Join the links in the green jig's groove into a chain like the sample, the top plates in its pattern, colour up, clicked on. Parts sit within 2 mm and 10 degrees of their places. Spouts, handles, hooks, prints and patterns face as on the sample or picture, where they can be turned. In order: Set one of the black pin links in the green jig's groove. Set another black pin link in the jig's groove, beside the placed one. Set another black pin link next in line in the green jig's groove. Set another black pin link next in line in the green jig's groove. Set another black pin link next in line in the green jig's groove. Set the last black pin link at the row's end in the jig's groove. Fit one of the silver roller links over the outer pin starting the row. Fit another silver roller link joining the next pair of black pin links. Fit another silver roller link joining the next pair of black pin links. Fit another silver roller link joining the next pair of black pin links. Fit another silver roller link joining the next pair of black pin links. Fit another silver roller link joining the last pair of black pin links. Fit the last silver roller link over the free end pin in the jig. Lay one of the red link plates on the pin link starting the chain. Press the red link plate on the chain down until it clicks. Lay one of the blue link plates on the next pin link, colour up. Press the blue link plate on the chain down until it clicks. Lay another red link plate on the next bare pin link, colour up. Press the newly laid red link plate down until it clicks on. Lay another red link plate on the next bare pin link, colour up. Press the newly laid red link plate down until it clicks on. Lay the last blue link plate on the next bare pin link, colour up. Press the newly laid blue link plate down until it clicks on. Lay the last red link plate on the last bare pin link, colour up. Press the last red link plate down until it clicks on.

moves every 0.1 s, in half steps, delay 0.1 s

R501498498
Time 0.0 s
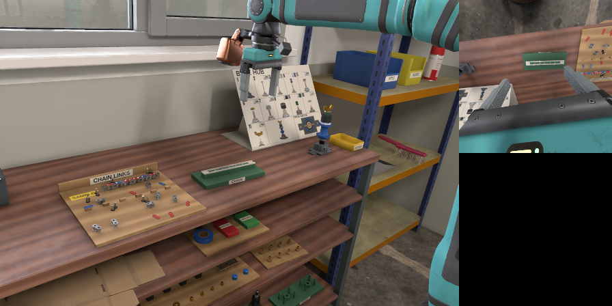C523 R527563500500600500429500429110

R498500496
R491504492
R474512481500502500500
R449520468500504500500
R426528455
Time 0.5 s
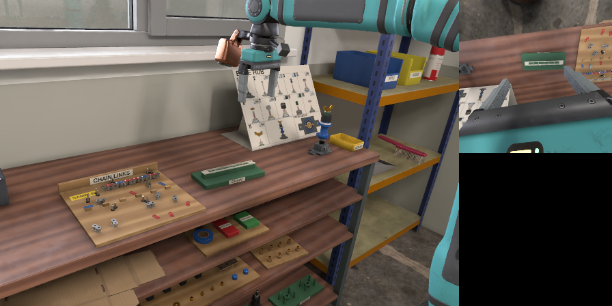C523 R524564498500600500429500430110

R410536445500504500500
R402542438500504500500
R399548435
R399552435499504502500
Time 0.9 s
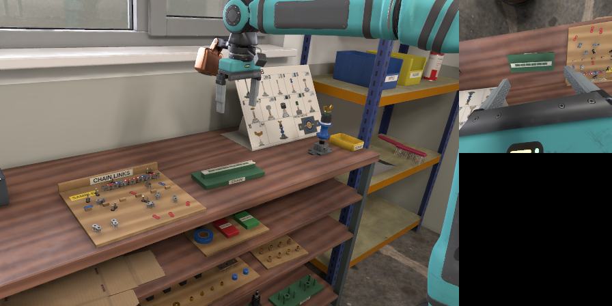C523 R508571488501600500427501432110

R399556438499504502500
R401556436499506502500
R399558438
R401556436501504503500
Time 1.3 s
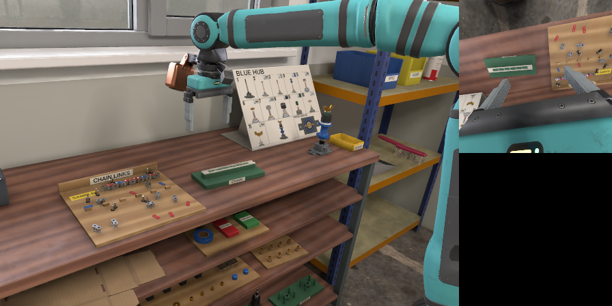C523 R490582477501600500425500434110

R399554438501504503500
R401550436499504502500
R399546438499504502500
R405540441500504500500
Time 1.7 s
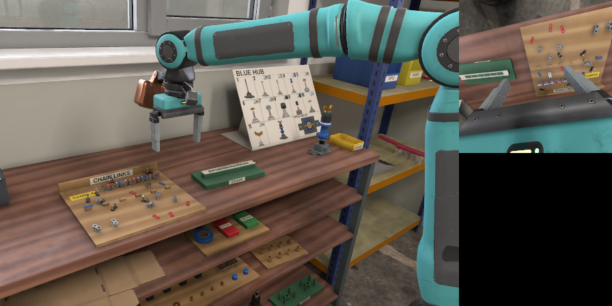C523 R471592466500600500424500435110

R416534446500504500500
R438526460499504502500
R461516475499504502500
R483508489
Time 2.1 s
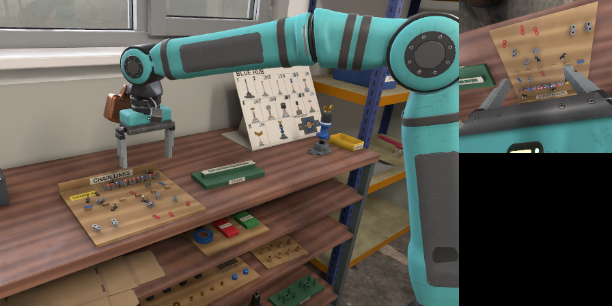C523 R457598457501600500422501437110

R494502494
hold
hold
hold
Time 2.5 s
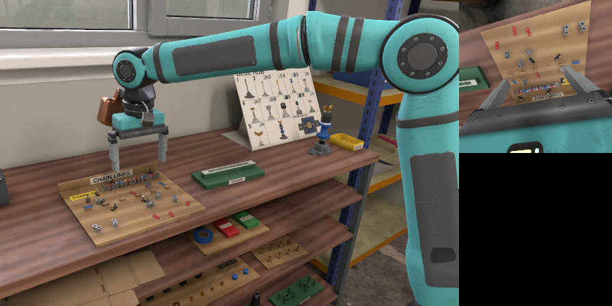C523 R455599456500600500422500438110

hold
hold
R504494500
R506494502
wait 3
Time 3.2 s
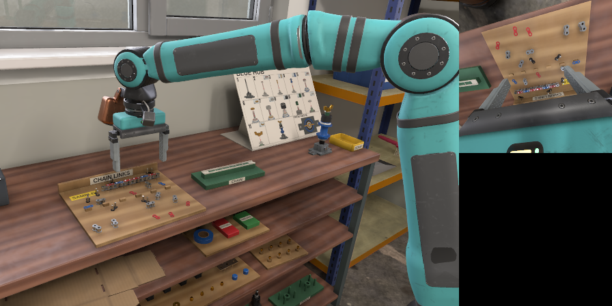C523 R456599456500600500422500438110

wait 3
R503502499500494500460
R504508500500486500460
R506522502500472500460
R508534503500462500460
R510546504500456500460
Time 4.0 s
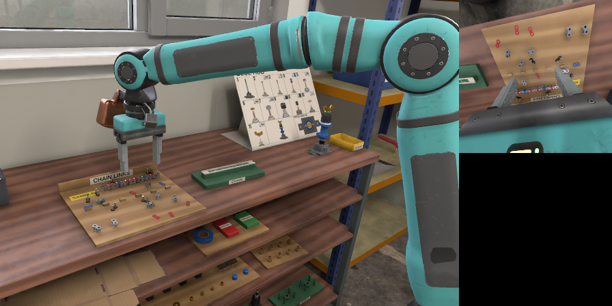C523 R456602456500600500429500430058

R511550505500454500468
R511552505499454502500
R510548504499456502500
R506538502499464502500
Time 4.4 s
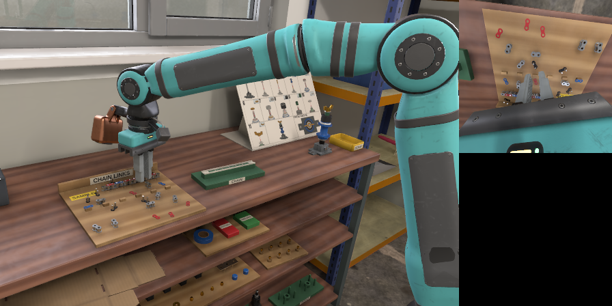C523 R457611457500600500452500413015

R504526500500474500500
R504512500502486501500
hold
hold
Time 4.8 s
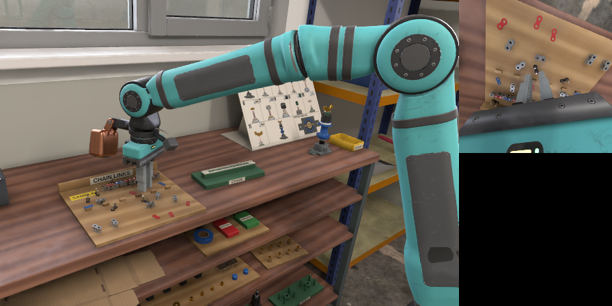C523 R458616458500600500465500406015

R503496499500500500500
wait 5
R501502498
R501510498
R502518497
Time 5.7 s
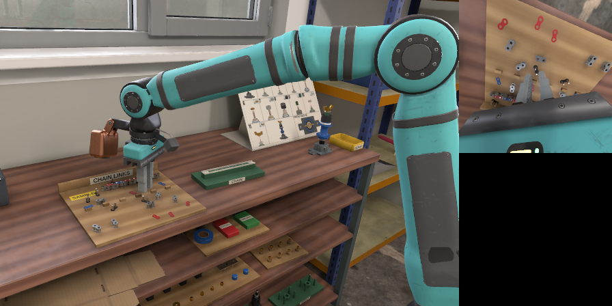C523 R458616457500600500466500406015

R504522498
R503522499
R503520499
R503514499
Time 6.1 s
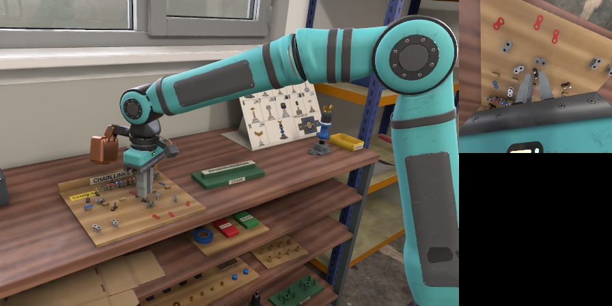C523 R458621457500600500466500406015

R503508499
hold
R502500501
R502498501500502500485
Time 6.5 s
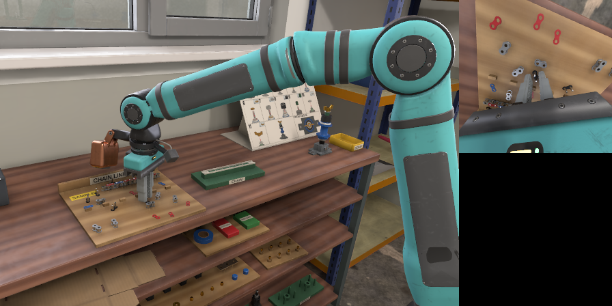C523 R458623457500600500466500406015

hold
hold
hold
hold
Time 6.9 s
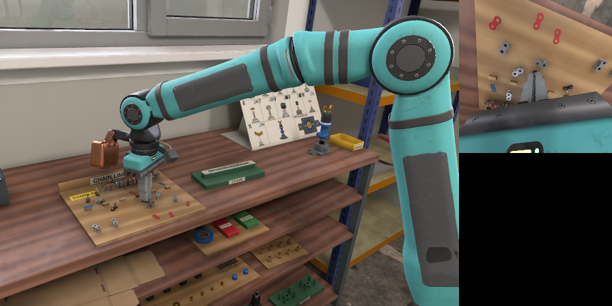C523 R458623457500600500465500406003

hold
R503488499
R503478499500498500500
R507462504499492502500
R516450512499484502500
R537444531500470500500
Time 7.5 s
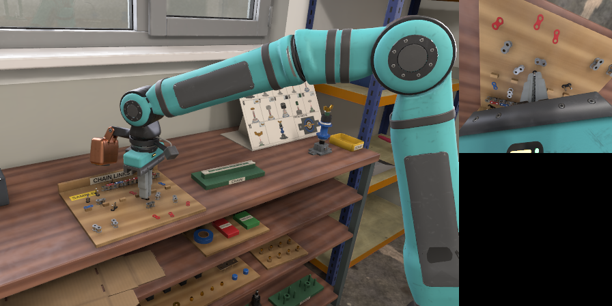C523 R458619457500600500467500405003

R558446551500458500500
R578460571500450500500
R589474580500448500500
R595486585500448500500
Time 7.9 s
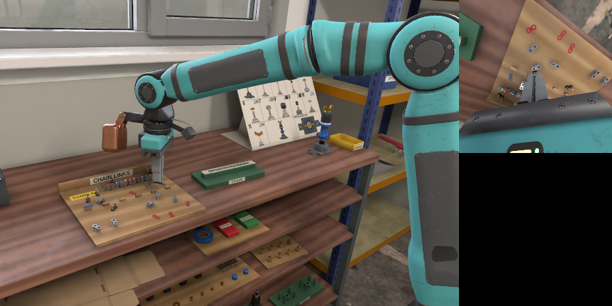C523 R469610467500600500493500400003

R596494587501450498500
R596498587501450498500
R594504586501448498500
R586508577500448500500
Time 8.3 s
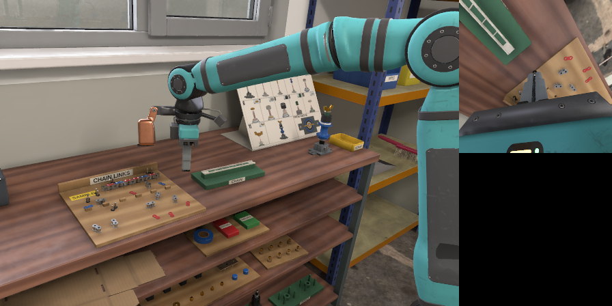C523 R485610483500600500524500403003

R574512566500450500500
R554514546501458498500
R532512528501470498500
R514506511503484499500
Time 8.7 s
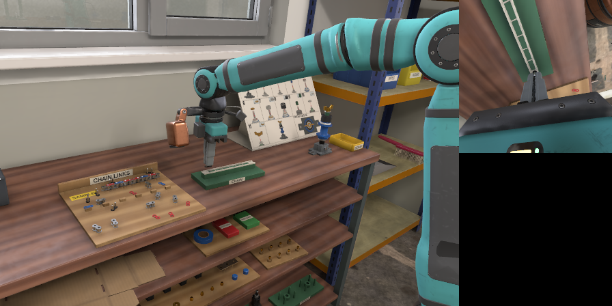C523 R497612494500600499552500414003

R505502503
R503500499500498500500
R501498498
hold
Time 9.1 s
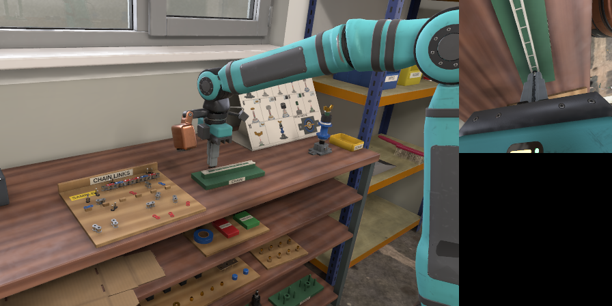C523 R499613495500600500556500417003

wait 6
R501498498
hold
hold
R501498498
hold
hold
R500504500
R500512500
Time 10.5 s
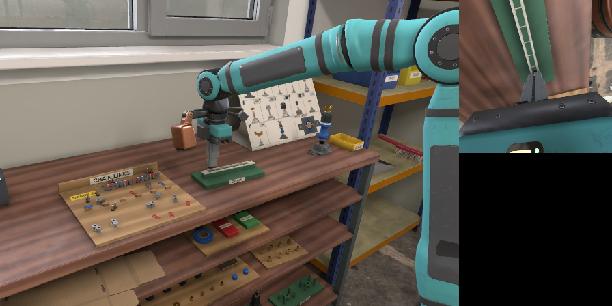C523 R498613494500600500556500417003

R500516500
R503514499
hold
R504502500
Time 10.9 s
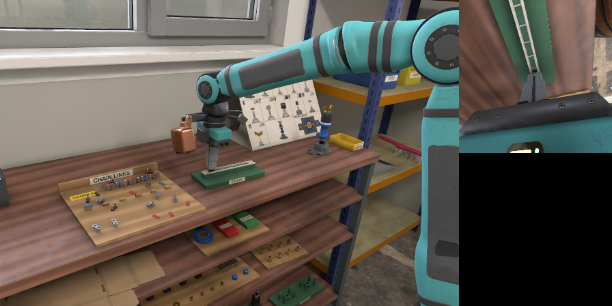C523 R498616495500600500556500417003

hold
R503500502
hold
R503502499
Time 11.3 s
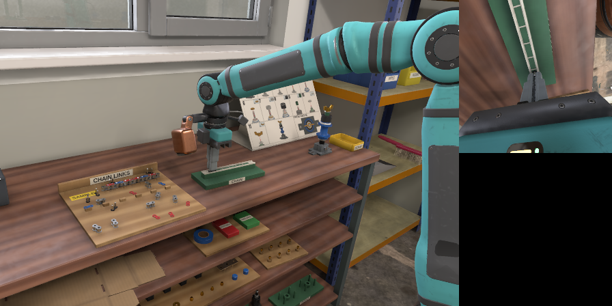C523 R499616495500600500556500417003

R503502499
hold
hold
hold
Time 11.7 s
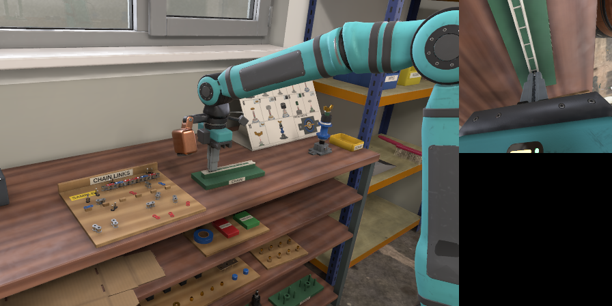C523 R499617495500600500556500417003

R501498498500500500512
hold
hold
hold
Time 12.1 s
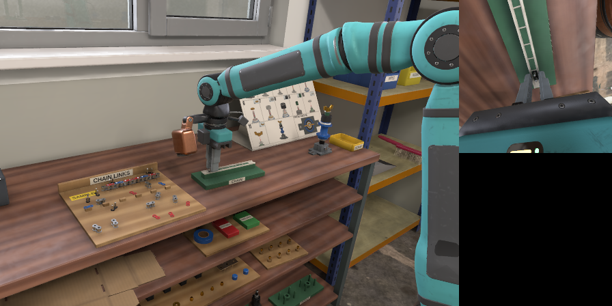C523 R499617495500600500556500417015

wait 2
R500490500
R501480498
R496470495500496500500
R489466488500490500500
R467474470500482500500
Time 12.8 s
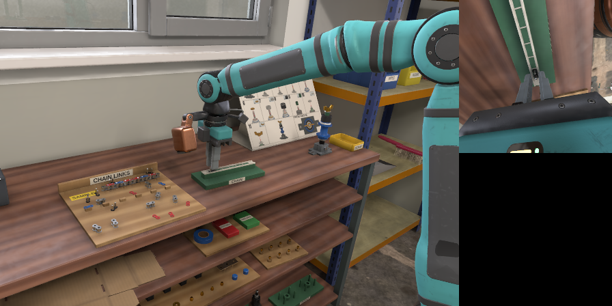C523 R498613494500600500557500418015

R446484451500476500500
R425492435500472500500
R414496426500472500500
R409498420499472502500
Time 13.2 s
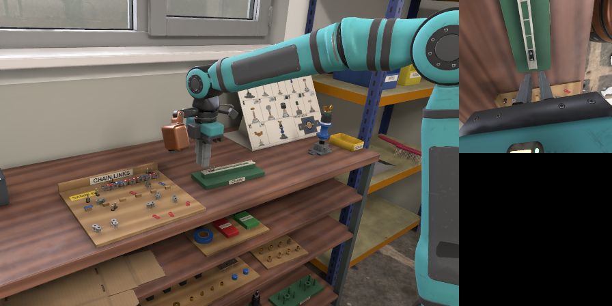C523 R488611486501600500568500427015

R407496419499472502500
R407496419499470502500
R409498420500470500500
R409498420499470502500
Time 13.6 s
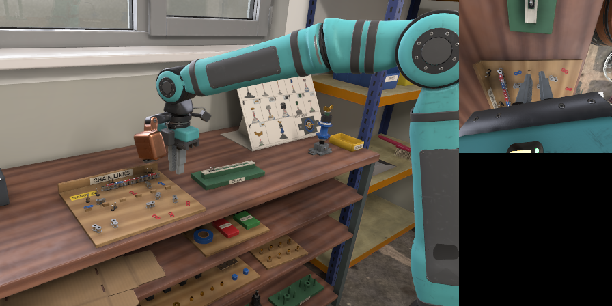C523 R471611471501600500580500440015

R409504420499470502500
R409510420499470502500
R410520421499472502500
R418528428499472502500
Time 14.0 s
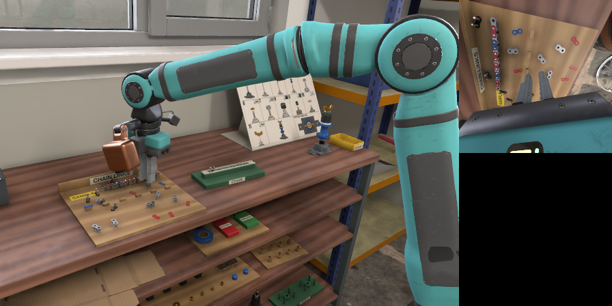C523 R454612457501600500590500456015

R430532439499472502500
R451528457500476500500
R471520474500482500500
R488510490
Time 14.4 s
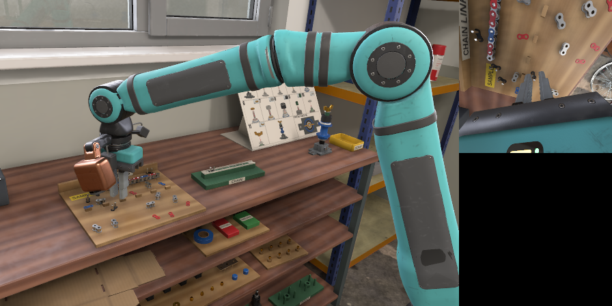C523 R442618447501600500596499471015

hold
hold
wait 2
R503496499
R504496500
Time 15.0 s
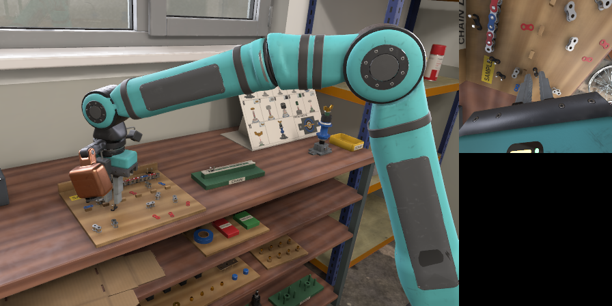C523 R441619446501600500597500474015

R504494500
hold
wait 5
R503502499
R502506501
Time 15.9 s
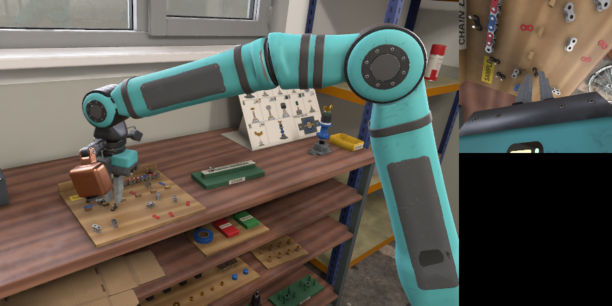C523 R441619446500600500597500474015

R502510501
R502510501
R503510499
R503506499
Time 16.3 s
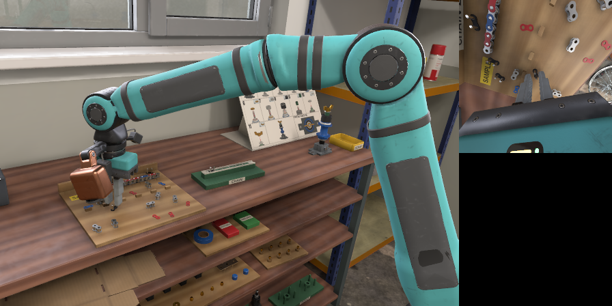C523 R441621446501600500597499474015

R503502499
hold
R503498499499500502497
hold
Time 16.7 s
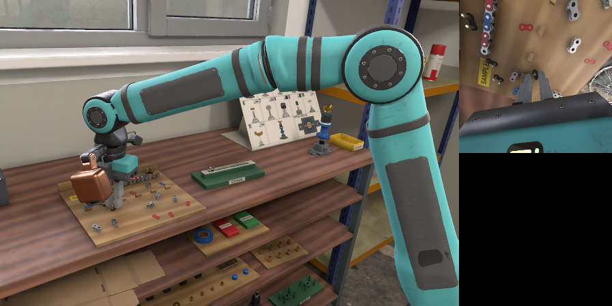C523 R441622446501600500597500474015

R502496501500500500497
hold
R502498501500500500497
R503498499
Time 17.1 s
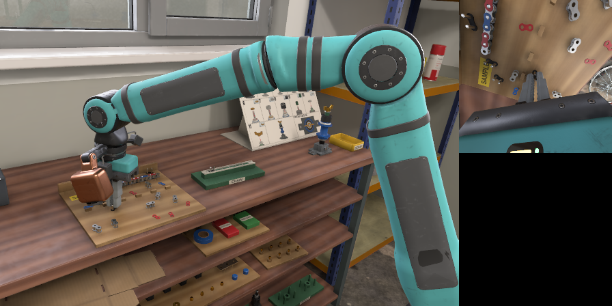C523 R441622446501600500597499474003

hold
hold
R503488499
R503478499
R507460504500504500500
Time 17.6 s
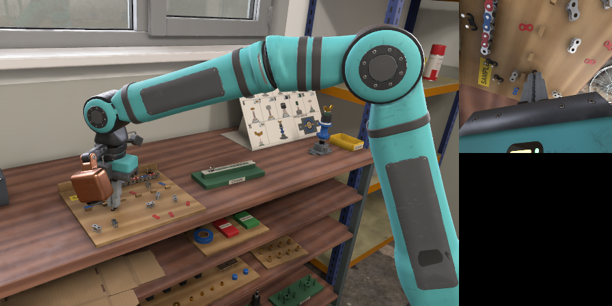C523 R441621446500600500597500474003

R516450512500508500500
R539444532500516500500
R563448550500524500500
R586458569500528500500
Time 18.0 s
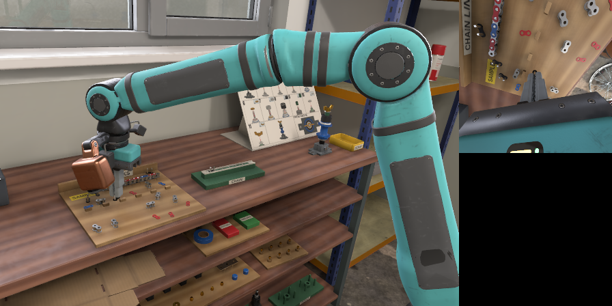C523 R445613450500600500595500468003

R598472577500530500500
R602484582502530501500
R604494583502530501500
R603496585500530500500
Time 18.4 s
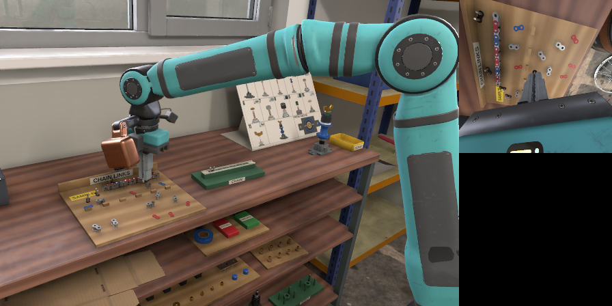C523 R462609463500600500587500451003

R604498586501530498500
R604498586501530498500
R605498584501528498500
R604496583500528500500
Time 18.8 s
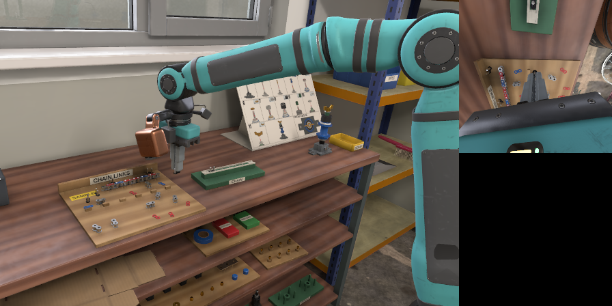C523 R480609479500600500576500436003

R602498582500528500500
R592500575503530499500
R579506565501528498500
R556512546501524498500
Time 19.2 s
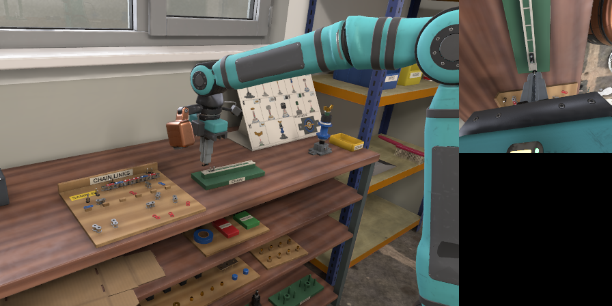C523 R498609493500600500564500423003

R535516527500518500500
R517516511
R508514503
hold
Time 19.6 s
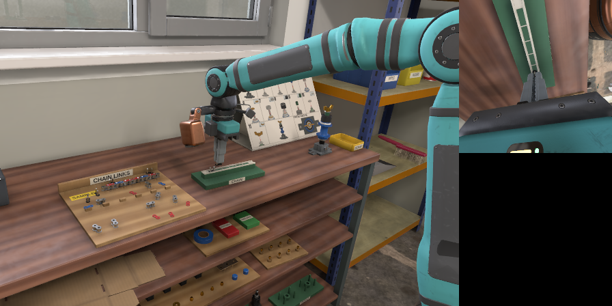C523 R504612498500600499556500417003

hold
hold
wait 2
R498498499
hold
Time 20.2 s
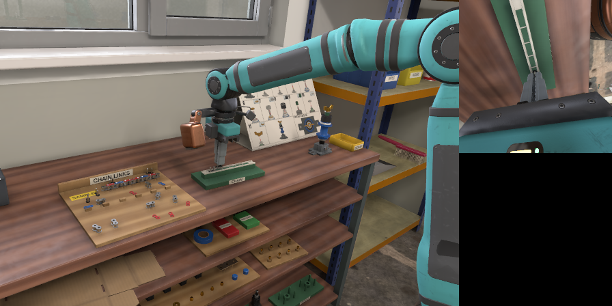C523 R504613498500600500556500417003

hold
R501498498
hold
R501498498
hold
R501500498
R501504498
R503508499
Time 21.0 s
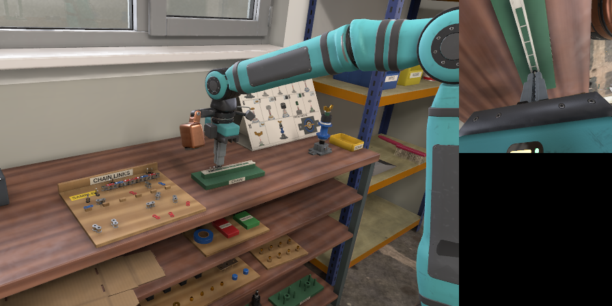C523 R503614498500600500556500417003

R503510499
R503510499
R503506499
hold
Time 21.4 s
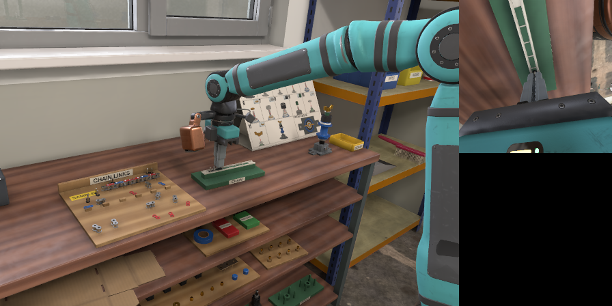C523 R503616498500600500556500417003

R503500502
R503500502
hold
R503502499
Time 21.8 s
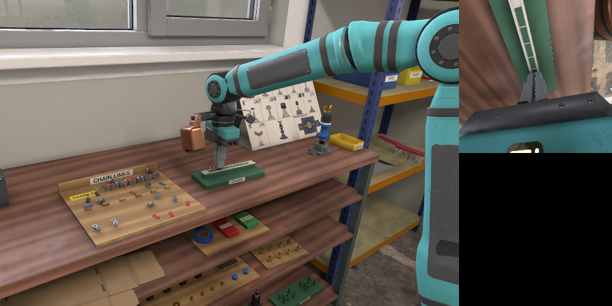C523 R504616498500600500556500417003

hold
hold
R503500499
hold
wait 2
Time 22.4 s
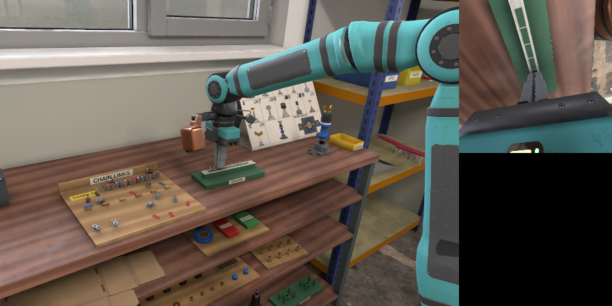C523 R504616498500600500556500417003

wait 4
R501498498
hold
hold
R501498498500500500512
hold
hold
hold
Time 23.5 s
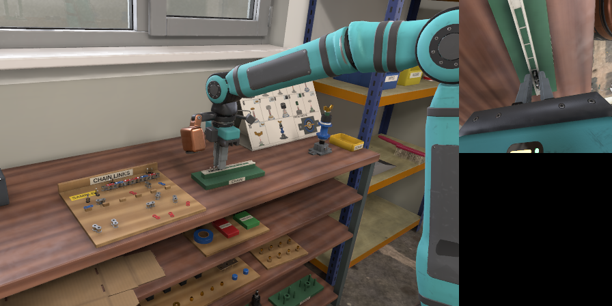C523 R504616498500600500556500417015

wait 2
R501490498
R501482498
R496472495500494500500
R485470490500484500500
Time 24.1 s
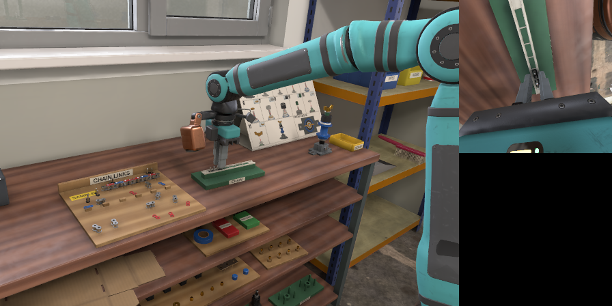C523 R504614498500600499556500417015

R458474476500472500500
R432484461502462501500
R407494448500456500500
R393498441500452500500
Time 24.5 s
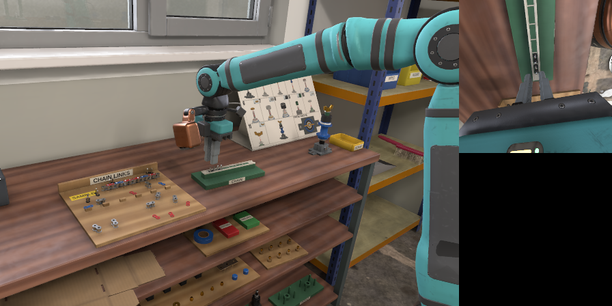C523 R493611492500600500572500431015

R386498437500452500500
R387496435500452500500
R387496435499452502500
R387498435499452502500
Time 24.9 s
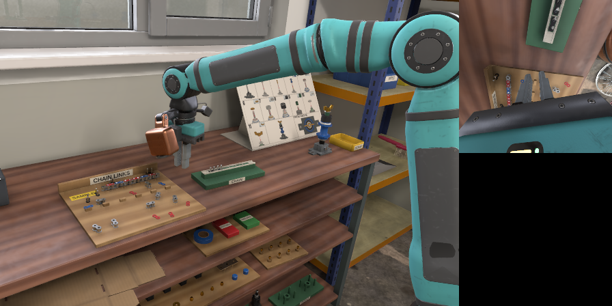C523 R473611481501600500590499456015

R386498437499454502500
R386498437500454500500
R386500437500454500500
R386502437499452502500
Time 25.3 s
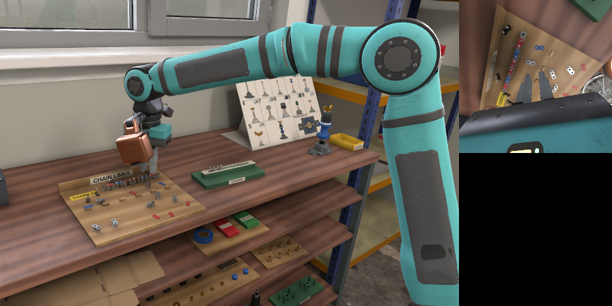C523 R452611469501600500599499483015

R386512437499452502500
R390520439499452502500
R399528443499454502500
R412532451499454502500
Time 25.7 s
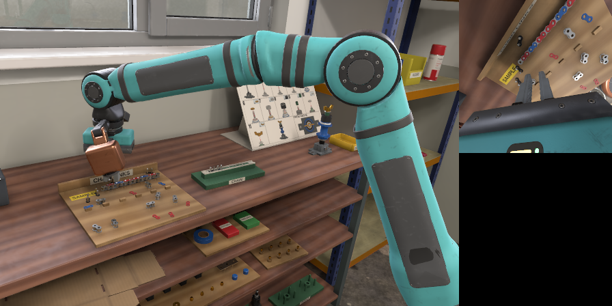C523 R432614458501600500599499513015

R440526464499462502500
R465520480499472502500
R487508491
hold
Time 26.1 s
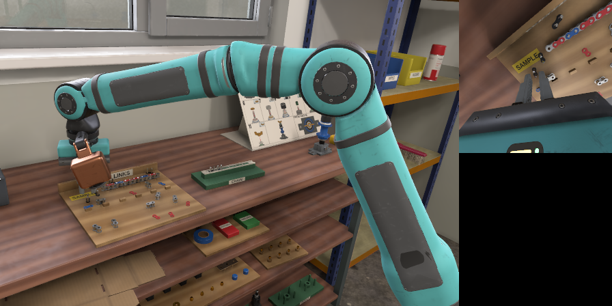C523 R423619454500600500595500532015

hold
R503498499
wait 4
R503496502
hold
hold
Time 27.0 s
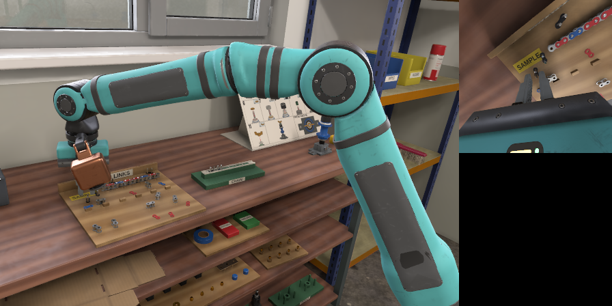C523 R423619454500600500595500532015

hold
R503496499
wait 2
R503502499
R503506499500502500500
R503512499
R503512499
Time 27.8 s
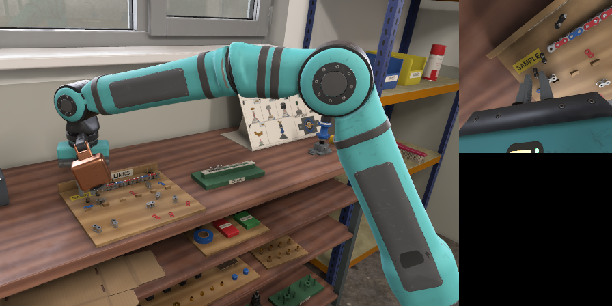C523 R423620454500600500595500531015

R503512499
R502508501502502501500
R502504501
hold
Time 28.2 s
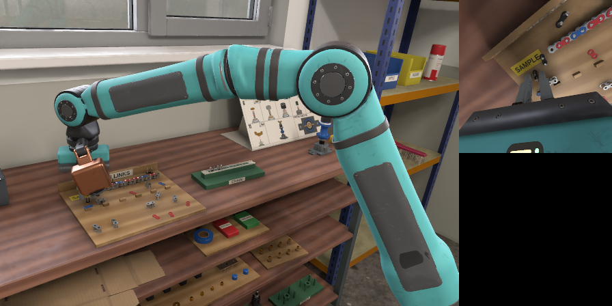C523 R423623454500600500595500531015

R503496499500500500500
R503496499500500500485
hold
hold
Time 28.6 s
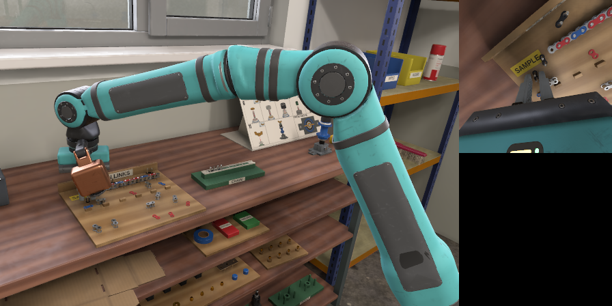C523 R423623454500600500595500530003

hold
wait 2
R502488501
R503476502
R510460504500506500500
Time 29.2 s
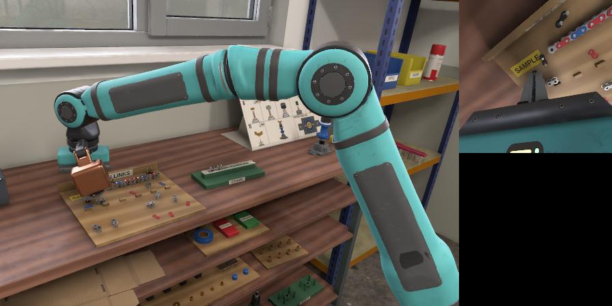C523 R423622454500600500595500530003

R519450507500512500500
R541446521500524500500
R566448535500534500500
R590458548500540500500
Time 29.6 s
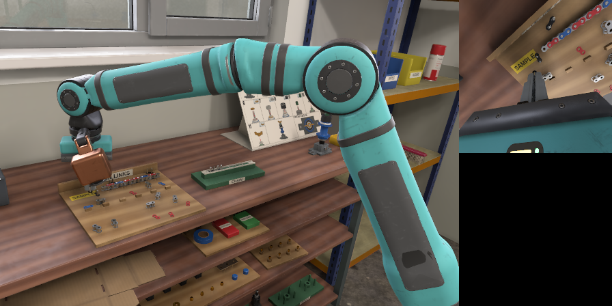C523 R427614456500600500598500521003

R603472554500542500500
R609486560500542500500
R609494560500542500500
R610496558500542500500
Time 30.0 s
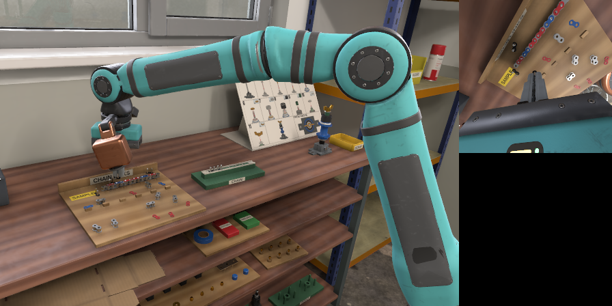C523 R445610466500600500600500495003

R612496559500542500500
R612496559500542500500
R610498561501542498500
R609498560501542498500
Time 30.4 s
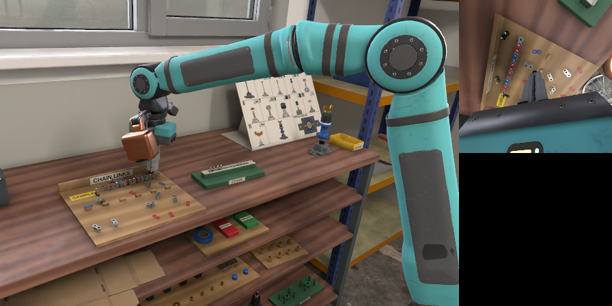C523 R464610477499600500595500469003

R610496558501542498500
R610496558500542500500
R612496559500542500500
R610498561500542500500
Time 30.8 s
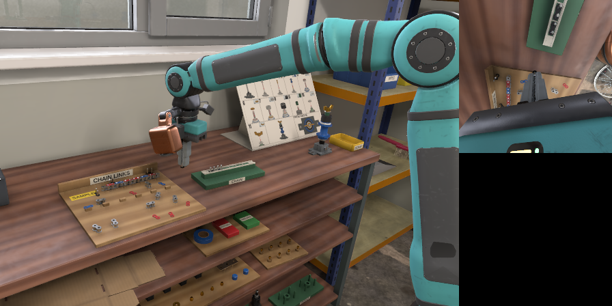C523 R484610487500600500584500445003

R607498559501542498500
R599502554501540498500
R585506545501540498500
R561512532500532500500
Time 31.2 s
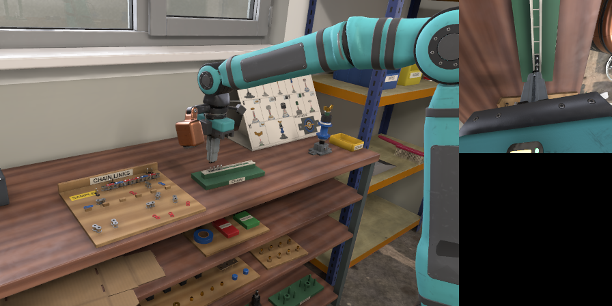C523 R502610498500600500567500426003

R536516518500524500500
R516516508
R506512502501506498500
R501506498
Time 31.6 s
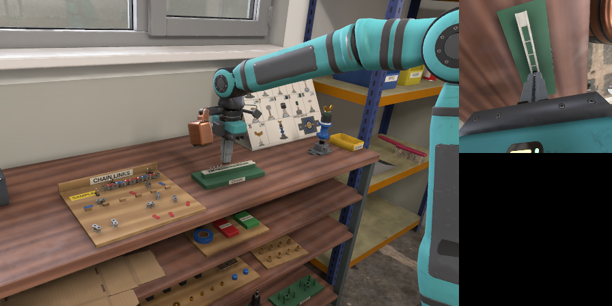C523 R508613502500600499556500417003

R501502498
hold
hold
hold
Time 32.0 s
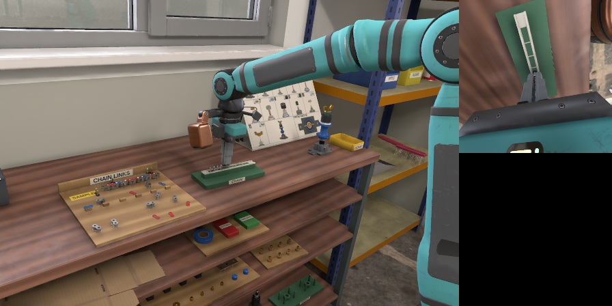C523 R509614502501600500556499417003

hold
hold
R499498497
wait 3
R501502498
R503506499
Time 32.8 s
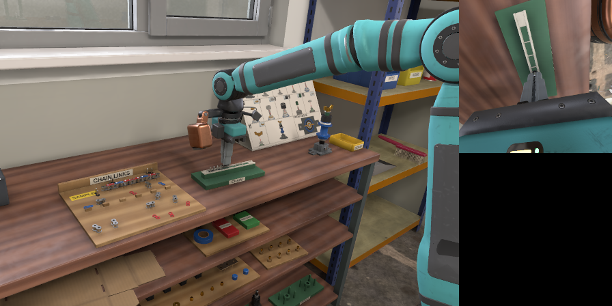C523 R508614501501600500556499417003

R503510499
R503510499
R503508499
hold
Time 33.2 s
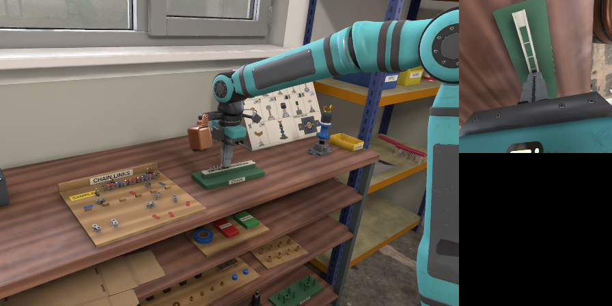C523 R509616501501600500556499417003

R504500500
hold
hold
R502502501
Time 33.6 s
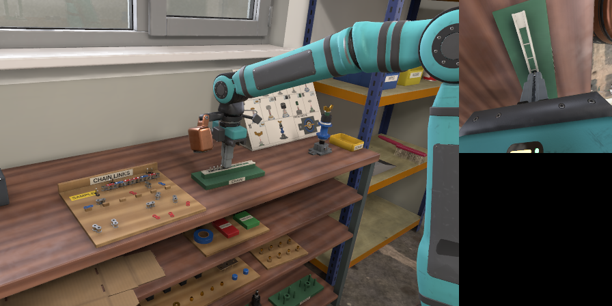C523 R509617502501600500556499417003

hold
hold
R501500498
hold
hold
R498500499
R497500498
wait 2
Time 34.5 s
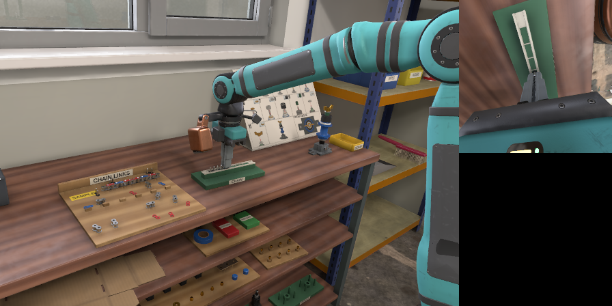C523 R509617502501600500556499417003

hold
R499498497
hold
hold
R501498498500500500500
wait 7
R501498498500500500512
hold
hold
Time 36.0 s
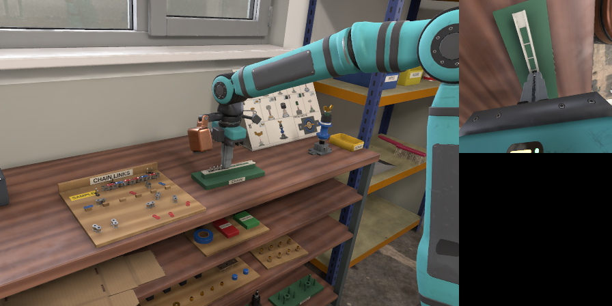C523 R509617502501600500556499417015

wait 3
R501490498
R499480497501498503500
R493470496501492503500
R483466489499482502494
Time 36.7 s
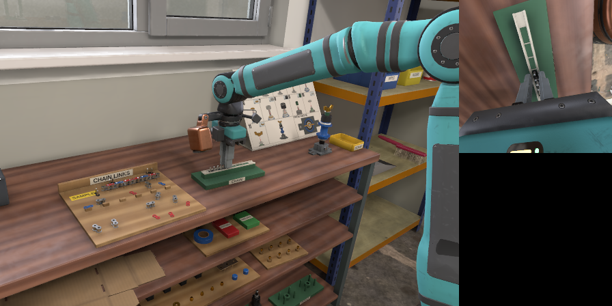C523 R508615501500600500556500417015

R457472478500468500500
R432482466500456500500
R407490452500448500500
R392496446500444500500
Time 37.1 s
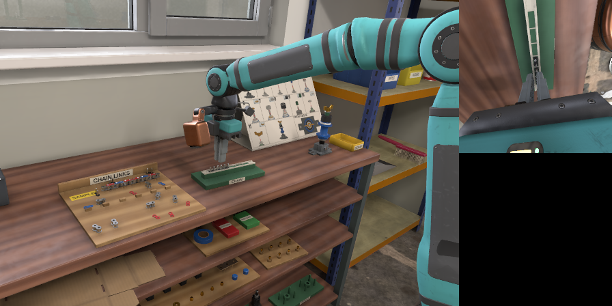C523 R500611497500600500572500431008

R385498443500444500500
R385498443500444500500
R385498443499444502500
R385498443499444502500
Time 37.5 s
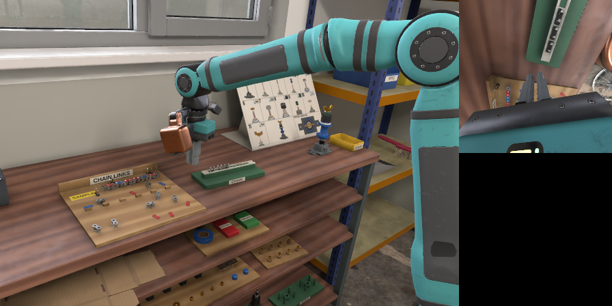C523 R479611487501600500591500460008

R385498443499444502500
R386498441500446500500
R386498441499446502500
R385502443499444502500
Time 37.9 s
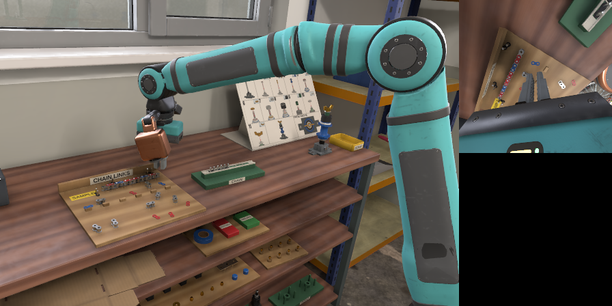C523 R458611477501600500600499493008

R385512443499444502500
R388522445500444500500
R397530449500446500500
R412532456499446502500
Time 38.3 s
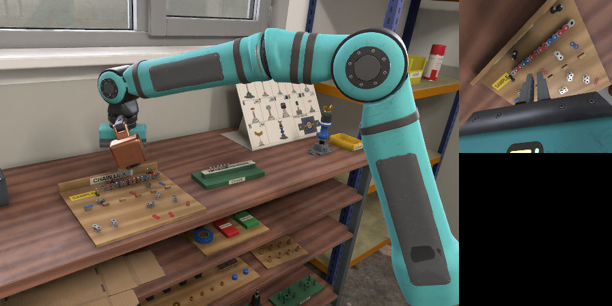C523 R438614467501600500596499528008

R439528468499456502500
R464520482499468502500
hold
R497502498500492500500
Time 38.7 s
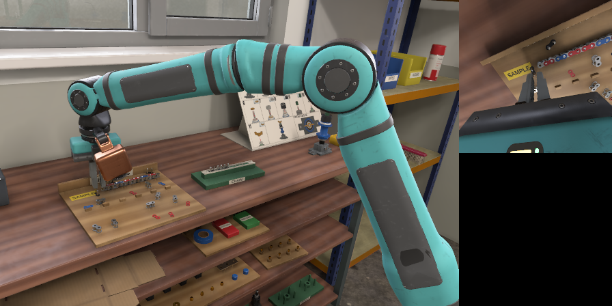C523 R427619461500600500586500552008

R501498498500498500500
R503498499
hold
hold
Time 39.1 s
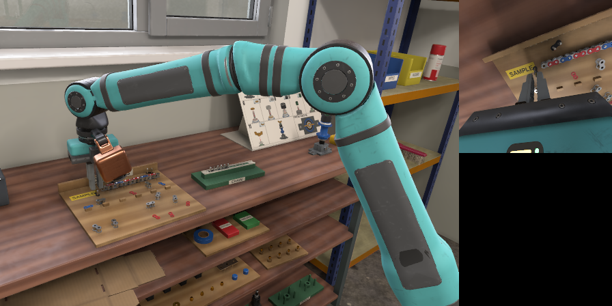C523 R426619461501600500585500553008

hold
hold
R503496502
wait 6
R503502499
R503506499
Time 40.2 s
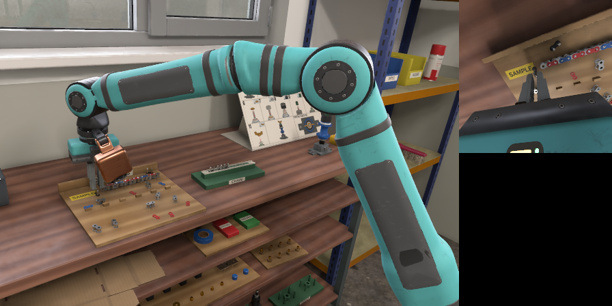C523 R427619461500600500585500553008

R503510499500502500500
R503512499
R503512499
R502510501
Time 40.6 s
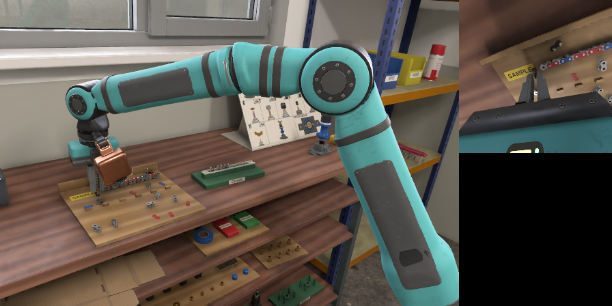C523 R427622461501600500585499552008

hold
hold
hold
R503496499499500502492
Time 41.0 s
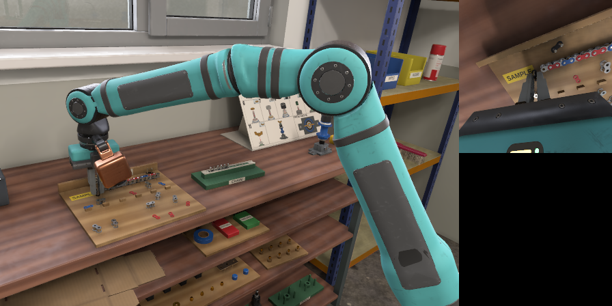C523 R427623462501600500585499552008

hold
hold
hold
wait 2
R501488498
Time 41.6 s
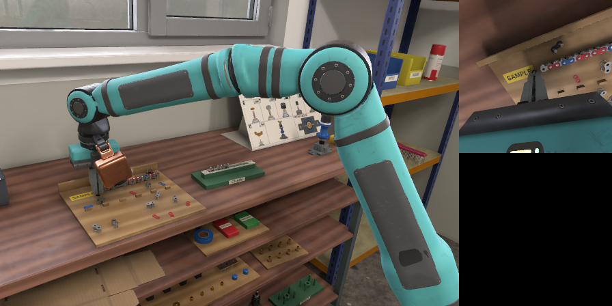C523 R427623461500600499585500552003

R501476498
R503460499
R504450500
R510446504502508501500
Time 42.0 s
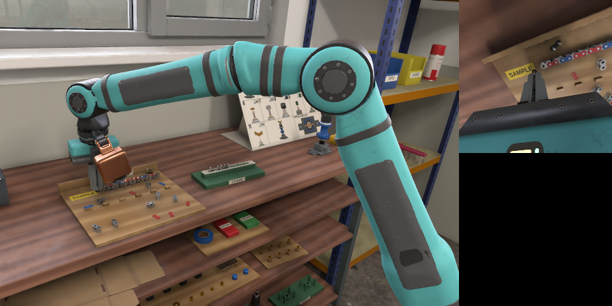C523 R427617461500600499585500552003

R520448510502518501500
R547458523500532500500
R576472537500544500500
R602486548500552500500
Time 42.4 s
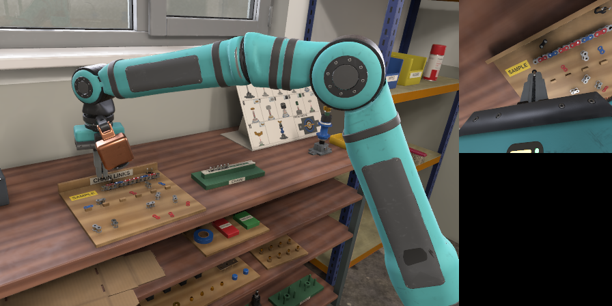C523 R433610465500600500593500537003

R618492556500556500500
R623496560500556500500
R625496561500556500500
R625498561501556498500
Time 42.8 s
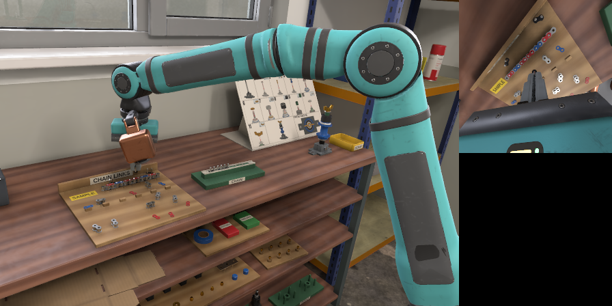C523 R454610475499600500600501503003

R628496560501556498500
R627496562501554498500
R625496561500554500500
R625498561500554500500
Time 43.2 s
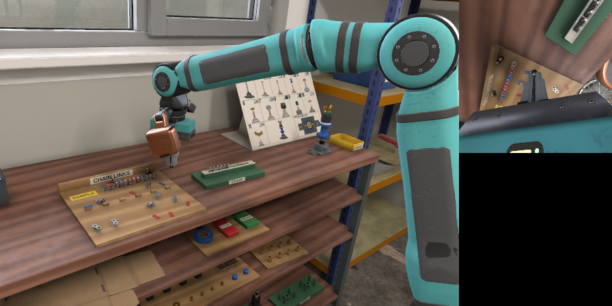C523 R477610486500600500595500469003

R626498559500556500500
R626498559500556500500
R623496560501556498500
R612500555501554498500
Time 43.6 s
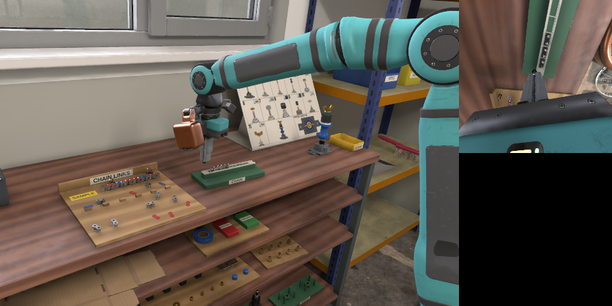C523 R499610497499600500579500438003

R599506546501552498500
R568512531500544500500
R541516517500532500500
R518516509501518498500
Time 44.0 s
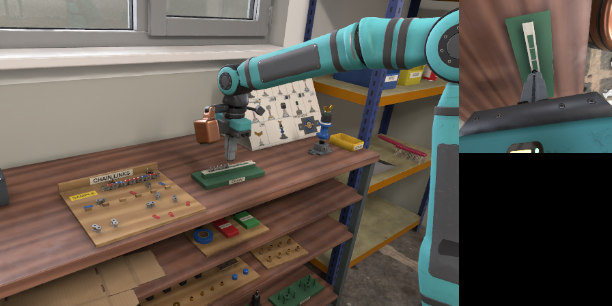C523 R512612504499600500558500419003

R508514503
R503508499
hold
hold
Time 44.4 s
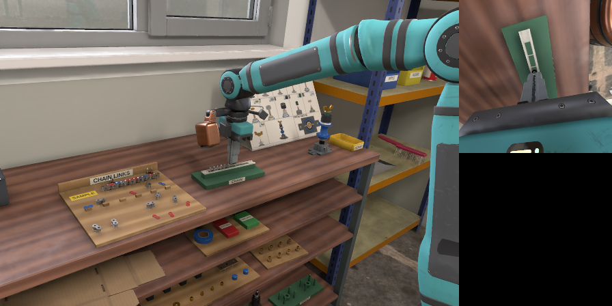C523 R513614505500600500556500417003

hold
hold
hold
R499498497
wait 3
R501502498
R500506500
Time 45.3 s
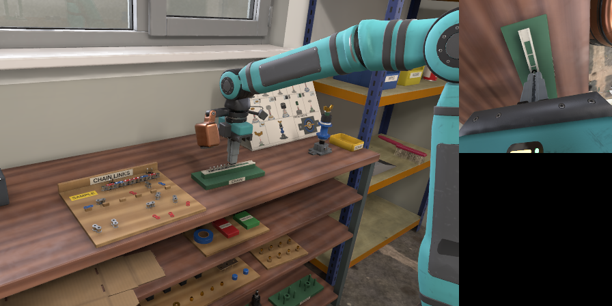C523 R513614504500600500556500417003

R500510500
R502510501
R503508499
hold
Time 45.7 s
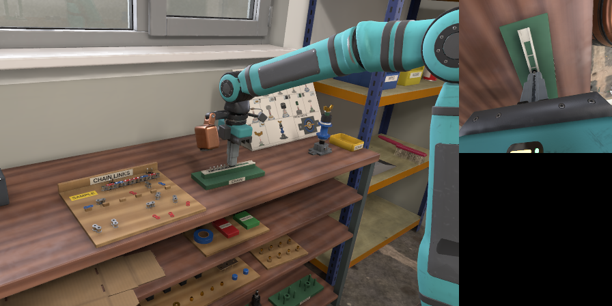C523 R513616505500600500556500417003

R503500499
R504500500
hold
hold
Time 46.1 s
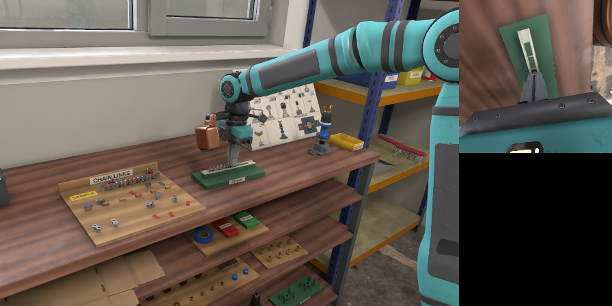C523 R514617505500600500556500417003

hold
hold
R501498498500500500512
hold
hold
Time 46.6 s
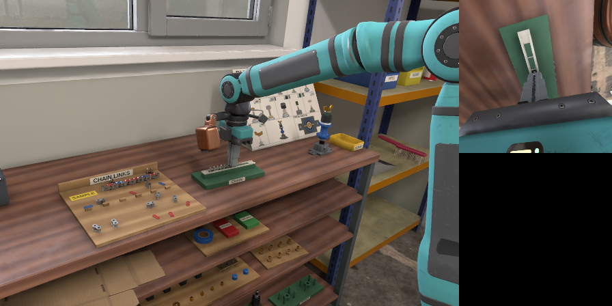C523 R514617505500600500556500417015

hold
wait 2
R500490500
R500480500
R495470497500506500500
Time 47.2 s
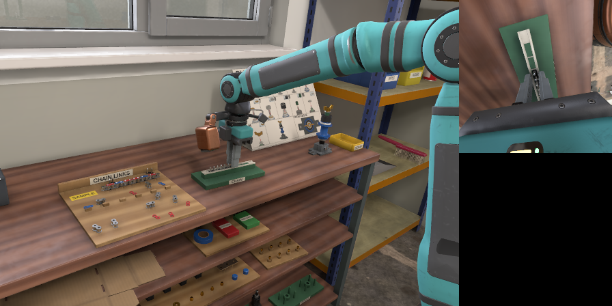C523 R513616505500600500556500417015

R485466493500514500512
R459472483500528500500
R431482475500538500500
R404492467500544500500
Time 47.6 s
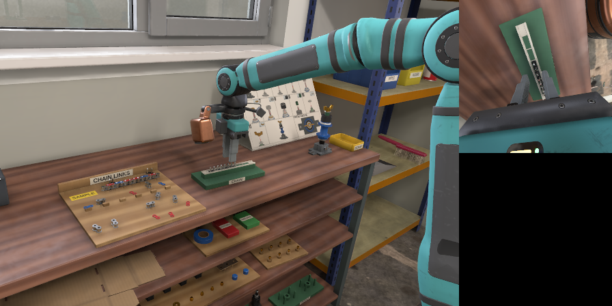C523 R507611503500600500543500410027

R393496463500546500500
R385498460501546503500
R384498459501546503500
R384498459501546503500
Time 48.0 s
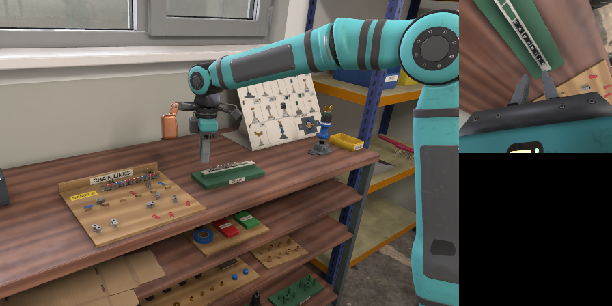C523 R487611496500600500515500401027

R383498461500546500500
R383498461500546500500
R383498461499546502500
R383496461501546503500
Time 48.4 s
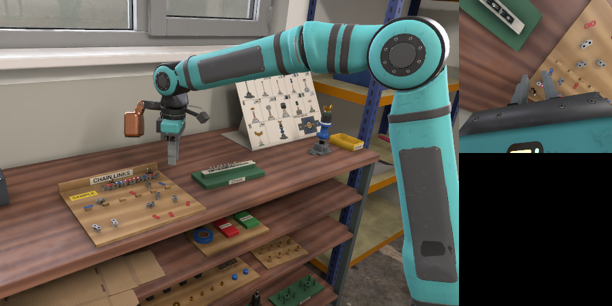C523 R466611489501600500486500401027

R385498460501546503500
R385506460500546500500
R387514461499546502500
R395520464499546502500
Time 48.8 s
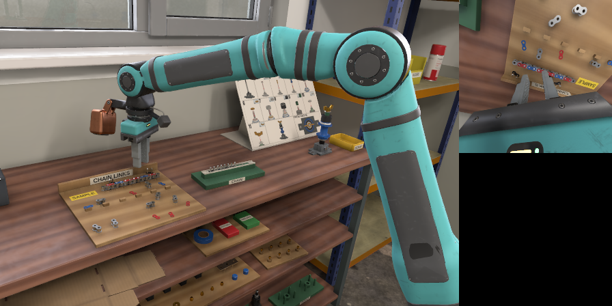C523 R445612482501600500459500409027

R411524469499544502500
R440522478500536500500
R465518487500526500500
R486508496502514501500
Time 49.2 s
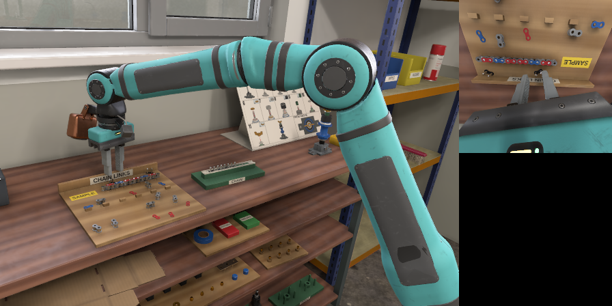C523 R432617477501600500438500421027

R497502498501506503500
hold
R503496499
R502496501500500500500
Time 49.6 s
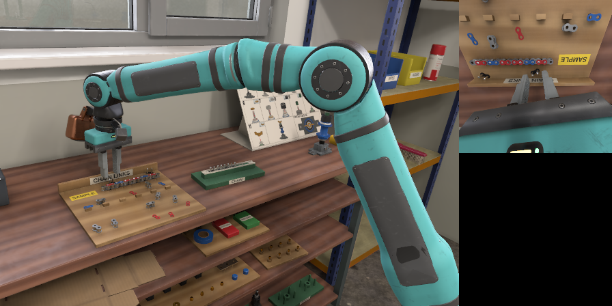C523 R431617477500600500436500423027

hold
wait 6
R504496500
hold
hold
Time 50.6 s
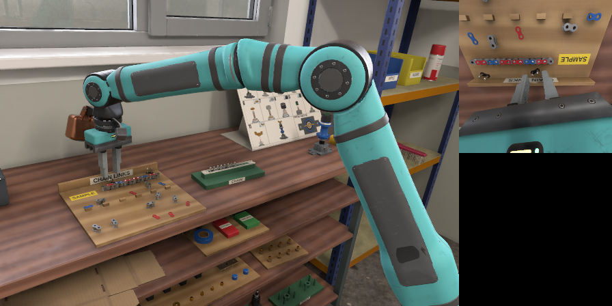C523 R431617477500600500436500423027

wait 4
R502502501
R502506501
R502514501
R503518499
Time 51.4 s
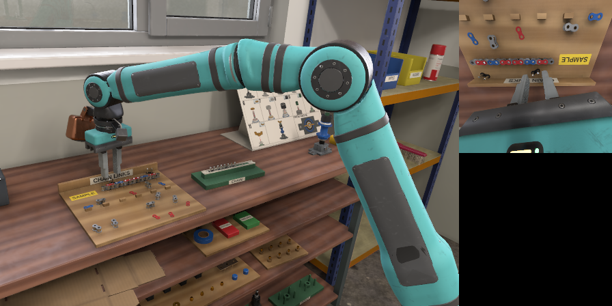C523 R431618477500600500436500423027

R503518499
R503516499
R503512499
R503508499
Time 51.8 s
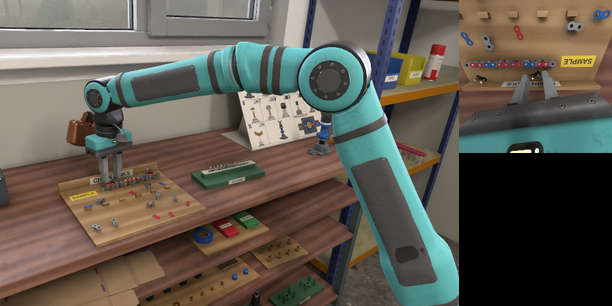C523 R431622477500600500436500423027

hold
hold
R502496501500498500473
hold
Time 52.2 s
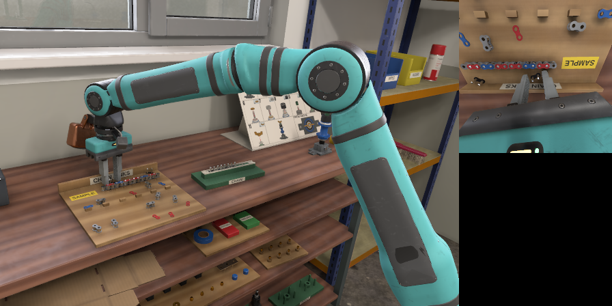C523 R431623477500600500436500423027

hold
hold
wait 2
R503488499
R503480499
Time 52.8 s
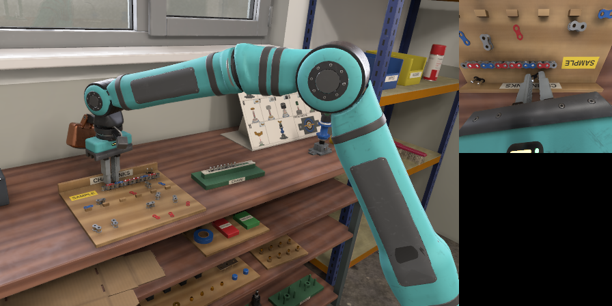C523 R431623477500600500437500422014

R503470499
R503468499500502500500
R506472494500508500500
R509482487500516500500
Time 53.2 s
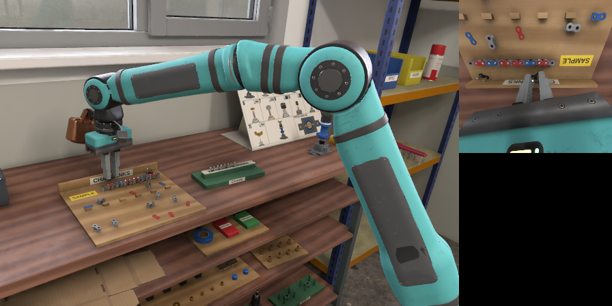C523 R431618477500600500436500423014

R519490467500528500500
R529496447500540500500
R536502435500546500500
R536506435499546502500
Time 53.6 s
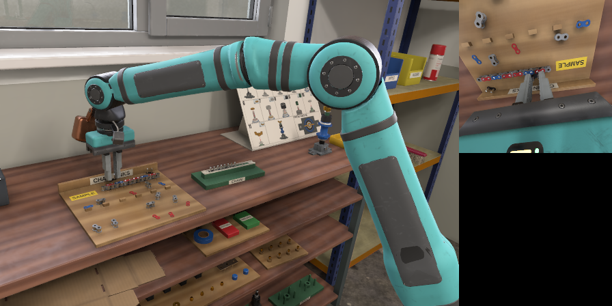C523 R435617469500600500421500439014

R527516453499540502500
R517520470500530500500
R509520487
R505516496500506500500
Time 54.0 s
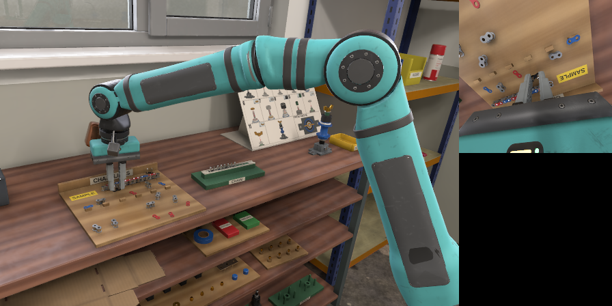C523 R439621463500600500410500456014

R503510499
R502506501
hold
hold
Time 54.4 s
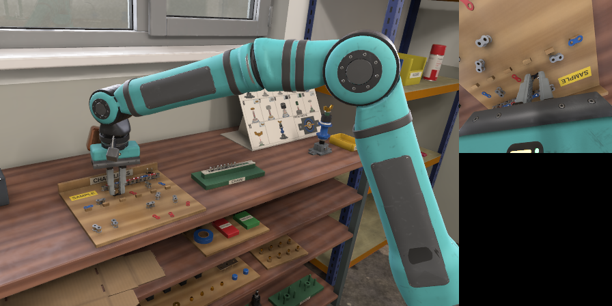C523 R439623463500600500410500457014

R503498499
hold
hold
R503498499500500500510
R503498499500500500507
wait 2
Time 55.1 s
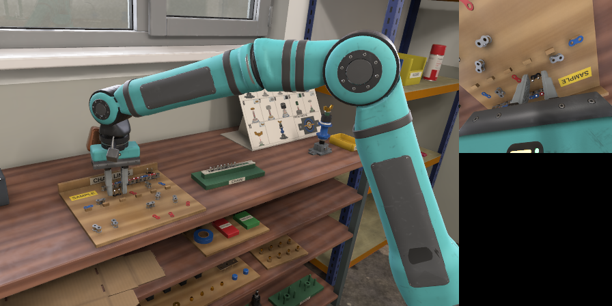C523 R439623462500600500410500457021

hold
R502496501
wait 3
R503490499
R503482499
R503476499
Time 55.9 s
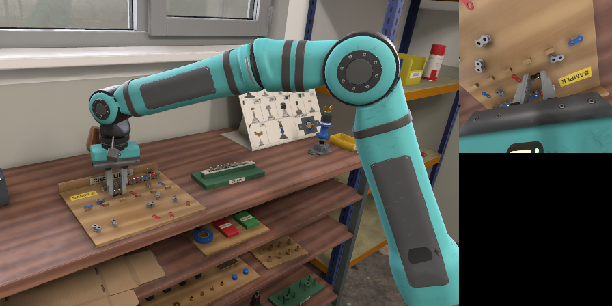C523 R439622463500600500410500457021

R503476499500498500493
R502482501500490500500
R502490501500480500500
R502496501500462500500
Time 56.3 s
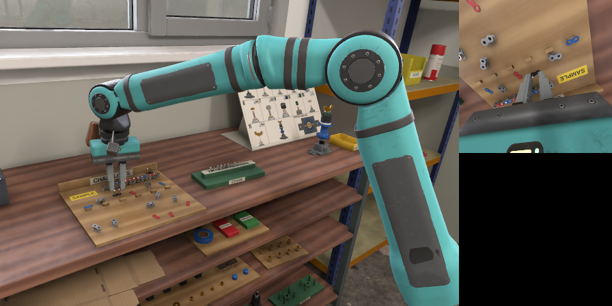C523 R439619463500600500411500454014

R503498499500448500500
R503496499500438500500
R503496499500436500500
R502496501500436500500
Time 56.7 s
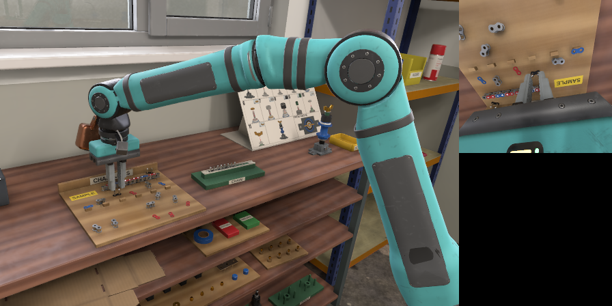C523 R439619463500600500431500428014

R502496501499436502500
R502498501499436502500
R503496499500434500500
R503498499500434500500
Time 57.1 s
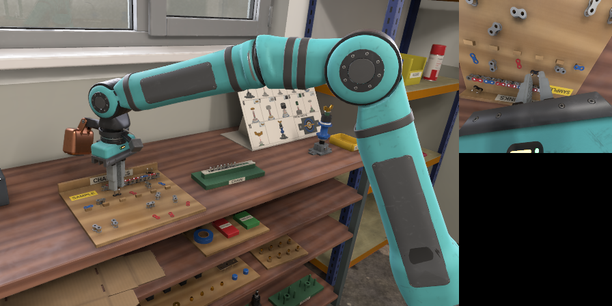C523 R439619463500600500465500406014

R503496499500436500500
R502498501500436500500
R502496501500436500500
R502496501500436500500
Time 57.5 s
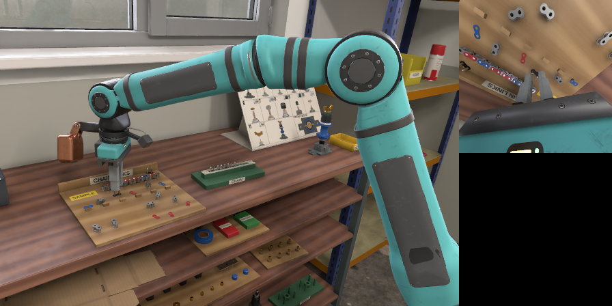C523 R439619463500600500505500400014

R503496499500436500500
R503496499500436500500
R503498499500436500500
R502498501500448500500
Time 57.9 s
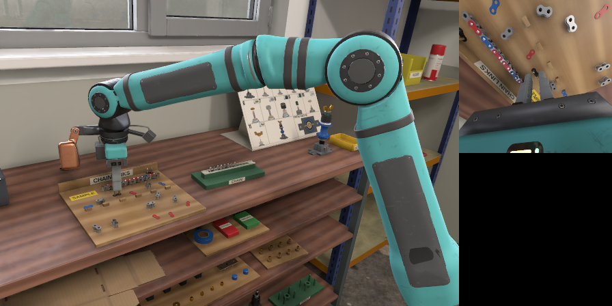C523 R439619463500600500544500410014

R502498501500462500500
R502496501498480499500
hold
hold
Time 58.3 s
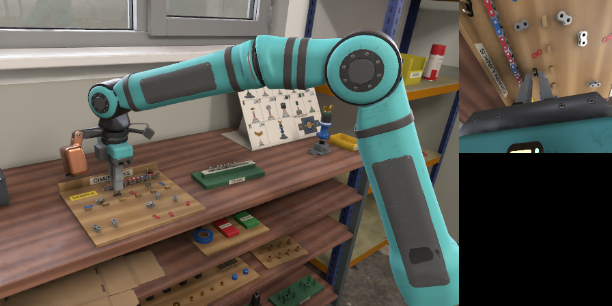C523 R439619463501600500562500422014

R503498499499500502500
hold
hold
R503496499
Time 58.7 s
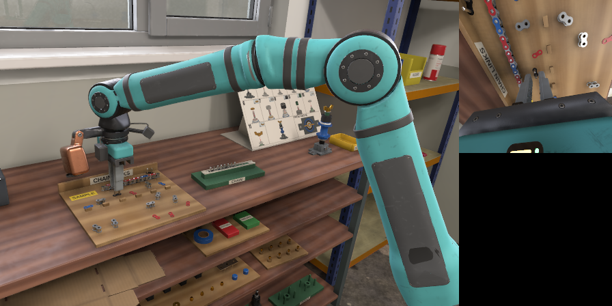C523 R439619463500600500563500422014

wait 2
R502500501
R502506501500498500500
R502512501
R503514499
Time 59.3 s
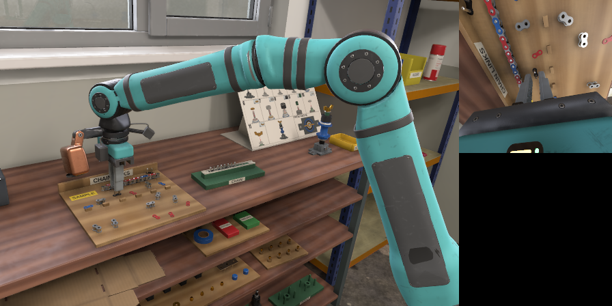C523 R439620463500600500563500422014

R503512499
R501508498
R501504498
hold
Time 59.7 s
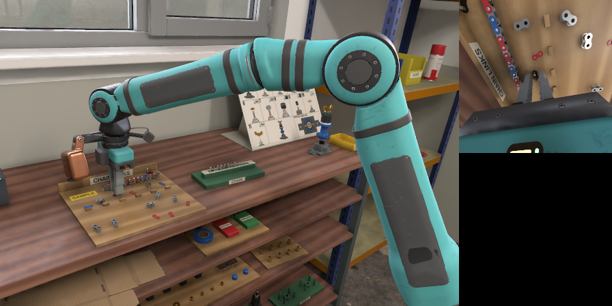C523 R439623463500600500563500423014

hold
R502496501502500501485
hold
R502496501500500500500
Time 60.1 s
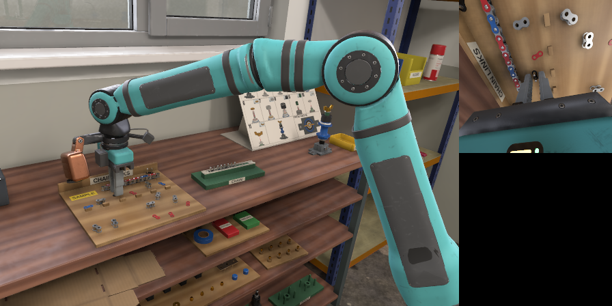C523 R439623463500600500563500423003

hold
hold
R503498499
hold
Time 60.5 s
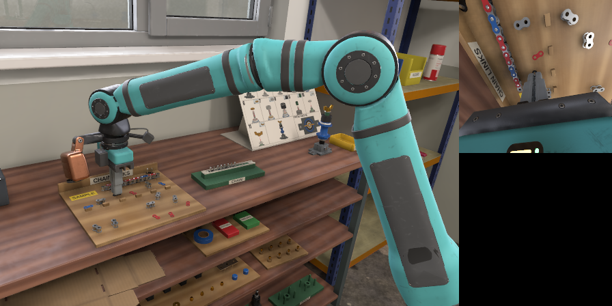C523 R439623463500600500563500423003

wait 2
R503488499
R504476500
R510460504
R520450510
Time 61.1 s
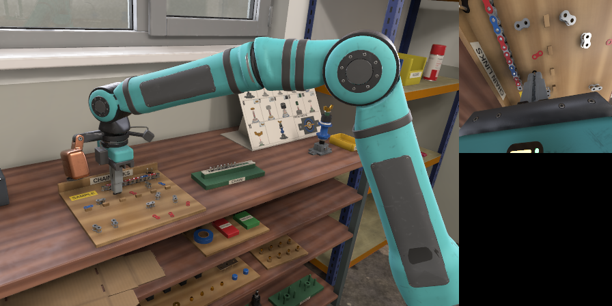C523 R439620463500600500563500423003

R544446524500502500500
R571446538
R594458550500504500500
R607472559500504500500
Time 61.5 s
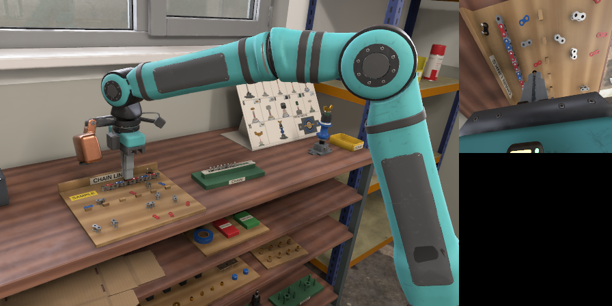C523 R449611469500600500562500422003

R614486563500504500500
R616494564501504498500
R617496565501504498500
R616498564
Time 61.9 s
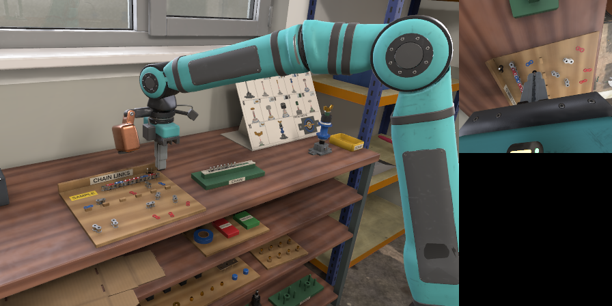C523 R469610480500600500560500420003

R617498565500504500500
R617498563
R617496563500504500500
R616496564503504499500
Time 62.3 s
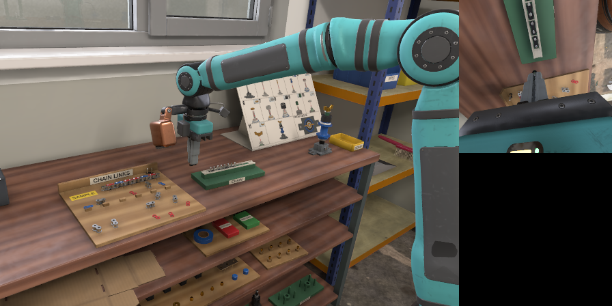C523 R490610492500600499559500419003

R616498564501504498500
R614498563501504498500
R604502557501504498500
R589504550
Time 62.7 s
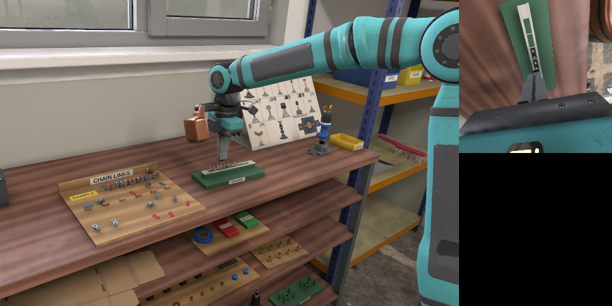C523 R510610503500600499557500418003

R564512534501502498500
R539516520500502500500
R516518508
R506514502
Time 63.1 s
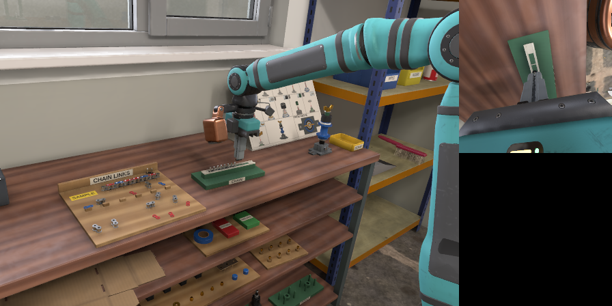C523 R519613508500600500556500417003

hold
hold
R501498498
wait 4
R499498497
hold
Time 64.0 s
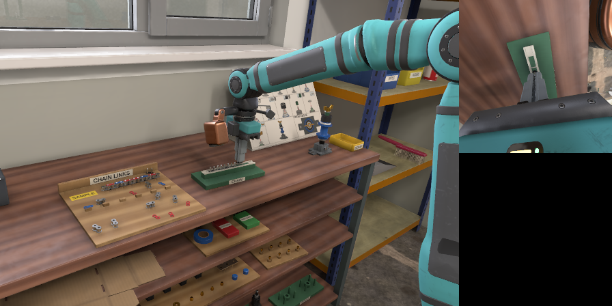C523 R519614508500600500556500417003

hold
hold
R500502500
R500506500
R502510501
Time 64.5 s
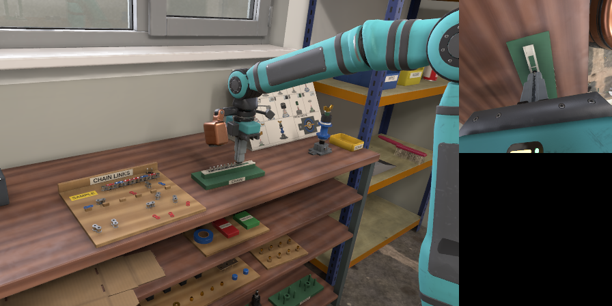C523 R518615508500600500556500417003

R503510499
R503508499
R503504499
hold
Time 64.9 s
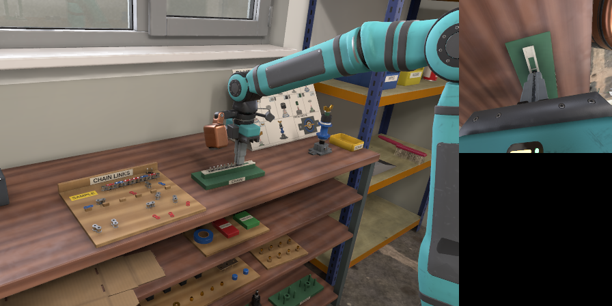C523 R519616508500600500556500417003

R504500500
hold
R503502499
hold
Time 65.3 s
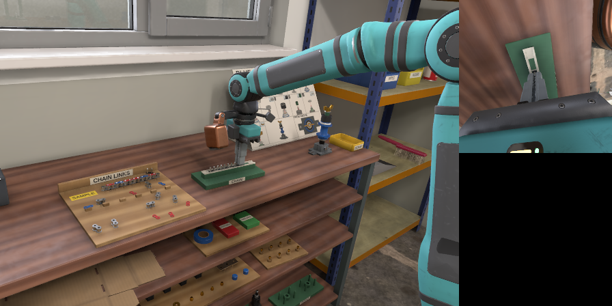C523 R519617509500600500556500417003

hold
R501498498500500500512
hold
hold
R501498498
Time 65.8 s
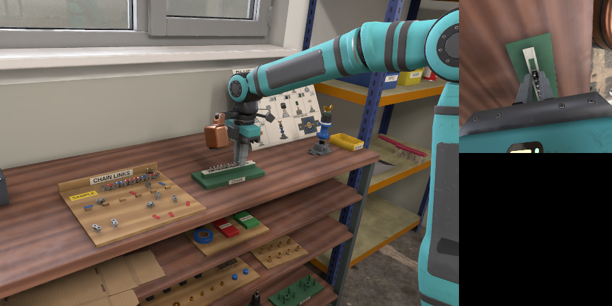C523 R519617509500600500556500417015

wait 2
R501490498
R500480500500502500500
R494470498500510500500
R486466496500520500511
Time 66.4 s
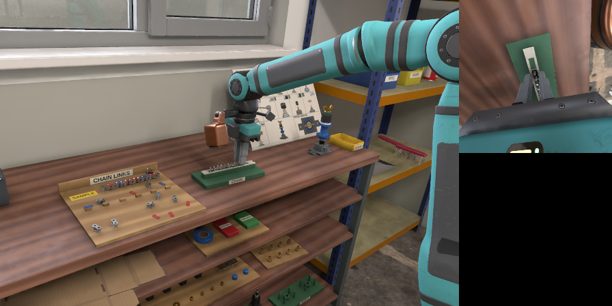C523 R519614509500600500554500416015

R463472491500536500500
R438482486500548500500
R414492483500556500500
R400496481500560500500
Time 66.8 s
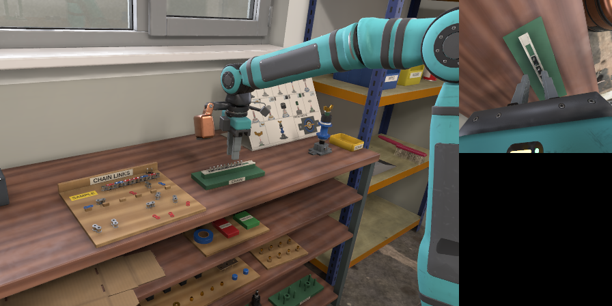C523 R509611507500600500530499405026

R397496479500562500500
R394498480502562501500
R394498480502560501500
R394498480502560501500
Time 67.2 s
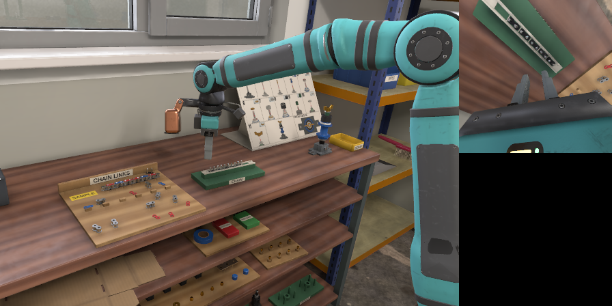C523 R490611503500600500492500400026

R394498480500560500500
R395498478499560502500
R395504478499560502500
R397512479501562503500
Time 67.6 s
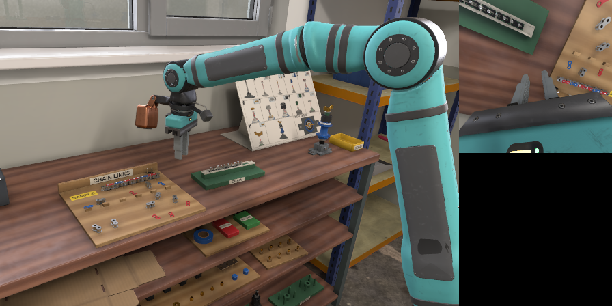C523 R471611500500600500456500410026

R405522482502562501500
R418526483500558500500
R443524489500548500500
R467518493499536502500
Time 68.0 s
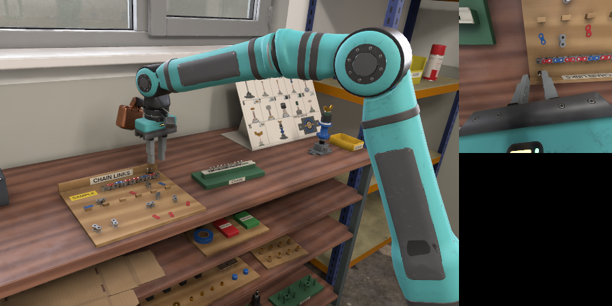C523 R455616497501600500427500432026

hold
hold
hold
hold
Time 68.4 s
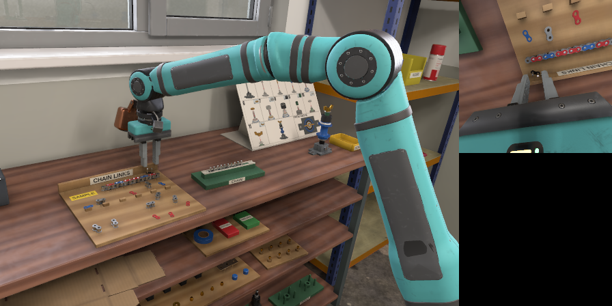C523 R454617496500600500422500438026

hold
hold
R503498502
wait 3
R503496499
hold
hold
R503502499
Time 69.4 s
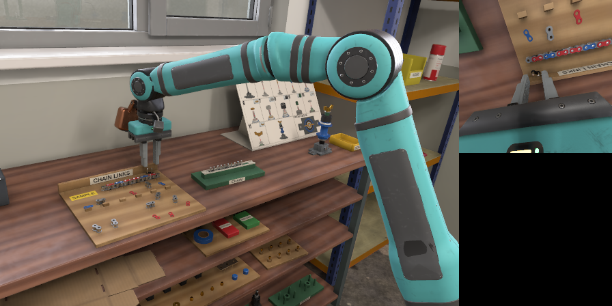C523 R454617497500600500422500438026

R503508499
R503514499
R502518501
R502518501
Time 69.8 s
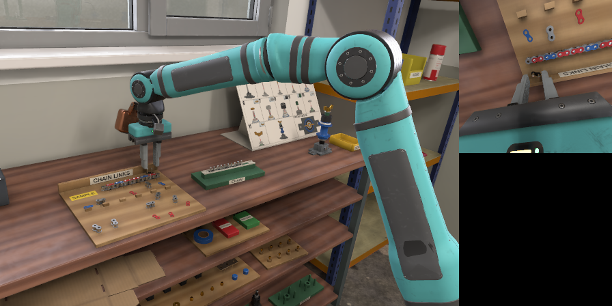C523 R454620497500600500422500438026

R502518501
R503512499
R503506499
hold
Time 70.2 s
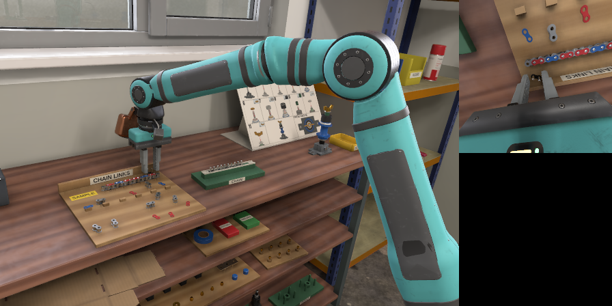C523 R454623497500600500422500438026

hold
R501498498500502500474
hold
hold
R502498501
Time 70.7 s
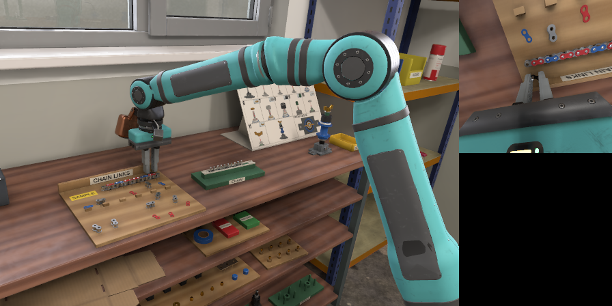C523 R454623497500600500421500439013

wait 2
R503490499
R503480499
R503470499
R503466499502498501500
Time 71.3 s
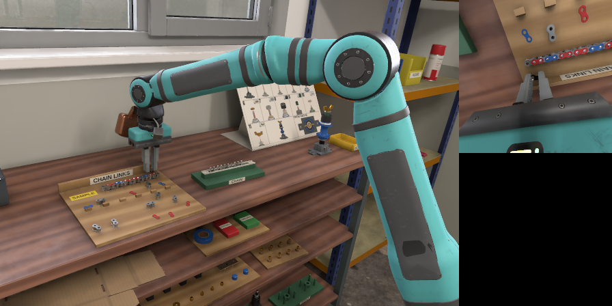C523 R454620497500600500421500439013

R503474492500494500500
R501482479500490500500
R499492450500484500500
R497494420500478500500
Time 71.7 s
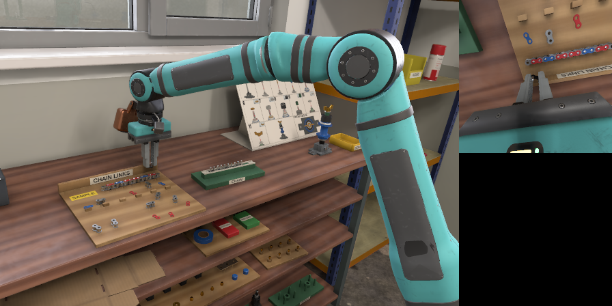C523 R454617493500600500425500434013

R496494391500472500500
R497496375500472500500
R495498366500472500500
R495498366499472502500
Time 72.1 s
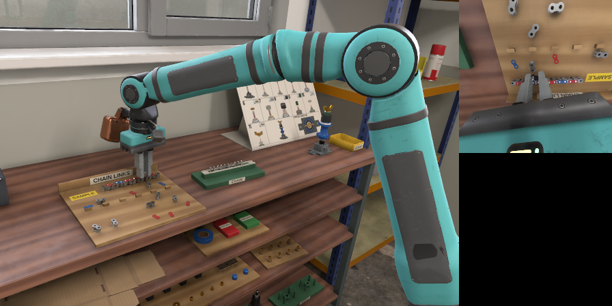C523 R453617472500600501437501422013

R495502378497470501500
R497506396497472501500
R500516426498478499500
R502520456500484500500
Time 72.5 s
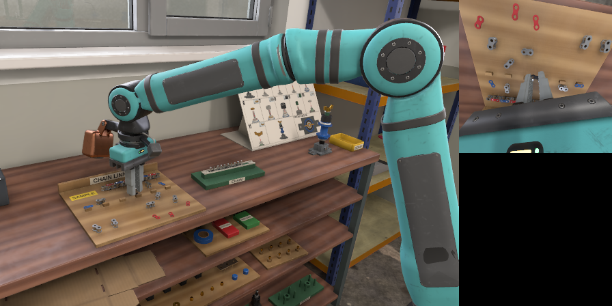C523 R452619453500600500451500413013

R501520479
R502514494499496502500
R503510499
R502506501
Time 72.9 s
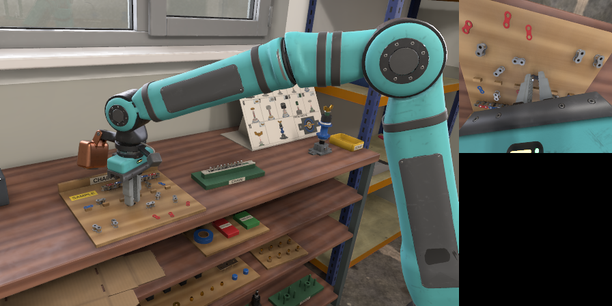C523 R452622450500600500455500411013

hold
hold
R503498499
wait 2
R502498501500500500510
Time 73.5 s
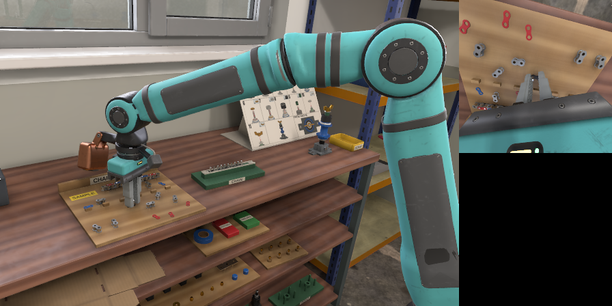C523 R452623450500600500455500411013

R502498501500500500507
hold
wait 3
R503490499
R503484499
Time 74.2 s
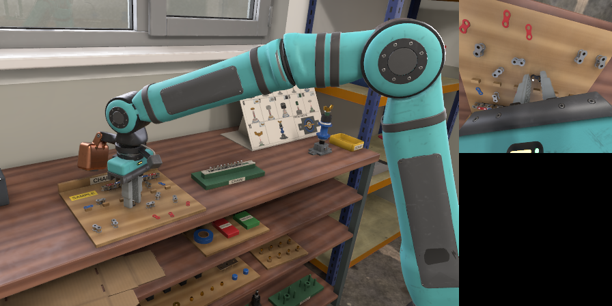C523 R452623450500600500455500411020

R503478499
R503476499500498500494
R503482499500490500500
R502490501500480500500
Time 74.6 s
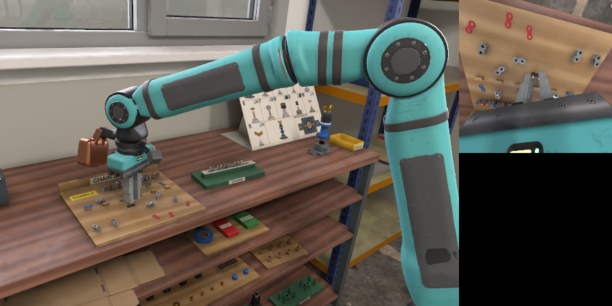C523 R452619450500600500457500410014

R500496500500464500500
R499498502500450500500
R499496502500440500500
R499496502500438500500
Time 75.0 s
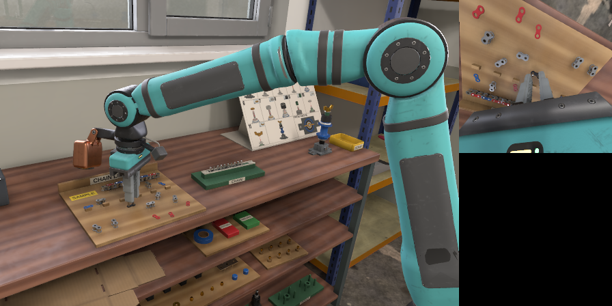C523 R451619450500600500483500402014

R499496502500438500500
R499496502500438500500
R501496503499438502500
R502496501499440502500
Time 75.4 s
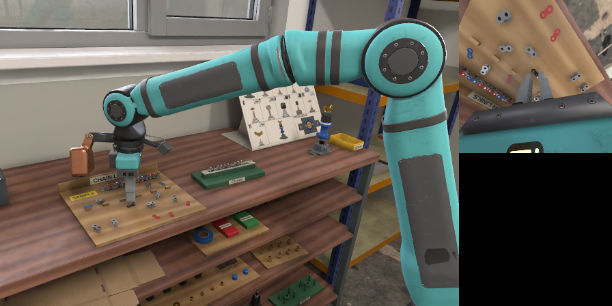C523 R451619451500600500522500402014

R502498501500450500500
R500498500500464500500
R500498500500480500500
hold
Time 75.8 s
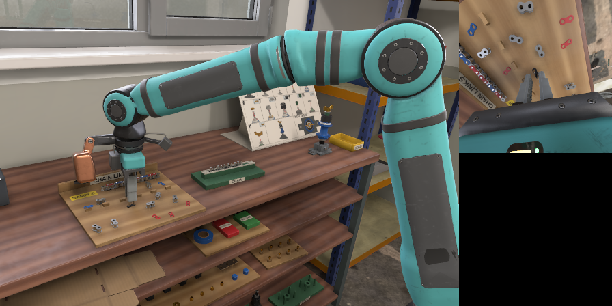C523 R450619451500600500546500411014

hold
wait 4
R503500499500484500500
R503506499500470500500
R503512499500468500500
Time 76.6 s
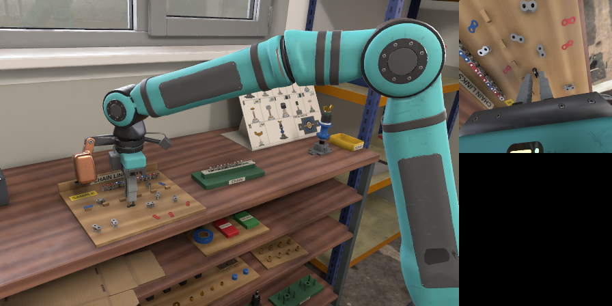C523 R451619451500600500551500414014

R503514499500478500500
R503512499
R503508499
R503504499
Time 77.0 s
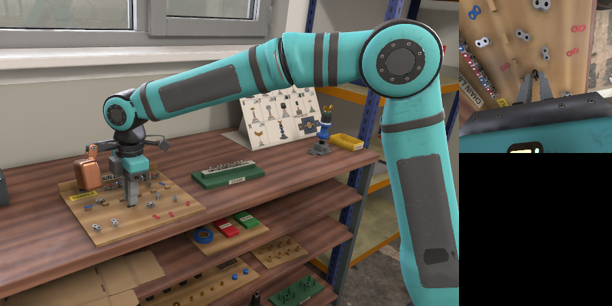C523 R451622451500600500561500421014

hold
R503498499500500500485
hold
hold
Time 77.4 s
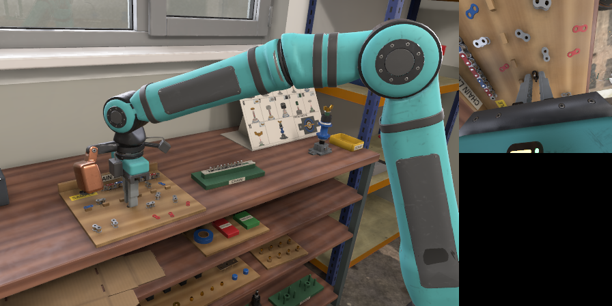C523 R451623451500600500561500421003

R502498501
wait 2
R503488499
R504478500
R508460505
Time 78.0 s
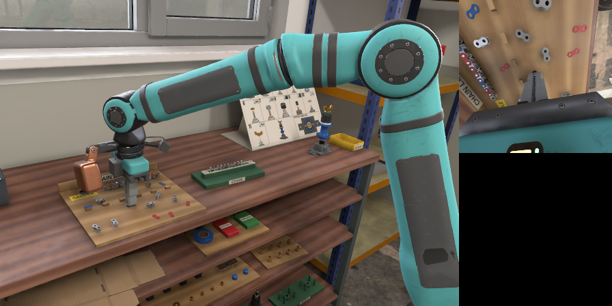C523 R451622451501600500561500421003

R517450514
R539444532
R563446550500502500500
R586460569500504500500
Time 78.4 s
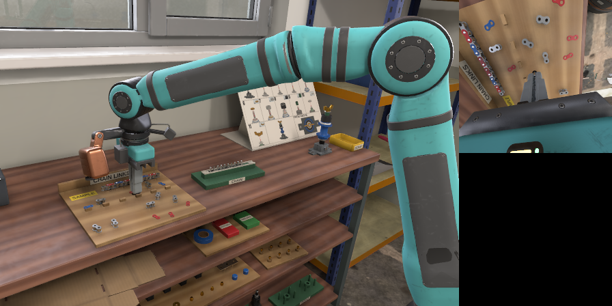C523 R456613456500600500561500421003

R599472580
R605486584
R607492585500502500500
R609498586
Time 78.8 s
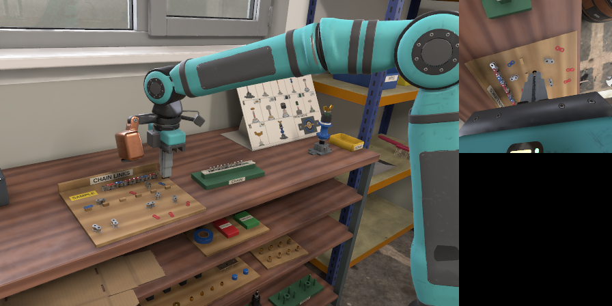C523 R474610470500600499560500420003

R608498588500504500500
R606498587
R606496587
R606498587503502499500
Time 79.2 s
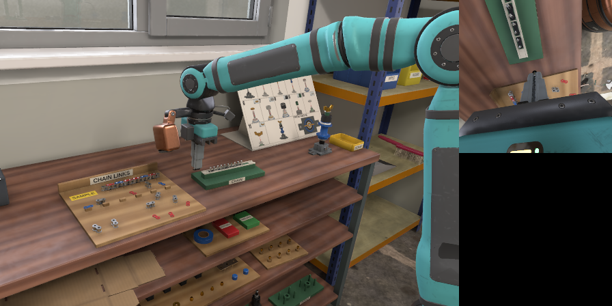C523 R493610486499600499558499419003

R608498588
R607498585501504498500
R605500584
R595502577
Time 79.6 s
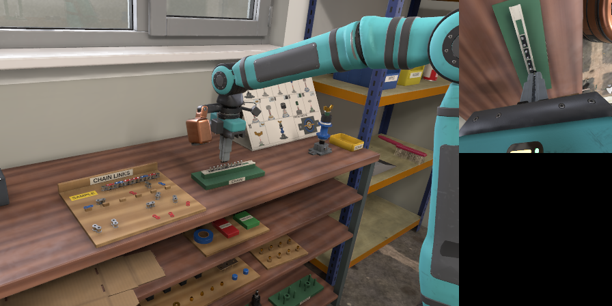C523 R512610501499600499557500418003

R583506567501502498500
R560512548
R537518528
R516518512
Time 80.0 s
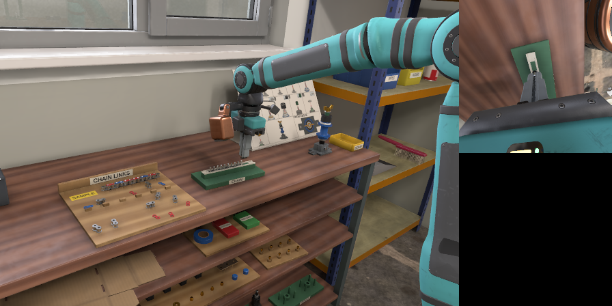C523 R523612511500600499556499417003

R505514503
hold
hold
hold
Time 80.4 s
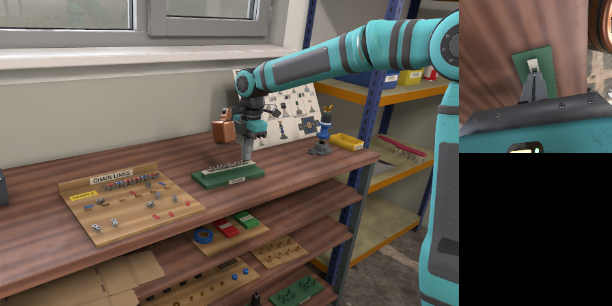C523 R524614512500600500556500417003

hold
hold
R499498497
hold
R499498497
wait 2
R501502498
R501506498
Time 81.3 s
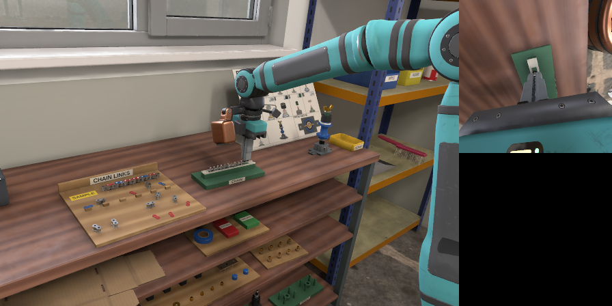C523 R524614512500600500556500417003

R503510499
R503510499
R503508499
R503504499
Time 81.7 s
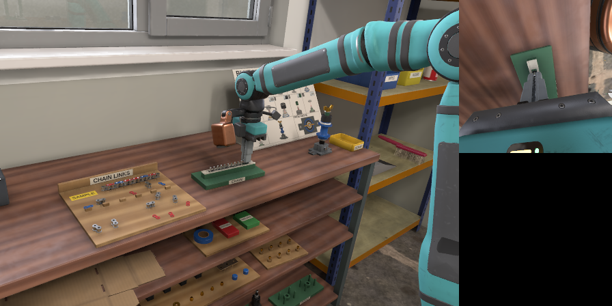C523 R524616512500600499556499417003

hold
R503500502
hold
R503502499
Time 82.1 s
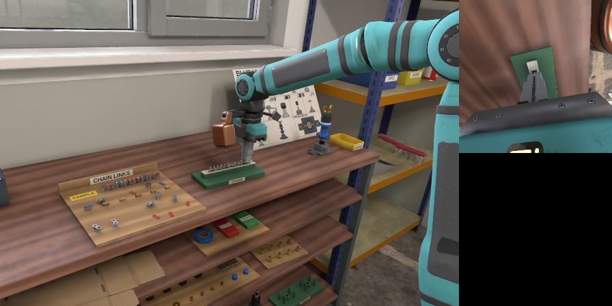C523 R524617512500600499556499417003

R501500498
hold
hold
R501498498500500500512
hold
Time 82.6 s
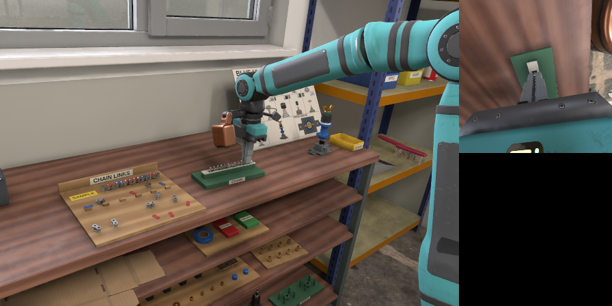C523 R524617512500600499556499417011

hold
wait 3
R501490498
R499480497
R496470495
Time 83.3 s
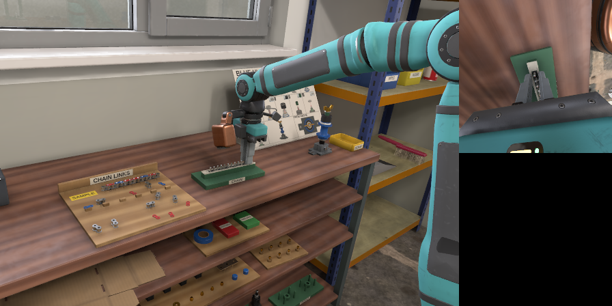C523 R524616512500600499556499417015

R487466487502500501504
R468472468502498501500
R449482446500496500500
R429490429500496500500
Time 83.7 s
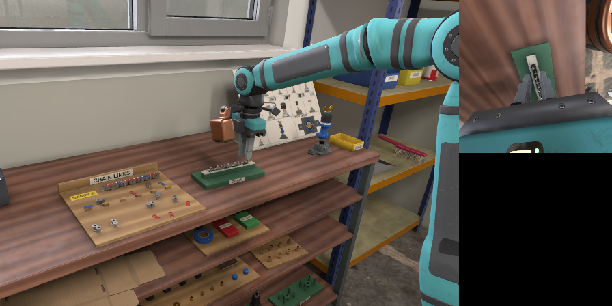C523 R521611509500600500556500417019

R419496419500496500500
R413496413500496500500
R414498412
R414498412499496502500
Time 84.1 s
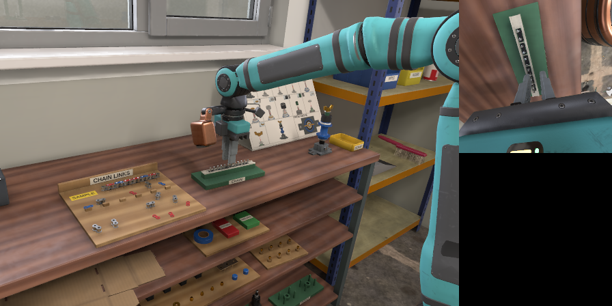C523 R506611494501600500559500419019

R414498412499496502500
R412498411499496502500
R411498412499496502500
R411500412499496502500
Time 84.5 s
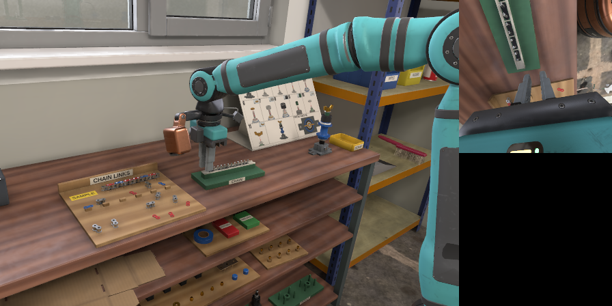C523 R490611479500600500560500420019

R413502413499494502500
R414512412
R415520415500496500500
R422530422500496500500
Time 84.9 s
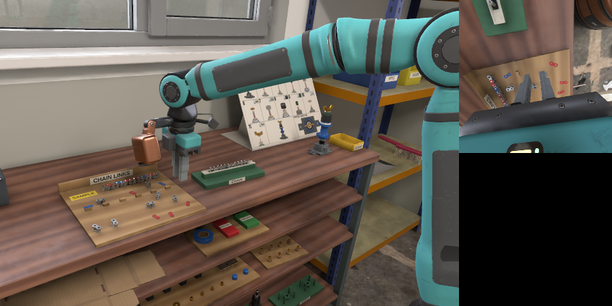C523 R475612463500600500563500422019

R434532432499496502500
R455528452499496502500
R473520471
R489512488
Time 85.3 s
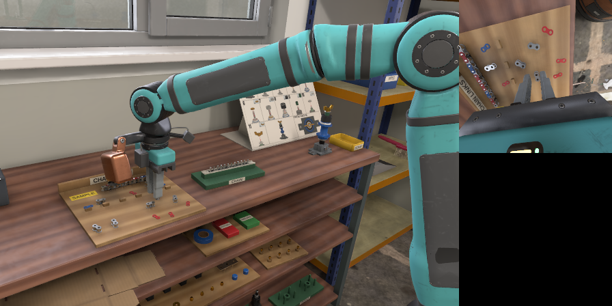C523 R463618452500600501564500424019

hold
hold
hold
hold
hold
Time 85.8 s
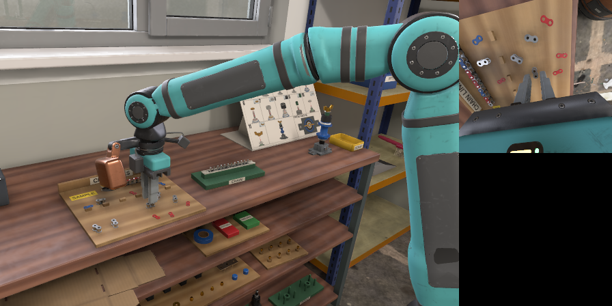C523 R462619451500600500565500424019

R503496502
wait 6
R503502499
R503506502500498500500
R502512501
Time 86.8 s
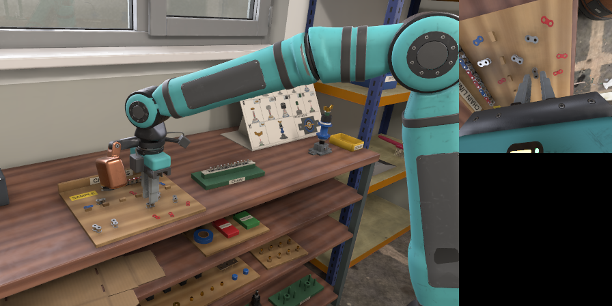C523 R462620451500600500565500424019

R502514501
R503514499
R503510499
R503506499
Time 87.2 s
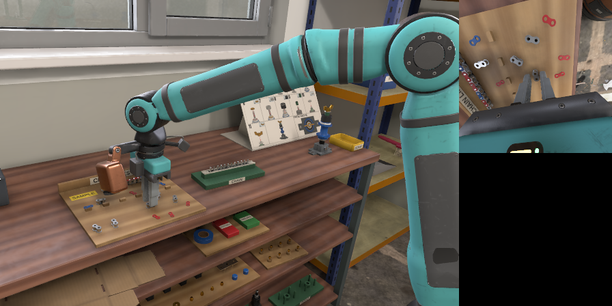C523 R462622451500600500565500424019

hold
hold
R503496499500500500481
hold
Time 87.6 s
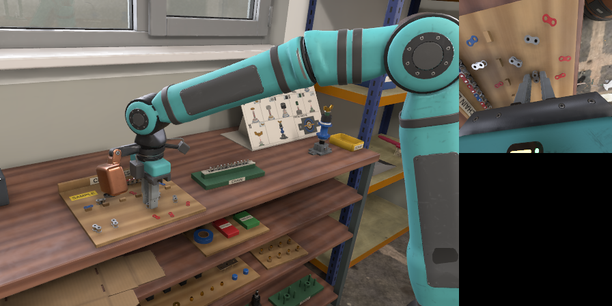C523 R462623451500600500565500424017

hold
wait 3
R502488501
R503478502
R507462507
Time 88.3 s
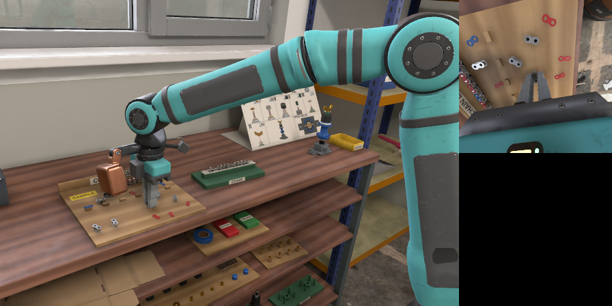C523 R462622451500600500565500424010

R515450514499502502500
R530444535499504502500
R547446556500506500500
R565460577500508500500
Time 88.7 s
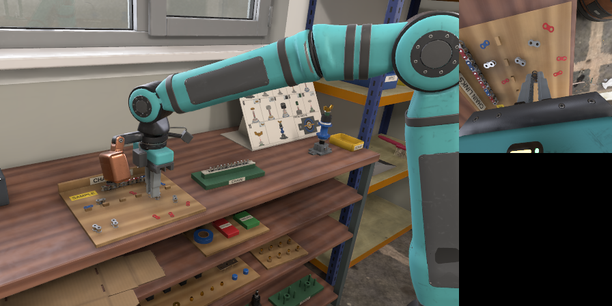C523 R465614455500600500564500423010

R574474588501508498500
R580486594500506500500
R579494596501506498500
R579496596500506500500
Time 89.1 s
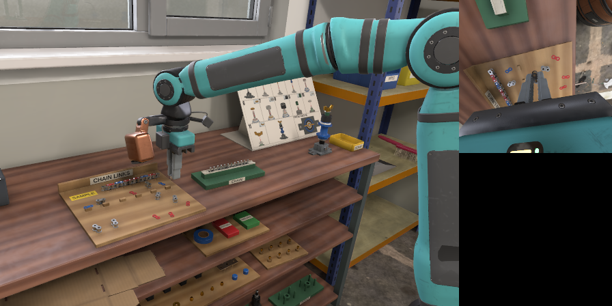C523 R478610471500600499561500421010

R577500594501508498500
R573504587
R563508576503506499500
R545508552
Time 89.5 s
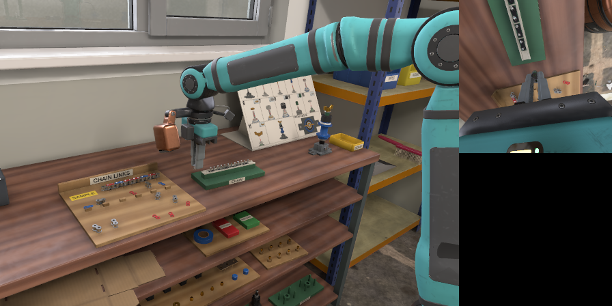C523 R491611487500600499558499418010

R527506529502504501500
R511502512
R505500503500502500500
R502498501
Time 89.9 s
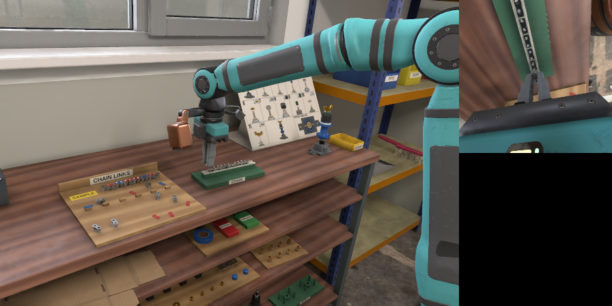C523 R496612493500600500556500417010

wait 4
R501498498
hold
hold
R501498498
R503502499
R503504499
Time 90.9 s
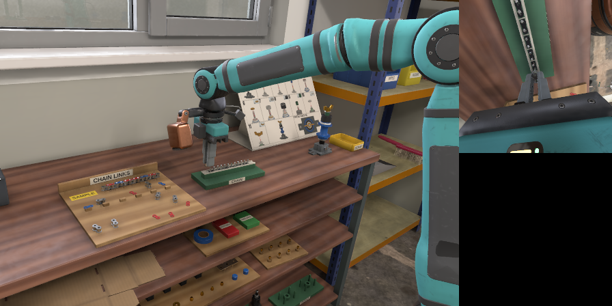C523 R496612493500600500556500417010

R503506499
R503508499
R503510499
R503510499
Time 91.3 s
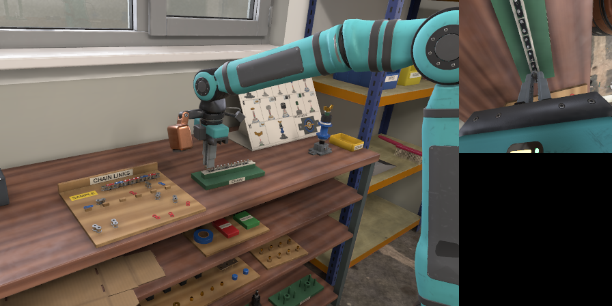C523 R496614493500600500556500417010

R501510498
R501510498
R501508498
R503506499
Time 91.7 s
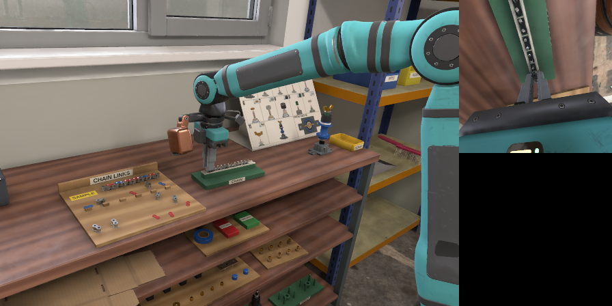C523 R496616493500600500556500417010

hold
hold
hold
R500496500500500500510
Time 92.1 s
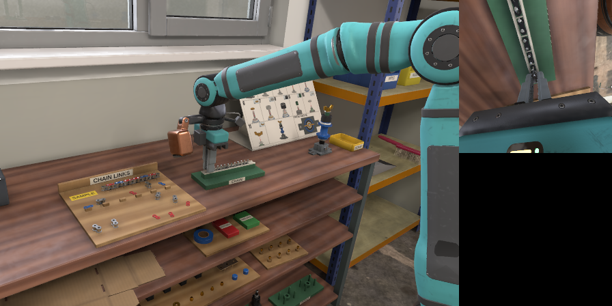C523 R496617493500600500556500417010

R500496500500500500509
hold
hold
hold
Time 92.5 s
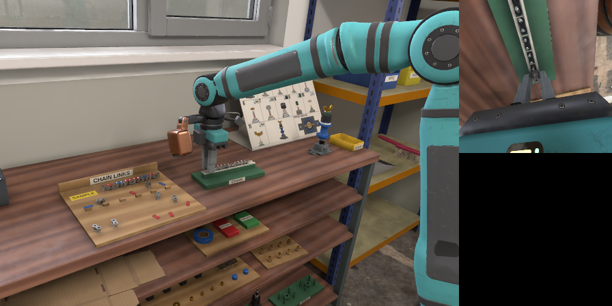C523 R496617493500600500556500417019

hold
R501490498
R501482498500498500500
R497470493500490500500
R490468486500480500500
R469472466500464500500
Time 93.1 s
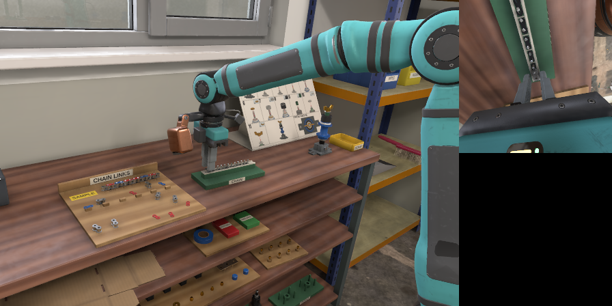C523 R496613493500600500558500419019

R446482447500450500500
R428492428500442500500
R418502417500438500500
R414512412500438500500
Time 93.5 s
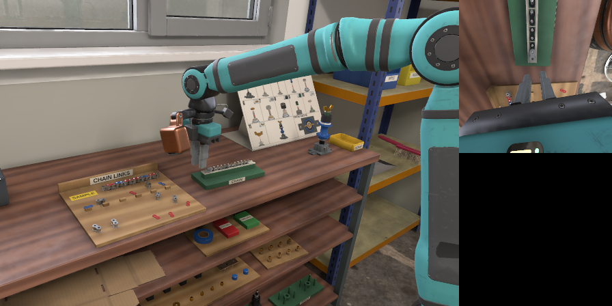C523 R486611483500600500580500440019

R411520412500438500500
R419528419499438502500
R431532430499440502500
R453528451499450502500
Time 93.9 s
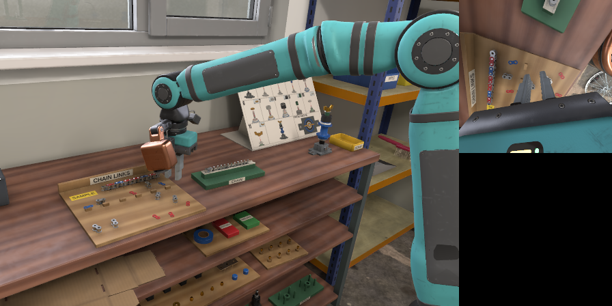C523 R470615468500600500597500475019

R473522471499464502500
R489512488499480502500
hold
R503498499500498500500
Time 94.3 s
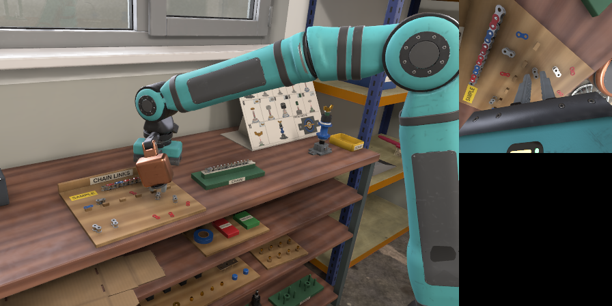C523 R465619463500600500600500496019

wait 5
R503496502
hold
hold
hold
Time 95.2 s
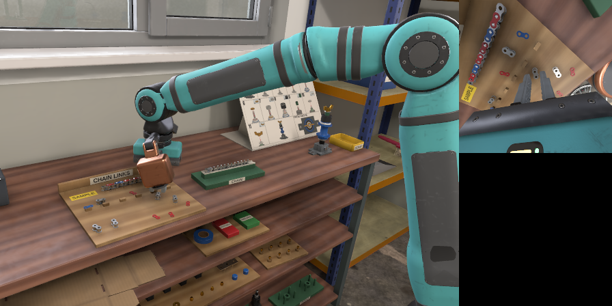C523 R465619463500600500600500496019

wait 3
R503502499
R503508499
R503514499
R500516500
R500514500
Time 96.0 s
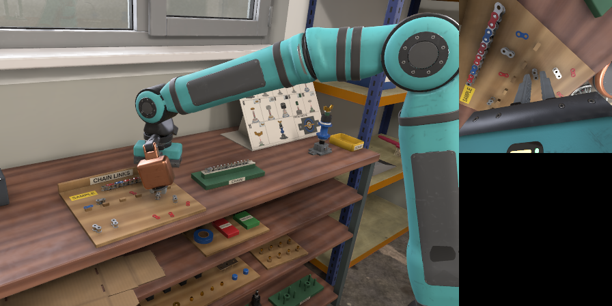C523 R465621463500600500600500496019

R502510501
R503504499
R503500499
hold
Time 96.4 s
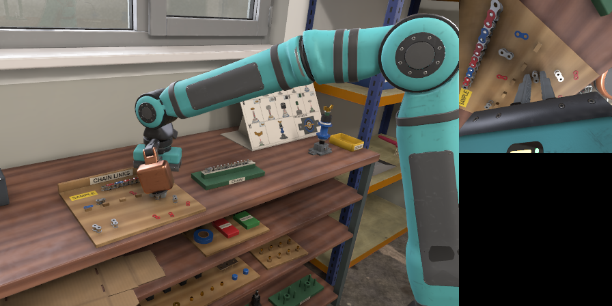C523 R465623463500600500600500496019

R503498499500500500481
hold
hold
hold
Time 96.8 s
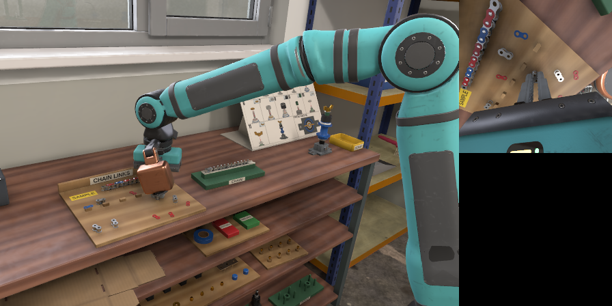C523 R465623463500600500600500496010

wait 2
R502488501
R502476501500502500500
R507460504500508500500
R514450511500516500500
R534446529500530500500
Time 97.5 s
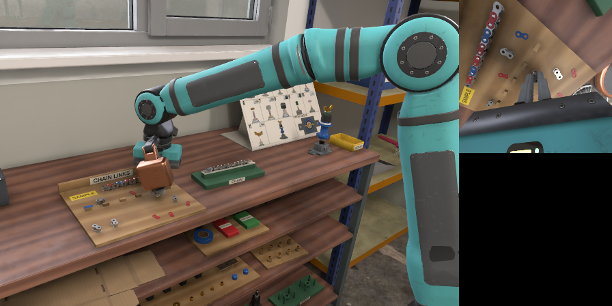C523 R465619463500600500600500493010

R552448545500542500500
R569460563500548500500
R580474572500550500500
R584486577500552500500
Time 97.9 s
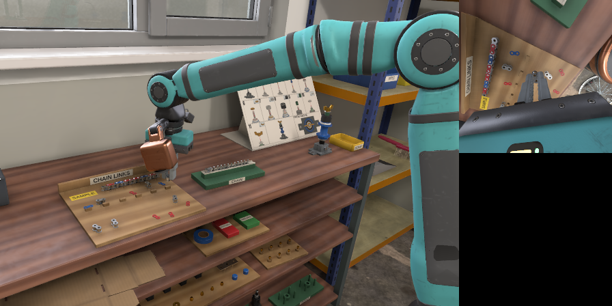C523 R475611472500600500595500469010

R586492577502552501500
R584498577502552501500
R584500577502552501500
R576504570501552498500
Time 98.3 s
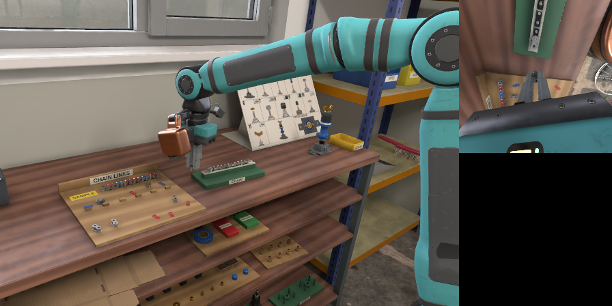C523 R489610486499600500580500440010

R567506559501550498500
R547506542501540498500
R530506524500528500500
R513504509500516500500
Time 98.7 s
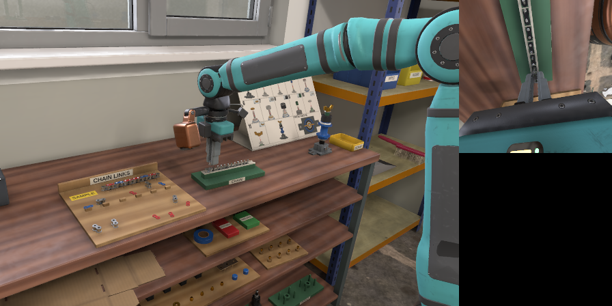C523 R500612496500600500559500420010

hold
hold
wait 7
R503502499
R503504499
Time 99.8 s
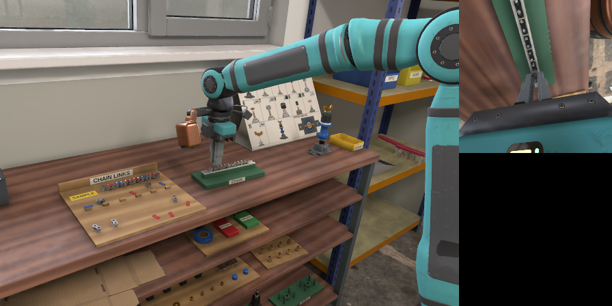C523 R501612496500600500556500417010

R503506499
R502508501
R500510500
R500510500
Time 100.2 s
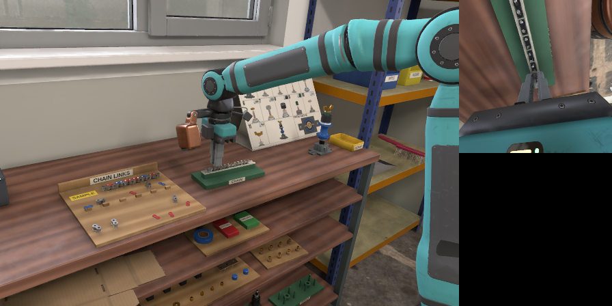C523 R501614497500600500556500417010

R501510498
R501510498
R501508498
R501506498
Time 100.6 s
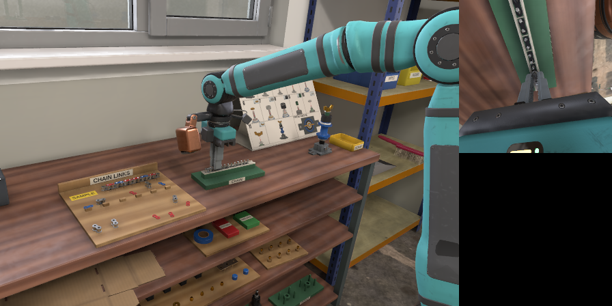C523 R501616496500600500556500417010

hold
hold
hold
hold
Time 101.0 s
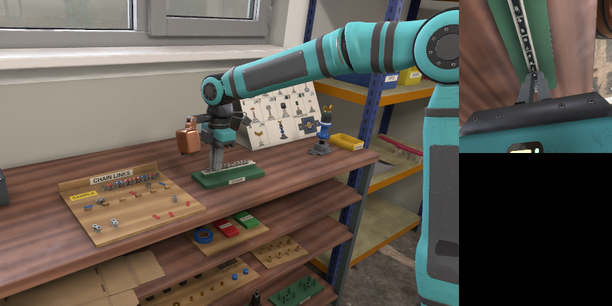C523 R501617496500600500556500417010

R501498498500500500510
R501498498500500500509
hold
hold
hold
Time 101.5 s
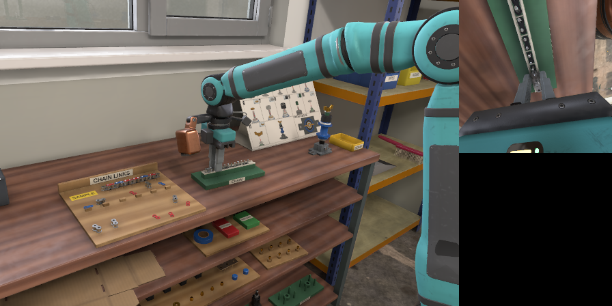C523 R501617496500600500556500417019

hold
R502490501
R501480498500498500500
R499470494500492500500
R495466490500482500500
R485472476500466500500
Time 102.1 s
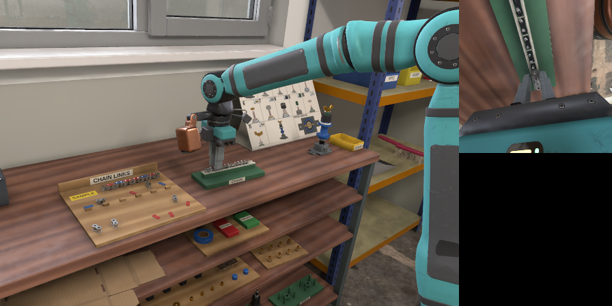C523 R501614496500600500558500418019

R474482459500452500500
R464490441500442500500
R458494433500440500500
R454496430500440500500
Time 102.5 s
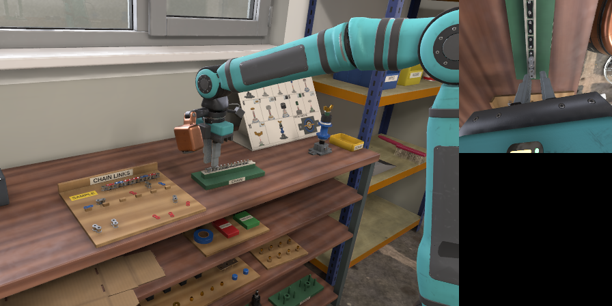C523 R496611489500600500579500439019

R454498430499440502500
R454500430499440502500
R454502430499440502500
R453512429500440500500
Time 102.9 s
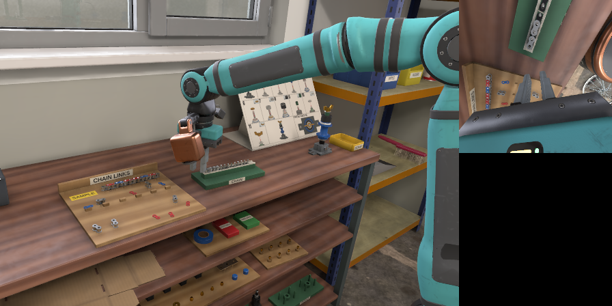C523 R487611476500600500596500473019

R454520430500440500500
R458530435500442500500
R466532445500444500500
R476528463498454499500
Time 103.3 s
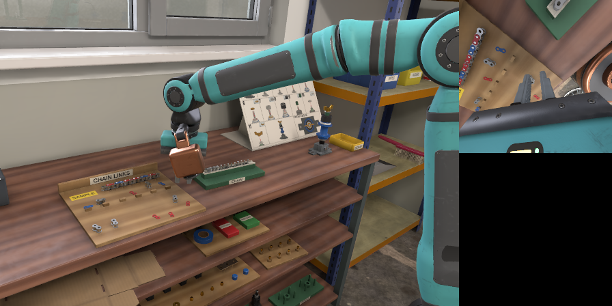C523 R479615464500600501600500509019

R487520480497466501500
R495510490499480502500
R500502496
hold
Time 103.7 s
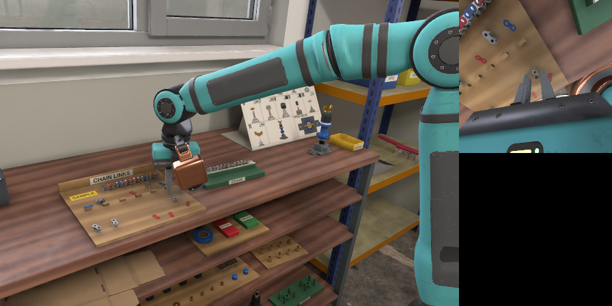C523 R476619460500600500596500529019

hold
hold
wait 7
R503502502
R503508502500498500500
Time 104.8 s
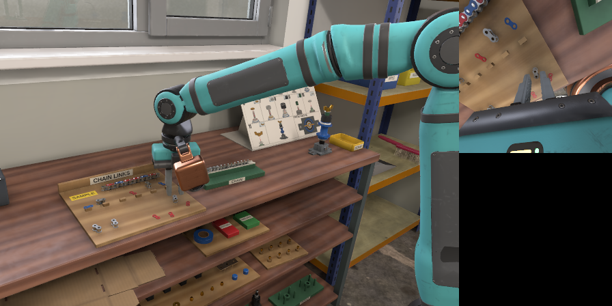C523 R476619460500600500596500530019

R503514499
R503516499
R503514499
R502510501
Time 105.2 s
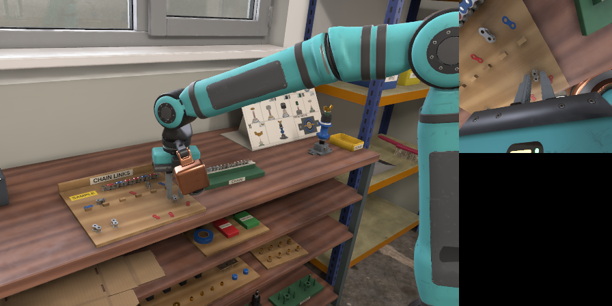C523 R477622460500600500595500530019

hold
hold
R503498499500500500481
hold
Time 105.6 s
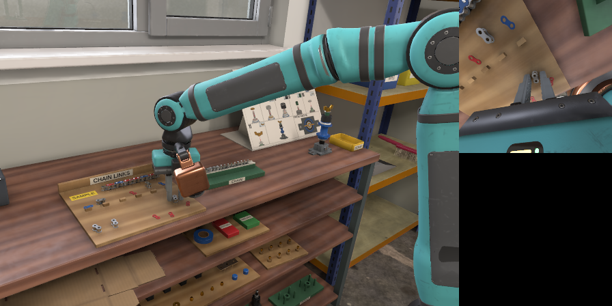C523 R477623460500600500595500530011

hold
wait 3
R501488498
R502478501
R505462503500508500500
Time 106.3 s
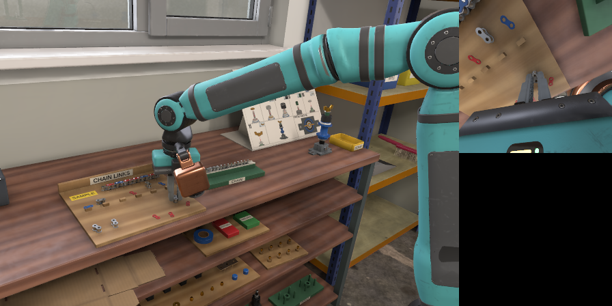C523 R476622460500600500595500530010

R511450512500520500500
R523444527500536500500
R536446544500548500500
R548460562500558500500
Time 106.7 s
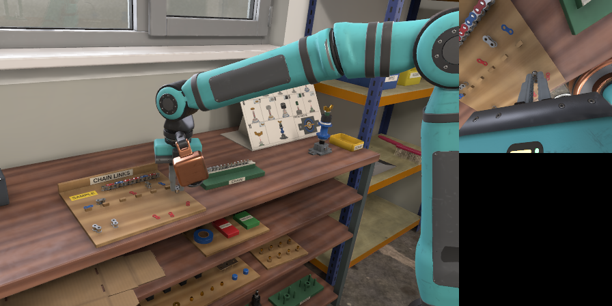C523 R479614463500600500599500516010

R555474571500560500500
R559488575500560500500
R559494575502560501500
R559498575502560501500
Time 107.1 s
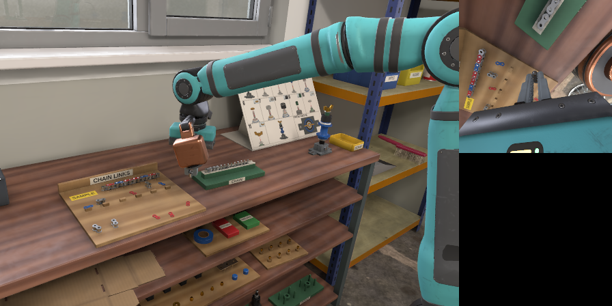C523 R488610476500600499598500479010

R560498574500560500500
R560498574500560500500
R559500575501560498500
R554502568501560498500
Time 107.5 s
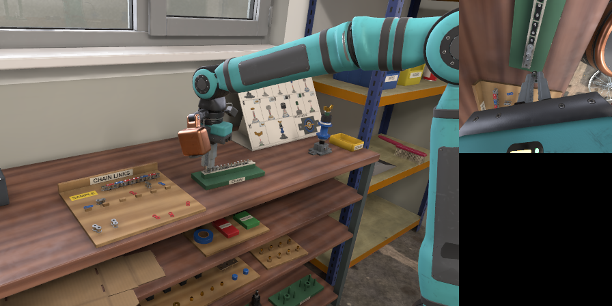C523 R498610489500600499583500445010

R546506558501558498500
R532506539502548501500
R520506525502534501500
R508502510502518501500
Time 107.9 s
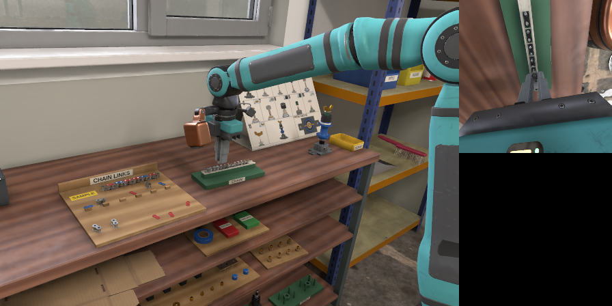C523 R506612499500600499560500420010

R503500502
hold
R501498498500500500500
hold
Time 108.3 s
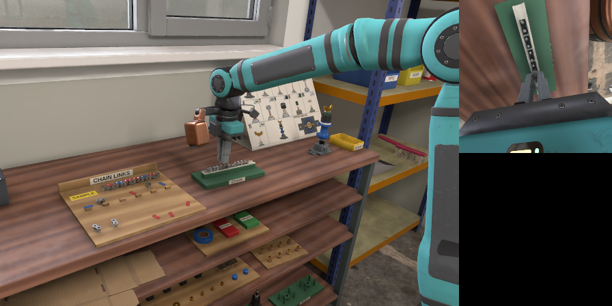C523 R506612500500600500556500417010

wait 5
R501498498
R503500499
R503504499
R503506499
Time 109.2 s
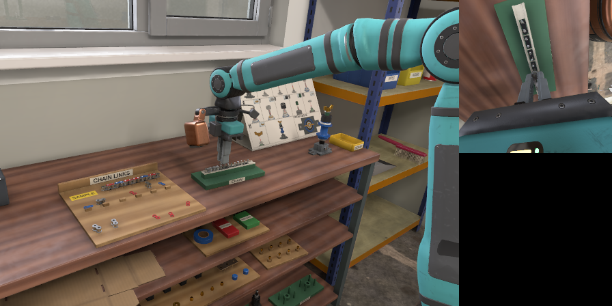C523 R506613500500600500556500417010

R501508498
R501510498
R501510498
R501512498
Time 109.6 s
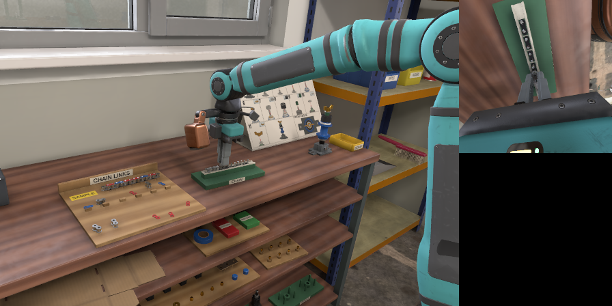C523 R506615500500600500556500417010

R503510499
R503508499
R501506498
hold
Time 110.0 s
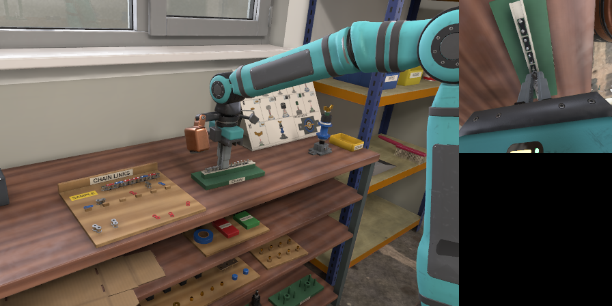C523 R506617500500600500556500417010

hold
hold
R500498500500500500510
R500498500500500500509
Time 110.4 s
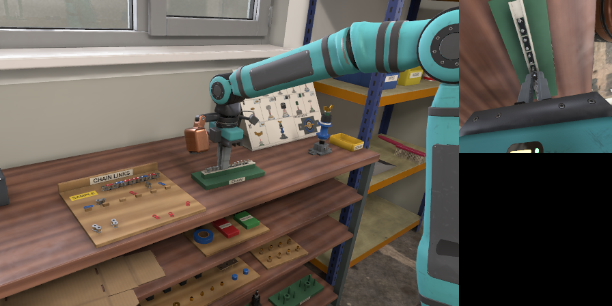C523 R506617500500600500556500417020

hold
hold
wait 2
R503490499
R501480498500502500500
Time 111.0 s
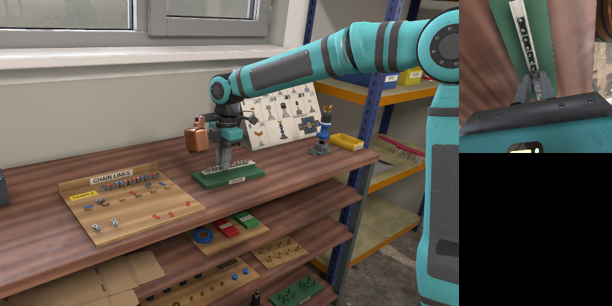C523 R506617500500600500556500417019

R496470495500510500500
R487466491500520500500
R466472483500538500500
R445482474500552500500
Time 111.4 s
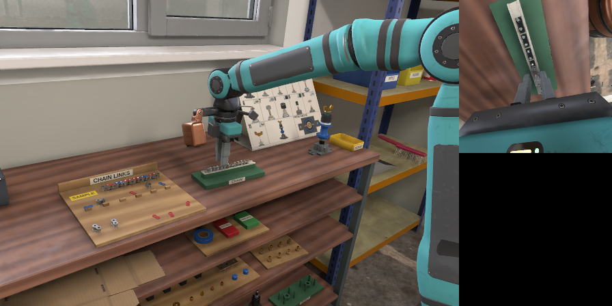C523 R504612499500600500546500411019

R424492463500562500500
R411496457500566500500
R406496454500566500500
R406498454502566501500
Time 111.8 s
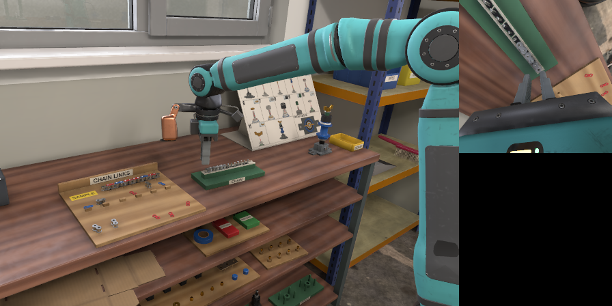C523 R489611492501600500508500400019

R406500454502564501500
R405502456501564503500
R405512456499564502500
R407520457499566502500
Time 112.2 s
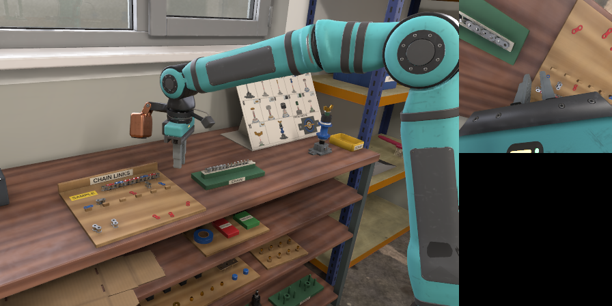C523 R471612484500600500468500405019

R414530460500566500500
R428532464500564500500
R450528475499552502500
R471520486501538503500
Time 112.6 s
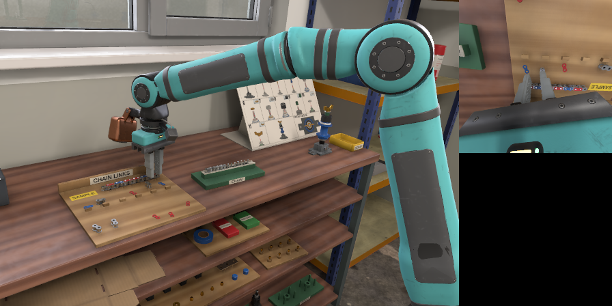C523 R458618477501600500434500425019

R490510494501520503500
hold
R501498498500502500500
hold
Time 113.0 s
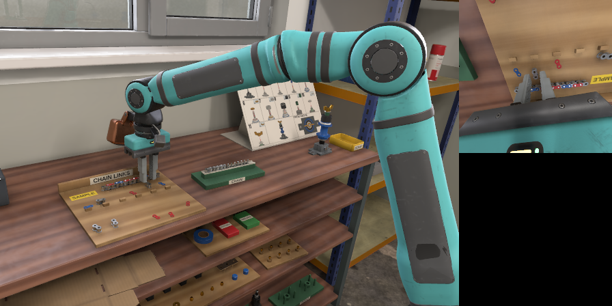C523 R456619477500600500428500431019

hold
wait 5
R504496500
hold
hold
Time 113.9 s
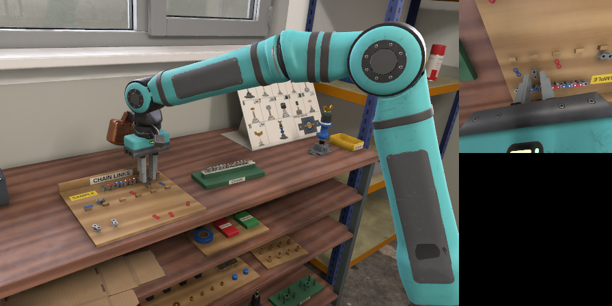C523 R456619477500600500428500431019

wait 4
R502502501
R502508501
R502512501
R503514499
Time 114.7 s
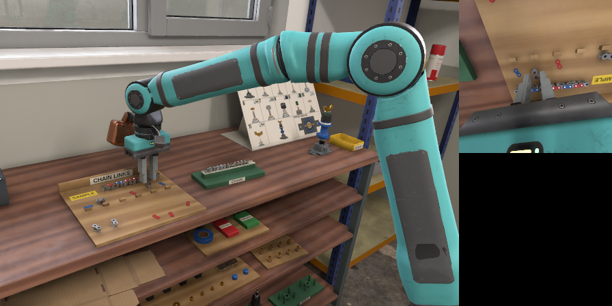C523 R456621477500600500428500431019

R503514499
R503512499
hold
hold
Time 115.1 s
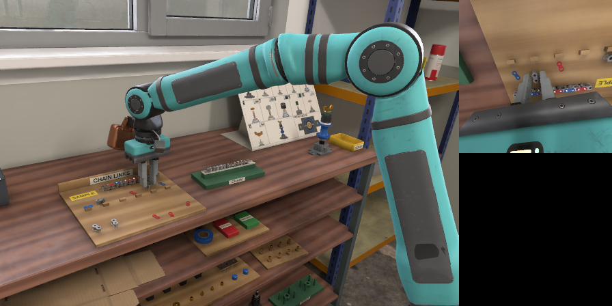C523 R456623477500600500428500431019

hold
R502496501500500500481
hold
hold
R503498499
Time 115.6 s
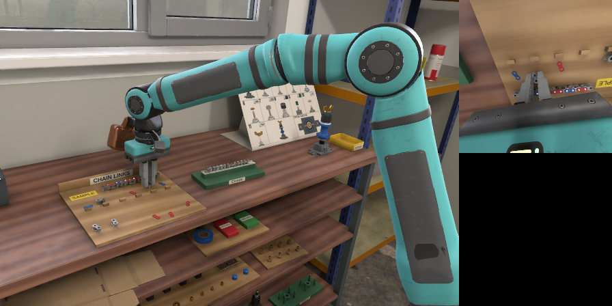C523 R456623477500600500428500431010

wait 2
R503488499
R503478499
R508462503500492500500
R516450508500480500500
R540444519499462502500
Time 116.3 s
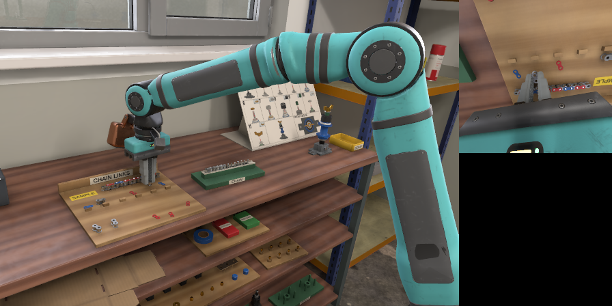C523 R457619477500600500430500429010

R566446530499446502500
R588458540500438500500
R600474547500436500500
R606486549500436500500
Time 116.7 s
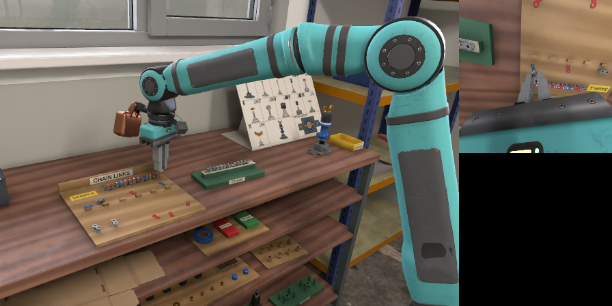C523 R468611482500600500456500410010

R608494550500434500500
R608496550501434498500
R608498550501434498500
R608498550501434498500
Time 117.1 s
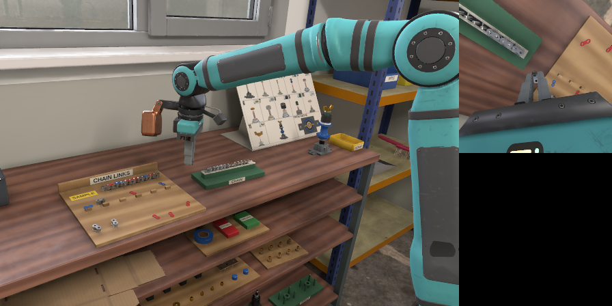C523 R487610492500600500496500400010

R606500549500434500500
R597502545500434500500
R582506538500438500500
R558506528501448498500
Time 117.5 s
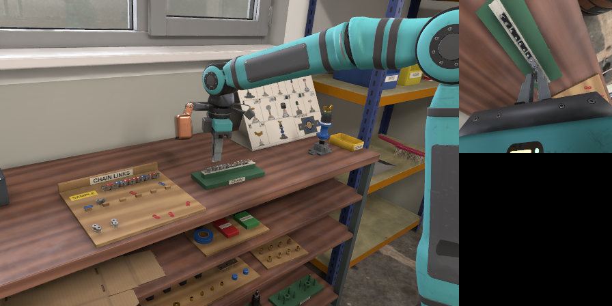C523 R505611500499600500536500407010

R535506515501462498500
R517504506501478498500
hold
R501498498
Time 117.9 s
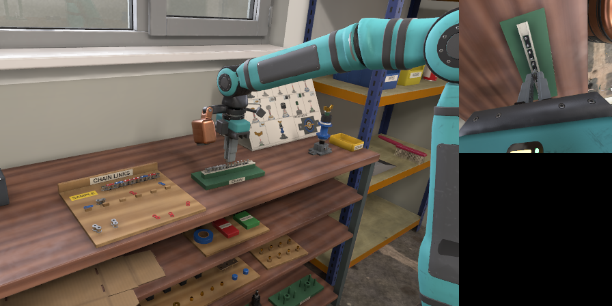C523 R511612503500600500556500417010

hold
hold
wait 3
R499498497
hold
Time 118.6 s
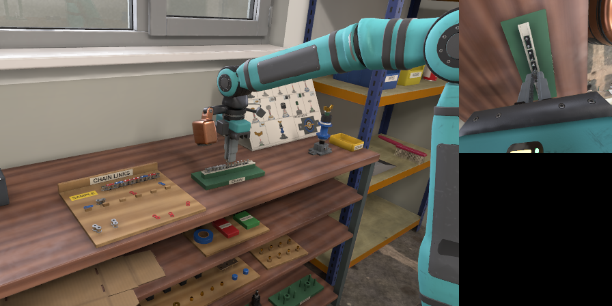C523 R511612503500600500556500417010

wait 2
R503498499
R503500499
R504502500
R504506500
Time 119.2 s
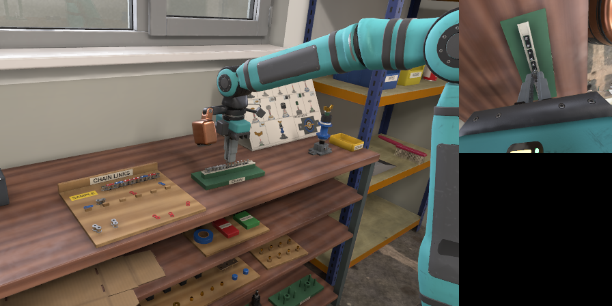C523 R511612503500600500556500417010

R503508499
R501508498
R501510498
R501510498
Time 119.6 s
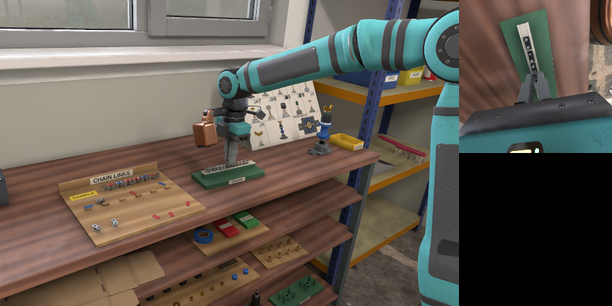C523 R511614503500600500556500417010

R501510498
R500508500
R500506500
R500504500
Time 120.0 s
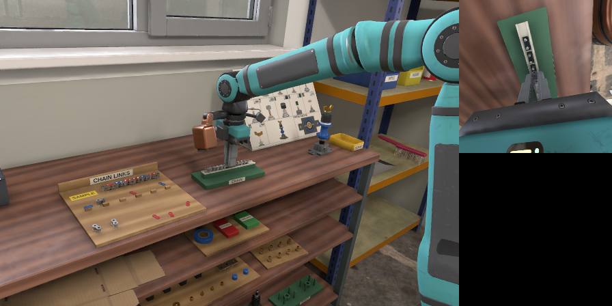C523 R511616503500600500556500417010

hold
hold
R501498498500500500510
R501498498500500500509
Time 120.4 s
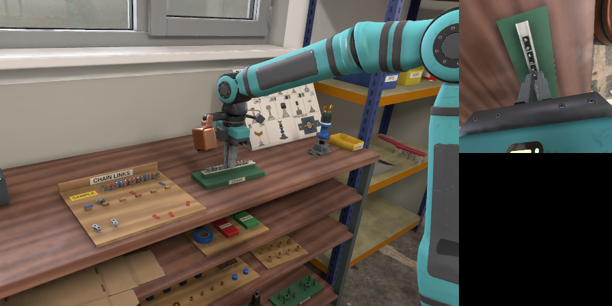C523 R511617503500600500556500417012

hold
hold
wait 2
R503490499
R501480498
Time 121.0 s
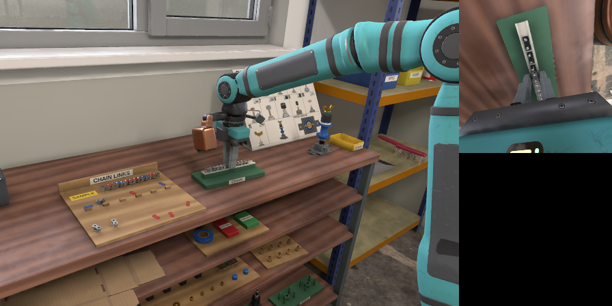C523 R511617503500600500556500417019

R496470495
R486466489
R464474475500502500500
R442482461
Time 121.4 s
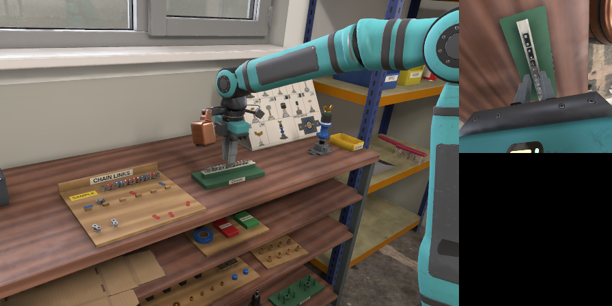C523 R509612502500600500556500417019

R420492447
R408496439
R403498433
R400498434499502502500
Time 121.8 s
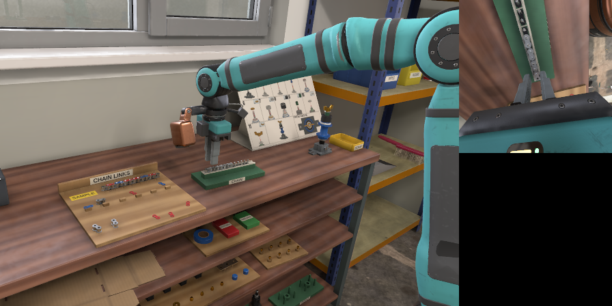C523 R493611492501600500555500416019

R401498432
R400496434
R401498432
R400498434
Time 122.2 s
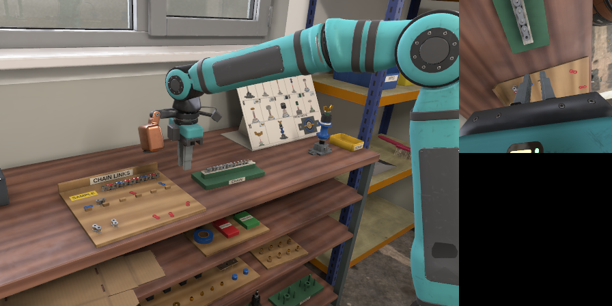C523 R475611480500600500554500416019

R402498435500502500500
R402498435
R402500435
R402502435499502502500
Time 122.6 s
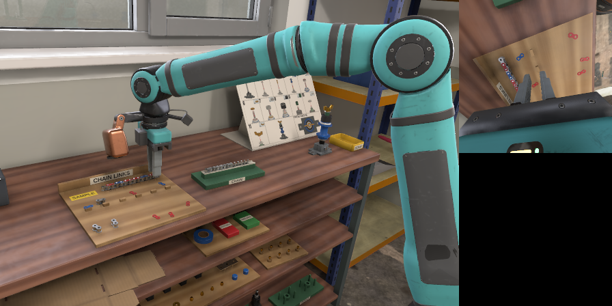C523 R457611468501600500553500415019

R402510435
R404520434
R413530440
R424532449
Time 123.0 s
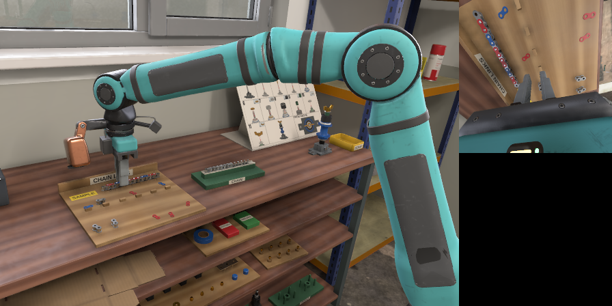C523 R439615456501600500553500415019

R447526464
R468520480499502502500
R489510491
hold
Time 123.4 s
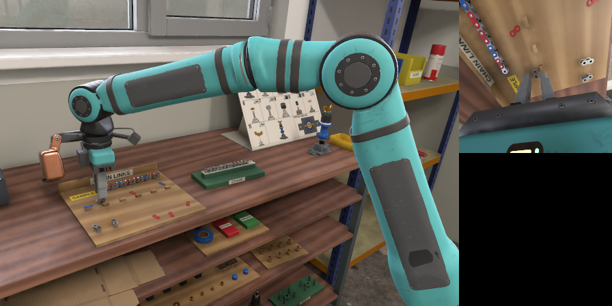C523 R432619451501600500552499415019

hold
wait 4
R503496502
hold
hold
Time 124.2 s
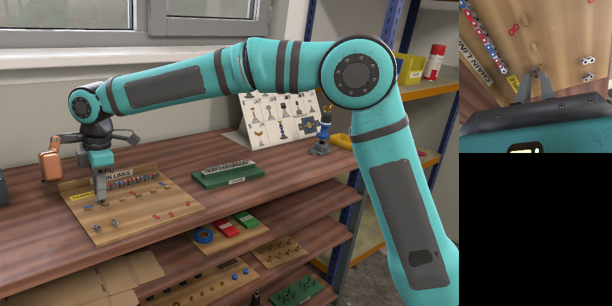C523 R432619451500600500552499415019

R503496499
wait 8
R503500499
R503504499502498501500
R503510499
R503510499
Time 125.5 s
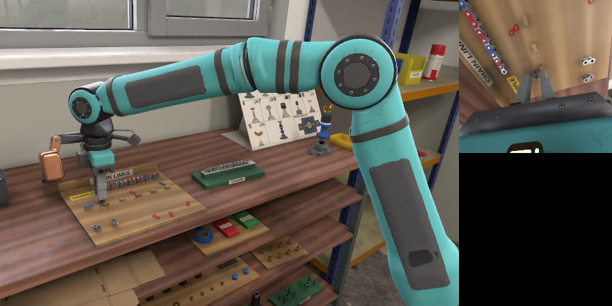C523 R432620451500600500552500415019

R502510501
R502506501
hold
hold
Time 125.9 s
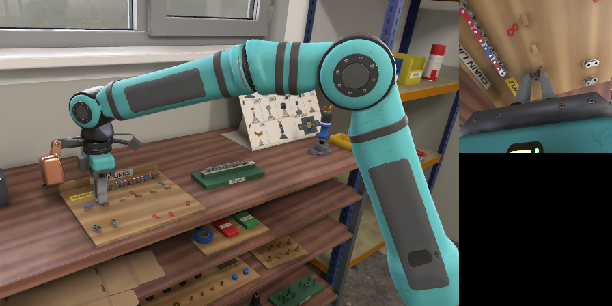C523 R432622451500600500553500415019

R503498499500500500497
hold
R503498499500500500497
hold
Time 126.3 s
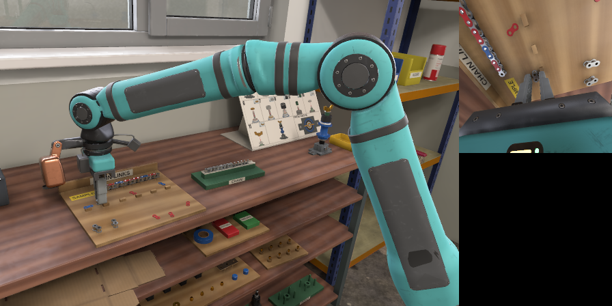C523 R432622451500600500553500415013

R502496501500500500497
hold
R502496501500500500497
hold
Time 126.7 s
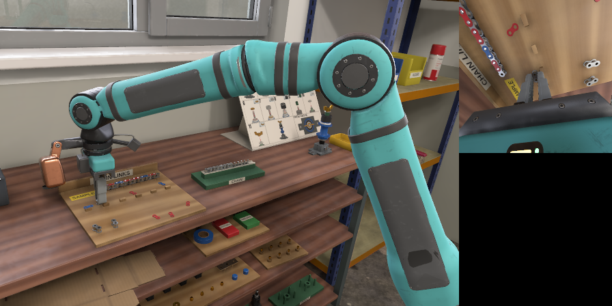C523 R432622451500600500553500415010

hold
hold
R503488499
R503476499
R503460499
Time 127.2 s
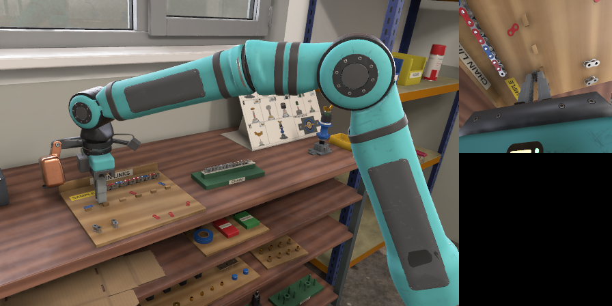C523 R432621451500600500553500415010

R503450499
R508446503
R517448511
R542460527
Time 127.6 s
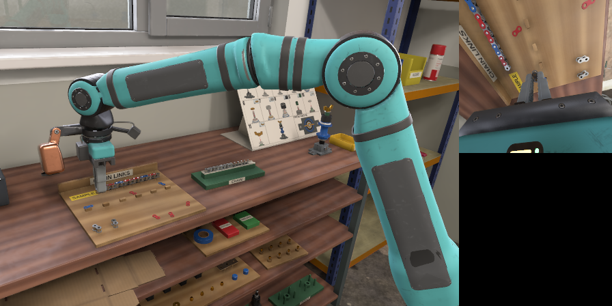C523 R433612452500600500553500415010

R566474542
R589486554500498500500
R601492565
R606496568
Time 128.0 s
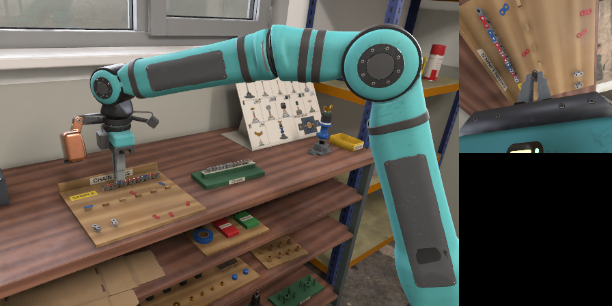C523 R446609461500600500553500415010

R610496570
R611498568500498500500
R610496570
R608498569
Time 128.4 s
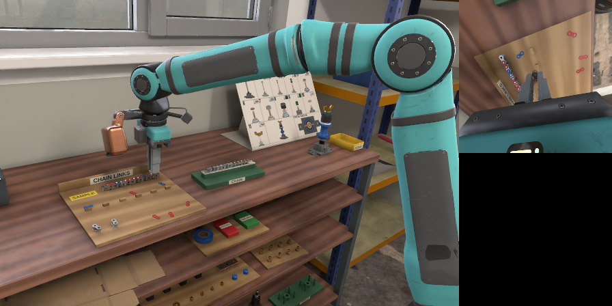C523 R466609474500600500554500416010

R608496569
R609496567
R610496570
R610498570
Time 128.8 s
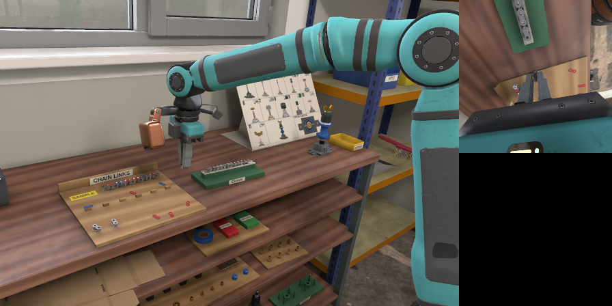C523 R485609486500600500554500416010

R610498570501498498500
R608498569
R606500568
R596504561
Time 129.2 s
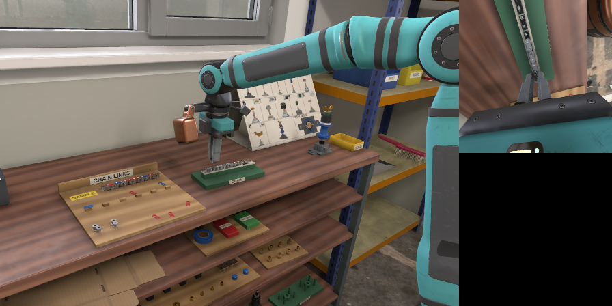C523 R504609499500600500555500417010

R584506554
R560506536500498500500
R536506521
R516502508
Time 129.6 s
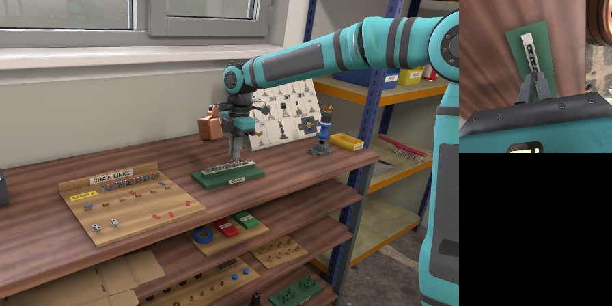C523 R516611506499600499556500417010

hold
hold
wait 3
R499498497
hold
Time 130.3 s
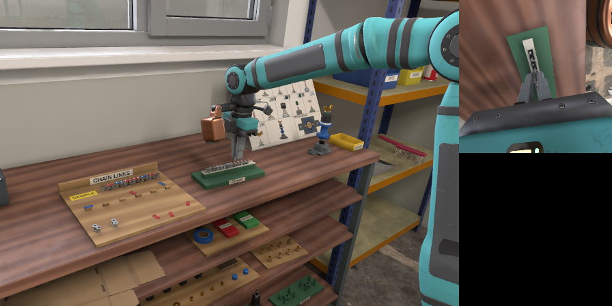C523 R516611507500600500556500417010

hold
hold
R501500498
hold
R502504501
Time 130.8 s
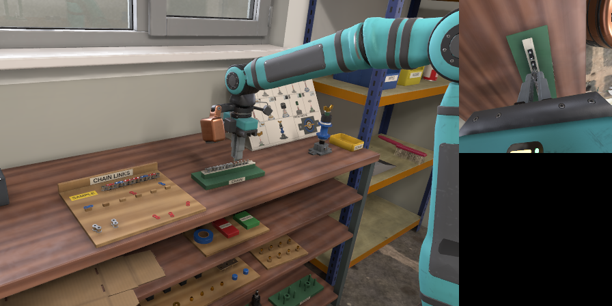C523 R516611507500600500556500417010

R502506501
R503508499
R503508499
R501508498
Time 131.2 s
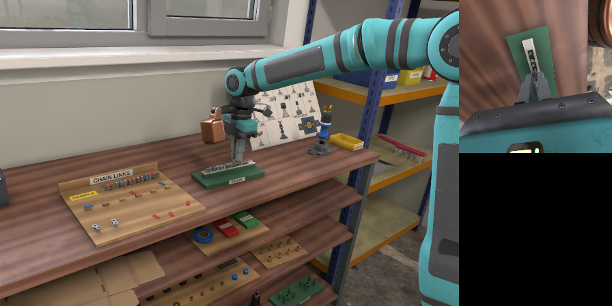C523 R517613507500600500556500417010

R501510498
R501510498
R501510498
R501508498
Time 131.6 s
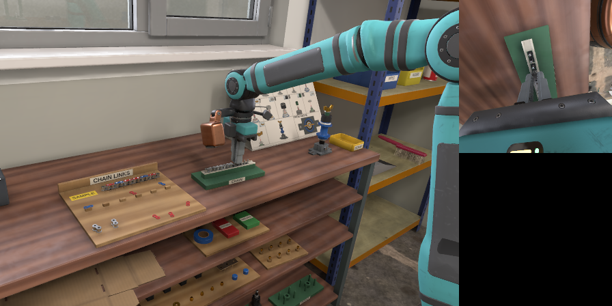C523 R517615507500600500556500417010

hold
hold
hold
hold
hold
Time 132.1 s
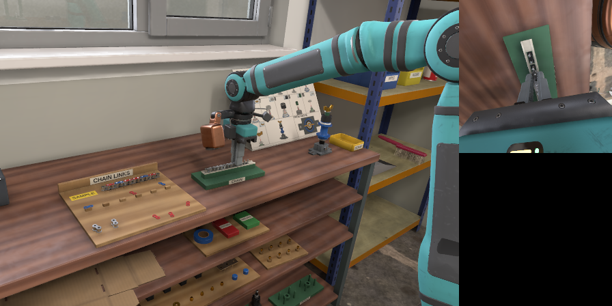C523 R517616507500600500556500417010

R500498500500500500509
hold
hold
hold
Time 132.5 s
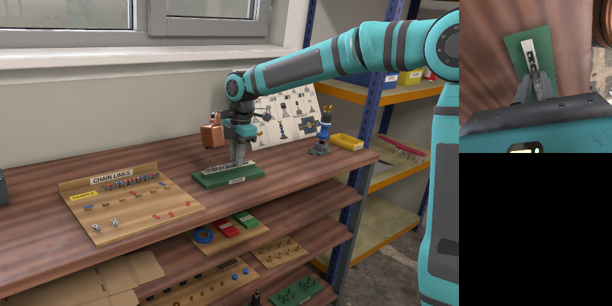C523 R516616507500600500556500417019

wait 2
R501490498
R501482498
R497472493500506500500
R489470484500512500500
R469476463500520500500
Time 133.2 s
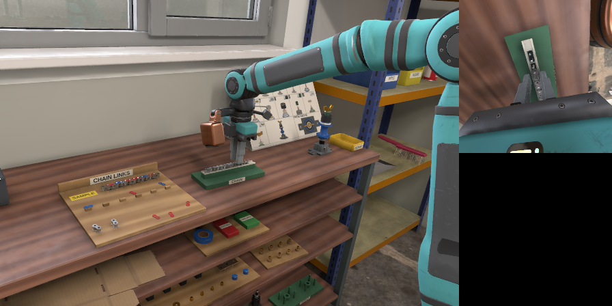C523 R516613506500600500554500416019

R448486443500526500500
R429494421500530500500
R419496411500532500500
R414498405500534500500
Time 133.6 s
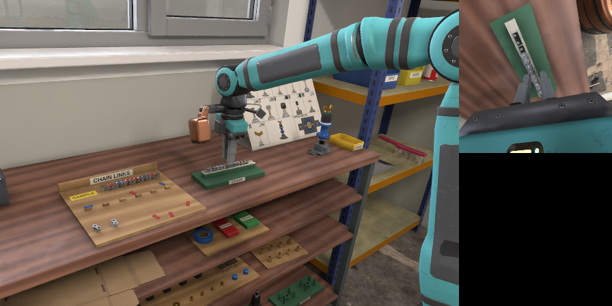C523 R506611496500600500540500408019

R412498404500534500500
R412498404499534502500
R412498404499532502500
R412498404499532502500
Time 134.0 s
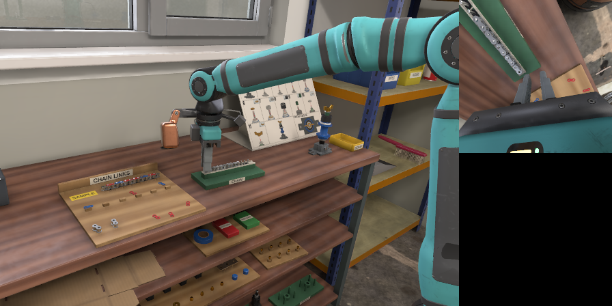C523 R491611479501600500520500402019

R412498404499532502500
R412496404499534502500
R414496405499534502500
R414498405500532500500
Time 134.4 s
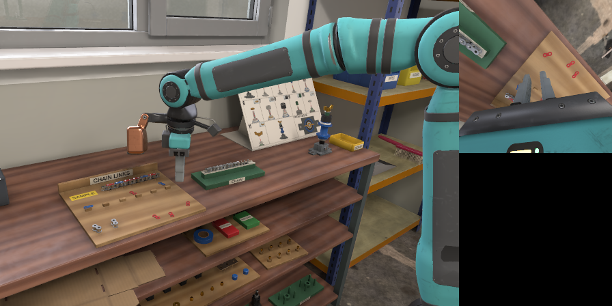C523 R474611462500600500499500400019

R414498405500532500500
R412500404499532502500
R413502406499534502500
R414510405499532502500
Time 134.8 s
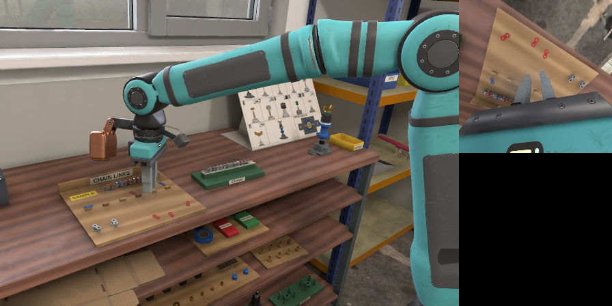C523 R459611444501600500479500402019

R414520407499532502500
R422530414499532502500
R433532426499532502500
R455528448499526502500
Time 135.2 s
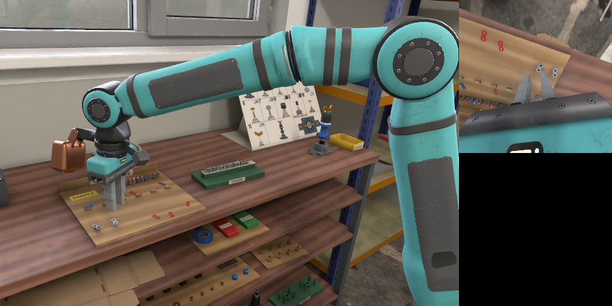C523 R443615428500600500459500409019

R474518469499520502500
R491510487
R498502496
hold
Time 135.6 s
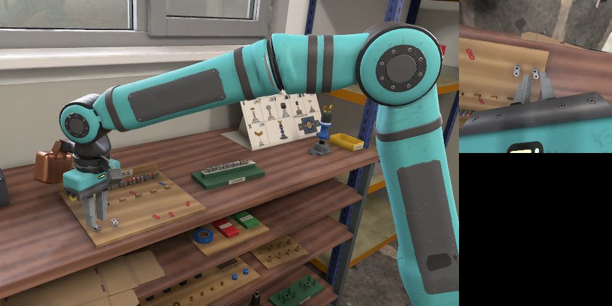C523 R438619423500600500449500414019

R503496499500500500500
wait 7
R503496502
hold
hold
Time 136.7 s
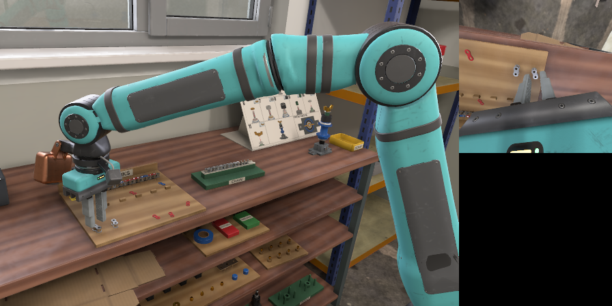C523 R438619423500600500449500414019

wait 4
R503502499
R503508499
R503512499
R502514501
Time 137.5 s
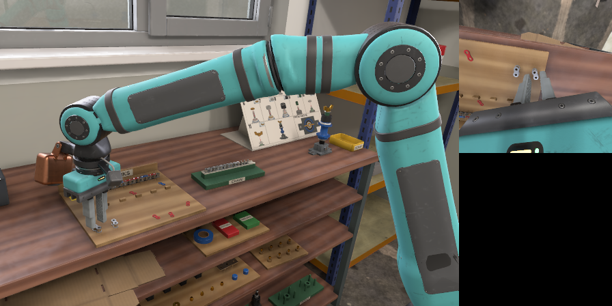C523 R439621423500600500449500414019

R502514501
R502510501
R503504499
R503500499
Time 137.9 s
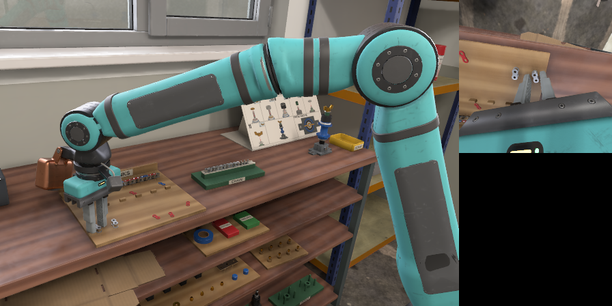C523 R439623423500600500449500414019

R503498499500500500481
hold
hold
hold
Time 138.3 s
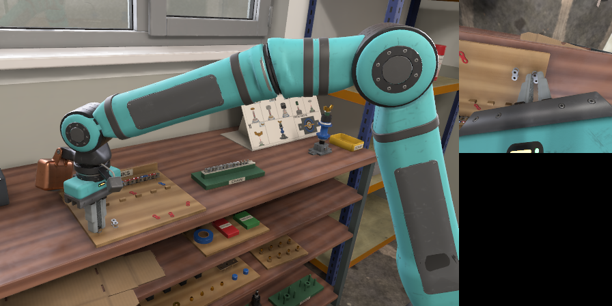C523 R439623423500600500449500414010

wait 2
R502488501
R503476502
R508460505502496501500
R515450514502490501500
R537444535500480500500
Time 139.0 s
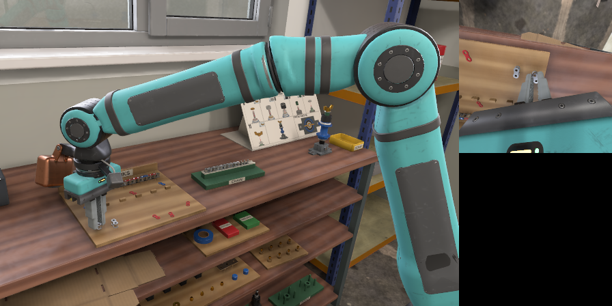C523 R439619424500600500450500413010

R558448558500474500500
R580460579500468500500
R589472590500468500500
R595486596500466500500
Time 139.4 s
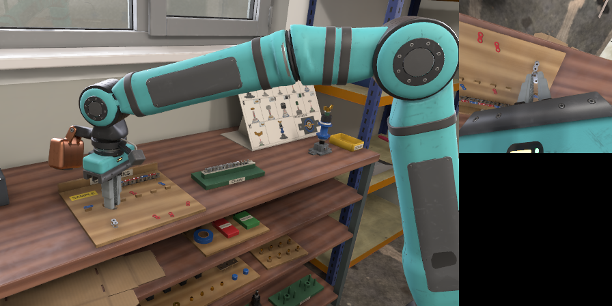C523 R449611434500600500466500406010

R596494599500468500500
R597496597500466500500
R597498597501468498500
R597496597501466498500
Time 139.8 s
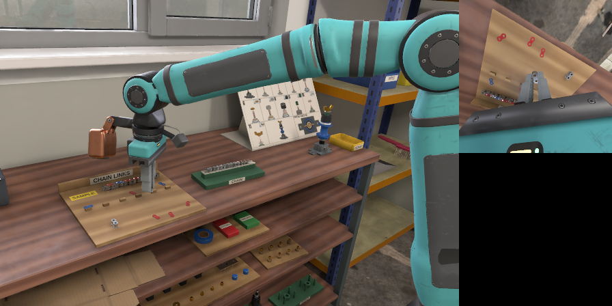C523 R466610452500600499486499401010

R596498599501468498500
R596496599502468501500
R597498597502468501500
R597496597503466499500
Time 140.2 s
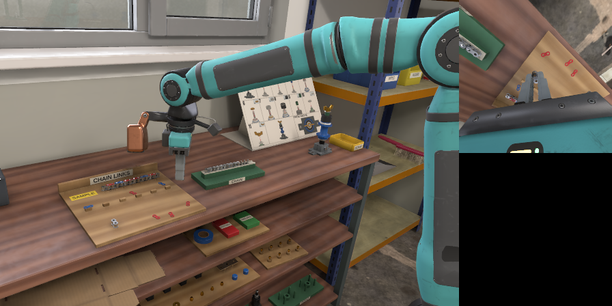C523 R483610470500600499506499400010

R597496597501466498500
R596498599501468498500
R596498599501468498500
R596498599501468498500
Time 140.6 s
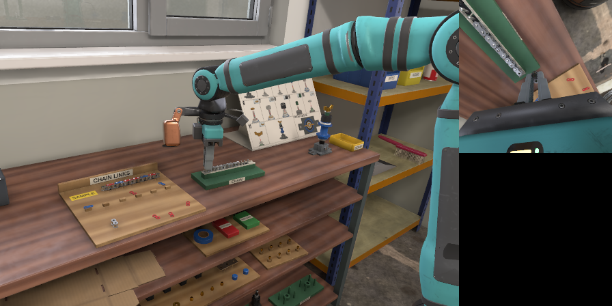C523 R500610487500600500527500404010

R595500596501466498500
R586504588500466500500
R575506576500468500500
R552506552501474498500
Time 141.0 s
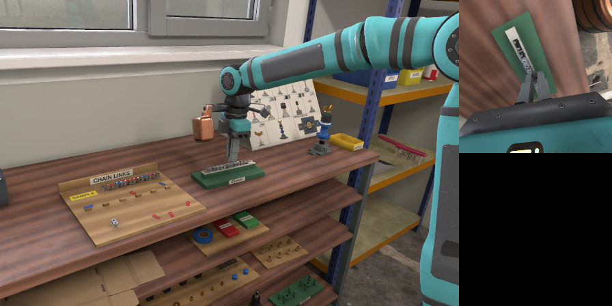C523 R516611504499600499546500411010

R532506532501482498500
R513504513501490498500
hold
hold
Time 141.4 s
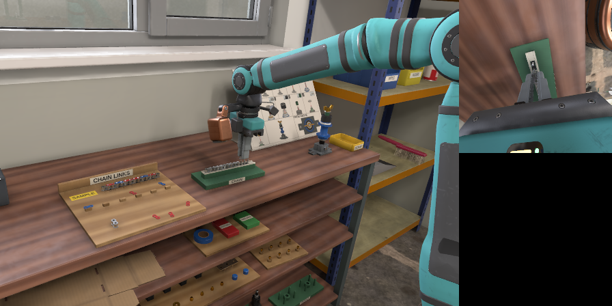C523 R521612510500600500556499417010

R501498498
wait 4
R499498497
hold
hold
hold
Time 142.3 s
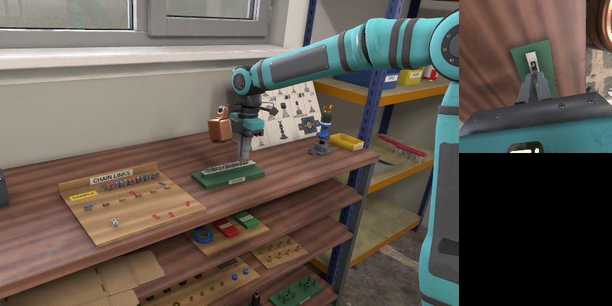C523 R521612510500600500556499417010

hold
R503500499
R503502499
R503506499
R503506499
R502508501
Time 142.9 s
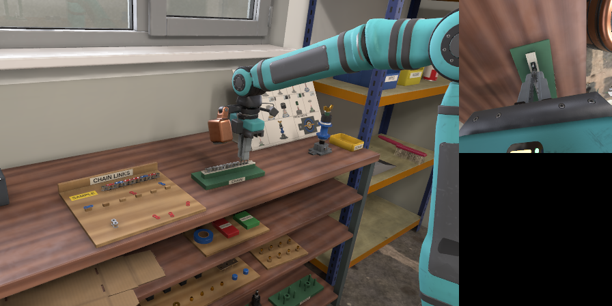C523 R522613510500600500556499417010

R500510500
R501512498
R501510498
R501508498
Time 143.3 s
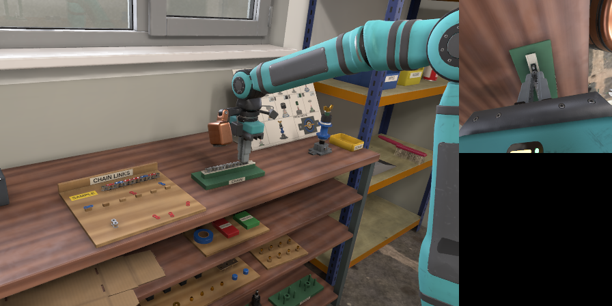C523 R522615510500600500556499417010

R501506498
R501504498
hold
hold
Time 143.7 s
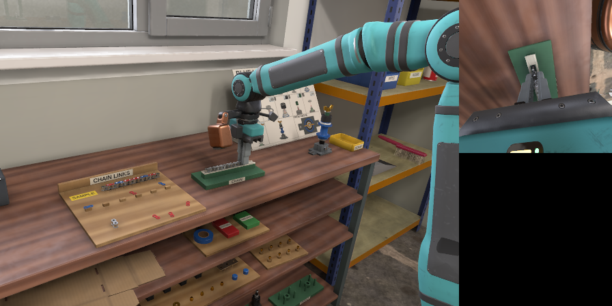C523 R522617510500600500556499417010

hold
hold
R501498498502500501510
R501498498502500501509
hold
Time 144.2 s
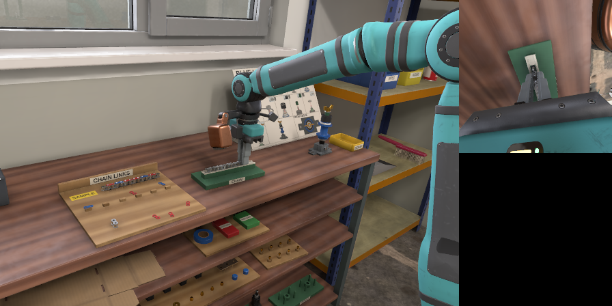C523 R522617510500600500556500417019

hold
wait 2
R501490498
R501480498
R497470493500506500500
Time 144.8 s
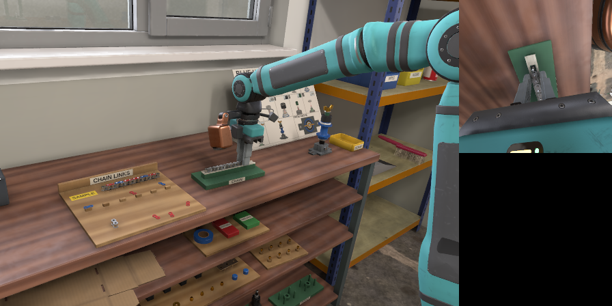C523 R522616510500600500556500417019

R488466485500514500500
R468472465500528500500
R448480443500538500500
R431490425500544500500
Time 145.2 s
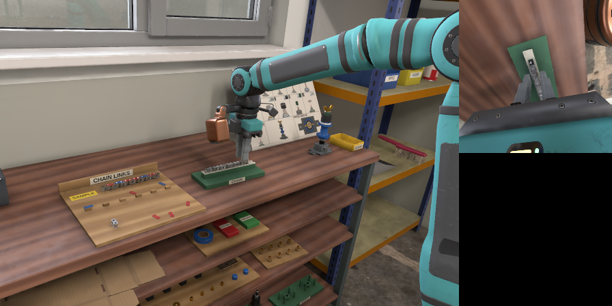C523 R518611507500600500546500411019

R423496413500544500500
R417498407500544500500
R415498406499546502500
R415496406499546502500
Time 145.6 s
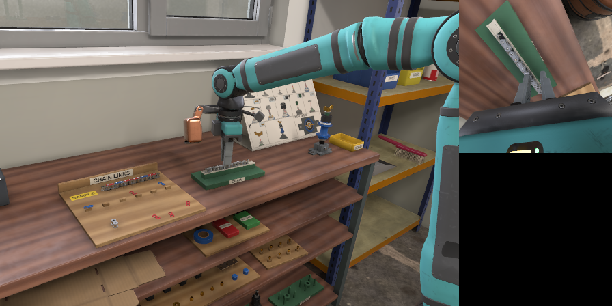C523 R504611491501600500520500402019

R417498407499546502500
R415498406499546502500
R416498408499546502500
R416498408499546502500
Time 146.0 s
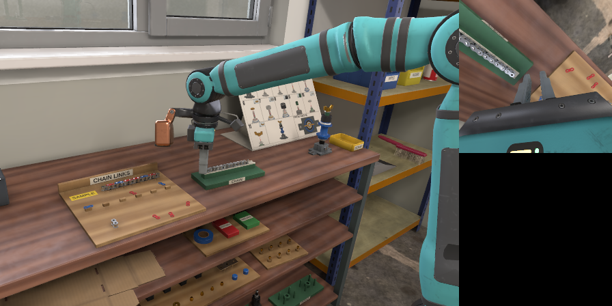C523 R489611475500600500491500400019

R416498408500544500500
R415498406500544500500
R415498406499546502500
R417500407499546502500
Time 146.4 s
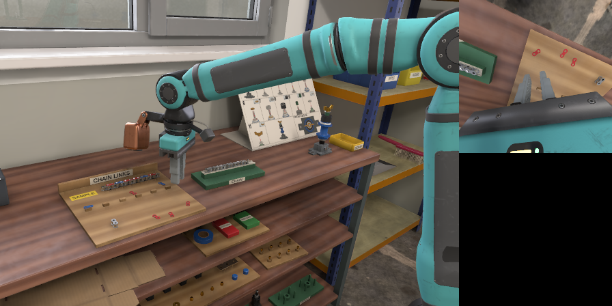C523 R474611458501600500464501407019

R417502407499546502500
R416510408499546502500
R418520410499546502500
R425528417499546502500
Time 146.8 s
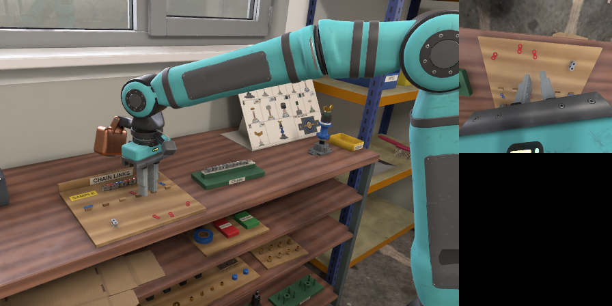C523 R458612441500600500438500421019

R436532429500544500500
R456528450500536500500
R476520471499526502500
R491510487499514502500
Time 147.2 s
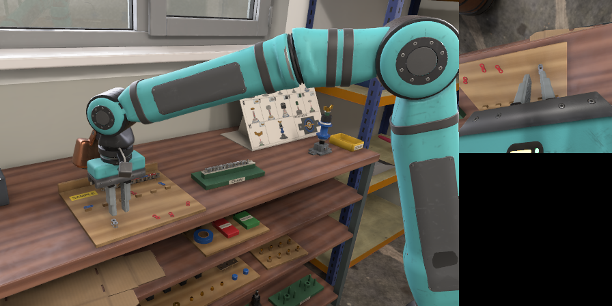C523 R447618430501600500420501439019

hold
hold
hold
hold
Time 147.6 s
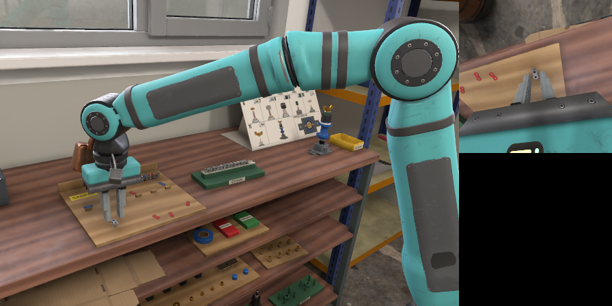C523 R446619429500600500418500443019

hold
hold
hold
R504496500
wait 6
R502502501
R502508501
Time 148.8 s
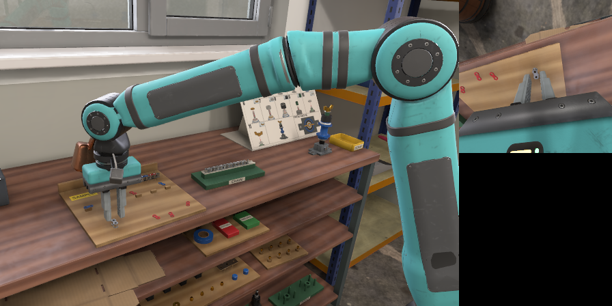C523 R447619429500600500418500443019

R502514501500502500500
R503514499
R503512499
R503510499
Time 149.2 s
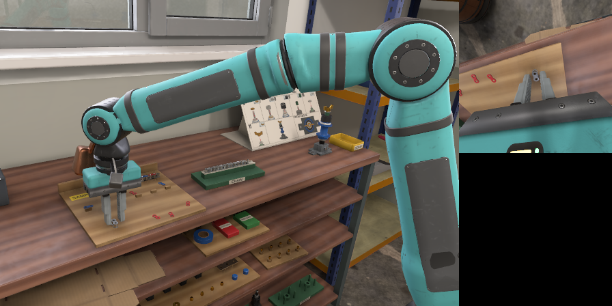C523 R447622429500600500418500443019

hold
hold
hold
R502496501500500500481
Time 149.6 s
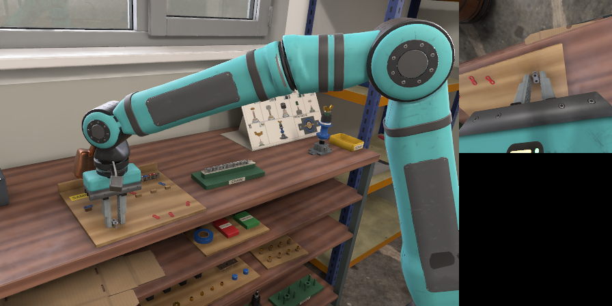C523 R447623429500600500418500443019

hold
hold
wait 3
R503488499
R503476499502498501500
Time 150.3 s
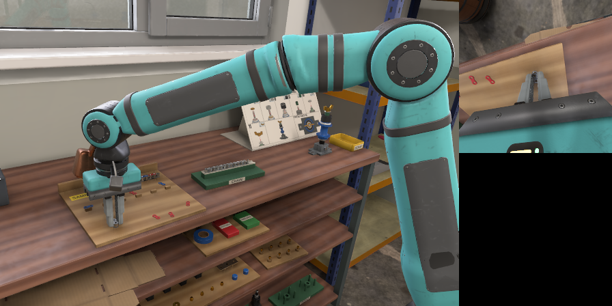C523 R447623429500600500418500443010

R507460504502492501500
R516450512500486500500
R537446535500474500500
R556450557500464500500
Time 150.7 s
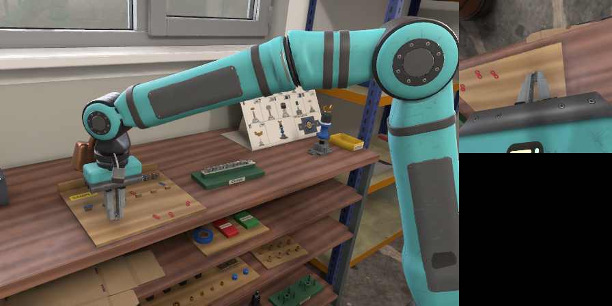C523 R448617430500600500421500439010

R576460577500456500500
R586474588500454500500
R592486594500454500500
R593494595500454500500
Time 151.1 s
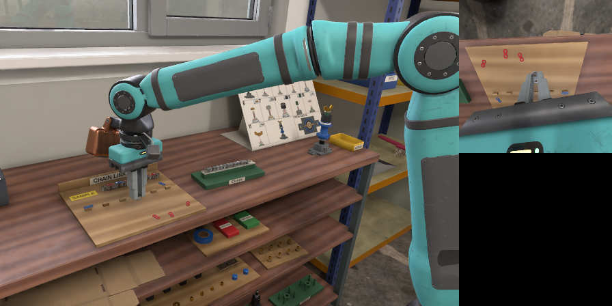C523 R461611444500600500440500420010

R593496595500454500500
R593498595501454498500
R593496595501454498500
R593496595501454498500
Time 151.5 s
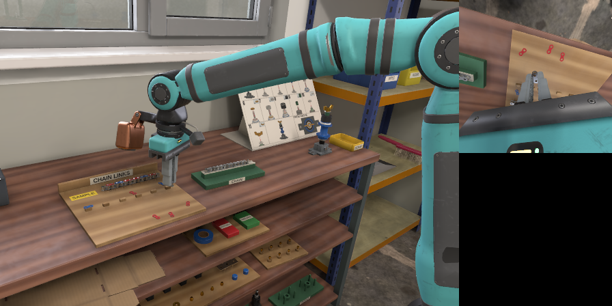C523 R477610461500600500465500406010

R593496595500456500500
R593496595500456500500
R592498597502454501500
R592498594503454499500
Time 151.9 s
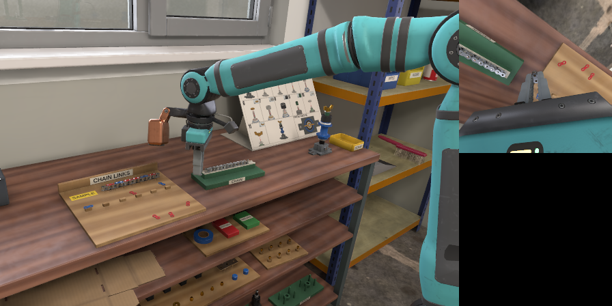C523 R494610479500600499493499400010

R592498594501454498500
R592498594501454498500
R592498597500454500500
R592500594500454500500
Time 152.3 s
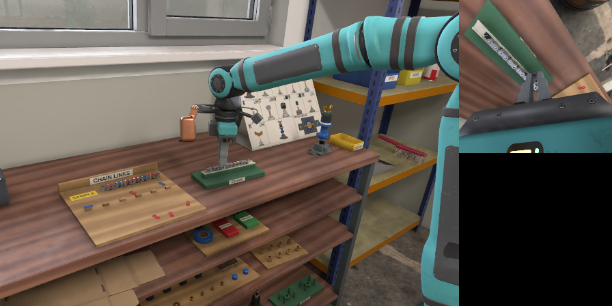C523 R510610496500600499522499402010

R583502586501454498500
R571506574503456499500
R550506551503464499500
R531506529501474498500
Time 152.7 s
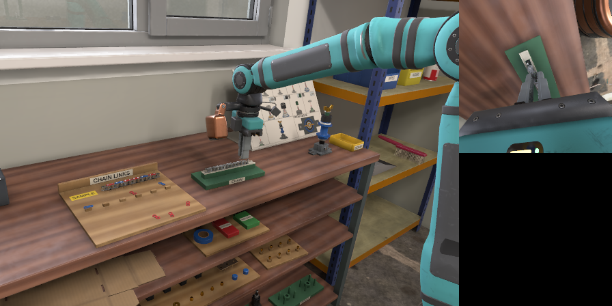C523 R524611511500600499548500412010

R513502513501486498500
hold
hold
hold
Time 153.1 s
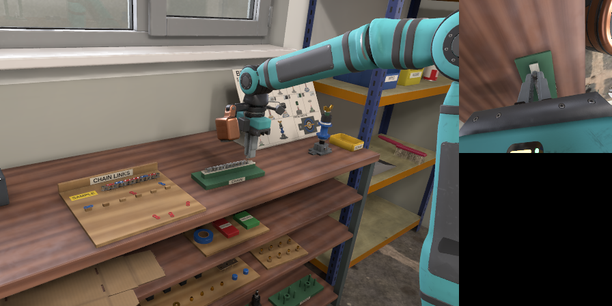C523 R527612514500600500555500417010

hold
hold
R499498497
hold
R499500497
R499498497
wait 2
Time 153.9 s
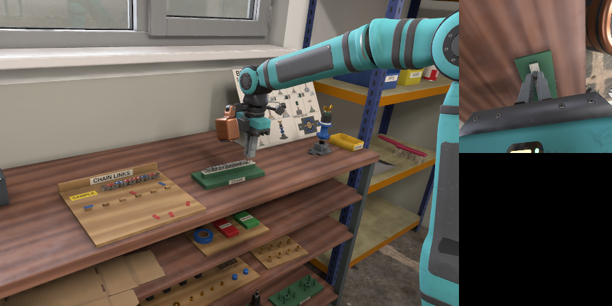C523 R526612513500600500555500417010

R501498498
R503500499
R503502499
R504504500
R503506499
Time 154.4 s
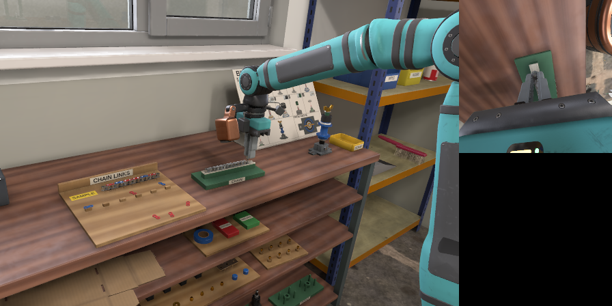C523 R527613514500600500555500417010

R503508499
R501508498
R501510498
R501510498
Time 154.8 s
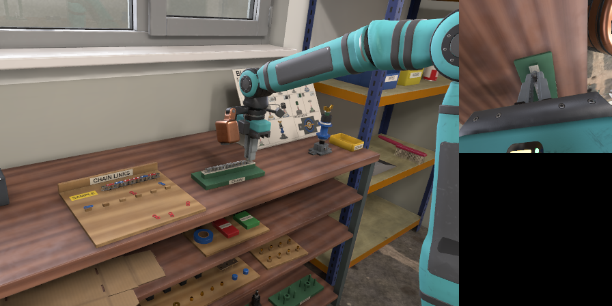C523 R527615514500600500555500417010

R501510498
R501510498
hold
hold
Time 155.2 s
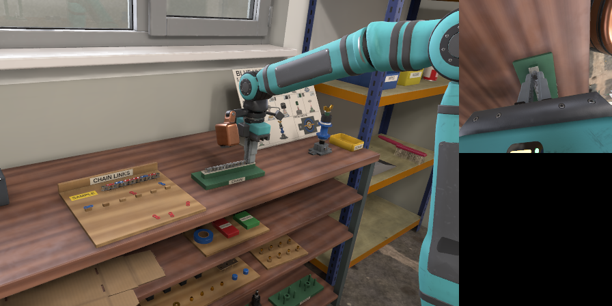C523 R527617514500600500555500417010

hold
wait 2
R501498498500498500510
R501498498500498500509
hold
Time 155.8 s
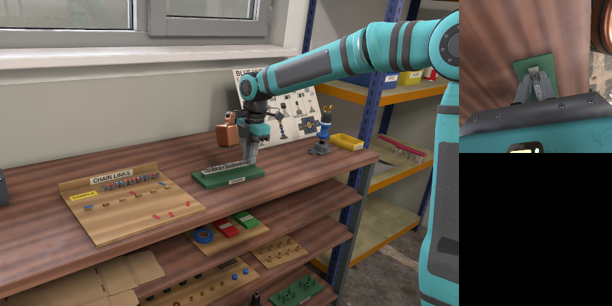C523 R527617514500600500556500417019

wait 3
R500490500
R499480497
R495470492500494500500
R490466482500486500500
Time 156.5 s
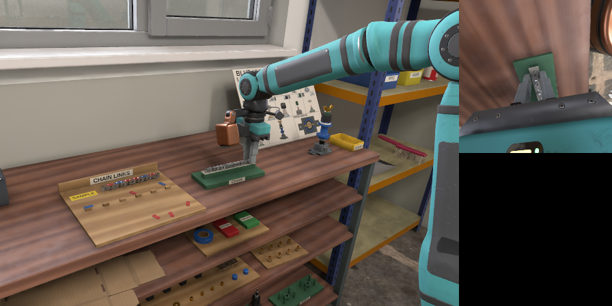C523 R527615514500600500556500417019

R471472460500472500500
R454480435500460500500
R436490411500452500500
R427494399500450500500
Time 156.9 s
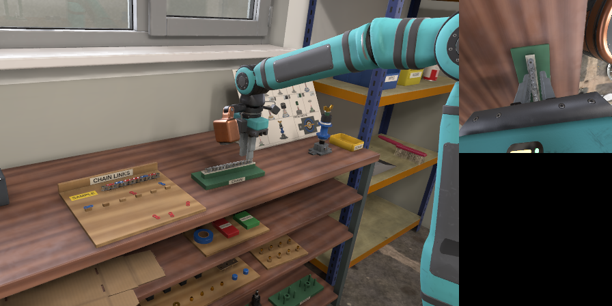C523 R521611506500600500570500429019

R421498393499450502500
R420500392499452502500
R421500390499452502500
R421502390500452500500
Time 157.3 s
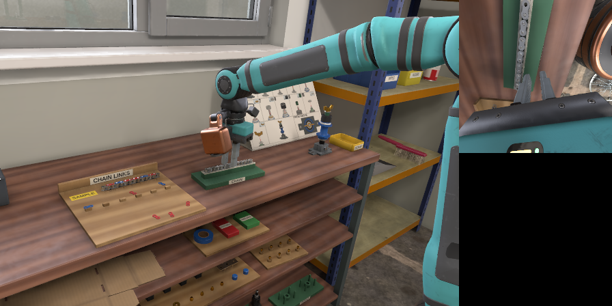C523 R507611487500600500588500453019

R421510390499450502500
R421520393499450502500
R428530402499450502500
R438534415498452499500
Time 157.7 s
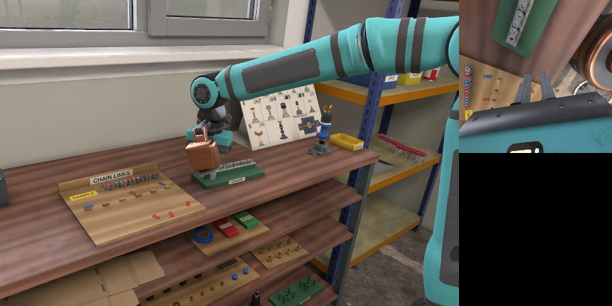C523 R493613468500600501598500482019

R457530441498462499500
R475522465497472501500
R491510485499484502500
hold
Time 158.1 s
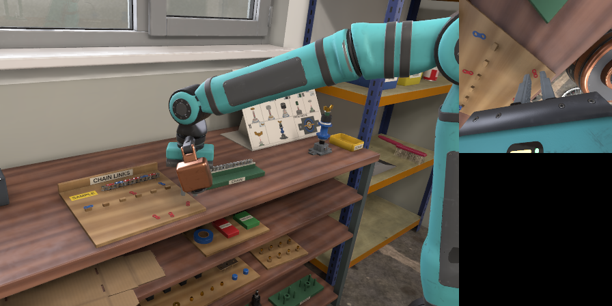C523 R485619458501600500600499505019

hold
hold
R503498499
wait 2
R504498500
hold
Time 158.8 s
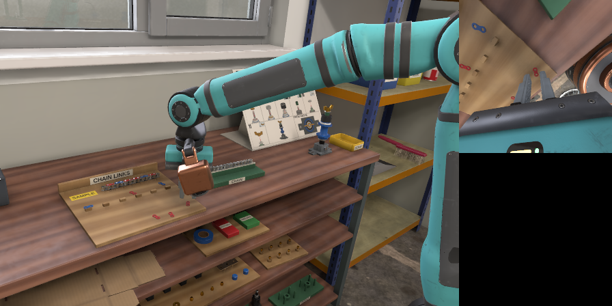C523 R485619457500600500600500507019

hold
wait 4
R502502501
R502508501
R503514499
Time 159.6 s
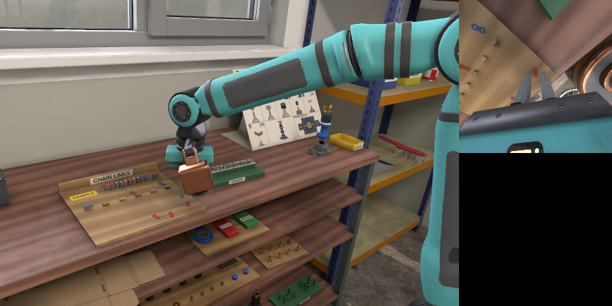C523 R485620458500600500600500507019

R501518498
R501518498
R502516501
R503512499
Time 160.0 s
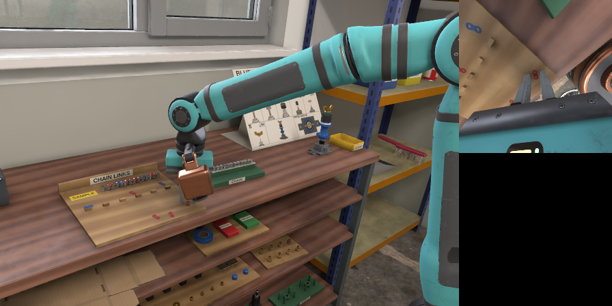C523 R485623457500600500600500507019

R503508499
hold
hold
hold
R503500499500500500481
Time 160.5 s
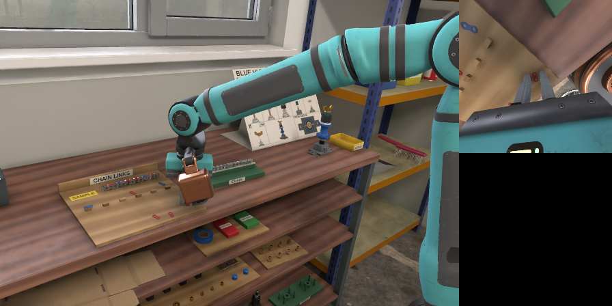C523 R485624457500600500600500507019

hold
hold
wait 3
R502490501
R502478501500502500500
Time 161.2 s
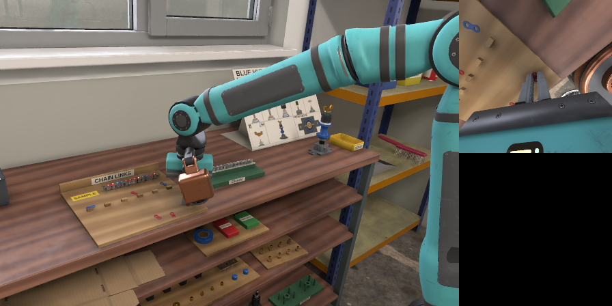C523 R485624457500600500600500507009

R503462507500510500500
R507450514500522500500
R516446539500540500500
R526446564500556500500
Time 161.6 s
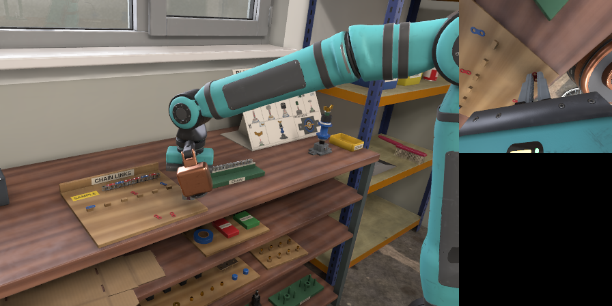C523 R486618459500600500600500499009

R534460588500566500500
R538472600502570501500
R541488607502570501500
R541494607502568501500
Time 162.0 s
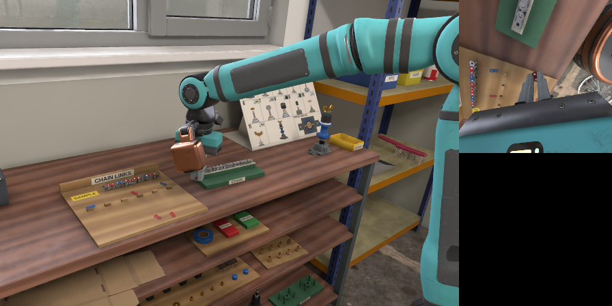C523 R491612475500600500591500459009

R537502597500568500500
R532508584501566498500
R522508559501556498500
R515506533503540499500
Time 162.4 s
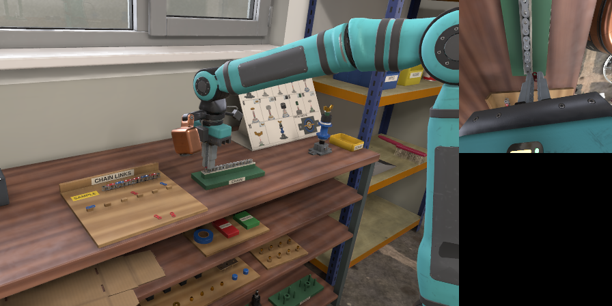C523 R497613492500600499566499425009

R507502514502522501500
hold
hold
R501500498
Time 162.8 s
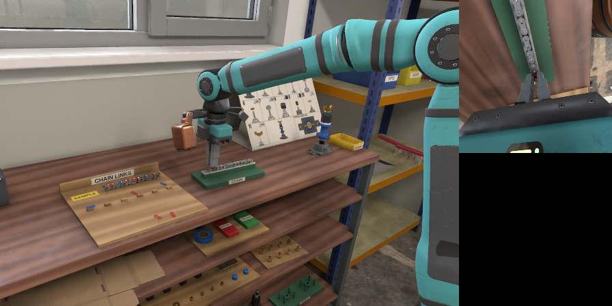C523 R498613495500600500555500417009

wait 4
R501496498
hold
hold
hold
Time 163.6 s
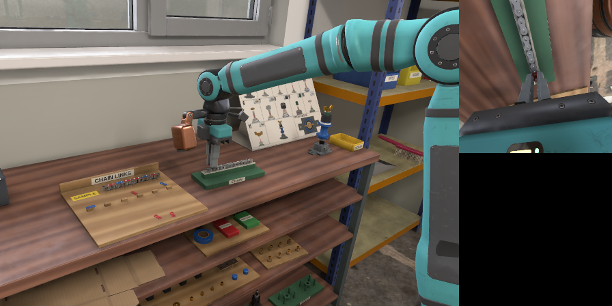C523 R498613495500600500556500417009

hold
R502500501
R502504501
R503506499
R503506499
R503504499
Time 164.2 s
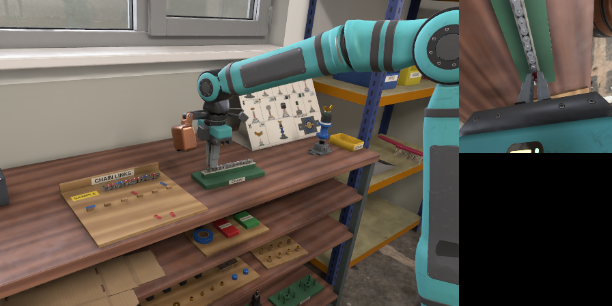C523 R498614495500600500556500417009

R501502498
R501500498
hold
hold
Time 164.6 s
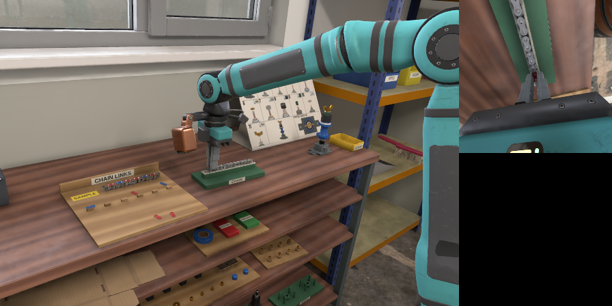C523 R499615495500600500556500417009

R501500498500500500510
R501500498500500500506
hold
hold
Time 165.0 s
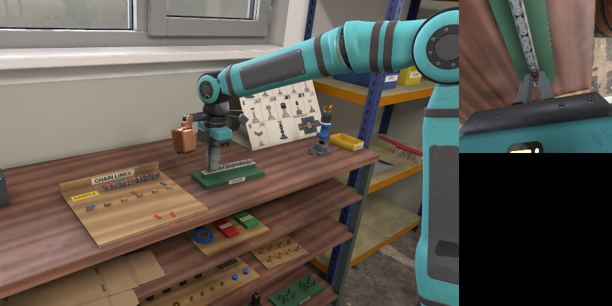C523 R498615495500600500556500417015

R502494501
R502490501
R503488499
R501490498
hold
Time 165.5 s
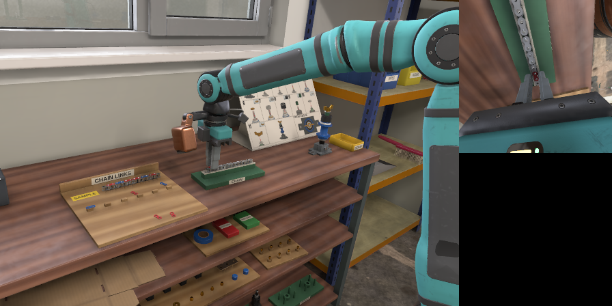C523 R499614495500600500556500417015

hold
R503498499500500500493
R503496499
hold
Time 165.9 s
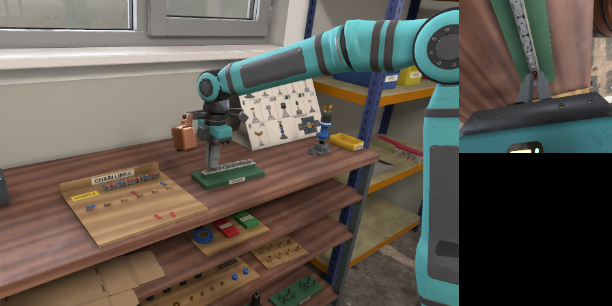C523 R499614495500600500556500417005

R501500498
R501506498
R501510498
R502512501
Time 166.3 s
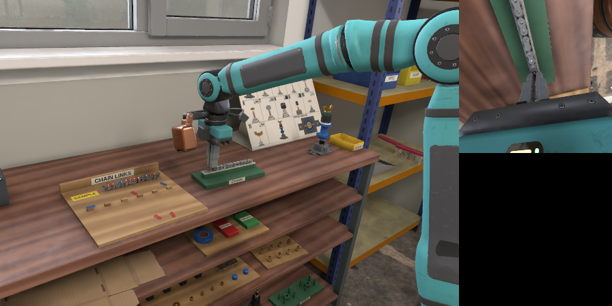C523 R499615495500600500556500417005

R503514499
R503518499
hold
R500518500
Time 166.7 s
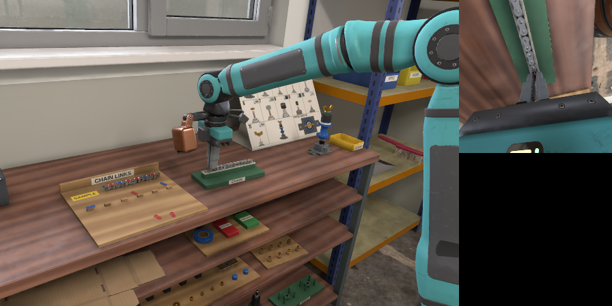C523 R499615495500600500556500417005

hold
hold
R501508498
R501498498
R501490498
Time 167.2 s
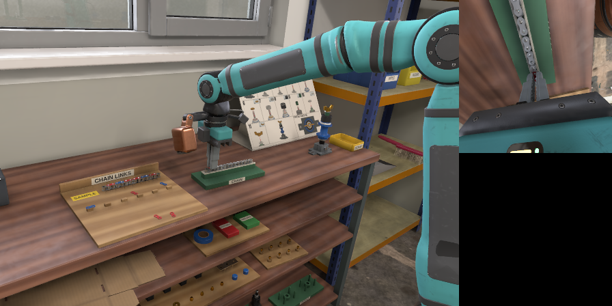C523 R499615495500600500556500417005

R501482498500502500500
R498476496500508500500
R492474495500520500512
R473480490500536500500
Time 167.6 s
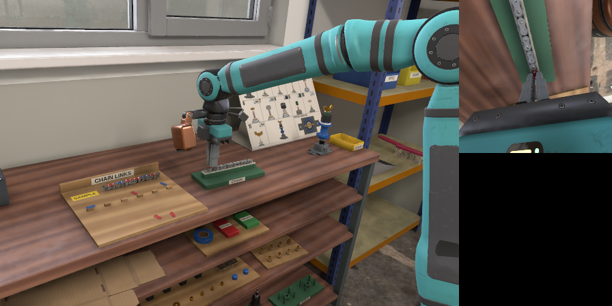C523 R498613494500600500553500415005

R454488483500550500500
R438496475502558501500
R428498471502560501500
R425498469502562501500
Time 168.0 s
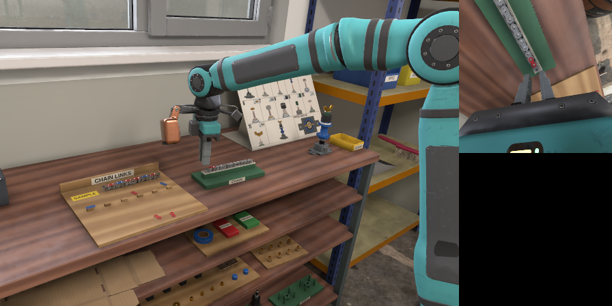C523 R490611491500600500525500403017

R422502469499562502500
R422512469499562502500
R425520469499560502500
R430528472500560500500
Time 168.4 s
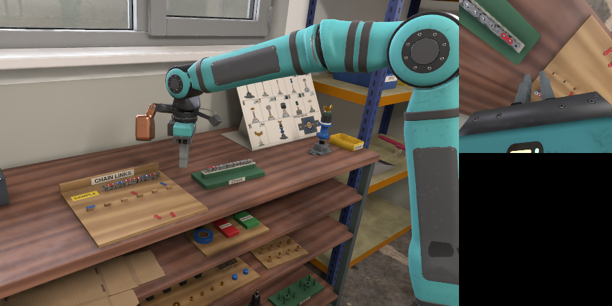C523 R475612486500600500487500401017

R441532477500558500500
R459528483500550500500
R476520489502536501500
R492510495501520503500
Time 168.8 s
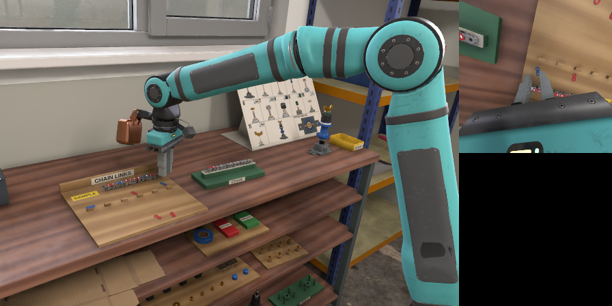C523 R465618482501600500454500411017

hold
hold
R502496501500500500500
hold
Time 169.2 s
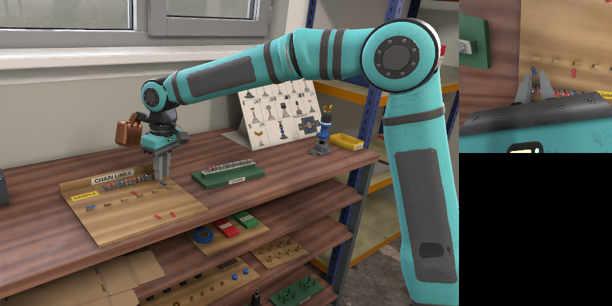C523 R465619482500600500449500414017

hold
R503498499
hold
hold
R504496500
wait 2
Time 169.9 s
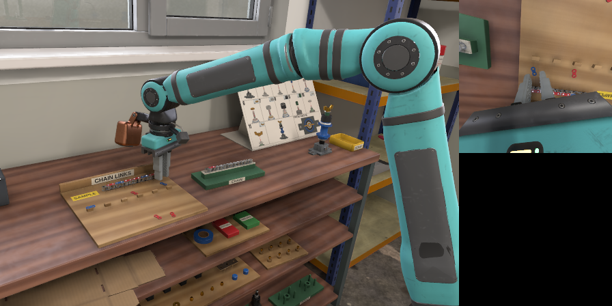C523 R465619482500600500449500414017

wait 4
R504502500
R507508500
R507514500
R507518500500498500500
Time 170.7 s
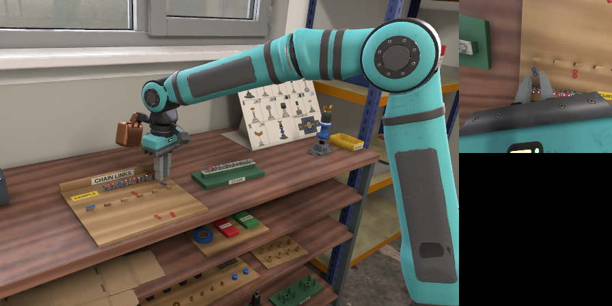C523 R465620482500600500449500414017

R504518500
R503518499
R503512499
R503508499
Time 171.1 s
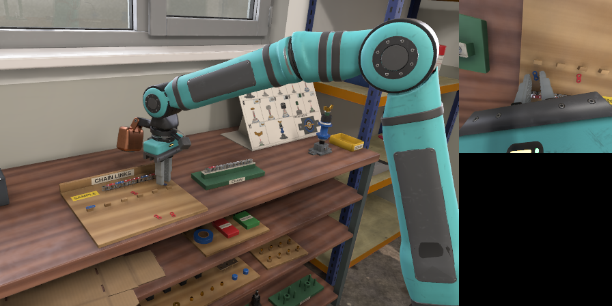C523 R466624482500600500450500413017

hold
hold
hold
R502498501500500500482
hold
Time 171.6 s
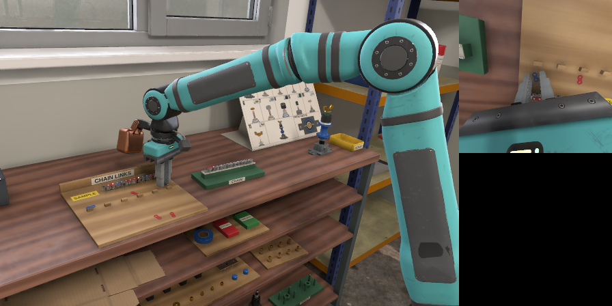C523 R466624482500600500450500413016

hold
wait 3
R503490499
R503478499
R506462502500492500500
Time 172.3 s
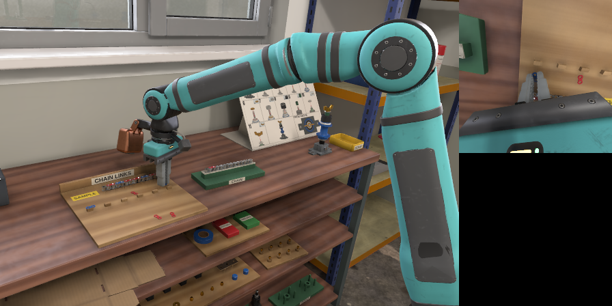C523 R466624482500600500450500413009

R516450505500480500500
R535446513500464500500
R555446521500452500500
R573458530500444500500
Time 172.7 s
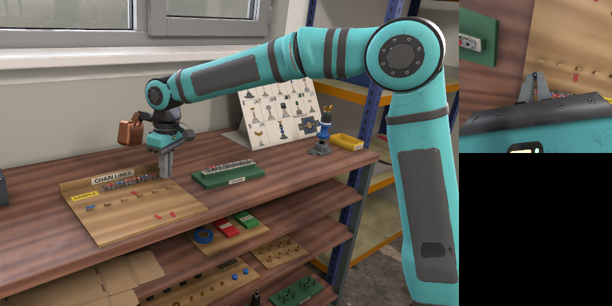C523 R469616483500600500463500407009

R584472535500440500500
R588488537500438500500
R588494537500438500500
R591498537500438500500
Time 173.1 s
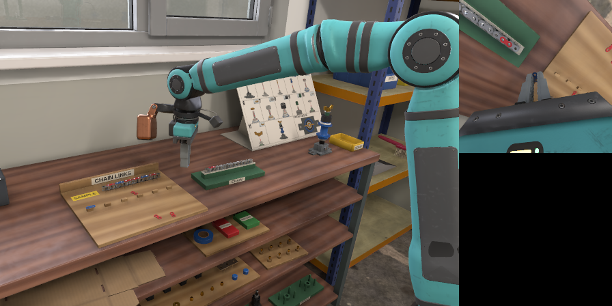C523 R484612489500600500500500400009

R588498537500440500500
R581502533501440498500
R570506528501442498500
R549508520501450498500
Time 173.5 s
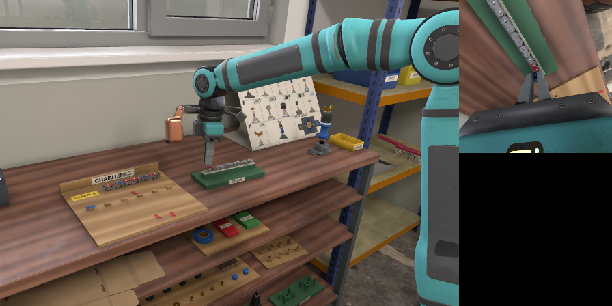C523 R499612496500600500537500407009

R530508512500464500500
R514504504500480500500
hold
hold
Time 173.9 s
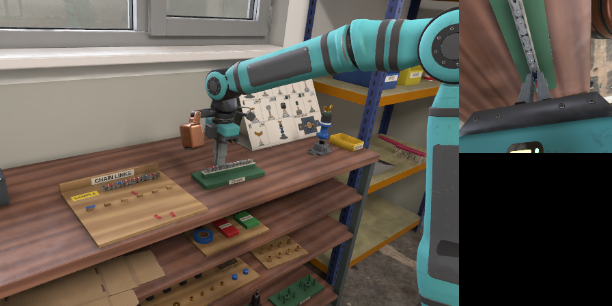C523 R504614498500600500555500417009

hold
hold
hold
R500496500
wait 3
R501498498
R501500498
R503502499
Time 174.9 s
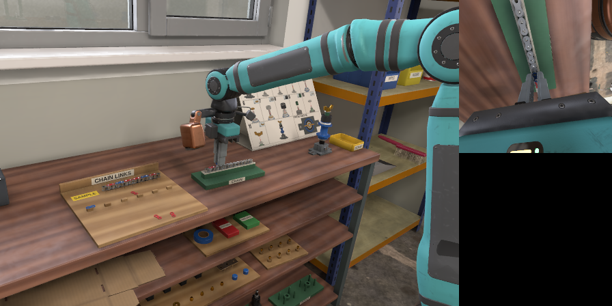C523 R504613498500600500556500417009

R503504499
R502506501
R502506501
R501504498
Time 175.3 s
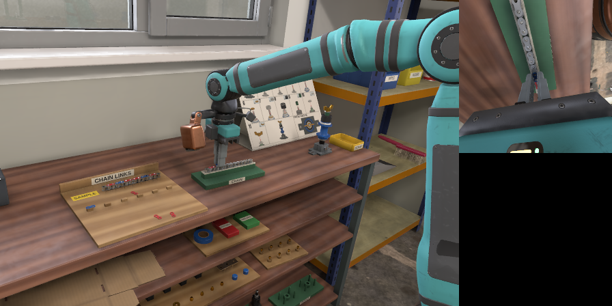C523 R504615498500600500556500417009

R501502498
R501500498
hold
hold
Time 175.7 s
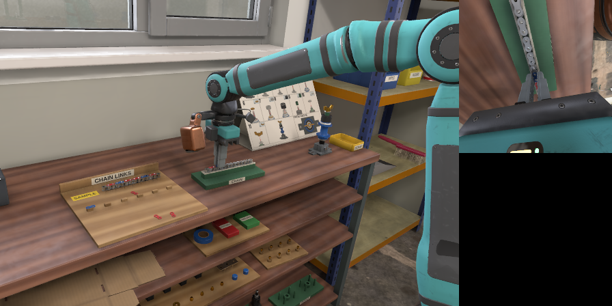C523 R504615498500600500556500417009

R501498498500500500510
R501498498500500500506
hold
hold
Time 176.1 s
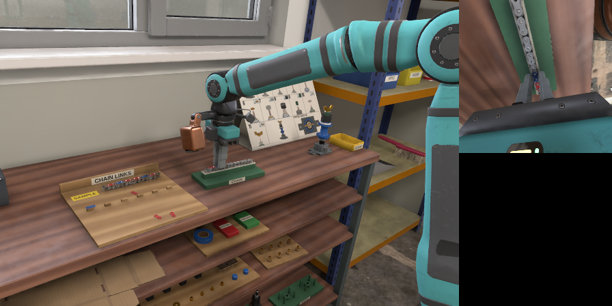C523 R504615498500600500556500417015

hold
R501492498
R501490498
R501488498
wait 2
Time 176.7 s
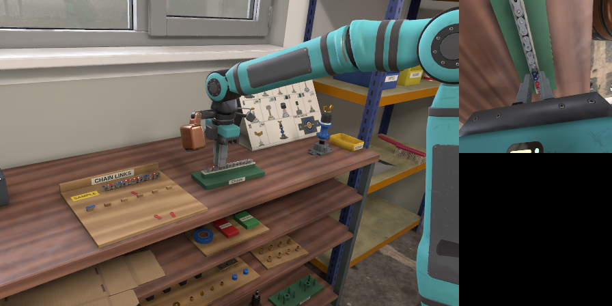C523 R504614498500600500556500417015

hold
R500498500500500500493
hold
hold
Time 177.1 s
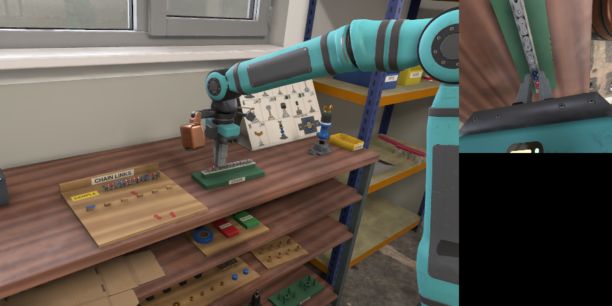C523 R504614498500600500556500417006

hold
R503498499
R503502499
R503506499
R501512498
R501514498
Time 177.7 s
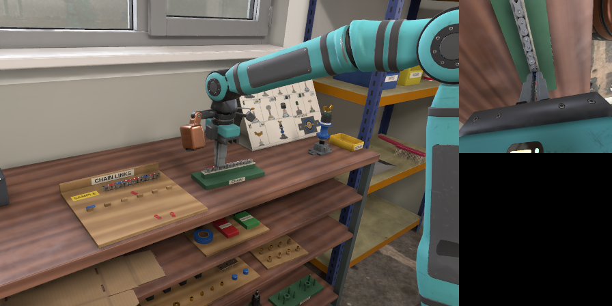C523 R504615498500600500556500417006

R501516498
R501518498
hold
hold
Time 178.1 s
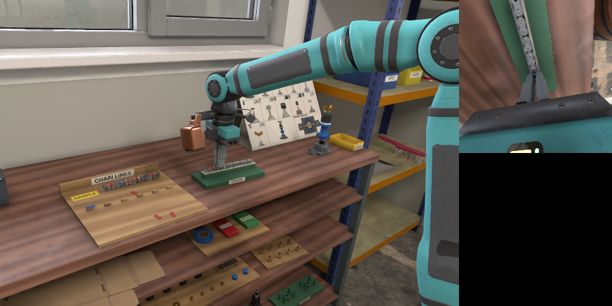C523 R504615498500600500556500417006

R501506498
R501498498
R501490498
R501482498500502500500
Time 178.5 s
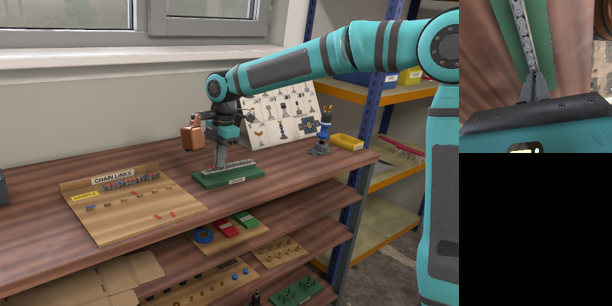C523 R504615498500600500556500417006

R496474495500508500500
R486474489500516500512
R463480476500530500500
R438490463500542500500
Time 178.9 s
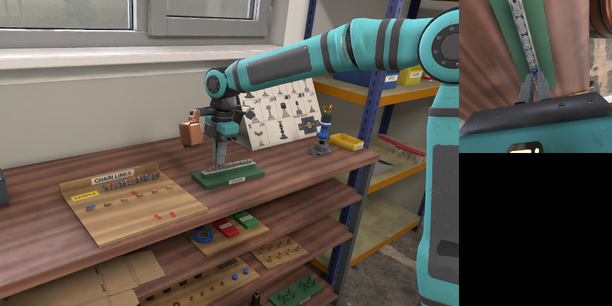C523 R502611497500600500550500414018

R417496452500550500500
R403498443500552500500
R399498438500552500500
R398498437501552503500
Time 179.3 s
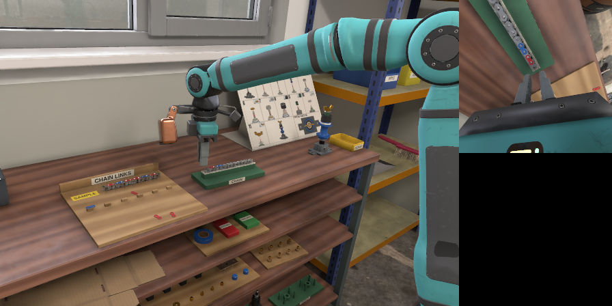C523 R487611489501600500522500402018

R398500437501554503500
R397502439501554503500
R397512439499552502500
R398520440499552502500
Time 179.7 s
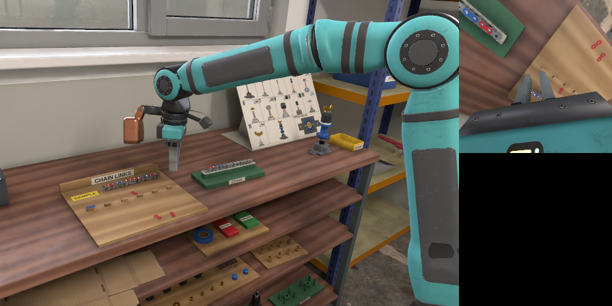C523 R468611478500600500489500401018

R407528445500552500500
R421532452500550500500
R446528466499542502500
R468520480499530502500
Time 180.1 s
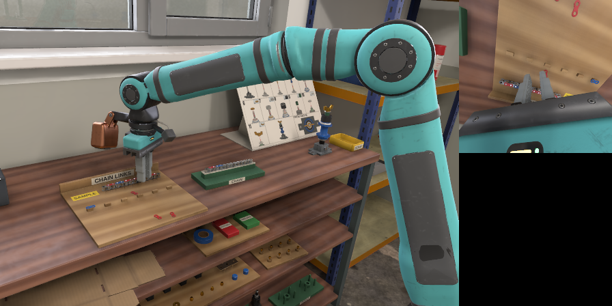C523 R452617468501600500458500409018

R487508491501518503500
hold
hold
hold
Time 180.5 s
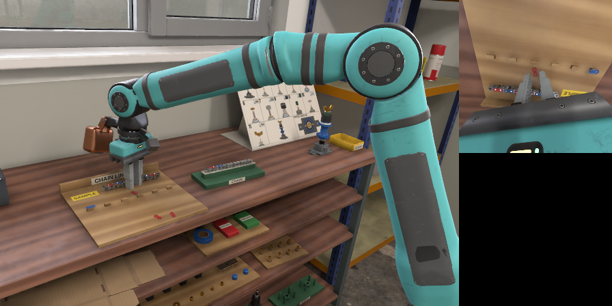C523 R449619466500600500448500414018

hold
hold
R504496500
hold
R503496502
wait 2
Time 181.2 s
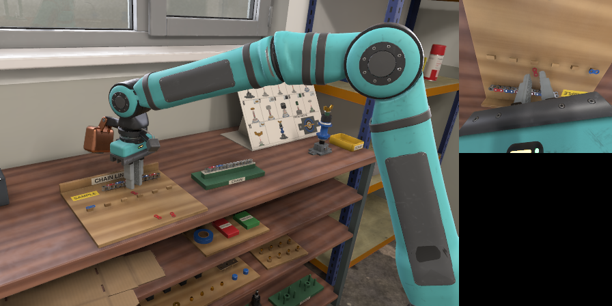C523 R449619466500600500449500414018

R503498499
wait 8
R503502499
R503506499500502500500
R502514501
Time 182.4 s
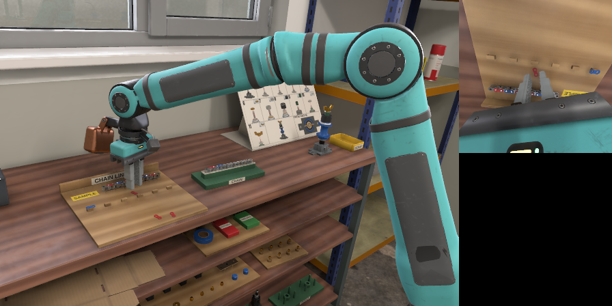C523 R449620466500600500448500414018

R502516501
R502518501
R503516499
R503512499
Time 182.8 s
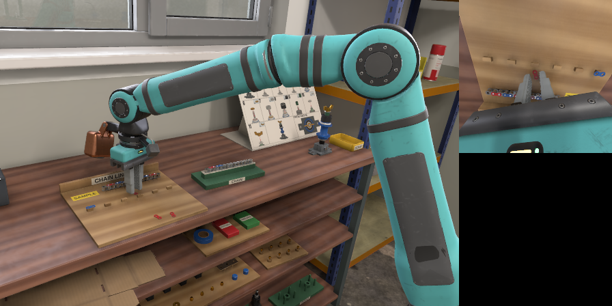C523 R449623467500600500448500415018

R503508499
hold
hold
hold
R503498499500502500482
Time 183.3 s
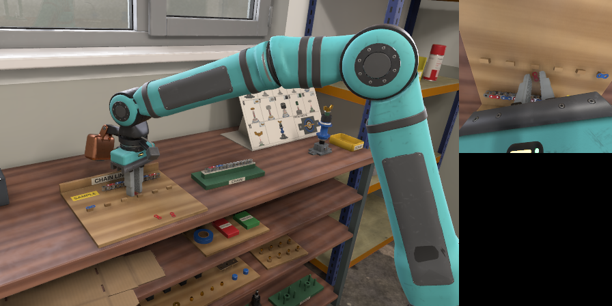C523 R449624466500600500448500415018

hold
hold
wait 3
R502488501
R502478501500498500500
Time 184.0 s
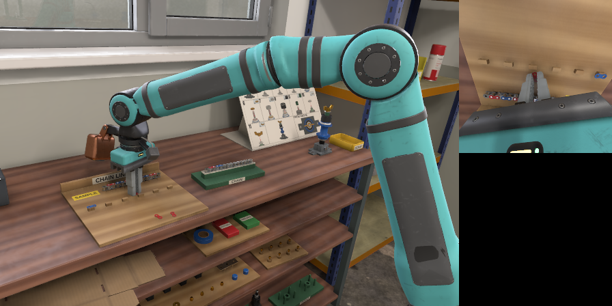C523 R449624466500600500447500415009

R510462504500492500500
R520450510500482500500
R544444524500468500500
R570446540500456500500
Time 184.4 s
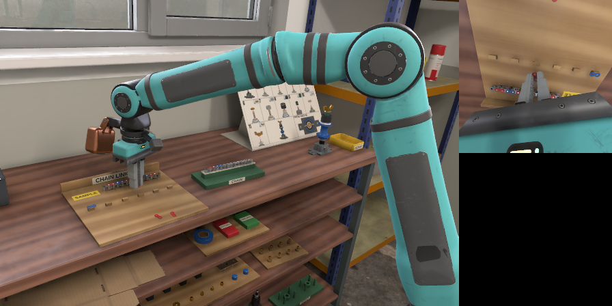C523 R452617468500600500456500410009

R594458553500450500500
R608472562500448500500
R614486566500448500500
R616494567500446500500
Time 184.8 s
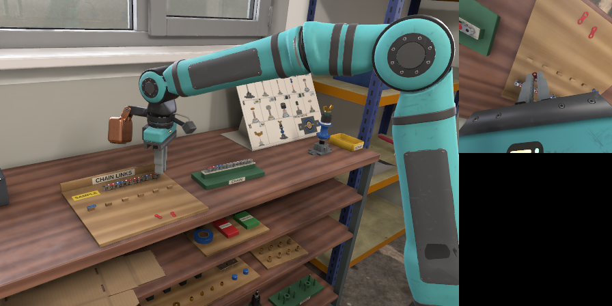C523 R470611479500600500486500401009

R616496567500446500500
R616496567501446498500
R616498567501448498500
R614500566501448498500
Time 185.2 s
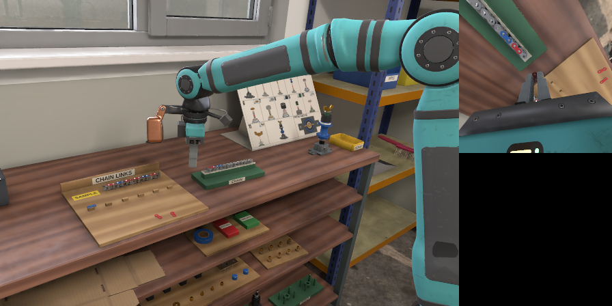C523 R490611491500600500520500402009

R604504560500448500500
R589506550501448498500
R563508535501456498500
R538506522501468498500
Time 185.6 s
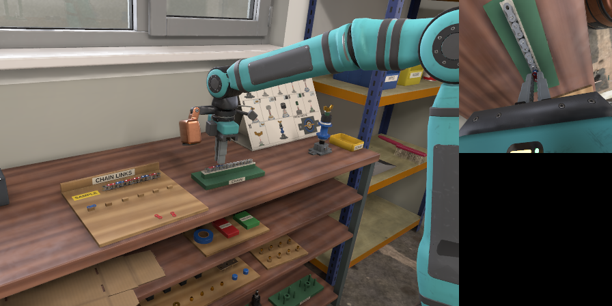C523 R506613500500600500549500413009

R518502509
hold
R501498498500498500500
hold
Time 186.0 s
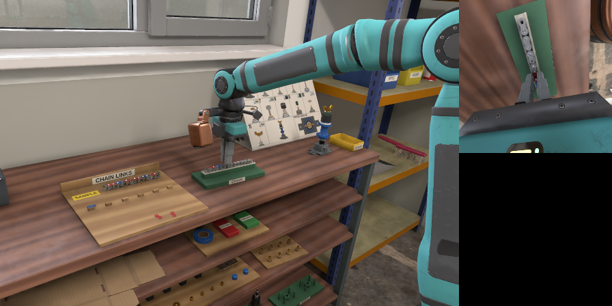C523 R509613502500600500556500417009

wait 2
R503500499
R504502500
R504504500
R503506499
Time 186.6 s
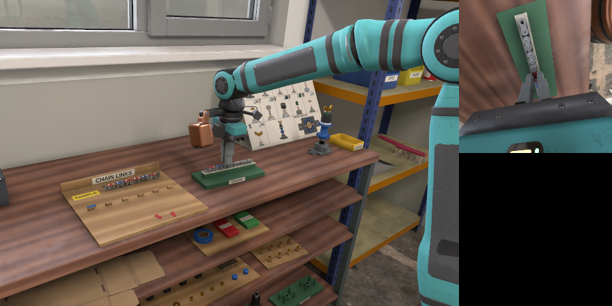C523 R509614502500600500556500417009

R501506498
R501504498
hold
hold
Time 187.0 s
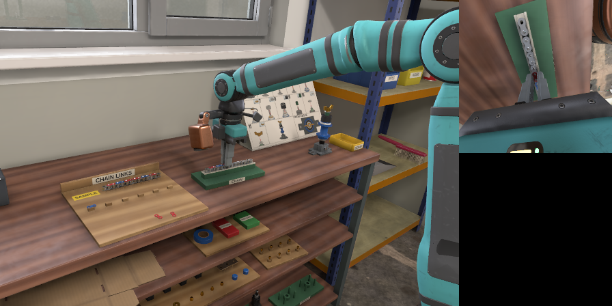C523 R509615502500600500556500417009

hold
hold
R501500498
hold
hold
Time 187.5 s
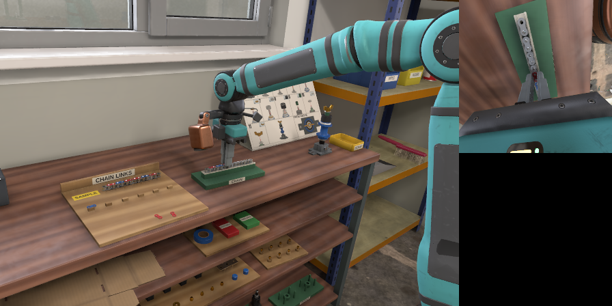C523 R509615502500600500556500417009

hold
R501500498500500500510
R501500498500500500506
hold
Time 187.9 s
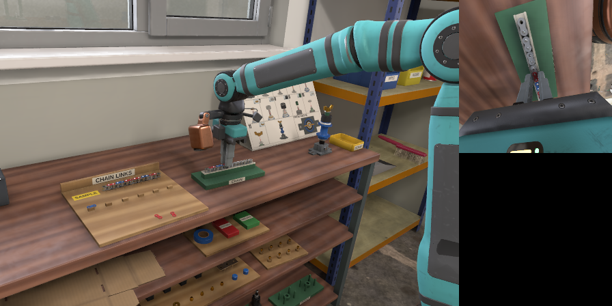C523 R509615502500600500556500417015

hold
R501494498
R501490498
R501488498
R501490498
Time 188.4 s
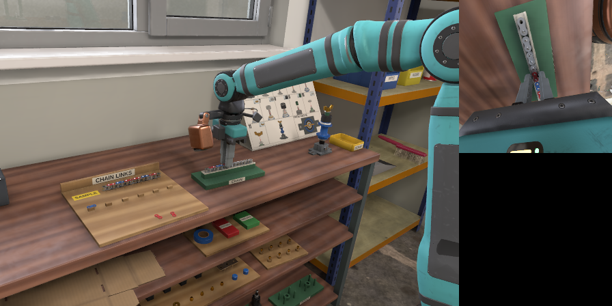C523 R509615502500600500556500417015

hold
hold
R501496498500500500493
hold
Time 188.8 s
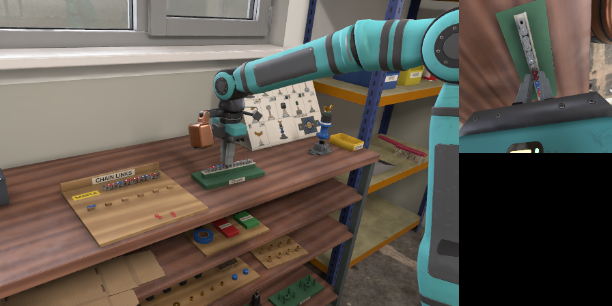C523 R509614502500600500556500417014

hold
hold
R500500500
R500504500
R503508499
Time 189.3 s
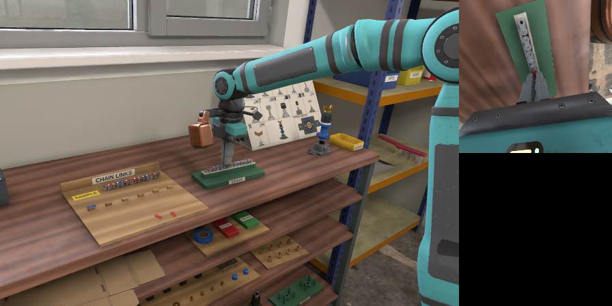C523 R509614502500600500556500417006

R503510499
R503512499
R501518498
R501520498
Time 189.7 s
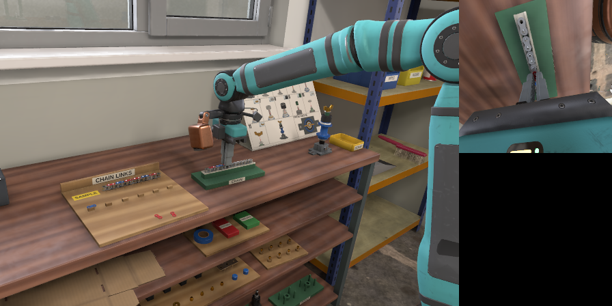C523 R509615502500600500556500417006

hold
hold
R501508498
R501498498
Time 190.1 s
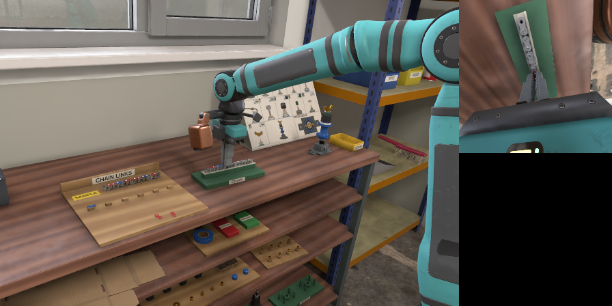C523 R509615502500600500556500417006

R503490499
R501484498500498500500
R498476492500490500500
R493474481500478500512
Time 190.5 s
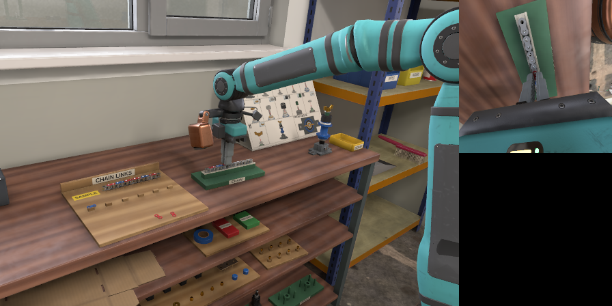C523 R509613501500600500557500418006

R479480458500460500500
R465488432500444500500
R449494408500434500500
R443498397500432500500
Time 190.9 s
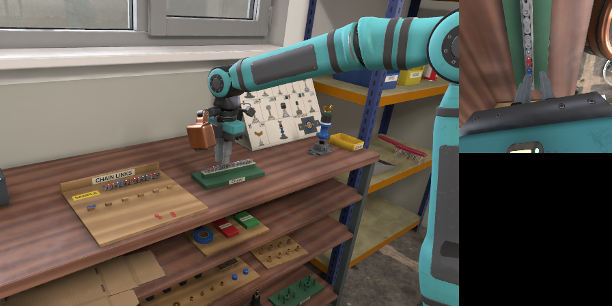C523 R503611491500600500579500439018

R440498390499430502500
R439498387499430502500
R439498387499430502500
R437502386500432500500
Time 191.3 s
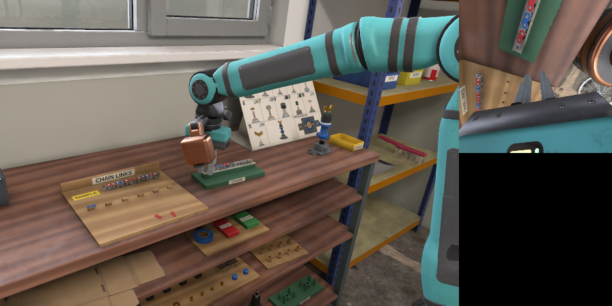C523 R492611471500600500598500478018

R439512387500432500500
R440522390498430499500
R446530399497430501500
R453532413497432501500
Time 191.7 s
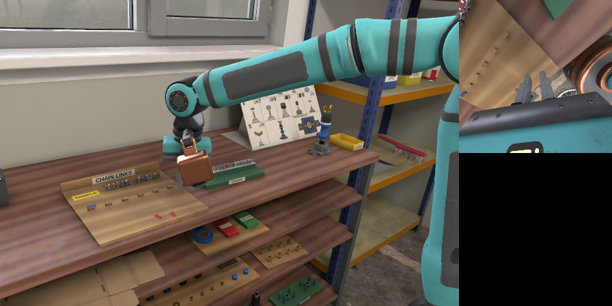C523 R481615452501600501598499521018

R468528439499446502500
R480520464499460502500
R494510484499478502500
hold
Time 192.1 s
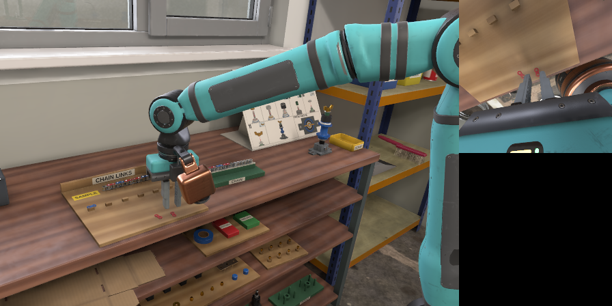C523 R476619443500600500588500548018

R501498498
hold
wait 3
R503496502
hold
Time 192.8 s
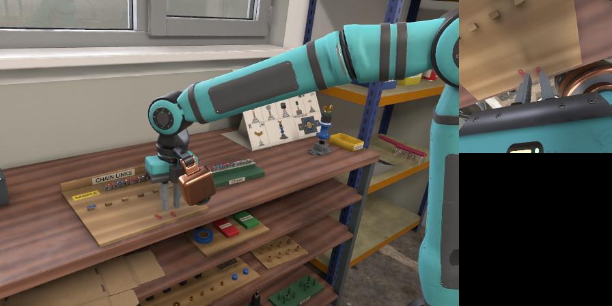C523 R476619443500600500588500548018

hold
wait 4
R506502502500496500500
R508508503500494500500
R510514504500494500500
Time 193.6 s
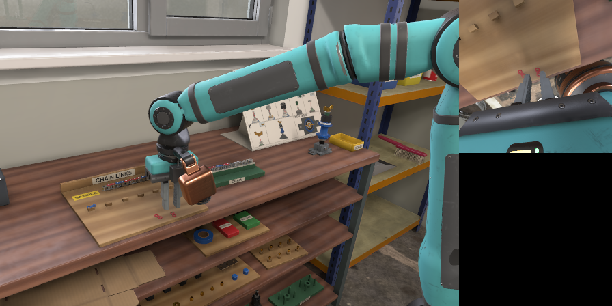C523 R477619444500600500587500549018

R508518503500496500500
R506518502
R504516500
R503512499
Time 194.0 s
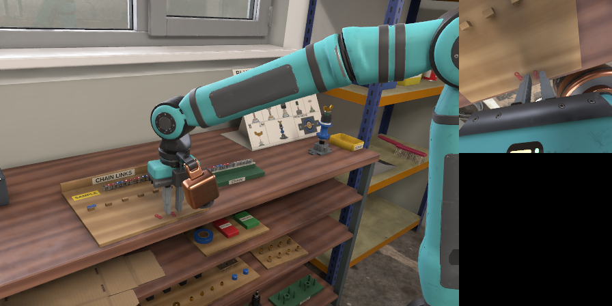C523 R477623444500600500586500551018

R503506499
R502502501
hold
R502498501
R502498501500500500482
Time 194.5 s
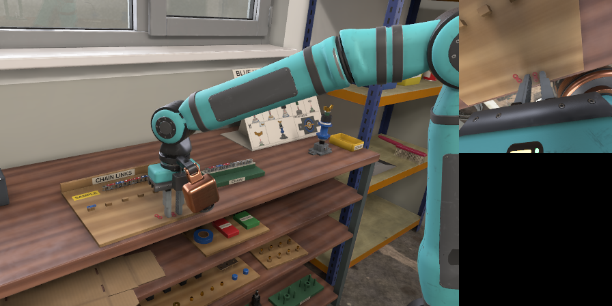C523 R478624444500600500586500551018

hold
hold
hold
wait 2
R503488499
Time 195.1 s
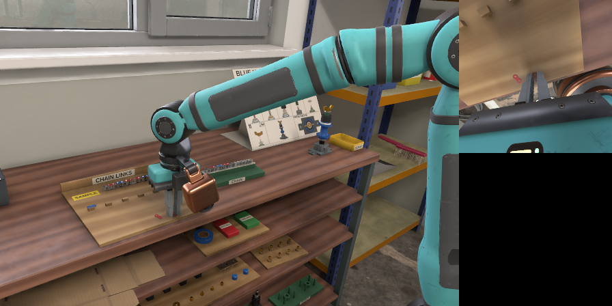C523 R477624444500600500586500551009

R503478499
R506462506500508500500
R510450514500520500500
R524446537500536500500
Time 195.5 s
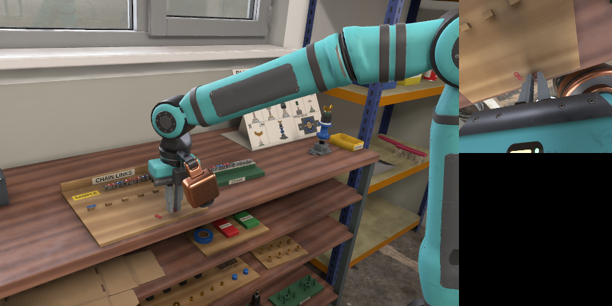C523 R478619445500600500588500547009

R539448558500550500500
R551460580500558500500
R558472592500562500500
R561486598500562500500
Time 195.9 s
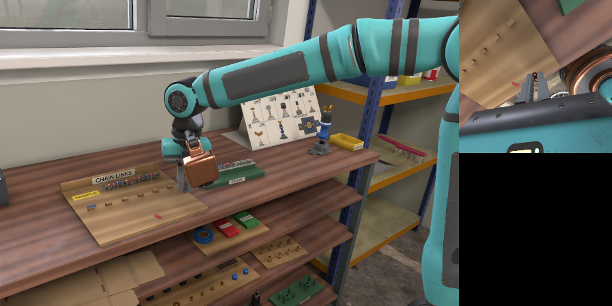C523 R486612458500600499599500516009

R561494601503562499500
R562498599503562499500
R561498598503562499500
R561498598500562500500
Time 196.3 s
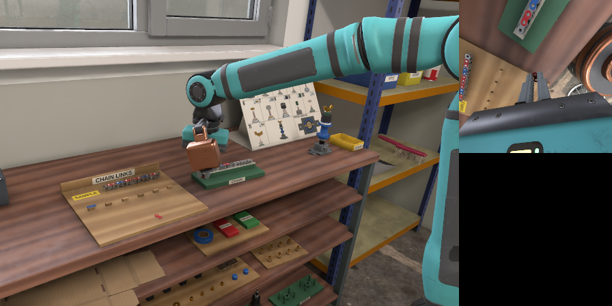C523 R496611476500600500597500477009

R561498598500562500500
R562498599500562500500
R562500596503562499500
R556502590503562499500
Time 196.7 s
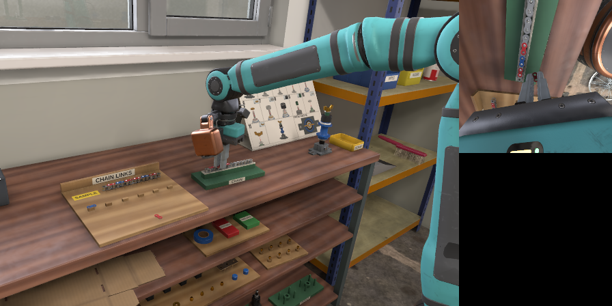C523 R507612493500600499581500441009

R549506576503560499500
R532506554501548498500
R520506532500534500500
R509504513500520500500
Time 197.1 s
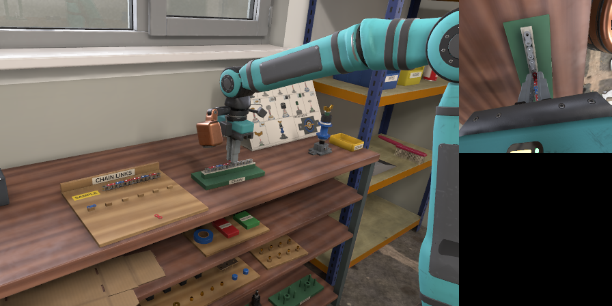C523 R513613505500600499559499419009

hold
hold
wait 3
R499498497
hold
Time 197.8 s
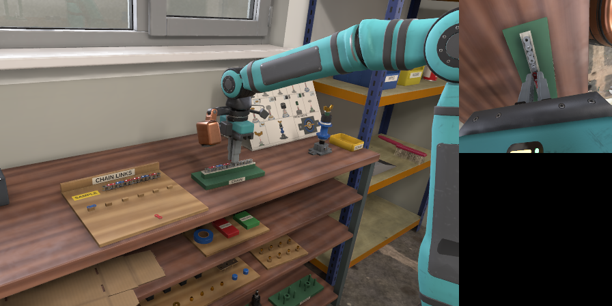C523 R514613505500600500555500417009

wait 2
R501498498
R503500499
R504502500
R504504500
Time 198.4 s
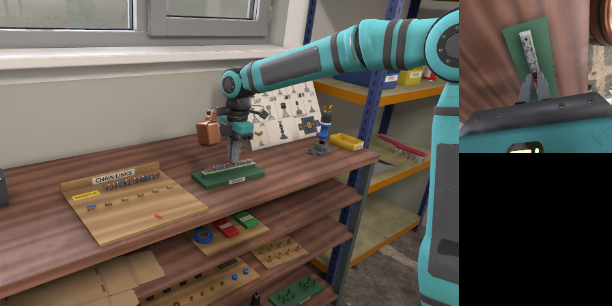C523 R514614505500600500555500417009

R503506499
R501506498
R501504498
hold
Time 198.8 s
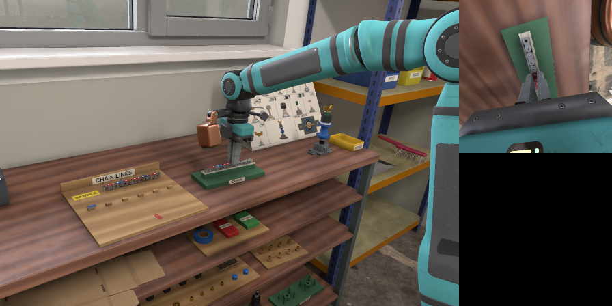C523 R514615505500600500555500417009

hold
hold
R501500498500500500510
R501500498500500500506
hold
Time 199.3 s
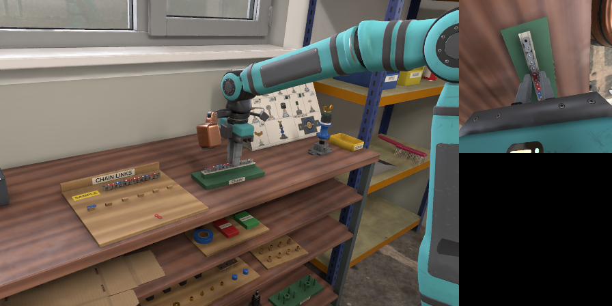C523 R514615505500600500555500417015

hold
R501494498
R501490498
R501488498
R501490498
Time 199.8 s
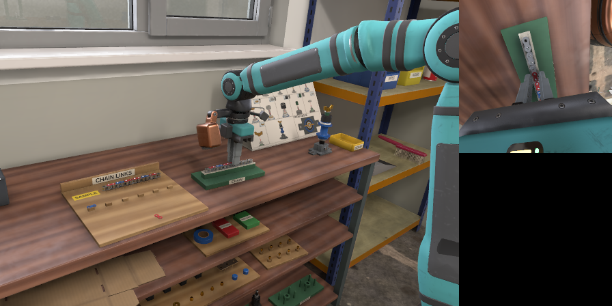C523 R514614505500600500555500417015

R500492500
hold
R501498498500500500493
R501498498
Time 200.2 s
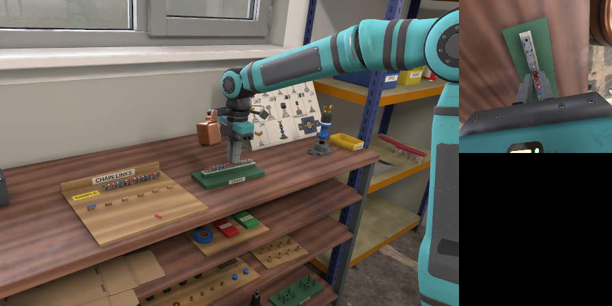C523 R514614505500600500555500417008

hold
hold
R501500498
R501504498
R501508498
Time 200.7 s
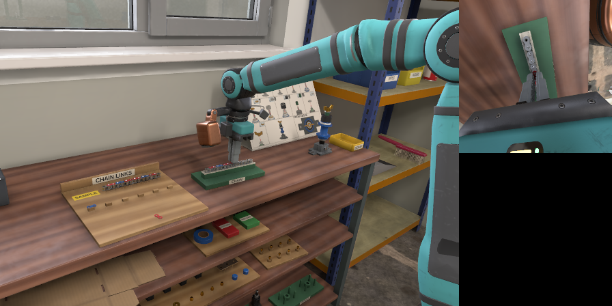C523 R514614505500600500555500417006

R501510498
R501512498
R501516498
R501518498
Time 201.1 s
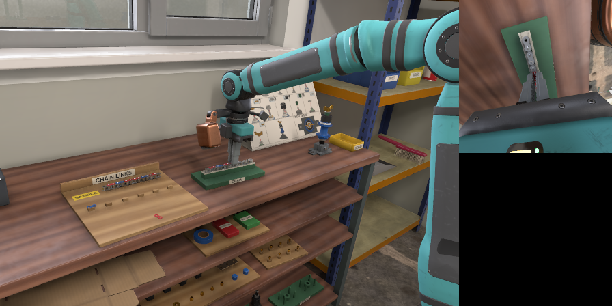C523 R514615505500600500555500417006

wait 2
R501508498
R501498498
R501490498
R501482498
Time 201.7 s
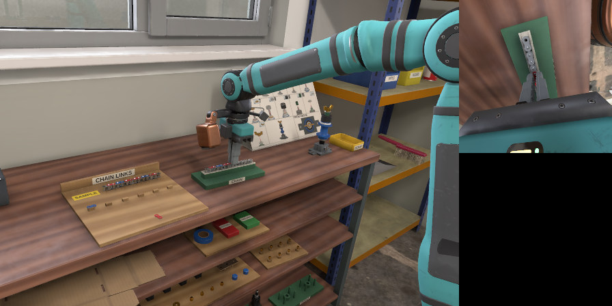C523 R514615505500600500555499417006

R497476493
R487474487502498501512
R462482471
R436488452
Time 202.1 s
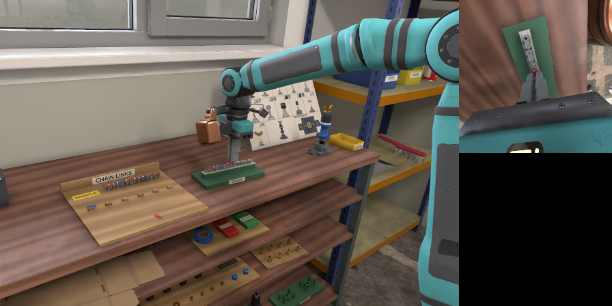C523 R512612504500600500556500417017

R412496437500498500500
R400496427500496500500
R393498422
R392496419500496500500
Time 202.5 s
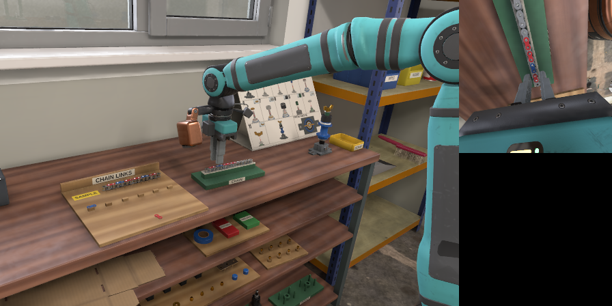C523 R497611493500600500557500418018

R392498419
R394498421499496502500
R394498421
R393498422
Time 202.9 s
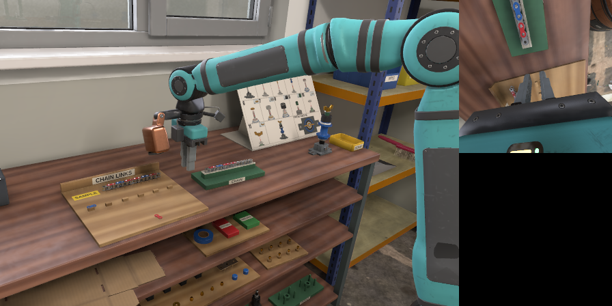C523 R477611479501600500559500419018

R391496421499498502500
R391498421499496502500
R394498421
R394500421499496502500
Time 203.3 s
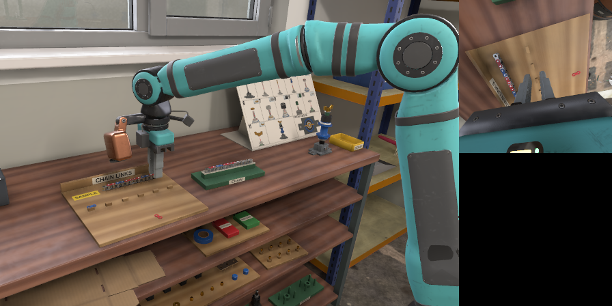C523 R458611464500600500560500420018

R393504422
R395512423499496502500
R405520430
R420526439
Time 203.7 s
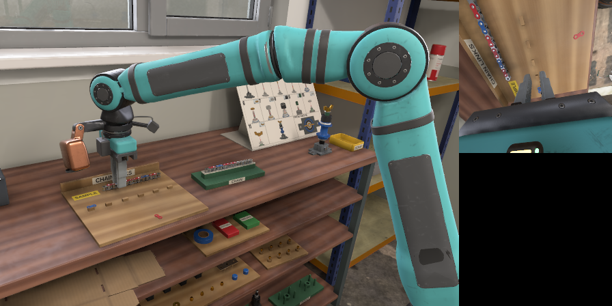C523 R438613450500600500562500421018

R444522457500498500500
R467518474
hold
hold
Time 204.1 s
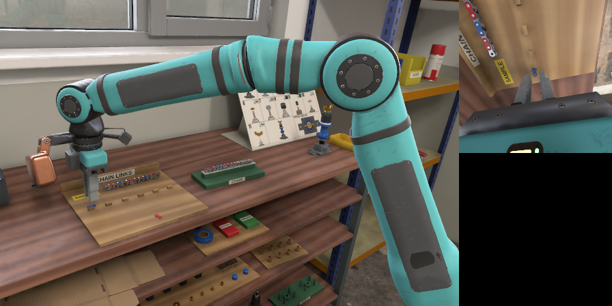C523 R428617443501600500562500422018

hold
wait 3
R503496502
hold
hold
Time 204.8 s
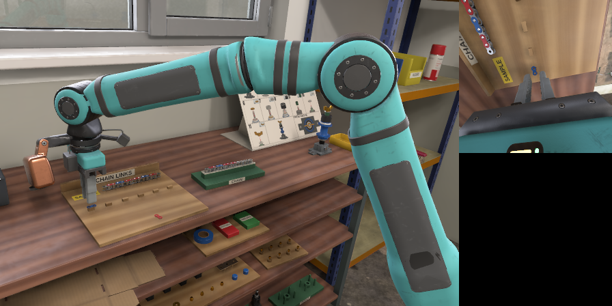C523 R428617443500600500563500422018

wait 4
R503502502
R505508503
R504514505
R503516502
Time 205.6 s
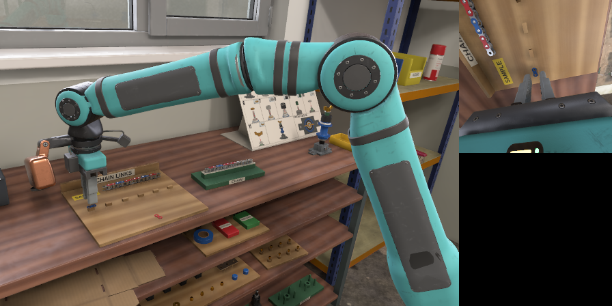C523 R429619444500600500563500422018

R503518502
R503516502
R502512501
R503506499
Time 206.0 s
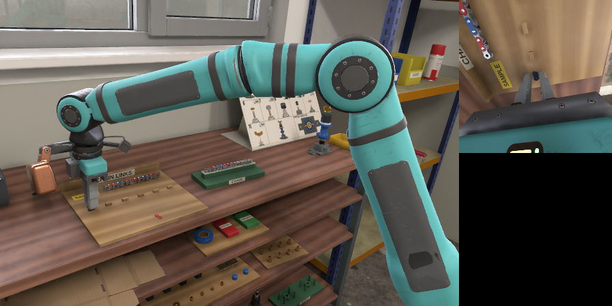C523 R429622444500600500563500422018

R503502499
hold
hold
R503496499499498502482
hold
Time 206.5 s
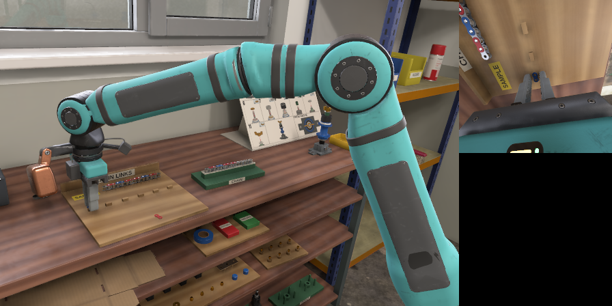C523 R429623444500600500563500422018

R503496499500500500500
hold
hold
hold
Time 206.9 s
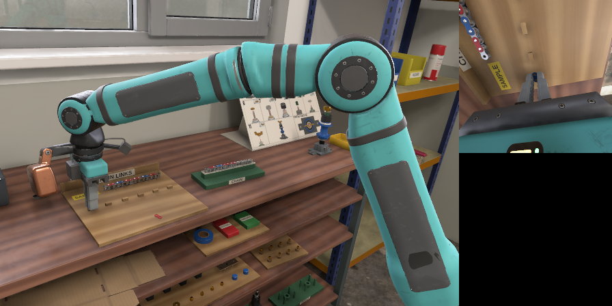C523 R429623444500600500563500422009

R502488501
R502476501
R502462501
R504452500
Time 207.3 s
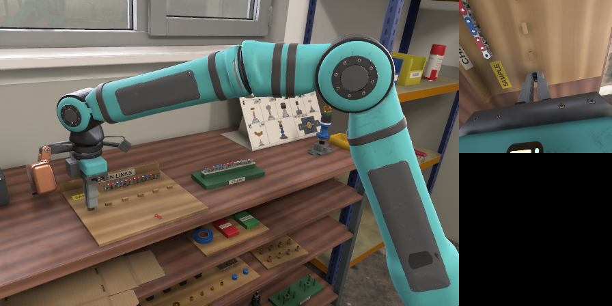C523 R429620444500600500563500422009

R508450503
R517454511
R539468528500502500500
R562482544
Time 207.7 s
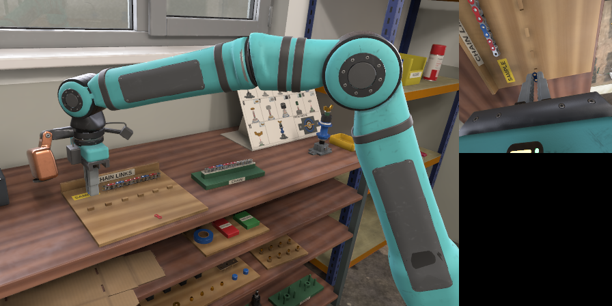C523 R431612446500600500563500422009

R585492559
R597494567500502500500
R604496571500504500500
R604496571
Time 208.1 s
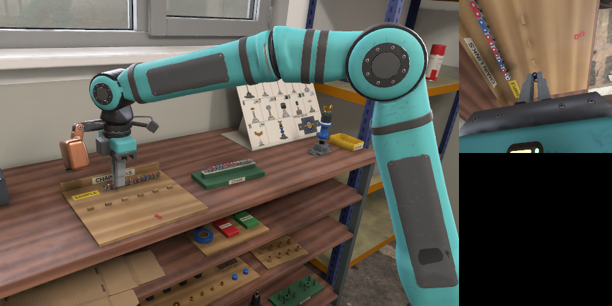C523 R447612457500600500561500421009

R604496571
R604498571500502500500
R606498572501504498500
R605498574
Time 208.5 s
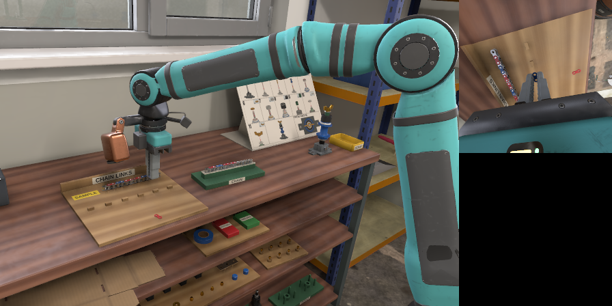C523 R466612470500600499560500420009

R605496574
R603496573500502500500
R606498572500504500500
R606498572
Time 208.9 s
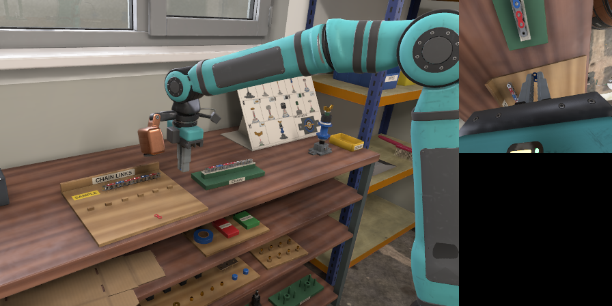C523 R484612483500600499559500419009

R606498572
R604496571501502498500
R603498573501504498500
R601500572
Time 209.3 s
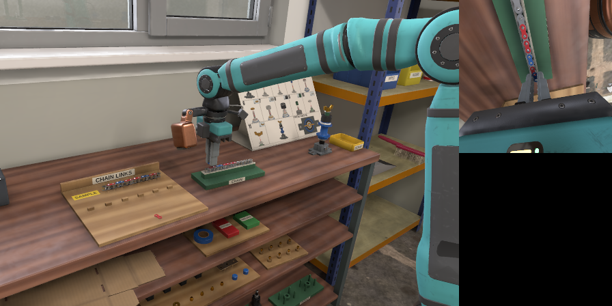C523 R502612497500600499557500418009

R594504565
R580504556503502499500
R556506538
R534506524500502500500
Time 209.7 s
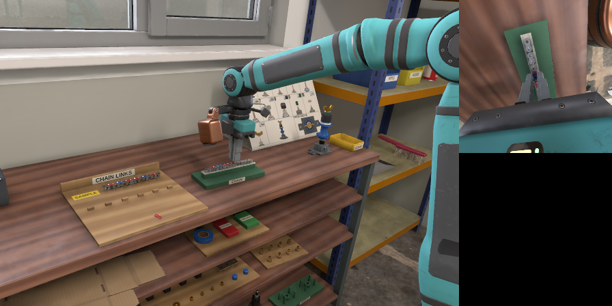C523 R517613507500600500556500417009

R515504510500502500500
hold
hold
hold
hold
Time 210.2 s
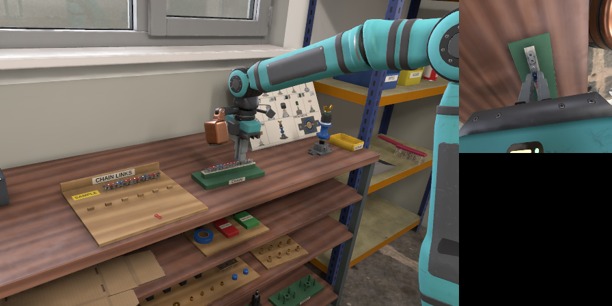C523 R519614509500600500555500417009

hold
R499498497
hold
R499498497
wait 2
R501500498
R503502499
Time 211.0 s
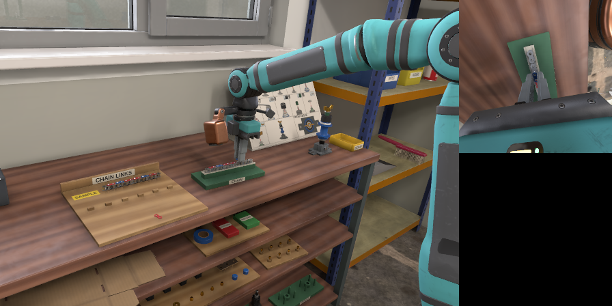C523 R519614508500600500555500417009

R504504500
R504504500
R503504499
R501504498
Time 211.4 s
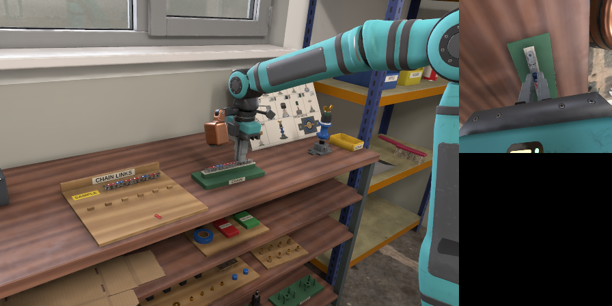C523 R519615509500600500555500417009

hold
hold
hold
R501498498500500500510
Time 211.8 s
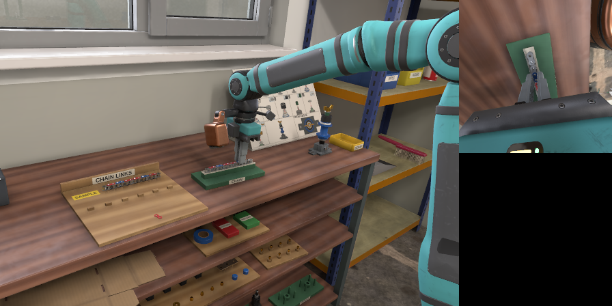C523 R519615509500600500555500417009

R501498498500500500506
hold
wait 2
R500494500
R500490500
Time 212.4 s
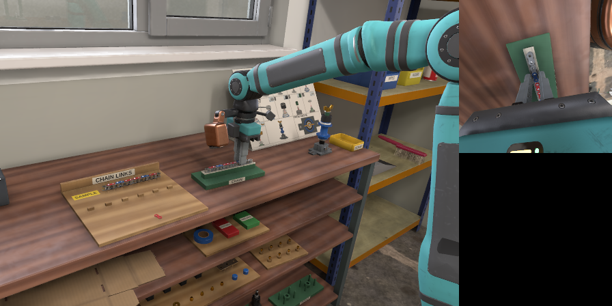C523 R519615509500600500555500417015

R501488498
R501490498
hold
R501496498
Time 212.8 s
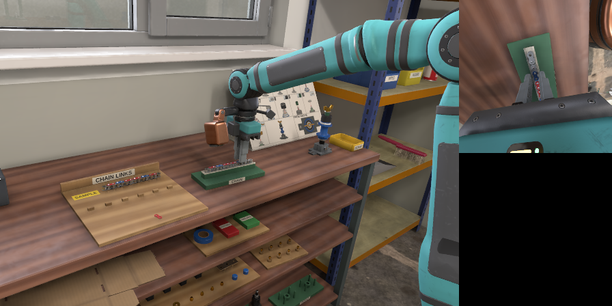C523 R519614509500600500555500417015

R501496498500500500493
hold
hold
hold
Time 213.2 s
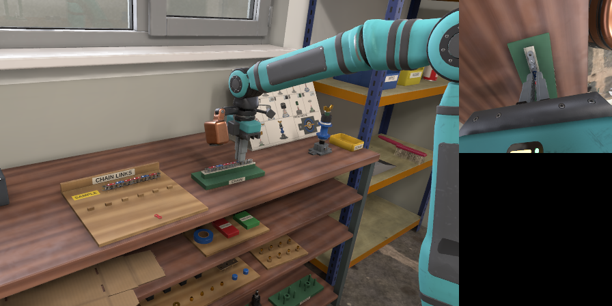C523 R519614509500600500555500417006

R501500498
R501502498
R501506498
R501508498
R501512498
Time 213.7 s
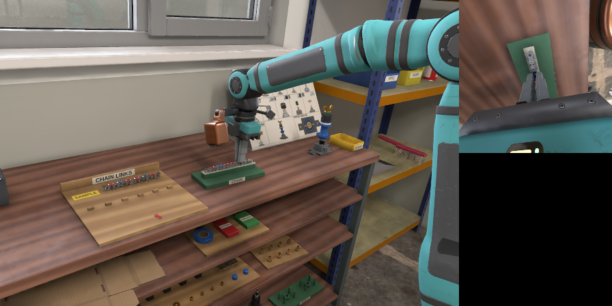C523 R519615508500600500555500417006

R501514498
R501518498
hold
hold
hold
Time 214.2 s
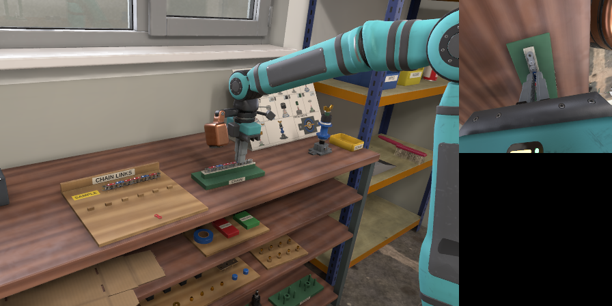C523 R519615508500600500555500417006

R501508498
R501498498
R501490498
R499482497
R497474493500506500500
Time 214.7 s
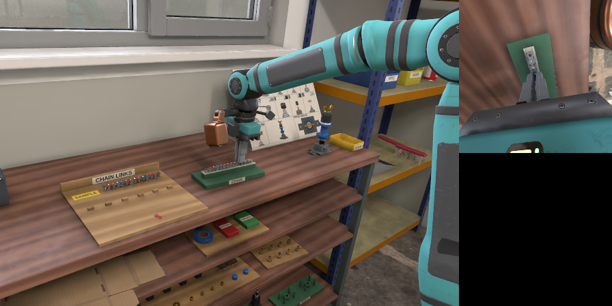C523 R519614508500600500555500417006

R491474485500514500512
R476482463500526500500
R459490441500536500500
R444494421500542500500
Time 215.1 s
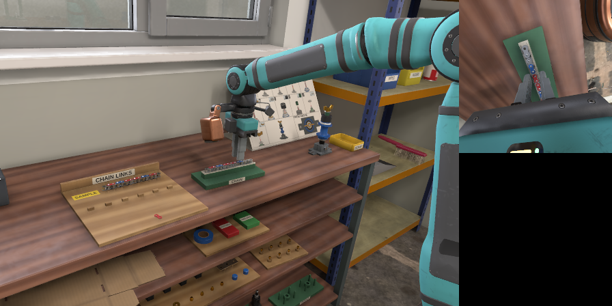C523 R515611503500600500544499410018

R435496409502544501500
R429496403502544501500
R430498401500544500500
R429498403499546502500
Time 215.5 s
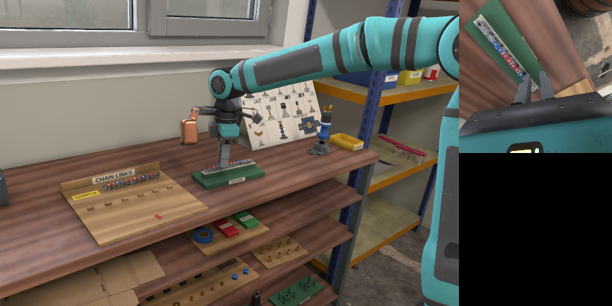C523 R503611487501600501517500402018

R429498403499546502500
R429498403499544502500
R429498403499544502500
R429500403499544502500
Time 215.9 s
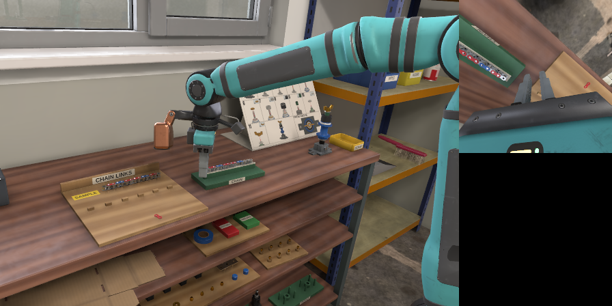C523 R490611469500600500489500401018

R429502403499544502500
R430510401499544502500
R433520405500544500500
R437530412500546500500
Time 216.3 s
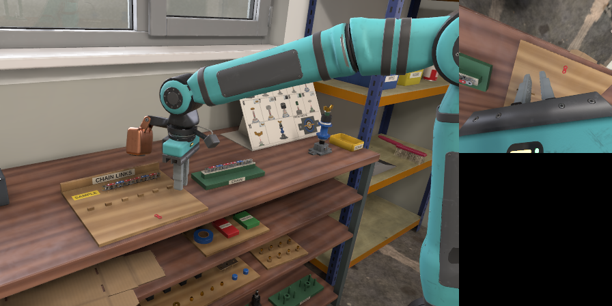C523 R477613452500600500462500407018

R446534425499544502500
R463528446499536502500
R480520468499526502500
R493510486
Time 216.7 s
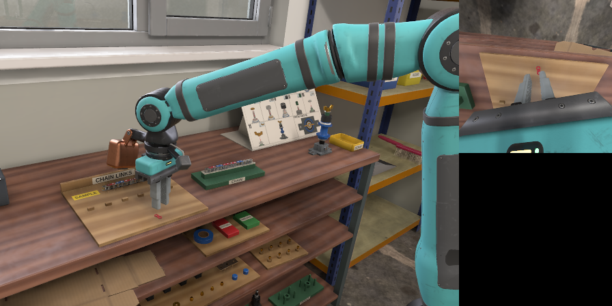C523 R469618441500600500442500419018

hold
hold
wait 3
R503498502
R505496503
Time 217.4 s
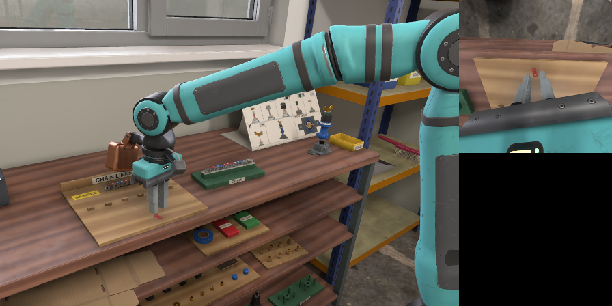C523 R469619440500600500440500420018

hold
hold
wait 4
R501502498
R501508498
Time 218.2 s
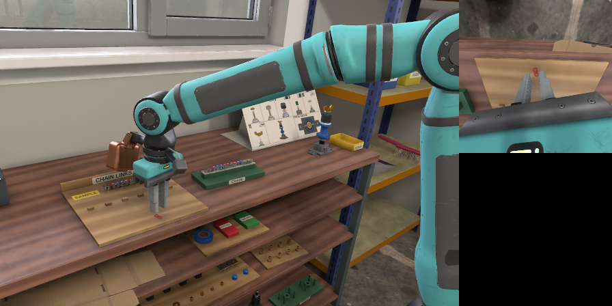C523 R469619441500600500440500420018

R500514500
R502518501500502500500
R502518501
R503516499
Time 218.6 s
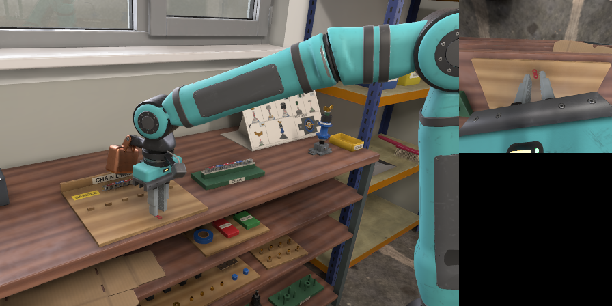C523 R469622441500600500440500420018

R503512499
hold
R502502501
hold
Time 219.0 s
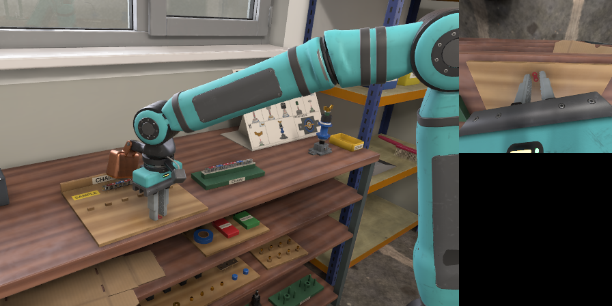C523 R469624441500600500439500420018

hold
R502498501500500500482
hold
hold
hold
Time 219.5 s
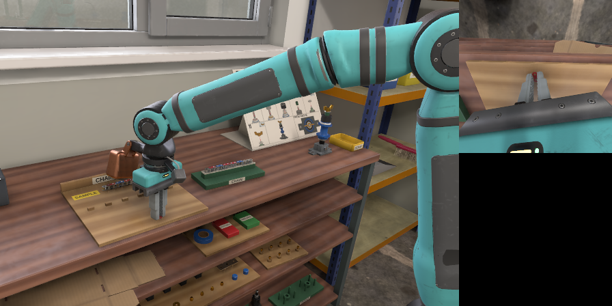C523 R469624441500600500439500420009

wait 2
R503488499
R503478499500498500500
R507462504500492500500
R515450514500486500500
R530444538500474500500
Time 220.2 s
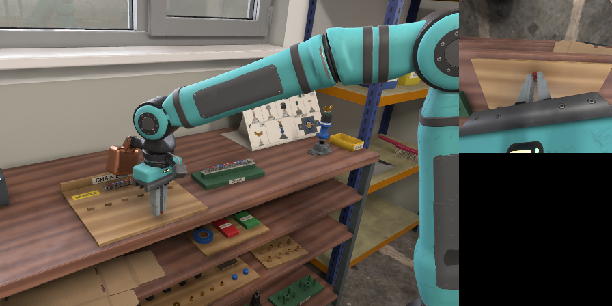C523 R470619442500600500443500418009

R549446560500464500500
R564460581500458500500
R576474593500456500500
R579486600500456500500
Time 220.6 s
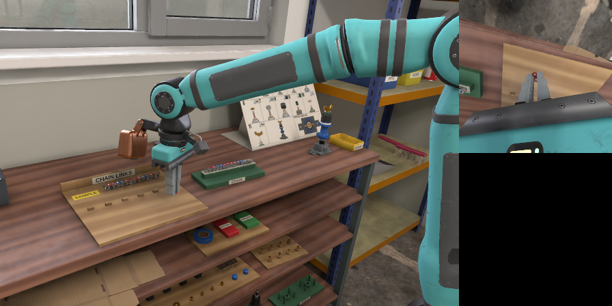C523 R480612454500600500464500407009

R580494601500456500500
R580496601502456501500
R582496602502456501500
R582496602503454499500
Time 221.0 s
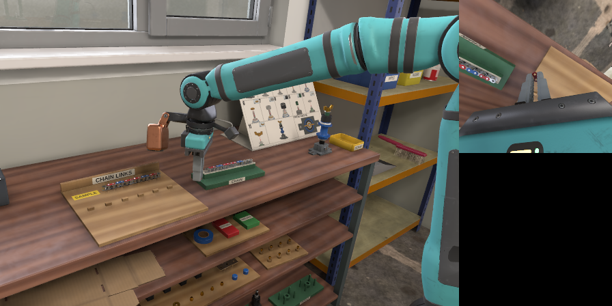C523 R494611473499600499491499400009

R580498601501454498500
R580500601501456498500
R580500601501456498500
R581500599501456498500
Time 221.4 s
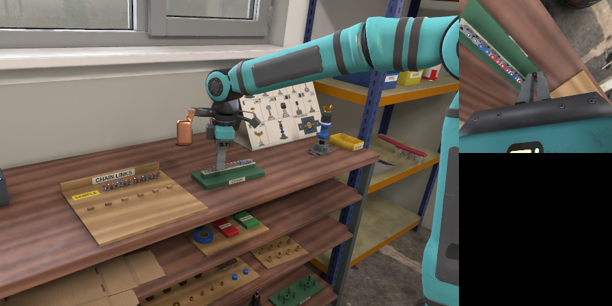C523 R508611491500600499519500402009

R580500598501454498500
R572504591500456500500
R562506578500458500500
R544508554503464499500
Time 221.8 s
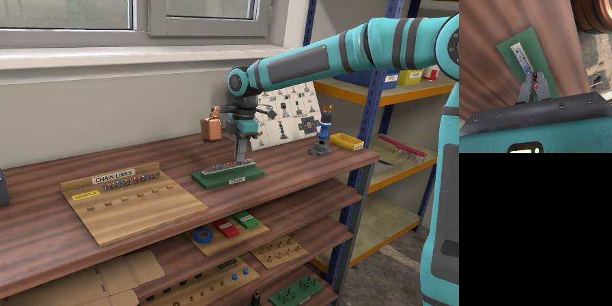C523 R521612508500600499545499411009

R527506532503474499500
R510502514501486498500
R504500505500494500500
R500498500
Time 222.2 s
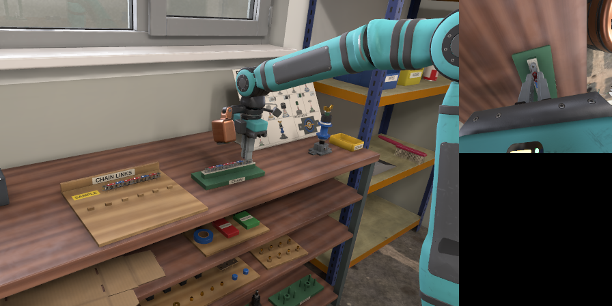C523 R524613512500600500555500417009

hold
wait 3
R498498496
hold
hold
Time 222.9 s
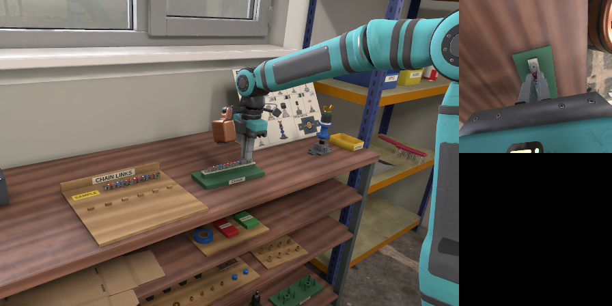C523 R524613512500600500556500417009

hold
hold
R503500499
R504502500
R504504500
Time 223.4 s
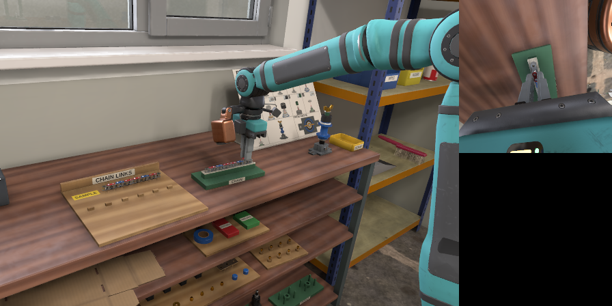C523 R524614512500600500556500417009

R503504499
R501504498
R501504498
hold
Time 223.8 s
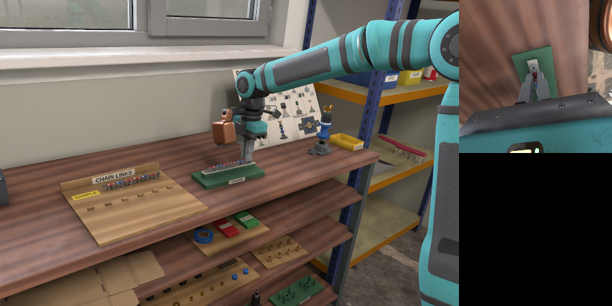C523 R524615512500600500556500417009

R501500498
hold
hold
R501500498500500500510
R501500498500500500506
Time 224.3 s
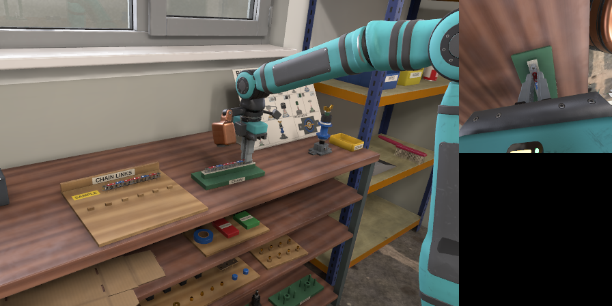C523 R524615512500600500556500417011

hold
hold
R501494498
R501490498
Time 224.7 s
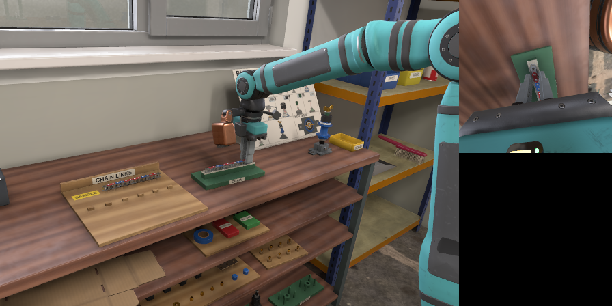C523 R524615512500600500556500417015

R501488498
R501490498
hold
hold
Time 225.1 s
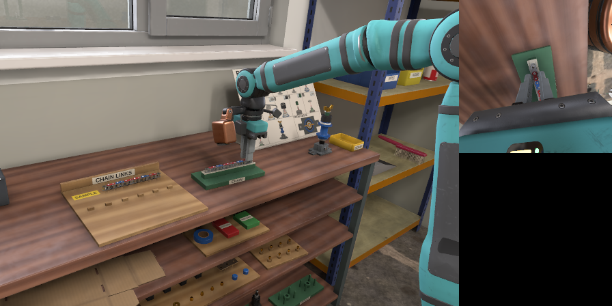C523 R524614512500600500556500417015

R501496498500500500493
hold
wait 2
R500500500
R500504500
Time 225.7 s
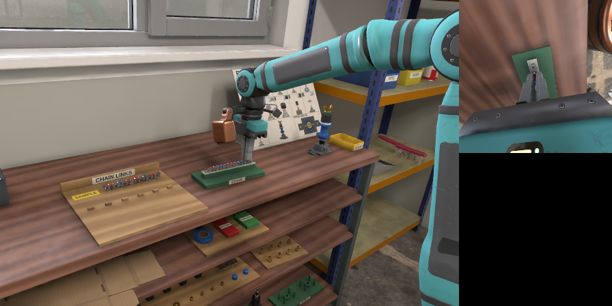C523 R524614512500600500556500417006

R501508498
R501510498
R501512498
R501516498
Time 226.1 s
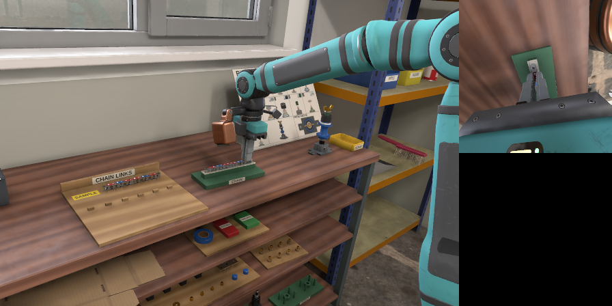C523 R524615512500600500556500417006

R501518498
hold
hold
R501508498
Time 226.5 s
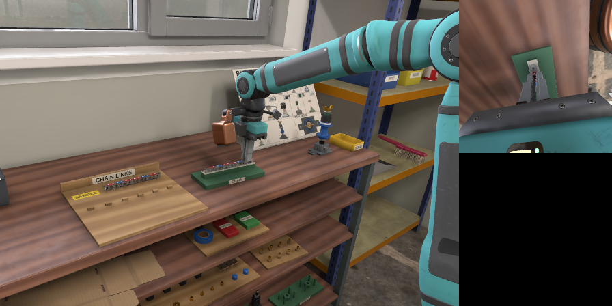C523 R524615512500600500556500417006

R501498498
R501490498
R501480498500500500540
R501464498500500500540
R501450498500500500540
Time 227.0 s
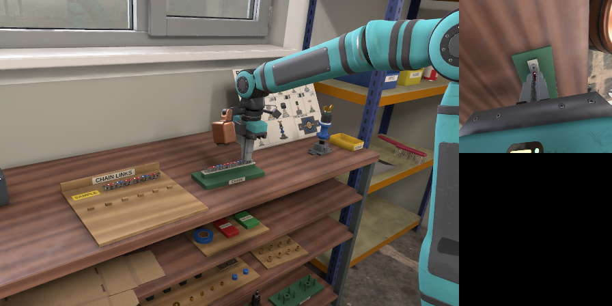C523 R524613512500600500556500417020

R501438498500500500529
R502434497
R501438498
R501446498
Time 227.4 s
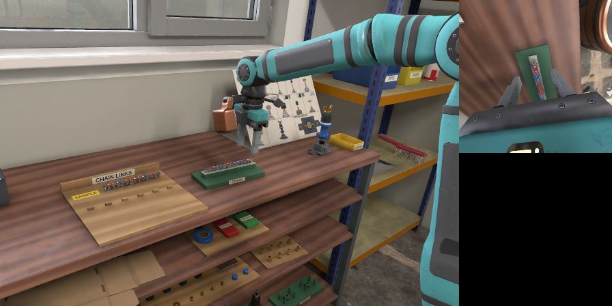C523 R524603512500600500556500417060

R500460500
R501472498
R501486498
hold
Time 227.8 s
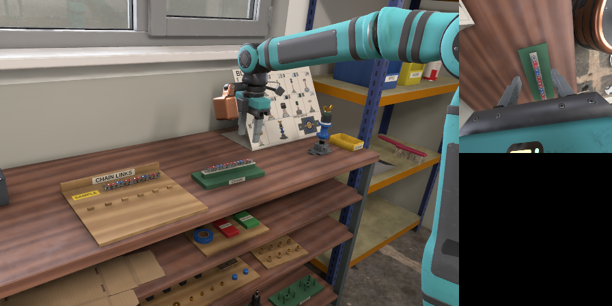C523 R524597512500600499556499417060

hold
hold
hold
hold
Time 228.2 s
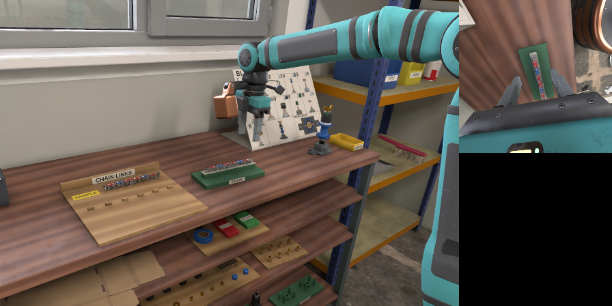C523 R524596512500600499556499417060

hold
hold
hold
hold
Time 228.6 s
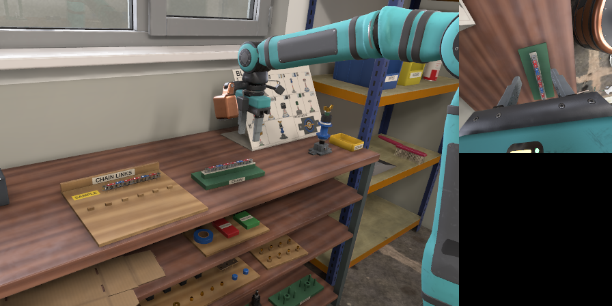C523 R524596512500600499556499417060

done
